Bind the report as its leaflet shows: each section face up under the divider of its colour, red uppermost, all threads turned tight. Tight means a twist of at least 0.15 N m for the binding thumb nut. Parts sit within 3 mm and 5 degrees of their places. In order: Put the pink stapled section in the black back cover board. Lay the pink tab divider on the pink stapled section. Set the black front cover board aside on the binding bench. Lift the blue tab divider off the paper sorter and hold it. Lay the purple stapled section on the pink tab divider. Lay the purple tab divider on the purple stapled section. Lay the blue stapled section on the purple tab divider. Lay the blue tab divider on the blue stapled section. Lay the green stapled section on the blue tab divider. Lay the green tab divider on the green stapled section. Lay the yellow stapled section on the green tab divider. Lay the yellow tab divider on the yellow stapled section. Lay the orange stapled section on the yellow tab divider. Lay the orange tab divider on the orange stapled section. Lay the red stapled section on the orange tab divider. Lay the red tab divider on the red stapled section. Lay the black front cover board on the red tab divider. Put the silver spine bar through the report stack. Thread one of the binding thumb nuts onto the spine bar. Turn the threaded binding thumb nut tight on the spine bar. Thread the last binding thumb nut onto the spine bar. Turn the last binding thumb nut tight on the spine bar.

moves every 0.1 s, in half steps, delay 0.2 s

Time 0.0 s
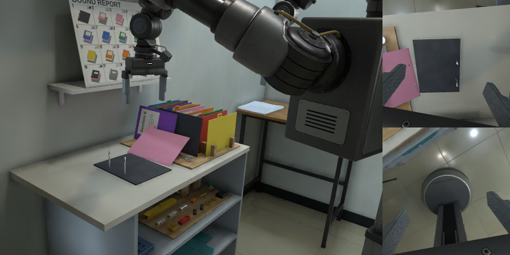C516 R573539517500600500581500559110e627438535 L468555494500600500419500441110e470469434

hold
R500494500 L500494500
R500480500e500482500 L500480500e500482500
R500466500e498464501 L500466500e500466500
R502460499e496458501 L502460499e498458501
R502472499e498470501 L501470497e500470500
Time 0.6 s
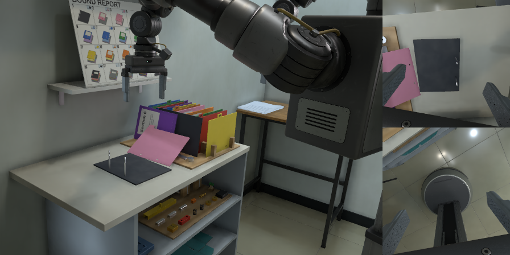C516 R572536517500600500581500559110e627437535 L468552494500600500419500441110e470468434

R500486500e500486500
hold
hold
hold
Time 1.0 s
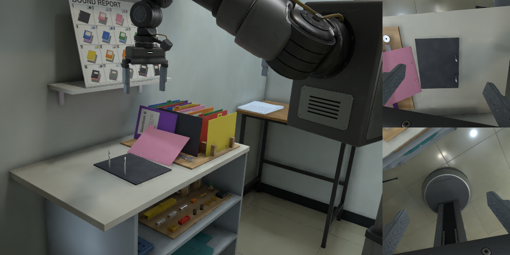C516 R573531517500600500581500559110e627430535 L468547493500600500419500441110e470462434

hold
hold
B499500496
B496500487
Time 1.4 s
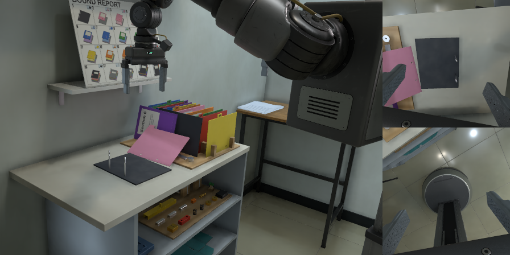C516 R572531517500600500581500559110e627430535 L468547493500600500419500441110e470462434

B492500474
L505498503 B488500460
R508498500 B484501449
B481501439
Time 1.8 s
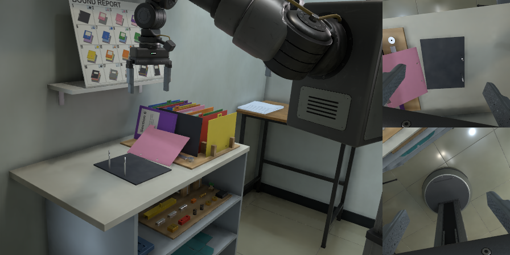C516 R578531517500600500584500555110e632430533 L472547499500600500416500445110e471462438

L504498501 B479501432
B477502427
L500500500 B476502423
B476502424
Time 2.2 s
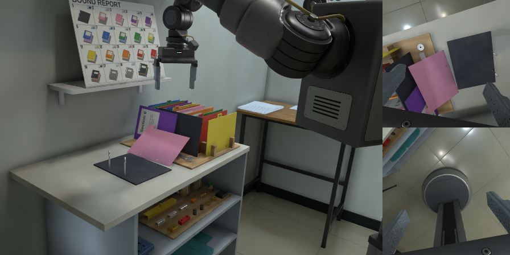C516 R600531515500600500592500538110e654430521 L493547517500600500408500461110e479462456

B476502426
B477502429
B480501436
B483501444
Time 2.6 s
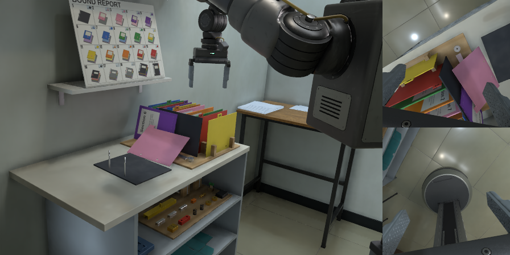C516 R625531507500600500599500517110e679430501 L521547533500600500401500483110e494462477

B486501454
L496502501 B489501466
L496500499 B493500479
B499500492
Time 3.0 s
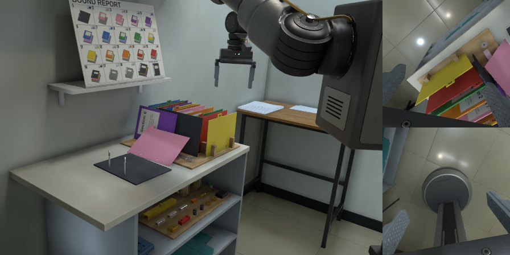C516 R640531498500600500600500501110e694430482 L542547540500600500400500499110e508462490

R494500502 L494500500 B508500499
B521500500
R498502507 B535500499
B547500499
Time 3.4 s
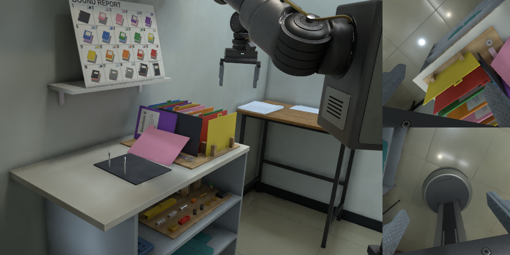C516 R642531497500600500600500499110e697430479 L545546541500600500400500501110e510462493

B555500499
B561500499
B562500499
L499500498 B558500500
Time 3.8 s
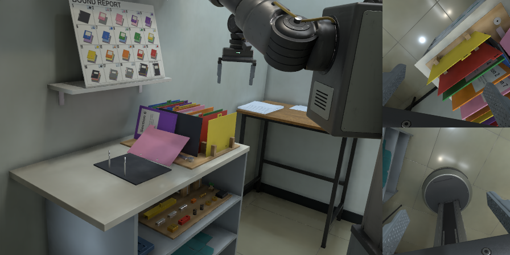C516 R643531519500600500600500499110e697430497 L545547563500600500400500501110e510462511

B552500500
B544500500
B530500500
B516500500
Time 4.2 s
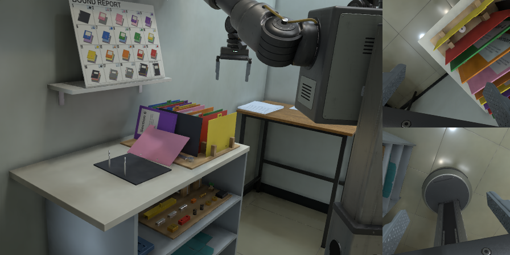C516 R643531543500600500600500499110e697430522 L545547587500600499400500501110e511462536

B506500503
B504500511
B507500523
L497502503 B511500534
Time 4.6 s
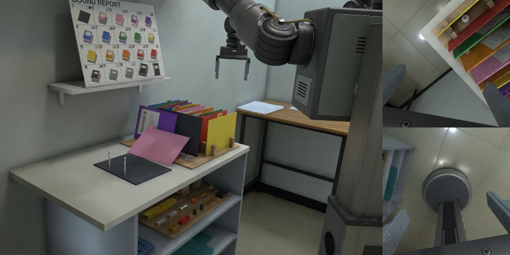C516 R643531550500600500600500499110e697430531 L545547593500600500400500501110e511462544

R495504510 B515501544
B518501553
L496502499 B521501560
B523501567
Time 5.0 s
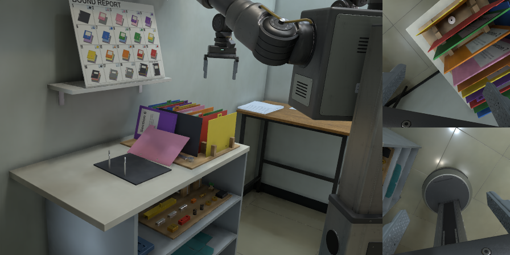C516 R632531557500600500599500510110e689430542 L530547589500600500401500490110e503462538

L498498494 B526502574
R498500501 B527502577
B528502579
B528502580
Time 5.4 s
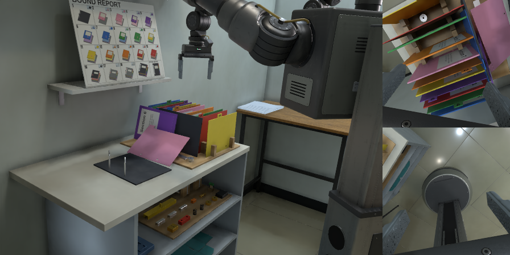C516 R610531566500600500595500530110e670430563 L503547577500600500405500470110e488462523

B528502580
B527502579
B525502573
B524502569
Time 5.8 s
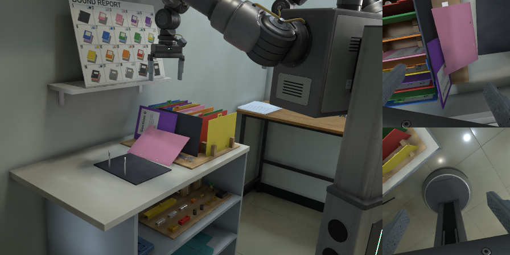C516 R582531572500600500586500552110e642430583 L476547558500600500415500448110e474462501

B522502561
L503498501 B519501554
B516501543
B512501535
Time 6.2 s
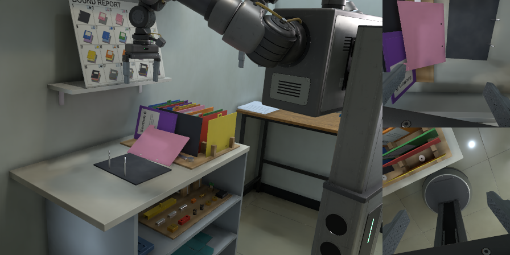C516 R559531572500600500574500568110e614430595 L458547537500600500426500432110e467462479

L504498501 B508501525
B504501514
R504500501 L503498503
R505500503
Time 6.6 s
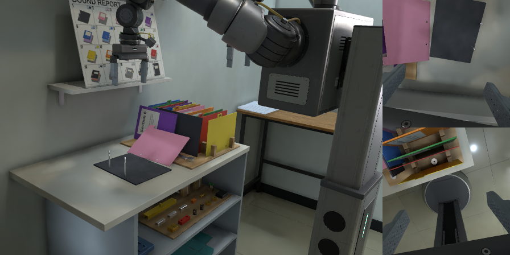C516 R548531570500600500567500574110e599430598 L451547526500600500433500426110e465462468

hold
hold
hold
hold
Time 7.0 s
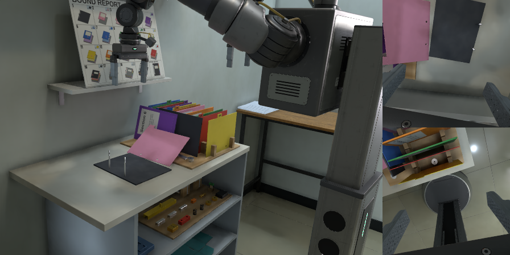C516 R549531570500600500567500574110e598430599 L451547526500600500433500426110e465462468

R494510508496518501460 L498506480507504502500 B500500500
R490520516492542502460 L497512457514514504500
R487524519488570502460 L492518429521538506500
R485522517487588500460 L484524411522562510500
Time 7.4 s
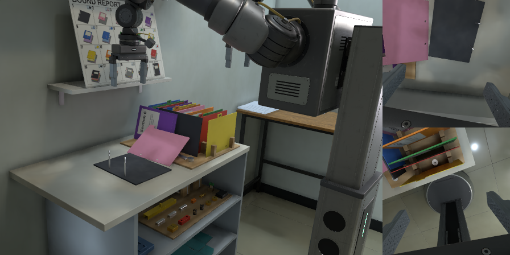C516 R548533572500600498573501569103e598431600 L451548524499600503432501427110e464462466

R483524518487598498460e502532541 L481528399521576512500
R483524520487600498460e501532537 L477526400517580515500e506562358
R484526522484602497460e502536541 L473526400514582517500
R483526524484600495472e503540543 L467526401512582519500
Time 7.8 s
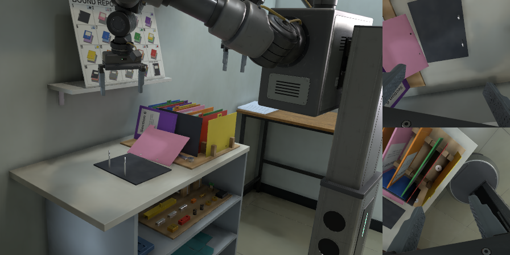C516 R544538575496599491599505513056e597438609 L448553506497598518407504463110e462469438

R481528525481600491500e502544541 L464526405510584520500e529570392
R479528526480600490500 L461524403509584520500e530570409
R479528526479600488500 L457522404507584521500e530556428
R477528526479600488500 L457520409506582519500e526538448
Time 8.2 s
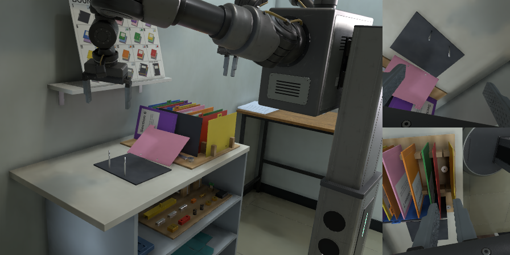C516 R540543580492598482584497445021e598446617 L441558486498596529403492521110e467483413

R477530526479598486500 L463516430504562513500
R475532529476600484500 L474510451504538505500
R476532531474598483500 L486504477501518502500
R476532531473596481500
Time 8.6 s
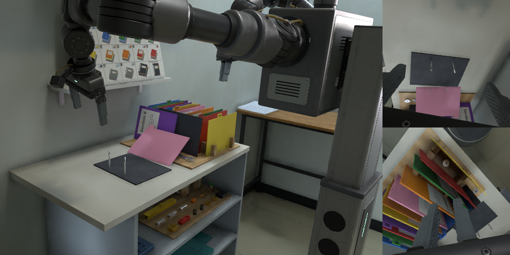C516 R536549585487596475527480406021e599456625 L433562469503594533425480563110e472492401

R474532531472596477500e505552528
R474532529471596475500e503550524
R474532529469594476500e505552523
R471534528469596474500
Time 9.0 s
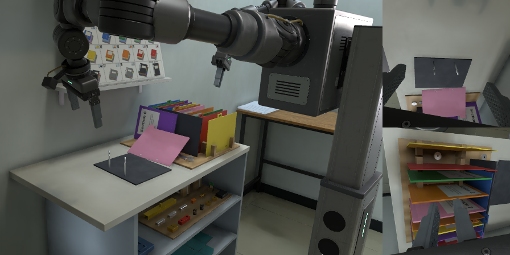C516 R530556591481593468460463416021e600467632 L432562467504594533429480567110e472493401

R472534530466594473500
R472534532466592473500
R470534532464592472500
R470534530463590470500
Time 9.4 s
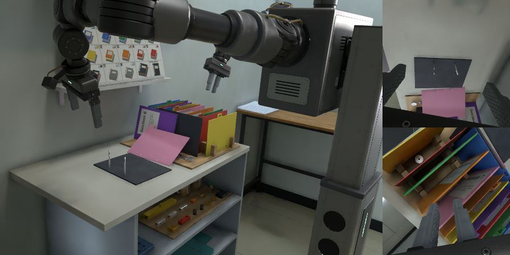C516 R524562597475589462413462469021e601478637 L432562467504594533428480567110e472493401

R471530528463588468500e501552510
R474526525463584468500e500544506
R481520521469566474500
R488514514478544484500
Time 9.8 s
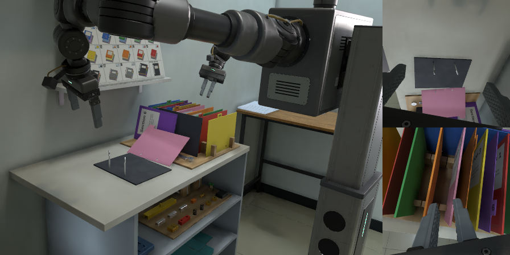C516 R518569603469585457408484536021e601491640 L432562467504594533428480567110e472493401

R494506508489522493500
R497502503497508497500
R500500500
hold
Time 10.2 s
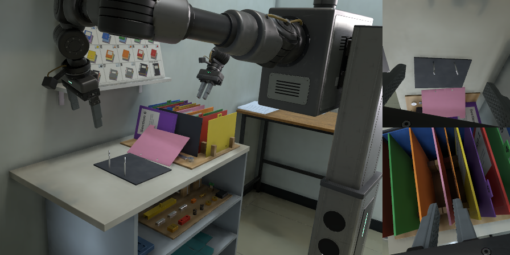C516 R516571606465582455421500561021e601497640 L432562467504594533429480567110e472493401

hold
R504516499501500502492
R506536498
R504548499
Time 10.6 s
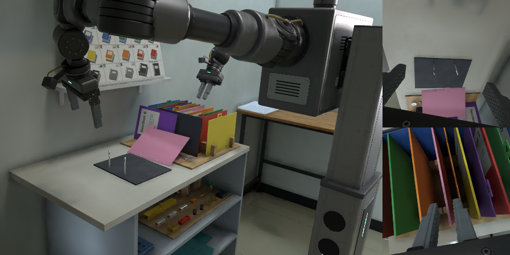C516 R516572606466583455421500561021e601497640 L432562467504594533428480567110e472493401

R501546502
R500544500
R500538500
R500524500
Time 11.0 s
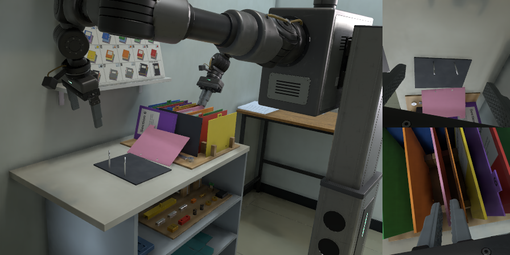C516 R517581606465582455421500561013e601502641 L432562467504594533428480567110e472493401

hold
hold
hold
R500500500500500500487
hold
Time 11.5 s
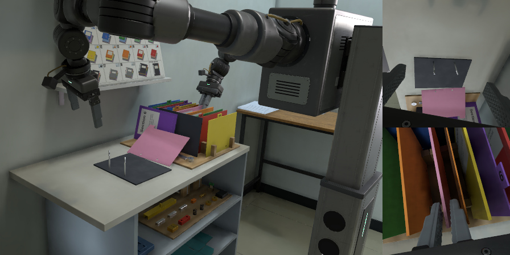C516 R517585606465582455421500561013e600505640 L432562467504594533429480567110e472493401

hold
R502500499
R502488499
R502468499
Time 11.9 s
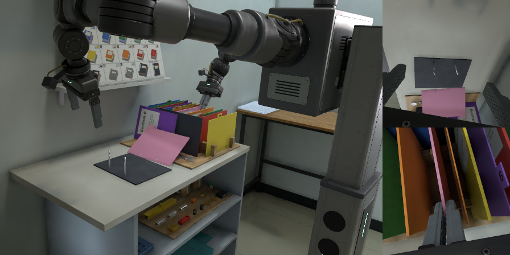C516 R517585606465582455421500561004e600505640 L432562467504594533428480567110e472493401

R500452500
R500450500e504462499
R500462500e504472501
R500480500
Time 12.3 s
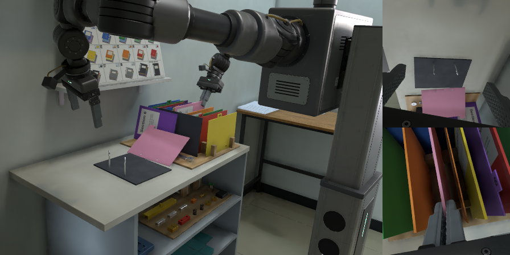C516 R517579606465583456421500561004e601502641 L432562467504594533428480567110e472493401

hold
hold
hold
R502476499
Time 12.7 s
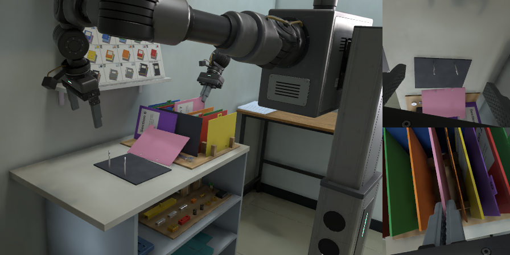C516 R517575606466583456421500561004e602499641 L432562467504594533428480567110e472493401

R503450501498500501500
R511428513495500504500
R522418524492500507500
R522406524481502512500
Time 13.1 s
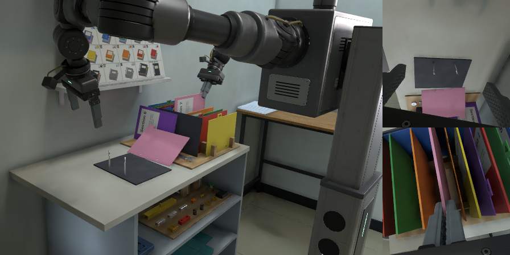C516 R517569606465582455421500561004e602496641 L432562467504594533428480567110e472493401

R514402512471506515500e562488516
R490416474464514513500
R467434435463524508500
R455460409460530500500
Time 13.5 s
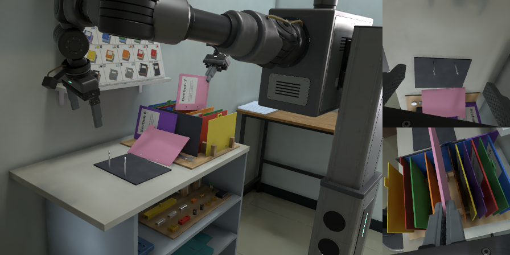C516 R520550610457572445423502563004e613492644 L432562467504594533429480567110e472493401

R452472406461532497500
R455486405461532496500e481552500
R459494404461534496500
R461506403462534493500
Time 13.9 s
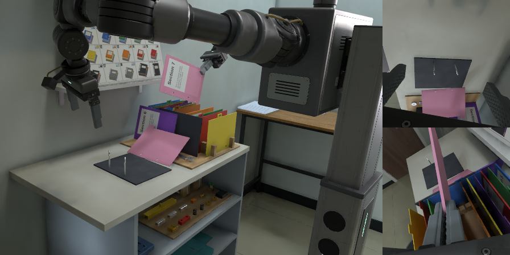C516 R511542592445557439438521575004e614500645 L432562467504594533428480567110e472493401

R460514399462532491500
R460520399462532491500
R460524399462532491500e447570473
R462530401462532491500e442576464
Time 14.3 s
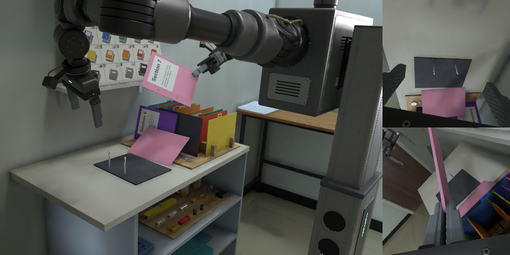C516 R503544573433544440458544579004e607511643 L432562467504594533429480567110e472493401

R466532404462532493500e444584457
R467536403462532491500e443592447
R467538408462532491500e447596437
R467542408462532491500e451606425
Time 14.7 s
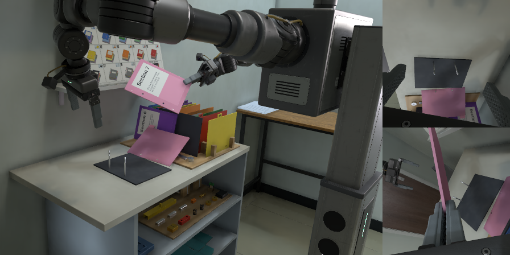C516 R496550553423534446479567572004e596526636 L432562467504594533428480567110e472493401

R468548412460532494500e460614414
R471550415460530494500e474618403
R472556419460528494500
R472564423462528493500
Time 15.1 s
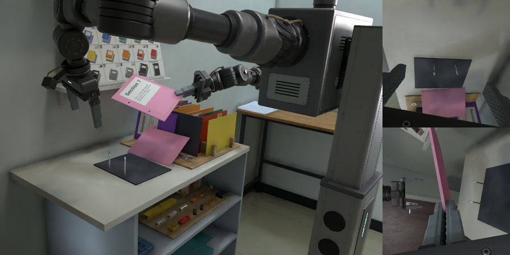C516 R489558535414525457498585553004e587546621 L432562467504594533428480567110e472493401

R473576427465526494500
R475584433470522497500e506588381
R477590440476518497500e507566395
R481586454485512498500e505546417
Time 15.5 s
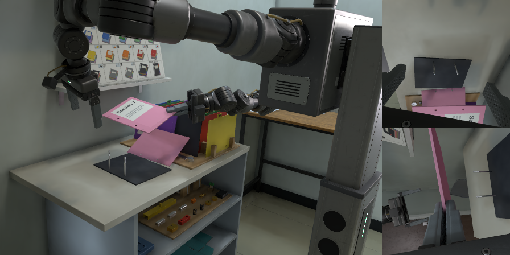C516 R483571520408520467510595528004e585569598 L432562467504594533428480567110e472493401

R485578465491506499500e505530436
R489560478e503518457
R493544485e502512472
R498522492500502500500e500506485
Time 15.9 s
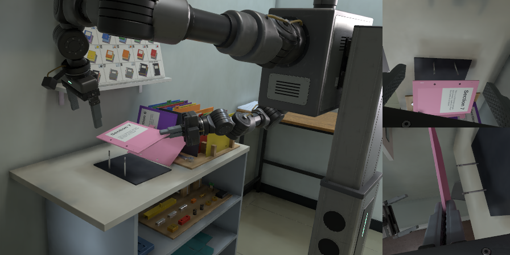C516 R479588511406518472513598517004e586580581 L432562467504594533428480567110e472493401

R501508496e500502494
Re499500498
hold
hold
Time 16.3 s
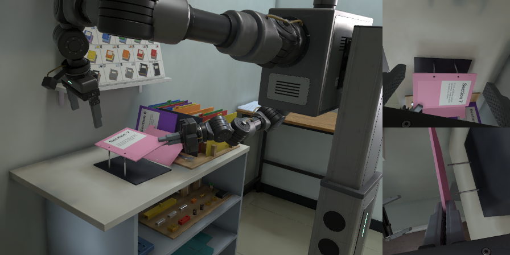C516 R478592510405518473514598516004e587581577 L432562467504594533428480567110e472493401

R498506501
R496514501502500499500
R498522501506500498500
R500528500507500496500
R501538497507500496500
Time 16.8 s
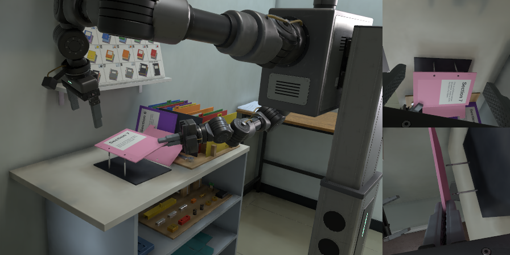C516 R478593510405518473514598517004e587581577 L432562467504594533428480567110e472493401

R499552498508500491500
R497556497508498487500
R495546497508498487500
R497520499
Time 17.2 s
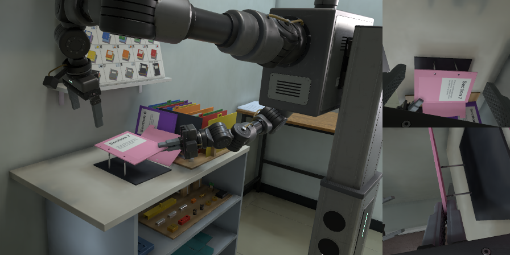C516 R479599510405518474513597519004e588583574 L433562467504594533429480567110e472493401

hold
hold
hold
hold
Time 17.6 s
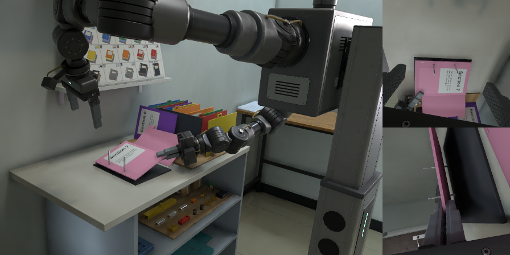C516 R478605510407525474519595523004e587583573 L432562467504594533428480567110e472493401

R500500500501500502518 L500500500500500500461
Re496496501
hold
L500500500
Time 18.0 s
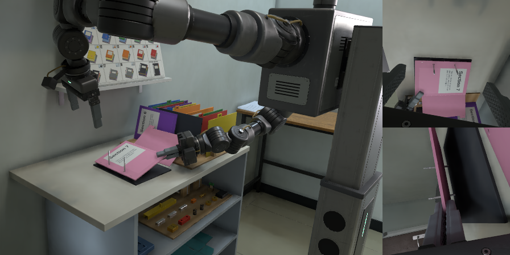C516 R478605510407525474519595523004e587583573 L432562467504594533428480567110e472493401

hold
hold
hold
hold
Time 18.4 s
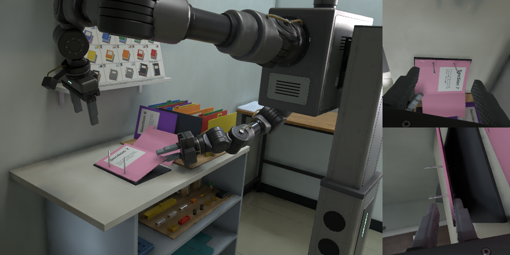C516 R478605510406524474518595523022e587582573 L432562467504594533429480567071e472493401

R502504499505500496500
R504512499513500489500
R503520497521500481500
R505526496526500477500
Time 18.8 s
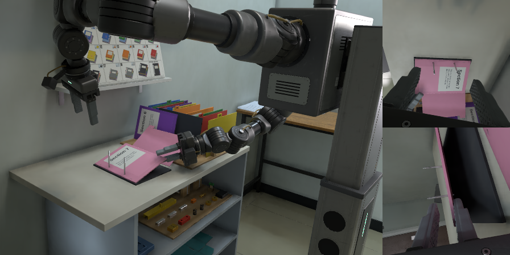C516 R478606510407526475520595526022e587582573 L432562467504594533429480567071e472493401

R521522500528500476500e483488505 L505504509501498502500
R552516505528500476500e497494518 L515512527504496505500
R562486512528496481500e503492535 L528524550508492512500
R553444515524488488500e500484548 L541532571510488520500
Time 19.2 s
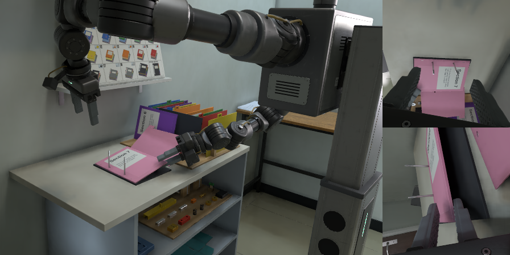C516 R481611509412544481534584542022e584580573 L432563468503594533428479566071e472493401

R534408521527474498500e492472561 L549540581514484525500e505532490
R517394528539460504500e487460567 L550544587517482528500
R512394538547448510500e484452570 L550546585520480529500
R514396546550444514500e480438576 L551544582520480531500
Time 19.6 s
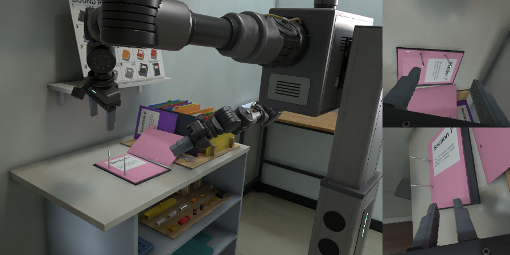C516 R491598513417553481532572562022e584577583 L440570482487591540427464558071e473497399

R525404559550442518500e483424591 L557544581520482531500e467526548
R534414567545442522500 L559540580520482531500
R537428570541444523500 L557538574521482527500
R536442566535450525500 L553530567520484523500
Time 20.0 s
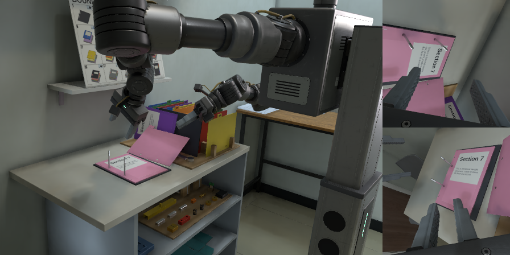C516 R494578523421552468495547588022e580565598 L451579499462580548430442542071e468500406

R534450563529456526500 L550528560518488517500
R528462550522466523500 L542520546514490512500
R520470536516474518500 L529512533510494505500
R515478527512480513500 L524506528509498501500
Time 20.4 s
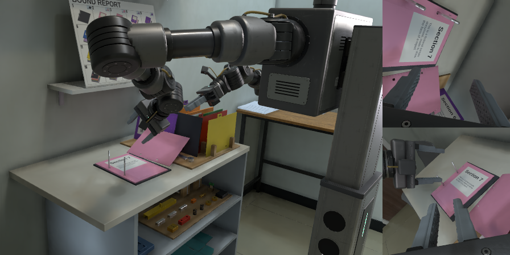C516 R501567536425547454460521589022e586552617 L461586512447567552436428527071e461511421

R515480527512484511500 L520504531508500500500
R515482527510484512500 L522506529508500500500e520580502
R515482527511484513500 L521502533509500501500e534608502
R515482527511484513500 L524506528510500499500e556636497
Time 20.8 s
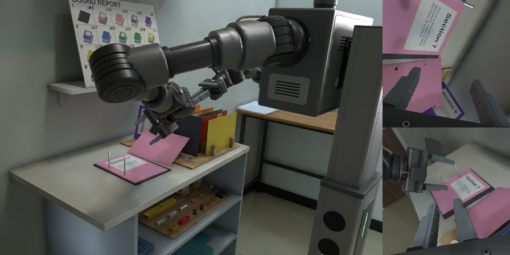C516 R505562542427545449446508584022e593548625 L466587518445563555436426521071e462525423

R514478525511484513500 L522506524512500498500e578650496
R514480525511484513500 L520508517515500500500e584636499
R515482527509484514500 L519508515515498500500e571606505
R515480527509484514500 L521508519515500502500e558578511
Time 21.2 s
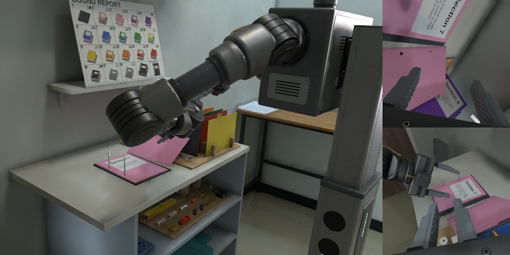C516 R507558547429542444437497577022e599544629 L472589524446560559435426516071e472549424

R515480527509484514500 L524508522515500502500e551562509
R515480527509484514500 L531510524518500503500e563568507
R518478530504484511500 L552514526528498508500
R518476532499484509500 L573520525537494518500
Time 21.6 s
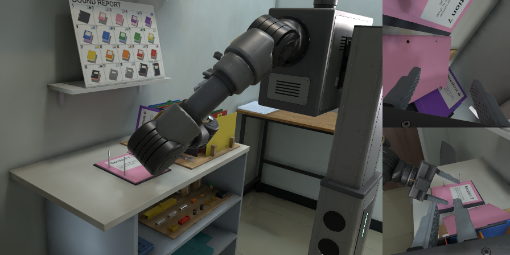C516 R510554553432539438429486569022e604542633 L477590528446554565435425509071e484566425

R513484521 L584520522541488525500e660600502
L584516520540486527500e654578502
L574514515537486524500e639556500
R499500498 L562512512530488522500e609538506
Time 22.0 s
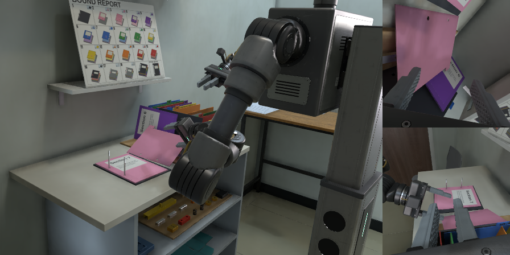C516 R513551558435535433425482563022e610539637 L491594533438530572444418486071e507584427

L545508509522492516500e573522511
L532506509516494512500
L517504507
hold
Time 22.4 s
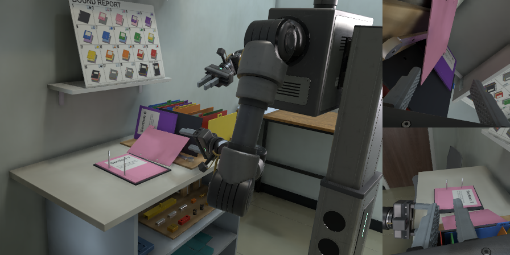C516 R513551557435535433425482563022e610539637 L502596535430507571458416467071e530593428

hold
L498500501
L490500509
L483500518
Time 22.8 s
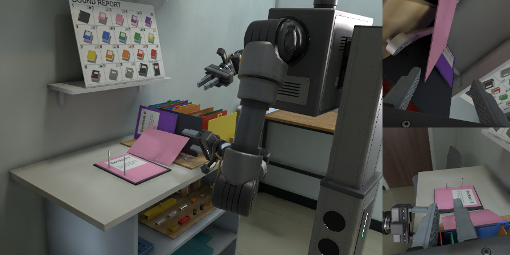C516 R513551558435535433425482563022e610539637 L503597536429505570459416464071e533594430

L477500522
L477502520
L481502519
L483502518
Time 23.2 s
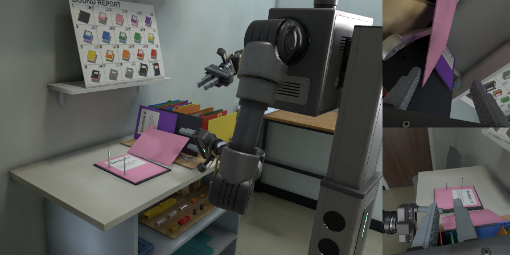C516 R513551558435535433425482563022e610539637 L500597539429505570459416464071e531594432

L483500518
L484500516
L491500511
hold
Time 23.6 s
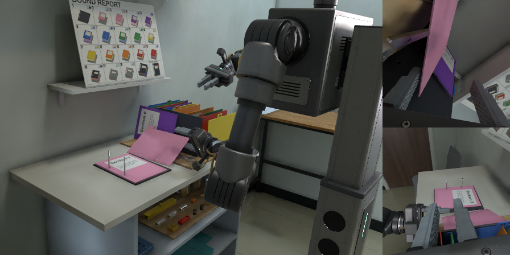C516 R513551558435535433425482563022e610539637 L496597543429505570459416464071e529594435

hold
hold
L500500500501500502460
L500500500501500502460
L500500500500500500460
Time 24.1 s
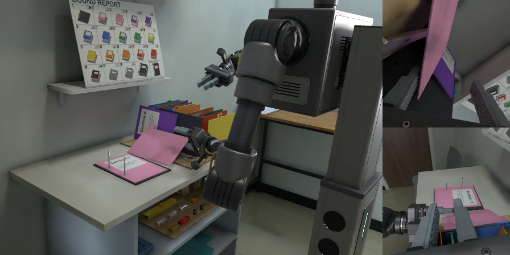C516 R513551558435535433425482563022e610539637 L495597544429505570459416464071e528594436

L500500500500500500460
L500500500500500500462
hold
hold
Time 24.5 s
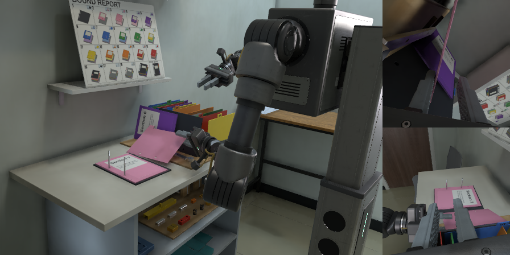C516 R513551558435535433425482563022e610539637 L495597544429504570460416464031e528594436

hold
hold
hold
hold
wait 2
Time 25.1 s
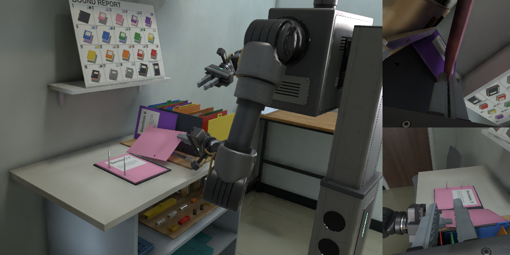C516 R513551558435535433425482563022e610539637 L495597544429504570460416464001e528594436

hold
L499490498
L499476496
L496466495
L497464497
L497472497
L499484498
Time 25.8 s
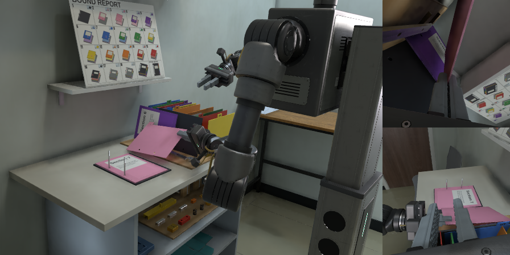C516 R513551558435535433425482563022e610539637 L495593543429504570460416464001e528594436

hold
hold
L500500500
L497498499500502500500
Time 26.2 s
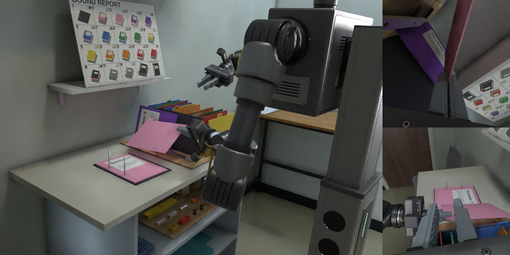C516 R513551558435535433425482563022e610539637 L494589543429504570460416464001e527594436

L489490491499508496500e463486482
L478480482499516490500
L466468471498528482500
L457456463499536477500
L456450461499540475500
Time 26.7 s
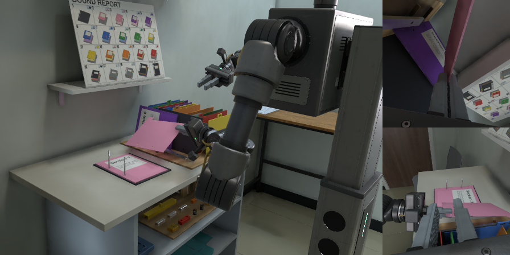C516 R513551558435535433425482563022e610539637 L493588541433507574455417467001e521591432

L457444463496542474500
L461442464494542475500
L468440464494542475500
L476436464491542471500
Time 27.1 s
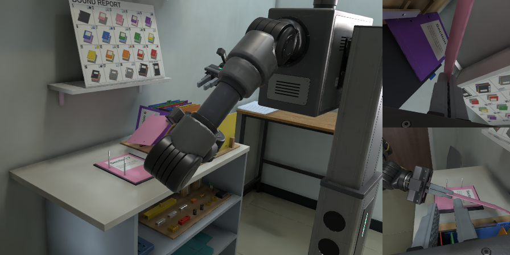C516 R513551557435535433425482563022e610539637 L484578534457517589435426483001e490566414

L485434465487540473500
L494432468485540473500
L499432471483540472500
L504434474481538472500
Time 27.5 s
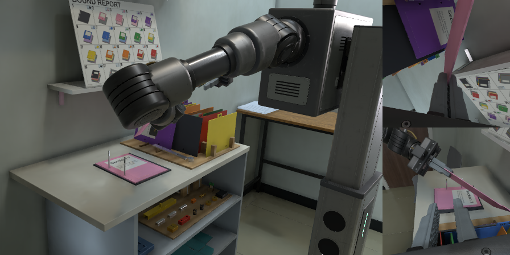C516 R513551558435535433425482563022e610539637 L479565527487528595421439507001e475528401

L507434475481538474500
L509434474481538474500
L507434475481538474500
L506444479485532478500
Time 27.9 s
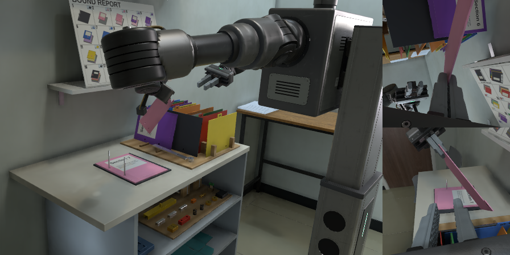C516 R513551557435535433425482563022e610539637 L480552521518539591416457535001e475513396

L505452484488526483500
L505464488489520487500
L503470491493516490500
L503482495496510493500
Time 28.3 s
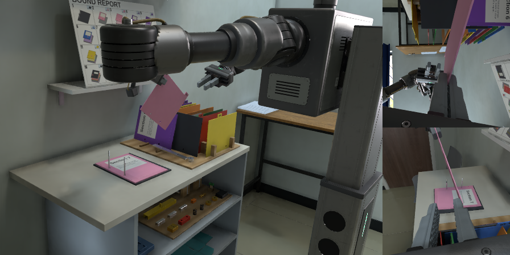C516 R513551558435535433425482563022e610539637 L481541516543543579421475556001e473511400

L501492497
hold
hold
R485508486
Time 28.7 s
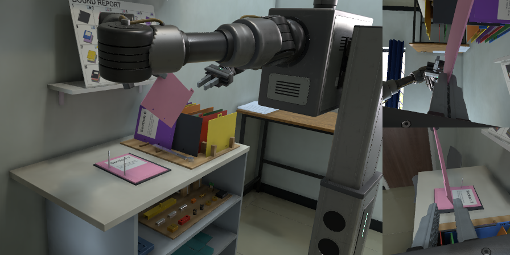C516 R513551558435535433425482563022e610539637 L481537515551544574424482563001e471511402

R473516473e464506484
R463520461502500499500
R461520462
R466518465
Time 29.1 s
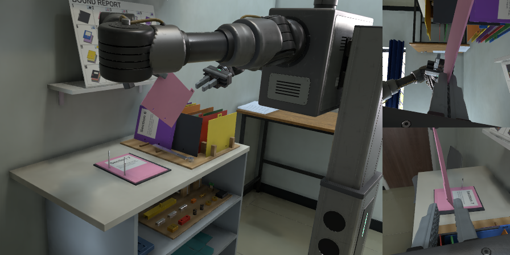C516 R511552555435535432424482563022e607540635 L481537515551544574425481563001e471511403

R469518468
R475514472
R478512476
R485508486
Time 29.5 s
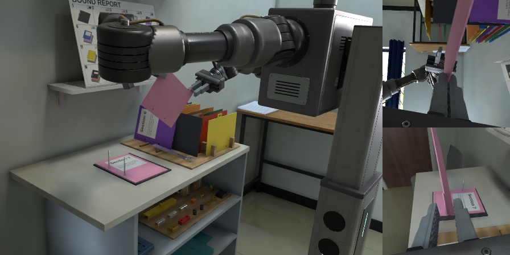C516 R503556548435536433424481563022e598542630 L481537515551544574425481563001e471511403

hold
hold
hold
hold
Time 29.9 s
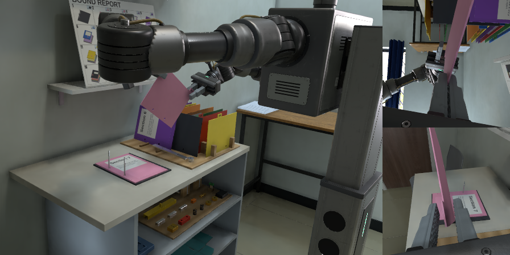C516 R500558544435536433424481563022e594544627 L481537515551544574425481563001e471511403

R500500500500500500479
hold
hold
hold
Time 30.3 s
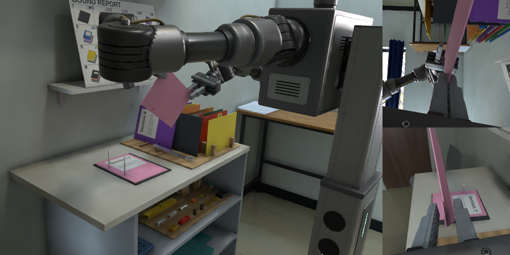C516 R500558544435536433425481563018e595544628 L481537515551544574425481563001e471511403

hold
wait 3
L500500500500500500540
L500500500500500500540
L500500500500500500540
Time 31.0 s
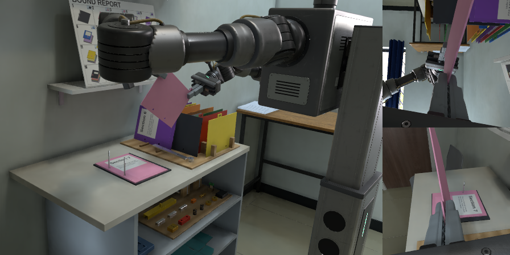C516 R500558544435536433425481563002e594544628 L481537515551544574425481563001e471511403

L502500499500500500540
L502498499500500500540
L500498500500500500540
L500500500500500500540
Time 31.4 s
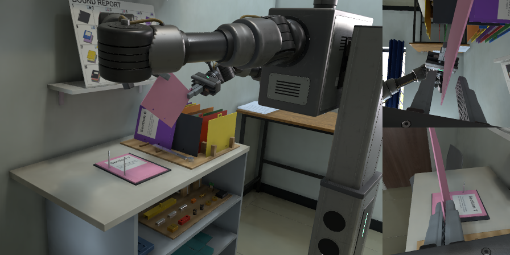C516 R500558544435536433425481563002e594544628 L481537515551544574425481563036e471511403

L501500502500500500540
L503500501500500500530
hold
hold
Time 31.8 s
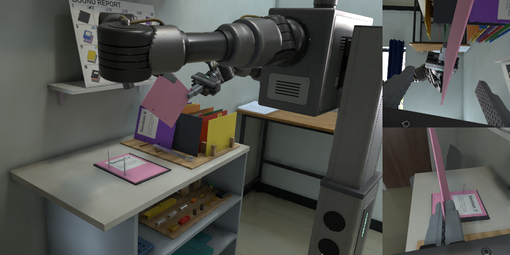C516 R500558544435536433425481563002e594544628 L481537515551544574425482563094e471511403

hold
L493494492
L485486478
L470482459499500503500
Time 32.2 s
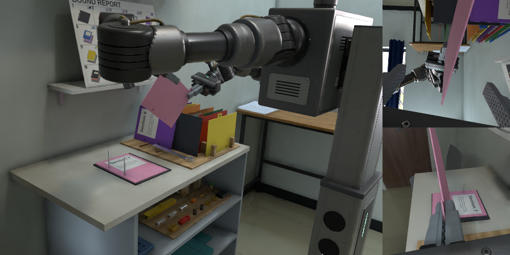C516 R500558544435536433425481563002e594544628 L481537515551544574425481563110e471511403

L460484446496500508500
L447502437491500518500
L437528434484502530500
R498502492496506495500 L431548434480502538500
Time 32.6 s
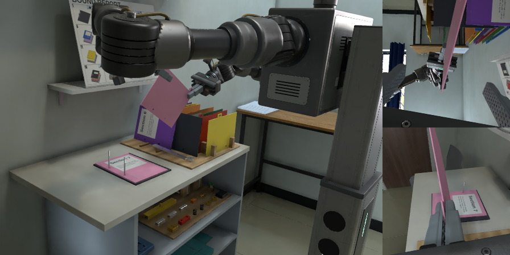C516 R500558544435536433425481563002e594544628 L474534506549547573425480563110e473508399

R488506476491518484500 L428554432477502541500
R480512458478532471500 L427554429476502543500
R474518443463546457500 L427554427476502543500
R470524438453556450500 L427556427478502545500
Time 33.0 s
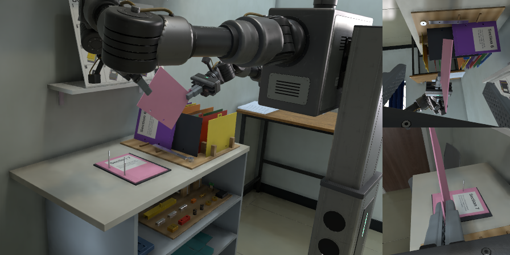C516 R499559541433538437429489569002e593545626 L461543493535567565432470567110e474506397

R466526437449560451500 L427556429480500544500
R463532436446562456500e448546416 L427556429478500543500
R463538436444562463500e464562405 L428552430477502541500
R461548437439562473500e491588392 L437544440478504536500
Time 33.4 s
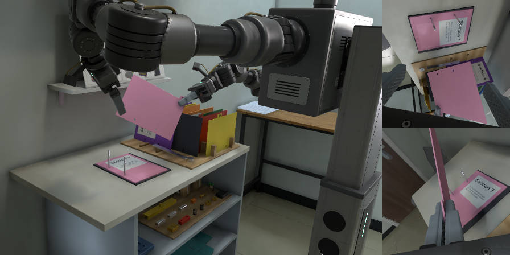C516 R492564529425544451464535587002e582552614 L446554478513583555443461573110e476504395

R462558441436562482500e523608386 L453532456484502528500
R467568449432556492500e545608389 L471518474489500518500
R471574461430546503500e560594397 L488508489
R476574476434536510500e560576410 L497502499497500503500
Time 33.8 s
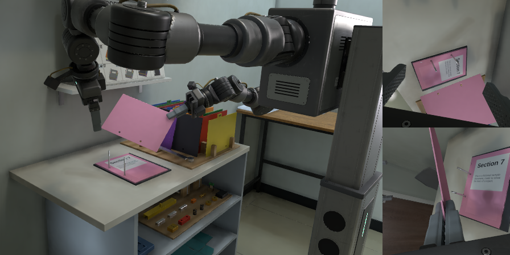C516 R484574516415542467509572569002e579568593 L434561467495590543453460579110e478504392

R479560488445526513500e551554429 L501500502
R486548494458516513500
R491534497468508510500
R496524499479504507500
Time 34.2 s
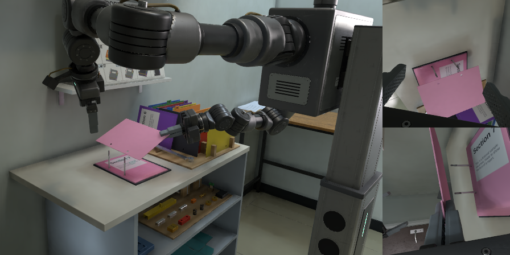C516 R479587511407525473517594529002e590584575 L434562466493591542454460579110e478504392

R498510501
hold
hold
R501506497
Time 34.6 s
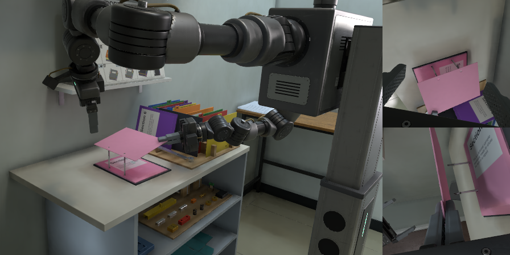C516 R478592510406518473514598517002e593587569 L434562466493591542454460579110e478504392

R501512496504500499500
R501522496505500496500
R499526498507500496500
R499538498507500496500
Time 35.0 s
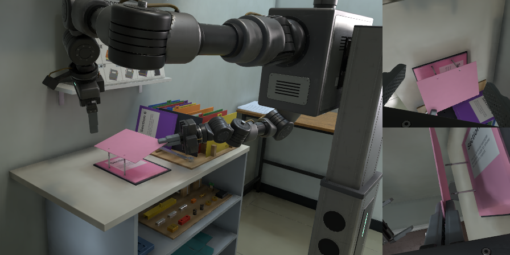C516 R478593510406519473515597518002e594587569 L434562466493591542454460579110e478504392

R499552496506500494500e496500493
R497560497507500489500
R494560495509500482500
R494546495509498482500
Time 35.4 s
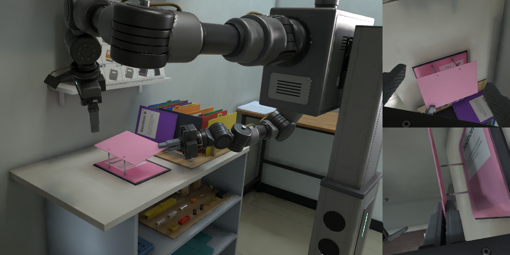C516 R479598510405517474512597519005e594588567 L434561466493591541454460579110e478504392

hold
hold
hold
R499504498505498488500
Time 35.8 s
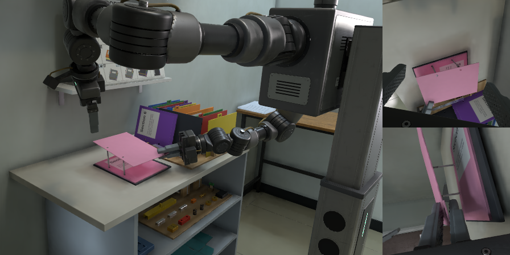C516 R478603509405519474514597521011e594588566 L434562466493591542454460579110e478504392

R497472499501500496500
R500458500498500501500
R503456501497498503500
R503460501495498504500
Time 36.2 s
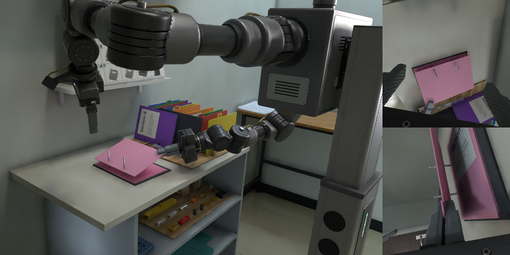C516 R478601509406523475518596522002e594588567 L433562466493591542454460579110e478504392

R501468502495500504500e495496512
R500472500495500504500e497496509
R501476502
R503486501499500503500
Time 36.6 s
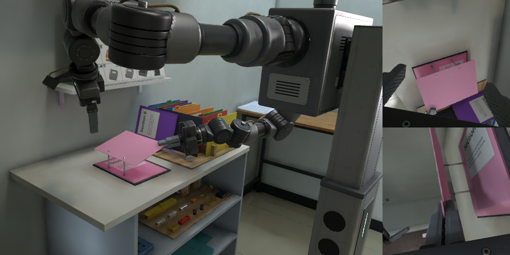C516 R478594509406520474516597519002e593587568 L434562466493591542454460579110e478504392

hold
hold
hold
R500502500
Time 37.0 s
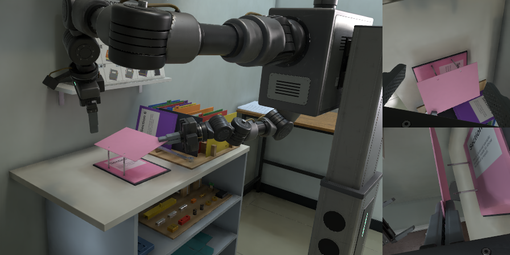C516 R478591510406519473515597518002e593587569 L434562466493591542454460579110e478504392

R500506500
R499510498
R499512498502500499500
R501512497
R500512500503500497500
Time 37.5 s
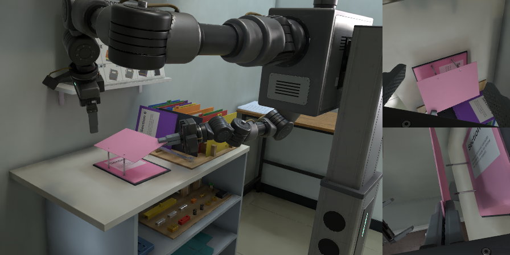C516 R478593510406519473514597518002e593587568 L434562466493591542454460579110e478504392

R500512500
R500514500503500497500
R500512500
R500512500502500499500
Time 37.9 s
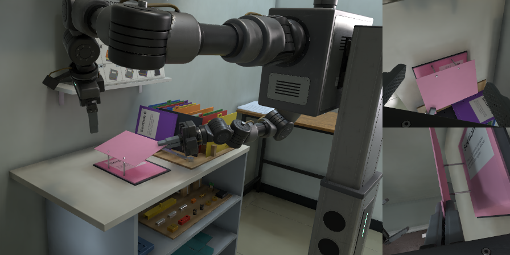C516 R478595509406521474516597520002e593587568 L434562466493591542454460579110e478504392

R500512500502500499500
R502512499
R502512499
R502514499501500497500
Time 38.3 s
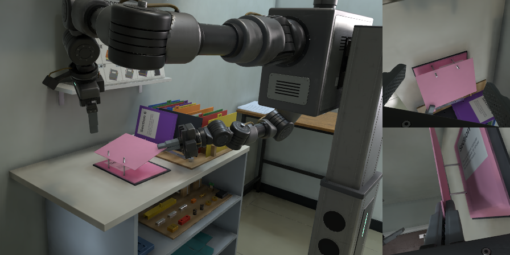C516 R478598509406522474517596521002e593587567 L434562466493591542454460579110e478504392

R499512498
R500512500502500499500
R500512500
R500512500502500499500
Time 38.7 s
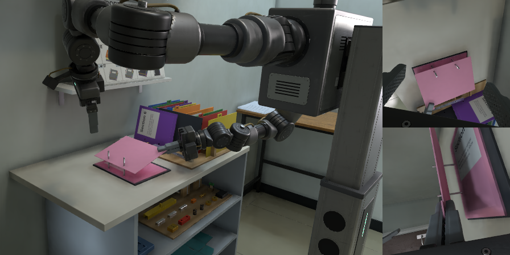C516 R478600509406524474518596522002e594588567 L434562466493591542454460579110e478504392

R500512500
R500512500501500497500e495498504
R500512500
R500510500502500499500
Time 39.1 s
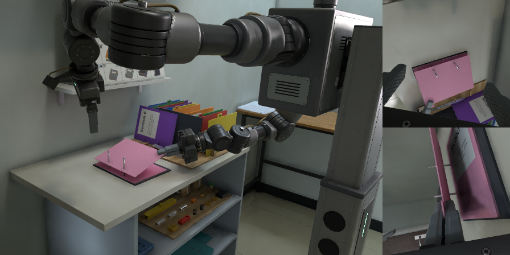C516 R478603509406524475518596523002e594588566 L434562466493591542454460579110e478504392

hold
hold
hold
R500500500500500500520 L500500500500500500460
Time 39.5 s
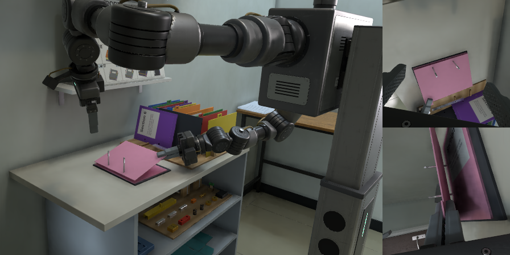C516 R478605509406525475519595524002e593588566 L434562466493591542454460579110e478504392

L500500500500500500460
L500500500500500500460
L502500499500500500460
L502498499500500500460
L500498500500500500460
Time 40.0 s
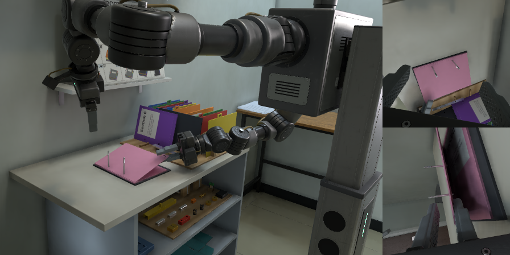C516 R478605509407525475519595524022e593588566 L433562466493591542454460579091e478504392

L501498502500500500460
L501500502500500500465
hold
hold
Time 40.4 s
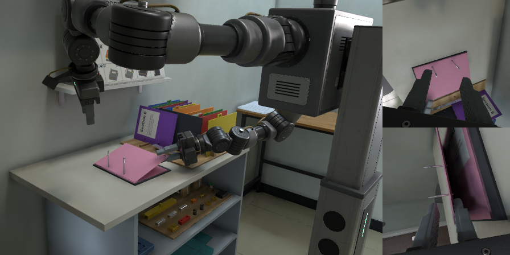C516 R478605509406525475519595524022e593588566 L434562466493591542454460579034e478504392

R502504499503500497500
R504514499512500490500
R515520500520498483500
R530524501527498479500
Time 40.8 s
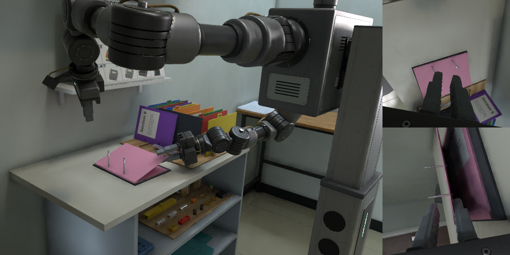C516 R478605509407526475520595524022e593588566 L434562466493591542454460579013e478504392

R552516505527500479500e510502518
R572498509522502483500e523506526
R578470513515500487500
R567434514508498493500
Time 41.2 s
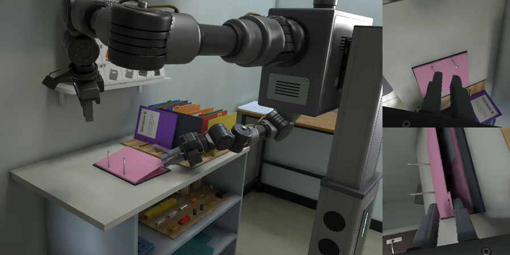C516 R484609509411541480531586539022e593587568 L433562466493591542454460579013e478504392

R552406517518490498500e497484549
R542396527545472505500e467460575
R532408536563462507500
R525430540563462507500
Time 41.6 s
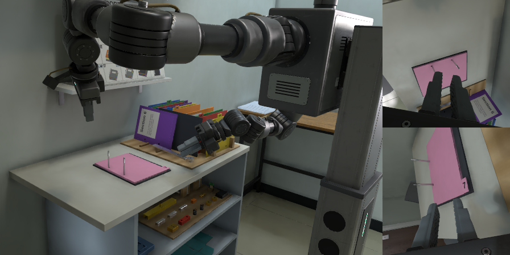C516 R498598512414548483535580549022e597587575 L434562466493591542454460579013e478504392

R521450540553466508500e508486539
R520458538549466508500e524504517
R520462544547466508500e521504512
R521470554547466510500e494470546
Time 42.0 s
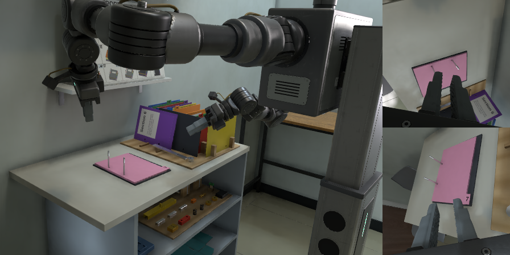C516 R503583520416551482514553584022e593580589 L433562466493591542454460579013e478504392

R521476560547466510500e473436582
R524478570551462509500e472414599
R528476583561454512500e497408610
R535474598570446516500e530412614
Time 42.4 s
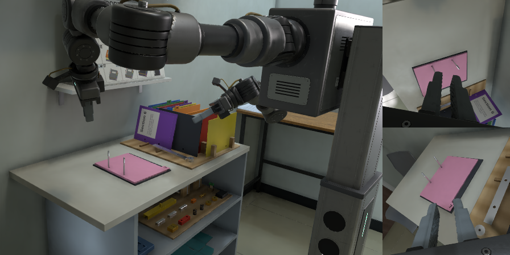C516 R508576530417551479490522597022e593575598 L434562466493591542454460579013e478504392

R537474606572442517500
R537474610573440519500
R537478610574440521500
R536478608572440521500e595454562
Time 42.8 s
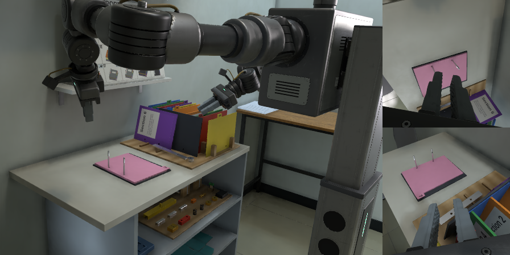C516 R514571548419553474457476587022e598558620 L434562466493591542454460579013e478504392

R536478606572440521500e592456553
R536480606570440524500
R536482606569438526500
R533482599560444523500
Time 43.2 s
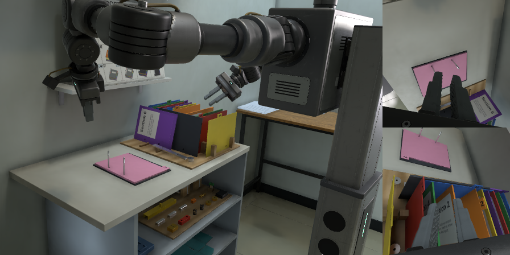C516 R521567570423556469436434539022e616548634 L434562466493591542454460579013e478504392

R524486576538462513500
R516492550518480505500
R505496523
hold
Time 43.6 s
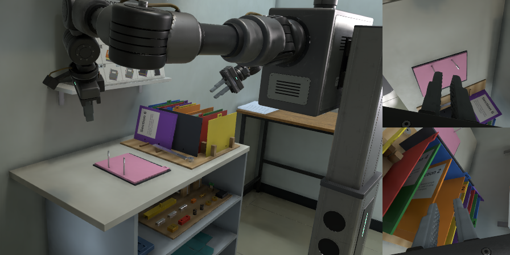C516 R528563590427558463443419486022e632539640 L434562466493591542454460579013e478504392

hold
hold
hold
hold
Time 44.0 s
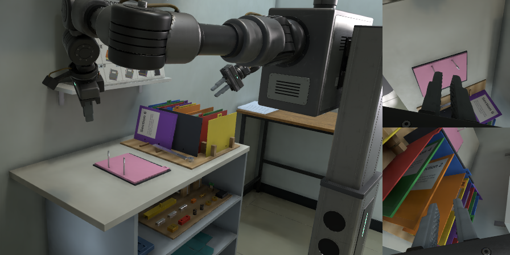C516 R528563593428559463444419482022e633538641 L434562466493591542454460579013e478504392

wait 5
L502502508499500503500
L511504528498504507500
L524506551496512514500
L543502570491524524500
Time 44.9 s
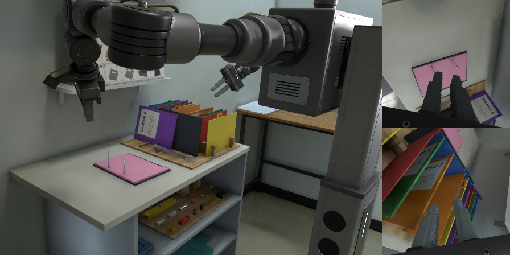C516 R528563593428559463444419482022e633538641 L434562467492591541455460580013e478504392

L556498571488530527500
L551490549487526519500e470506537
R502500499 L539486525488516508500e476494531
Re500500500 L532486515489510504500e480482529
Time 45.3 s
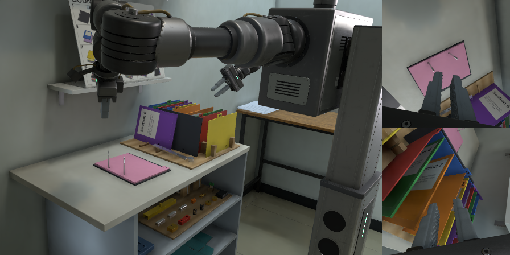C516 R528563593428559463444419482022e633538641 L443563480485592537474460588013e474506398

Re500502500 L531488513489510504500e481470527
Re500504500 L533486513489510504500e484458528
L541484517485512500500e482446535
L556482524482514497500e476434550
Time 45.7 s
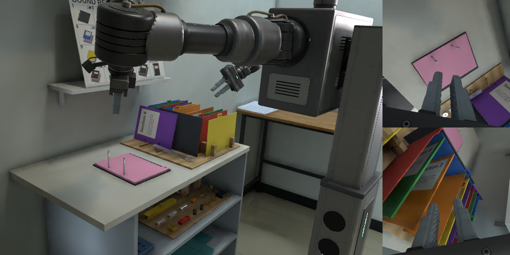C516 R528563592428559463444419482022e633538641 L449560483484594531483467593013e470503404

L566478530480516496500e474424569
L577482539479518494500e474420584
L588488552482522489500e479414599
L594496565484524484500e484412610
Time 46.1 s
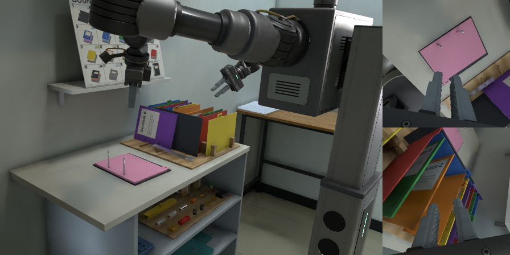C516 R528563593428559463444419482022e633538641 L461556489488597520492479597013e465491413

L592504574490524482500e489430612
L590512579493524483500e488458615
L585518582497524484500e490482616
L582522587498526488500
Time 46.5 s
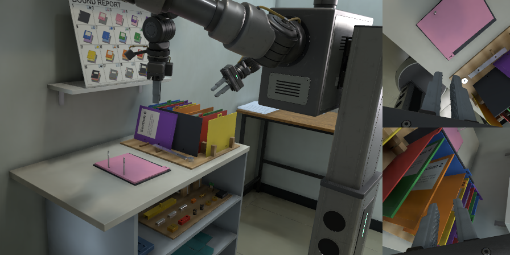C516 R529563593428559463444419482022e633538641 L479556502500599512506488599013e461474434

L578524587500528494500
L576528587498528501500
L573532586497530505500
L571536587495530512500e540500661
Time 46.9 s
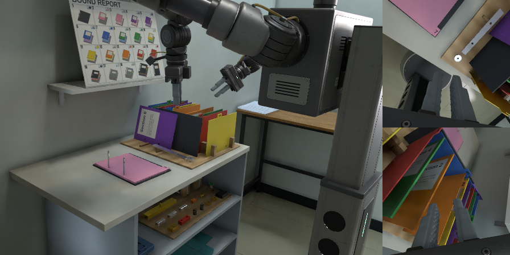C516 R528563593428559463444419482022e633538641 L494560519507599508524490597013e460471460

L566538584493532519500
L560538578491532524500
L554538573489532524500
L544534560490528522500
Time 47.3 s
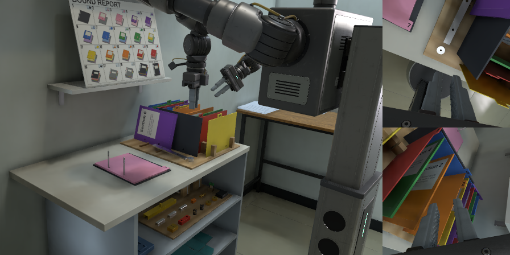C516 R528563593428559463444419482022e633538641 L508568536498600503545499589013e468471492

L530528541493522517500
L515518520497512509500
L504508507499504504500
hold
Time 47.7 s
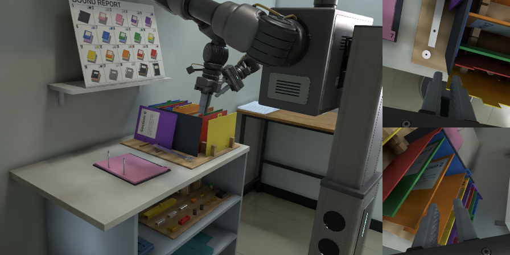C516 R529563593428559463444419482022e633538641 L516574547484599497559512580013e483474517

hold
hold
L498510501
L496522499
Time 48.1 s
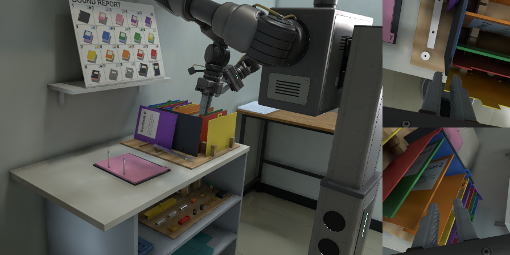C516 R528563593428559463444419482022e633538641 L516575547483599497560512579013e485475520

L493530498
L493530498
L494530500
L496528499e502514506
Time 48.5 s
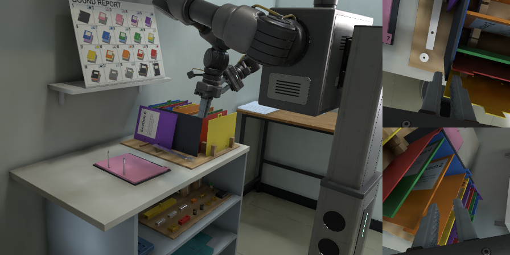C516 R529563593428559463444419482022e633538641 L515579547483599497560512579013e484478520

L496526499e504516507
L496522499
L497514499
hold
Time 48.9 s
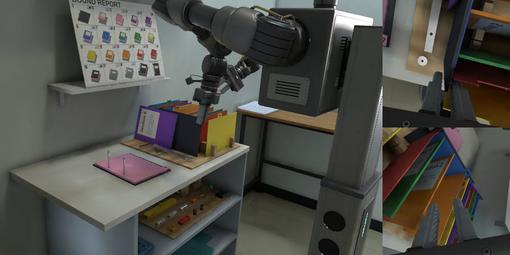C516 R529563593428559463444419482022e633538641 L514585547483599497560512579013e484482521

hold
hold
L500500500498500501487
L500500500
hold
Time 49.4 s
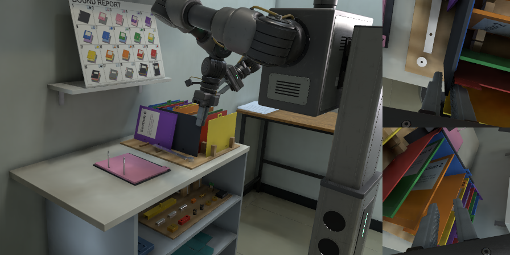C516 R529563593428559463444419482022e633538641 L514586547483599497560512579013e484483521

hold
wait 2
L500498500502500499500
L500486500506500498500
L500472500509500495500
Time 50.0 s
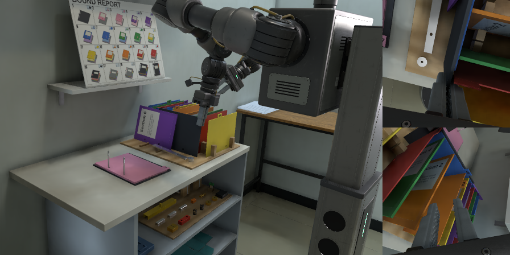C516 R529563593428559463444419482022e633538641 L514586547483599497560513579003e484483522

L502456499508500493500
L503446501508500493500
L503436501
L504430501
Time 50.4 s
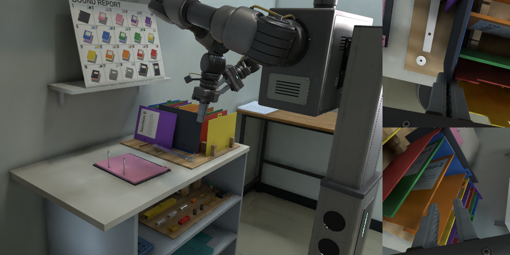C516 R528563593428559462444419482022e633538641 L514581547486599501560507579003e481480518

L505426503
L505424503
L503424501e513438475
L503424501e514438472
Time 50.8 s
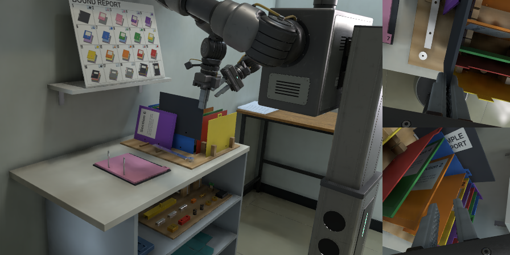C516 R528563593428559463444419482022e633538641 L515568548488599503560505580003e481470512

L504424501e516442472
L504426501
L504436501
L503450501e518456478
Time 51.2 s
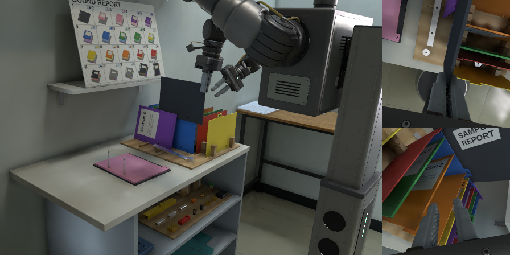C516 R528563593428559463444419482022e633538641 L516552548488599503560505580003e484458507

L500470500e516468484
L500488500e508484493
hold
hold
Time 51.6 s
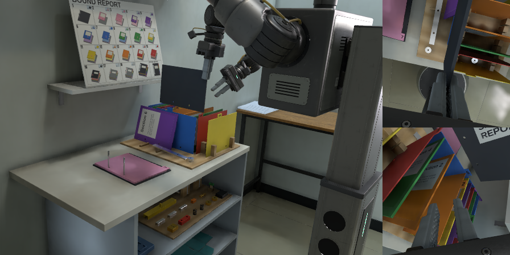C516 R529563593428559463444419482022e633538641 L516542548488599503560505580003e487449502

hold
L491494499503496491500
L480486498504490480500
L465486490504482465500
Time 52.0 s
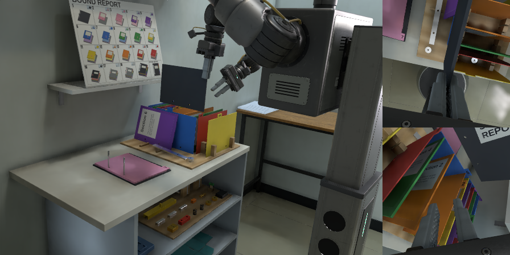C516 R528563593428559463444419482022e633538641 L516542548488599503560505580003e487449502

L454490481503476457500
L448498468502474453500
L450504461501476451500
L456512455501478451500
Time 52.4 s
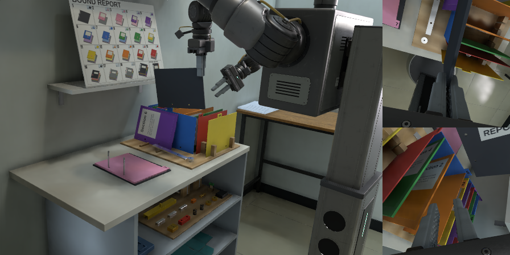C516 R529563593428559463444419482022e633538641 L510539546509599505550491586003e475455489

L457518451503478451500
L460524446503480451500
L459526444505480450500e468578393
L464528444508480451500
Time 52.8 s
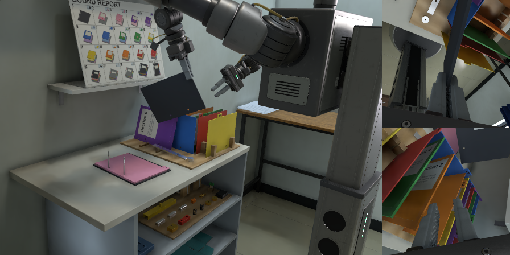C516 R529563593428559463444419482022e633538641 L501541538541590511530475592003e461470467

L465530442510480453500
L466530439515480453500
L467530441518480457500
L464532440523480459500
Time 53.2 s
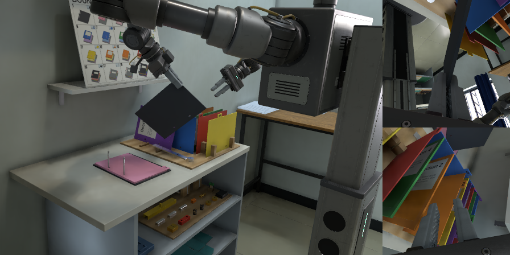C516 R528563593428559463444419482022e633538641 L493547526568570523506464593003e456487445

L464532438528478464500
L462532432534476468500
L461532428538476473500
L462534426543476482500
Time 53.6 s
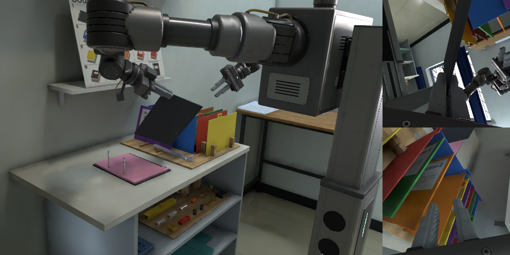C516 R528563593428559463444419482022e633538641 L486554514580543542481451585003e459502425

L463540423547476489500
L468544420552476498500
L474546418552478507500
L485544425548480514500
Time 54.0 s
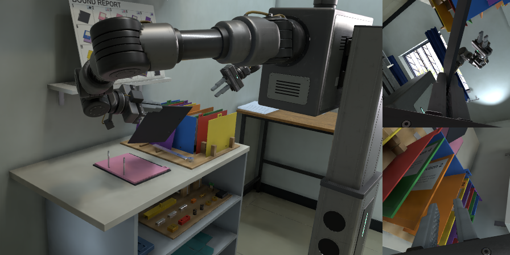C516 R528563593428559463444419482022e633538641 L479561499575516564460433563003e468512406

L493542437541482517500
L498540448537484518500
L504542453533484519500
L507546456531484520500
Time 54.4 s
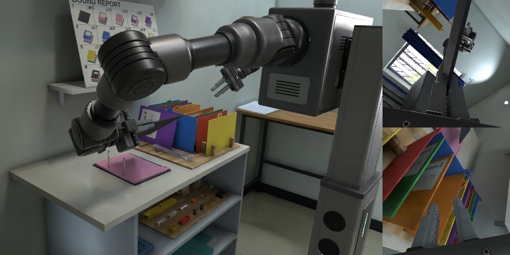C516 R528563593428559463444419482022e633538641 L475570484565498576460414531003e475518398

L509546455529482520500e533590498
L508558451529476525500e550602493
L507570448527466527500
L502580441519458528500
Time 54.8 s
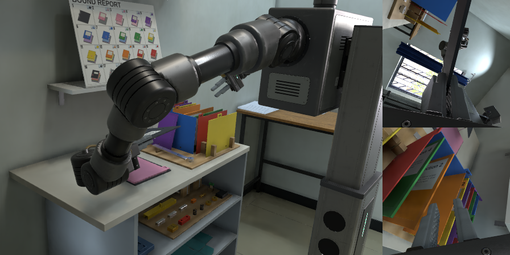C516 R529563593428559463444419482022e633538641 L475579474556490582471405508003e480532397

L495584437510452524500e592576467
L487580433500450519500e585548463
L482576430493450513500e578536467
L480568431488454508500
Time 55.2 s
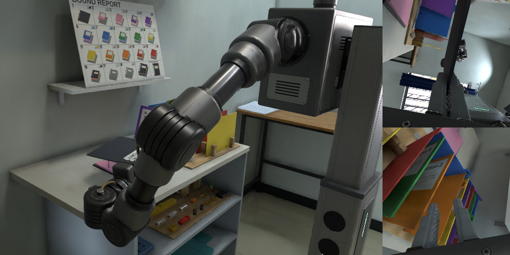C516 R528563593428559463444419482022e633538641 L475594462535488593491401490003e496550392

L483554440487462504500
L487542452490470501500
L491536463492478500500
L495534478496486499500
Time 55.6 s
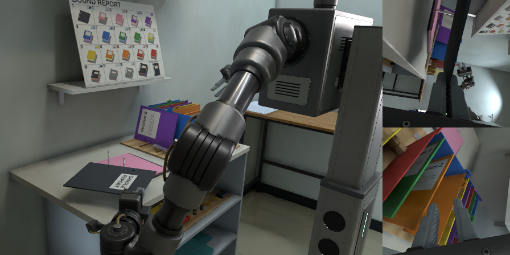C516 R528563593428559463444419482022e633538641 L472608447505496600500400496003e509555386

L498530492498494501500
L500528500
L498520501
L501514502
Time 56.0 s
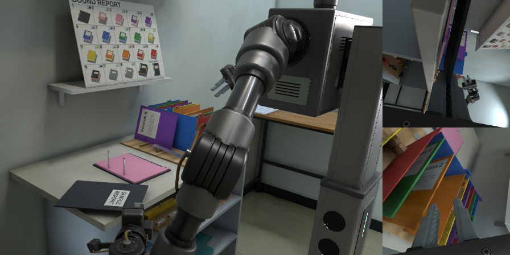C516 R529563593428559463444419482022e633538641 L471615442494500600500400500003e514560387

hold
hold
L500498500
hold
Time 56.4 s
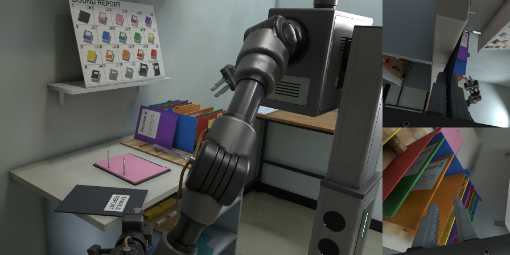C516 R528563593428559463444419482022e633538641 L471618442494500600500400500003e516563389

L500500500500500500518
L500500500
hold
hold
L499500498
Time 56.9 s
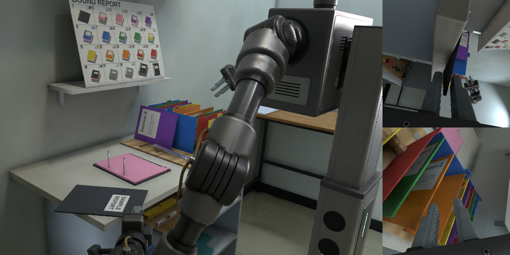C516 R529563593428559463444419482022e633538641 L471618442494500600500400500020e516563389

L500500479
L502500460
L505498442
L504492440
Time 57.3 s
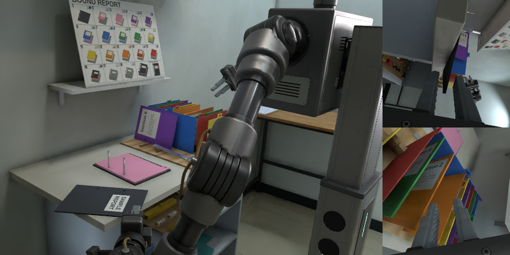C516 R528563593428559463444419482022e633538641 L471618440494500600500400500021e517564389

L504458461
L505422494502502499500
L506408532505512494500
L507418561511522488500
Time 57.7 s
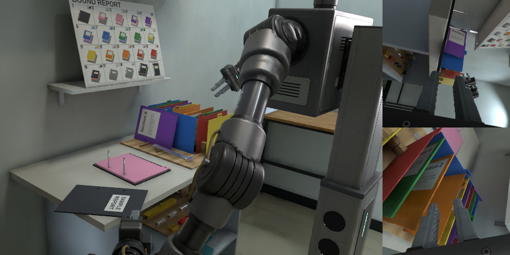C516 R528563593428559463444419482022e633538641 L472613430494500600500400501021e522564387

L509432587514532483500
L513442601514540477500
L520448603512544471500
L526448603509544468500
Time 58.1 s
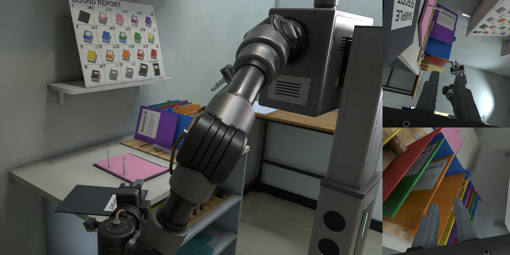C516 R529563593428559463444419482022e633538641 L474597443510493599491401494021e512548380

L534450601504546465500
L537452597496546461500
L540458594489546457500
L541466592480546456500
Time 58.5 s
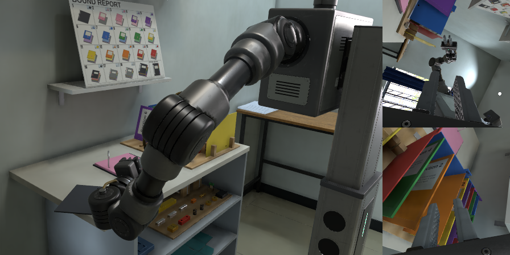C516 R529563593428559463444419482022e633538641 L479587464538482591466406496021e497543386

L543476596472544457500
L544486599465542461500
L544496601459540469500
L543504604454540479500
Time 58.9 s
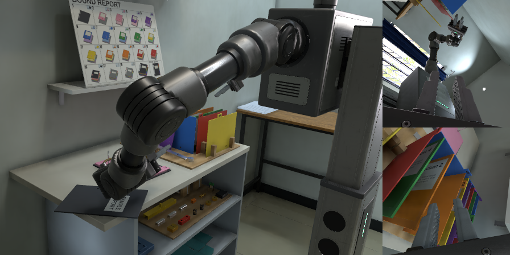C516 R528563593428559463444419482022e633538641 L487581483558479579441422522021e484537395

L538508601451538492500
L537510597453538502500
L530510587456534514500
L524510576459532523500
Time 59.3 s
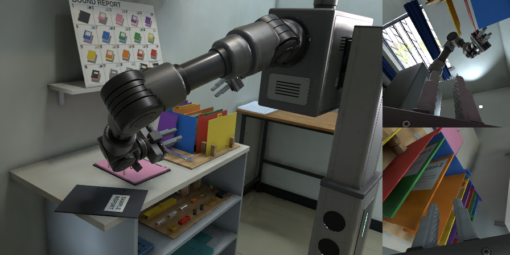C516 R528563593428559463444419482022e633538641 L496582504575492565443443559021e473536409

L516508564462528531500e457472595
L509506556465526534500e463468596
L502504547468522537500e467458590
L497504543473520540500
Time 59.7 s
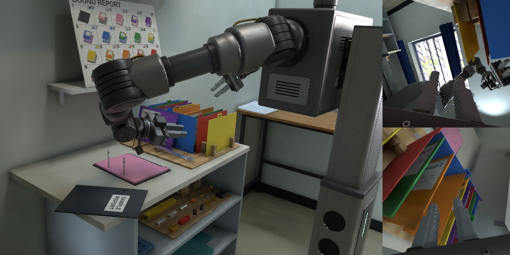C516 R528563593428559463444419482022e633538641 L500584519586521547466456583021e462532429

R500500500 L492500540476520543500
L489498537478520545500
L484494536481518546500
L484494535483518547500
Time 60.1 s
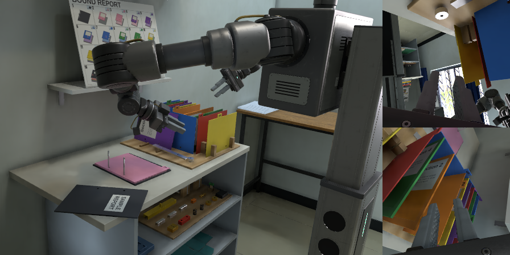C516 R528563593428559463444419482022e633538641 L499584527581551528489466593021e456523447

L482490535486518548500
L484488536488518550500e503426589
L485484540490520549500
L490482543492522549500
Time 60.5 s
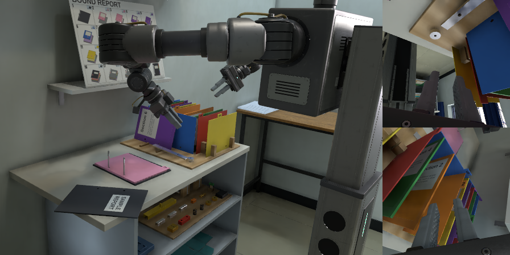C516 R528563593428559463444419482022e633538641 L495583534562578511511477597021e455512464

L497480545497524549500
L505480549499526549500
L514482552500528548500e546432599
L525482553502530546500e560428605
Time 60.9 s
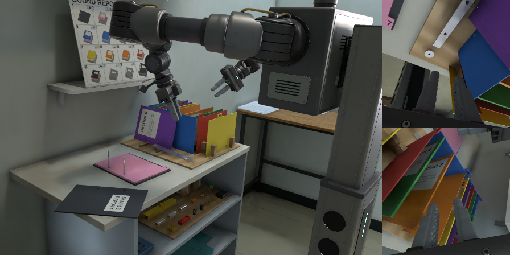C516 R528563593428559463444419482022e633538641 L493579543533594500532489594021e458498483

L531486547504528539500e562434592
L536490541503526530500e558452576
L533496532505522523500
L528498523503518518500
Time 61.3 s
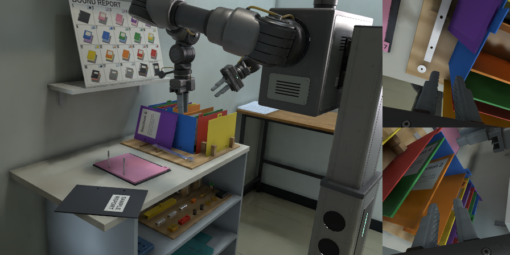C516 R529563593428559462444419482022e633538641 L498576554504600498552500585021e469485503

L514500512503510510500
L506500505
hold
hold
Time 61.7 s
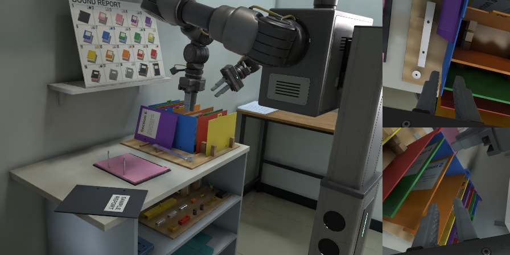C516 R529563593428559463444419482022e633538641 L503576558493600500560504580021e477481512

L499514498497500499492
L498528501497502499500
L498538501
L496540501
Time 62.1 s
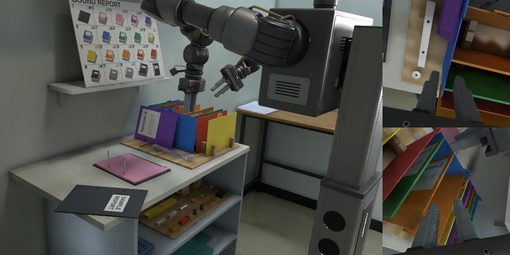C516 R528563593428559463444419482022e633538641 L503577558493600499561505579021e476481512

L497538499
L497530499
L500518500
hold
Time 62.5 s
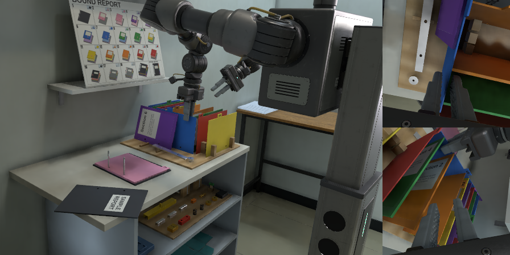C516 R528563593428559463444419482022e633538641 L502585558494600499561505579013e476487514

hold
hold
L499500498500500500487
hold
hold
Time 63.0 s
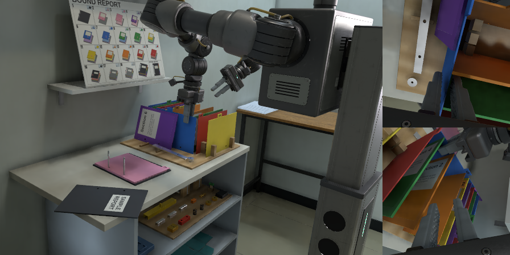C516 R528563593428559463444419482022e633538641 L502587558494600499561505579013e476489514

hold
L500496500
L500484500
L500468500
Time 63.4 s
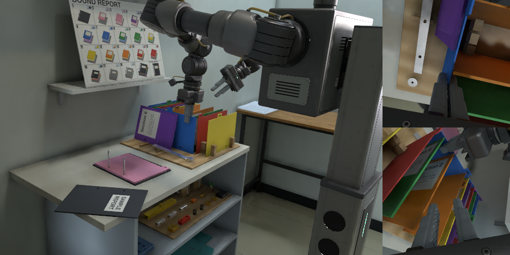C516 R528563593428559463444419482022e633538641 L502587558494600499561505579001e476489514

L500458500
L502450499
L504442499e508454493
L506434498e513434489
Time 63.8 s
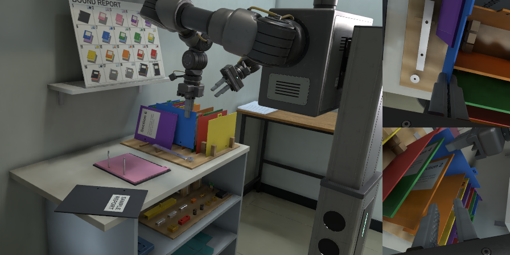C516 R528563593428559463444419482022e633538641 L502580558493600499561505579001e476485513

L507432496e520426490
L509430495e519432486
L510430497
L510428497
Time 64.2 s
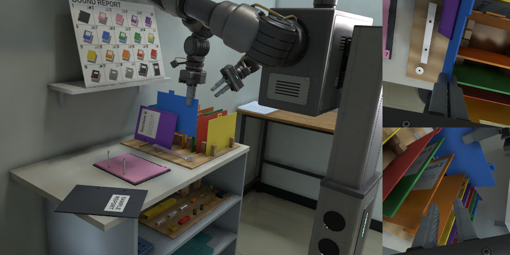C516 R528563593428559463444419482022e633538641 L503567557493600499561505579001e478473511

L507430496
L507432496e521442481
L507440496e528438481
L508450498e525450486
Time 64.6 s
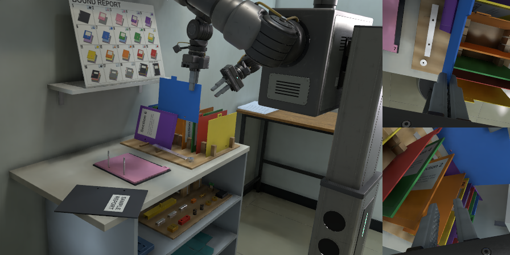C516 R528563593428559463444419482022e633538641 L505553557494600499561505579001e481463508

L504472499
hold
hold
hold
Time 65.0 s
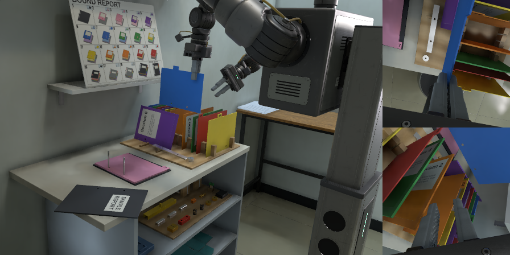C516 R529563593428559463444419482022e633538641 L506545556493600499561505579001e485453505

hold
L488500483501492496500
L470504463501484491500
L446508442502476487500
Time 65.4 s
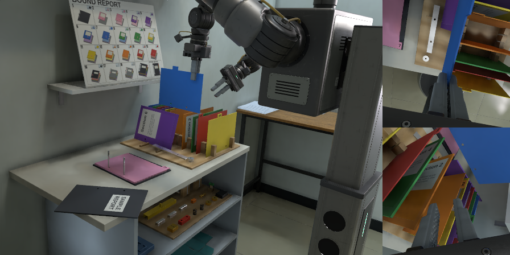C516 R528563593428559463444419482022e633538641 L506545556494600499561505579001e485453505

R494500495502498499500 L429510426503470484500
R483504486505496496500 L423510422507464483500
R468508477512494490500 L422510420510460484500e439530372
R445510465522492485500 L421510422511458488500e451530371
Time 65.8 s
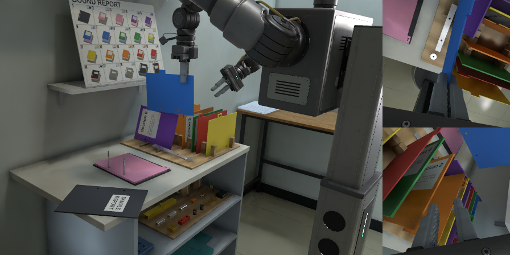C516 R528563593429559462444420481022e633538641 L495546544503600501546498589001e474457491

R425510456533492483500 L420510425512458490500e463532375
R414512454539498485500e338446471 L416510426512456492500
R414514454543502491500e345428461 L416510426513456494500
R422520447546502494500e353422452 L417508423513454496500
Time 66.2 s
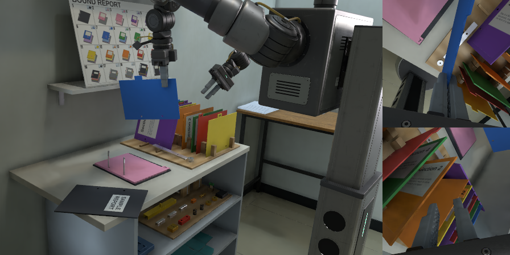C516 R516565585437571470438430465022e612534639 L479549529510599511517487598001e463464464

R435530441549498495500e359416438 L420508425514452498500
R452534440549492495500e369410424 L420508425512452498500
R462534447549488495500e383412415 L420508425513452500500
R475526460542488495500e407430418 L419508423515452500500
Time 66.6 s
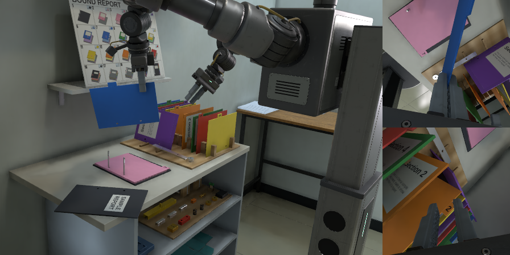C516 R501570574440580494435447445022e582519629 L462551513508597524484478596001e461472439

R485516471535490497500e429442428 L420508420515450500500
R492508482527492498500e448450441 L422508420513450500500
R494506487521494500500e463452449 L422506420513450502500
R496502495512496498500e478472469 L421506422513450502500
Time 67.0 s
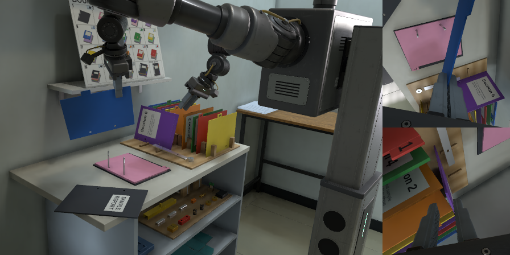C516 R496575566441580512440467428022e563505613 L445552497498594535452469582001e465482417

L418508421513450502500
R500500500500500500500 L418508421513450502500
L422510424513454502500
L437506440513462500500
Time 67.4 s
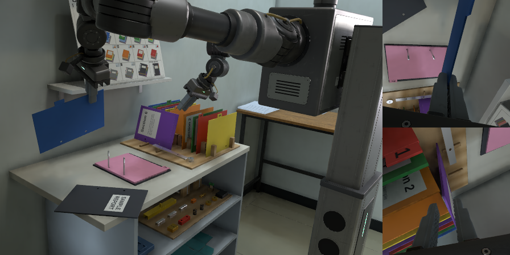C516 R495576565442579517441473424022e558498606 L429554480484590540428462557001e471491402

L455504457509474501500
L477502480505486503500
L492500494501496502500
hold
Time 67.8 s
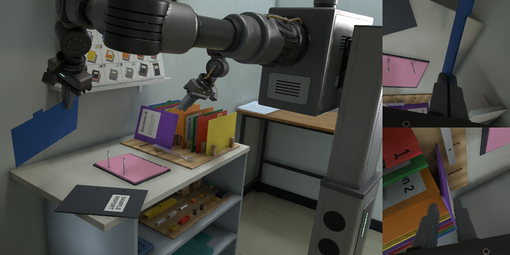C516 R495576565441579517441473424022e558499606 L417556469474587542417458536001e476498395

R503500501
hold
hold
R489514506499498498492
R478528511497498497500
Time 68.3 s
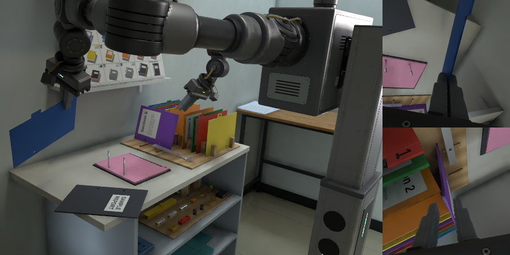C516 R495576565441579517441472424022e558499606 L417556469474587542417457535001e477499394

R473536513
R474536510
R477534505
R478530505
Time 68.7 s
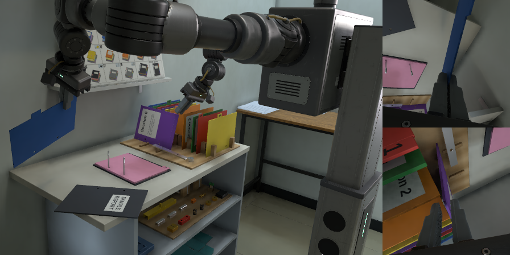C516 R491580566443580515441473424014e558503607 L417556469474587542417457535001e477499394

R487518504
hold
hold
hold
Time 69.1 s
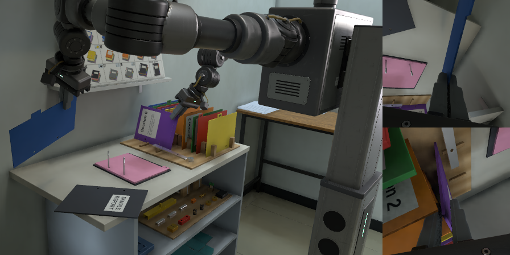C516 R487586567443580515441473424014e558508606 L417556468474587542417457535001e477499394

hold
R502500499500500500487
hold
R500500500
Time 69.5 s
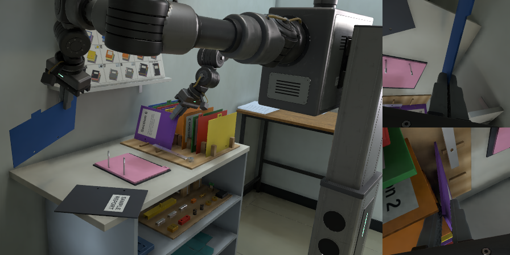C516 R487586568442580515441472424014e558508606 L417556469474587542417457535001e477499394

hold
R499488498
R496468495e494474495
R495452491e493462492
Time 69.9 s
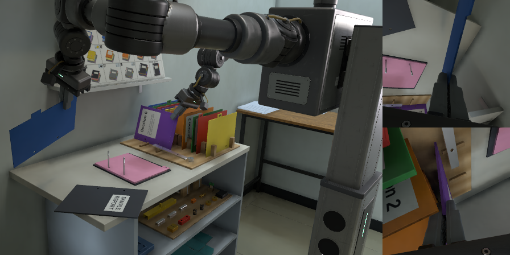C516 R487586568443580515441472424004e558508606 L417556469474587542417457535001e477499394

R495450491e491460490
R496462493
R497480499
hold
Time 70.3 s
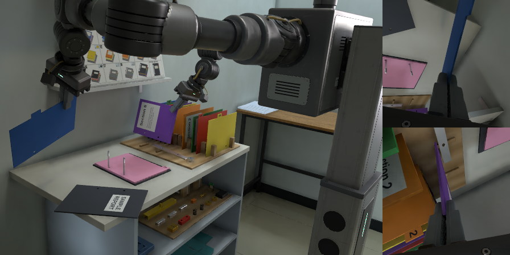C516 R486578566443581515441472424004e557502605 L417556469474587542417457535001e476499395

hold
hold
R504496478493496504500
R506492454482492510500
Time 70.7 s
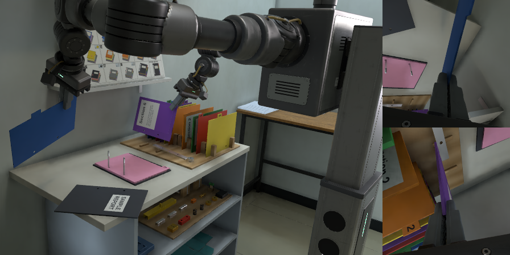C516 R486577566443581515441472424004e557500605 L417556469474587542417457535001e476499395

R509492430470488518500
R512490417461486523500
R514492405458484526500
R511492400458486528500
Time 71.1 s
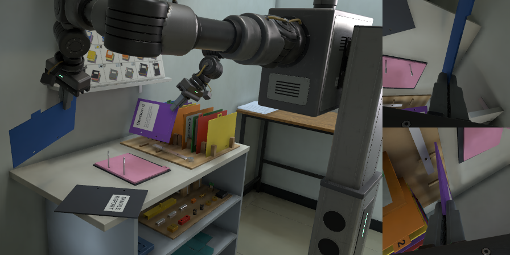C516 R487575556436577500449457426004e559503608 L417556468474587542417457535001e476499395

R507498397459490530500
R504502394458494532500e532618502
R499510391458500534500
R492518395461506535500
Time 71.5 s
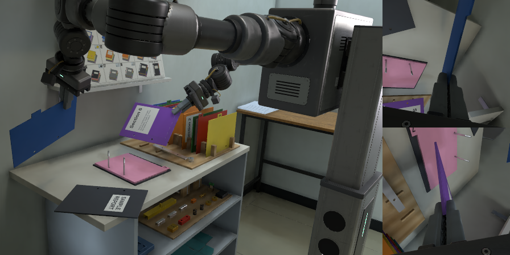C516 R489574535424560474466429439004e565520614 L417556469474587542417457535001e476499395

R478532404462516531500
R464544419463522528500
R456554447467522521500e508602399
R456558472471518515500
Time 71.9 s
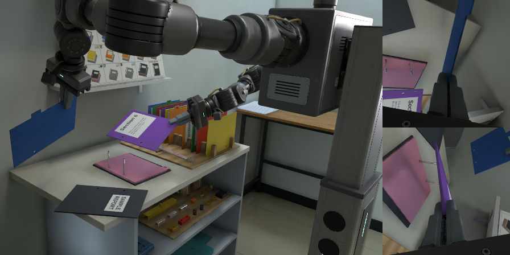C516 R486579515412533466480409463004e570548604 L417555469474587542417457535001e476499395

R466550492480510510500
R481540500487506506500
R494522502
hold
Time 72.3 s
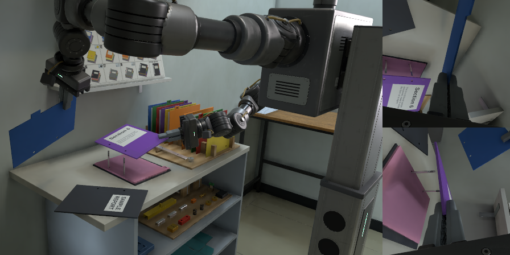C516 R478590510406519471486403481004e572565587 L417556468474587542417457535001e476499395

hold
hold
hold
R500502500
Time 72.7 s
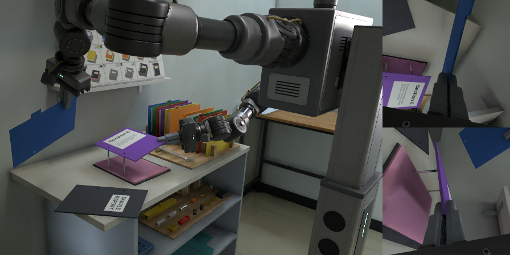C516 R478592510406519472486403483004e573567585 L417556469474587542417457535001e476499395

R499506498
R501510496
R501512497
R500512500502500499500
R500512500504500499500
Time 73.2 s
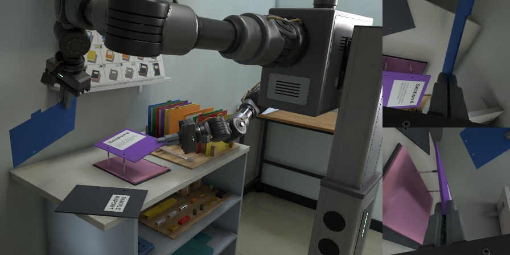C516 R478593509406519471486403483004e573567585 L417556469474587542417457535001e476499395

R500510500504500499500
R502512499
R500512500501500497500
R499512498
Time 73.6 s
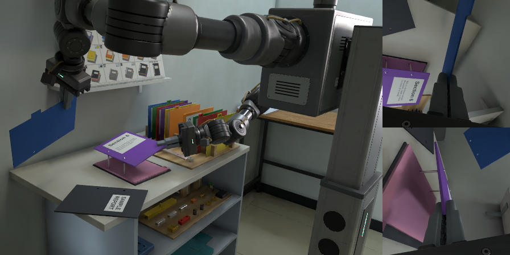C516 R477596509406520472485403481004e573568584 L417556469474587542417457535001e476499395

R500510500502500499500
R502512499
R500512500502498499500
R499512498
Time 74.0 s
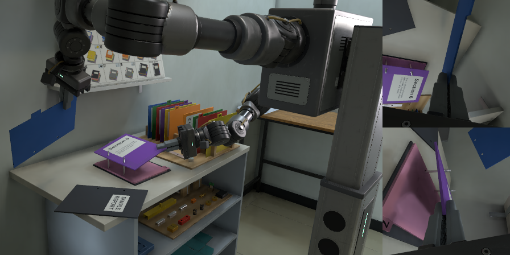C516 R477598509406522472484403480004e573569583 L417556469474587542417457535001e476499395

R499512498502500499500
R501512497502500499500
R501512497
R500512500502498499500
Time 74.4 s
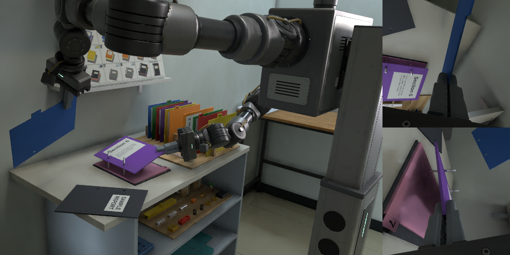C516 R477601509407523473483404479004e574569582 L417556469474587542417457535001e476499395

R500512500
R500512500501500497500
R499512498501500497500
hold
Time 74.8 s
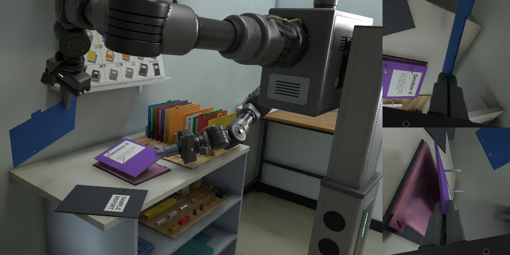C516 R477603509407523472483404478004e574570581 L417556469474587542417457535001e476499395

hold
R500500500500498500518
hold
hold
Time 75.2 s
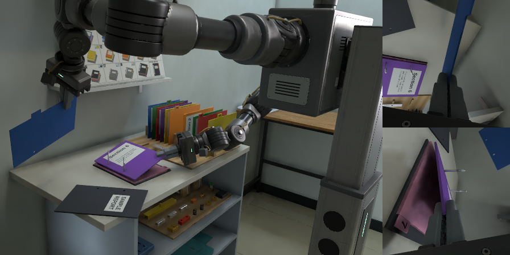C516 R477605509407525473481404477004e574570580 L417556469474587542417457535001e476499395

hold
hold
R502504499505500496500e492492500
R504512499513502489500e486484502
R506518498522500483500
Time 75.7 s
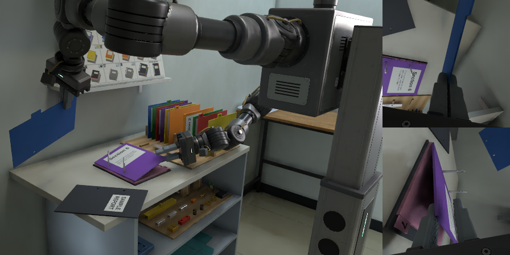C516 R477605509407525472481405477022e574570581 L417556468474587542417457535001e477499394

R510522497528500476500
R527514500530500476500
R558504505528500476500
R562472512520496485500
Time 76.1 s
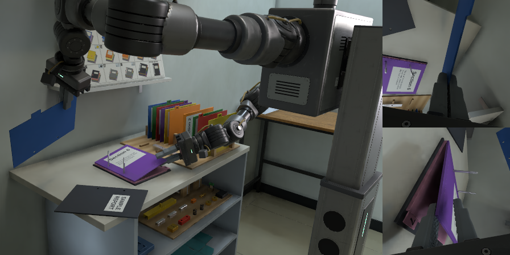C516 R478608509410538477471411464022e571566581 L417556469474587542417457535001e476499395

R543428516509490495500
R514398523495486504500
R498386532484486503500e511464570
R490392543477488499500e515462569
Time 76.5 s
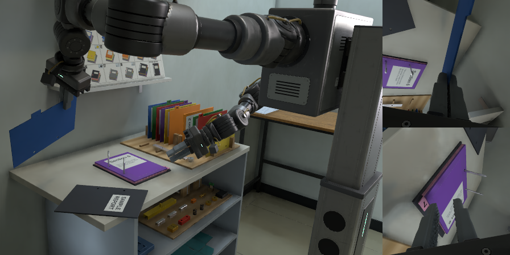C516 R488603510416550481464421451022e571563588 L417556468474587542417457535001e476499395

R492398555474488496500e516454572
R501412569472492490500e520448576
R507424584470496484500e525440578
R515440594468502479500e533438578
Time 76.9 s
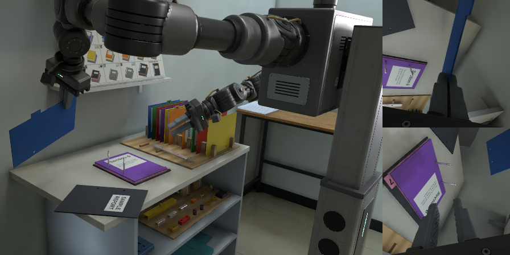C516 R487581518418546467468414459022e574555602 L417556469474587542417457535001e476499395

R518452603468506472500
R522466609469510468500
R523474612468514464500
R523484614468516460500
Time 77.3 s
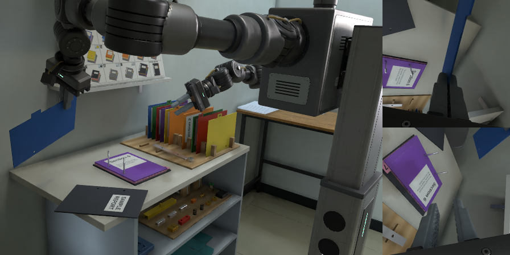C516 R490569536424549457456413478022e580543618 L417556469474587542417457535001e476499395

R521490615470520457500
R520496615472522457500
R520500615472524457500
R520506615474526456500
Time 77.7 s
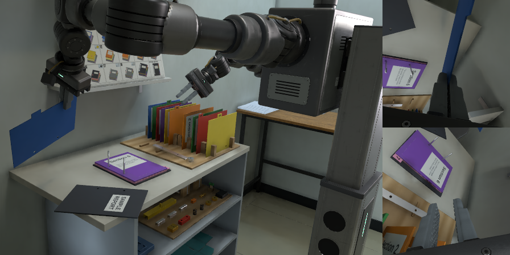C516 R494565559434559454433426502022e588533629 L417556469474587542417457535001e477499394

R520508615477528455500
R518512616479530454500
R518514616481532454500
R516516612481532454500
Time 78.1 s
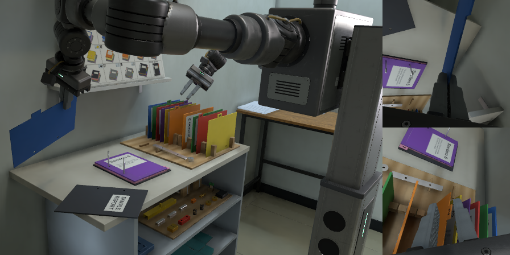C516 R498566583445569453417452527022e594525635 L417556469474587542417457535001e477499394

R516516610484532455500e467442496
R514516596487530460500e465442490
R511512574493524471500e470450491
R506508544497514482500e478464490
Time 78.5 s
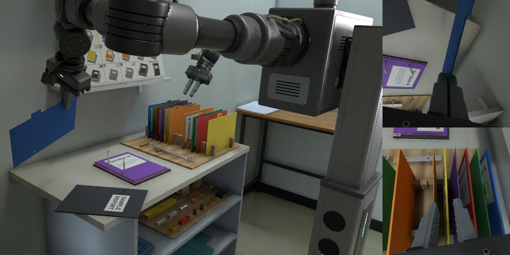C516 R501569606459579454415486551022e591516635 L417556469473587542417457535001e477499394

hold
hold
hold
hold
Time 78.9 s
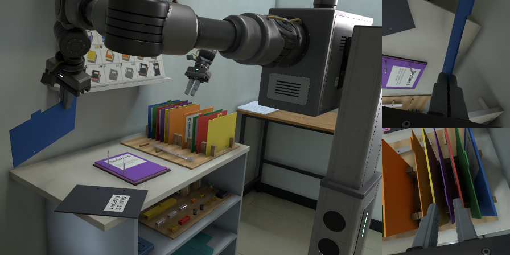C516 R502570617465582455421500561022e586508633 L417556469474587542417457535001e477499394

R500520500500500500492
R501538502
R500550500
R501546502
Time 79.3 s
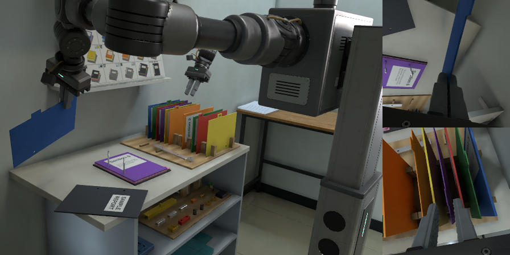C516 R502571617465582455421500561021e586509633 L417556469474587542417457535001e476499395

R502544499
R500538500
R500526500
hold
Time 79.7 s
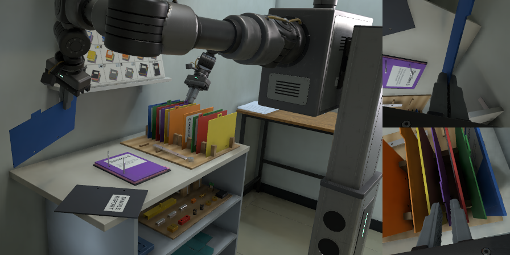C516 R502581617466582455421500561014e586514632 L417556469474587542417457535001e476499395

hold
hold
R500500500500500500487
hold
hold
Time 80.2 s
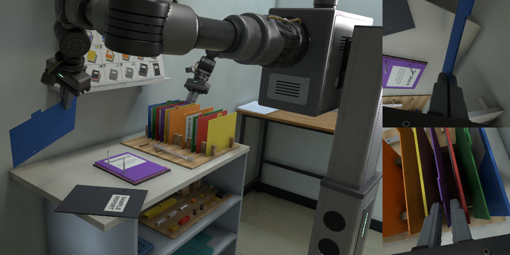C516 R502584617466582455421500561014e585516632 L417556469474587542417457535001e476499395

hold
R502488499
R502468499
R500454500
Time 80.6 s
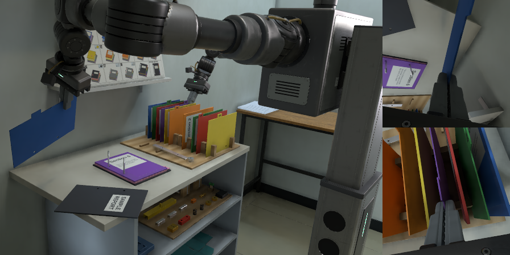C516 R502584617466582455421500561001e585516632 L417556469474587542417457535001e476499395

R500450500
R502462499
hold
hold
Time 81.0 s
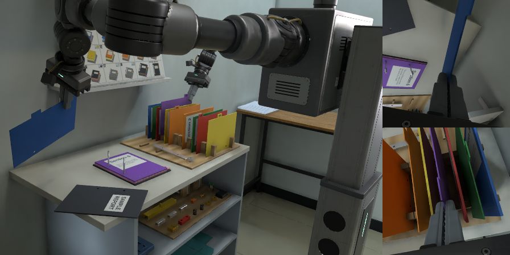C516 R502576617465582455421500561001e586512632 L417556469474587542417457535001e476499395

R500500500
hold
R500494500
R500476500
R499452498
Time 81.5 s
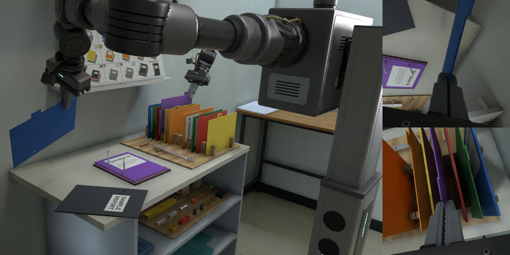C516 R502574617466582455421500561001e586511633 L417556469474587542417457535001e476499395

R489428487495500504500
R480414471488500510500e506458505
R464408453481500514500e501464502
R456408440476500518500
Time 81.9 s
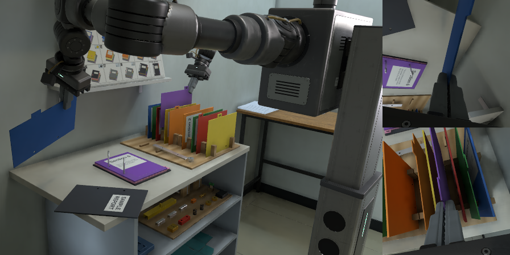C516 R502566616465582454421500561001e586506633 L417556469474587542417457535001e476499395

R452416429474502519500
R454422420472508517500
R465448408472520511500
R476470398472530505500
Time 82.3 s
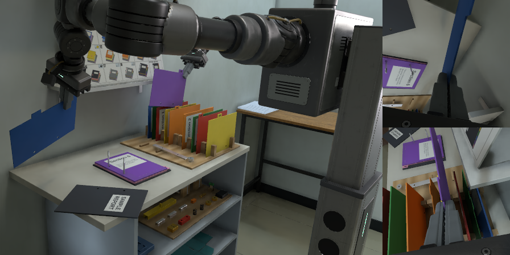C516 R493548604456570443421500562001e586502633 L417556469474587542417457535001e477499394

R488490395472538498500
R494504395473540494500
R497514396472542492500
R497522398472542490500
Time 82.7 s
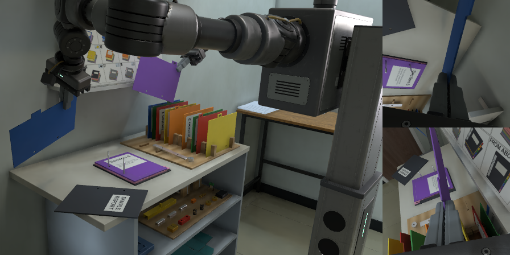C516 R488541584443557441434510575001e587515633 L417555469474587542417457535001e476499395

R497528398470542491500
R496532401472542490500
R495536403472540490500
R493538406470538491500
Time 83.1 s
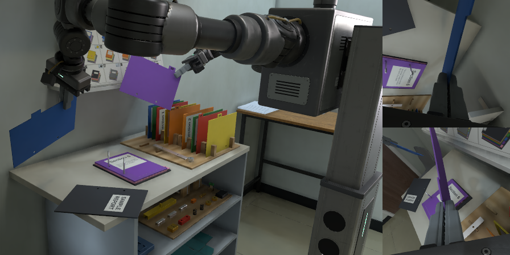C516 R487545564430551450460530587001e585530628 L417556469474587542417457535001e476499395

R492544408468538491500
R491546411466538492500
R489550413465536494500
R487552418463534495500
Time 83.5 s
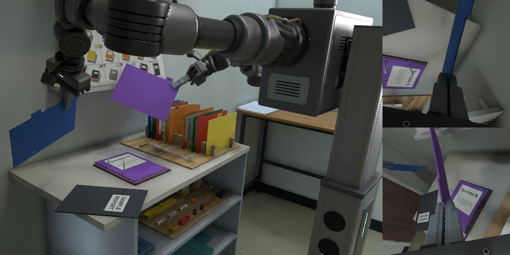C516 R486552544421547461488550586001e578544616 L417556469474587542417457535001e476499395

R485558425461532497500
R484560430460530498500e528592416
R485566438456526501500
R487566445456522506500
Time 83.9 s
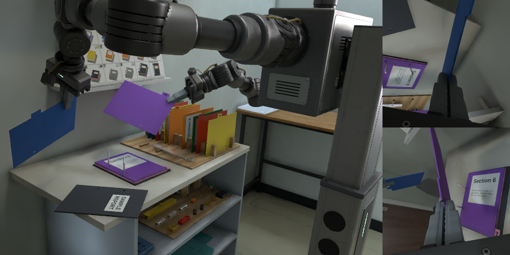C516 R483563527414542470510571570001e578563598 L417556469474587542417457535001e476499395

R488570456455518510500
R490568461456516512500e544556432
R493566471460514513500e540546441
R494560481468510512500e534536449
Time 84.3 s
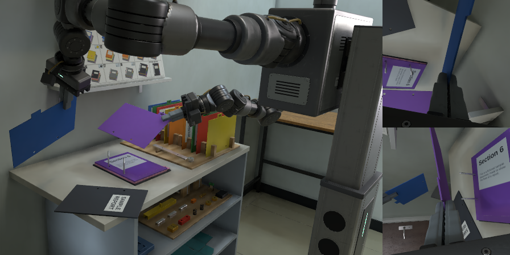C516 R480576515409532472518589542001e585578582 L417556469474587542417457535001e476499395

R494550489480506509500e526524462
R498540494489502504500e516514476
R499522498494502502500e509506489
hold
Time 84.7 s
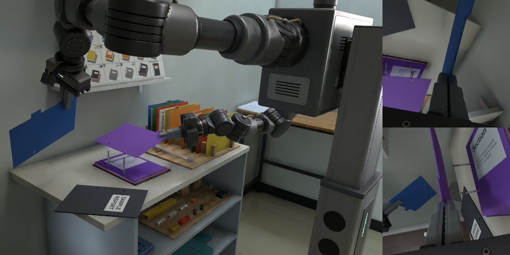C516 R479589510406520473515597519001e592586572 L417556468474587542417457535001e476499395

R500500500501500502500
hold
hold
R500506500
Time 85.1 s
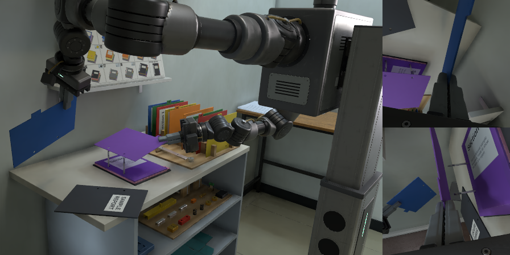C516 R478591510405518473514598517001e593586570 L417556469474587542417457535001e476499395

R500514500502500499500
R500520500505500496500
R498524501507500496500
R497532499507500496500
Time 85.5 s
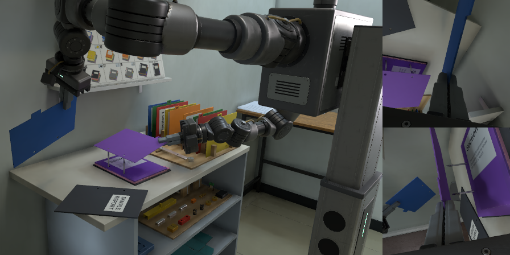C516 R478593510405518473514597517001e593587570 L417556469474587542417457535001e477499394

R499538496505500494500
R501536497505500494500
R499530498505500496500
R500518500
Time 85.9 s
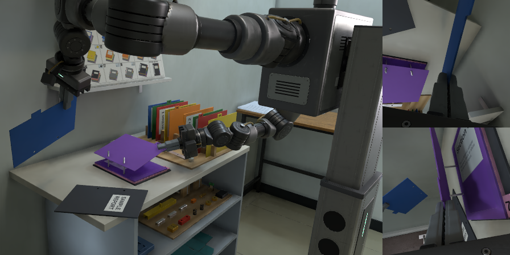C516 R478599510406523475517596522001e593587568 L417556469474587542417457535001e476499395

hold
hold
R500500500
hold
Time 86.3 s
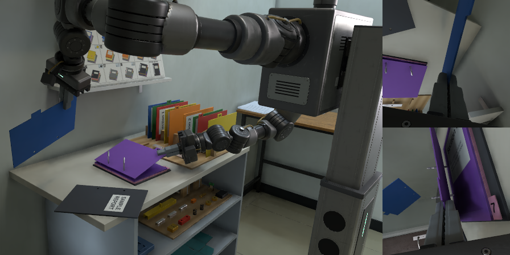C516 R478603510406525475519595524001e593587567 L417556469474587542417457535001e476499395

R500500500500500500520
hold
hold
hold
hold
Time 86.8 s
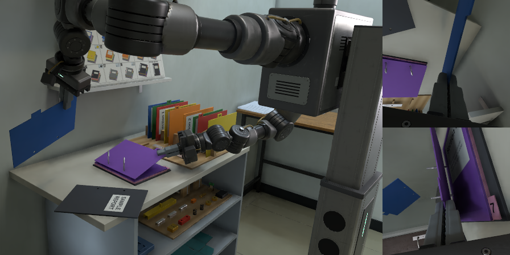C516 R478603510406525475519595524010e593587567 L417556469474587542417457535001e476499395

hold
R504508501503500497500e496496508
R508522500512500490500
R528526502519500486500
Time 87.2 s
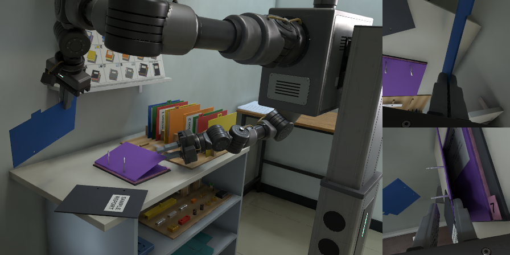C516 R478604510406525475519595524021e593587567 L417556469474587542417457535001e477499394

R557520507520500483500
R573496511520498485500
R562458512518494490500e518500543
R530424516518488498500e491482551
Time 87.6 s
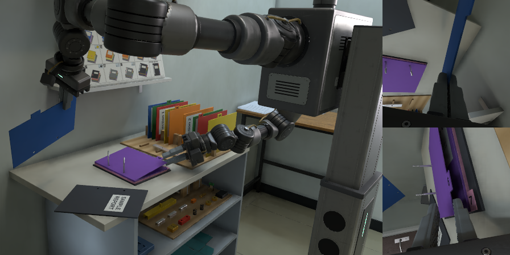C516 R486608510410537479528589535021e595588569 L417556468474587542417458535001e476499395

R494404521522480504500e465464561
R469396529526474509500e446448569
R460394538530468509500e438432576
R462402552530466509500e442420583
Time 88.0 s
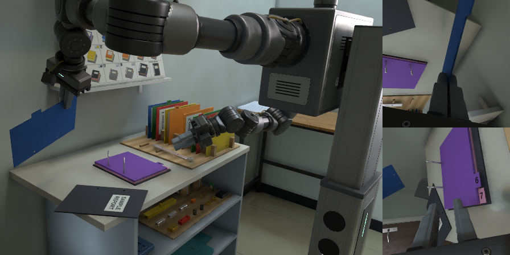C516 R490593514412541476524583550021e594585579 L417555469474587542417457535001e477499394

R470412570530462509500e452410593
R481430586530462509500e469406602
R491448599528462508500e490406602
R499462609527464506500e508412598
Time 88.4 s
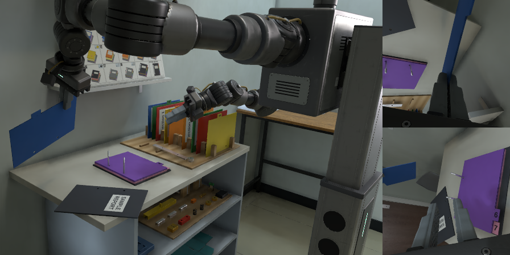C516 R483574525416541464504571570021e583570595 L417556468474587542417457535001e477499394

R506476613525464505500e522420590
R511486614523466505500e529428579
R513492615522466504500
R515498615524466503500
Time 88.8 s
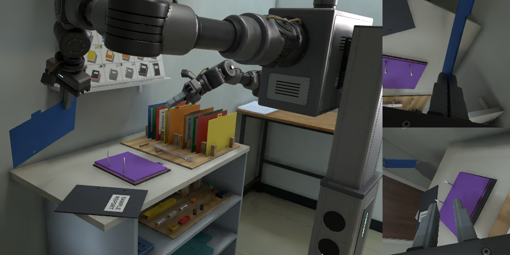C516 R483568547425545452482556581021e584553615 L417556469474587542417457535001e476499395

R516502617523466501500
R518506616523468501500
R514508619525468500500
R512508618527468500500
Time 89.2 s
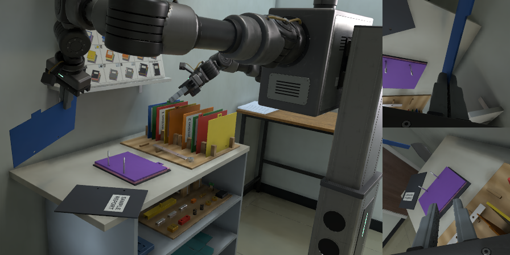C516 R486568570436551443461542582021e589539627 L417556469474587542417457535001e477499394

R510508618529466499500
R509508617531466499500
R506508618535466499500
R502510615537468499500
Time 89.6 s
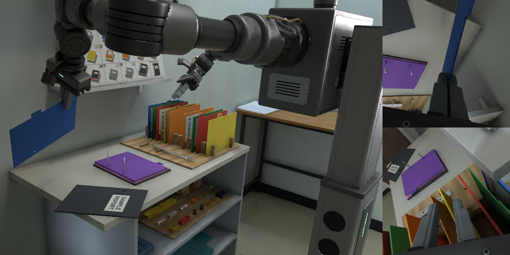C516 R488569595449562440442527577021e587524631 L417555469473587542417457535001e477499394

R499510611539470498500e415416437
R498506601537474499500e417442430
R497502583532480501500e437474438
R498502555523486501500e461496458
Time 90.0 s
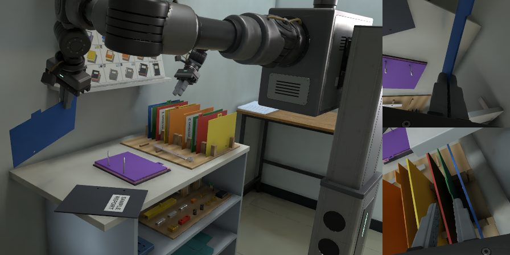C516 R489571618462576448426509567021e573506623 L417556469473587542417457535001e477499394

R500506527e481502481
hold
R500504500
hold
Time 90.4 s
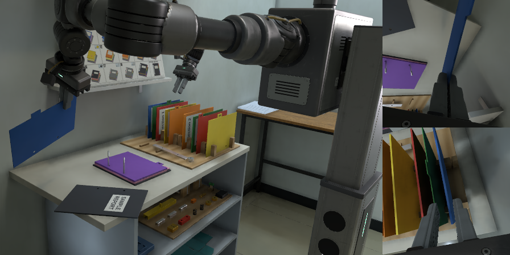C516 R488571628465582455421500561021e564503614 L417555469474587542417457535001e476499395

hold
hold
R500518500500500500492
R503536501
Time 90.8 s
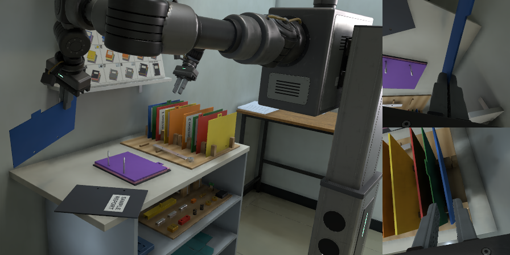C516 R488571628465582455421500561021e564503614 L417556469474587542417457535001e476499395

R503550501
R501548502
R499546498
R499540498
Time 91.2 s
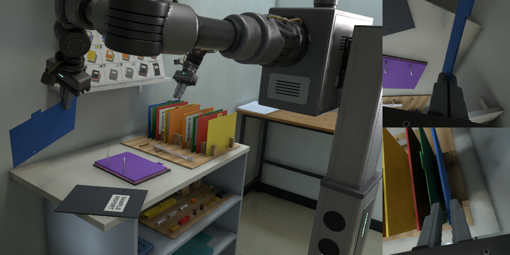C516 R488578628466582455421500561013e564507614 L417556469474587542417457535001e477499394

R500524500
hold
hold
hold
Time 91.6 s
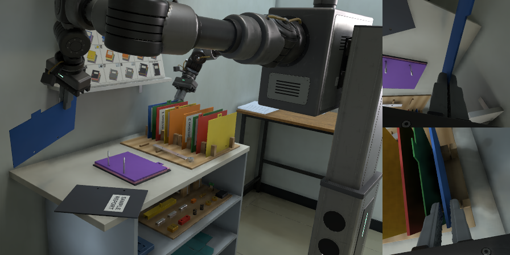C516 R488585628466582455421500561013e563513612 L417556469474587542417457535001e477499394

R502500499500500500487
hold
hold
hold
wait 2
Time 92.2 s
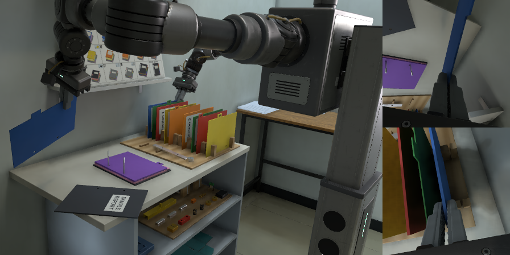C516 R488585628466582455421500561004e563513612 L417556469474587542417457535001e477499394

R500488500
R500468500
R500452500
R502448499
R502462499
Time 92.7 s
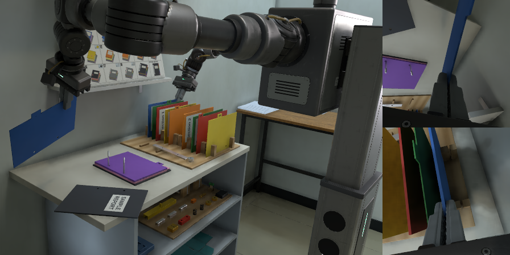C516 R488583628466583455421500561004e563511613 L417556469474587542417457535001e477499394

R500480500
hold
hold
hold
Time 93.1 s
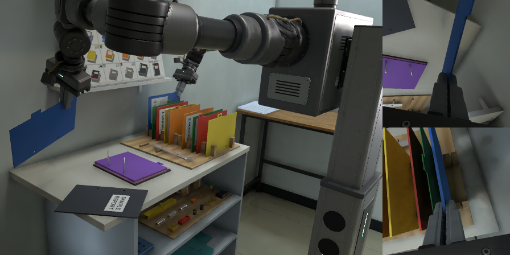C516 R488575628466583455421500561004e564506614 L417556469474587542417457535001e477499394

R509484510
R520470525
R542466552
R561472573500500500500
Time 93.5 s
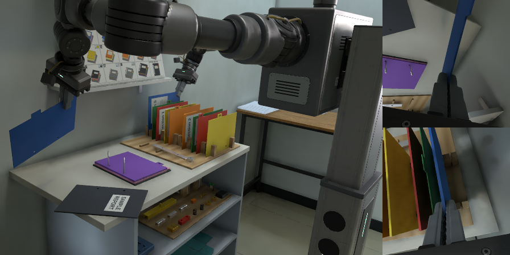C516 R488575628466583455421500561004e564505614 L417556469474587542417457535001e477499394

R570468589502500499500
R569460587
R558436572500500500500
R545414544497500505500
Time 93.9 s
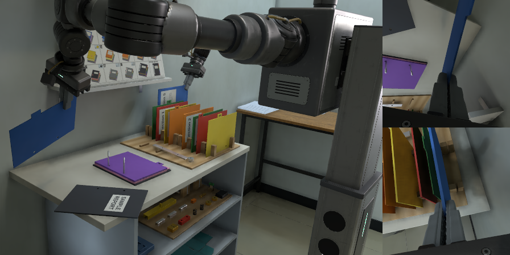C516 R499568641466583456421500561004e570500621 L417556469474587542417457535001e477499394

R542400512496500514500
R545404482493500519500
R544422455494500521500
R540444441495502518500
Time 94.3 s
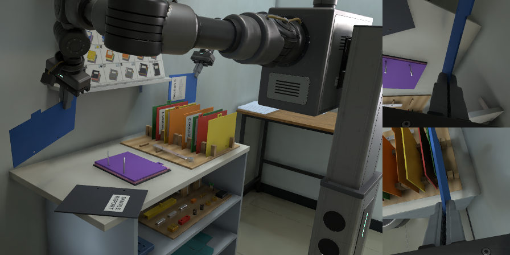C516 R509553652463581455421497561004e580490628 L417556469474587542417458535001e477499394

R532460429493506517500
R517472409483514514500
R503486388473520508500e585568530
R489494380468524504500e557570520
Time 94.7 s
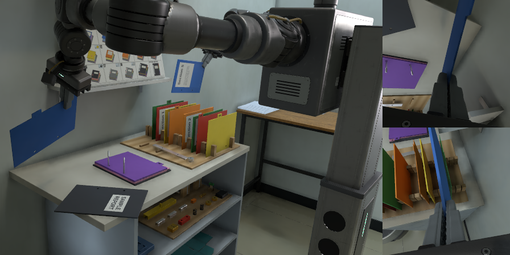C516 R517540641452574454423489563004e607487641 L417555469474587542417457535001e477499394

R482502376463526501500e535570510
R476508378460526500500
R472512379460526498500
R467516382460526498500
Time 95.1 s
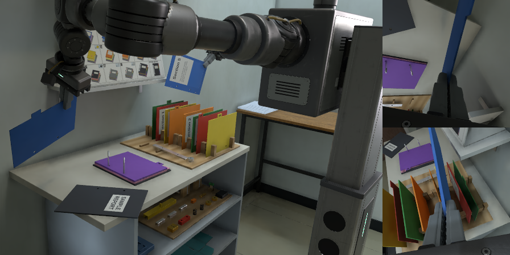C516 R516538618441563450435500576004e620500646 L417555469474587542417457535001e477499394

R465518383459526496500
R463522384456526495500
R464522386456526495500
R463526388458526494500e456574474
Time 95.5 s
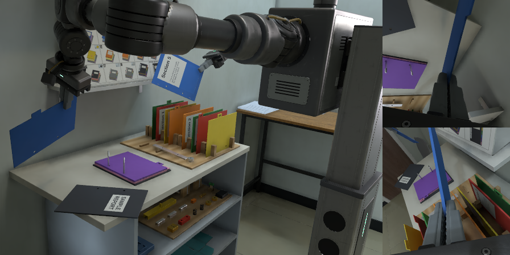C516 R510542595433551446451523584004e618515645 L417556469474587542417457535001e476499395

R461528391458526494500e449574466
R461530389458526492500
R459532391456526493500
R461534395458526492500
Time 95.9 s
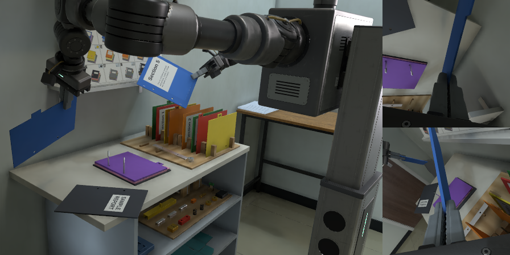C516 R502547573425539447468549581004e609529640 L417556469474587542417457535001e476499395

R461538395456528493500
R461538397456528493500e453604410
R460542399455528491500
R460548399457528490500
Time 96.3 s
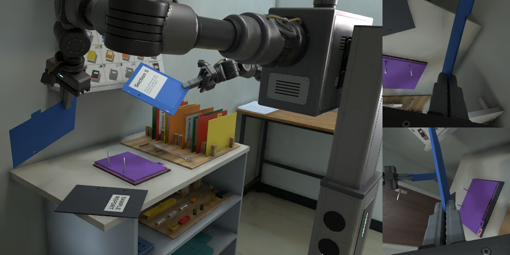C516 R494553551417528452486573567004e598549627 L417556469474587542417457535001e477499394

R461554403460528492500
R462562407460526492500e490598363
R467572414462524493500e497580365
R471582421468520493500
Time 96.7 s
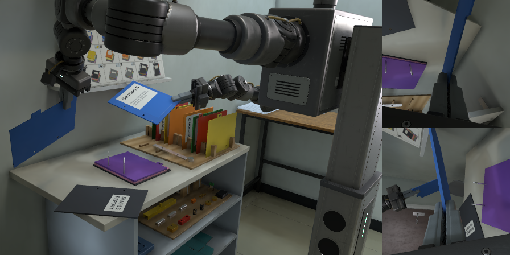C516 R486563532410521462502590544004e591570604 L417556469474587542417457535001e476499395

R476586432477516495500
R481586445484512497500
R487578460491508499500
R492560475496504499500e505512463
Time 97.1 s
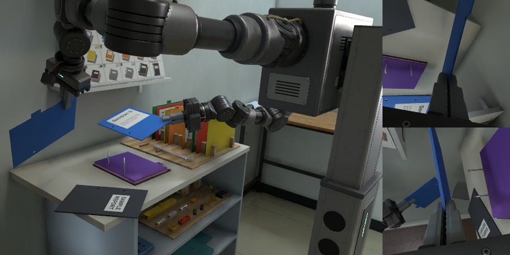C516 R480578516406519471512597522004e591583579 L417556469474587542417457535001e476499395

R497542484e500506481
R500520494
hold
hold
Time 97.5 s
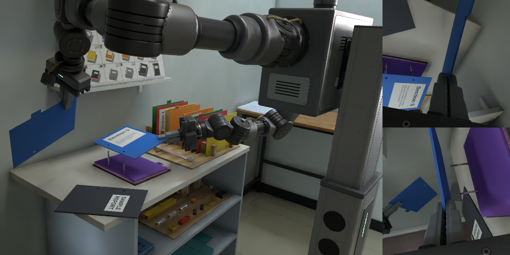C516 R478591510405518473514598517004e592587569 L417556468474587542417457535001e476499395

R502506499
R503512501501500502500
R503518501503500501500
R500522500504500499500
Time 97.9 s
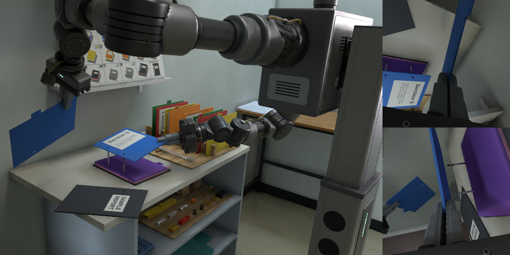C516 R478592509405518473514598517004e593587569 L417556469474587542417457535001e476499395

R499530498505500496500
R499536498506500494500
R501538497507500496500
R501532497505500496500
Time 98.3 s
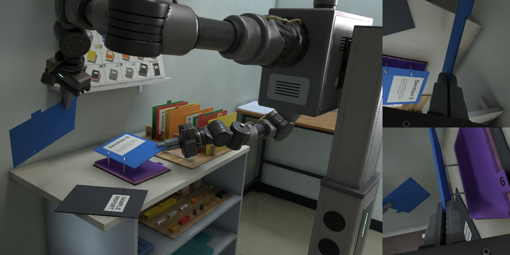C516 R478598509406521474516597520004e593587568 L417556469474587542417457535001e476499395

R502522499e497498499
R500508500
hold
hold
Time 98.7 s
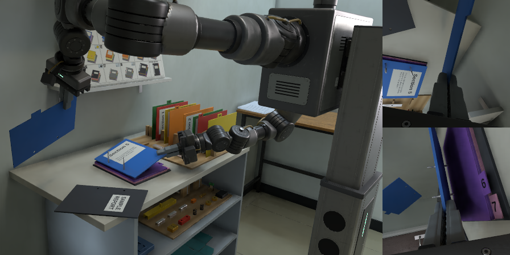C516 R478603509406524475518596523004e593588566 L417556469474587542417457535001e476499395

hold
hold
hold
R500496500
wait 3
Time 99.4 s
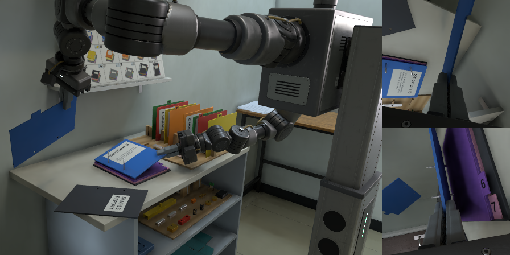C516 R478603509406524475519596523004e593587566 L417556469474587542417457535001e476499395

R503500501500500500518 L522500504494512502500
R503502501502500499500 L546502506489528506500
R511516501508500493500 L573504511482548510500
R526526502517500486500 L587506510477560514500
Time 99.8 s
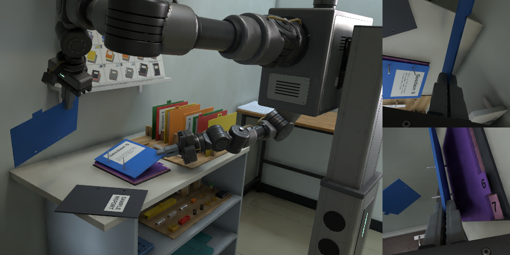C516 R478603509406525475519595523004e593587566 L419556469475588542419458541001e477499394

R552516505522500483500 L588508512476568518500
R569490507520500485500e529508531 L579510513479570519500
R570450509516498491500e523502539 L574512516481570521500
R557416514516494499500e507492544 L568512523483570520500
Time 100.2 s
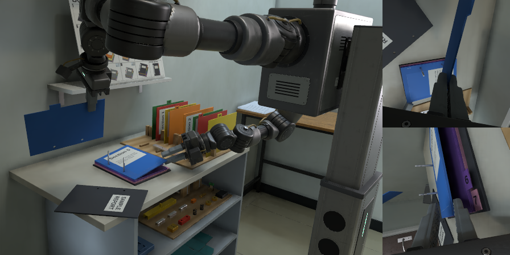C516 R485606510409536478527590534022e595588568 L436557471482591537448459575001e477499393

R540398521533484506500e485476559 L562512529488572521500
R532394530554472512500e467456582 L555512535490574522500
R525398545567464514500e459438603 L551512543494572521500
R522404556572460515500e456416619 L547510548496572522500
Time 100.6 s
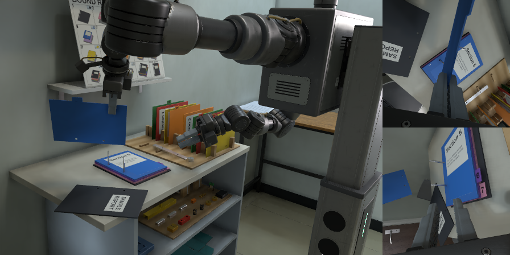C516 R496590513411539479524582552022e597587577 L449560476486593535498464593001e477499394

R519410567569462514500e443376638 L543508556498570521500e480476529
R516418572566462511500e432336637 L538506559499568523500
R513426575563466507500e431316614 L530504562500566525500
R512432578562470504500 L527504561501564525500
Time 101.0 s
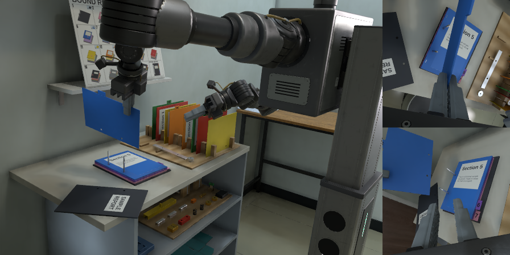C516 R500571524412541475498549587022e588570600 L458562486490592538548471583001e473496399

R509432577563470499500 L522500564501562525500
R509426581565470494500 L518496572501564529500
R508420586567470492500 L513490580500566534500
R509420587566470490500e501308525 L507488584499566536500e471464582
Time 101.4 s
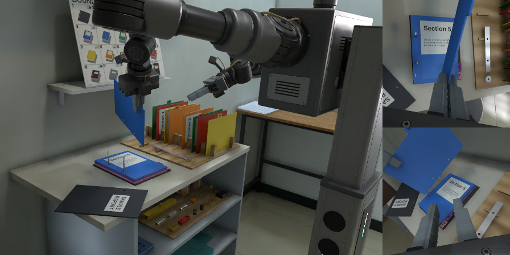C516 R502557539416549475476508597022e576535619 L463563499492591542584483552001e468490408

R504420587567468485500e520326517 L502484587496564539500
R500420588565466481500e527350506 L500478588494562542500
R492428582559466481500e530386503 L500474588493560544500
R485440578555464483500 L501470590492558547500
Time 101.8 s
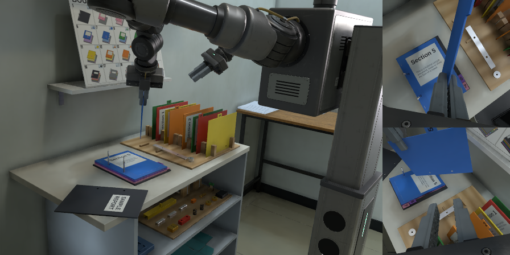C516 R503541557425564484455468583022e576497625 L464560516489589544599508509001e461483426

R481460560544468486500 L504464593492556547500
R480478544530478488500 L507458594492554547500
R484492524517488493500 L509460581492544542500
R493498511 L509466562496532533500
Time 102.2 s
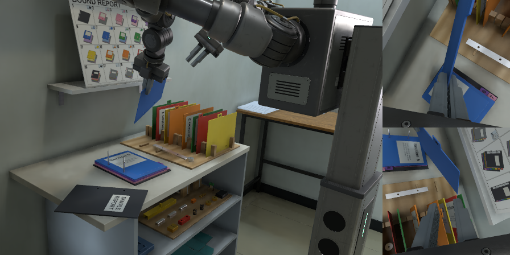C516 R500531571435576492434449555022e581479625 L464554535478587545587538468001e459474447

L509478535497520518500
hold
L500496500501502502500
L497500499
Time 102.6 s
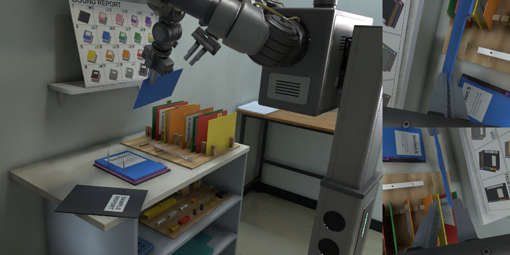C516 R499530573437578494431448550022e580477624 L466548546471584547569552450001e461468462

hold
R500500500
hold
R493508498
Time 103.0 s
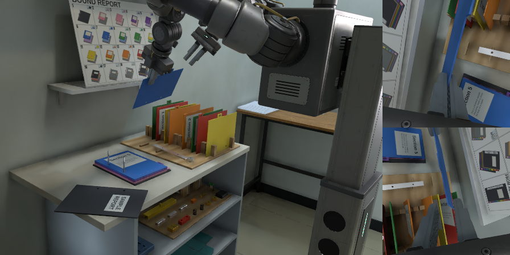C516 R499530573437578494431448550022e580477624 L466548546471583547569552450001e461468462

R482522497499498503500
R474534496
R470536497
R472534498
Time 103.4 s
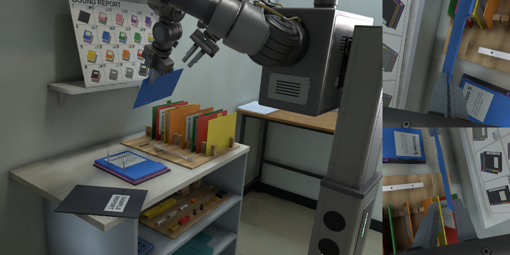C516 R497533572437577493431448550022e579479624 L466548546471583547569552450001e461468462

R474530498
R482522497
hold
hold
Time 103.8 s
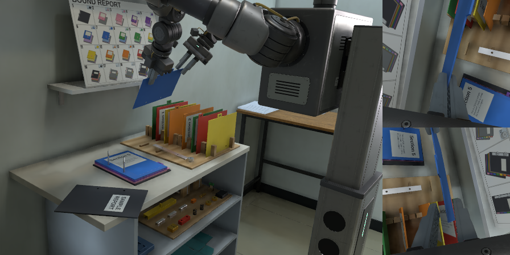C516 R491540572437577493431448550022e575485623 L466548546471583547569552450001e461468462

hold
R500498500500500500479
hold
hold
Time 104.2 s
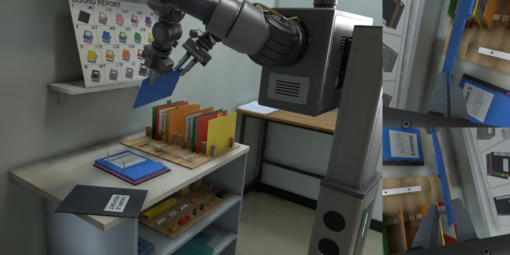C516 R490541572436577493431448550022e574486622 L466548546471583547569552450001e461468462

hold
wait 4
L500500500500500500520
hold
hold
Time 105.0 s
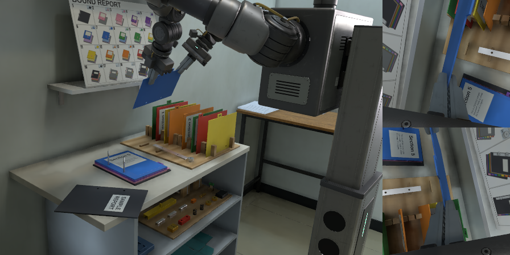C516 R490540572437577493431448550001e574486622 L466548546471583547569552450001e461468462

hold
hold
hold
L503494497
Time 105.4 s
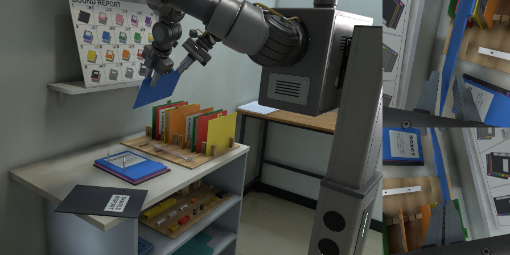C516 R490541572437577493431448550001e574486622 L466548546471583547569552450021e461468462

L508478487
L513460475e512468473
L511450461501496497500e515464455
L501452449504486492500
L481470441514458477500
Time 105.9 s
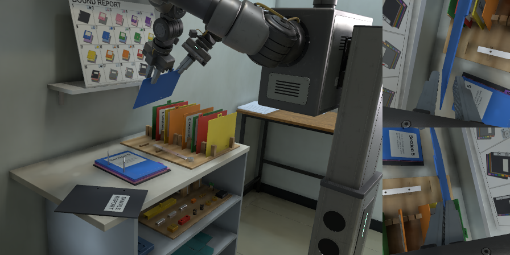C516 R490541572437577493431448550001e574486622 L467544544471583547569552450021e463465459

L463490436522432462500
L451504431527416452500
L446508429528412449500e501536410
L448508428529412451500
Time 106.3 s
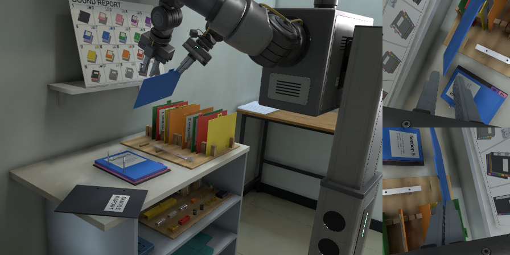C516 R491540572437577493431448550001e574486622 L464538532471584547586544475021e464464445

R501502497498502501500 L450508428527412452500
R493516485487506504500 L450510428525414452500
R482532468471512507500 L446514429527412452500
R470550444455518510500 L444518429527412452500
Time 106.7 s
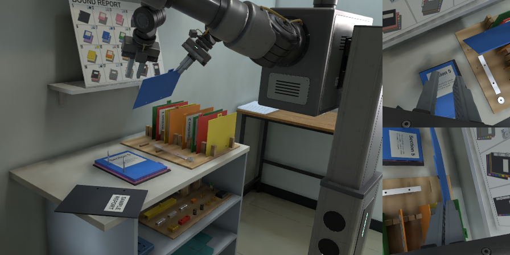C516 R490541571437577493431448550001e574486622 L454539518472584546592510538021e464472426

R465558427445524513500e489608499 L444520429527412454500e521544433
R467558414440528515500e491622490 L446520429525412454500
R473552408438530515500e492626482 L448520428525412454500
R479546408437530512500e495632470 L448522428525412454500
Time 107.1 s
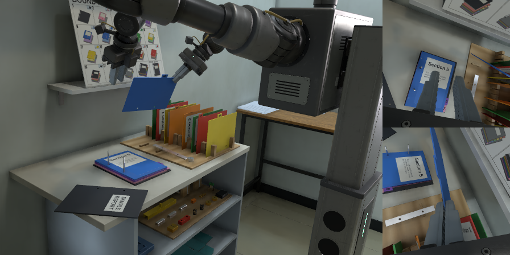C516 R485550562431569480441461571001e572502623 L443543503473585545550473582021e468482411

R484544411435532508500e501636462 L446526427525412454500
R489538411434534504500e506636452 L444528428527410454500
R496542413433534500500e511634442 L446532427525410454500
R499540418432534498500e518626436 L447530431524412457500
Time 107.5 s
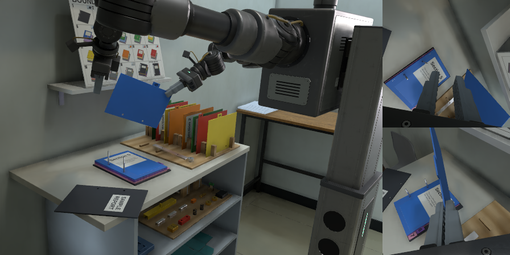C516 R480559543421553470461493592001e571527617 L432547488473586544483451585021e472491401

R502542426431536494500 L450526436523420459500
R504544434432534490500 L460522446516446472500
R505548436431532488500 L470516459508472485500
R505550442429532489500e536596415 L483508478501490496500
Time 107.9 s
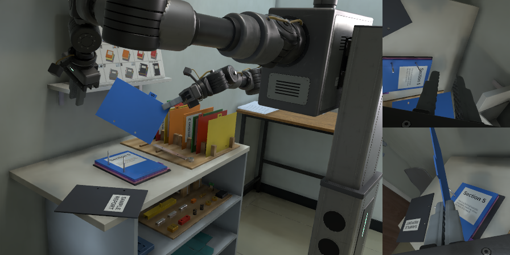C516 R479568527414540469485538591001e574553605 L421553474473586543425454547021e476497396

R503554449430530491500e541586416
R501558458431528494500e545578417
R498558467434526498500
R496548480448520500500
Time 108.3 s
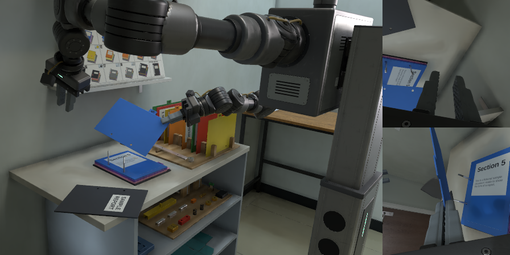C516 R480578515410533471508577563001e581573588 L417556468474587542416458535021e476498395

R494536489461512504500
R494528500471508507500
R497522503479506507500
R499512503489504504500
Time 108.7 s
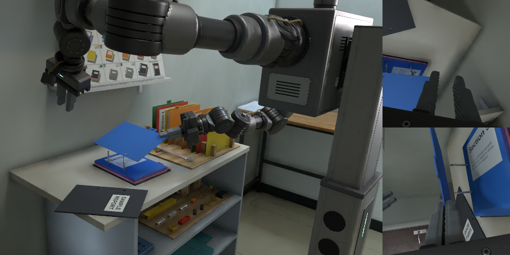C516 R479588510407524473516595527001e589584574 L417556468474587542416458535021e476498395

hold
hold
hold
R501500502
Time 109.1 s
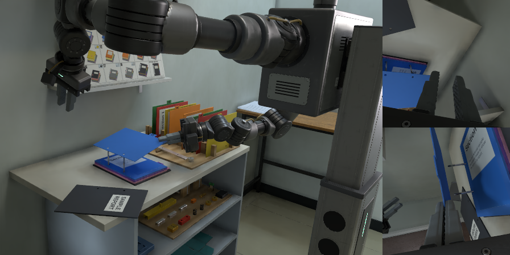C516 R478591510405518473514598517001e592586571 L417556469474587542417458535021e476498395

R501502502
R503508501
R503510501
R503512501503502501500
R502512499504502499500
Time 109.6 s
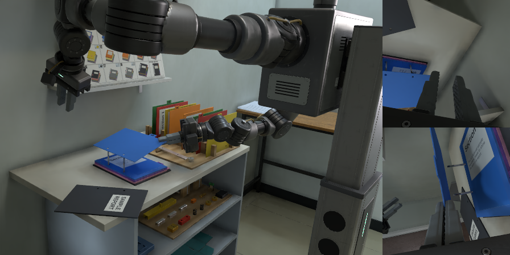C516 R478592510405519474514597517001e592586571 L417556469474587542417458535021e476498395

R501514497
R500512500501500497500
R500512500504500499500e495496504
R500512500504500499500
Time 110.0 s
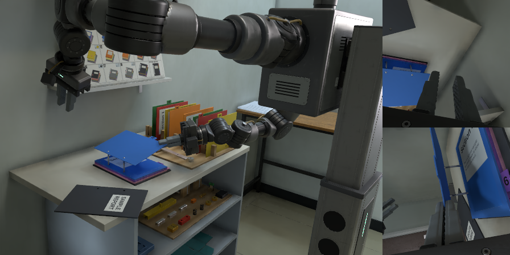C516 R479595510405520475515597519001e593587570 L417556469474587542417458535021e476498395

R500512500
R500512500501500497500
R500512500
R500512500501500497500
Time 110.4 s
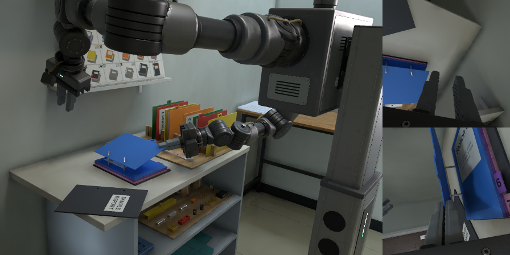C516 R479597510405521475516597521001e592586570 L417556469474587542417458535021e476498395

R500512500502500499500
R499512498504500499500
R499512498
R500510500
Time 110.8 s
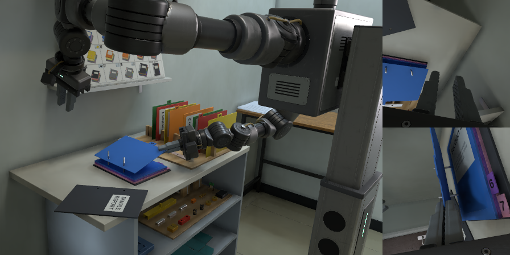C516 R478600510406523475518596522001e592586570 L417556469474587542417458535021e476498395

hold
R502500499
hold
hold
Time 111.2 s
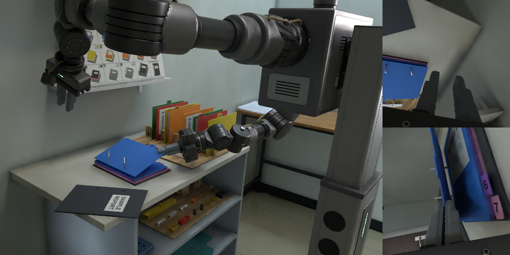C516 R478602510406524476518596523001e592587569 L417556469474587542417458535021e476498395

R500500500500500500520 L500498500500500500485
hold
hold
L502500499
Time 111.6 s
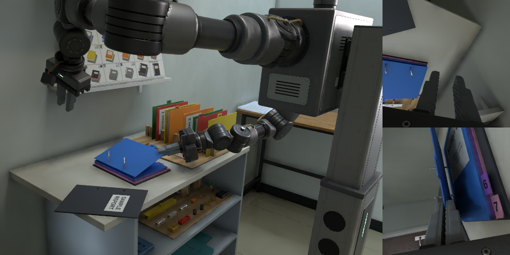C516 R478602510406524476518596523010e592587569 L417556469474587542417458535017e476498395

R503502501501500497500
R509514501508500493500
R517528501515500487500
R543524503520500483500e514502517
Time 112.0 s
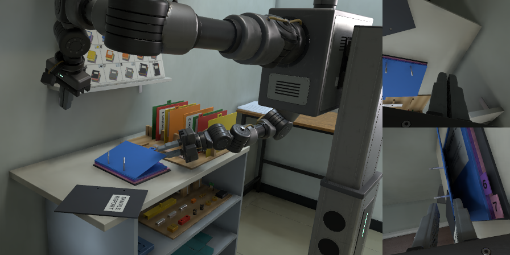C516 R479602510406525476519595524021e592587569 L417556468474587542417458535002e476498395

R568506508522500483500e524504530
R574464510520496490500e525502538
R565426507518492498500e515496541
R555406508523486505500e500486548
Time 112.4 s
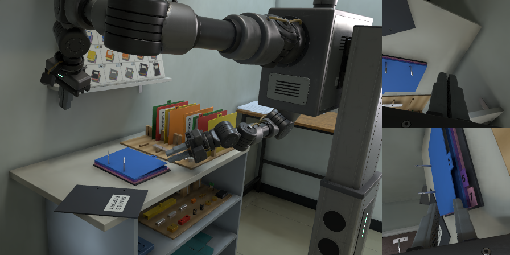C516 R488605511410538480529588537021e595587572 L417556468474587542416458535002e476498395

R550404512530480507500e491476557
R547410517535476510500e486468569
R545420522537472511500e483458579
R544434532539468511500e484442597
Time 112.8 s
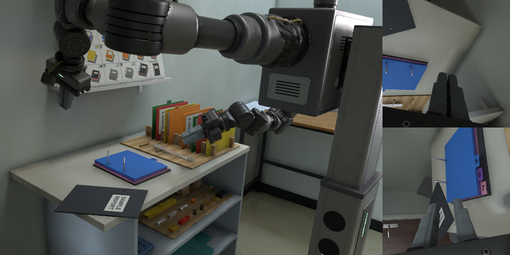C516 R500587513411539477521581554021e596585582 L417556468474587542417458535002e476498395

R543440543538466509500e482416617
R543452558536466508500e479382634
R544464572535464504500e481354640
R543476583534462500500e498342633
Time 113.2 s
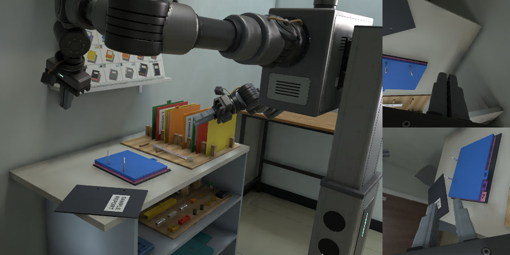C516 R509574520414540468501564577021e593574600 L417555469474587542417458535002e476499395

R541484592535460497500e520348615
R541490596534460496500e539360597
R539496597534460494500
R537498597532460494500
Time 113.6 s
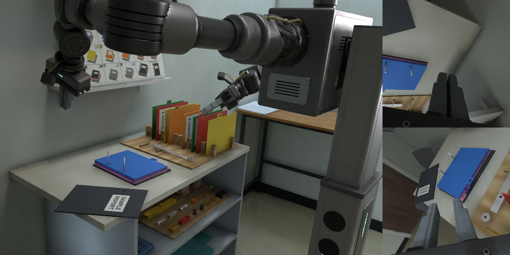C516 R517569537423547457479544587021e593546626 L417556469474587542417458535002e476498395

R535500598532460494500
R534502602534460494500
R536504600533460492500
R534504601533460492500e538428522 L500500500
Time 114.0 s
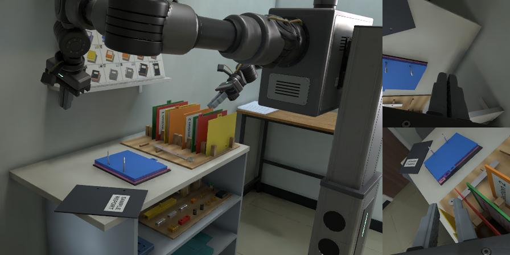C516 R524569556438560450456525586021e605525639 L417556469474587542417458535002e476499395

R534504601532460494500e535432516
R534506601532462494500
R533506597530464495500
R527504578525470494500
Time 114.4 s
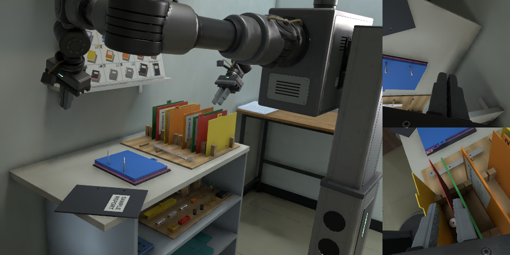C516 R531570577454574450434509575021e614512644 L417556469474587542417458535002e476498395

R519504555518478497500
R508504527
R503502510504496499500
hold
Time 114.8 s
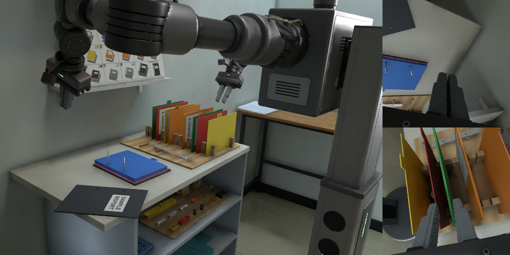C516 R536571591465582455421500562021e617504645 L417556469474587542417458535002e476499395

hold
hold
R500518500500500500492
R498536501
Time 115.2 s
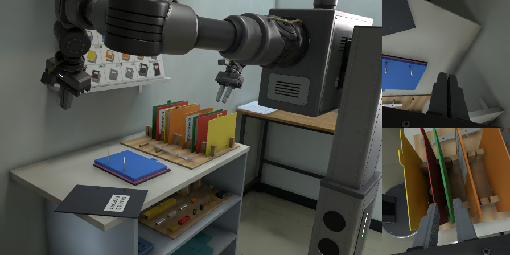C516 R536571591466582455421500561021e617503645 L417556469474587542417458535002e476499395

R500548500
R500550500
R500546500e493520498
R500540500e493516498
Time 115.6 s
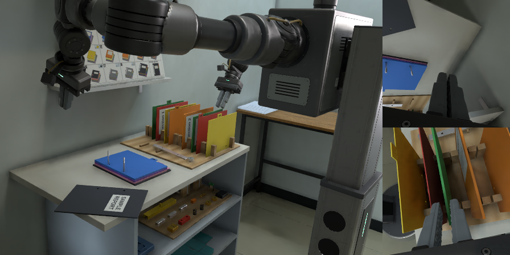C516 R536578591466582455421500561013e616507645 L417556469474587542417458535002e476499395

R502524499e497514499
hold
hold
hold
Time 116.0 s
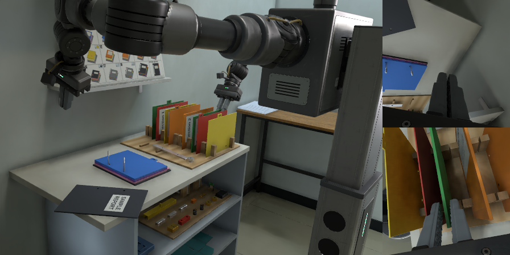C516 R536585591466582455421500561013e615511645 L417556469474587542417458535002e476499395

R500500500500500500487
hold
hold
hold
R500496500
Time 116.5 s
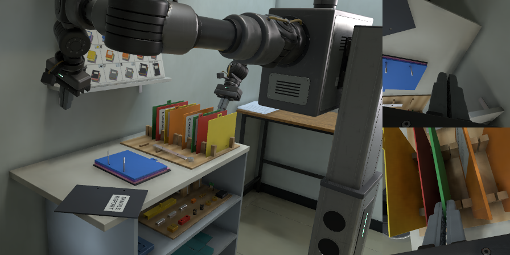C516 R536585591466582455421500561004e615511645 L417556469474587542417458535002e476498395

R500478500
R500458500
R500450500
R502454499
R500470500
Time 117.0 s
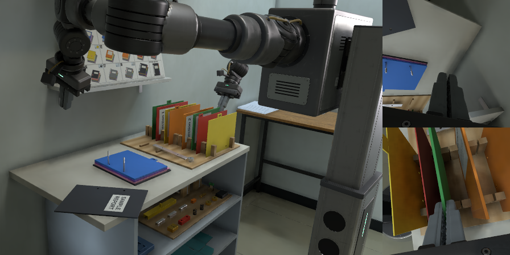C516 R536581591466583455421500561004e616509645 L417556469474587542417458535002e476498395

hold
hold
hold
hold
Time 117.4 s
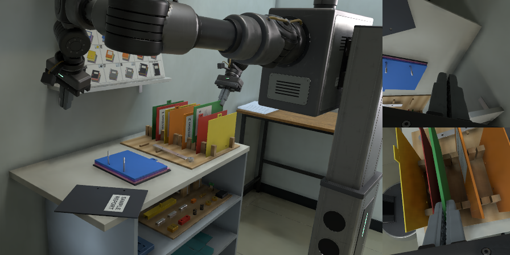C516 R536575591466583455421500561004e616506645 L417556469474587542417458535002e476498395

R502476499
R498454494499500503500
R479448473488500510500
R458462448478502515500e491514499
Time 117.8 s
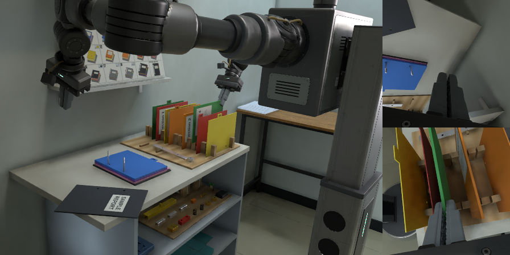C516 R536574591466583455421500561004e616505645 L417556469474587542417458535002e476498395

R439476431469512516500e475538495
R422484426464524513500e465554490
R420488427463534508500e462560487
R423488430463538501500
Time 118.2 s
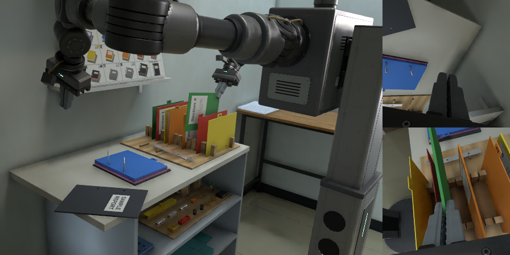C516 R529566582458573447423502563004e614506645 L417555469474587542417458535002e476498395

R432490429461540497500
R437492427463538497500
R442494424463538495500
R446494423463538495500e449556466
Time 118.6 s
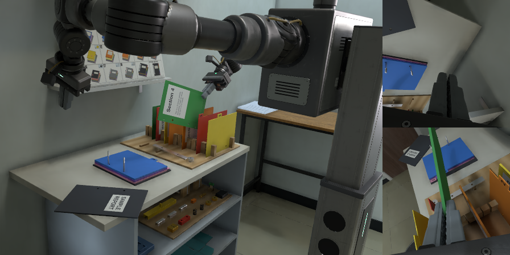C516 R513563568443559442440519578004e606518641 L417556469474587542417458535002e476499395

R451496419460536494500
R455498418460536494500
R459502416460534494500
R461506416460534494500
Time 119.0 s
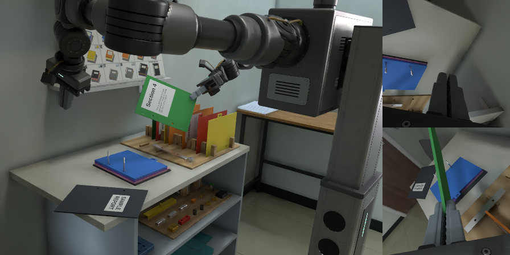C516 R502563552430547446463542583004e595529634 L417556469474587542417458535002e476499395

R463512417458534492500e459582429
R467518420458532492500e467588420
R468524426458530494500e481598414
R470530430458530494500e493604404
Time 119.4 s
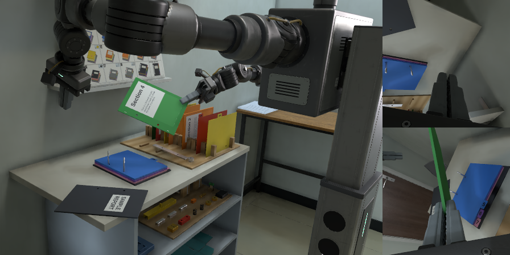C516 R494564536420537452486566574004e586545622 L417556469474587542417458535002e476499395

R471536434456530495500e505604396
R473544441457530497500e514598391
R472556446455530497500e520592385
R470566451457528497500e520580385
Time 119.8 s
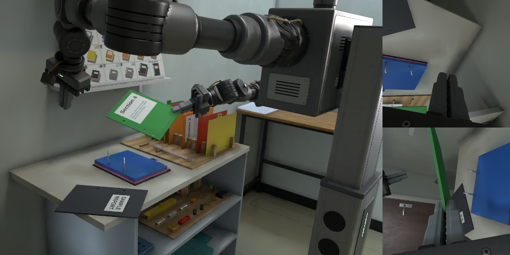C516 R487569521413528460503585553004e584564604 L417556469474587542417458535002e476498395

R469574462464524499500e518562398
R473574473473518500500e514542418
R481562485484510501500
R487546493
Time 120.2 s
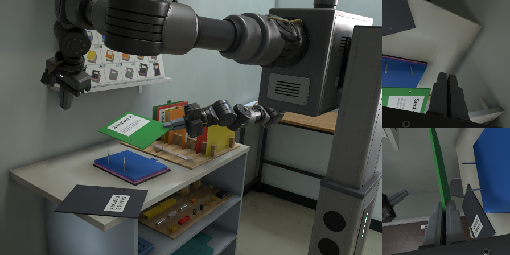C516 R481582511407520470512596525004e587580582 L417556468474587542417458535002e476499395

R494524500497502499500
hold
hold
hold
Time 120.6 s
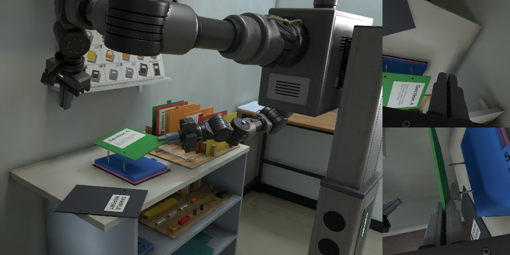C516 R478591509405518473514598517004e588583574 L417556469474587542417458535002e476498395

R502508499501500502500
R502516499503500501500
R499528498506500498500
R497532499507500496500
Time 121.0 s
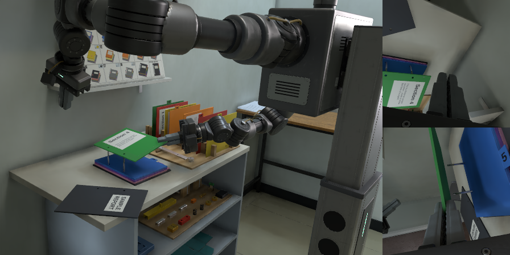C516 R478593509405518473514598517004e589583574 L417556469474587542417458535002e476498395

R499538498509500495500
R499538498507500496500e496498495
R501526497505500496500
hold
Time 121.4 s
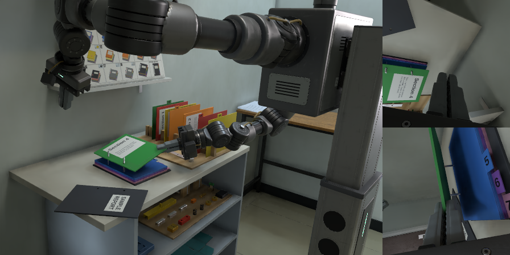C516 R477600509406522475517596522004e589584572 L417556469474587542417458535002e476498395

hold
hold
R500498500500500500518
hold
hold
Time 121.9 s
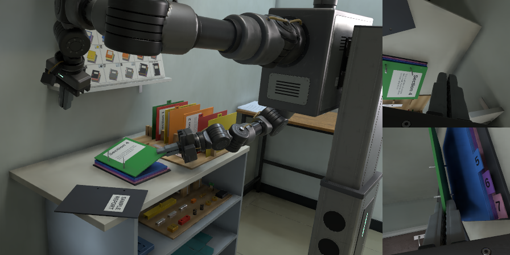C516 R478602509406524475518595524004e588584572 L417556469474587542417458535002e476498395

R501500502
hold
hold
R504508501503500497500
R513522500512500490500
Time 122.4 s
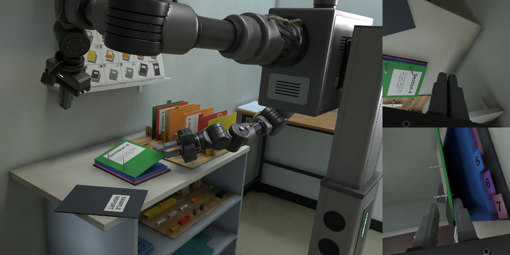C516 R477602509406524475519595524022e588584572 L417556469474587542417458535002e476498395

R532524502519500486500
R561510506522500483500
R564474511522496485500e514496544
R540430521522488491500e490474562
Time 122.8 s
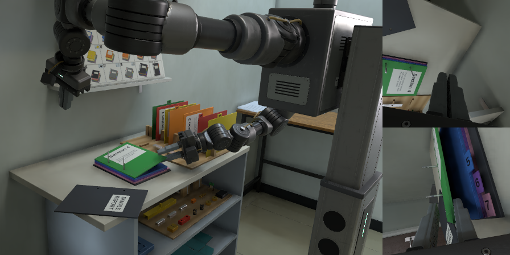C516 R480605509408531477524592530022e589584572 L417556469474587542416458535002e476498395

R506402532525478499500e469452575
R482396541529472499500e455438577
R471402555534466502500e450424581
R471410568537464503500e447408584
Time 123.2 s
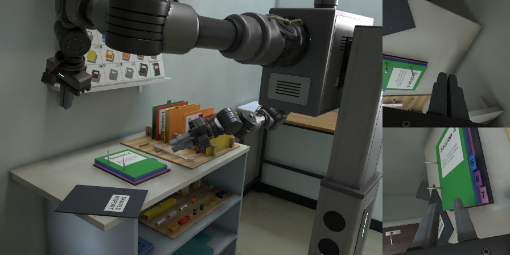C516 R489594513412541476526584547022e589580583 L417555469474587542417458535002e476498395

R478426582536462501500
R486438595534462502500
R493456605533462504500
R499468611529462506500
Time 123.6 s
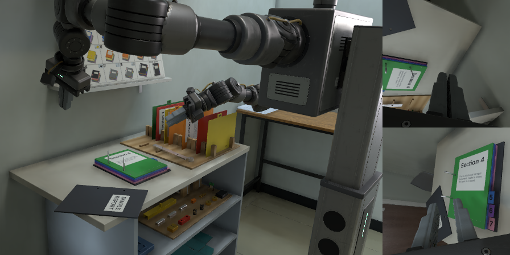C516 R483576526418546466510570571022e579563600 L417556468474587542417458535002e476499395

R505478616527464506500
R511486614526464504500e533428571
R513492613525464505500e532432561
R513496615525464507500e531438553
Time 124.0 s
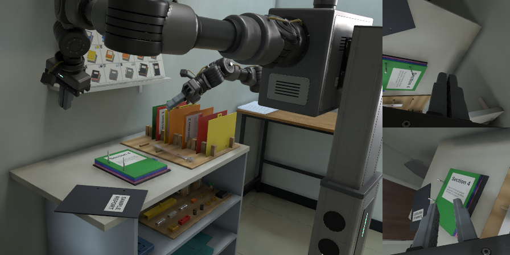C516 R483569548426551457488553584022e582547617 L417556469474587542417458535002e476499395

R515502615525466507500e526440544
R516502617525466505500e519442534
R516502619525464505500e510438526
R518506616526464504500e500434519
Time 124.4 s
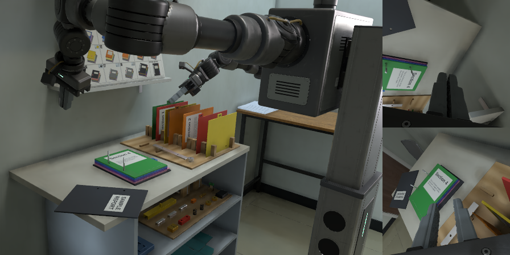C516 R485569571435557449464537586022e588534628 L417556469474587542417458535002e476499395

R517506614526464504500
R518506616528466504500
R518506616528466504500
R517506614528466504500
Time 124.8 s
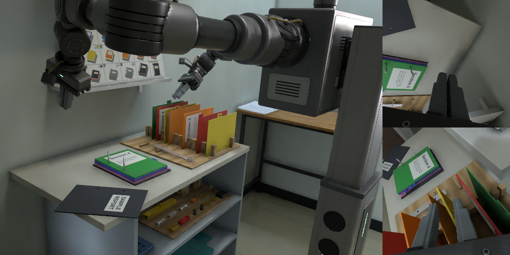C516 R489570595447564445442520579022e588521633 L417556469474587542417458535002e476499395

R515504602525470505500
R513502580520476504500
R507502548513486502500
R502500520508494500500
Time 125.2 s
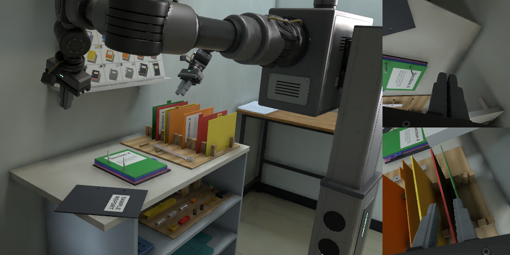C516 R492570618457572446425505566022e580508629 L417556469474587542417458535002e476499395

R501502504
hold
R500500500500500500500
R500500500
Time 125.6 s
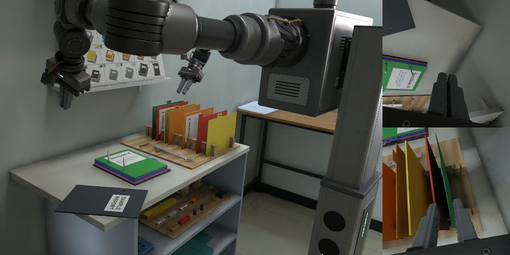C516 R493570624460575448421500561022e576504626 L417556469474587542417458535002e476499395

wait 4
R502502499
hold
hold
hold
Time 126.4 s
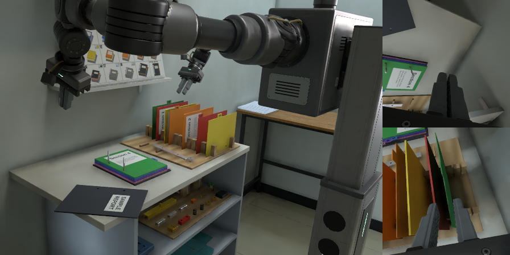C516 R493571624460575448421500561022e576505626 L417556469474587542417458535002e476499395

R500518500500500500492
R500536500
R500548500
R501548502
R500544500
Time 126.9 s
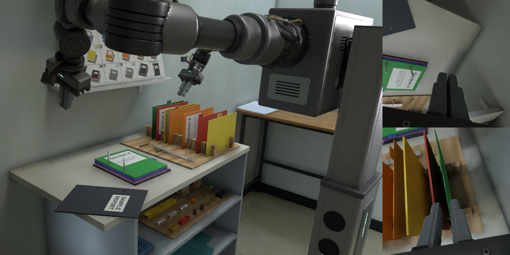C516 R493574624460575448421500561014e575507625 L417556468474587542417458535002e476499395

R500538500
R500524500
hold
hold
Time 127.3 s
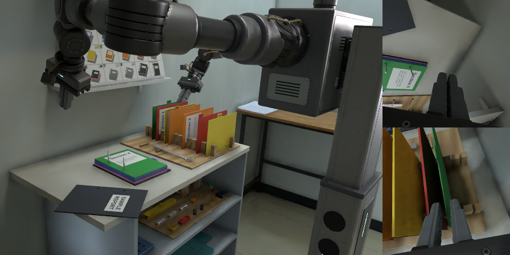C516 R493583624460575448421500561014e573512623 L417556469474587542417458535002e476499395

hold
R500498500500500500487
hold
hold
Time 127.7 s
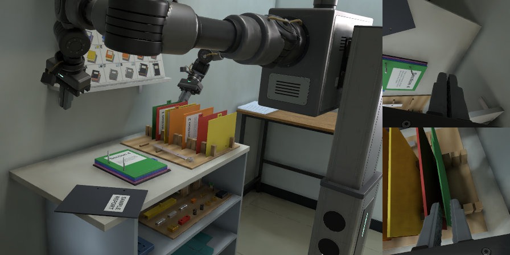C516 R493585624460575448421500561014e573513623 L417556469474587542417458535002e476499395

hold
R502492499
R502472499
R501456502
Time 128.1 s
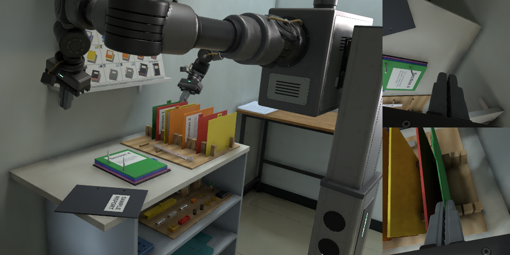C516 R493584624460575448421500561001e573513623 L417556469474587542417458535002e476499395

R501450502
R502458499
hold
hold
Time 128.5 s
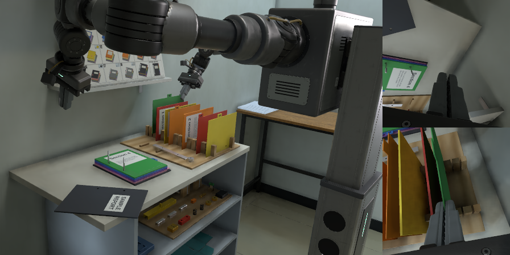C516 R493576624460575448421500561001e574509624 L417556469474587542417458535002e476499395

R500500500
hold
R500496500
R502480499
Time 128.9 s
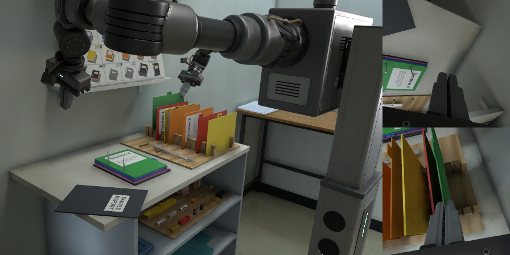C516 R493575624460575448421500561001e575507625 L417556469474587542417458535002e476499395

R501460497
R496454489503500501500
R490464476507500502500
R489454457511498509500
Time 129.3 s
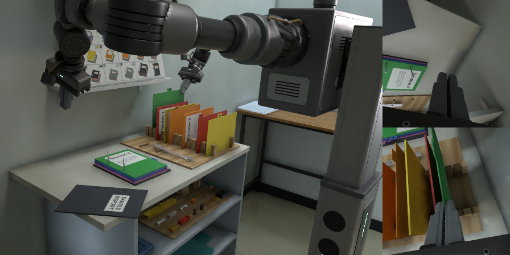C516 R493569624460575448421500561001e576505626 L417556469474587542417458535002e476499395

R488430443514498519500e561480540
R494412433515498527500
R497410423512500530500
R495422418505504528500
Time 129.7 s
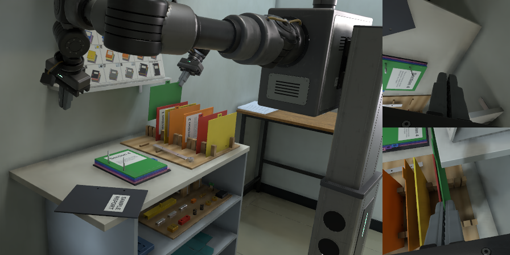C516 R490558614454576454421488560001e583501631 L417556469474587542416458535002e476498395

R492430408500508527500
R490448401490514522500
R490462394483520518500
R491480392474526512500e490538495
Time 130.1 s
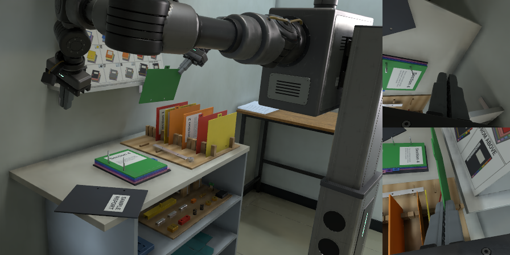C516 R489543597438567460427471562001e593501637 L417556469474587542417458535002e476498395

R490492390467530508500
R489506392463530503500
R487516399460530500500
R487520406460530498500
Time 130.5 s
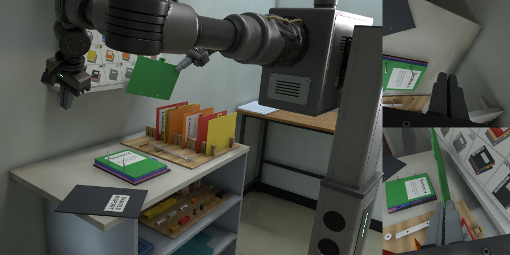C516 R487539575426555462443479580001e591508636 L417555469474587542417458535002e476498395

R489526411459530496500
R488528416461530496500
R487532418459530496500e459564450
R486534421459530496500e462568447
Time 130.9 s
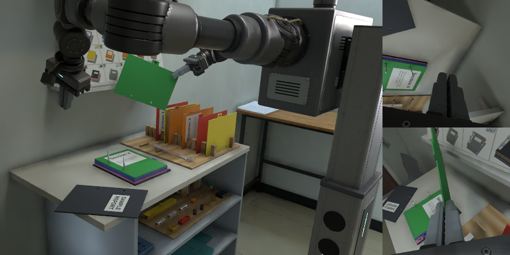C516 R485544556419546465462505593001e583521629 L417556469474587542417458535002e476498395

R486536423458528494500e466574439
R485536425458526494500
R485536431459526496500
R488540435457526497500
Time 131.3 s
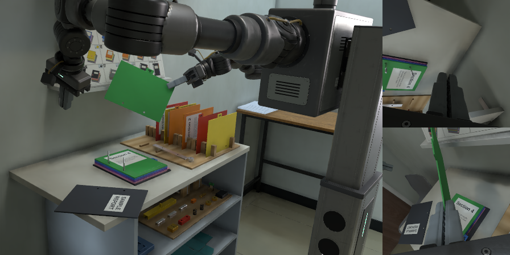C516 R482551540413540470483533593001e575535618 L417556469474587542417458535002e476499395

R489542438455524497500
R490540442453524498500e507580431
R490540447454522500500
R491540452454520502500
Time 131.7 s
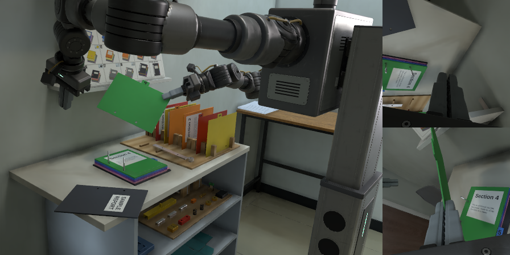C516 R479559527410534474500561580001e573554604 L417556469474587542417458535002e476498395

R493542458454520502500
R494546462454520502500
R497548463453520504500e523556428
R501560468454520506500e532554427
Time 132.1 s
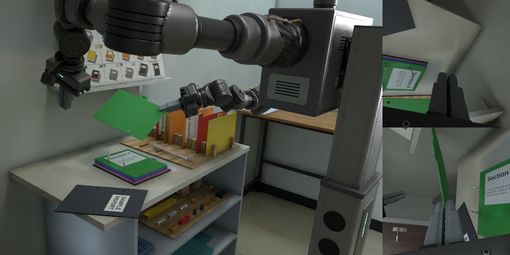C516 R477567517406527478511583555001e576567590 L417556469474587542417458535002e476498395

R502572472456518506500e538554427
R505574482466514504500e538546440
R507566489478508505500e532532461
R507552496489504504500e523520478
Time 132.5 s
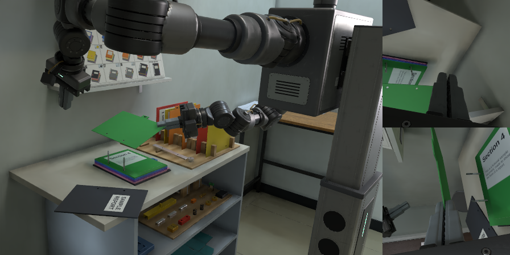C516 R477581511403519483514596525001e582579575 L417556468474587542417458535002e476498395

R506544500
R504526501
hold
R500500500
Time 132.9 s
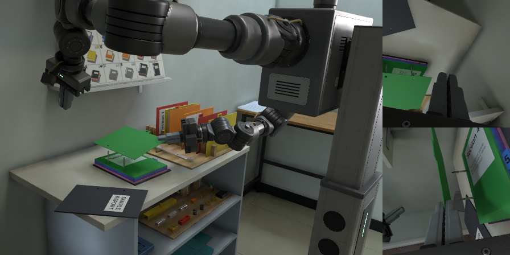C516 R478591510403516484513598517001e587584569 L417556469474587542417458535002e476499395

hold
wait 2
R502506499
R502514499501502497500
R502524499505502496500
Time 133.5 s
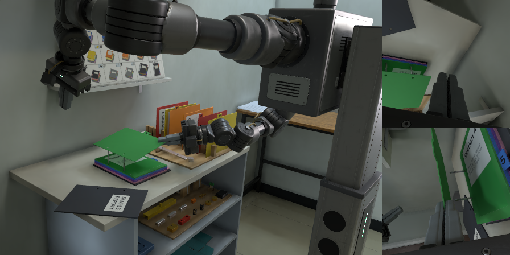C516 R478592510403516484513598517001e588584569 L417556469474587542417458535002e476499395

R500528500506500494500
R499534498506500494500
R497534499506500494500
R499524498505500496500
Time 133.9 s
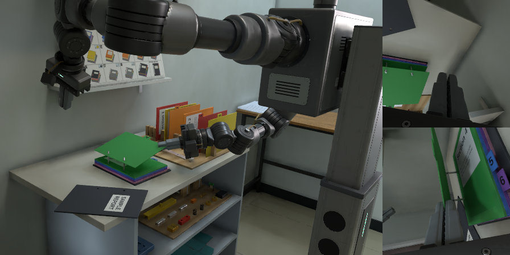C516 R478597510403520486517597520001e588585567 L417556468474587542417458535002e476499395

Re495496504
hold
hold
hold
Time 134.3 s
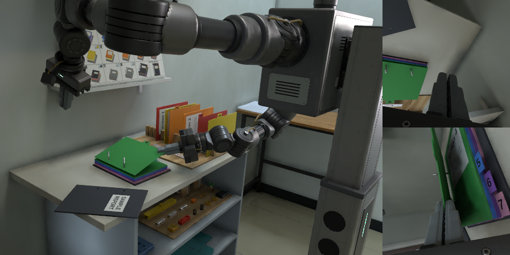C516 R478601509403522486519596523001e588585566 L417556469474587542417458535002e476499395

R500500500500500500520
hold
hold
hold
hold
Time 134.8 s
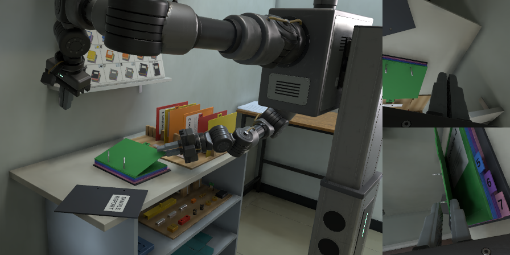C516 R478601509404522486519596523020e588584566 L417556469474587542417458535002e476499395

hold
R504508501505500496500
R513522500512500490500
R532526502519500486500
R559514507522500483500
R569480512520498485500e518502536
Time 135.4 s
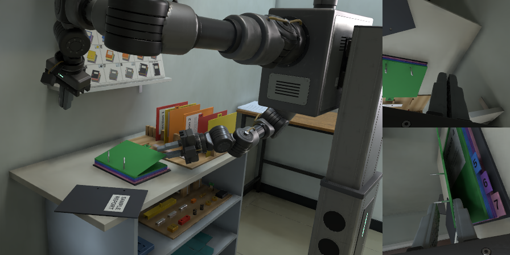C516 R479603510404526487522594526021e588585566 L417556469474587542417458535002e476499395

R561436512517494493500e504490547
R538404520519486500500e488476561
R519392526524478503500e478462576
R505394536529472506500e473446594
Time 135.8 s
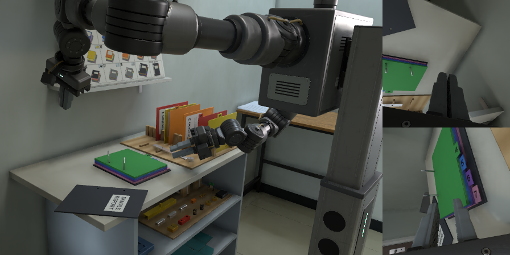C516 R491599511407536490529587539021e591585573 L417555469474587542417458535002e476498395

R497404543533466506500e475432608
R495416556536464508500e480420617
R497430570535462506500e487406619
R501446584537460503500e494392621
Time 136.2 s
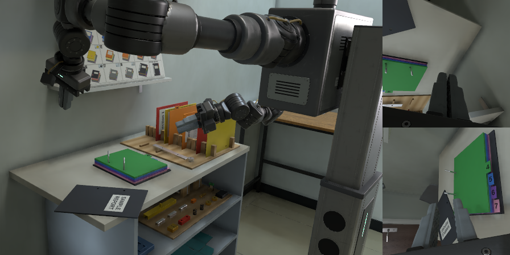C516 R493579518409536480517578560021e586575590 L417556468474587542417458535002e476498395

R507466596536460501500e508384617
R512480605534460500500e524386610
R514490611533460498500
R516500612532460496500
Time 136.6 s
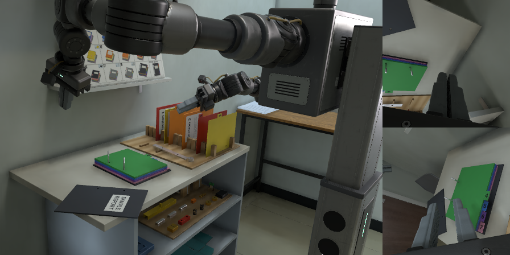C516 R493568533415539466496561579021e585555614 L417556469474587542417458535002e476498395

R519506614532460494500
R521508613532460494500
R521510613532460494500
R523510612532460494500e521420533
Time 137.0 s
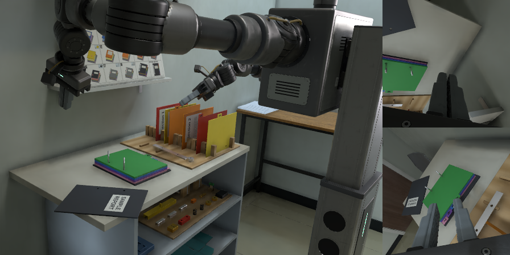C516 R496567556426550454473541587021e593537630 L417556469474587542417458535002e476499395

R523510612532462494500
R522508617534462496500
R523510614534460496500
R523506614534460496500
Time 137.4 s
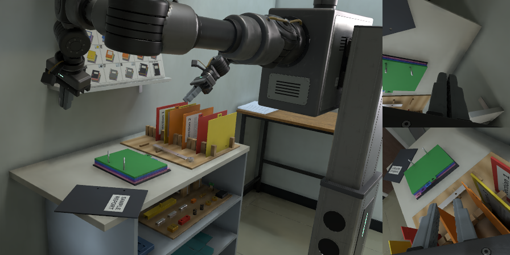C516 R500569579442563448450523584021e599522638 L417556469474587542417458535002e476499395

R525506612534462494500
R520504598530468495500
R515504575524476497500
R511504547516484497500
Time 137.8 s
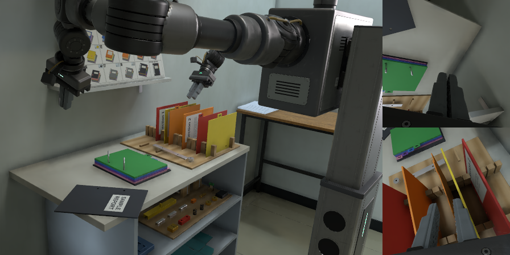C516 R505571602458576450429507570021e597508639 L417556469474587542417458535002e476499395

hold
hold
R500502500
hold
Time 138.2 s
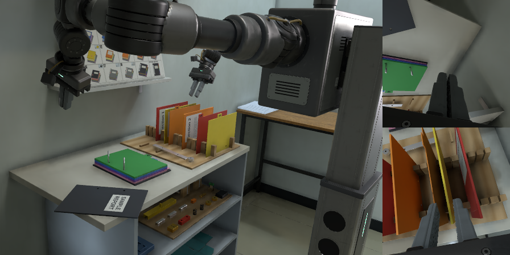C516 R507571613465582455421500561021e593502637 L417556469474587542417458535002e476499395

R500504500500500500492
R500518500
R500536500
R500548500
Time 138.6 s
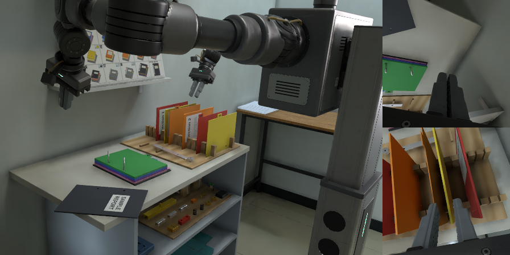C516 R507572613466582455421500561021e593502637 L417556469474587542417458535002e476498395

R500548500e495522497
R500546500
R500538500
R502524499
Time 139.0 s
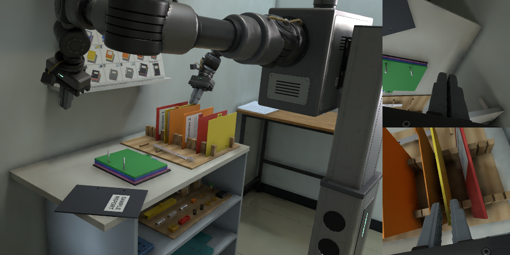C516 R507581613466582455421501561013e592507637 L417555469474587542417458535002e476498395

R500508500
hold
hold
hold
R500498500502500499487
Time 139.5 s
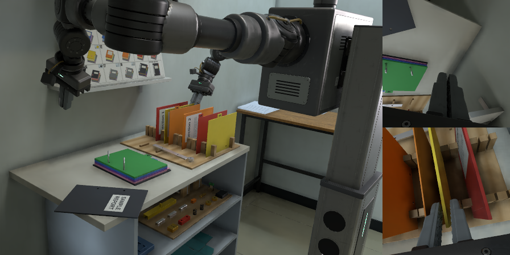C516 R507585613466582455421500561013e592510636 L417556469474587542417458535002e476498395

hold
hold
hold
R500490500
R500470500
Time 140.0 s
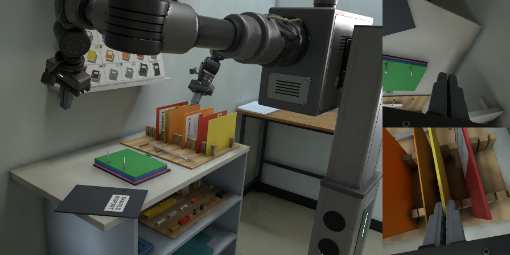C516 R507585613466583456421500561004e591509636 L417556469474587542417458535002e476498395

R500452500
R502448499
R502462499
R500480500
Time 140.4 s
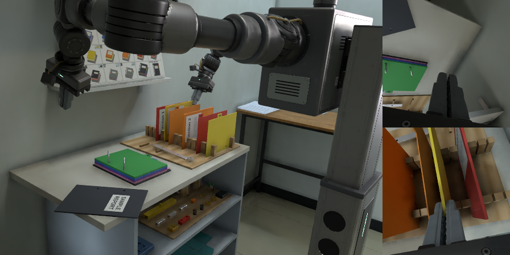C516 R507580613466583456421500561004e592506636 L417556469474587542417458535002e476498395

R500496500498500501500
hold
hold
R502474499
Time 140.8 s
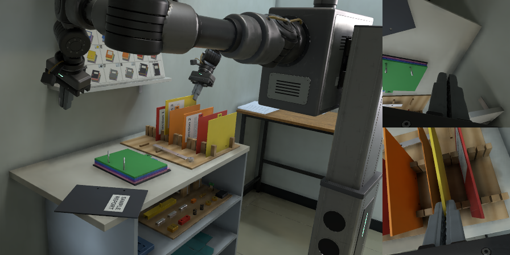C516 R507575613466583456421500561004e593504637 L417556469474587542417458535002e476498395

R499446498499500503500
R489418485492500507500
R478404469481500514500
R467398454473500521500
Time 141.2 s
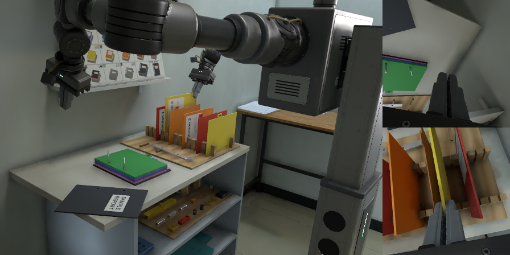C516 R507570613465582455421500561004e593501637 L417556469474587542417458535002e476498395

R457400442467502523500e510504505
R454414426464510520500e508522506
R456430413464520513500
R466460406464532505500
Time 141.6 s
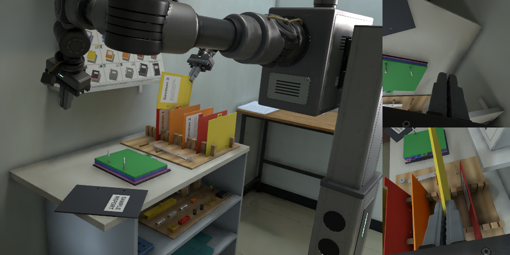C516 R501551604456569443421500562004e596499638 L417556469474587542417458535002e476498395

R473484402464538499500
R482506403464540492500
R486516404465538488500
R488526401464538486500e483570480
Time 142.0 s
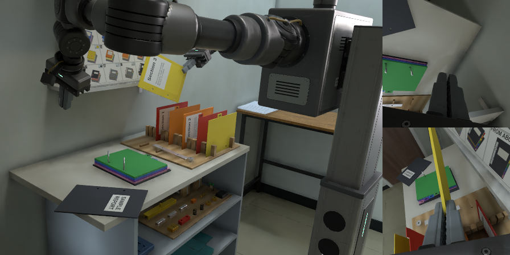C516 R493541586441553439435514575004e597510639 L417556469474587542417458535002e476499395

R490530401465536488500e477570474
R492536400463536489500e472576465
R492538402460534487500e470580457
R490540402460534487500
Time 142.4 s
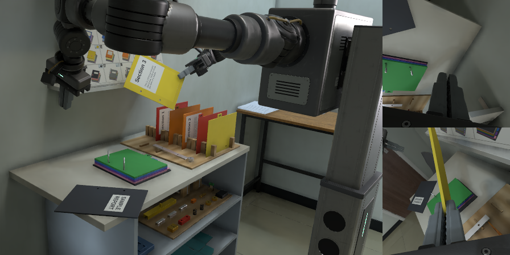C516 R491546566429545445460538583004e593524635 L417556469474587542417458535002e476498395

R489542405461534489500
R490546407459532490500
R488548409457532490500
R488550416456530493500e495612409
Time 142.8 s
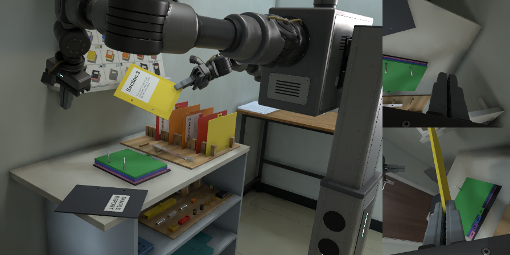C516 R488554547420538453484562577004e587541624 L417556469474587542417458535002e476498395

R487554420456530495500e508614399
R485558425457528497500e520612389
R482562428456528499500e527604378
R478574431456526501500
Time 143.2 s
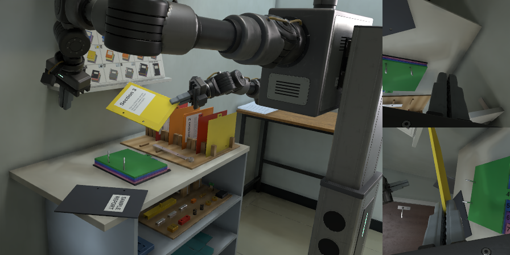C516 R486564529413530461504583555004e585563606 L417556469474587542417458535002e476499395

R476582438461524502500
R477578453473518502500
R479570467484512501500
R483554480492504500500e500512460
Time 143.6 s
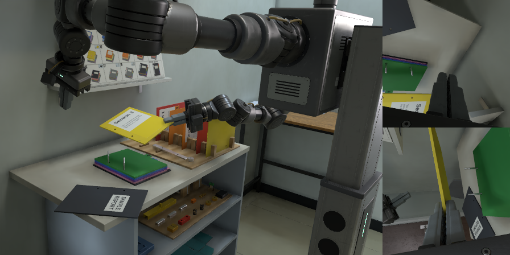C516 R482579515407521470513596526004e591582581 L417556468474587542417458535002e476498395

R489540487496502501500e498504480
R494522495
hold
hold
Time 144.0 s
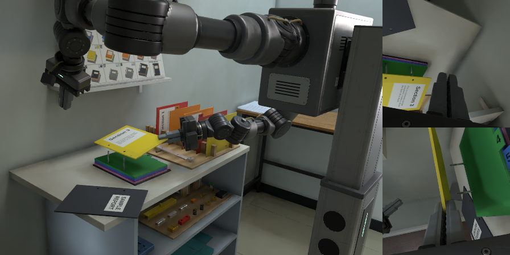C516 R478591510405518473514598517004e592586571 L417556469474587542417458535002e476498395

R500498500
hold
R500502500
R503510501501500502500
R502518499503500501500
R500524500506500498500
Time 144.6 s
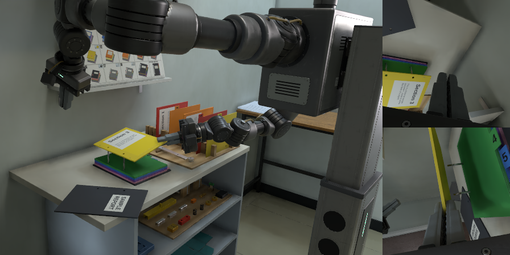C516 R478592509405518473514598517004e592586570 L417556469474587542417458535002e476498395

R499528498507498496500
R499534498508500493500
R499528498506500494500
R499514498
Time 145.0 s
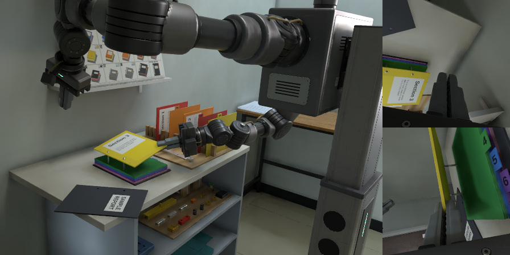C516 R478597509406520474515597520004e592586569 L417556469474587542417458535002e476498395

R500504500
hold
hold
R500500500500500500518
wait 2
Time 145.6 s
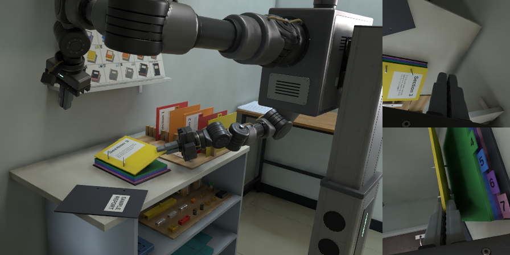C516 R477600509406524474518596523004e592586568 L417556469474587542417458535002e476498395

hold
hold
hold
R504508501505500496500
R513522500512500490500
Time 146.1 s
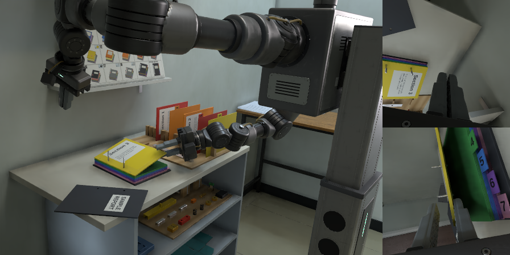C516 R477600509406524474518596523022e592586568 L417556469474587542417458535002e476498395

R532524502519500486500e507500517
R561512506522500483500
R581480510525496486500
R588448512523490495500
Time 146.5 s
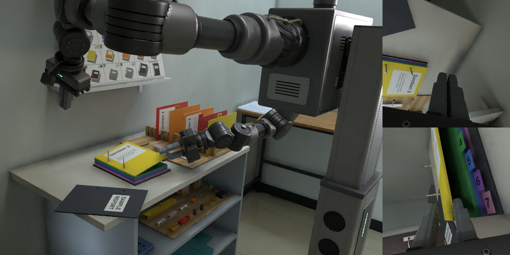C516 R482604509408533477525592532022e592586569 L417556468474587542416458535002e476498395

R585430517526482504500e527490571
R589432522534474508500e523480587
R587440531539470511500e522470596
R583446537539466511500
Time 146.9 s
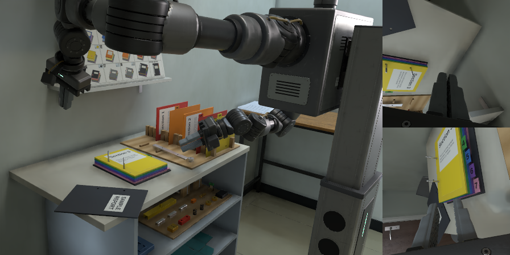C516 R499594512411539476523583550022e598587579 L417555468474587542417458535002e476498395

R575448544538464509500
R568450550538462507500
R562452558537460503500e471358648
R555456567534458502500e464322646
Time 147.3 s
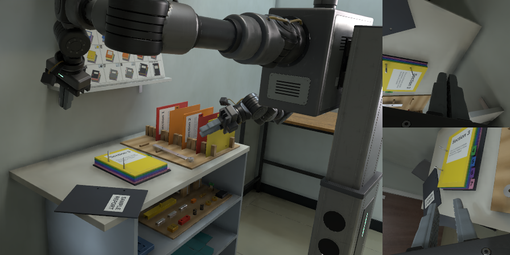C516 R516583520415541466503567574022e602579600 L417556469474587542417458535002e476498395

R547462575534458500500
R544464580535458497500
R543468583534458496500
R542472585534458496500
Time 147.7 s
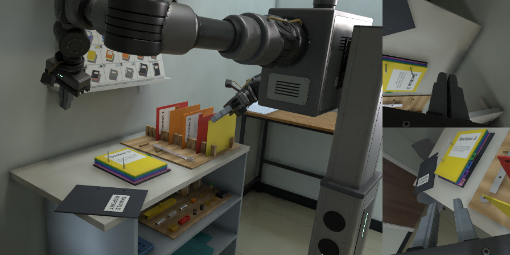C516 R526575534425549455479548585022e598549627 L417556469474587542416458535002e476499395

R542480587534458496500
R543486589534458496500e555392535
R545492589534458496500
R547496590536458495500
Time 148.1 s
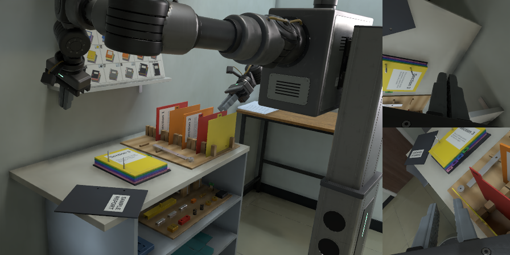C516 R534570551440561449455527585022e605520641 L417556469474587542417458535002e476498395

R551502589536458495500
R549506589535458497500
R544508579530464497500
R534508561524474497500e521464502
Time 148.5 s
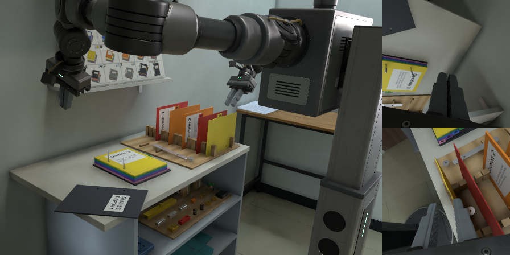C516 R544569569456575451432509573022e617505645 L417556469474587542417458535002e476499395

R523506539516482497500
R510502518
hold
hold
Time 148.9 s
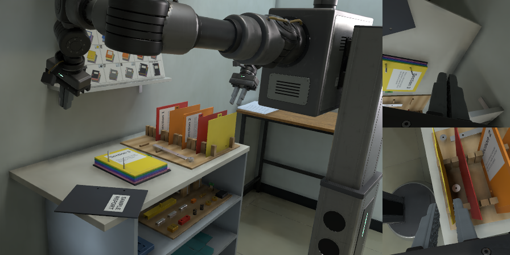C516 R550571580465582455421500561022e623498646 L417555469474587542417458535002e476498395

R500518500500500500492
R500536500
R500548500
R498548501
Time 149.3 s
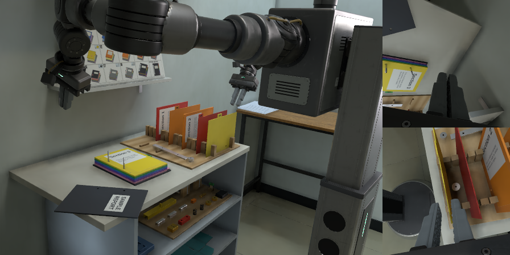C516 R550573580466583455421500561014e623499646 L417556469474587542417458535002e476498395

R500546500
R502540499
R500524500
hold
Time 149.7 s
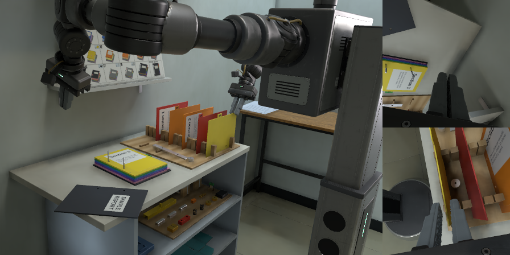C516 R550582580466583455421500561014e622506646 L417556469474587542417458535002e476499395

hold
hold
R502500499500500500487
hold
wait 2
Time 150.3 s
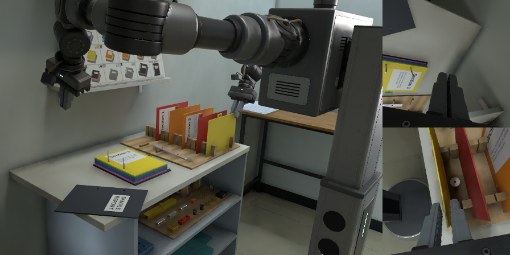C516 R550584580465583455421500561014e621508646 L417556469474587542417458535002e476498395

hold
hold
R500488500
R500468500
R500454500
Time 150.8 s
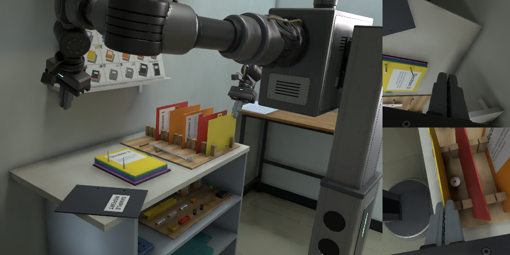C516 R550585580465582455421500561001e622508646 L417556469474587542417458535002e476498395

R500450500e503460501 Le500500500
R500462500
R500480500
hold
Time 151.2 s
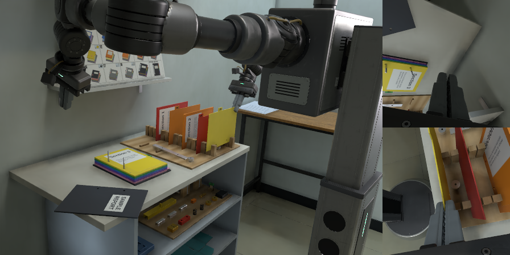C516 R550577580465583455421500561001e622503646 L417556469474587542417458535002e476498395

hold
R500476500
R497454497498500501500
R481452474490502507500
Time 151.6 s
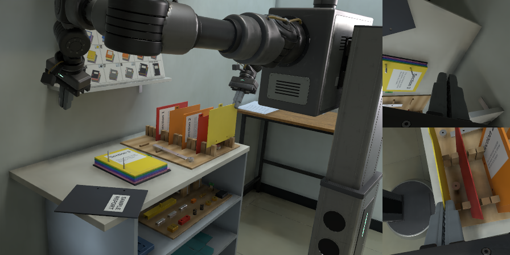C516 R550574580466583455421500561001e622501646 L417556469474587542417458535002e476498395

R464468451479504513500
R447484433469514510500e472536498
R439492425463526503500e456544493 Le501500497
R438496423461534497500
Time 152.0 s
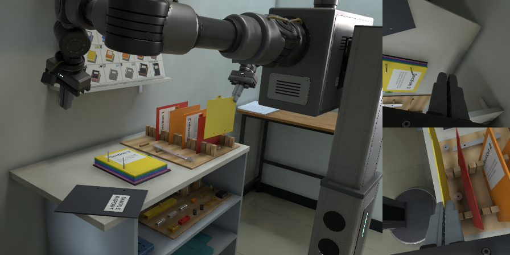C516 R546566575462578450421501562001e622499646 L417555468474587542417458535002e476498395

R441496424463536495500
R443502426462536493500
R442500428462534493500
R439502427462536493500
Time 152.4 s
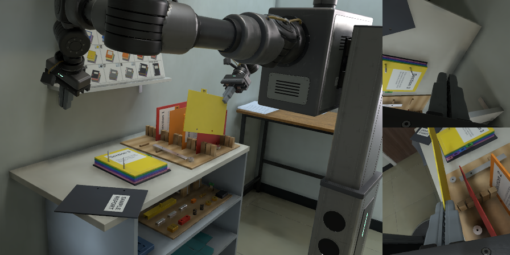C516 R534565560451565442436519575001e612509644 L417556469474587542417458535002e476498395

R437502427463536495500e441570466
R438504429463536495500e443574459
R439506431460536494500e448580454
R437510434460536494500
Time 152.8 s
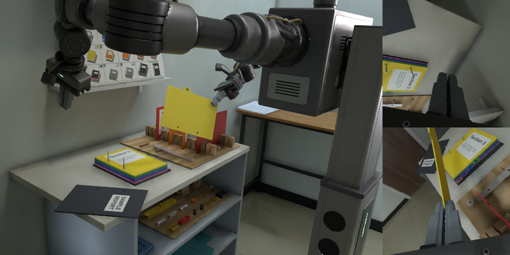C516 R522566545439552440457541580001e600522638 L417556469474587542417458535002e476499395

R438512436461534496500
R439516440463534495500
R440520441460534494500e473602420
R441524447460534494500e482602416
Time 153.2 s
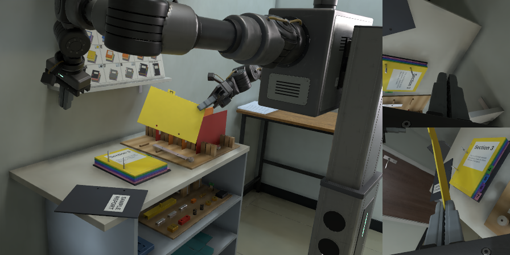C516 R509567531427539444478564574001e590539628 L417556469474587542417458535002e476499395

R443530451461534496500e492604408
R444536457461534496500e500602399
R446540462459534496500e504592394
R445548465459534496500e506584391
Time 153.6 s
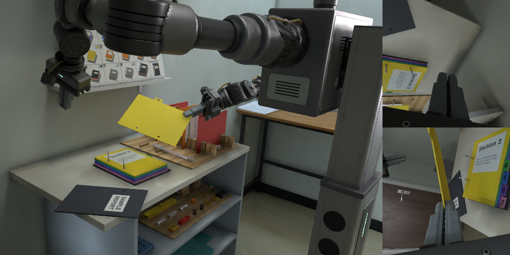C516 R497572520417529453497583556001e586559611 L417556469474587542417458535002e476499395

R444554467461532497500
R448554474468526498500
R457552482476520497500
R469546489485512498500
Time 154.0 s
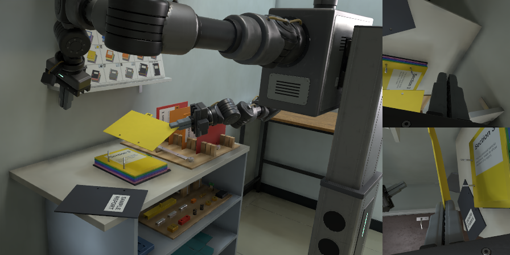C516 R486581513408521466510595530001e586576590 L417556469474587542417458535002e476499395

R479536494492506500500
R489522499
R497506499500502500500
Re496496501
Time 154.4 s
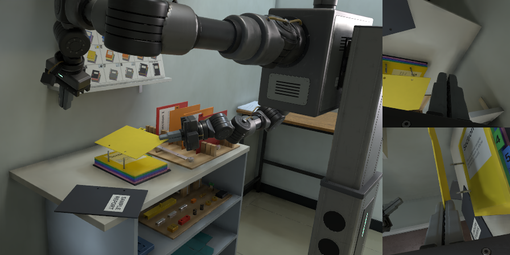C516 R479590510406518472514598517001e587581578 L417556468474587542417458535002e476499395

R502500499
hold
hold
hold
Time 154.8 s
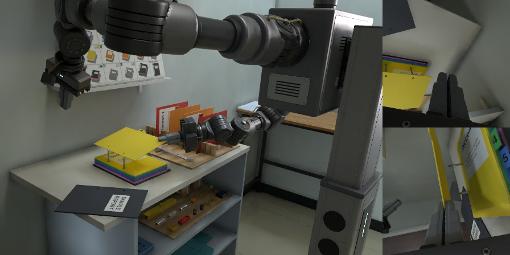C516 R478591510405518473514598517001e586581577 L417556469474587542417458535002e476499395

R500506500
R501512497503500501500
R501518497504500499500
R499524498507500496500
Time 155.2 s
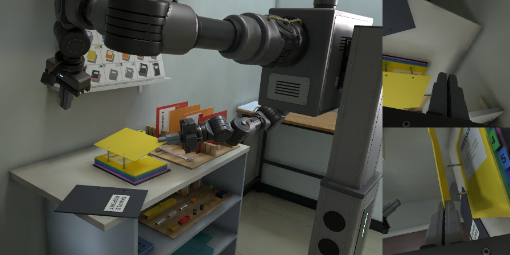C516 R478592510405518473514598517001e586581577 L417556469474587542417458535002e476499395

R497528499508500493500
R499530498508500493500
R499520498
hold
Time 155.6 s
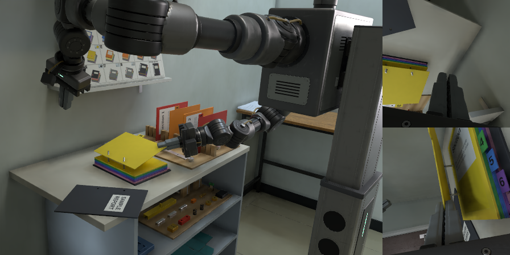C516 R478597510406522474517596522001e586581576 L417556469474587542417458535002e476499395

R500498500502500499500
R500498500
hold
hold
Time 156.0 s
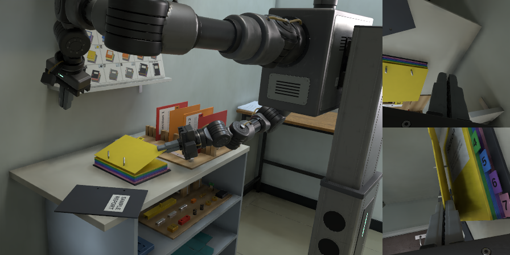C516 R478599509406524475518595524001e586582575 L417556469474587542417458535002e476499395

R500500500498500501520
hold
hold
hold
hold
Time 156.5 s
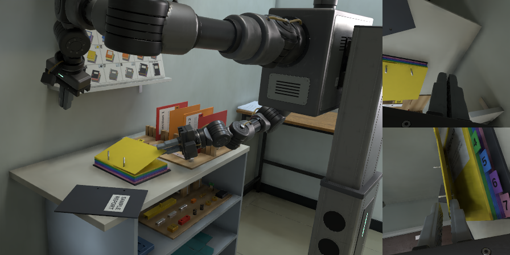C516 R478599509406524475518596523020e586582575 L417556469474587542417458535002e476499395

hold
R506508500505500496500
R513524500513500489500e496494508
R532526502518500484500
R559512507522500483500
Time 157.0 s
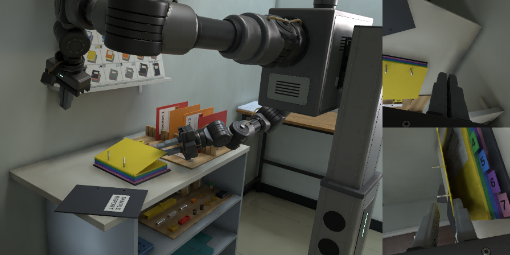C516 R478600509407526475520595525021e586582575 L417556469474587542417458535002e476499395

R576480514523496486500
R571442526523488495500e514482571
R561418540526480502500e505460595
R552414553532472507500e502442613
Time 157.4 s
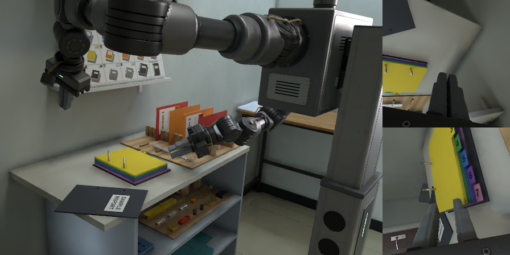C516 R490600511410539479528587540021e589581580 L417556468474587542417458535002e476498395

R548420560536466508500e502426621
R545426563537462509500e501406623
R542434568536462508500e499384622
R540442573535462506500e501368615
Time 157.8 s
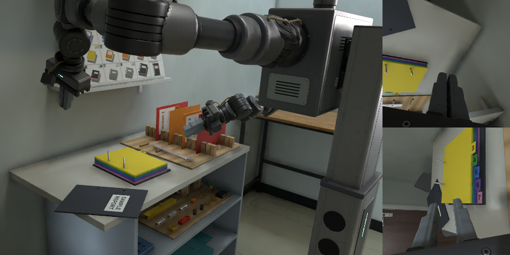C516 R501584522414541470514577563021e589571600 L417556469474587542416458535002e476499395

R537450578537460503500
R535456585536458501500
R532466588535460499500
R531474593535460499500
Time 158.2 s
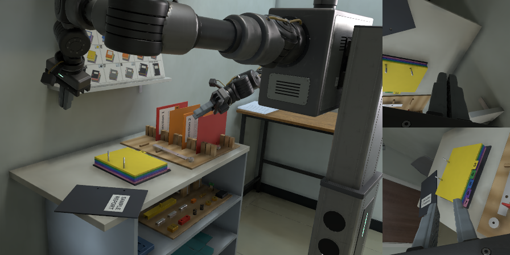C516 R509572537421546459491558581021e590547623 L417556469474587542417458535002e476499395

R530482595534458500500
R529490598533458498500e551410543
R527496600535458497500
R525502601535458497500
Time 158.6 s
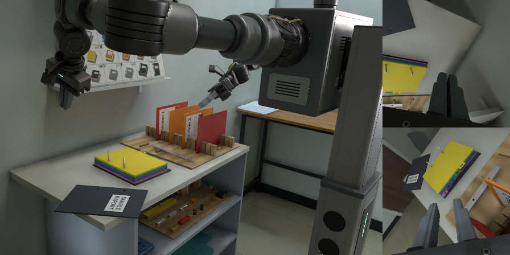C516 R515568555434556450467538587021e599526637 L417556469474587542417458535002e476499395

R527508600533458498500
R528510602533460498500
R528510602535460497500e513442508
R527512600535460497500e506444505
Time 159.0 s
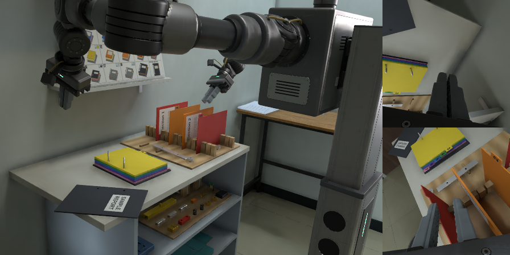C516 R520569575449569448443518580021e608512643 L417556469474587542417458535002e476498395

R524510589529466499500e504452501
R518508570523474499500
R512504544516484499500
R506504519508492498500
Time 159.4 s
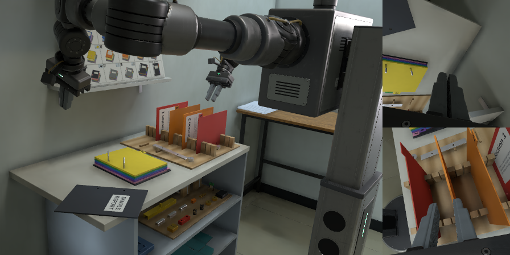C516 R525571595462580453424502565021e610501644 L417555469474587542417458535002e476499395

hold
hold
hold
R500518500500500500492
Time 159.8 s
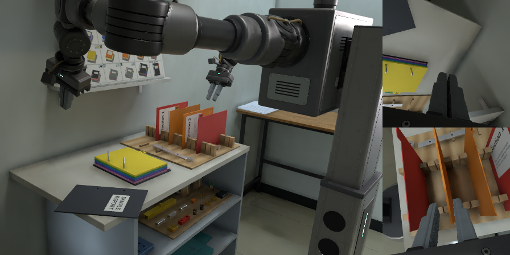C516 R526571598466582455421500561021e610498643 L417556469474587542417458535002e476499395

R501536502
R503548501
R500548500
R500546500
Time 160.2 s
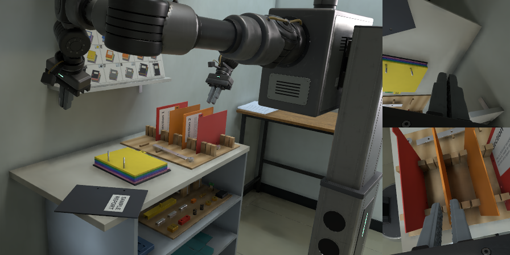C516 R526576599466583455421500561013e609500643 L417556469474587542417458535002e476499395

R500540500
R502524499
hold
hold
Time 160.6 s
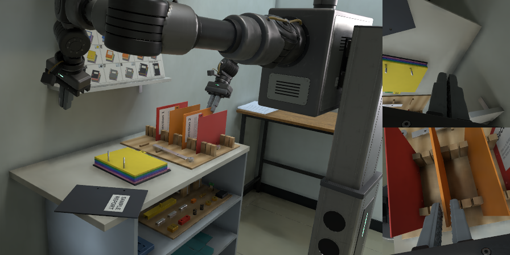C516 R526585599466583455420500561013e608506643 L417556469474587542417458535002e476499395

hold
R500498500500502500487
hold
R500500500
hold
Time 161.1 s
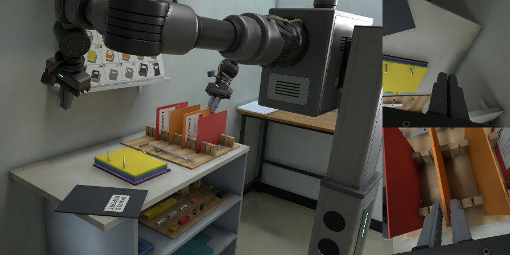C516 R526585599465583455421500561009e608507643 L417556469474587542417458535002e476499395

R500498500
R500480500
R500460500
R500448500
R502454499
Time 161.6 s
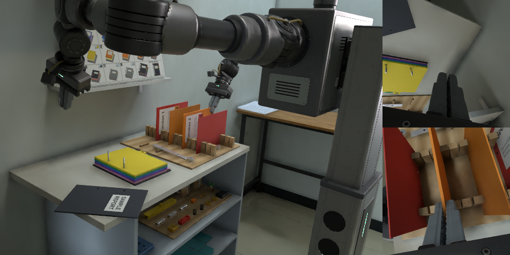C516 R526584599466583455421500561004e608507643 L417556469474587542417458535002e476499395

R500470500
R500488500
hold
hold
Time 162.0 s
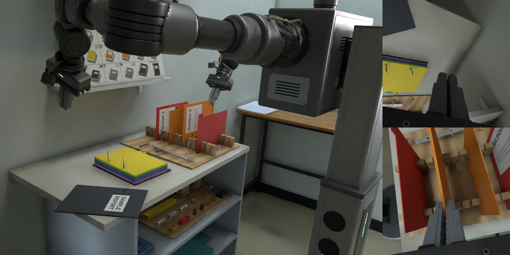C516 R526575599465583456421500561004e610502643 L417556468474587542417458535002e476499395

hold
R500476500e502478499
R496454495499500503500
R481448472490502509500
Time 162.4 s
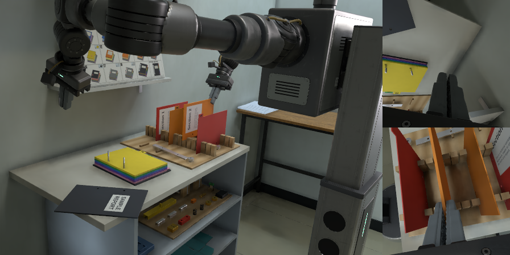C516 R526575599466583455421500561004e609502643 L417556469474587542417458535002e476499395

R464462446477504514500
R451478425468516510500
R446486416461526504500
R449490411462534499500e472552492
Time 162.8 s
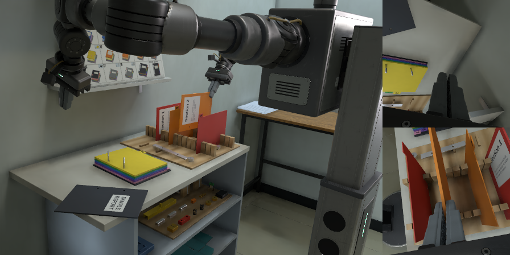C516 R523567593461578451422501562004e610500643 L417556468474587542417458535002e476499395

R453490412461536496500
R457490411463536495500
R458494413462536493500
R455494411460536494500
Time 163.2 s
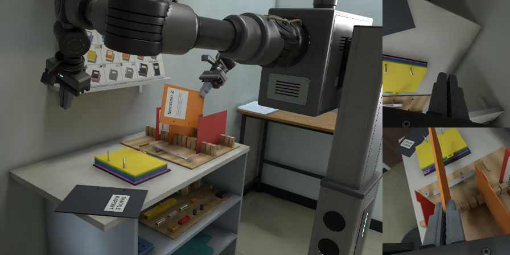C516 R512564576449564442437518575004e604510642 L417556469474587542417458535002e476499395

R456496413460536494500
R458498413460536494500e458564465
R460500414462536493500
R461504416462534493500
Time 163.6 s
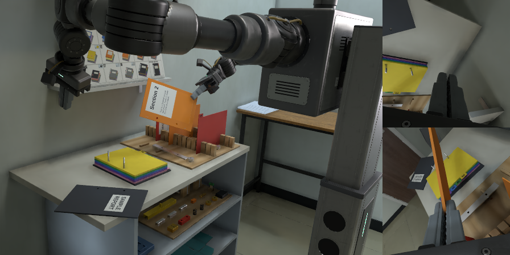C516 R503563558437551441459542581004e597523637 L417556469474587542417458535002e476499395

R461506416461534496500
R463512422461534496500
R463518423458534494500e468592426
R463524428459534496500
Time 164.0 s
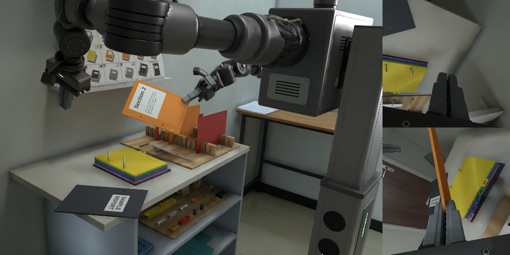C516 R495564541426540446481565574004e588537627 L417556468474587542417458535002e476498395

R466528433459534496500
R468534437459532496500
R469542441460532498500e504598392
R469558443460532498500
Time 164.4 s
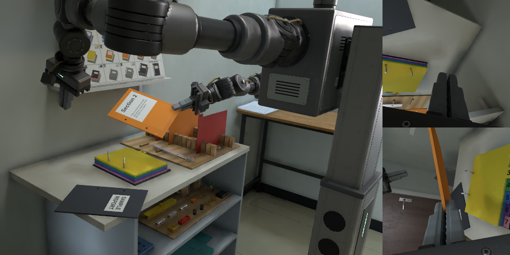C516 R488568526415529456500584554004e583557611 L417556469474587542417458535002e476499395

R470570444461530497500
R475572453470522499500
R482568468481516500500
R488556481e506520452
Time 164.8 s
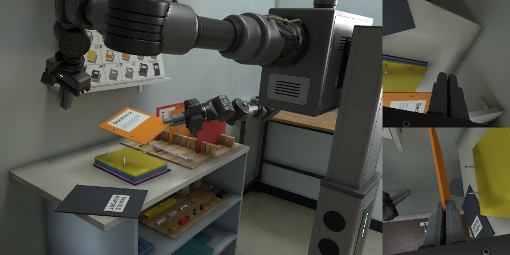C516 R481579515407520468512596527004e585576588 L417556469474587542417458535002e476499395

R493544490496504501500e500508473
R496522495e498502488
R499510498e501504496
hold
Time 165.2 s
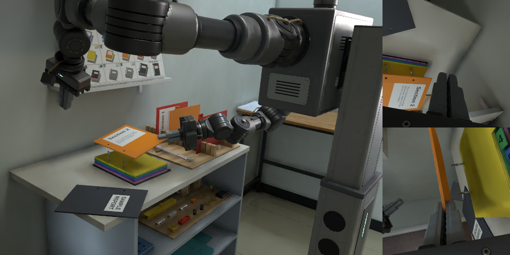C516 R478590510405518473514598517004e587581576 L417556469474587542417458535002e476498395

hold
hold
hold
R503506501
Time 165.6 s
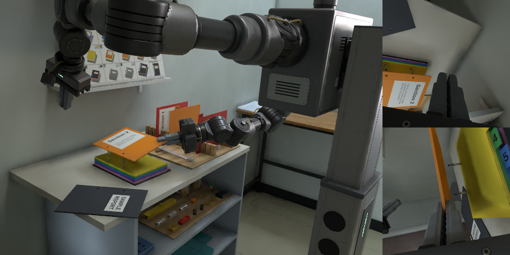C516 R478592509405518473514598517004e587582575 L417556469474587542417458535002e476499395

R504512501503500501500
R504518501504500499500
R500520500505500496500
R497526499506500494500
R499528498508500493500
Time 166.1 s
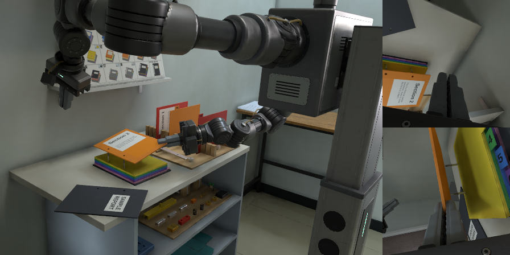C516 R478594510405518474514597518004e587582575 L417556469474587542417458535002e476499395

R499520498507500496500
hold
hold
hold
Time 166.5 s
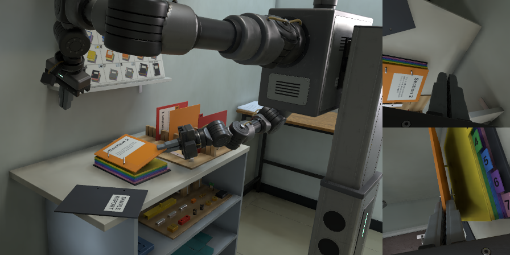C516 R478599509406524475518596523004e587582574 L417556469474587542417458535002e476499395

hold
hold
R502498499500500500518
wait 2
R501500502
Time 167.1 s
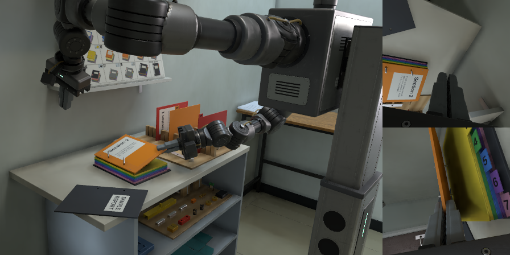C516 R478599509406524475519595523004e587582574 L417556469474587542417458535002e476499395

hold
hold
R504508499505500496500
R513522500512500490500
R532522502519500486500e502496514
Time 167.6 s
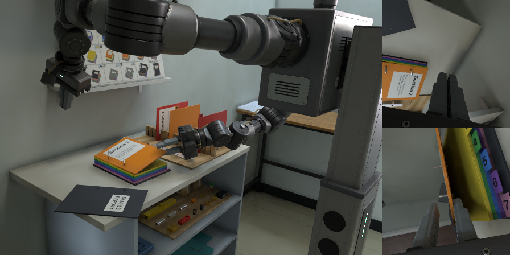C516 R478599509406524475518596523022e587582574 L417556469474587542417458535002e476499395

R561510506522500483500e513498529
R574478515523496486500
R573440525521490493500
R561414540524482503500e509468587
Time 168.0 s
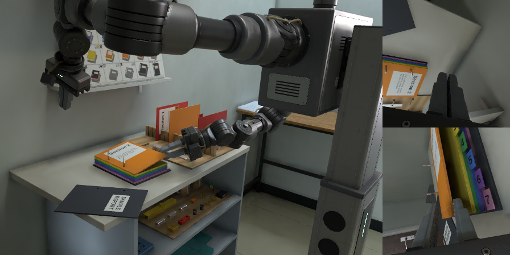C516 R484602510409535478526590534022e588582576 L417556468474587542416458535002e476498395

R550412551532474507500e501446609
R543420562536466508500e499424622
R537426570538464507500e497404629
R535436577537462505500e494382628
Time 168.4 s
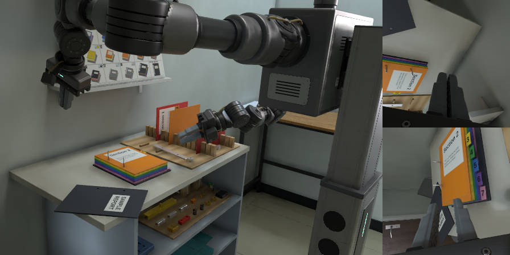C516 R497588517412539475522583552022e590577593 L417556468474587542417458535002e476499395

R531444585537460505500e497364623
R526452595537460503500
R519460601536460501500
R516470604535458499500
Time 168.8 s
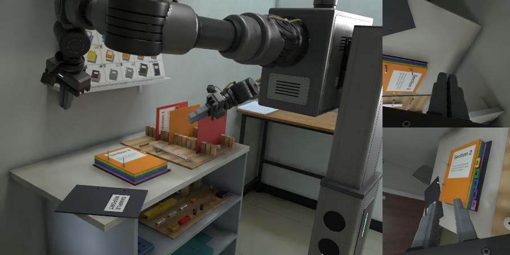C516 R504575532417543463501566575022e590555618 L417556469474587542417458535002e476499395

R515478607535458497500
R512486612535458497500
R510492610533458498500e535412537
R508498613533458498500
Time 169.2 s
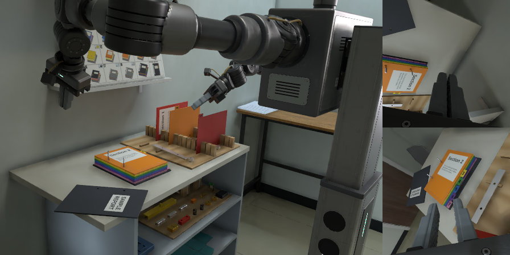C516 R507568552429552454478546586022e597531634 L417556469474587542417458535002e476499395

R509500615533458498500
R511504616535458497500
R511506614535460497500
R510510612535460497500
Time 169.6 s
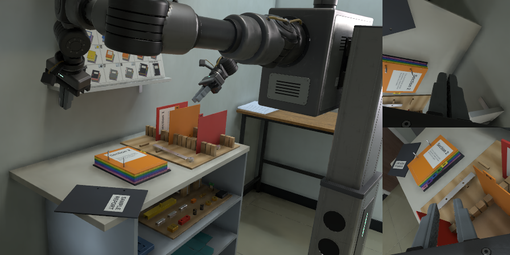C516 R509568575444565448452526584022e603516640 L417556469474587542417458535002e476499395

R509512615533460498500e478438496
R508510600529464499500
R506506578523474501500
R506506546516484499500
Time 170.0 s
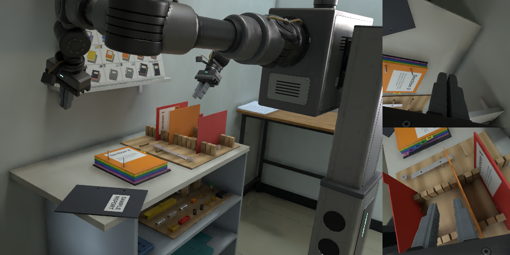C516 R511570598459577451430508571022e601504641 L417555469474587542417458535002e476498395

R503502522
hold
hold
hold
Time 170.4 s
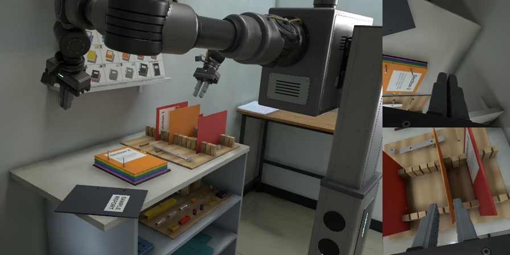C516 R512571610465582455421500561022e598498639 L417556469474587542417458535002e476498395

hold
R500518500500498500492
R500538500
R502550499
R502550499
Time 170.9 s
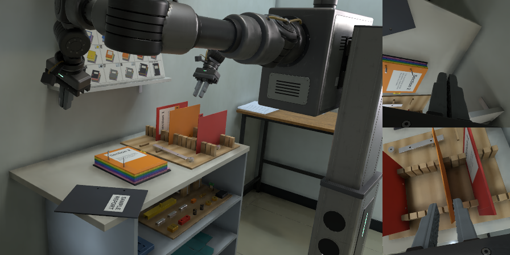C516 R512571610466583455421500561016e598499639 L417556469474587542417458535002e476498395

R500544500
R500540500
R500524500
hold
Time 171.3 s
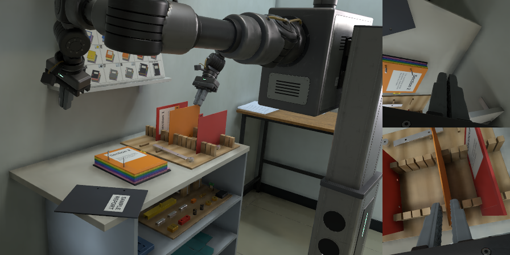C516 R512581610466583455420500561014e597505639 L417556469474587542417458535002e476498395

hold
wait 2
R500498500500500500487
hold
hold
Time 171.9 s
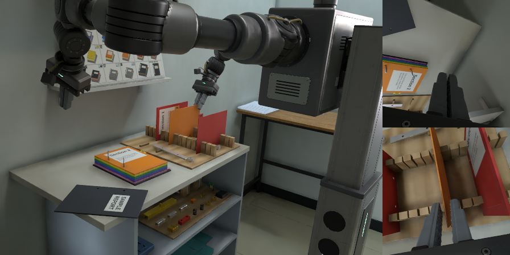C516 R512584610466583455421500561014e596507638 L417556469474587542417458535002e476498395

hold
R502498499
R502480499
R501460502
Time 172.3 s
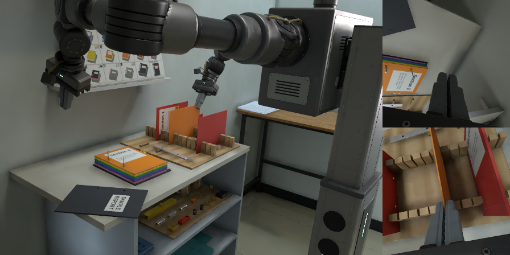C516 R512584609466583455421500561001e596507638 L417556469474587542417458535002e476498395

R500450500
R502454499
R500470500
hold
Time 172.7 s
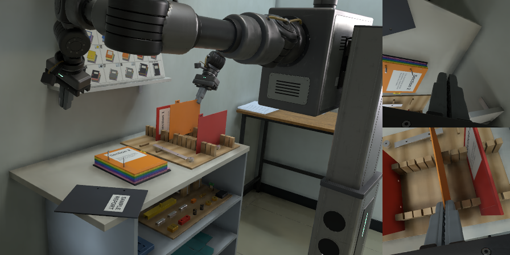C516 R512577610466583455421500561001e597503639 L417556469474587542417458535002e476498395

hold
hold
hold
R501474497e505476503
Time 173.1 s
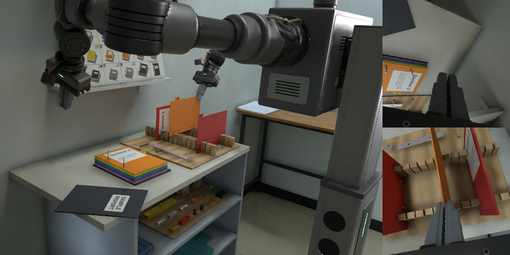C516 R512574610466583455421500561001e597501639 L417556469474587542417458535002e476498395

R498452494499500503500
R481448472490502507500
R466466444478506511500
R460478418468516510500
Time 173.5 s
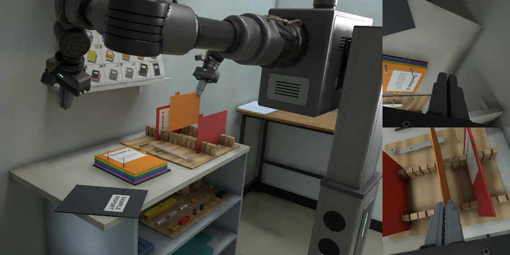C516 R511568609465582455421500561001e598497639 L417556469474587542417458535002e476499395

R460486406461528504500
R467490401461534497500
R471492402461536496500
R471492402460538494500e493558492
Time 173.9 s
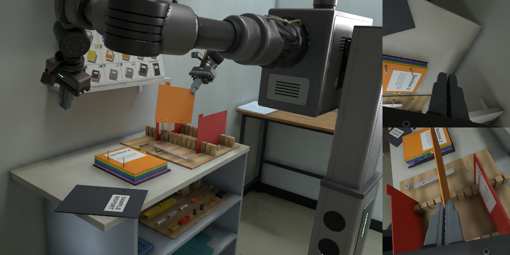C516 R503564592454569443430511570001e598505639 L417556469474587542417458535002e476499395

R471494402460538494500e489562487
R471494402462536493500
R472498404462536493500
R471498402460536494500
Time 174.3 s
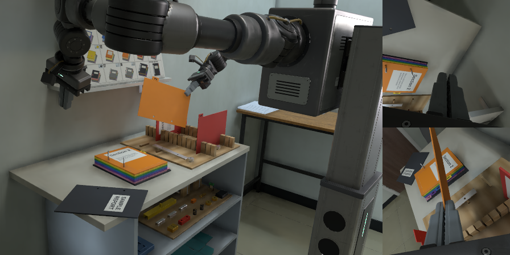C516 R498563572442556441451534580001e597517638 L417556469474587542417458535002e476498395

R472500404460536494500
R471502407460536494500e467572454
R471506407460536494500
R474512410461534496500
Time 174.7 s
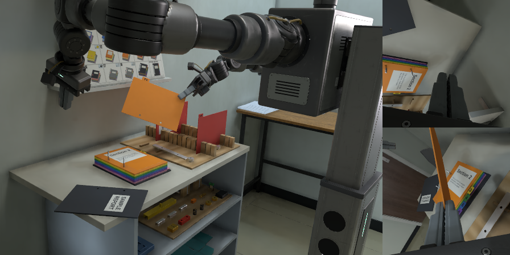C516 R492563553430544444474558577001e591533631 L417556469474587542417458535002e476498395

R475516414461534496500
R475522420459534496500
R476528424459534496500e491600406
R477536428459532496500e500600399
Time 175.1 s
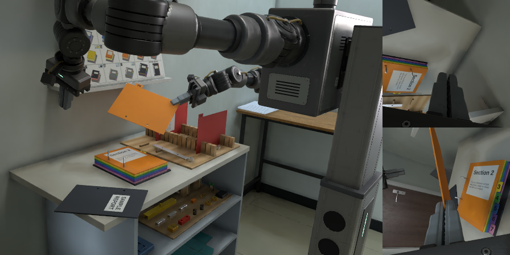C516 R486565535419532452495578562001e585549618 L417556469474587542417458535002e476498395

R478544431460532498500e509598388
R480562435461532497500
R481574439464530499500
R486576450473522500500
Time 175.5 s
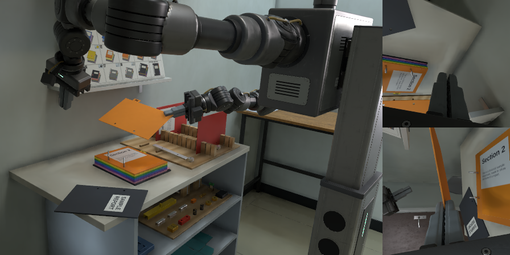C516 R481573520410523464509593536001e585569598 L417556469474587542417458535002e476499395

R491568465484514501500e515536428
R494554481
R496544489498502501500
R498524494
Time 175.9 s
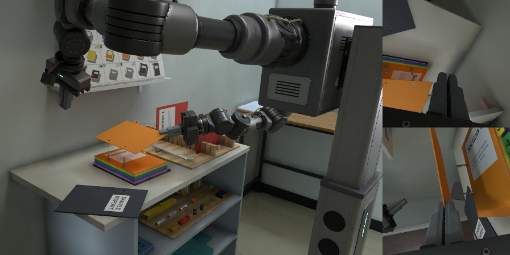C516 R479587511406518473514597518001e589582577 L417556468474587542417458535002e476498395

R501510497
R502500499500500500500
hold
hold
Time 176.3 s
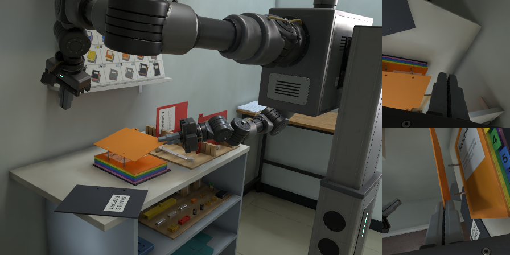C516 R478592510405518473514598517001e589584574 L417556469474587542417458535002e476498395

R501506502
R501512502
R501518502504500499500
R500522500505500496500
R499522498508500493500
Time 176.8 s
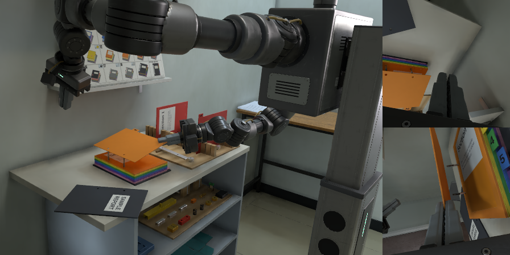C516 R478593510405518473514598517001e590584573 L417556469474587542417458535002e476498395

R499520498508500493500
R499512498507500496500
hold
hold
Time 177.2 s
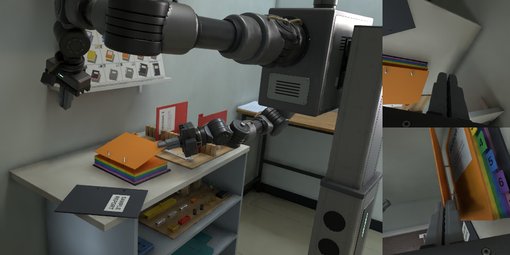C516 R478597510406523474517596522001e589584573 L417556469474587542417458535002e476498395

hold
R500500500500500500520
hold
hold
hold
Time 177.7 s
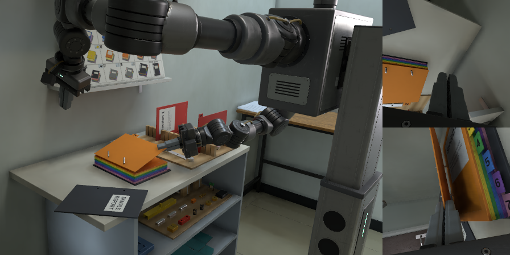C516 R478598510406524474518595523002e589584572 L417556469474587542417458535002e476498395

R504506501503500497500
R511522501510500491500e497498505
R530526503519500486500e504500511
R559516507524500482500e515504522
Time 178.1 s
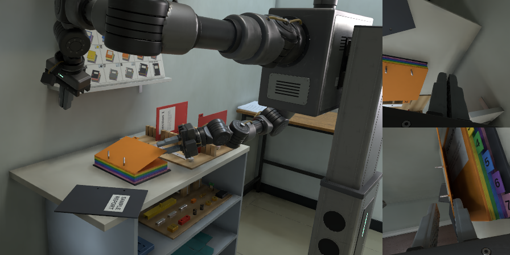C516 R478598510407525475519595524021e589584572 L417556469474587542417458535002e476498395

R573484513520500485500e524502536
R569444518517496493500e517494547
R556416531516490499500e508480565
R545408544520482504500e504466587
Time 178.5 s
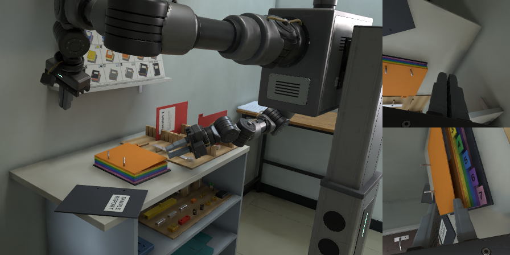C516 R488601511410538479529589537021e592584577 L417556468474587542416458535002e476499395

R536414560527474506500e500446607
R530424570532470509500e497424623
R526432582536466508500
R519446588535464506500
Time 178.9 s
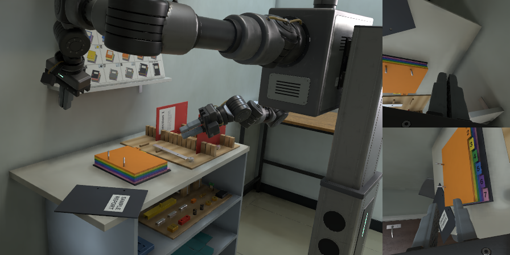C516 R498584519412540474522583552021e593578593 L417556468474587542417458535002e476499395

R514456596535462504500
R509464602534460502500
R503472604534460500500e520378590
R499480609534460500500e525390572
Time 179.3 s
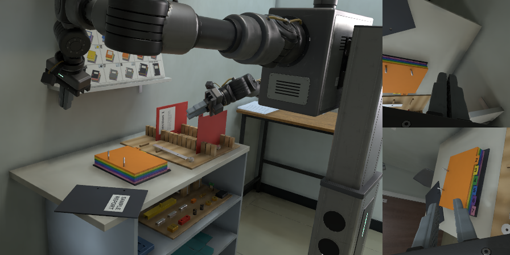C516 R502572536417543464503567574021e593557618 L417556469474587542417458535002e476498395

R496490613534460500500e528404556
R494494613531460499500
R493498611531460499500
R493502611531460499500
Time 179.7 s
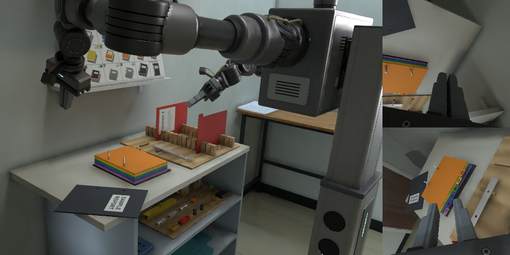C516 R502568558428552454480548585021e598535633 L417555469474587542417458535002e476499395

R492504614533460498500
R493506611531462499500
R493506611531462499500
R495510611533462498500
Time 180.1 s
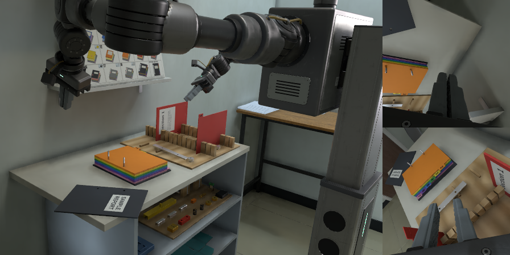C516 R500569581442563448456529585021e599521638 L417556469474587542417458535002e476498395

R493508611534462500500
R493508611534462500500
R494508600530466501500
R497506576523476501500
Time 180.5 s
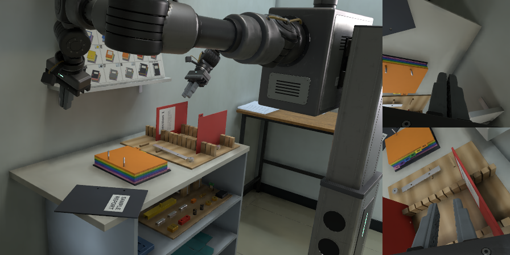C516 R499570603456574449434512574021e592508636 L417556469474587542417458535002e476498395

R498504547516486499500
R500502521508494500500
hold
hold
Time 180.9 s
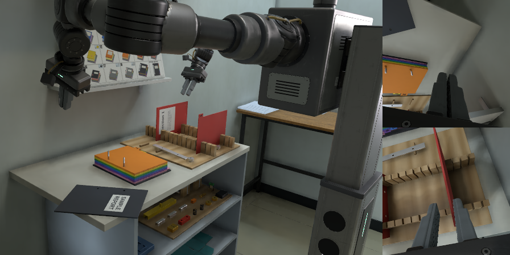C516 R498571620465582455421501562021e582500631 L417556469474587542417458535002e476498395

hold
R500520500500500500492
R500538500
R502550499
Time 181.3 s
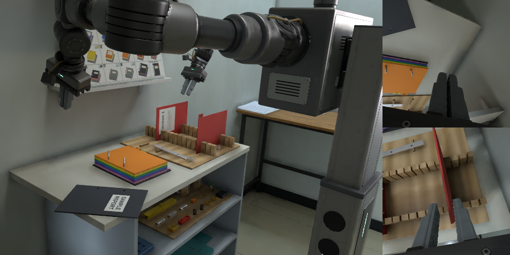C516 R498571621465582455421500561021e582500630 L417556469474587542417458535002e476498395

R501546502
R501544502
R500538500
R500524500e497508499
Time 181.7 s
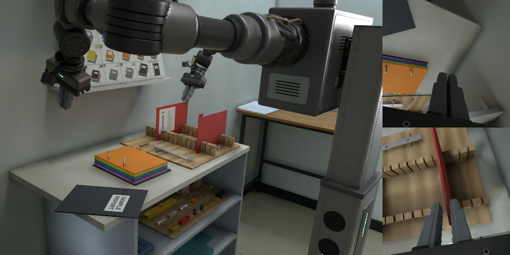C516 R498580620465582455421500561013e581505630 L417556469474587542417458535002e476498395

R500510500
hold
hold
hold
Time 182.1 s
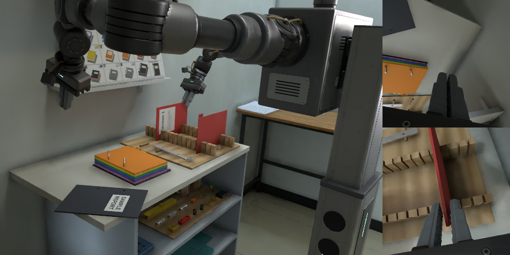C516 R498585621465582455421500561013e580508629 L417556469474587542417458535002e476498395

R500498500500500500487
hold
hold
hold
hold
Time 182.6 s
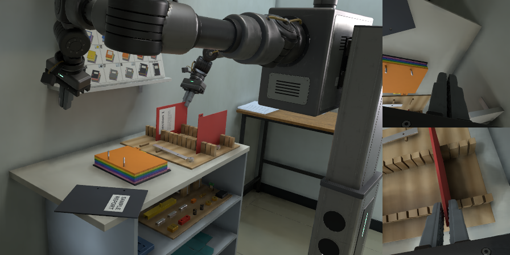C516 R498585621465582455421500561004e580507629 L417556469474587542417458535002e476498395

hold
R500488500
R500468500
R500452500
R502450499
R502462499
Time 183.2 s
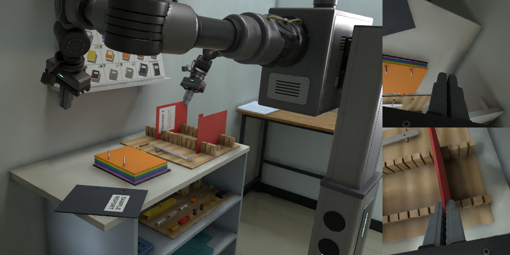C516 R498582621465583455421500561004e580506629 L417556469474587542417458535002e476498395

R503480501
hold
hold
hold
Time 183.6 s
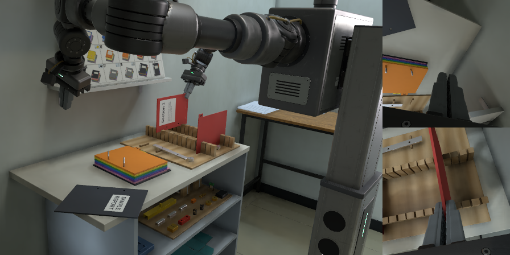C516 R498575621465583456421500561004e582501630 L417556469474587542417458535002e476498395

R499474498
R498452494498500501500
R485448471489504506500
R475464441480508509500
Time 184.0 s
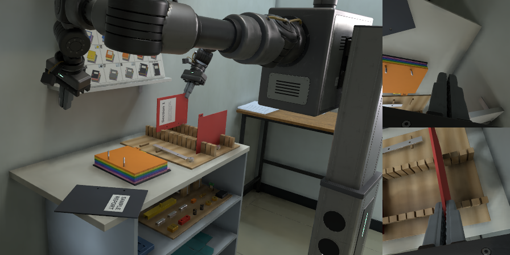C516 R498574621465583455421500561004e582500630 L417556469474587542417458535002e476498395

R476478411471520507500
R487486393465530503500
R496488386462536499500e548568527
R500488387461538497500
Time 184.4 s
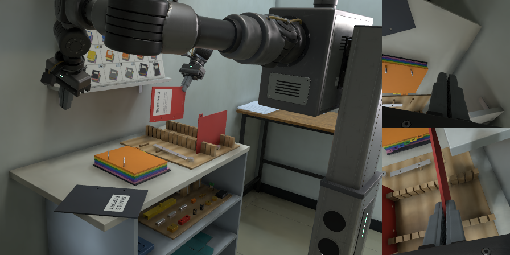C516 R494566610459576449425504566004e585502632 L417556468474587542416458535002e476498395

R501490384461538497500
R499490383461538496500
R495494384461536496500
R493496385461536496500
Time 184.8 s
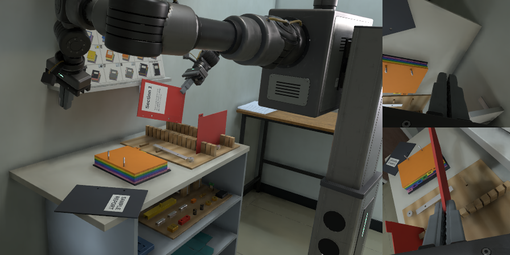C516 R493564587446563444445524580004e593516636 L417555469474587542417458535002e476499395

R491498385461534496500
R488498388461534496500e479574460
R485504392459534496500e474576450
R480506397459534496500
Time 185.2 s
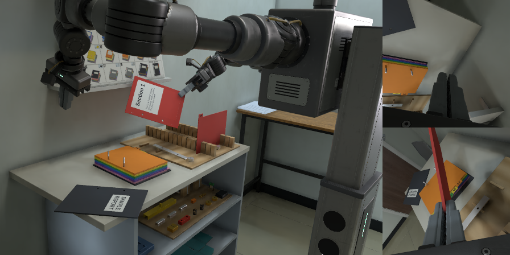C516 R492563564433550445468548582004e593532632 L417556469474587542417458535002e476499395

R479514400459534496500
R477516407459534496500
R477522413460532498500
R477528419460532498500e498600402
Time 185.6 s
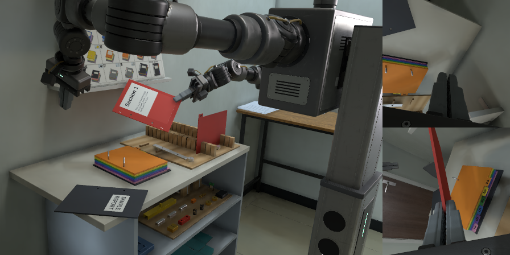C516 R488564542422538450490571570004e587549620 L417556469474587542416458535002e476498395

R477538426458532499500e506598391
R477546428458530499500
R476562432458530501500
R478574436463528501500
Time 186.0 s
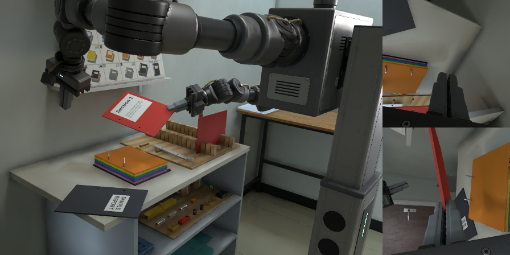C516 R483569526412527460506588547004e586569601 L417556469474587542417458535002e476498395

R484576448473520500500e519552395
R491566463485512500500e512528431
R493554479494506500500e508514458
R496542487496502501500e506510473
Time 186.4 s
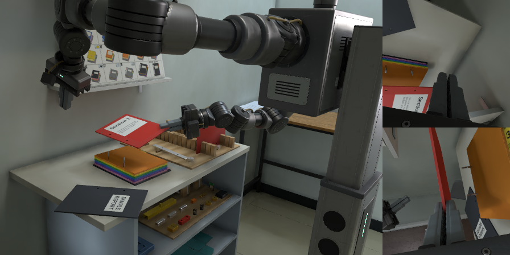C516 R479583513406519471513597521004e591584576 L417556468474587542417458535002e476499395

R500524494e503504489
hold
hold
R500500500
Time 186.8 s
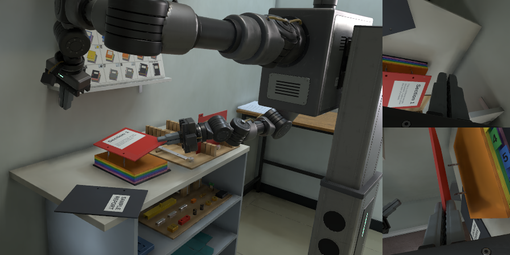C516 R478592509405518473514598517004e592586570 L417556469474587542417458535002e476499395

hold
R500502500
R503508501501502502500
R503514501503502501500
R500518500506502498500
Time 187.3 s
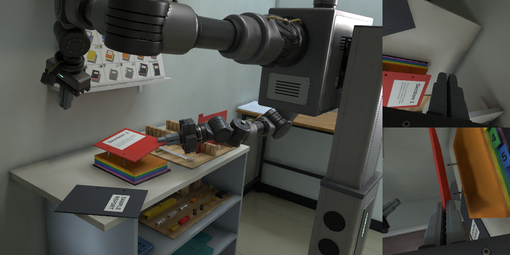C516 R478592509405518473514598517004e592586570 L417556469474587542417458535002e476498395

R499518498507500496500
R499518498508500493500
R499516498508500493500
hold
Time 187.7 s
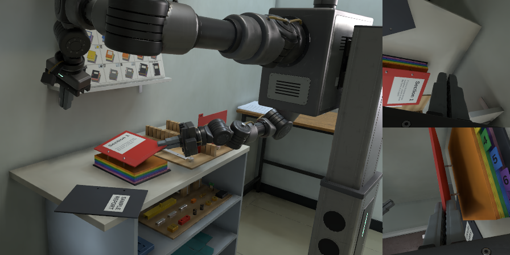C516 R478596509406521475516597520004e592586569 L417556469474587542417458535002e476498395

hold
hold
R500498500500500500518
hold
hold
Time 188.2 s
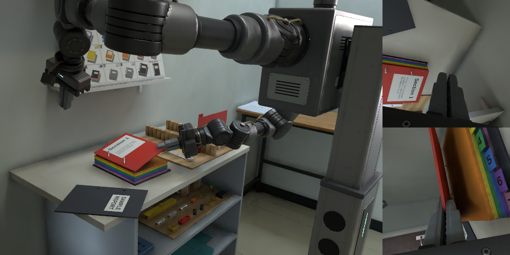C516 R478597509406524475518596523004e591586568 L417556469474587542417458535002e476498395

hold
R503502501
R507516502506500494500
R517528501515500489500
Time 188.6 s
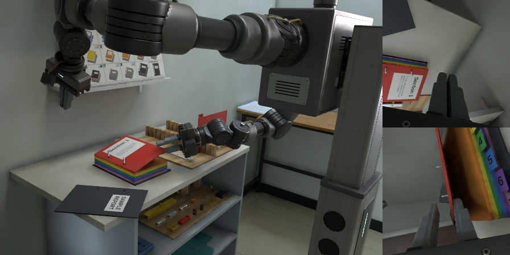C516 R478597509406524475519595523022e591586568 L417556469474587542417458535002e476498395

R545522503522500483500e512502519
R571504511524498482500e523504535
R579476525529488493500e529498566
R576456541535476504500e528484594
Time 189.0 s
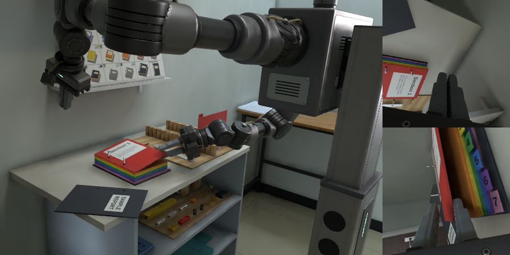C516 R482601509408533478525592531022e592586569 L417556469474587542416458535002e476498395

R568448550536468508500e523470612
R565448553537466509500e520456617
R564450555537466509500e517442620
R562452556536464508500
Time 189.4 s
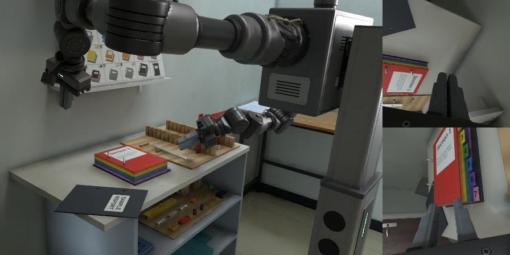C516 R497594516412539474520582554022e598584586 L417555469474587542417458535002e476498395

R561454560537462505500
R558454566537462503500
R555458569534462502500e500374613
R551460570534460500500e503364604
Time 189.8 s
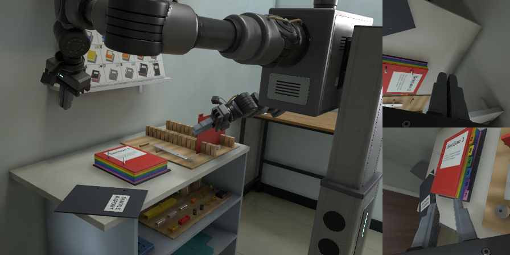C516 R509585528417542463499565576022e601570610 L417556468474587542417458535002e476498395

R549464575535460499500e511364589
R547466577535460497500e521370573
R547472582535460497500e532380561
R543474585534458496500
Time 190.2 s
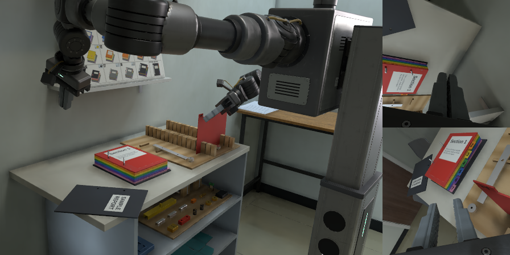C516 R520577542427550454477546586022e602546631 L417556469474587542417458535002e476499395

R542478585532460496500
R540480586532460496500
R540488588534460496500
R539492590534460496500
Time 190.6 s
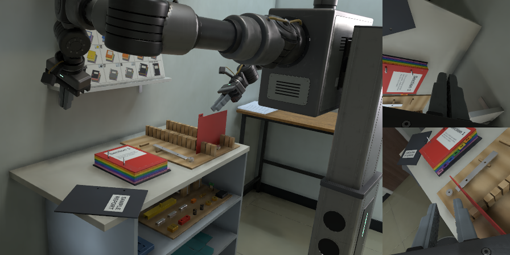C516 R528571558441563449454526585022e610524641 L417556469474587542417458535002e476499395

R540498592532460496500
R538502587530462497500e522442510
R529504571526470496500e513454502
R521502552520478498500
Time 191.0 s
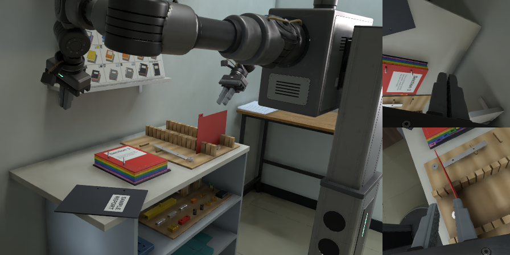C516 R536570576456575451432508573022e618511645 L417556469474587542417458535002e476499395

R511502528510488499500
hold
hold
hold
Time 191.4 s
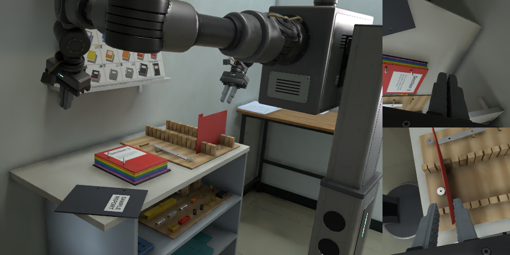C516 R541570587465582455421500561022e620505646 L417556469474587542416458535002e476498395

R500518500500500500492
R500538500
R502550499
R501548502
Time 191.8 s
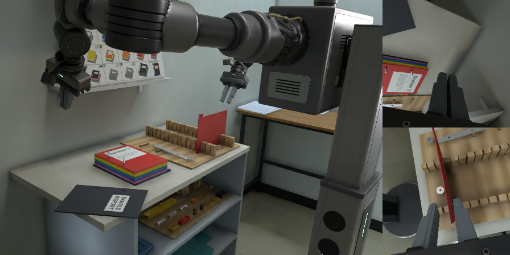C516 R541571588465582455421500561022e620505646 L417556469474587542417458535002e476498395

R501546502
R500538500
R500524500
hold
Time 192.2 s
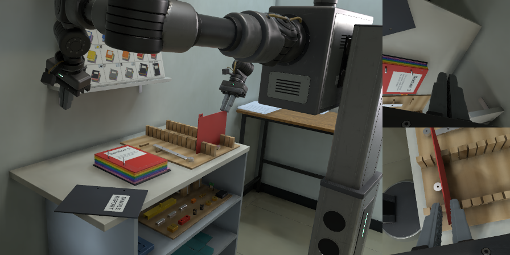C516 R541581588465582455421500561014e619512645 L417556469474587542417458535002e476498395

hold
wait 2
R500498500500500500487
hold
hold
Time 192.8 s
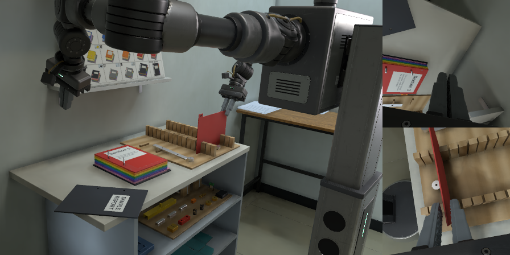C516 R541585588465582455421500561014e619514645 L417556469474587542417458535002e476498395

hold
R500498500
R500480500
R500460500
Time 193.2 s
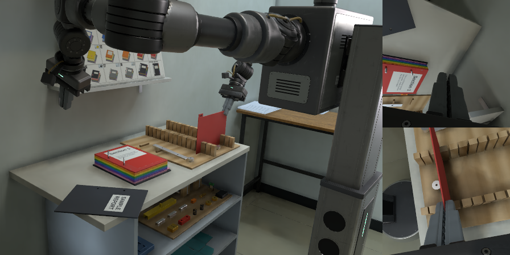C516 R541584588465582455421500561001e619514645 L417556469474587542417458535002e476498395

R502450499
R502454499
R500472500
R500488500
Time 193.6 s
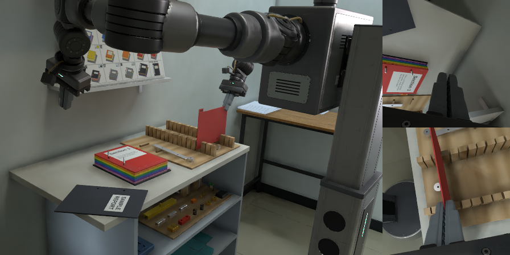C516 R541578588465582455421500561001e620510646 L417556469474587542417458535002e476498395

hold
hold
hold
R500478500e497478503
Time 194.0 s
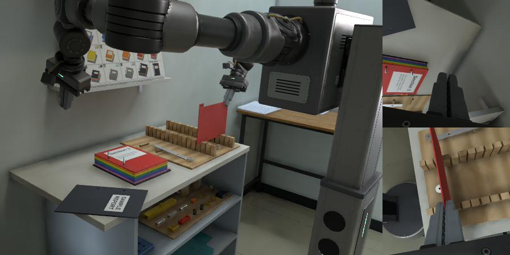C516 R541574588465582455421500561001e620508646 L417556469474587542417458535002e476498395

R497458497
R483454478492500507500
R467468454479504513500
R453486437468512510500
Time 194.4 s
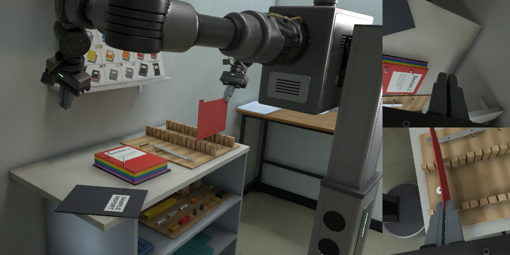C516 R540569587465582455421500561001e620504646 L417556469474587542417458535002e476498395

R446498427462522506500
R443504426460530498500
R446508429460532494500
R447510433462532493500e467560481
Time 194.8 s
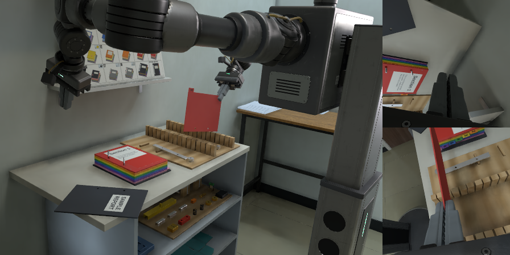C516 R531567574455569443428510568001e617511645 L417556469474587542417458535002e476498395

R449514432462534493500e468566477
R449516432462534493500e468572472
R448520435462534493500e468578466
R446520435462534493500
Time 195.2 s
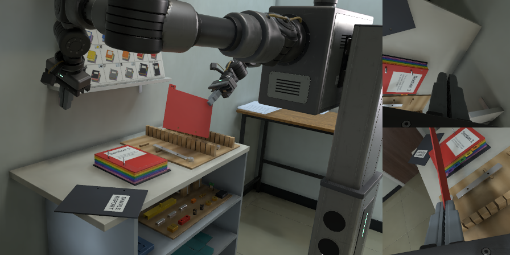C516 R520569560445556438446533577001e610524641 L417556469474587542417458535002e476498395

R446524435460534494500
R448524435460532494500
R449526437462532493500
R449526437462534493500
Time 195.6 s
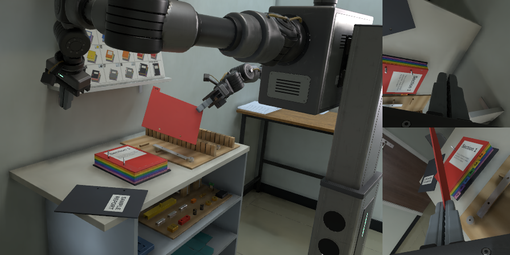C516 R509573547433542439466556576001e603540633 L417556469474587542417458535002e476498395

R449528438462534493500e478588423
R449530438462534493500e482586416
R450528440462534493500e485584406
R450530440462534493500e488584397
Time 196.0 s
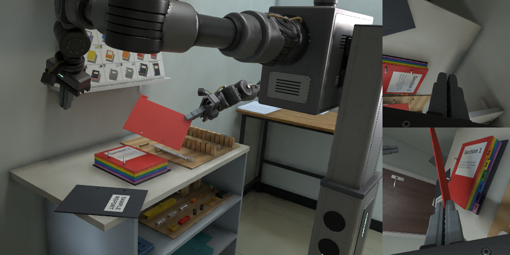C516 R499579534422531446486576563001e598559619 L417556469474587542417458535002e476498395

R451530444463534495500e490578390
R453532444463534495500
R455530445465532494500
R461526449469528495500
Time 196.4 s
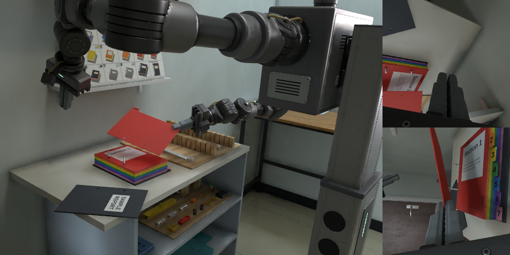C516 R488585522412522458503591542001e595575599 L417556469474587542417458535002e476498395

R466524458474524496500
R473520467482518497500
R479516473489512497500e488506447
R489510485494506500500
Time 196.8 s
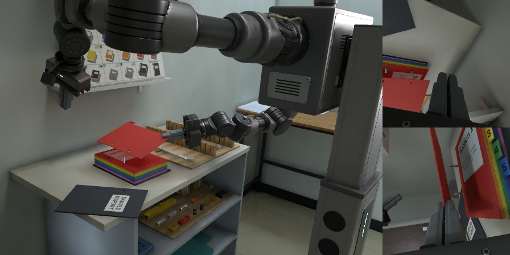C516 R480590513406518470512597521001e594584577 L417556468474587542417458535002e476498395

hold
hold
hold
R502504499502500499500
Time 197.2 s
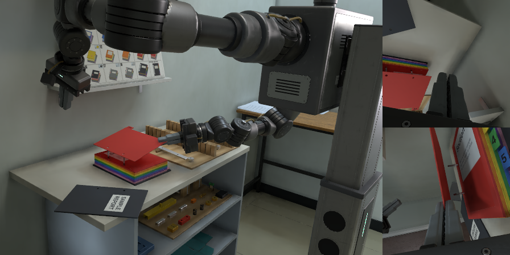C516 R478592510405518473513598517001e593585570 L417556469474587542417458535002e476498395

R502512499
R501518497503500497500
R499520498505500494500
R499516498508500493500
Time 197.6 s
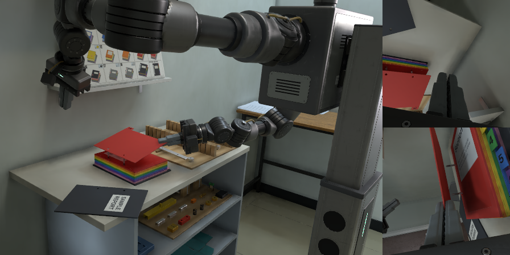C516 R478593510405518474514597518001e593585570 L417556469474587542417458535002e476498395

R499514498508500493500
R499508498
hold
R500500500502500499500
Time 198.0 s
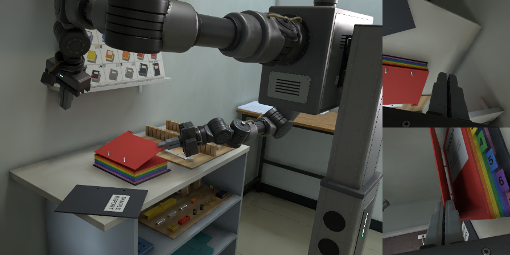C516 R478597509406524475518596523001e592585569 L417556469474587542417458535002e476498395

hold
hold
R500500500500500500520 L490506503505494490520
R503502501 L480516504510486478500
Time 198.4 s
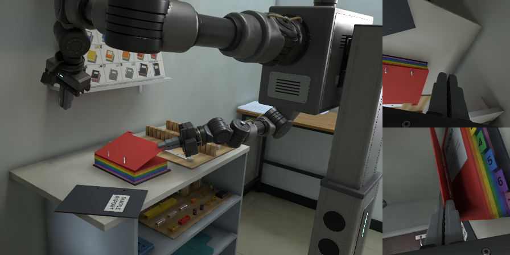C516 R478597509406525475519595523001e592585569 L417556469474587542417458535002e476498395

R506512500507500496500 L471530507518478463500
R515522502513500489500 L466538513521474454500
R537520503518500484500 L469546516526472448500
R559508507520500483500e518504524 L479552519528472449500
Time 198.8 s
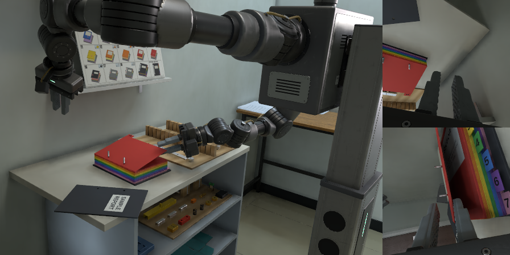C516 R479598509407527476521594526021e592585569 L413560470485587548407471522022e474496398

R559478507515500487500e515502527 L493560517528470449500
R544450505508500493500e505498522 L506564513529472451500
R528444504e498496513 L516570505529470451500
R515456502 L527574498529470451500
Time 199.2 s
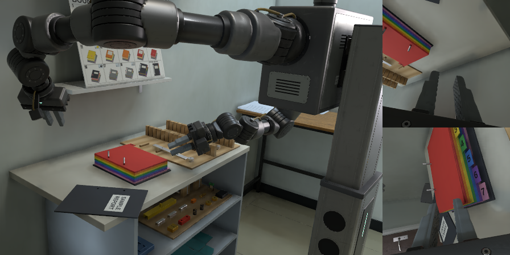C516 R489597510410539479530588537021e595586572 L409571473504578562400505500022e467497409

R506472500 L534572489527472452500
L540566481524474455500
L543558476523474459500
L543548472520476464500
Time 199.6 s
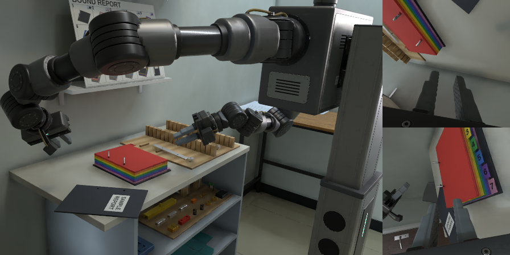C516 R492590511411540480530588538021e595585575 L414586473515562577409539486022e466508409

L543540470519476467500
L543534470517478467500
L545532469517478467500
L546528467516478470500
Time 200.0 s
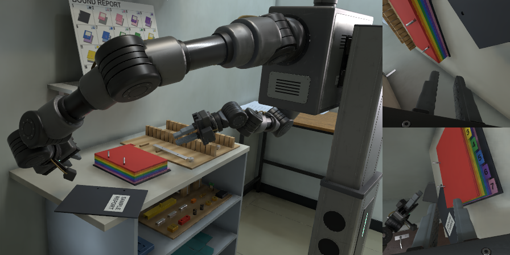C516 R492590511410540480530588537021e595585575 L423596467515547587426563479022e472519403

L547524464516478472500
L551520461518478471500
L552516458518478471500
L555514455519474473500e549542470
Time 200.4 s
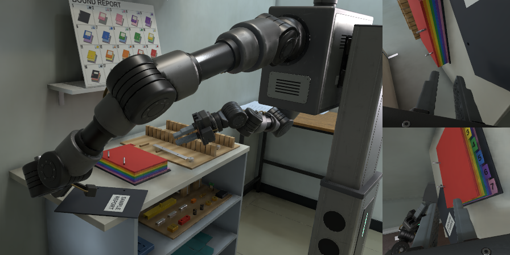C516 R492590511410540480530588537021e595585575 L432601460509534594444580477022e479527396

L559512448519468475500
L566510442522464476500
L567512433521458481500
L568514428522454483500
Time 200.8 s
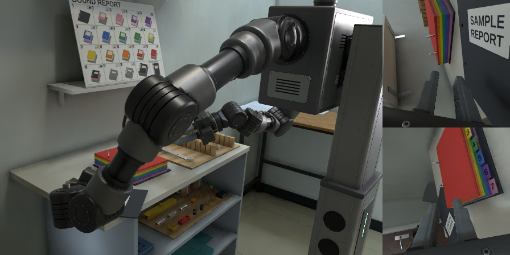C516 R492590511410540480530588537021e595585574 L443604450496521598465591478022e489535390

L568518430520450485500e594532454
L570524436520448485500e611534454
L569530451519450488500e615540466
L571538465521450487500e624550480
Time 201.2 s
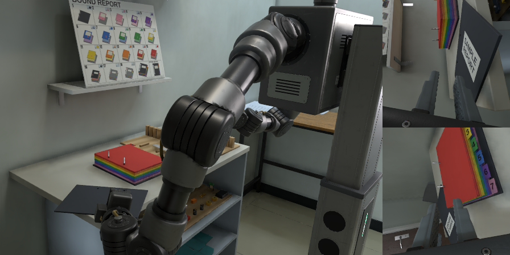C516 R492590511410540480530588537021e595585575 L457607436466510594482597483022e505540380

L565540481519456488500e613552492
L559538494519462488500
L543530503516472491500
L534524508512478492500
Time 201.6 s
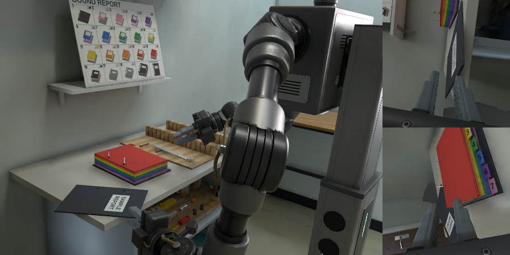C516 R492590511410540480530588537021e595585574 L471614430438503579495600493022e529549375

L519516507507488496500
hold
hold
hold
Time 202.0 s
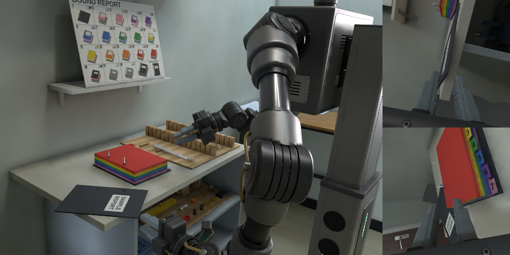C516 R492590511410540480530588537021e595585574 L477618431429500570500600500022e540556378

L486500515
L474500529
L465500536
L467500534
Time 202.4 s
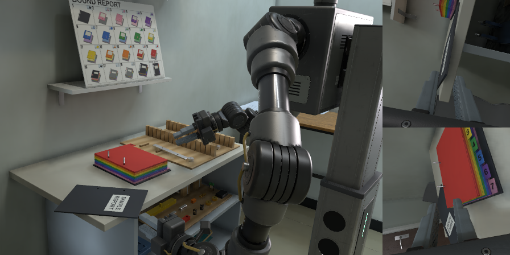C516 R492589511410540480530588537021e595585574 L475618433429500570500600500022e540557378

L470500530
L476500524
L486498515
hold
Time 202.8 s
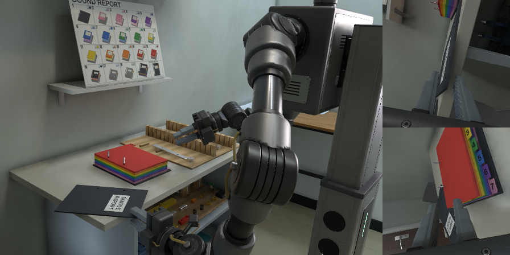C516 R492590511410540480530588537021e595585574 L468618439429500570500600500022e535558380

hold
hold
L502500499498498501478
hold
L500500500500500500500
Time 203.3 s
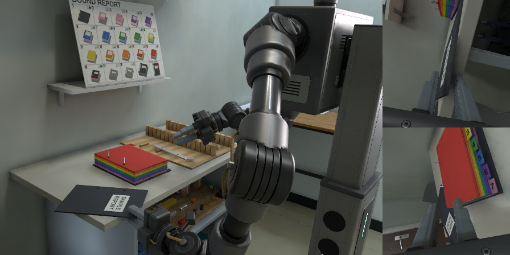C516 R492590511410540480530588537021e595585574 L467618440429500570500600500022e534558380

hold
hold
hold
hold
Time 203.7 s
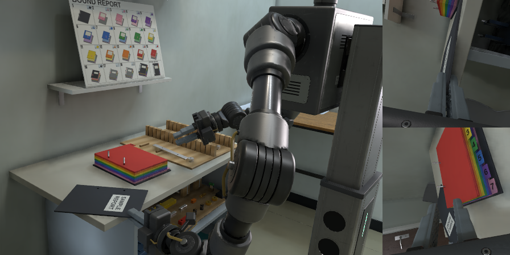C516 R492590511410540480530588537021e595585574 L467618440428500570500600500003e534558380

hold
L501490502
L501472502
L502458499500500500500
L502456499e477462480
L500466500
L500482500
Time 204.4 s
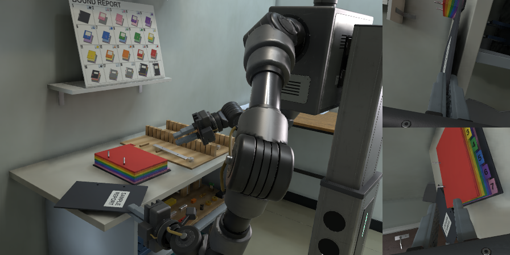C516 R492590511410540480530588537021e595585574 L467614440428501570501600499003e532554377

hold
hold
L501498502
hold
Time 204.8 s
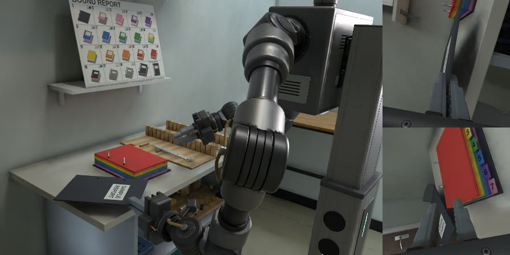C516 R492590511410540480530588537021e595585574 L467610440428501570500600499003e529550375

R501498504502500499509 L500496500
R502494514513496502500 L501476502
R505486528529490506500 L500450506499502504500
R506476544555478510500e476462570 L500422521492508513500
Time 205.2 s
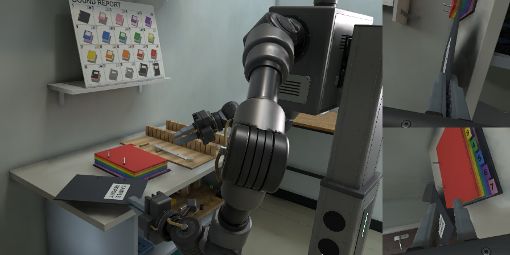C516 R492589511411540480530587538021e595585575 L467609440428501570500600499003e529550375

R506470559576470514500e467440594 L501406537481512527500
R505464570589464516500e464424606 L502402558465518549500
R508462571591464515500e468418604 L502412573453520565500
R508460571592464513500e470410599 L501420582449522573500
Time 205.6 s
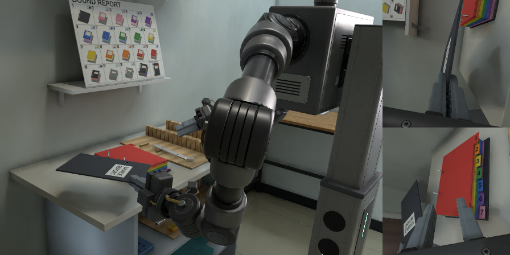C516 R493584521410540482515565575030e590578587 L467593445432499574488599490003e521538372

R508458571592464513500e477402593 L502426585450520574500
R508458573592464513500e483396587 L504434591451520578500
R509458575592462513500e488392581 L503442596450520581500
R508458573592462511500e494390573 L502452598452520582500
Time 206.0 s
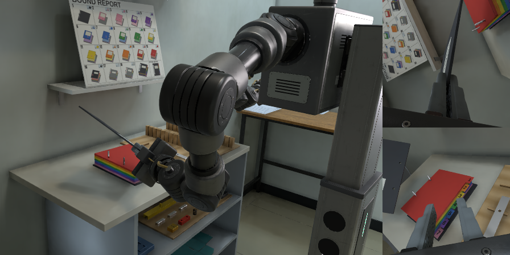C516 R494576535410541486487506599030e584560607 L467578462445497583441571463003e505526375

R508458571592464511500e497388564 L502464600454520581500
R506460567592464511500 L500478599456520581500
R508460565589464510500 L497486597457522583500
R505464557585468509500 L496494600457522585500
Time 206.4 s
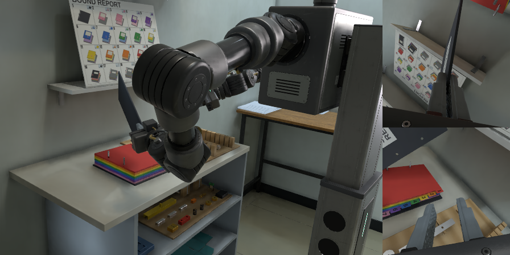C516 R496568550409541489466445576030e583538622 L467569482459500591410514459003e494520380

R504470547574472508500e508426525 L494502600461522583500
R503476537558478505500 L489506604464522585500
R503480529541484504500 L484506602466524586500
R501490516521492502500 L483504598470526583500
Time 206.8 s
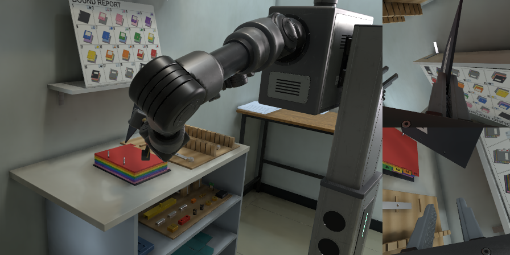C516 R497561561409540492459412525030e584521630 L466568503472507596416451479003e492526384

L486504590475526575500
L487504573483520552500
L490502554488514527500
L494500529494508508500
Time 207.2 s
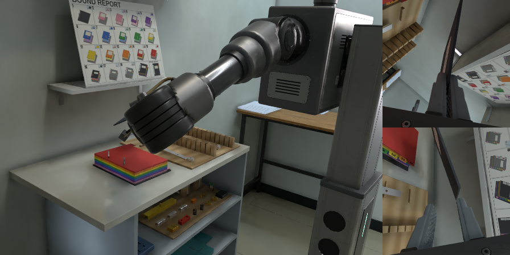C516 R497559564409540493459409511030e586515632 L463569522483514598454412505003e488540393

hold
hold
hold
hold
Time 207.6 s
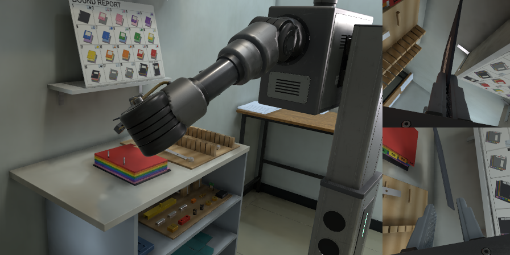C516 R497559564409540493459409511030e586515632 L462569527487518598460409511003e485544399

R485504498
R470510499
R461514497
R461516497
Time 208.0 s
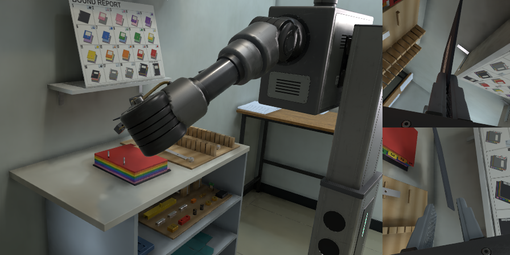C516 R495559564409540493459409511030e585515632 L462569527487518598460409511003e485544399

R463516497
R465516496
R470512497
R474510498e484500488
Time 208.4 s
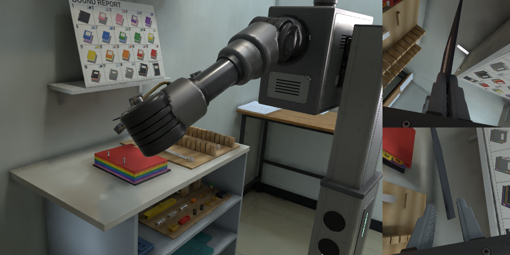C516 R487563563409540493459409511030e581517628 L462569527487518598460409511003e485544399

R485506498
R496502499
hold
hold
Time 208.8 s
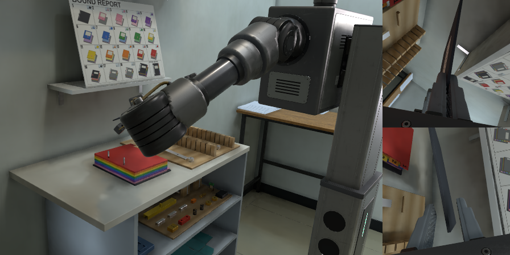C516 R483565562409540493459409511030e578518626 L462570527487518598460409511003e485544399

hold
R500500500502500499470
hold
hold
hold
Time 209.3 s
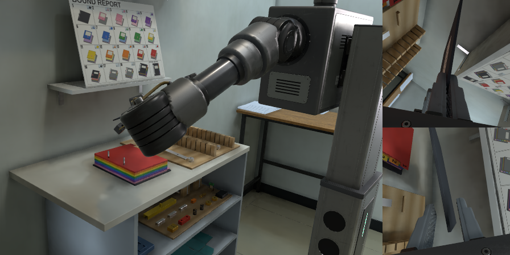C516 R483565563409540493459409511030e578518626 L462569527487518598460409511003e485544399

hold
hold
hold
hold
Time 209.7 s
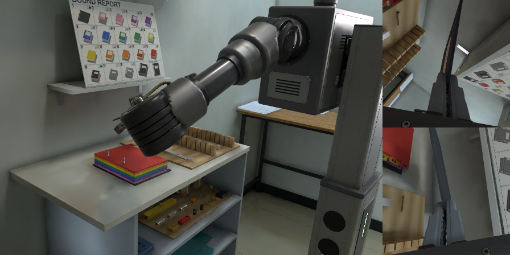C516 R483564563409540493459409511004e577518626 L462569527487518598460409511003e485544399

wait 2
L500500500500500500518
hold
L500500500
hold
L503498489
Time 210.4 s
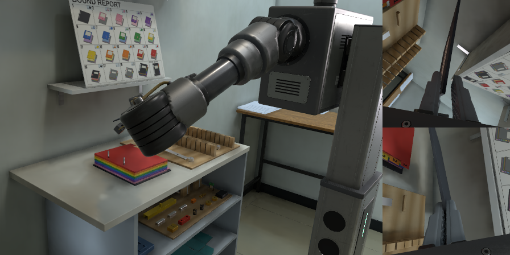C516 R483565563409541493459409510004e577518626 L462569527487518598460409511021e485544399

L504494467
L503490442497498499500
L495484424493496498500
L474480418485490492500
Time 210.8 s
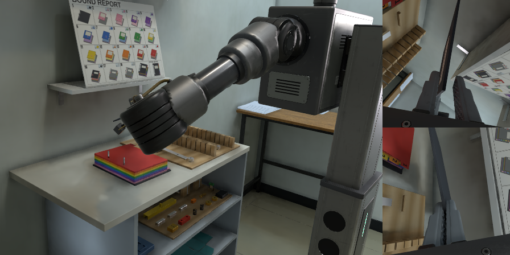C516 R483565563409541493459409510004e577518625 L462569524487518598460409511021e485541397

L448478422472484486500
R501502496490502501500 L427478427464478480500
R503506482473506502500 L418478427462476478500
R506508467451514503500 L417478423460474479500
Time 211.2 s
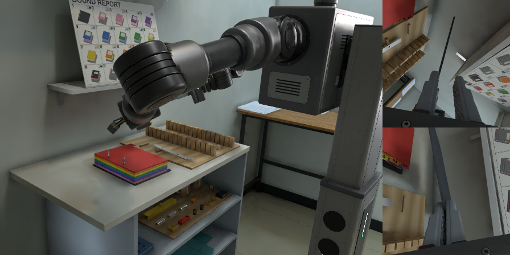C516 R483565562409541493459409510004e577518625 L458566508482529594454413518021e483516389

R508510451427522502500 L415476418460474481500
R507514443412526500500e515596474 L415478418460474481500
R506516439408526500500e514600464 L417480417460474479500
R503518436405524498500e515604455 L415480418460476479500
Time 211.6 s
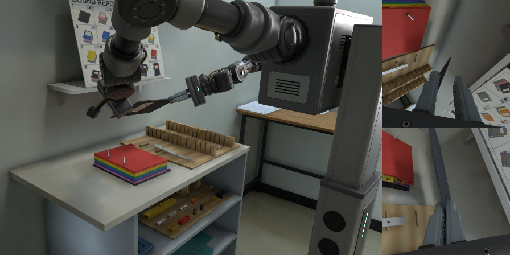C516 R484566557408537489462418542004e579529624 L441561493474556579438428530021e480481395

R501520437405522496500e517604447 L418482421462476478500
R499520435404520495500e518600438 L430482432465478484500
R498522434403520493500e520598431 L448486447473482488500
R497526432403518493500e522592422 L469494468483490493500
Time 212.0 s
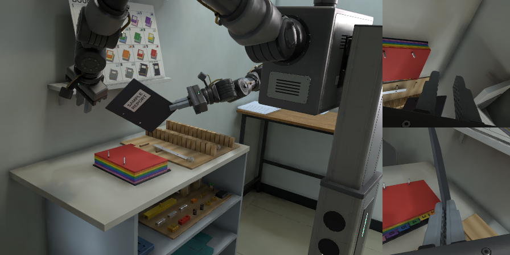C516 R484570544406530483472464589004e582549615 L425557476472578556423447535021e480462404

R495530430403518491500e522586418 L486498483492496496500
R492532433404518488500e523578413
R490538434403516484500e524574409
R488542435405514484500e523564407 L501498502
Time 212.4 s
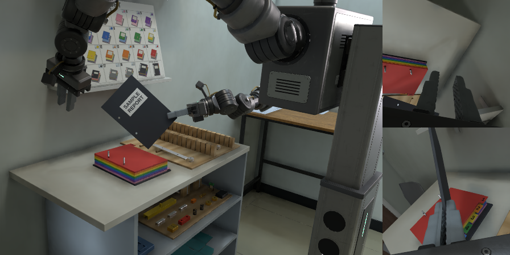C516 R483575530405523478486531594004e586568600 L417555469473586543417457535021e479456412

R485548438408514481500e522554405
R485544446419514482500e519542412
R487536460434510485500
R492526473455508491500
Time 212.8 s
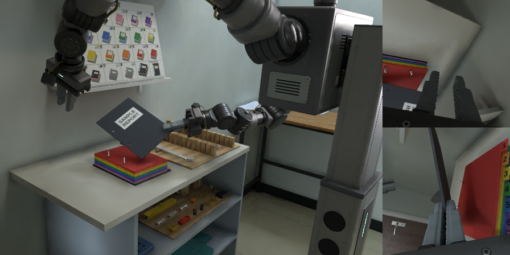C516 R481584517405519475502584555004e591581581 L417555469473587543417457535021e479456412

R495522483468504493500
R496516489482502495500
hold
hold
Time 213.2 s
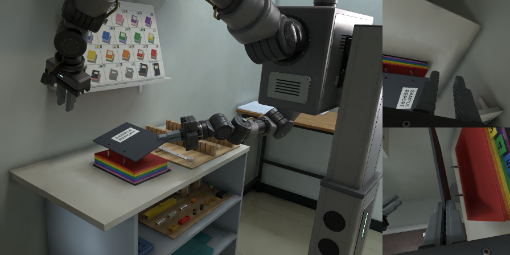C516 R479590510405518473513597521004e594586570 L417556469473586543417457535021e479456412

hold
hold
hold
R501504502
R501508502
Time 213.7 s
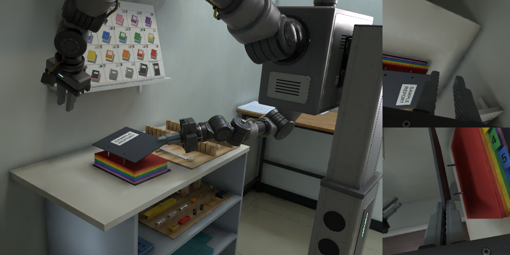C516 R478592510405519473514597517004e594586568 L417556469473586543417457535021e479456412

R501512502499500503500
R503510501
R503512501
R503510501
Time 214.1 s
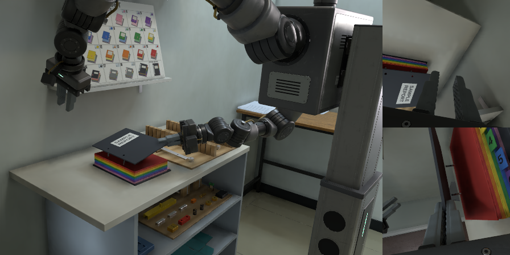C516 R478593510405518473513598517004e594587568 L417556469473586543417457535021e479456412

R500512500
R500512500
R500512500
R500510500
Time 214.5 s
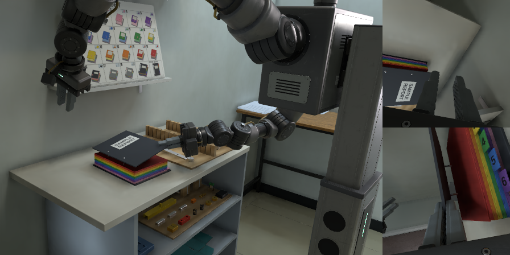C516 R478596510405518473513598517004e595587568 L417556469473586543417457535021e479456412

R501510502
R501510502
R501510502
hold
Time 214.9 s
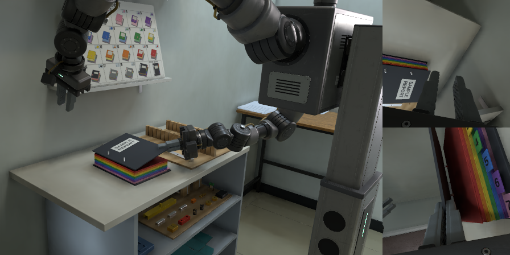C516 R478598510405518473513598517004e595587567 L417556469473586543417457535021e479456412

hold
hold
R500498500500500500500
hold
R502498499500500500518 L504506501504500499515
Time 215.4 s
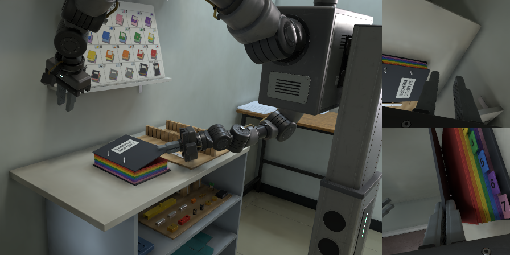C516 R478599510405518473513598517004e596587567 L417556469473586543417457535021e479456412

Re495496506 L509520501513500496500
L518540503527498494500
L525556505539498492500
R504502499504500499500 L533566517547500489500
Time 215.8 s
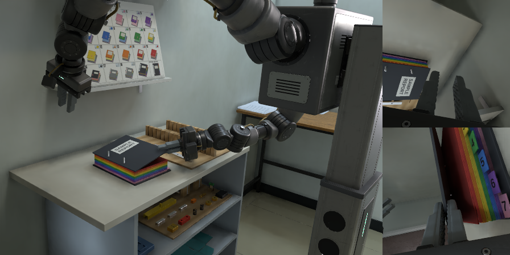C516 R478599510406518473514598517014e595587567 L418557469474585546416457533025e479459410

R510504499512500492500 L537568532551504490500
R528504502519500486500 L540566554548508491500
R553500508520500483500 L541558571537516492500
R572496515518500484500 L539546576527520494500e517676474
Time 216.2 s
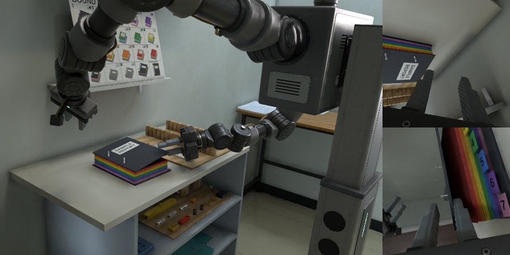C516 R479599510406521473516597520022e595587568 L424570472480569570413455520036e479481395

R573490525512500490500 L537530570513522494500
R565488532e545506544 L532516569503526495500
R559488542e549504548 L533512565496530495500
R566490550e561504554 L540512567490536495500
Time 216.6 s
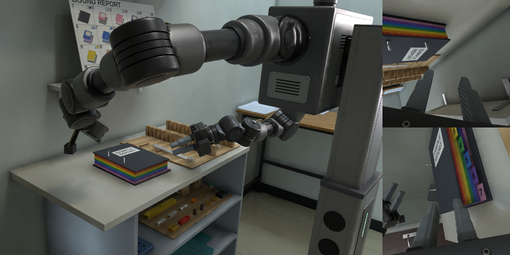C516 R491599513409533477525591532022e602589574 L431580487493554584413455521036e481515390

R579492557e575502558 L548508565484540495500
R589492562e585496563 L556506564479544498500
R594492565e594490565 L562506564475548501500
R594490567e596482566 L567508565474550504500e444500610
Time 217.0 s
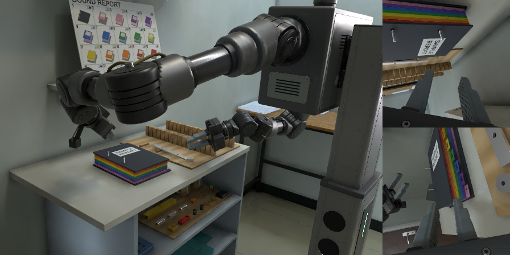C516 R505597523409534477525591532022e614589585 L439582500514558580420460544036e475530402

R595492569e600474565 L567512565473550508500e445480612
R594492567e600466565 L562516564475550514500e451468610
R594492567e601456562 L560516565476550518500e456462614
R594494567e603446562 L559520567479550521500e464456620
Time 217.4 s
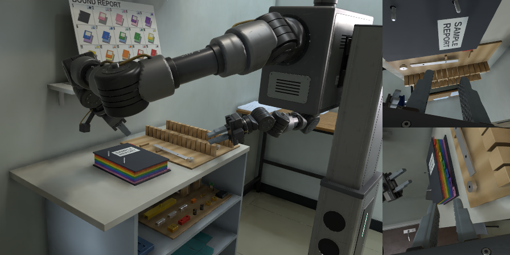C516 R524595536409534477525591532022e633586598 L452584513537571560441468574036e464531423

R593496569e604436557 L557522568481550525500e472452624
R593500569e603428556 L554526565482552529500e481450626
R593500569 L551528562484552530500e490446627
R592500567 L546530559487550531500e500444626
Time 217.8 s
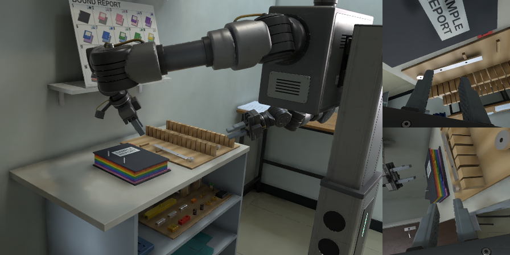C516 R543594550409534477525591532022e654575611 L464588527543584534475475593036e457523447

R591498568499500503500 L543530556489550533500e510450625
R592496567 L540530553490552535500e523458619
R591494564500500500500 L537532551492552534500e530474616
R577490551 L534530548493548532500e536488600
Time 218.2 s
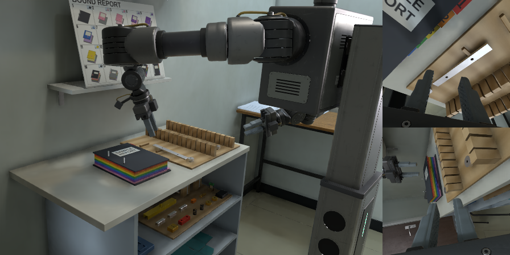C516 R562593564408533477525592531022e674558620 L473594539531594511515483597036e456512473

R556490537 L530528541496542528500e534498588
R531494518 L520522531499534523500e528500562
L514516523499526517500e523498547
R500500500 L508510512499516511500
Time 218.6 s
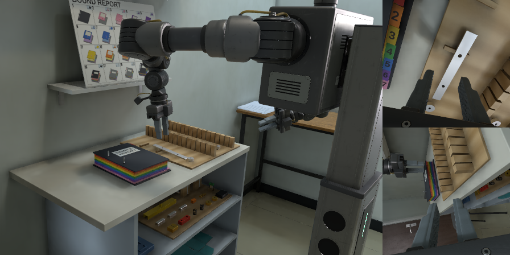C516 R578592575409533477525592531022e687539624 L480600549511599499549495587036e462509494

hold
hold
L500500500
hold
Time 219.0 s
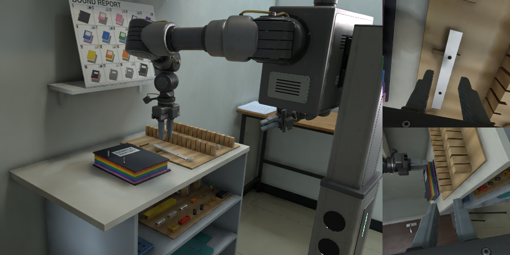C516 R579591576409533477525592531022e688538624 L482603552502600498561500579036e466509501

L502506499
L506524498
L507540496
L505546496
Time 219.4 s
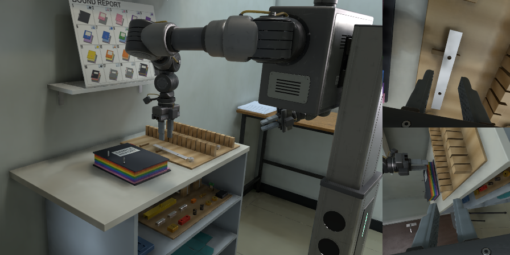C516 R579591576408533477525592531022e688538624 L482604552502600498561500580036e466509501

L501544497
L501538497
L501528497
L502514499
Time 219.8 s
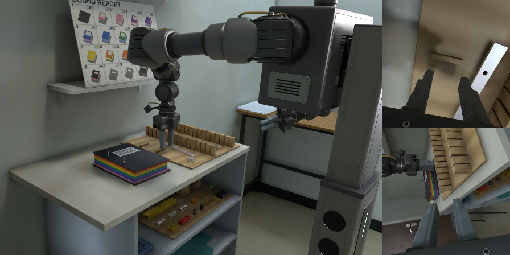C516 R579591576409533477525592531022e688538624 L483613552503600497561500579036e467515501

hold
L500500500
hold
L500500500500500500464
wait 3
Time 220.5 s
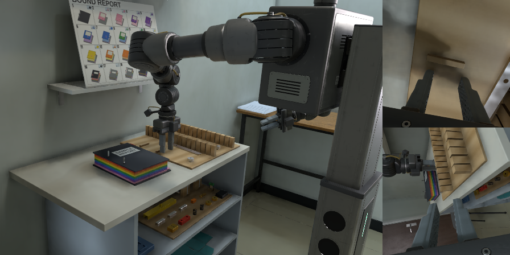C516 R579591576408533477525592531022e688538624 L483615552502600498561500580036e467517502

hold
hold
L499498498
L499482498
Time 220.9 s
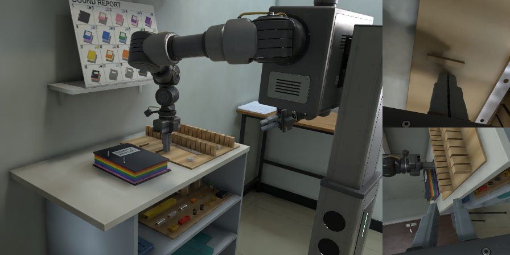C516 R579591576408533477525592531022e688538624 L483615552502600498561500580000e467517502

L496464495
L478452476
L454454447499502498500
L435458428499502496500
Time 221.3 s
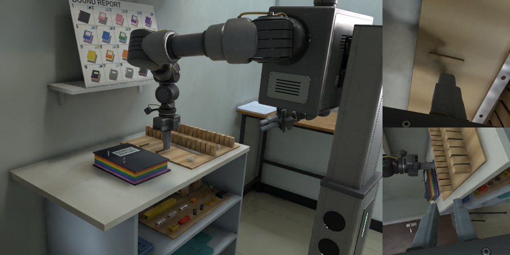C516 R579591576409533477525592531022e688538624 L483612551502600498561500579000e466515501

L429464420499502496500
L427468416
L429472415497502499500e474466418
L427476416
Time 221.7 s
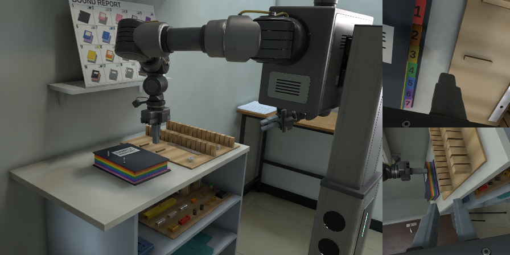C516 R579591576409533477525592531022e688538624 L472603539504600497562500579000e459509486

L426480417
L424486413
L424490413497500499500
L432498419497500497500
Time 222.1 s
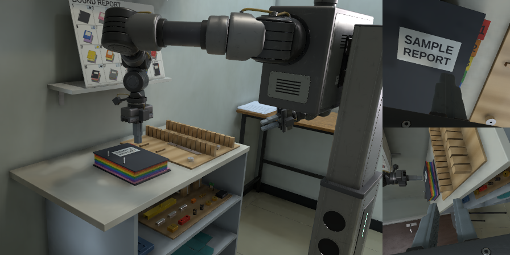C516 R579591576408533477525592531022e688538624 L457598522504600497562500578000e455503469

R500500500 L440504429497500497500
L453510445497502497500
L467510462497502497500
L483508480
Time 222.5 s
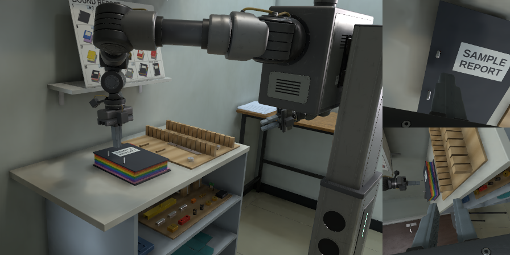C516 R579591576409533477525592532022e688538624 L443597505506600495562500578000e454502456

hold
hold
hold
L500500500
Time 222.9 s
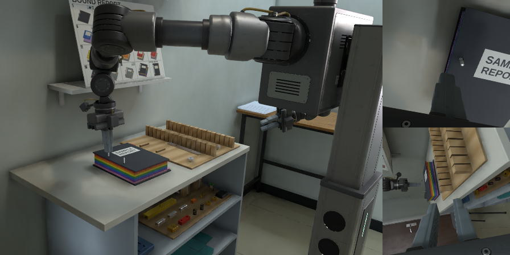C516 R579591576409533477525592531022e688538624 L439599500508599494563500578000e454503454

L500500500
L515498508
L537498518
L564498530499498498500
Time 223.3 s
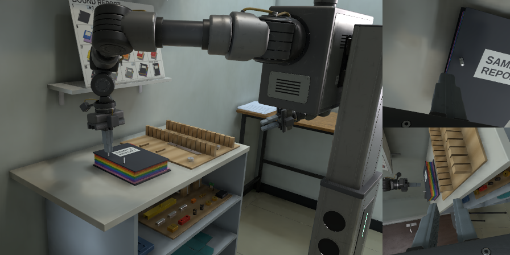C516 R579591576409533477525592531022e688538624 L439599500508600494563500578000e454503454

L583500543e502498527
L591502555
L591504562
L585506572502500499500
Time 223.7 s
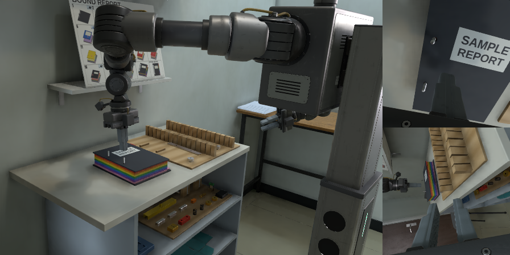C516 R579592576409533477525592531022e688538624 L452599507508599494562500578000e454503456

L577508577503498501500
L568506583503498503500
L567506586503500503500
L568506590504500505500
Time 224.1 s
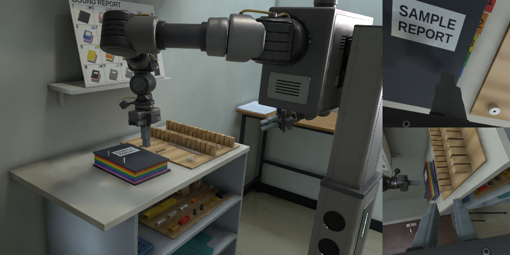C516 R579591576409533477525592531022e688538624 L469600521507600495562500579000e455505469

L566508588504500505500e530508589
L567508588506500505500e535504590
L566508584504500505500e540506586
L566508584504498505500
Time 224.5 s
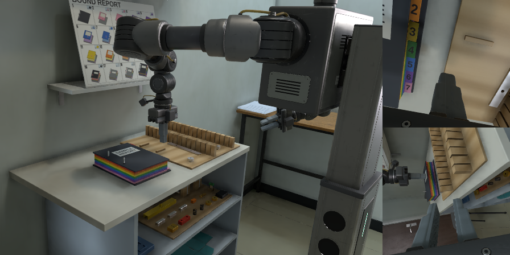C516 R579591576408533477525592531022e688538624 L482602540504600497562500579000e460508488

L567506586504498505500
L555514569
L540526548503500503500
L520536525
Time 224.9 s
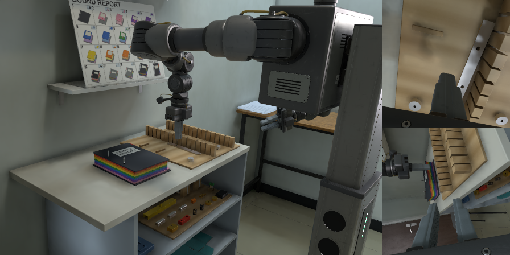C516 R579591576409533477525592531022e688537624 L496603557501600499561500579000e469510506

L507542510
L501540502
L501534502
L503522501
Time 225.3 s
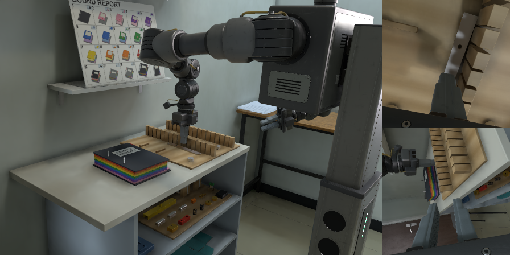C516 R579591576409533477525592531022e688537624 L500611562500600500561500579000e475515513

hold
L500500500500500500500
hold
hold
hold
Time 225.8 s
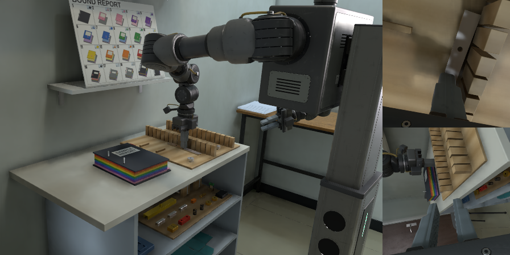C516 R579591576408533477525592531022e688537624 L500615562500600500561500579000e476518514

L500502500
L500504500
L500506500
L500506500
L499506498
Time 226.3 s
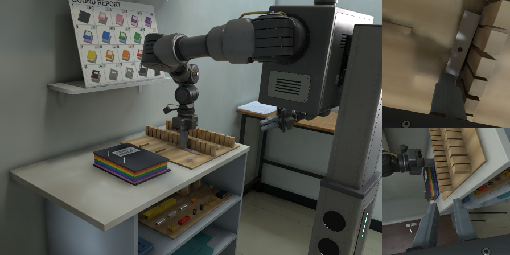C516 R579591576408533477525592531022e688537624 L500615562500600500561500579000e476519514

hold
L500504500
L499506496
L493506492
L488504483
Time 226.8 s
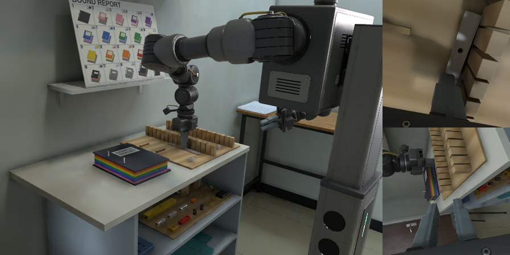C516 R579591576408533477525592531022e688537624 L500616562500600500561500579000e476519514

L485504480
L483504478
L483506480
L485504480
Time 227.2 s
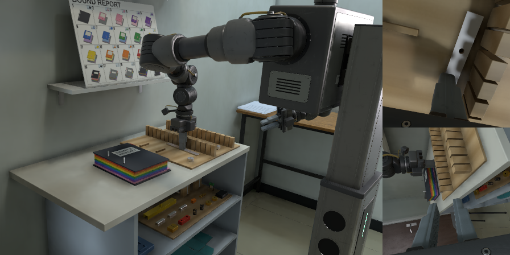C516 R579592576408533477525592531022e688537624 L498616560500600500561500579000e474519511

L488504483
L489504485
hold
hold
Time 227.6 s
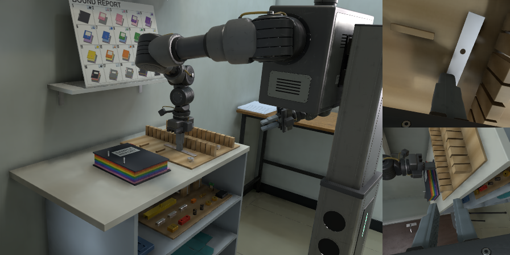C516 R579591576408533477525592531022e688537624 L495616556500600500561500579000e471519508

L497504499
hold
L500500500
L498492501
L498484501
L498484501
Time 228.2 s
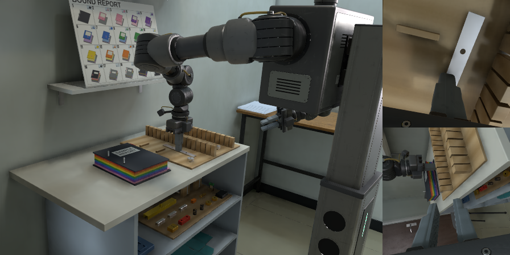C516 R579591576408533477525592531022e688537624 L495616555500600500561500579000e471519507

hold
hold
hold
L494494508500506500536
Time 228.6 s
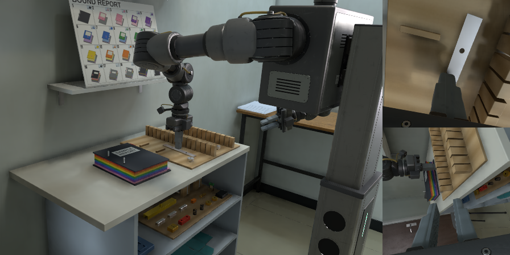C516 R579591576408533477525592531022e688537624 L495613555500600500561500579000e470517507

L491490518500510500500
L491488524500512500500
L492492521500512500500
L494496514
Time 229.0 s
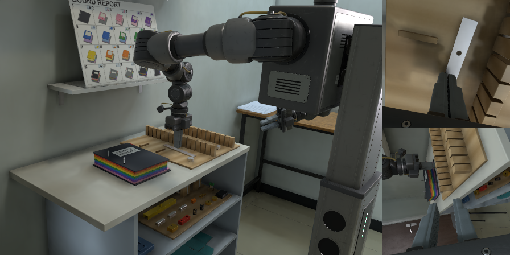C516 R579591576409533477525592531022e688537624 L493612557500600500564500577008e471516508

hold
hold
hold
L499510498
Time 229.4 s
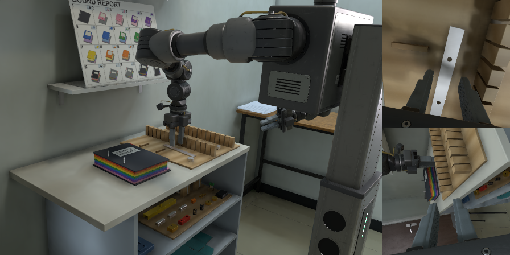C516 R579591576408533477525592531022e688537624 L492611560500600500568500574036e472515510

L499520498
L499526498
L500524500
L500516500
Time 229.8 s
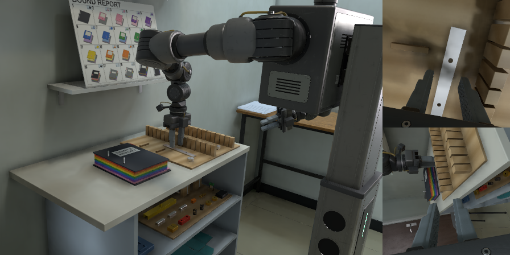C516 R579591576408533477525592531022e688537624 L492613560500600500568500574036e472516510

hold
hold
hold
L500500500500500500464
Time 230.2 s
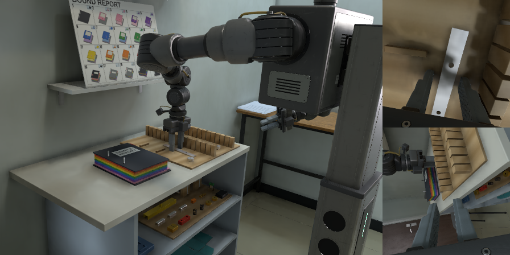C516 R579591576408533477525592531022e688537624 L492617560500600500568500574036e473519510

hold
hold
hold
hold
hold
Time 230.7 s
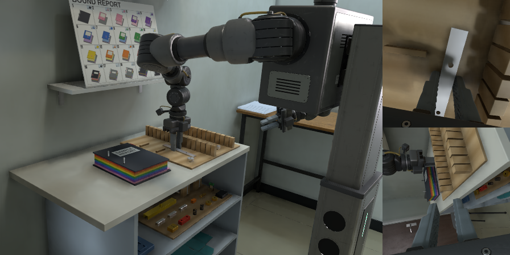C516 R579591576408533477525592531022e688537624 L492617560500600500568500574019e473519510

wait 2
L499492498
L500480500
L500470500
L500470500
L501476497
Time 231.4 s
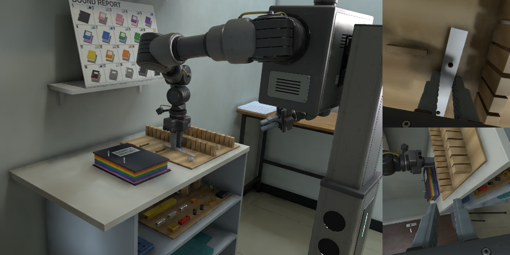C516 R579591576409533477525592531022e688537624 L492615560500600500568500574019e472518510

hold
L500496500
hold
hold
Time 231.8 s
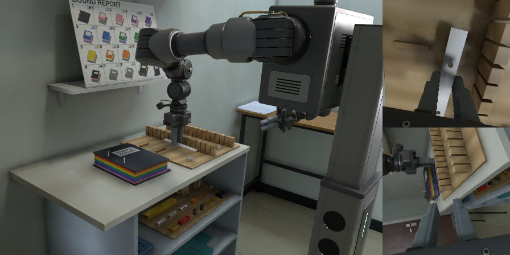C516 R579591576408533477525592531022e688537624 L492610560500600500568500574019e472515509

L484494484
L466486465
L444478442500498500500
L434474429
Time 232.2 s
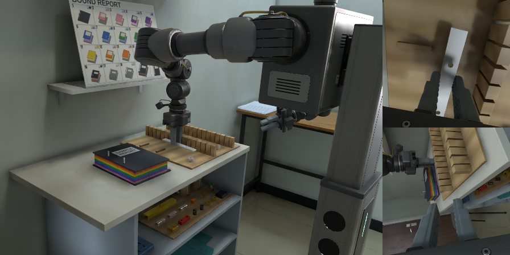C516 R579592576408533477525592531022e688537624 L491610558500600500568500574019e471514508

L427474420499496498500
L424474419e459468408
L424476417
L424478417500498500500
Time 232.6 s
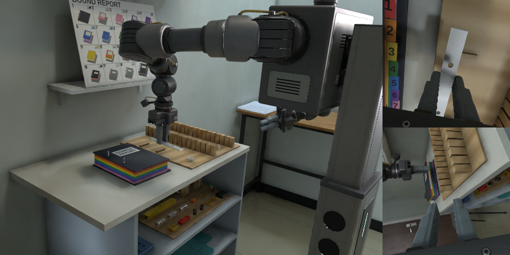C516 R579591576409533477525592531022e688537624 L477605543500600500566500575019e462510493

L426484417500496500500
L426486417500496500500
L431488421498496501500
L436490430499496503500
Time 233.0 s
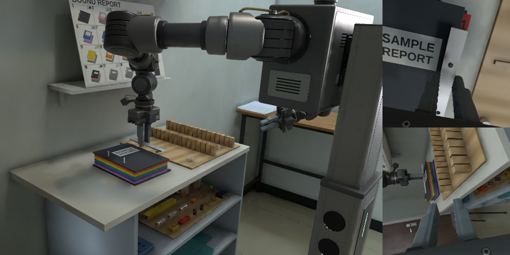C516 R579591576409533477525592531022e688537624 L462601526500600500565499576019e456505474

L450492447
L465494463
L481498481
L494500494
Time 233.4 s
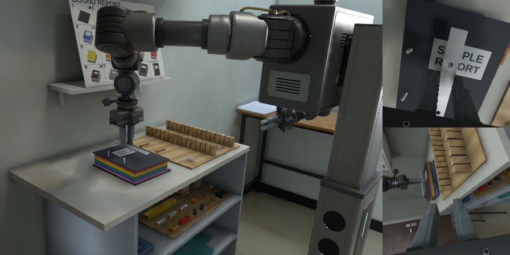C516 R579591576409533477525592531022e688537624 L450599513500600500563500577019e454503460

hold
hold
hold
L492500488
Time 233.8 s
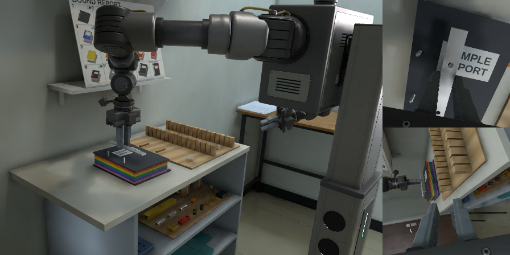C516 R579591576409533477525592531022e688537624 L449599512499600500563500577019e454503458

L482502476
L473504469
L473504467
L473502469
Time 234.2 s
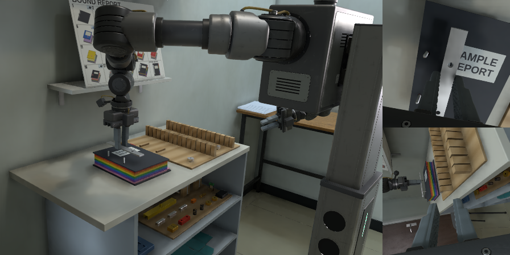C516 R579591576408533477525592531022e688537624 L447599509500600500563500577019e454503456

L479502473
L487500485
L496500495
hold
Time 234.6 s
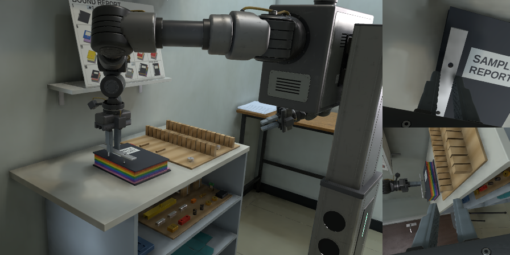C516 R579591576409533477525592531022e688537624 L442600503500600500563500577019e454503451

hold
L500502500
L500506500
L503508501
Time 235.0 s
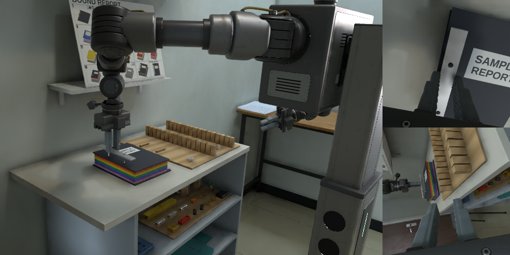C516 R579591576409533477525592531022e688537624 L441600503499600500563501577019e454504450

L503510501
L500510500
L499510498
L500510500
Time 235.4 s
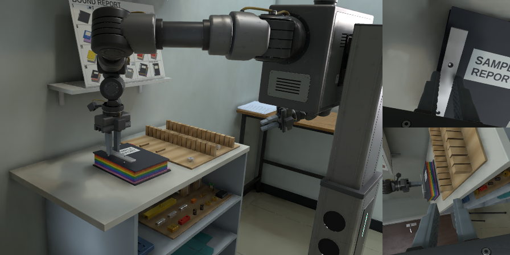C516 R579591576409533477525592531022e688537624 L442602503499600500563500577019e454504450

L500510500
L500510500
L500510500
L500510500
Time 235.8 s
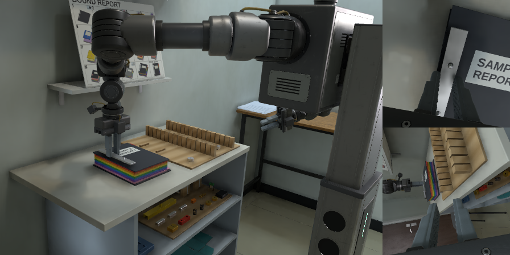C516 R579591576409533477525592531022e688537624 L442604503500600500563500577019e454506451

L500508500
L502506499
hold
hold
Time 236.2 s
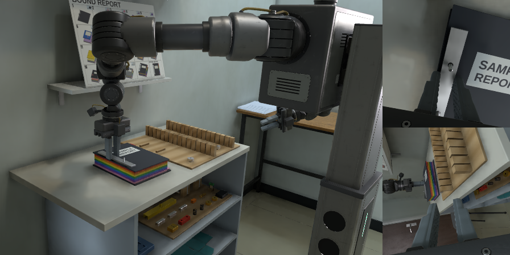C516 R579591576409533477525592531022e688537624 L441605503500600500563500577019e454507451

hold
L500500500500500500523
hold
hold
hold
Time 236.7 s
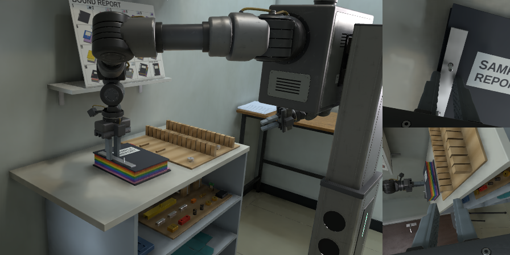C516 R579591576409533477525592531022e688537624 L442606503500600500563500577019e454507451

L500496500
L500480500
L504462501502498499500
L528460502504482501500
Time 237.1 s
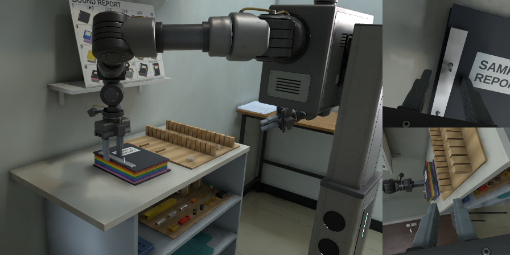C516 R579591576409533477525592531022e688537624 L442606503499600500563501577042e454507451

L556468503507462502500
L583480505509436503500
L600484511513418502500e502506480
L606488517512406498500e499506504
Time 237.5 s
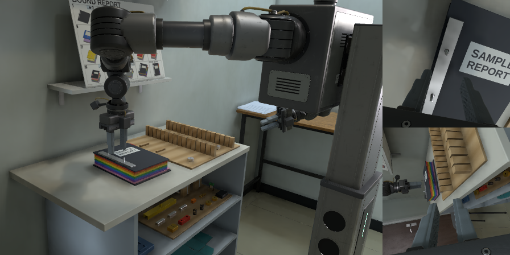C516 R579591576409533477525592531022e688537624 L447599503499600502553499585042e454504447

L608490523513402494500e499508523
L605496528510402491500e498514547
L602498537508400487500e497498570
L596508539503402484500e500496592
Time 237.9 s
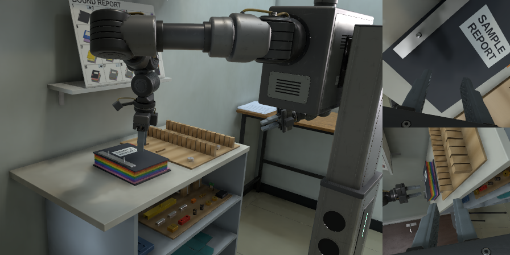C516 R579592576409533477525592531022e688538624 L468596506495599509495491599042e455506447

L590506547502402485500e506496607
L588514552498402486500e514510617
L583518558493402485500e523500627
L576524560490404488500e533500630
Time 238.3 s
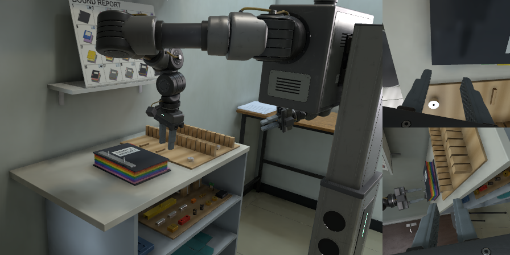C516 R579591576409533477525592531022e687537624 L487597515497599510432490573042e455506464

L565524561489410493500e540510620
L551520549491430497500e534518588
L532512534493452498500e523512554
L513506515497476499500e512506524
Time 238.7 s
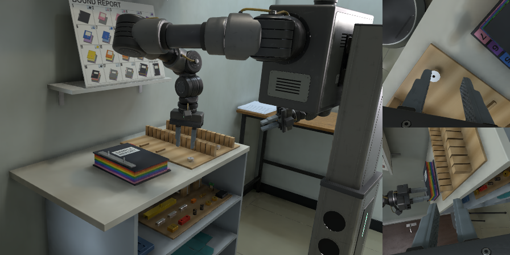C516 R579592576409533477525592531022e687537624 L503601527499600503401499516042e461507490

hold
hold
L499500498
hold
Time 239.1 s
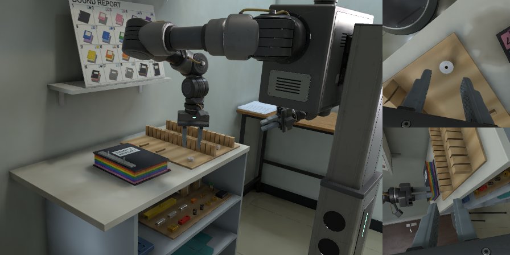C516 R579591576409533477525592531022e687537624 L507603531500600500400500493042e464509497

L500510500
L500530500
L499544498
L499546498
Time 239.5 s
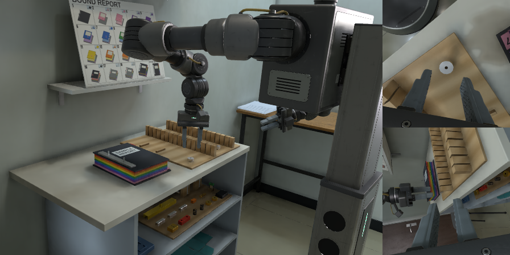C516 R579591576408533477525592531022e687537624 L507603531500600500400500494042e464509497

L500540500
L501534502
L500526500
hold
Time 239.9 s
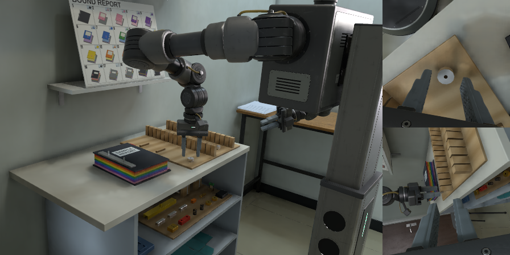C516 R579591576409533477525592531022e687537624 L507612531500600500400500494042e465516497

hold
hold
L502500499500500500460
L502500499500500500460
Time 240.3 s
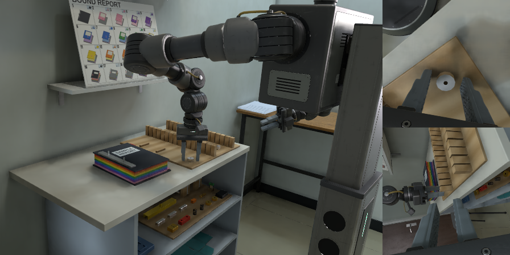C516 R579591576409533477525592531022e687537624 L507615531500600500400500494042e465519496

L500500500500500500460
L500498500500500500465
hold
L500500500
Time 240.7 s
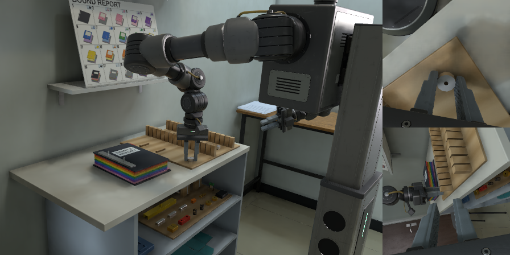C516 R579591576408533477525592531022e687537624 L507615531500600500400500494024e465519496

L500498500
L500480500
L495462497500498500500
L467454489500488500500
L435454479500476500500
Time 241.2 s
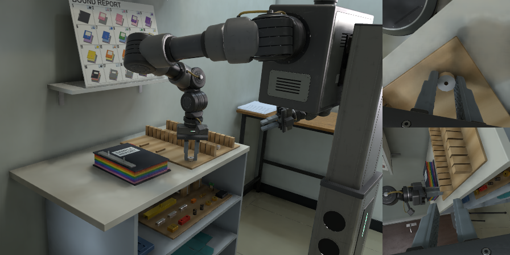C516 R579591576409533477525592531022e687537624 L507614531500600500400500494024e465518497

L411458471500466500500
L404462467500458500500
L402464468500454500500e475464420
L402466468500450500500e479466419
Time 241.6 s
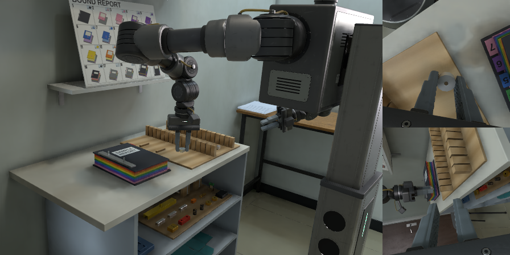C516 R579591576408533477525592531022e687537624 L496605528500600500402500479024e460511486

L401470466500450500500e483470426
L400476462500450500500
L398476463500448500500
L396478463500446500500
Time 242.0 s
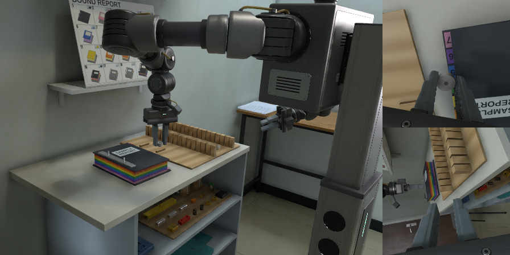C516 R579592576409533477525592531022e687537624 L476598521500600500415500448024e455504470

L401482464498448501500
L403484465498450501500
L413484469500454500500e499488471
L422486472501460502500
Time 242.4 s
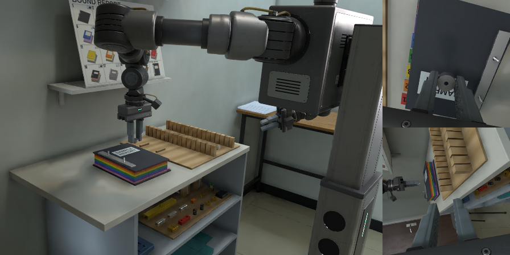C516 R579591576409533477525592532022e688537624 L455594513501600500440500420024e454502458

L441490481501470502500
L460494485498478501500
L479496492
hold
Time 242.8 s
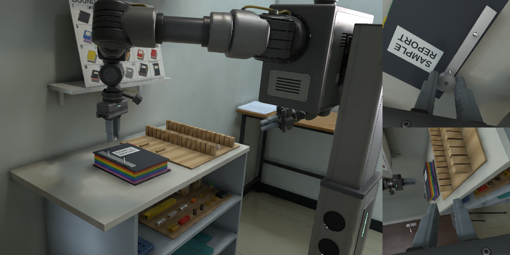C516 R579591576409533477525592531022e687537624 L440591508501600500464501407024e454500453

L500500500501500502500
hold
hold
L500518500
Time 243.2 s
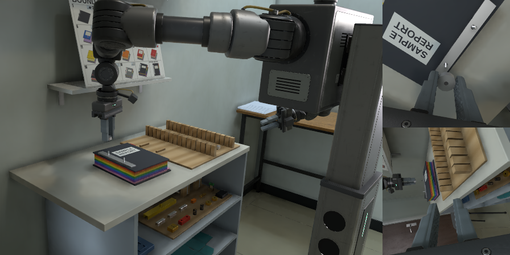C516 R579591576409533477525592531022e687537624 L437591507500600500469500405024e454500453

L502536499
L502542499
L502536499
L500520500
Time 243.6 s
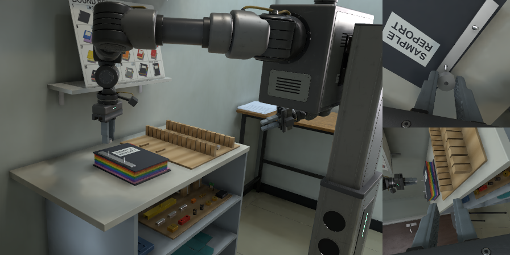C516 R579591576408533477525592531022e687537624 L437594507500600500469500405024e454502453

L500508500
hold
hold
L500502500
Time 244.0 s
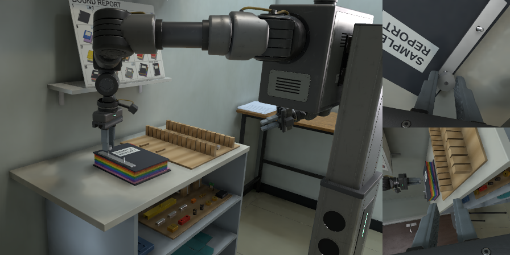C516 R579591576409533477525592531022e687537624 L437599507500600500469500405024e454505454

L500506500
L500510500
L500510500
L502510499
L502510499
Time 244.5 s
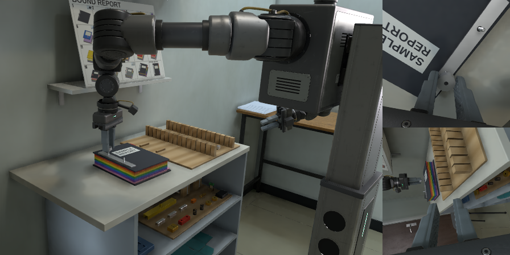C516 R579591576409533477525592531022e687537624 L437600507500600500469500405024e454505454

L500510500
L500510500
L500508500
L500504500
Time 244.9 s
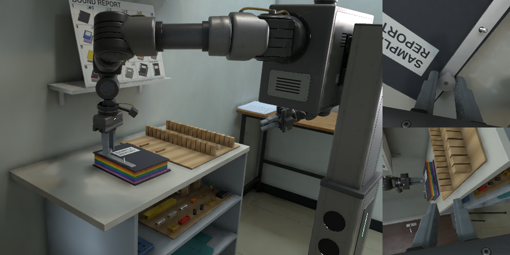C516 R579591576408533477525592531022e687537624 L437602507500600500469500405024e454507455

hold
hold
L500500500500548500500
L500500500500594500500
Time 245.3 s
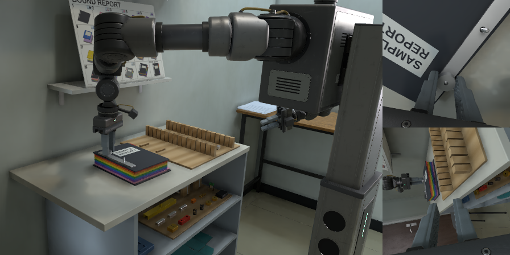C516 R579591576408533477525592531022e687537624 L437603507500600500469500405024e454507455

L500500500500620500500e500480506
L499500498500620500500
L499500498500620500500
L499500498500620500500e500476508
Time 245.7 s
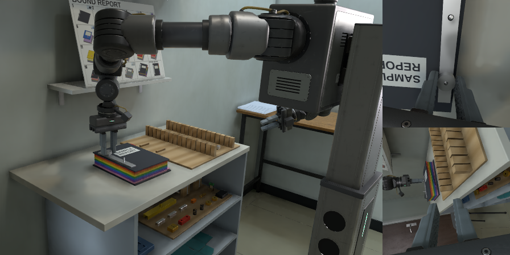C516 R579591576408533477525592531022e687537624 L437603506500600500419500442024e454505456

L499500498500622500500
L499500498500622500500
L499500498500622500500e502494506
L499500498500620500500
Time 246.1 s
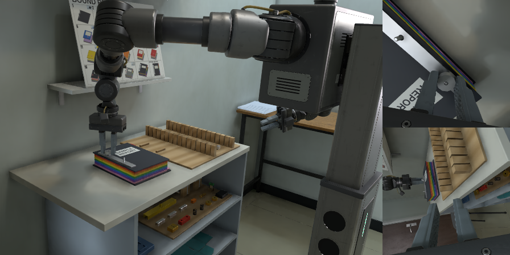C516 R579591576408533477525592531022e688537624 L437603506500600500403500523024e454501457

L499500498500620500500e500502500
L498500501498622501500
L498500501500622500500e498504501
L498500501500622500500
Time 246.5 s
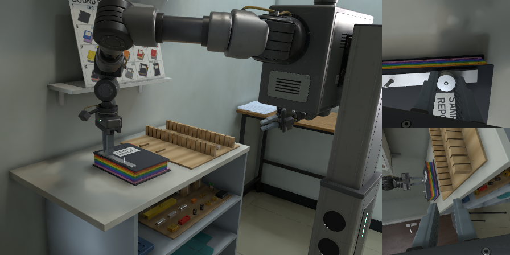C516 R579591576408533477525592531022e688537624 L437603507500600500453500588024e454500458

L498500501501620502500e499502496
L498500501501622502500
L498500501500622500500e497502499
L498500501500624500500
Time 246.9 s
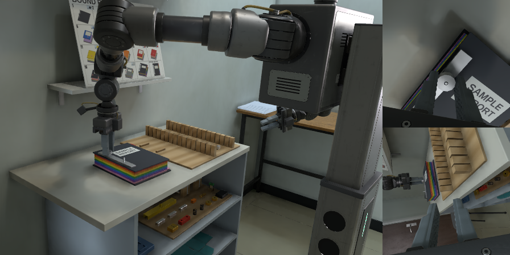C516 R579592576408533477525592531022e687537624 L437603507500600500535500594024e454500459

L498500501500622500500e497504497
L500500500500622500500
L500500500500622500500e499504498
L500500500500622500500
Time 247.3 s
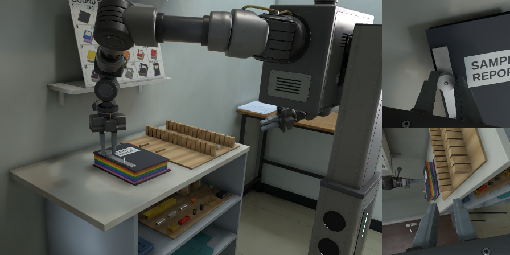C516 R579591576408533477525592531022e687537624 L437603507500600500594500534024e454500459

L500500500500622500500e499504498
L500500500500622500500
L500500500502620499500
L500500500502614499500
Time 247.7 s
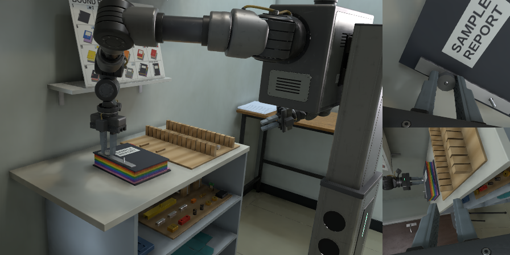C516 R579591576408533477525592531022e687537624 L437603507500600499587500452024e454500459

L500500500500576500500
L500500500500530500500
L500500500500506500500
hold
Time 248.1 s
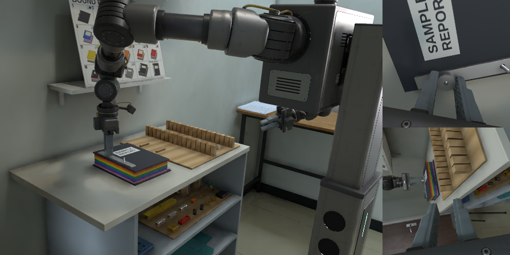C516 R579591576408533477525592531022e687537624 L437603507500600500541500409024e454497460

hold
L500500500500500500510
hold
hold
hold
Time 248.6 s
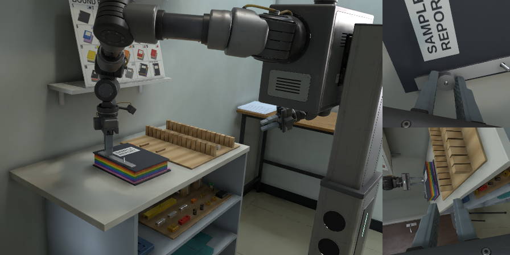C516 R579591576409533477525592531022e687537624 L437603507500600500540500408028e454497460

L500500500500474500500
L500500500500426500500
L500500500500390500500
L500500500500376500500
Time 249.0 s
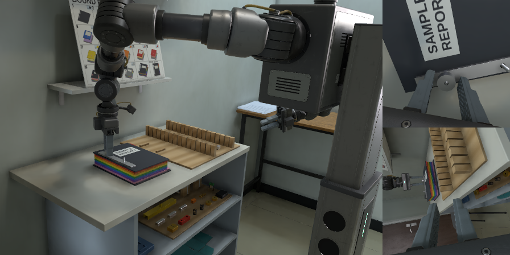C516 R579591576408533477525592531022e687537624 L437603507500600500545500411034e454498460

L500500500500374500500
L499500498500372500500e498514492
L500500500500374500500
L500500500500374500500
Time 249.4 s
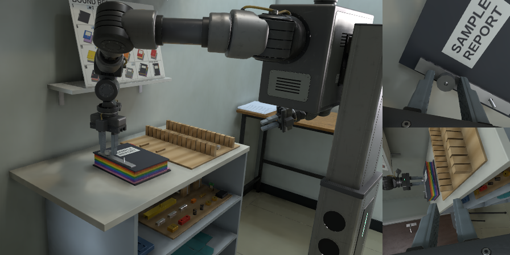C516 R579591576409533477525592531022e687537624 L437603507500600500596500472034e454502457

L500500500500374500500
L499500498500374500500
L502500499500372500500
L500500500500374500500
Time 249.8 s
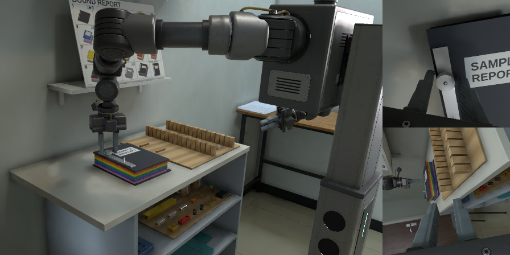C516 R579591576409533477525592531022e687537624 L437603507500600500583500556034e454506456

L500500500500374500500
L500500500500376500500e500512500
L502500499499374498500
L501498502500374500500e501510502
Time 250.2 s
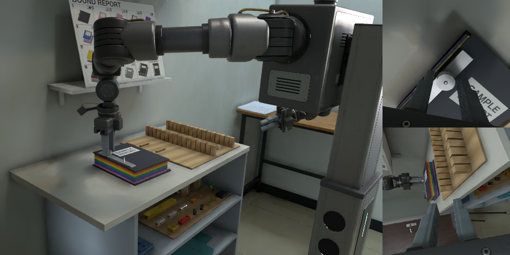C516 R579591576409533477525592531022e687537624 L437603507500600500508500600034e454510454

L499500498500374500500e500502500
L500500500500374500500
L500500500500372500500e500496500
L500500500500374500500
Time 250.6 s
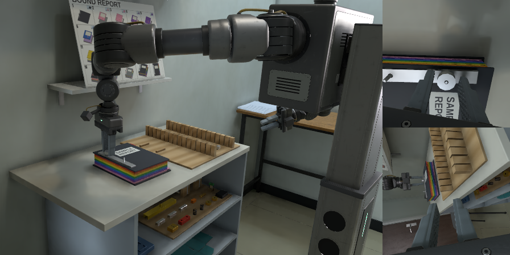C516 R579591576409533477525592531022e687537624 L437603507500600500428500570034e455512454

L500498500500374500500e500496500
L502500499499374498500e501498502
L500500500500372500500e501498497
L500502500500374500500e500498500
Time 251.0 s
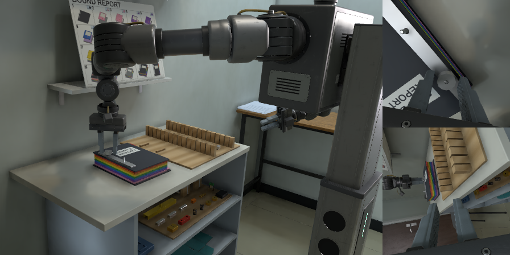C516 R579591576409533477525592531022e688537624 L437603507500600500401500489034e455512454

L500500500500374500500
L500498500500374500500
L499500498500400500500e501512497
L499500498500448500500
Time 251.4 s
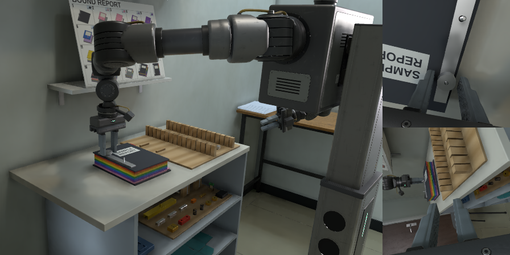C516 R579591576408533477525592531022e688537624 L437603507500600500446500416034e455512454

hold
hold
hold
L500500500500500500466
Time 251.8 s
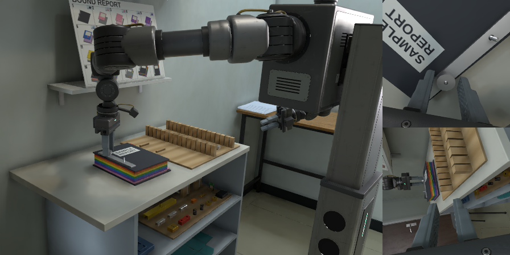C516 R579591576409533477525592531022e687537624 L437603506500600500489500401034e455513453

hold
hold
hold
hold
hold
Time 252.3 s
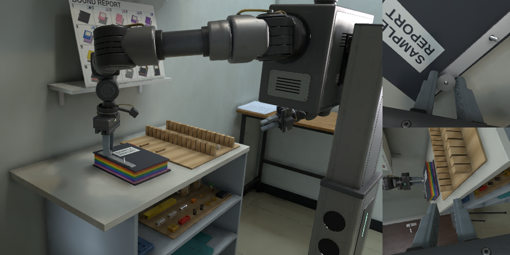C516 R579591576409533477525592531022e687537624 L437603507500600500489500401024e455513454

L500500500500528500500
L500500500500574500500
L500500500500610500500
L500500500500624500500e497478505
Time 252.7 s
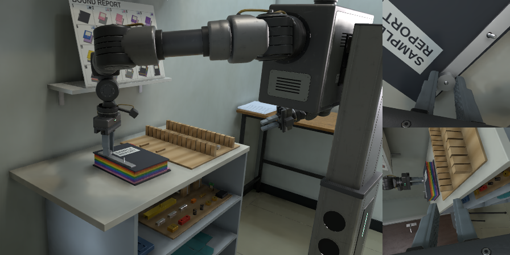C516 R579591576408533477525592531022e687537624 L437603507500600500476500403023e455513454

L500500500500624500500
L500500500500626500500
L500500500500626500500
L500500500500628500500e499476509
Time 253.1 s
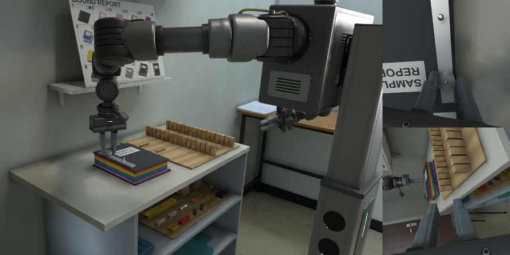C516 R579591576408533477525592531022e688537624 L437603507500600500411500454023e454510454

L500500500500626500500
L500500500500628500500
L500498500500626500500
L500498500500624500500
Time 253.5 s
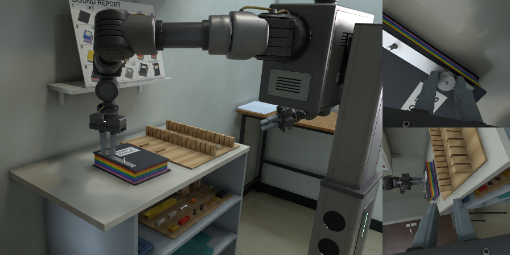C516 R579591576408533477525592532022e687537624 L437603507500600500409500540023e454506456

L500498500500626500500e499476511
L500498500500626500500
L500498500500628500500
L500498500500626500500
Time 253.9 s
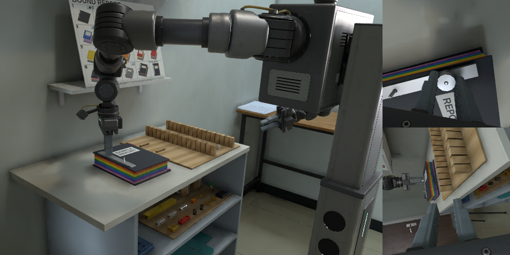C516 R579591576409533477525592531022e687537624 L437603507500600500473500596023e454502457

L500498500500626500500e499492503
L500498500500626500500e499504498
L500498500500628500500
L500498500500626500500e500502500
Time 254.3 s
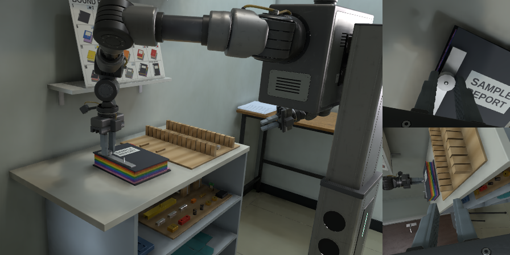C516 R579591576409533477525592531022e687537624 L437603507500600500558500582023e454499459

L500498500500628500500
L500498500500628500500e496502495
L500498500500628500500
L500498500500626500500e496502495
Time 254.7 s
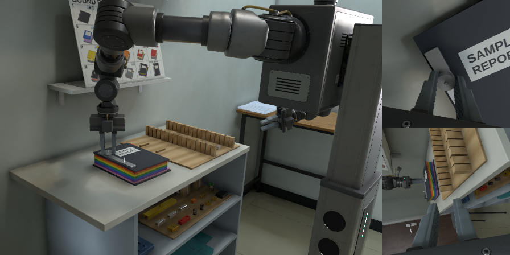C516 R579591576409533477525592531022e688537624 L437604507500600500600500507023e454500459

L500498500500624500500
L500498500500626500500
L500498500500600500500
L500498500500554500500
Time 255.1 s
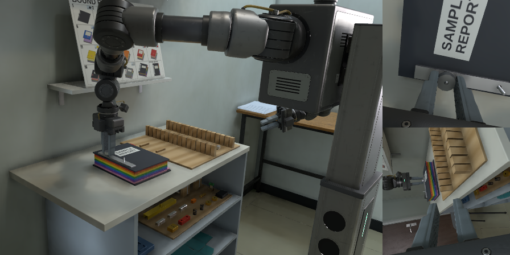C516 R579591576409533477525592531022e687537624 L437604507500600500569500427023e454500459

hold
hold
hold
L500498500500500500511
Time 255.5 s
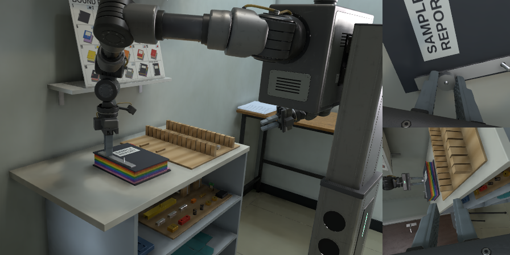C516 R579591576409533477525592531022e687537624 L437604507500600500540500408023e454498460

hold
hold
hold
hold
hold
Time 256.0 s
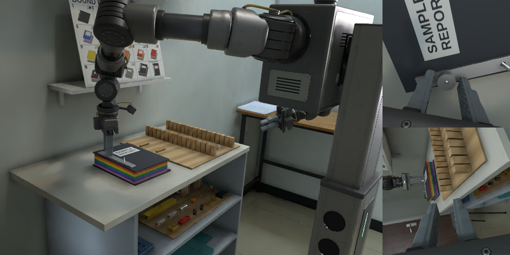C516 R579591576408533477525592531022e687537624 L437603507500600500540500408034e454497460

L500500500500472500500
L500500500500426500500
L500500500500390500500
L500500500500376500500
Re502500499 L500500500500372500500e498516488
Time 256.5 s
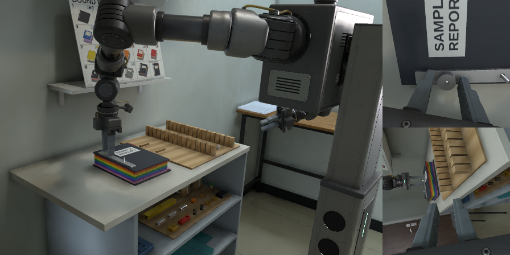C516 R579591576409533477525592531022e687537624 L437603507500600500567500425034e454499459

L501500497500374500500
L500500500500376500500
L500500500500374500500
L500500500500374500500
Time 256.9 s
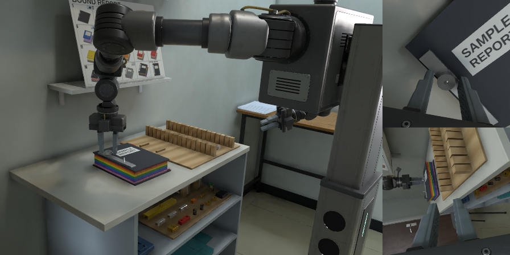C516 R579591576409533477525592531022e688537624 L437603507500600500600500505034e454503457

L499500498500374500500
L500500500500374500500e501512496
L500500500500372500500
L503500501500374500500
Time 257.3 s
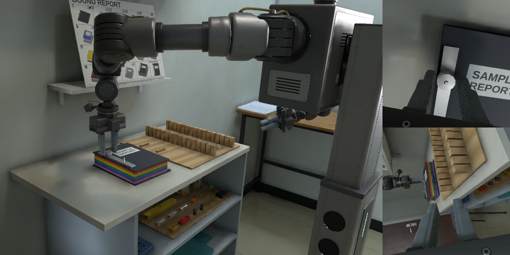C516 R579591576409533477525592531022e688537624 L437603507500600500560500580034e454507455

L502502499500374500500
L500500500500374500500
L500500500500374500500e500508500
L499500498500374500500e497498505
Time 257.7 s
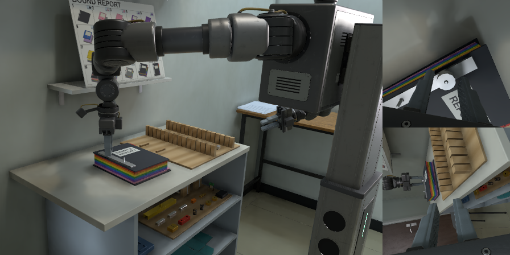C516 R579592576409533477525592531022e688537623 L437603507500600500476500597034e455511454

L500498500500374500500
L500498500499374498500e499498504
L500500500499372498500
L499500503500372500500e499496504
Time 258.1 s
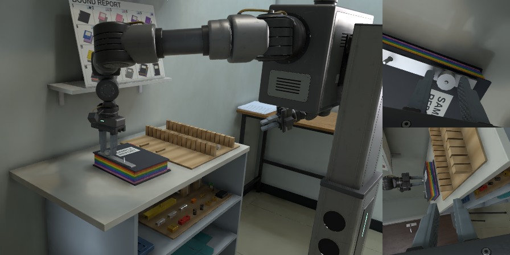C516 R579591576408533477525592531022e688537624 L437603507500600500410500543034e455512453

L502502499500374500500e499498503
L500498500500374500500
L502500499500374500500e500498500
L499502498500374500500
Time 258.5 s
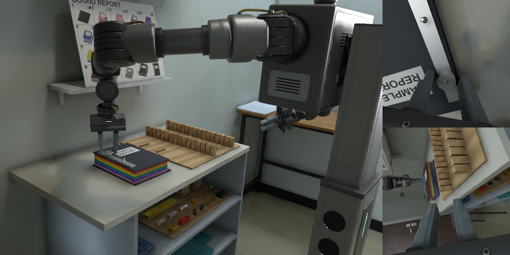C516 R579591576409533477525592531022e688537624 L437603507500600500410500457034e455511454

L498498501500374500500
L499500498500400500500
L500500500500448500500
hold
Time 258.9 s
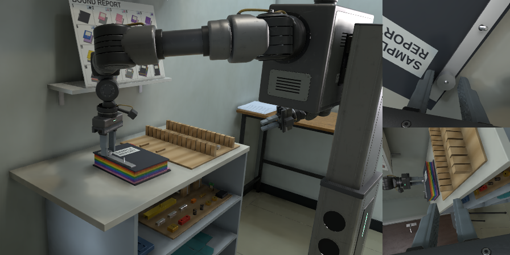C516 R579591576409533477525592531022e688537623 L437603507500600500475500403034e455513454

hold
hold
L500500500500500500466
hold
hold
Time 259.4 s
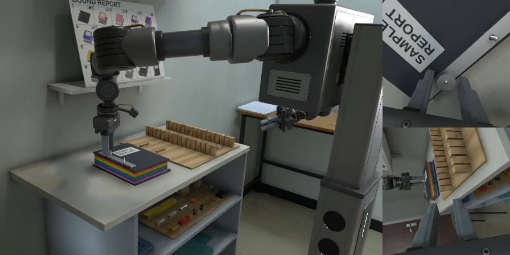C516 R579591576408533477525592531022e688537623 L437603507500600500488500401034e455514453

hold
hold
hold
L502498499500526500500e498490501
L502498499500574500500
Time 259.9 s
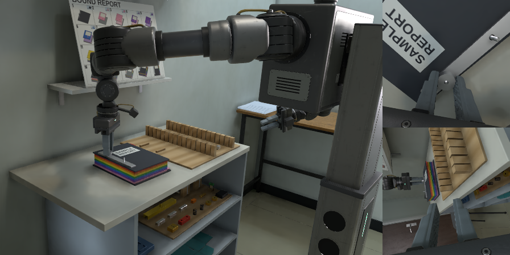C516 R579591576409533477525592531022e688537623 L437603507500600500489500401022e455514453

L502500499500610500500
L502498499500624500500e499480503
L500498500500626500500
L500498500500626500500
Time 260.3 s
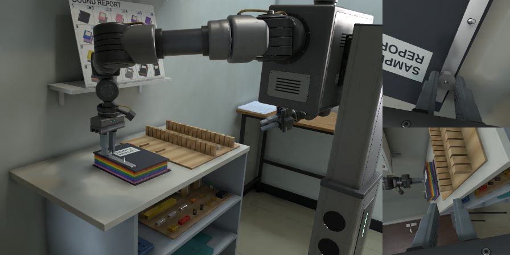C516 R579591576409533477525592531022e688537624 L437603507500600500439500421022e455512454

L500498500500626500500e498482507
L500498500500626500500
L500498500500628500500
L500498500500628500500e499478509
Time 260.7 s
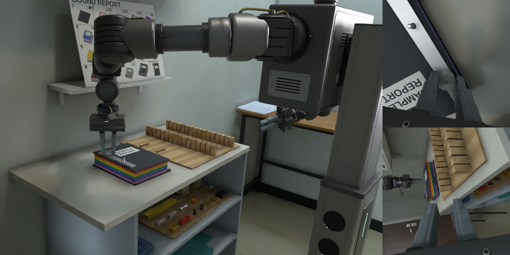C516 R579591576408533477525592531022e688537624 L437603507500600500400500497022e454508455

L500498500500626500500
L500498500500626500500
L500498500500626500500e497476509
L500498500500626500500
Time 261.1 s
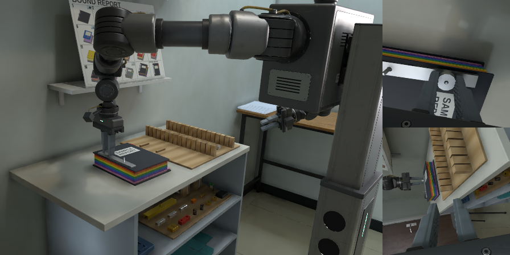C516 R579591576408533477525592531022e688537623 L437604507500600500434500575022e454504456

L500498500500626500500
L500498500500628500500
L500498500500628500500e499494503
L500498500500626500500e499506496
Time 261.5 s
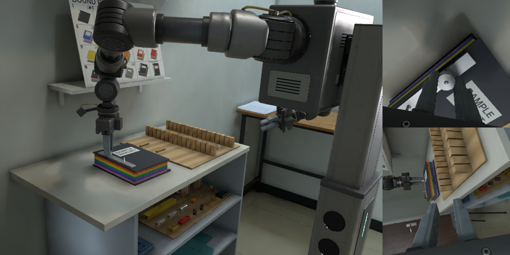C516 R579591576409533477525592531022e688537624 L437604507500600500517500599022e454500458

L500498500500626500500
L500498500500626500500e500502500
L500498500500626500500
L500498500500624500500e501498502
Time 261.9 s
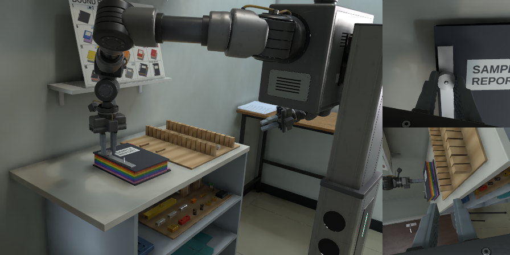C516 R579591576409533477525592531022e688537623 L437604507500600500587500549022e454500459

L501498502500626500500
L501498502500628500500e497502497
L501498502500626500500
L501498502500626500500
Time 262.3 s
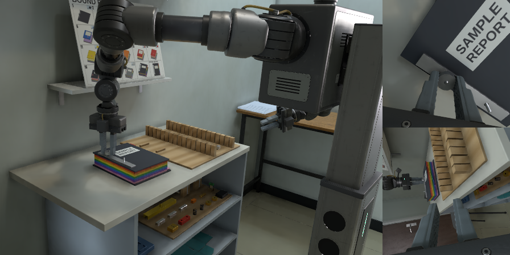C516 R579591576409533477525592531022e688537623 L437604507500600500593500463022e454499459

L500498500500602500500
L500498500500554500500
hold
hold
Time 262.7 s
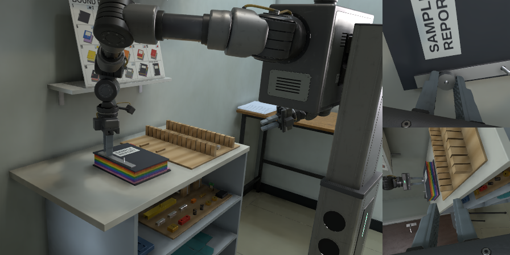C516 R579591576408533477525592531022e688537624 L437604507500600500542500409022e454498460

hold
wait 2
L502496499
hold
hold
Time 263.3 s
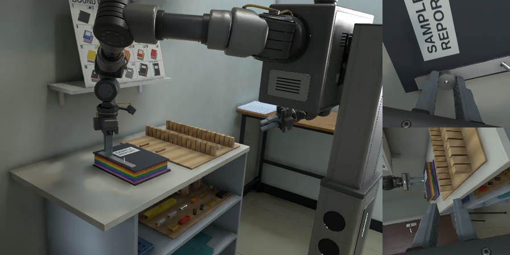C516 R579591576409533477525592531022e688537623 L437604507500600500540500408022e454498460

hold
L500496500500500500512
hold
hold
L502496499
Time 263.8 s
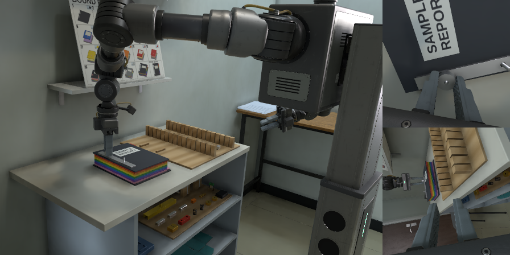C516 R579591576409533477525592531022e688537623 L437604507500600500540500408023e454497460

L502500499500492500500
L500502500500450500500
L500502500500406500500
L500500500500380500500
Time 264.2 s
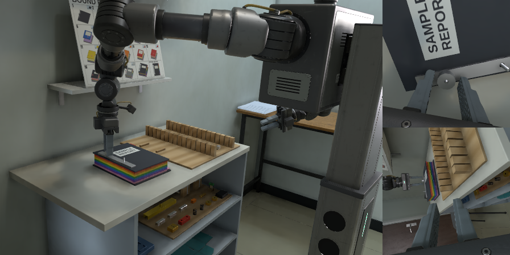C516 R579591576408533477525592531022e688537623 L437603507500600500544500410034e454497460

L499500498500376500500
L499500498500374500500e500514492
L500500500500372500500
L501498502500372500500
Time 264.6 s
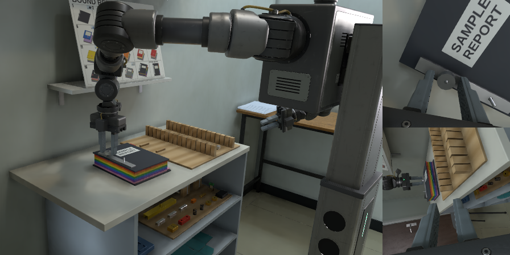C516 R579591576409533477525592531022e688537624 L437603507500600500596500471034e454501458

L502500499500374500500
L500500500500374500500
L499500498500372500500
L500500500500374500500
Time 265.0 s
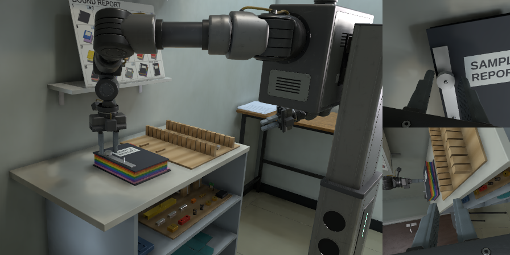C516 R579591576409533477525592531022e688537623 L437603507500600500583500556034e454505456

L500500500500374500500e499514498
L500500500500374500500
L500500500500372500500
L502500499500372500500
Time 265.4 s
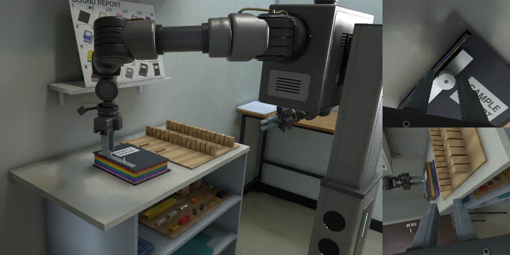C516 R579591576409533477525592531022e688537624 L437603507500600500509500600034e454509454

L500500500500374500500e500502500
L500500500500376500500
L501498502500376500500e498494507
L502500499499374498500
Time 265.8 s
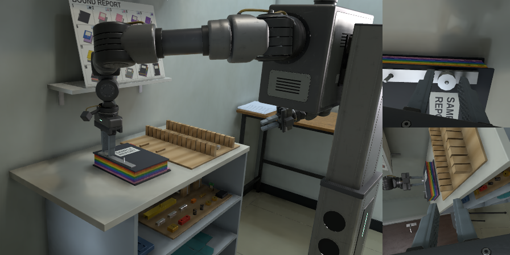C516 R579591576409533477525592531022e688537624 L437603507500600500428500569034e455512453

L500500500500374500500e499502504
L499502498500374500500e500498500
L498500501500374500500
L500498500500374500500e500496500
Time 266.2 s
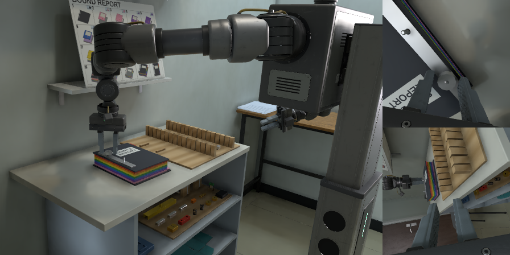C516 R579591576408533477525592531022e688537624 L437603507500600500401500488034e455512453

L502500499500374500500e500496500
L501498502500374500500
L502500499500382500500
L500500500500422500500
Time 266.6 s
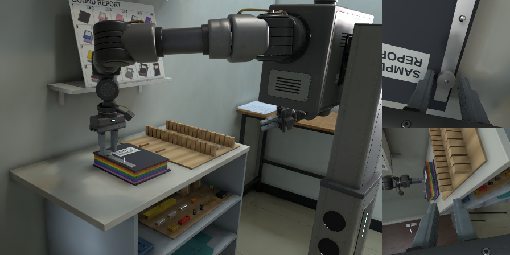C516 R579591576408533477525592531022e688537624 L437603507500600500446500416034e455511454

L499500498
hold
L500500500502500499500
hold
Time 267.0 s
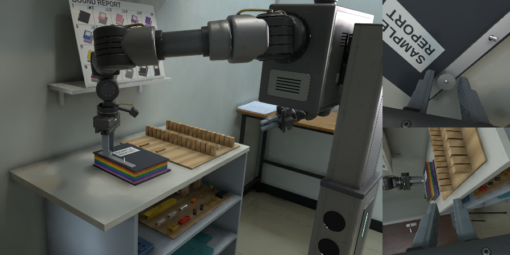C516 R579591576409533477525592531022e688537623 L437603507500600499489499401034e455514453

L500500500500500500500
L500500500500500500466
hold
hold
hold
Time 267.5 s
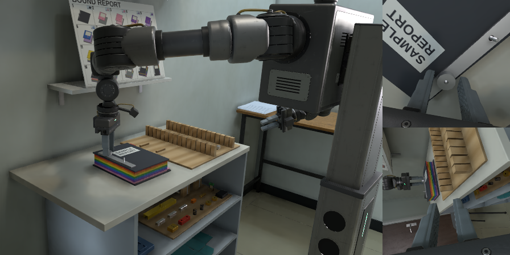C516 R579591576409533477525592531022e688537623 L437603507500600500489500401034e455514453

hold
hold
L500498500500528500500
L500498500500574500500e497484505
L500498500500610500500
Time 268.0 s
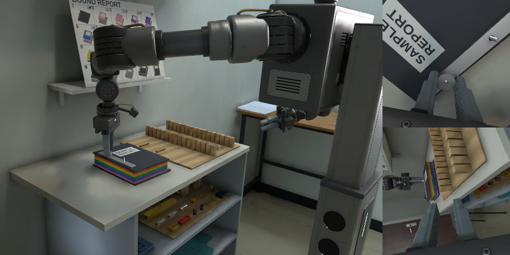C516 R579591576409533477525592531022e688537623 L437603507500600500489500401024e455514453

L500498500500624500500
L500498500500626500500
L500498500500626500500e498480507
L500498500500626500500
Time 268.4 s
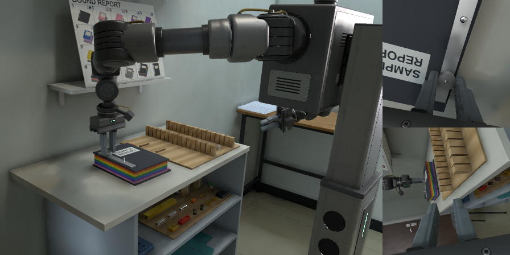C516 R579591576408533477525592531022e688537624 L437603507500600500430500428024e455511454

L500498500500626500500
L500498500500628500500e499478509
L500498500500628500500
L500498500500626500500
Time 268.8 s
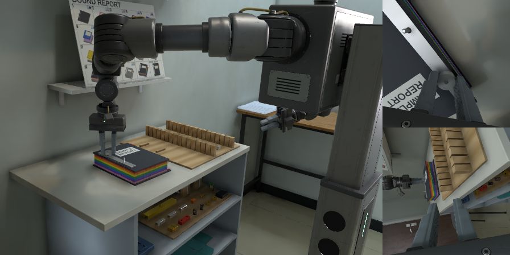C516 R579591576409533477525592531022e688537624 L437603507500600500400500507024e454507455

L500498500500626500500e500480508
L500498500500626500500
L500498500500628500500e499476511
L500498500500628500500
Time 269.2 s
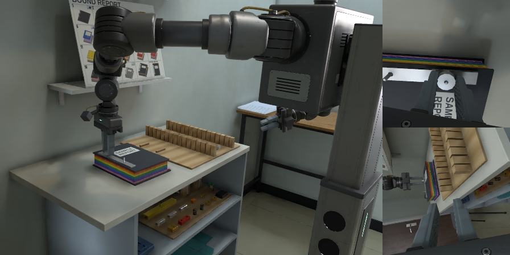C516 R579591576409533477525592531022e688537624 L437603507500600500443501582024e454503457

L500498500500628500500
L500498500500626500500e497494499
L500498500502628499500e498504492
L502498499502626499500
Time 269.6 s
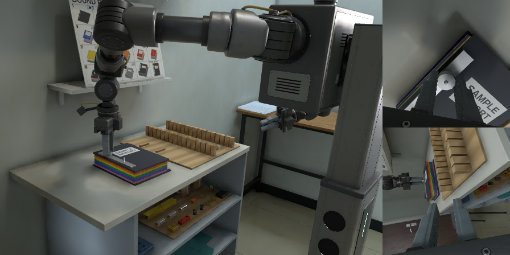C516 R579591576409533477525592531022e688537624 L437603507500600499527500596024e454499459

L500498500500626500500e497500497
L500498500500626500500
L500498500500626500500e499500498
L500498500500626500500
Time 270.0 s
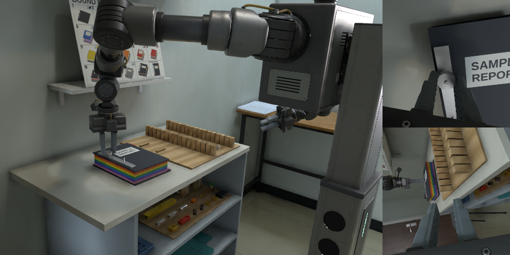C516 R579592576409533477525592531022e688537623 L437603507500600500592500539023e454499459

L500498500500626500500e499502498
L500498500500608500500
L500498500500578500500
L500498500500554500500
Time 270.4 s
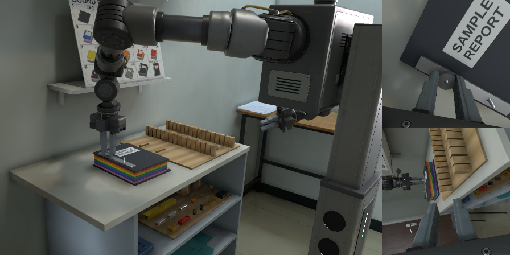C516 R579591576409533477525592531022e688537624 L437603507500600500589500454022e454499459

L500498500500546500500
L500498500500542500500
L500498500500542500500
L500498500500534500500
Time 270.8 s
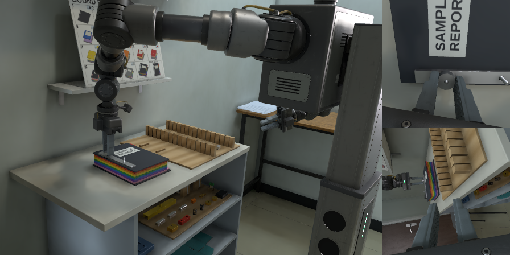C516 R579591576409533477525592531022e688537624 L437603507500600500559500420022e454498459

L500498500500518500500
hold
hold
L500498500500500500512
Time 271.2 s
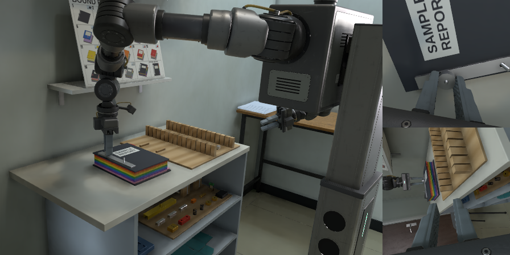C516 R579591576409533477525592531022e688537624 L437603507500600500540500408022e454497460

hold
hold
hold
L502500499500492500500
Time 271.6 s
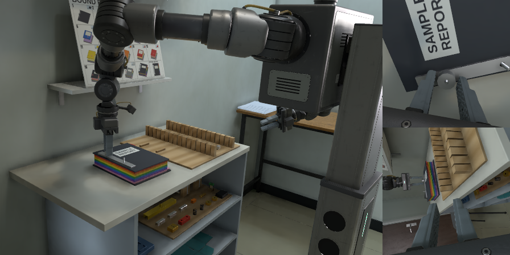C516 R579591576409533477525592531022e688537624 L437603507500600500540500408034e454497460

L502500499500456500500
L500500500500414500500
L499500498500388500500
L499500498500386500500
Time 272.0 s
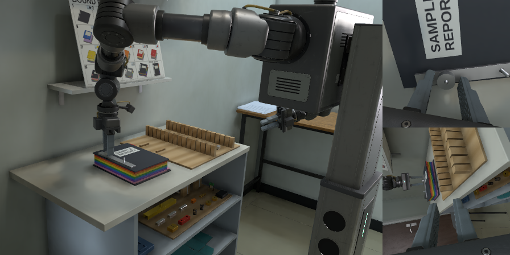C516 R579591576409533477525592531022e688537624 L437603507500600500557500418034e454498460

L500500500500384500500
L500500500500384500500e498514494
L500500500500384500500
L500500500500384500500
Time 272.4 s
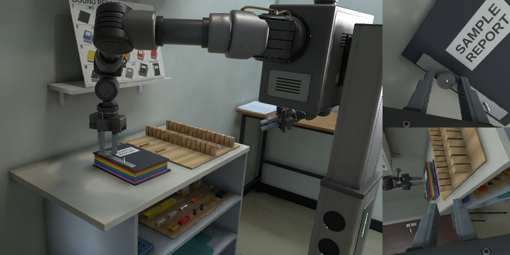C516 R579591576409533477525592531022e688537624 L437603507500600500599500485034e454502457

L500500500500384500500
L500500500500386500500
L500500500500384500500
L500500500500384500500
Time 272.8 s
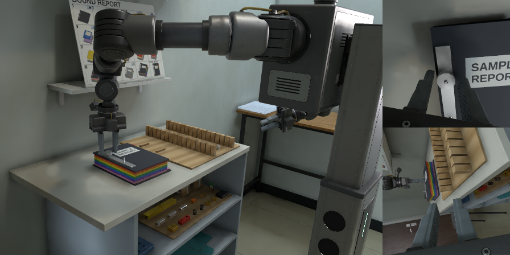C516 R579591576409533477525592531022e688537624 L437603507500600500579500561034e454505456

L500500500500384500500e501512496
L502502499500384500500
L500500500500384500500
L500500500500384500500
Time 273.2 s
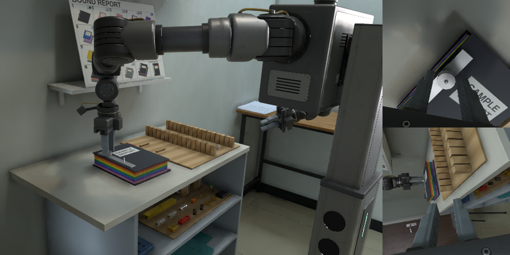C516 R579591576409533477525592531022e688537624 L437603507500600500509500600034e454509454

L500500500500384500500e500502500
L500500500499392498500
L500498500500430500500
hold
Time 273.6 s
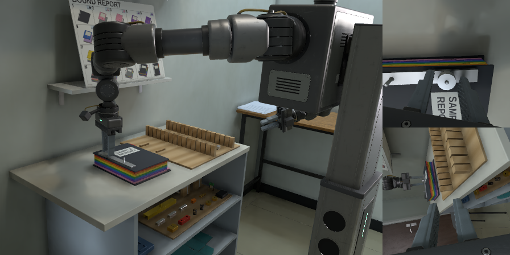C516 R579591576409533477525592531022e688537624 L437603507500600500434500575034e455512453

L500500500500496500500
hold
hold
L500500500500500500466
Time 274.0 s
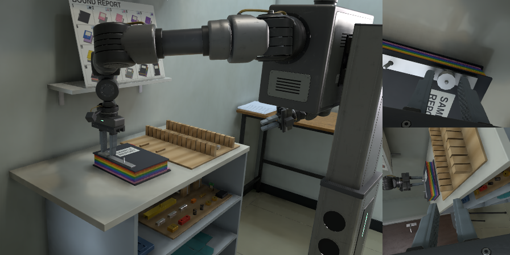C516 R579591576408533477525592531022e688537624 L437603507500600500420500559034e455512453

hold
hold
hold
hold
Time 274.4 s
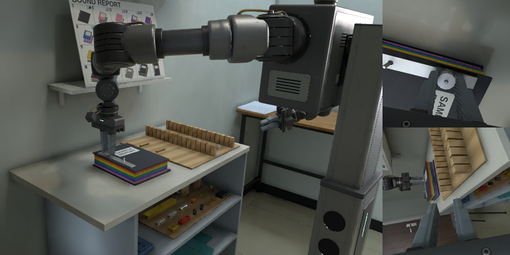C516 R579591576408533477525592531022e688537624 L437603507500600500420500559024e455512453

hold
L500500500500520500500e500490500
L500500500500556500500
L500500500500586500500
L500500500500596500500
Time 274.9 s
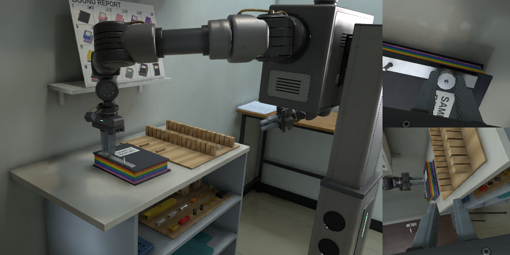C516 R579591576408533477525592531022e688537624 L437603507500600500425500566023e455511454

L500500500500584500500
L500500500500560500500
L500500500500540500500
L500500500500532500500
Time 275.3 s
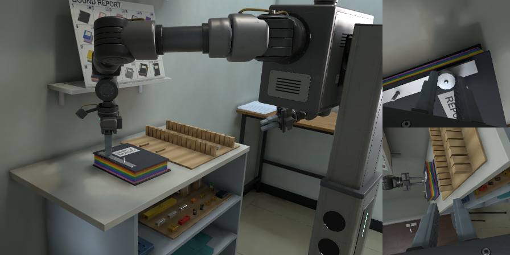C516 R579591576408533477525592531022e688537624 L437603507500600500476500597023e454509454

L500500500500532500500e499488504
L500500500500532500500
L500500500500534500500
L500500500500534500500
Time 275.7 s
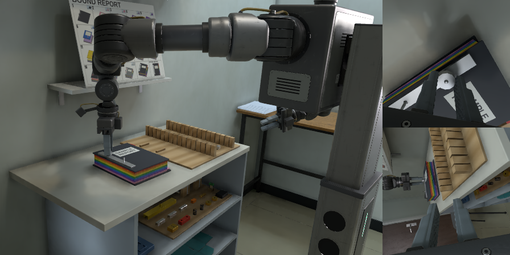C516 R579591576408533477525592531022e688537624 L437603507500600500499500600023e454508455

L500500500500532500500
L500500500501532502500
L500500500501532502500
L500500500500532500500
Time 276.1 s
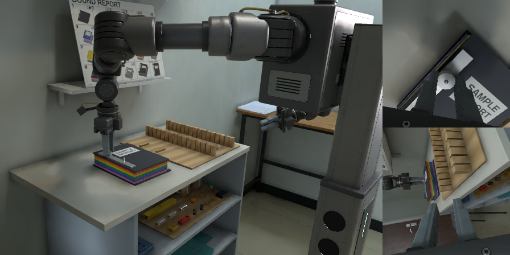C516 R579591576409533477525592531022e688537624 L437603507500600500521500598023e454507455

L500500500500546500500
L500500500500570500500
L500500500500576500500
L500500500500560500500
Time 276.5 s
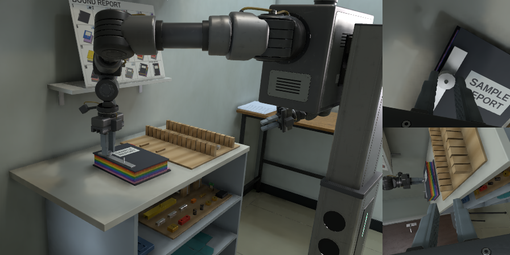C516 R579591576408533477525592531022e688537624 L437603507500600500549500587023e454506455

L500500500500546500500
L500500500500540500500
L500500500500534500500
L500500500500522500500
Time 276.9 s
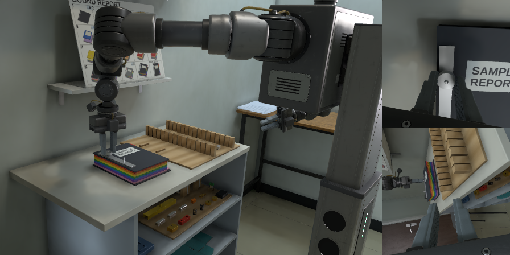C516 R579591576408533477525592531022e688537624 L437603507500600500579500561023e454504456

L500500500500516500500
L500500500500514500500e497492505
L500500500500514500500
L500500500500512500500
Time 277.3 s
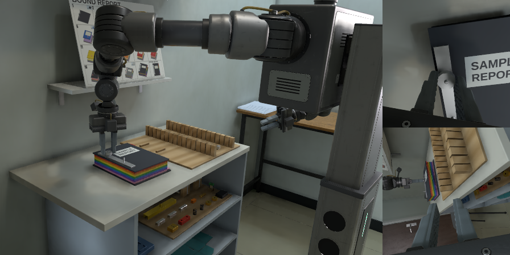C516 R579591576408533477525592531022e688537624 L437603507500600500588500548023e454503456

L500500500500518500500
L500500500500528500500
L500500500500536500500
L500500500500538500500
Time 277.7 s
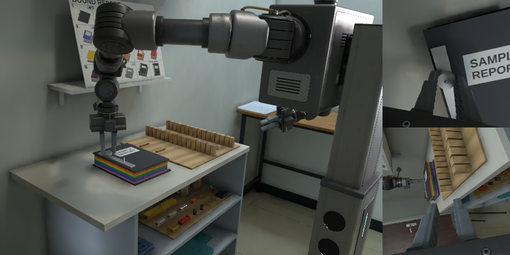C516 R579591576408533477525592531022e688537624 L437603507500600500593500538023e454502457

L500500500500538500500
L500500500500538500500
L500500500500538500500
L500500500500538500500
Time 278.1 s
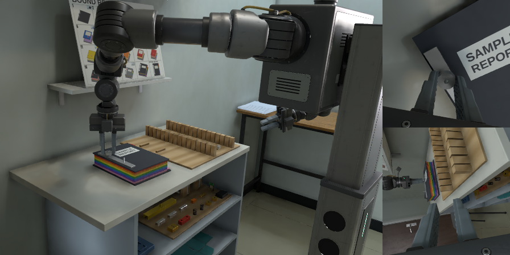C516 R579591576408533477525592531022e688537624 L437603507500600500599500513023e454501457

L500500500500538500500
L500500500500538500500
L500500500500538500500
L500500500500496500500
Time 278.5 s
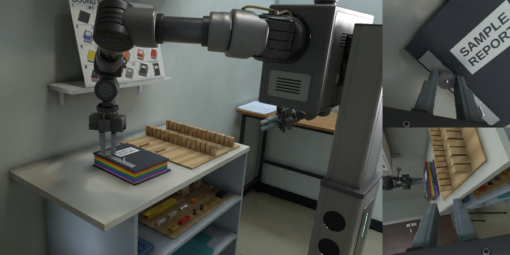C516 R579591576408533477525592531022e688537624 L437603507500600500599500487024e454500458

hold
hold
hold
hold
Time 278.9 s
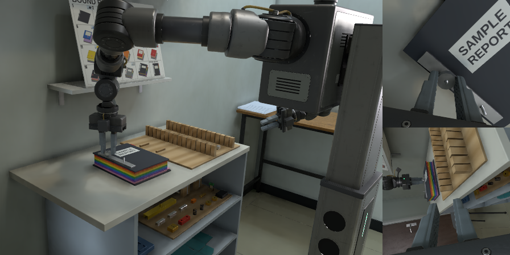C516 R579591576409533477525592531022e688537624 L437603507500600500599500485024e454500458

L500500500500504500500
L500500500500510500500
hold
hold
L500500500500502500500
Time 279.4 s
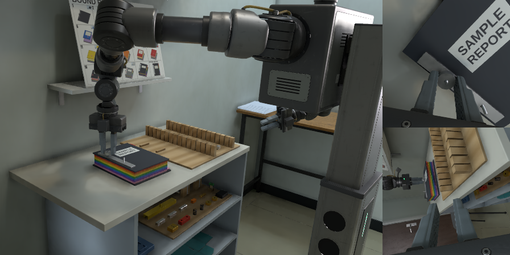C516 R579591576408533477525592531022e688537624 L437603507500600500598500481024e454500458

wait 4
L500502500
hold
hold
L500502500500504500500
L500502500500508500500
hold
hold
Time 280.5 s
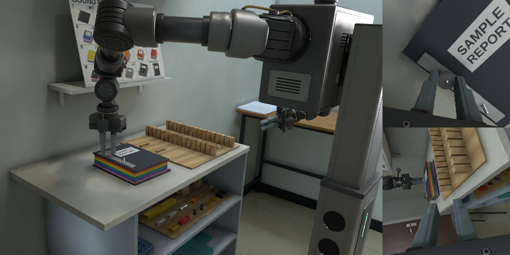C516 R579591576408533477525592531022e688537624 L437603507500600500598500480024e454500458

hold
L500502500500516500500
L500502500500530500500
L500502500500536500500
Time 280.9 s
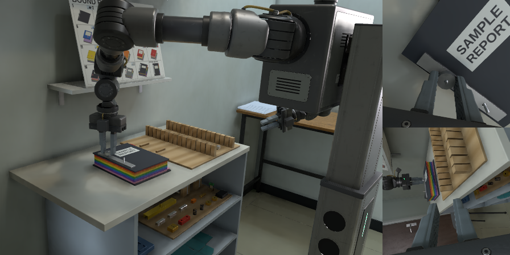C516 R579591576408533477525592531022e688537624 L437603507500600500597500478024e454500458

L500502500500538500500
L500502500500538500500e499508496
L499502498500536500500
L499502498500534500500
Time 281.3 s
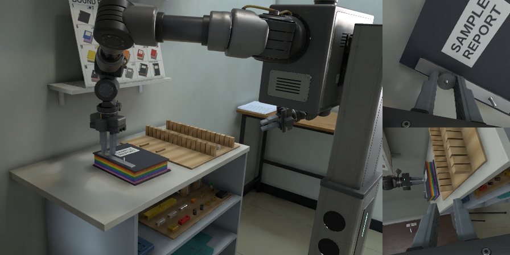C516 R579591576408533477525592531022e688537624 L437603507500600500590500457023e454499459

L500502500500534500500
L500500500500536500500
L500500500500496500500
hold
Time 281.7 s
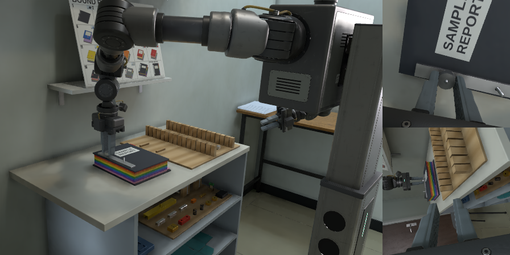C516 R579591576408533477525592531022e688537624 L437603507500600500578500437022e454500459

hold
L500500500500498500500
hold
L500500500500500500500
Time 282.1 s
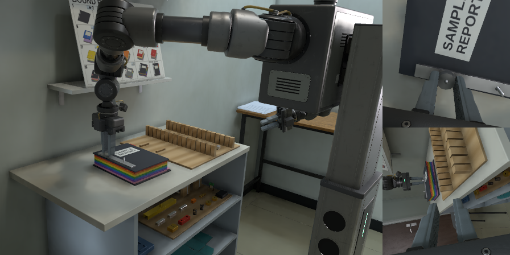C516 R579591576408533477525592531022e688537624 L437603507500600500579500438022e454500458

L500500500500506500500
L500500500500510500500
hold
L500500500500506500500
hold
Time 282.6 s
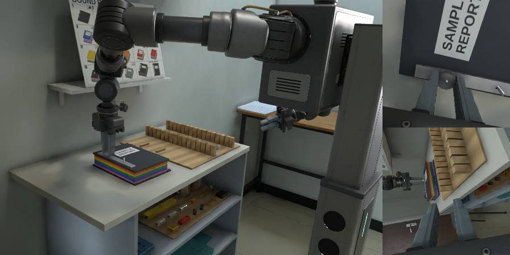C516 R579591576408533477525592531022e688537624 L437603507500600500577500436022e454500459

hold
L500500500500504500520
hold
hold
hold
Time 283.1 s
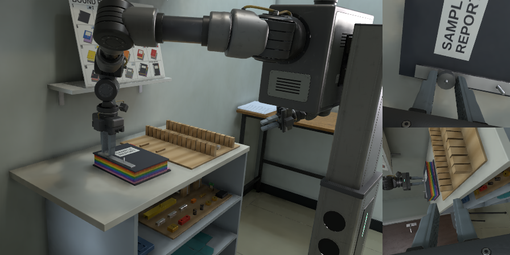C516 R579591576409533477525592531022e688537624 L437603507500600500576500435034e454500459

L500492500
L500478500
L511472503502498499500
L530480509503492501500
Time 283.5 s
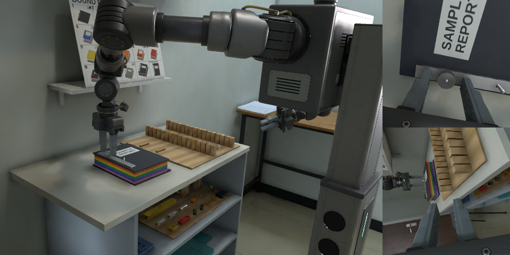C516 R579591576409533477525592531022e688537624 L437602507500600500576500435042e454499459

L555486516505472503500
L580486527507444502500
L596486533510426499500
L601486535510420499500e500504508
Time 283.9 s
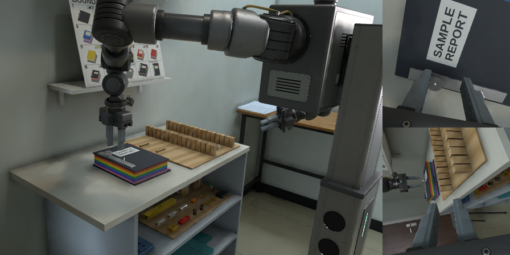C516 R579591576409533477525592531022e688537624 L445598509499600502584502445042e454497456

L602488539510418497500e500502527
L602488543509416495500
L600488546508416493500
L600496546506414492500
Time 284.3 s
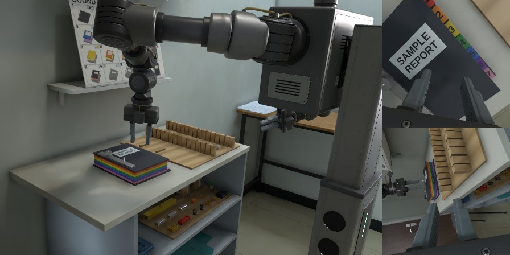C516 R579591576408533477525592531022e688538624 L465595517496600508600504498042e454499458

L596494552505416490500
L597496553503416489500e518508597
L595498556503416489500e526506603
L593502561501414489500e535508611
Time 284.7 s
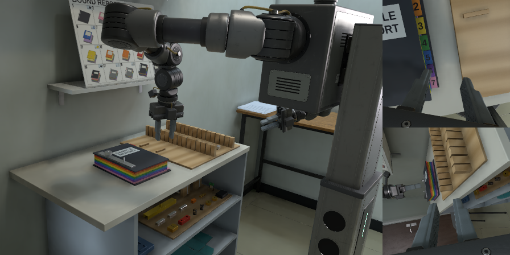C516 R579591576409533477525592531022e688537623 L485594527496599510584497554042e455501472

L591506562499416490500e541512609
Re501498502 L587508565497416490500e552496613
L584510568497416490500e560496611
L581514571496416493500e563506602
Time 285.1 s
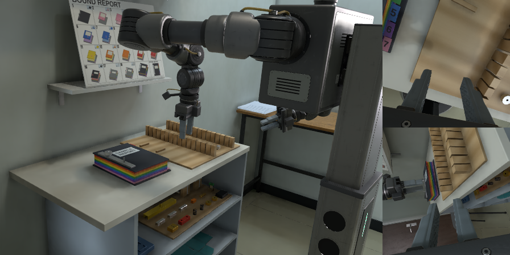C516 R579591576408533477525592531022e688537624 L503595539498600509539493592042e462502493

L580516573496420493500e566526590
L578520574496424493500e574514590
L571524572494426495500e579510584
L566522571495426497500e577518572
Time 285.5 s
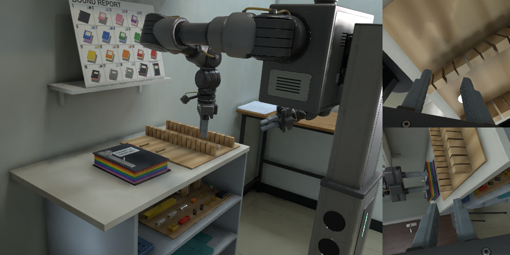C516 R579591576408533477525592531022e687537624 L520598554499600505483495598042e475504515

L555518560495438497500e562524552
L541516544497454499500e550520539
L522512524498474501500
L508502512500490500500
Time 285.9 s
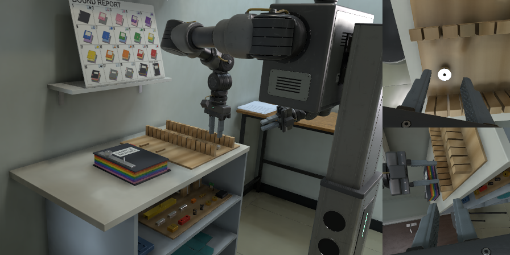C516 R579592576408533477525592531022e687537624 L532602567500600500440500580042e490507530

L501500502
hold
hold
L501518497
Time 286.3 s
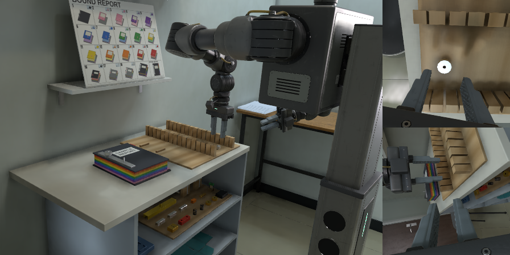C516 R579591576408533477525592531022e688537624 L534603570500600500434500575042e494509533

L503538495
L503548495
L501542497
L500538500
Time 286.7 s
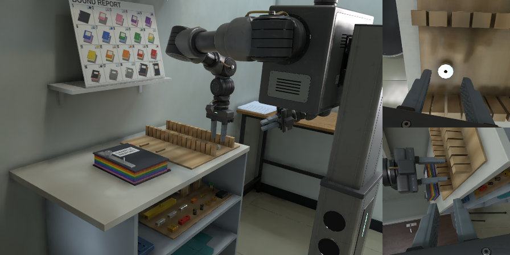C516 R579591576408533477525592531022e688537624 L534608569500600500434500576042e494512532

L500532500
L500518500
hold
L500500500
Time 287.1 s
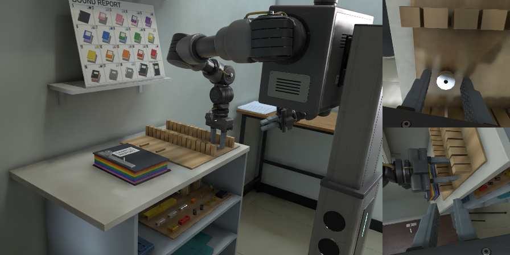C516 R579591576409533477525592531022e688537624 L535615569500600500434500576042e495518532

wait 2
L499500498500500500460
L499500498500500500460
L500500500500500500460
hold
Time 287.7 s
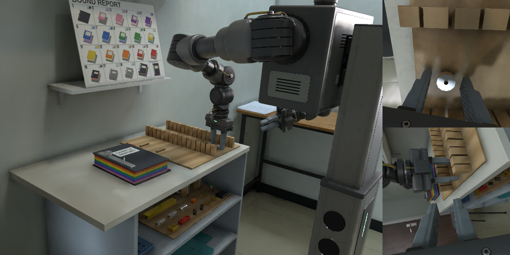C516 R579591576408533477525592531022e688537624 L535615569500600500434500576034e495518532

hold
hold
L499488498
L499466498
L494444495
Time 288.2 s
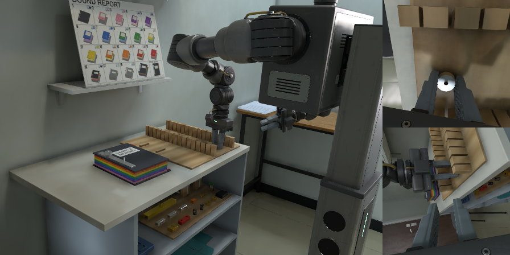C516 R579591576408533477525592531022e688537624 L535615569500600500435500576023e495518532

L485432486
L463436468500488500500e456436472
L439446446500464500500e440434456
L421460430499448498500e423452434
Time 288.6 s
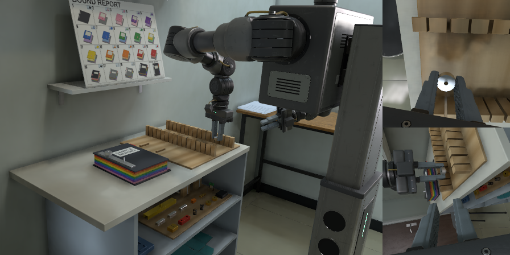C516 R579591576408533477525592531022e688537624 L533604567500600500434500575023e492512531

L415470424499442498500
L412478421497442499500
L413480423498440501500
L415486422498440501500
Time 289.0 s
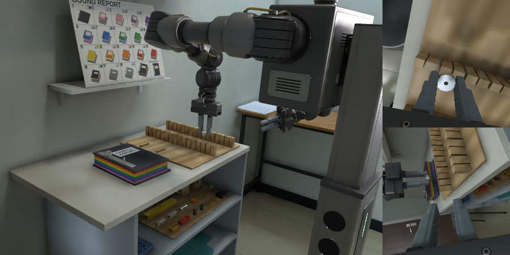C516 R579592576409533477525592531022e688537624 L517596553500600501412500547023e478502519

L414488420498442501500e441488399
L412490419498440501500e448486395
L412492419500440500500e454490389
L412494419500440500500e461498384
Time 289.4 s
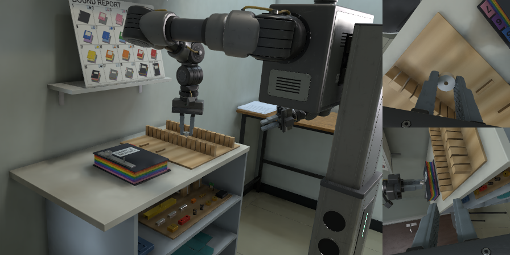C516 R579591576408533477525592531022e687537624 L499593537500600500400500507023e464500498

L412492421500440500500e467492382
L414496420498440501500
L412496421498440501500
L412498421500440500500
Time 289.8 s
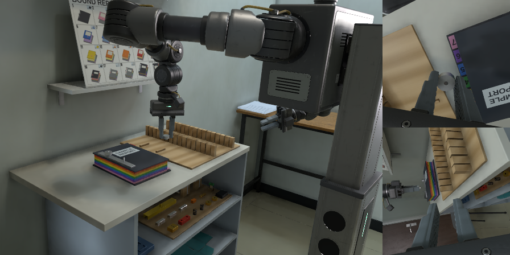C516 R579591576409533477525592531022e688537624 L482592521500600500406500465023e456498475

L412498421500440500500
L418498425501442502500
L427500435501448502500
L442498449500458500500e507498441
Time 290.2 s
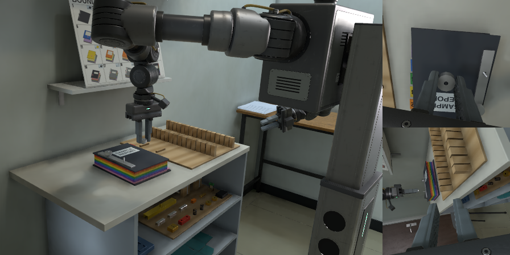C516 R579591576409533477525592531022e687537624 L464591504501600500429500429023e454499452

L457498463500468500500e506496458
L474496477500480500500e504494478
hold
L497500497
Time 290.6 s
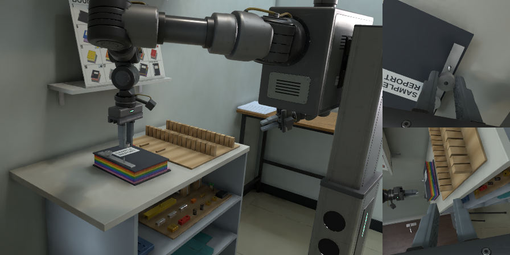C516 R579591576408533477525592531022e688538624 L453591495500600500451501413023e456499439

hold
hold
hold
hold
L502518499
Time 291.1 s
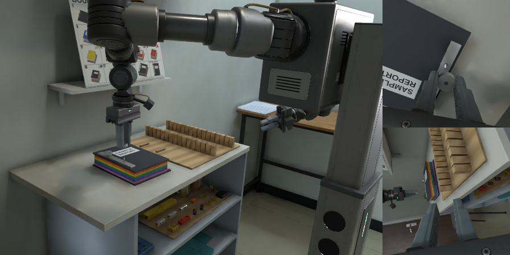C516 R579592576409533477525592531022e687537623 L452591494501600500453500412023e456498438

L502536499
L500542500
L498534501
L500520500
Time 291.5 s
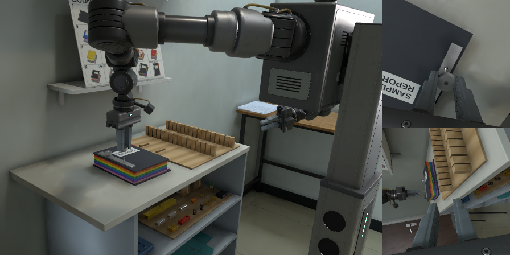C516 R579591576409533477525592531022e687537623 L453596494501600500453500412023e456500439

L502508499501500502500
L502500499
hold
hold
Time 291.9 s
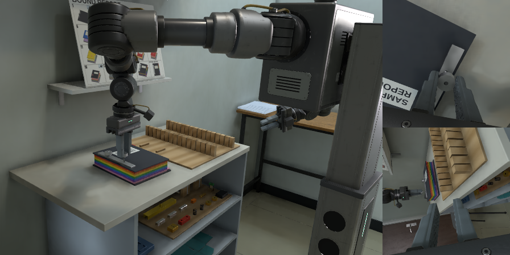C516 R579591576409533477525592531022e687537623 L453599494500600500453500412023e455503440

L498502501
L500506500
L500510500
L500510500
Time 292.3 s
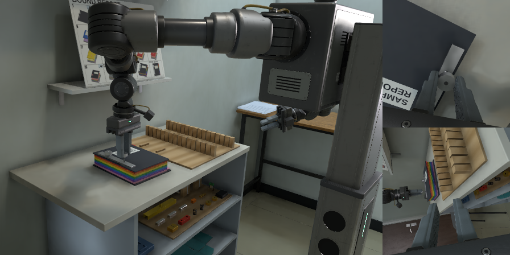C516 R579591576409533477525592531022e687537623 L452599494500600500453500412023e455503440

L500510500
L500510500
L500510500
L500510500
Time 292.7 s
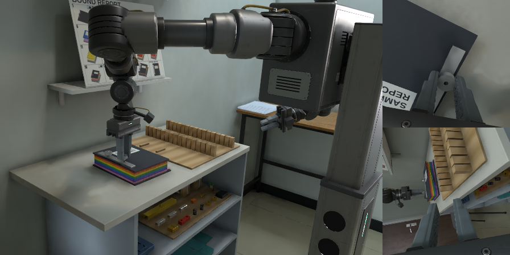C516 R579591576409533477525592531022e687537623 L453602494500600500453500412023e455504440

L500508500
hold
hold
L499502498500548500500
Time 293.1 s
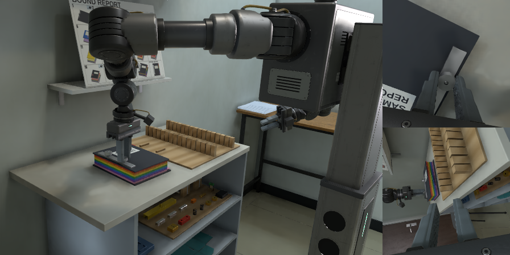C516 R579591576408533477525592531022e687537623 L453603494500600500453500412022e455505440

L499502498500594500500
L497502499500618500500e498490507
L497502499500622500500
L497502499500622500500e499484509
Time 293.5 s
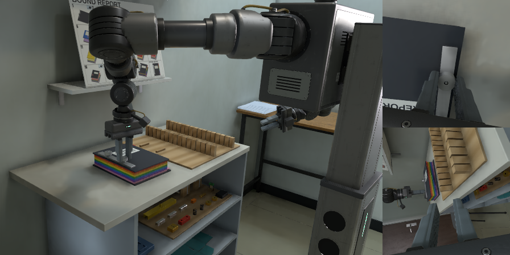C516 R579591576408533477525592531022e687537623 L453603494500600500421500438022e455505441

L497502499500622500500
L498502501501622502500
L496502501501622502500
L496502501501622502500e499486509
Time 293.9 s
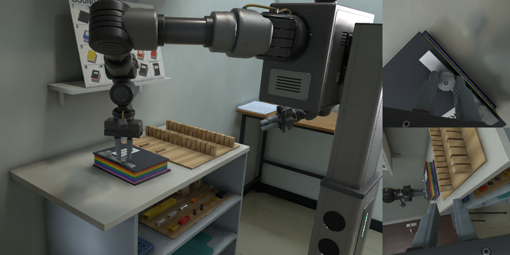C516 R579591576408533477525592531022e687537624 L452603494500600500402500519022e455502442

L496502501501624502500
L496502501501622502500e498500501
L496502501501622502500
L497502503501620502500
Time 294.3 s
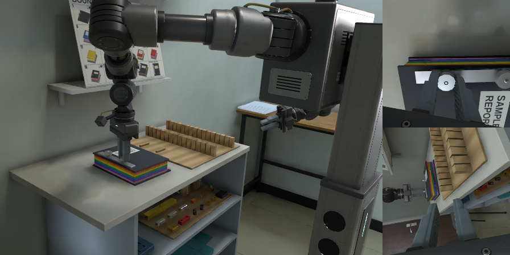C516 R579591576408533477525592531022e687537623 L452603494500600500450500587022e455500444

L499502503501622502500e500506500
L499502503502622499500
L499502503502622499500
L499502503502622499500
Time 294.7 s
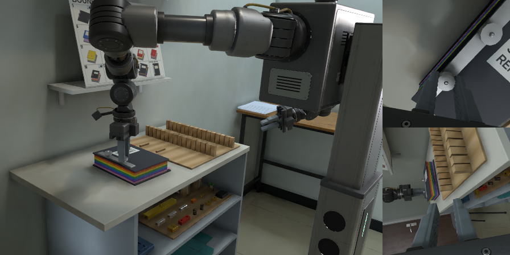C516 R579592576409533477525592531022e687537623 L452603494500600500532500595022e455500444

L499502503502620499500e499504498
L501502502502622499500
L501502502502622499500
L501502502502622499500e499502498
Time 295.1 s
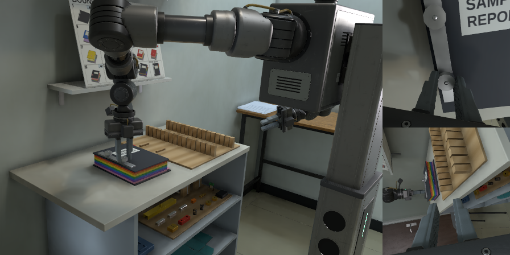C516 R579591576408533477525592531022e687537624 L452603494500600499592500539022e455500444

L501502502502622499500
L501502502502622499500
L501502502500622500500
L500502500500622500500
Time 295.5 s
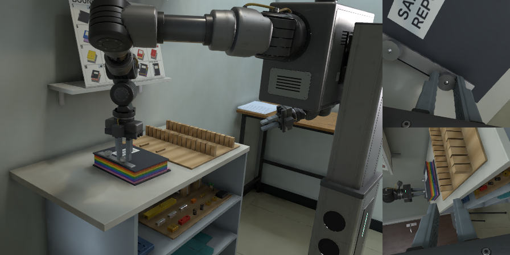C516 R579591576408533477525592531022e687537623 L452603494500600500589500455022e455500444

L500502500500614500500
L500502500500574500500
hold
hold
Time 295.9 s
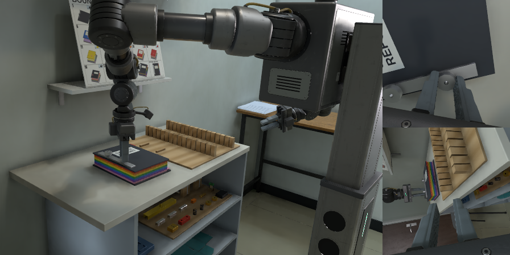C516 R579591576408533477525592531022e687537623 L453603494500600500530500405022e455498444

L500502500500500500500
hold
hold
L500502500500500500512
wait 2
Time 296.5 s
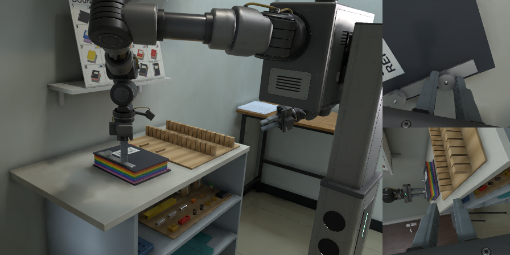C516 R579591576408533477525592531022e687537623 L453603494500600500524500403022e455498445

L500500500500498500500
L500498500500472500500
L502498499500426500500
L502500499500388500500e500508492
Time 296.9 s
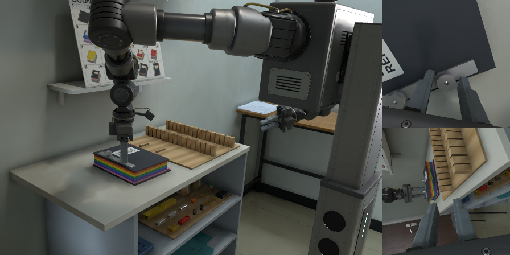C516 R579591576409533477525592531022e687537623 L452603494500600500525500403034e455498445

L500502500500376500500
L498500501500374500500
L500500500500374500500
L499500498500374500500e500510494
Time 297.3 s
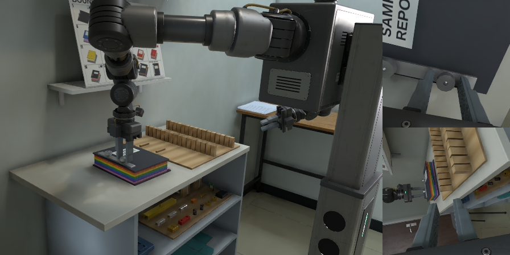C516 R579591576409533477525592531022e687537623 L453604494500600500584500446034e455500444

L500500500500374500500
L500500500500374500500
L500500500500372500500
L500500500500374500500e501508496
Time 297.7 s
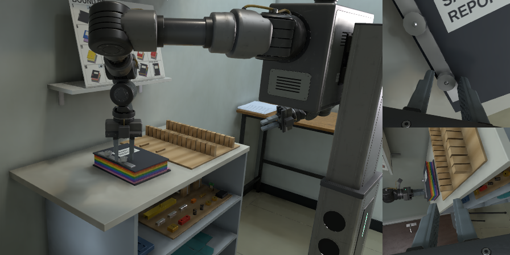C516 R579591576409533477525592531022e687537624 L453603494500600500595500532034e455502442

L500500500500374500500
L500500500500374500500
L500500500500374500500
L500500500500374500500e501510497
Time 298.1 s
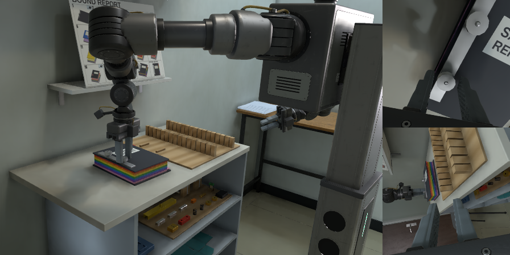C516 R579591576409533477525592531022e687537624 L452603494500600500535500594034e455505441

L500500500500372500500
L500500500500374500500
L500500500500374500500e501506496
L500500500499376498500
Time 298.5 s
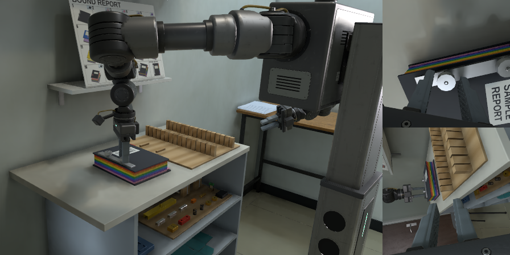C516 R579591576408533477525592531022e687537623 L452603494500600500449500586034e456507440

L500500500499374498500
L500500500500372500500
L499500498500374500500
L500500500500376500500e501506497
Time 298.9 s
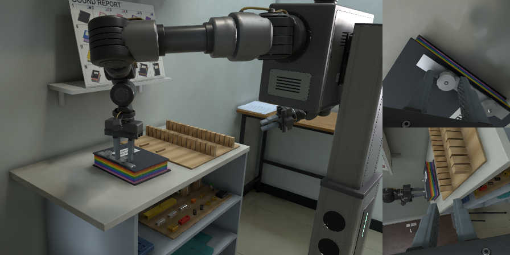C516 R579591576409533477525592531022e687537624 L452603494500600500401500516034e456509439

L500500500499374498500
L500500500499374498500
L502500499500374500500
L500500500500402500500e501500496
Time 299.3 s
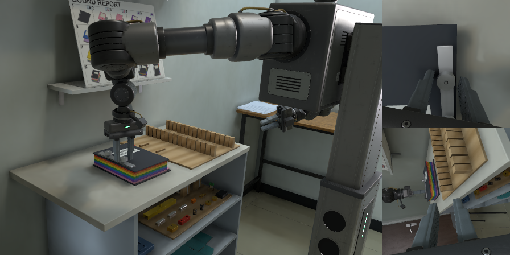C516 R579591576408533477525592531022e687537623 L452604494500600500426500433034e456511439

L500500500500448500500
hold
hold
hold
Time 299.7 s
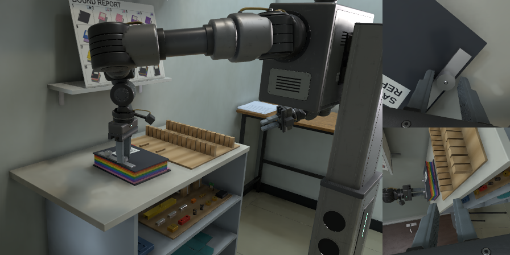C516 R579591576409533477525592531022e687537623 L452603494500600500473500404034e456512438

L501500497500500500466
hold
hold
hold
hold
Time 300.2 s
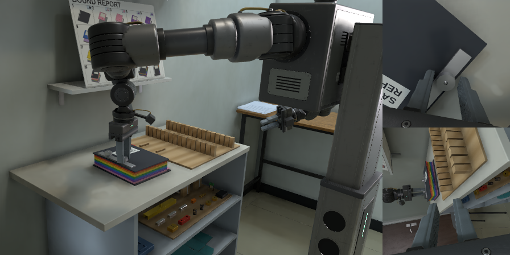C516 R579591576409533477525592531022e687537623 L452603494500600500473500404030e456512438

hold
L500500500500508500500
L500500500500550500500
L500500500500596500500
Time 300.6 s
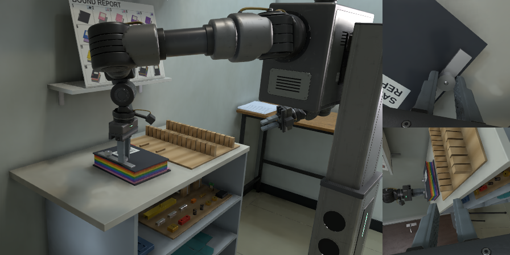C516 R579591576408533477525592531022e687537623 L452603494500600500472500404023e456512438

L500500500500620500500
L500500500500624500500
L500500500500626500500e497484505
L500500500500628500500
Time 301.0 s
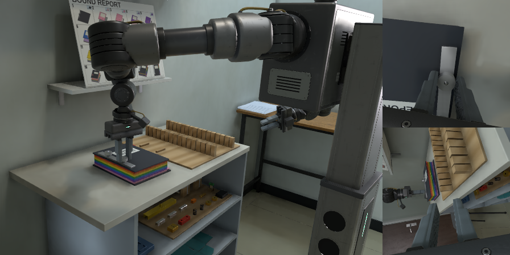C516 R579591576408533477525592531022e687537623 L452603494500600500420500440024e456512438

L500500500500626500500
L500500500500626500500
L500500500501626502500
L500500500501626502500e499488503
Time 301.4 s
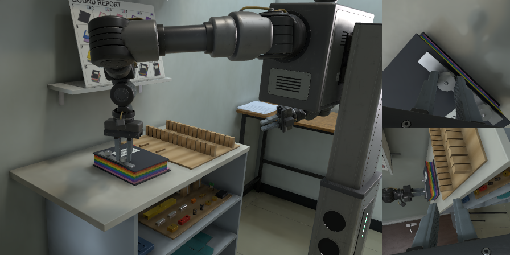C516 R579591576408533477525592531022e687537623 L452604494500600500403501525024e456509439

L500500500500628500500
L500500500500624500500
L500500500500624500500e499486503
L500500500500626500500
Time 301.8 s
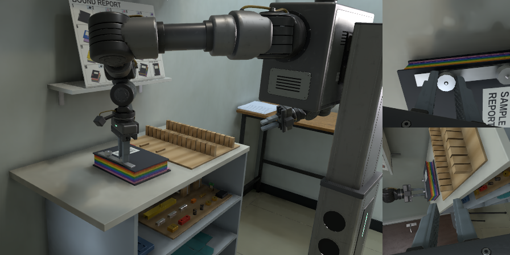C516 R579591576408533477525592531022e687537623 L452604494500600500458500591023e456507440

L500500500500628500500
L500500500500626500500
L500498500500626500500e499484504
L500498500500626500500
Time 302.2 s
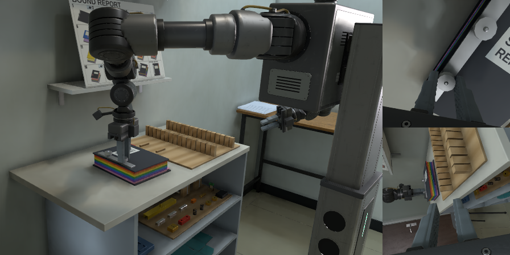C516 R579591576409533477525592531022e687537623 L452604494500600500544500590023e455505441

L500498500500628500500
L500498500500626500500
L500498500500626500500e501484504
L500498500500626500500
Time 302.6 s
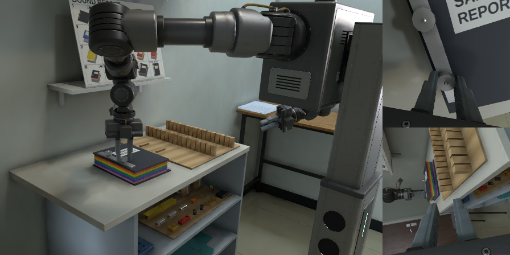C516 R579591576408533477525592531022e687537623 L452604494500600500597500523023e455503442

L500498500500626500500
L500498500500626500500e498482507
L500498500500626500500
L500498500500620500500
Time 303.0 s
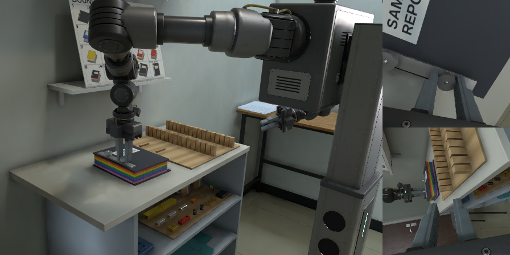C516 R579591576409533477525592531022e687537624 L452604494500600500580500439023e455501443

L500498500500578500500
L500498500500532500500
hold
hold
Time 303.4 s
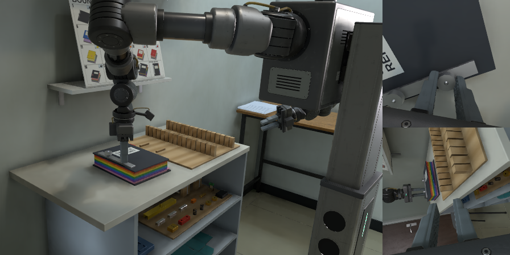C516 R579591576408533477525592531022e687536623 L452604494500600500525500403023e455498445

hold
hold
hold
L500496500
hold
hold
L500496500500500500510
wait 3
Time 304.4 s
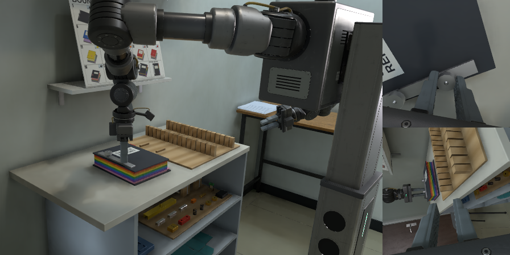C516 R579591576409533477525592531022e687536623 L452604494500600500524500403023e455498445

L499502498500474500500
L499502498500426500500
L500500500500390500500
L501498502500376500500e500510494
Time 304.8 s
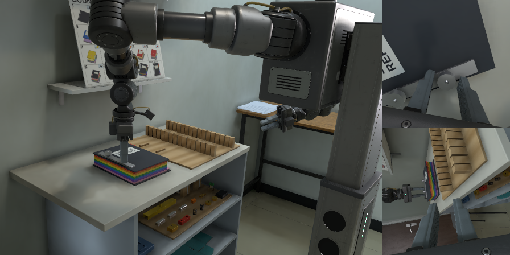C516 R579591576408533477525592531022e687536623 L452603494500600500530500404033e455498444

L500500500500374500500
L500500500500372500500
L500500500500372500500e501510491
L500500500500374500500
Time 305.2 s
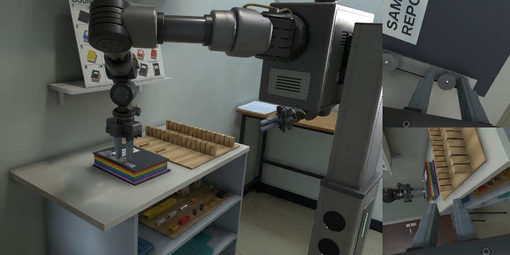C516 R579592576409533477525592531022e687537623 L452603494500600500590500456033e455501443

L502500499500374500500
L500500500500374500500e501510496
L500500500500374500500
L500500500500374500500
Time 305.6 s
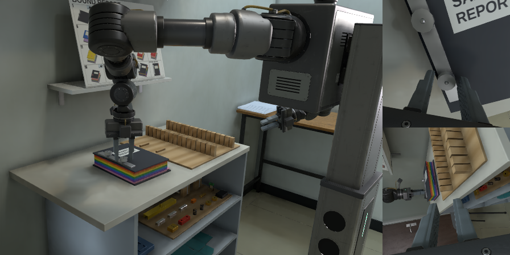C516 R579591576409533477525592531022e687537624 L452603494500600500591500542033e455503442

L499500498500374500500
L500500500500374500500e501504496
L500500500500374500500
L501498502500374500500
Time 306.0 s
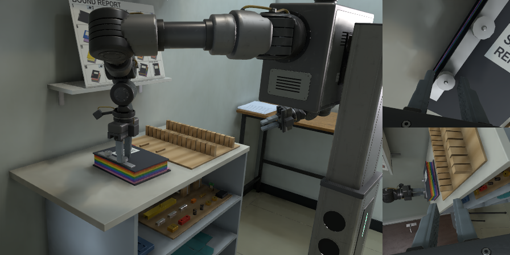C516 R579591576409533477525592531022e687537623 L452603494500600500525500597033e455506440

L500500500500374500500
L500500500500374500500
L499500498499372498500e501508497
L500500500500374500500
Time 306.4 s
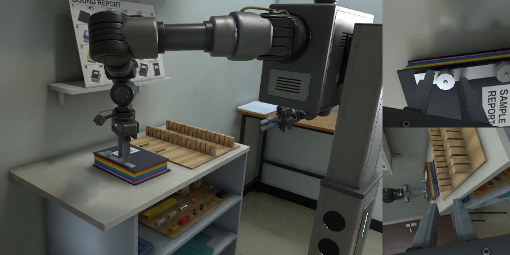C516 R579591576409533477525592531022e687537624 L452603494500600500441500581033e456508440

L500500500500374500500
L502500499500374500500
L500500500500372500500e501508497
L500500500500374500500
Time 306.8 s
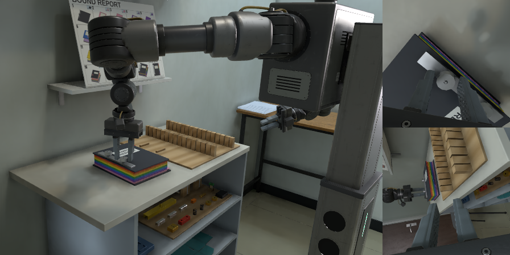C516 R579591576408533477525592531022e687537623 L452603494500600500400500506033e456510439

L500500500500374500500
L500500500499374498500e501508497
L500500500500400500500
L500500500500446500500
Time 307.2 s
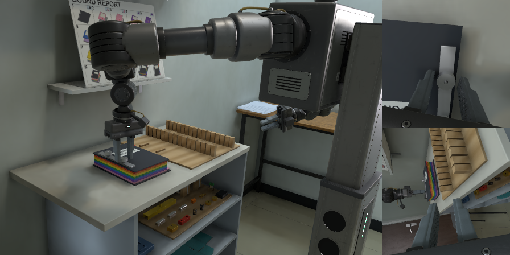C516 R579591576409533477525592531022e687537623 L452603494500600500433500426033e456512438

hold
hold
hold
hold
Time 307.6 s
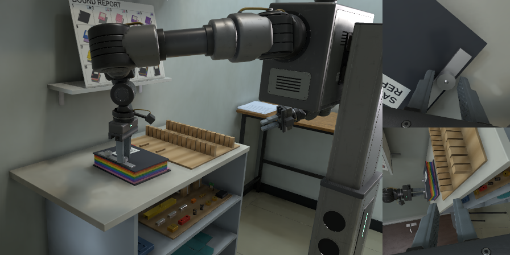C516 R579591576409533477525592531022e687537623 L452603494500600500473500404033e456513438

hold
hold
hold
L502500499500500500466
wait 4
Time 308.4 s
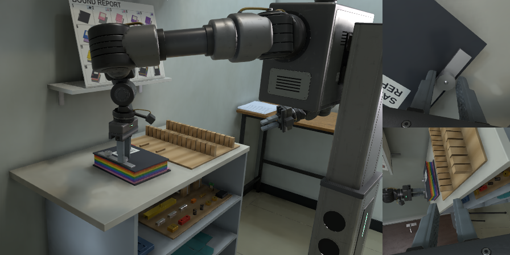C516 R579591576409533477525592531022e687537623 L452603494500600500472500404024e456513438

hold
L500500500500526500500
L500500500500574500500
L500500500500610500500e498486501
L500500500500624500500
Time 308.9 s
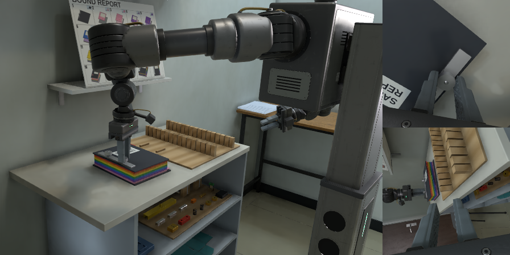C516 R579591576408533477525592531022e687537623 L452603494500600500467500406024e456513438

L500500500500626500500
L500500500500626500500
L500500500500626500500e499490503
L500500500500626500500
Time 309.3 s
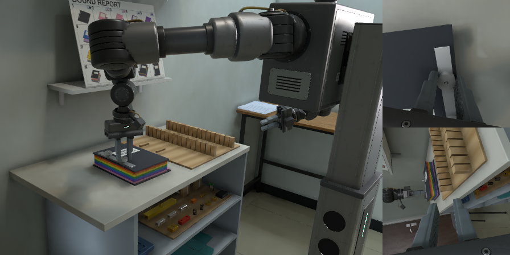C516 R579591576408533477525592531022e687537623 L452603494500600500408500460023e456511439

L500500500500626500500
L500500500500628500500e499490503
L500500500500626500500
L500500500500626500500e497486505
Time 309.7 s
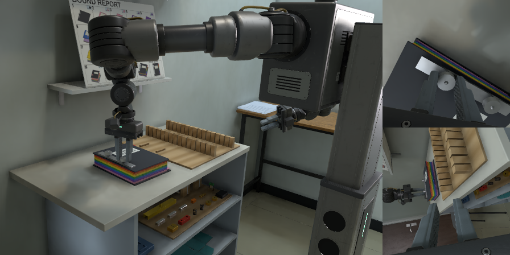C516 R579591576408533477525592531022e687537623 L452603494500600500411500545023e456509439

L500500500500624500500
L500500500500626500500
L500500500500626500500e499488504
L500500500500626500500
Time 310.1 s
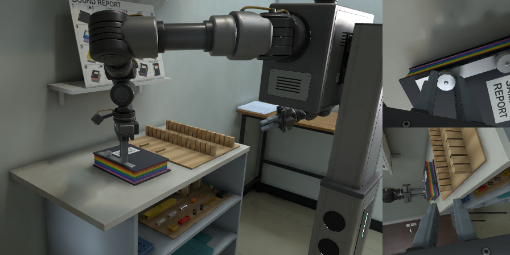C516 R579592576409533477525592531022e687537624 L452603494500600500479500598023e455507440

L500500500500628500500
L500500500500626500500e498486507
L500500500500626500500
L500500500500626500500
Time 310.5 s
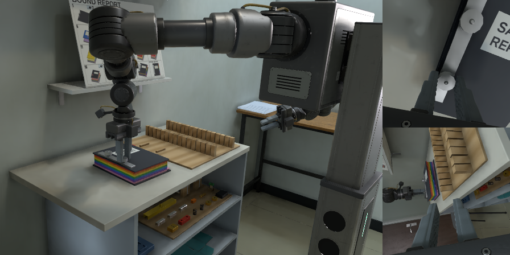C516 R579591576408533477525592531022e687537623 L452603494500600500562500578023e455505441

L500500500500624500500
L500500500500626500500e499484509
L500500500500626500500
L500500500500626500500
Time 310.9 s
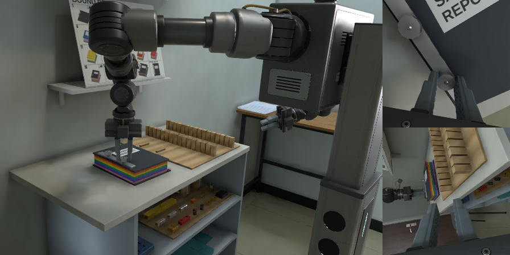C516 R579591576409533477525592531022e687537624 L452603494500600500600500501023e455502442

L500500500500626500500
L500500500500626500500e499484509
L500500500500602500500
L500500500500552500500
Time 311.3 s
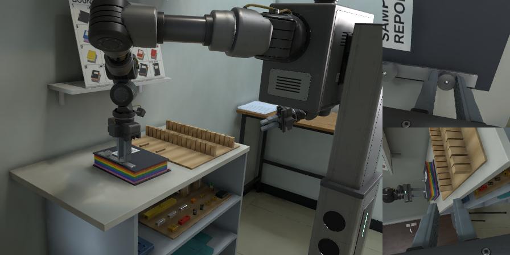C516 R579591576408533477525592531022e687537624 L452603494500600500565500424023e455500444

hold
hold
hold
L500500500500500500510
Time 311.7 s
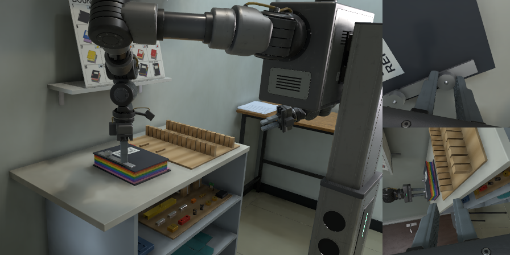C516 R579591576408533477525592531022e687537623 L452603494500600500524500403024e455498445

hold
hold
hold
L500500500500474500500
L500500500500426500500
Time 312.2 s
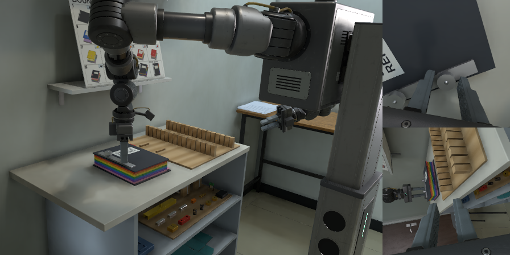C516 R579591576409533477525592531022e687537623 L452603494500600500524500403034e455498445

L499500498500390500500
L499500498500376500500
L499500498500372500500e500510492
L500500500500374500500
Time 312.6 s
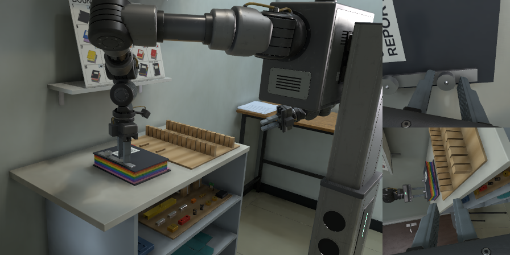C516 R579591576408533477525592531022e687537623 L452604494500600500562500422034e455500444

L501498502500374500500
L500498500500374500500
L500500500500374500500e501508496
L499500498500372500500
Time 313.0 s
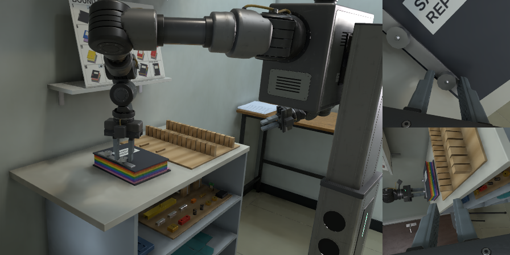C516 R579591576409533477525592531022e687537624 L452603494500600500600500499034e455502442

L500500500500374500500
L500502500500374500500
L500500500500372500500e500508500
L500500500500374500500
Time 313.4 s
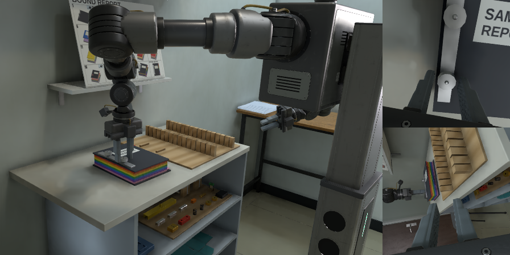C516 R579591576408533477525592531022e687537623 L452603494500600500564500577034e455504441

L500498500500374500500
L502500499500374500500
L500500500500372500500
L500500500499374498500e501510502
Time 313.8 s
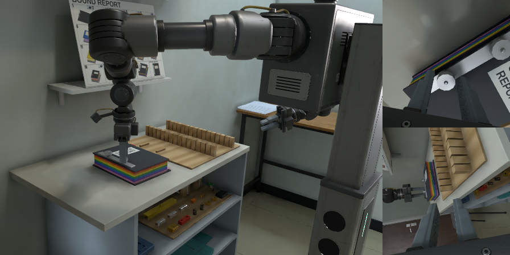C516 R579591576409533477525592531022e687537624 L452603494500600500482500598034e456507440

L500500500499374498500
L500500500500372500500
L500500500500374500500e501508497
L500500500500374500500
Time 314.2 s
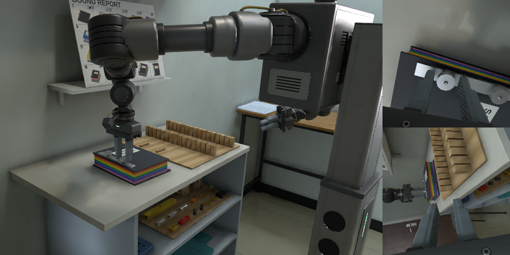C516 R579591576408533477525592531022e687537623 L452603494500600500412500547034e456509439

L500500500500374500500
L502500499500374500500
L502500499500374500500e501508497
L500500500500374500500
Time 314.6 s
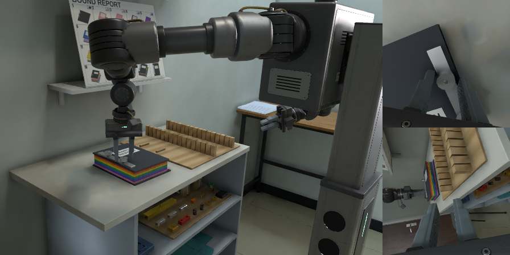C516 R579591576408533477525592531022e687537623 L452603494500600500408500462034e456511439

L500500500500400500500
L500500500500448500500
hold
hold
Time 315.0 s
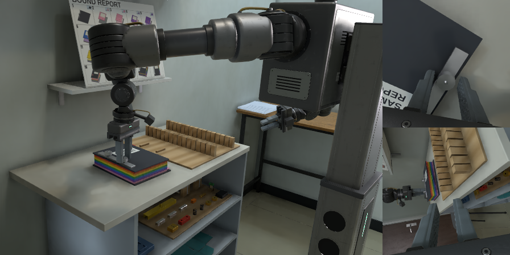C516 R579591576409533477525592531022e687537623 L452603494500600500466500406034e457513438

hold
L500500500502500499466
hold
hold
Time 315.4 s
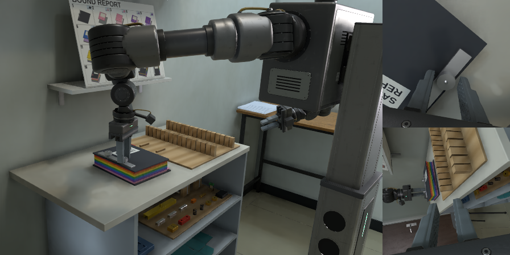C516 R579591576409533477525592531022e687537623 L452603494500600500472500404034e457513438

hold
hold
hold
L500500500498526501500
L500500500498574501500e497488505
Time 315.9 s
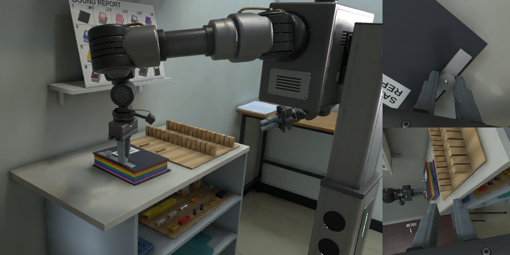C516 R579591576409533477525592531022e687537623 L452603494500600501472501404022e457513438

L500500500500610500500
L500500500500624500500
L500500500500626500500
L500500500500628500500e497486505
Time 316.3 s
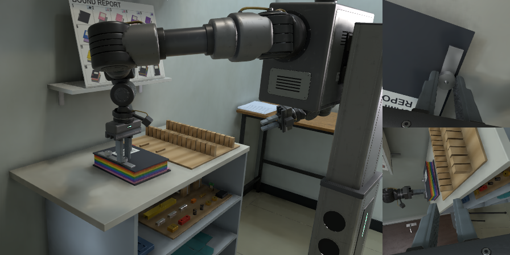C516 R579591576408533477525592531022e687537623 L452603494500600500434500425022e456512438

L500500500500624500500
L500500500501626502500
L500500500501628502500
L499500498501626502500e499486503
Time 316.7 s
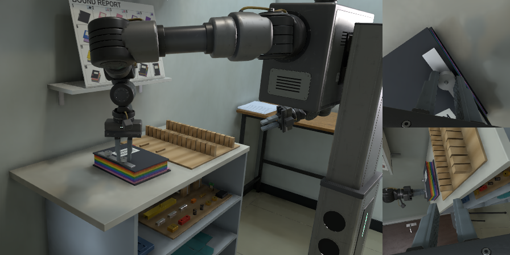C516 R579591576409533477525592531022e687537623 L452603494501600500400501502022e456510439

L499500498501624502500
L500500500501626502500
L500500500501626502500
L500500500500626500500e498486507
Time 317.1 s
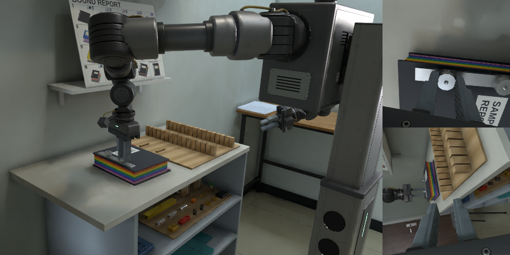C516 R579591576408533477525592531022e687537623 L452604494500600500439500579022e456508440

L500498500500626500500
L500498500500624500500
L500498500500628500500
L500498500500626500500e499486504
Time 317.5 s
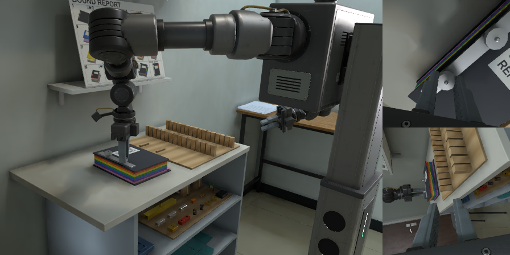C516 R579591576409533477525592531022e687537623 L452604494500600500522500598022e455505441

L500498500500626500500
L500498500500626500500
L500498500500628500500e500484506
L500498500502626499500
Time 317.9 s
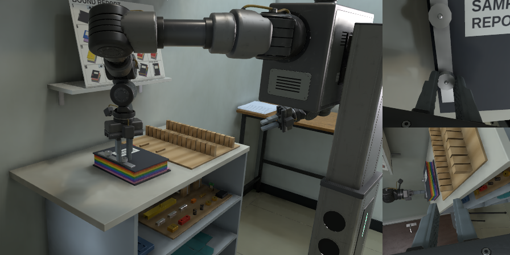C516 R579591576409533477525592531022e687537623 L452604494500600500589500545022e455503442

L500498500502626499500
L500498500500628500500
L500498500500628500500e499484509
L500498500500628500500
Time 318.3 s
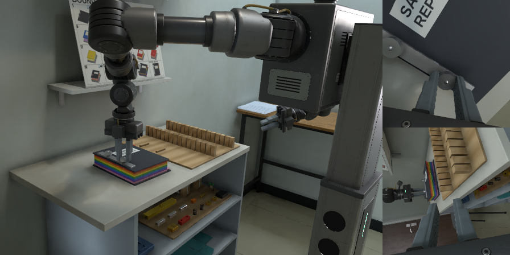C516 R579591576409533477525592531022e687537624 L452604494500600500591500459022e455501443

L500498500500600500500
L500498500500552500500
hold
hold
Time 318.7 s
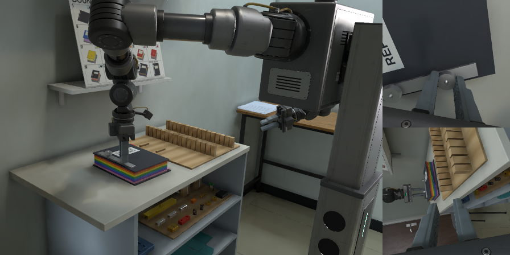C516 R579591576408533477525592531022e687537623 L452604494500600500531500405022e455498444

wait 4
L500496500
hold
hold
L500496500500500500512
hold
hold
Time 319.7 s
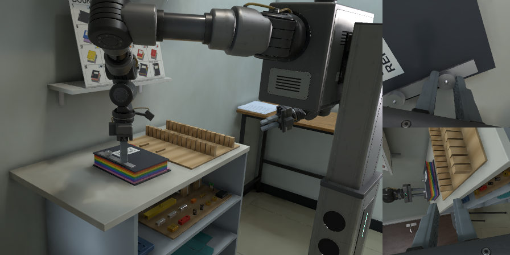C516 R579591576409533477525592531022e687537623 L452604494500600500524500403022e455498444

hold
L502502499500474500500
L500502500500426500500
L500500500500390500500e502508493
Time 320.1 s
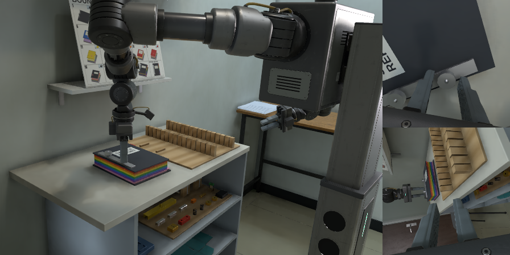C516 R579591576408533477525592531022e687537623 L452603494500600500524500403034e455498444

L500498500500376500500
L500498500500374500500
L500500500500374500500
L499502498500374500500e500512494
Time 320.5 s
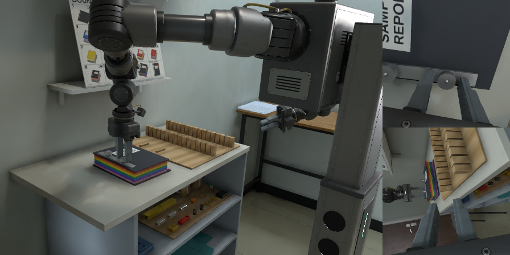C516 R579591576409533477525592531022e687537623 L452603494500600500578500438034e455500443

L500500500500374500500
L502500499500374500500
L502500499500376500500e501508496
L500500500500374500500
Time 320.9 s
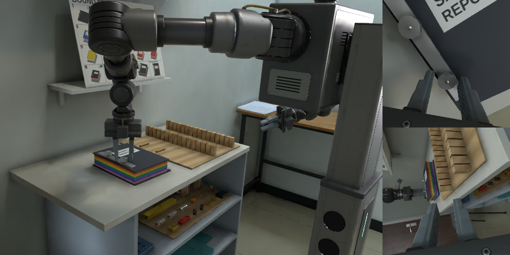C516 R579592576409533477525592531022e687537624 L452603494500600500598500522034e455503442

L500500500500372500500
L500500500500374500500
L500500500500376500500
L500500500499374498500e500504500
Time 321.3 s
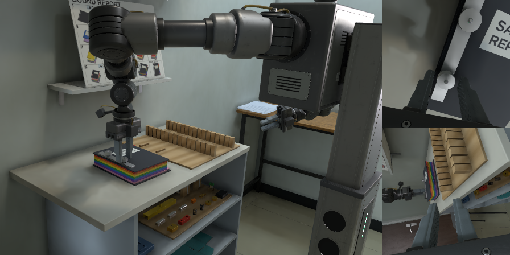C516 R579591576408533477525592531022e687537623 L452603494500600500545500589034e455505441

L500500500499374498500
L500500500500374500500
L500500500500374500500
L500500500500374500500
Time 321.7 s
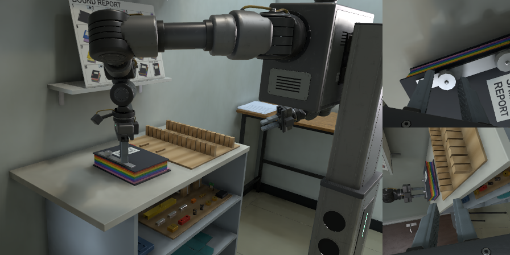C516 R579591576409533477525592531022e687537623 L452603494500600500460500592034e456507440

L500500500500374500500e501508502
L500500500500374500500
L500500500499376498500
L500500500499374498500
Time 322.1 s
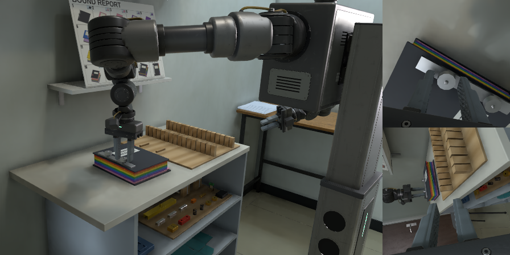C516 R579591576409533477525592531022e687537623 L452603494500600500403500526034e456509439

L500498500500374500500e501508497
L499500498500374500500
L500500500500374500500
L500500500500400500500e500504500
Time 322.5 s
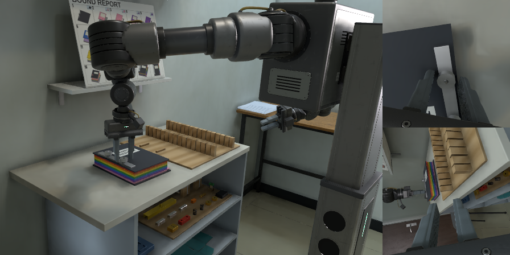C516 R579591576409533477525592531022e687537623 L452603494500600500418500442034e456512438

L500500500500446500500
hold
hold
hold
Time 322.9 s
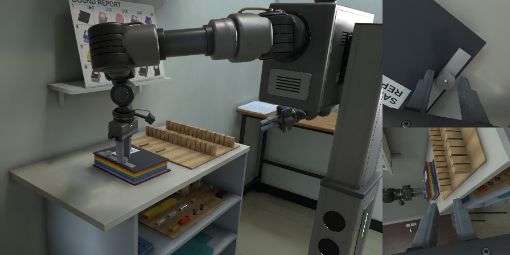C516 R579592576409533477525592531022e687537623 L452603494500600500472500404034e456512438

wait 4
L502502499500500500466
hold
L500500500
hold
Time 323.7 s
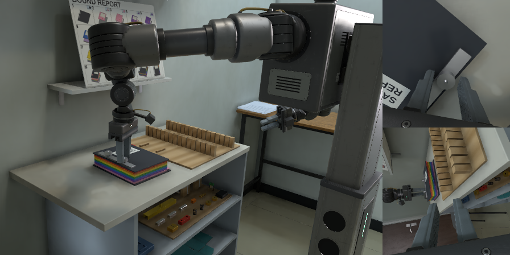C516 R579591576408533477525592531022e687537624 L452603494500600500472500404034e456512438

hold
hold
L500498500500520500500
L500498500500556500500
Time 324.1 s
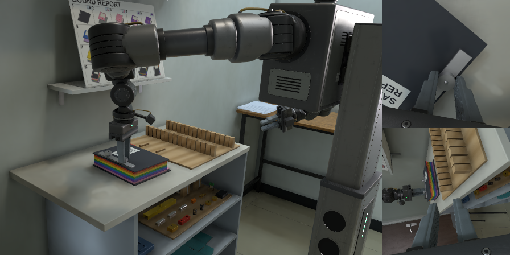C516 R579591576408533477525592531022e687537624 L453604494500600500472500404023e456513438

L500498500500586500500
L500498500500596500500
L500498500500598500500e499490503
L500498500500596500500
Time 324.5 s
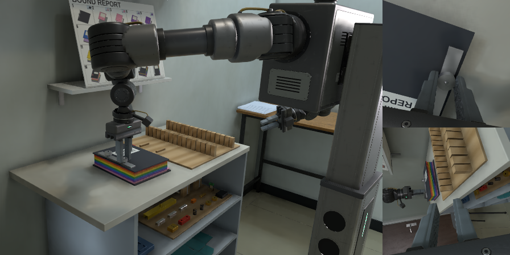C516 R579591576409533477525592531022e687537624 L452604494500600500436500424023e456512438

L500498500500584500500
L500498500500560500500
L500498500500540500500
L500498500500532500500
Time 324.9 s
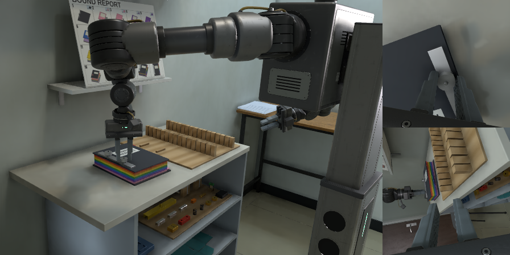C516 R579591576409533477525592531022e687537623 L452604494500600500403500475023e456511439

L500498500500532500500
L500498500500534500500e499492503
L500498500500546500500
L500498500500570500500
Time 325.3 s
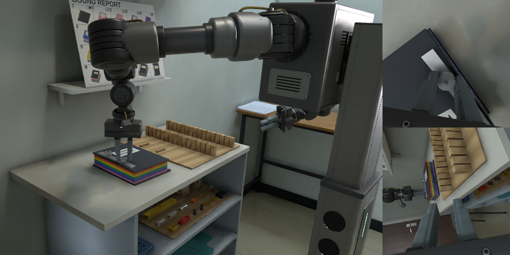C516 R579591576409533477525592531022e687537623 L452604494500600500400500498023e456511439

L500498500500578500500
L500498500500564500500
L500498500500546500500
L500498500500540500500e499490498
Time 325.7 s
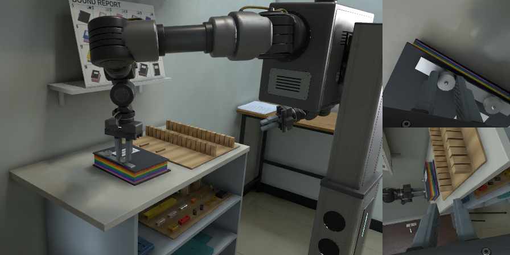C516 R579591576409533477525592531022e687537623 L452604494500600500409500542024e456509439

L500498500500540500500
L500498500500540500500
L500498500500540500500
L501498502502540499500
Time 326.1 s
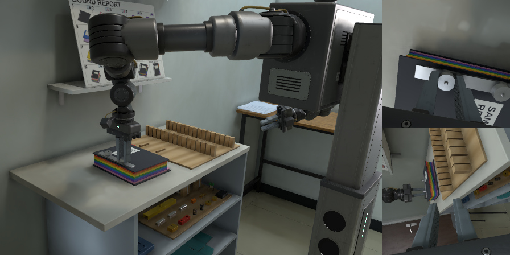C516 R579591576409533477525592531022e687537623 L452604494500600500425501566022e456508440

L503498501502534499500
L502498499500524500500
L502498499500516500500
L502498499500514500500
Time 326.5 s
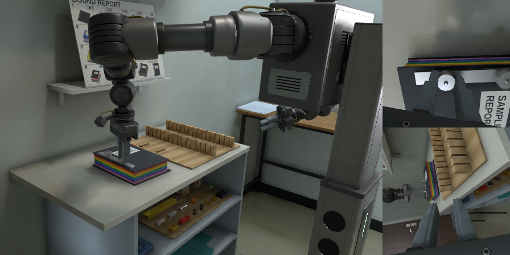C516 R579591576409533477525592531022e687537623 L452604494501600500444500583022e456508440

L502498499500514500500
L502498499500514500500
L502498499500520500500
L502498499500530500500
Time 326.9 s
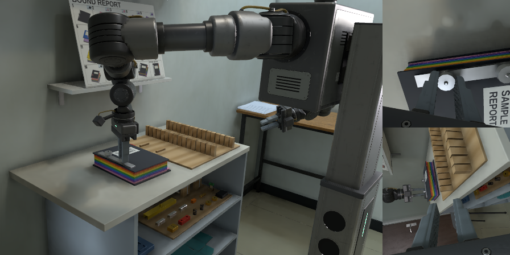C516 R579591576409533477525592531022e687537623 L452604494500600500452500588022e456508440

L502498499500532500500
L502498499500524500500
L502498499500516500500e499492503
L502498499500514500500
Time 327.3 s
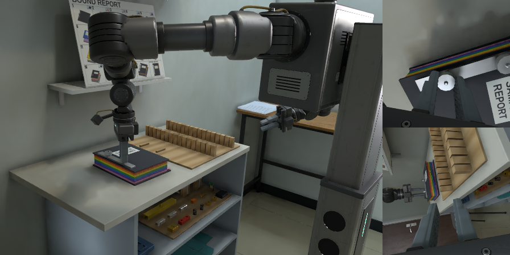C516 R579591576409533477525592531022e687537623 L452604494500600500469500595022e456508440

L502498499500514500500
L502498499500514500500
L502498499500518500500
L502498499500528500500
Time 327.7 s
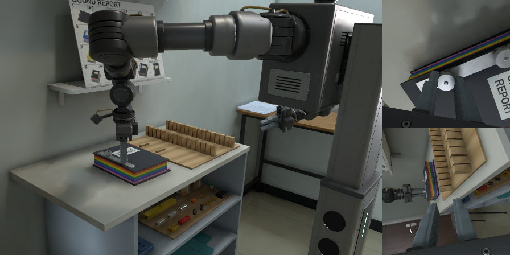C516 R579591576409533477525592531022e687537624 L452604494500600500479500598022e455507440

L502498499500536500500
L502498499500540500500
L502498499500536500500
L502498499500526500500
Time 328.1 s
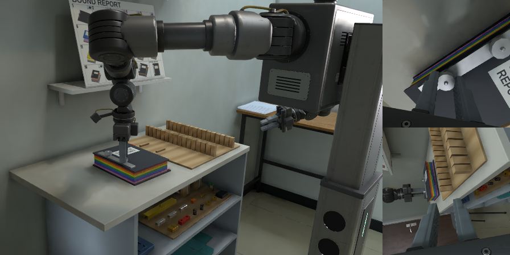C516 R579591576409533477525592531022e687537624 L452604494500600500499500600022e455506440

L502498499500518500500
L502498499500514500500
L502498499500514500500
L502498499500514500500
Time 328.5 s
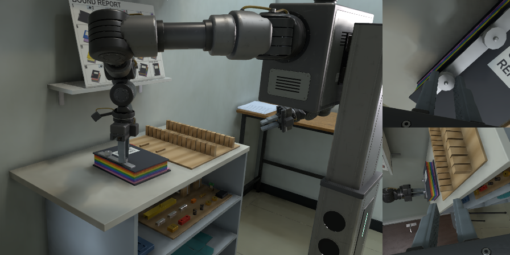C516 R579591576409533477525592531022e687537624 L452604494500600500516500599022e455506441

L502498499500518500500
L502498499500528500500
L502498499500536500500e500492500
L502498499500540500500
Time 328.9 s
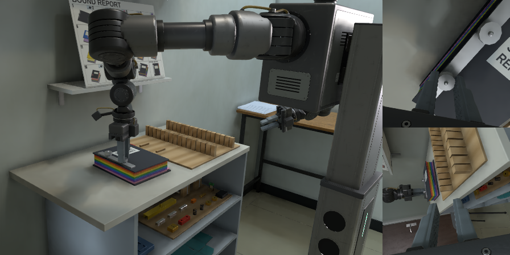C516 R579591576409533477525592531022e687537624 L452604494500600500527500596022e455506441

L502498499500540500500
L502498499500540500500
L502498499500542500500
L502498499500542500500
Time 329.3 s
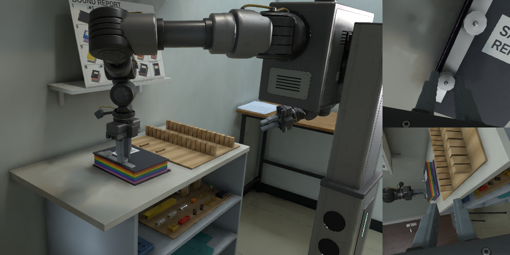C516 R579591576409533477525592531022e687537623 L452604494500600500552500585022e455505441

L502498499500540500500
L502498499500540500500
L502498499500540500500e500492500
L501498497500540500500
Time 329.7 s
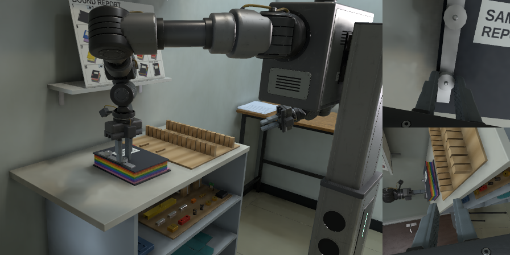C516 R579591576409533477525592531022e687537623 L452604494500600500574500568022e455505441

L501498497500540500500
L500500500500496500500
hold
hold
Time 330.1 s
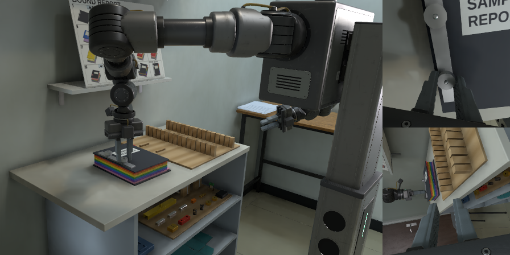C516 R579591576408533477525592531022e687536623 L453604494500600500588500548023e455504441

hold
hold
L500500500500504500500
L500500500500510500500
hold
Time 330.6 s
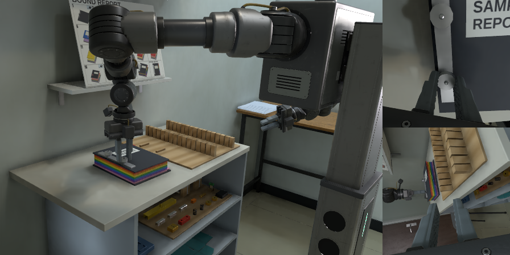C516 R579591576409533477525592531022e687536623 L452604494500600500583500556022e455504442

hold
hold
L500500500500504500538
hold
hold
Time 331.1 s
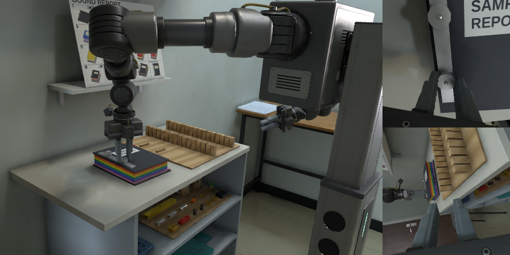C516 R579591576408533477525592531022e687536623 L452604494500600500585500553022e455504442

hold
hold
hold
L502488499
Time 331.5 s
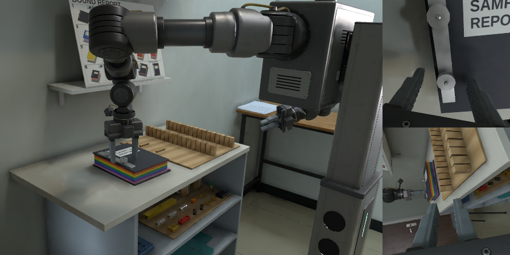C516 R579591576409533477525592531022e687536623 L452604494500600500585500552060e455504442

L502470499
L500444500
L499420498
L501404489e505442477
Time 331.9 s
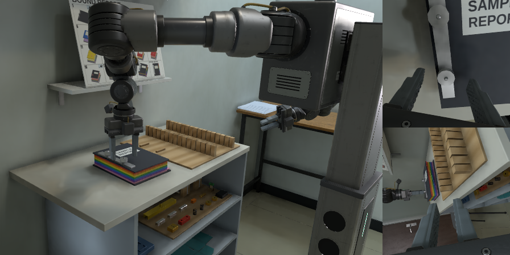C516 R579591576409533477525592531022e687536623 L452600494500600500586500552060e455503441

L500404475e510432465
L500408460e516430457
L501416449e521440447
L500428452e522452449
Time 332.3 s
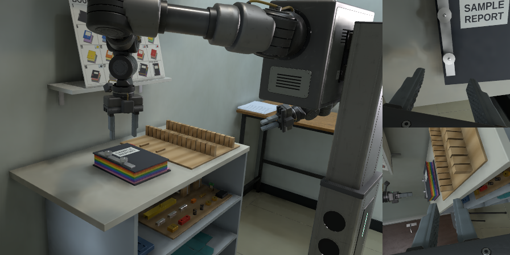C516 R579592576408533477525592531022e687536623 L452581491500600500586500552060e456492436

L500448460e518466465
L499468477e512476477
Le505486494
hold
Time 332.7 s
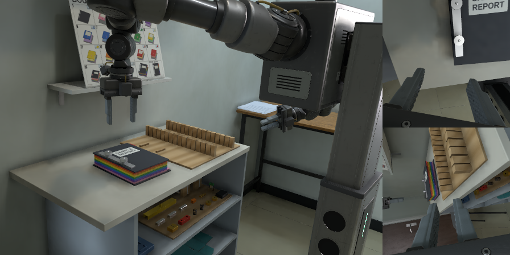C516 R579591576408533477525592532022e687536623 L453568482500600500585500552060e461482426

hold
hold
hold
hold
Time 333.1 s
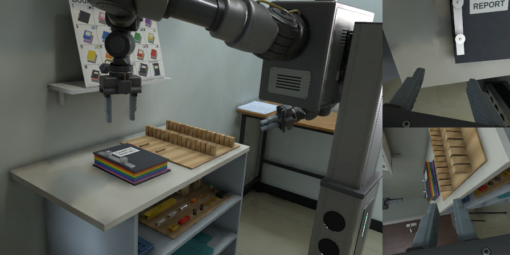C516 R579591576408533477525592531022e687536623 L452567482500600500585500552060e461480425

hold
hold
hold
hold
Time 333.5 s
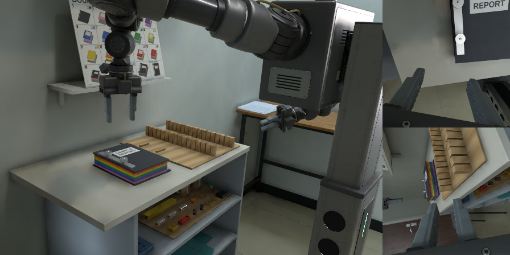C516 R579591576409533477525592531022e687536623 L452567482500600500585500552060e461480425

hold
hold
hold
hold
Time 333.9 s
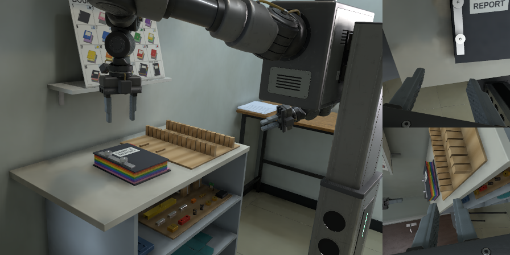C516 R579591576409533477525592531022e687536623 L452567482500600500585500552060e461480425

done
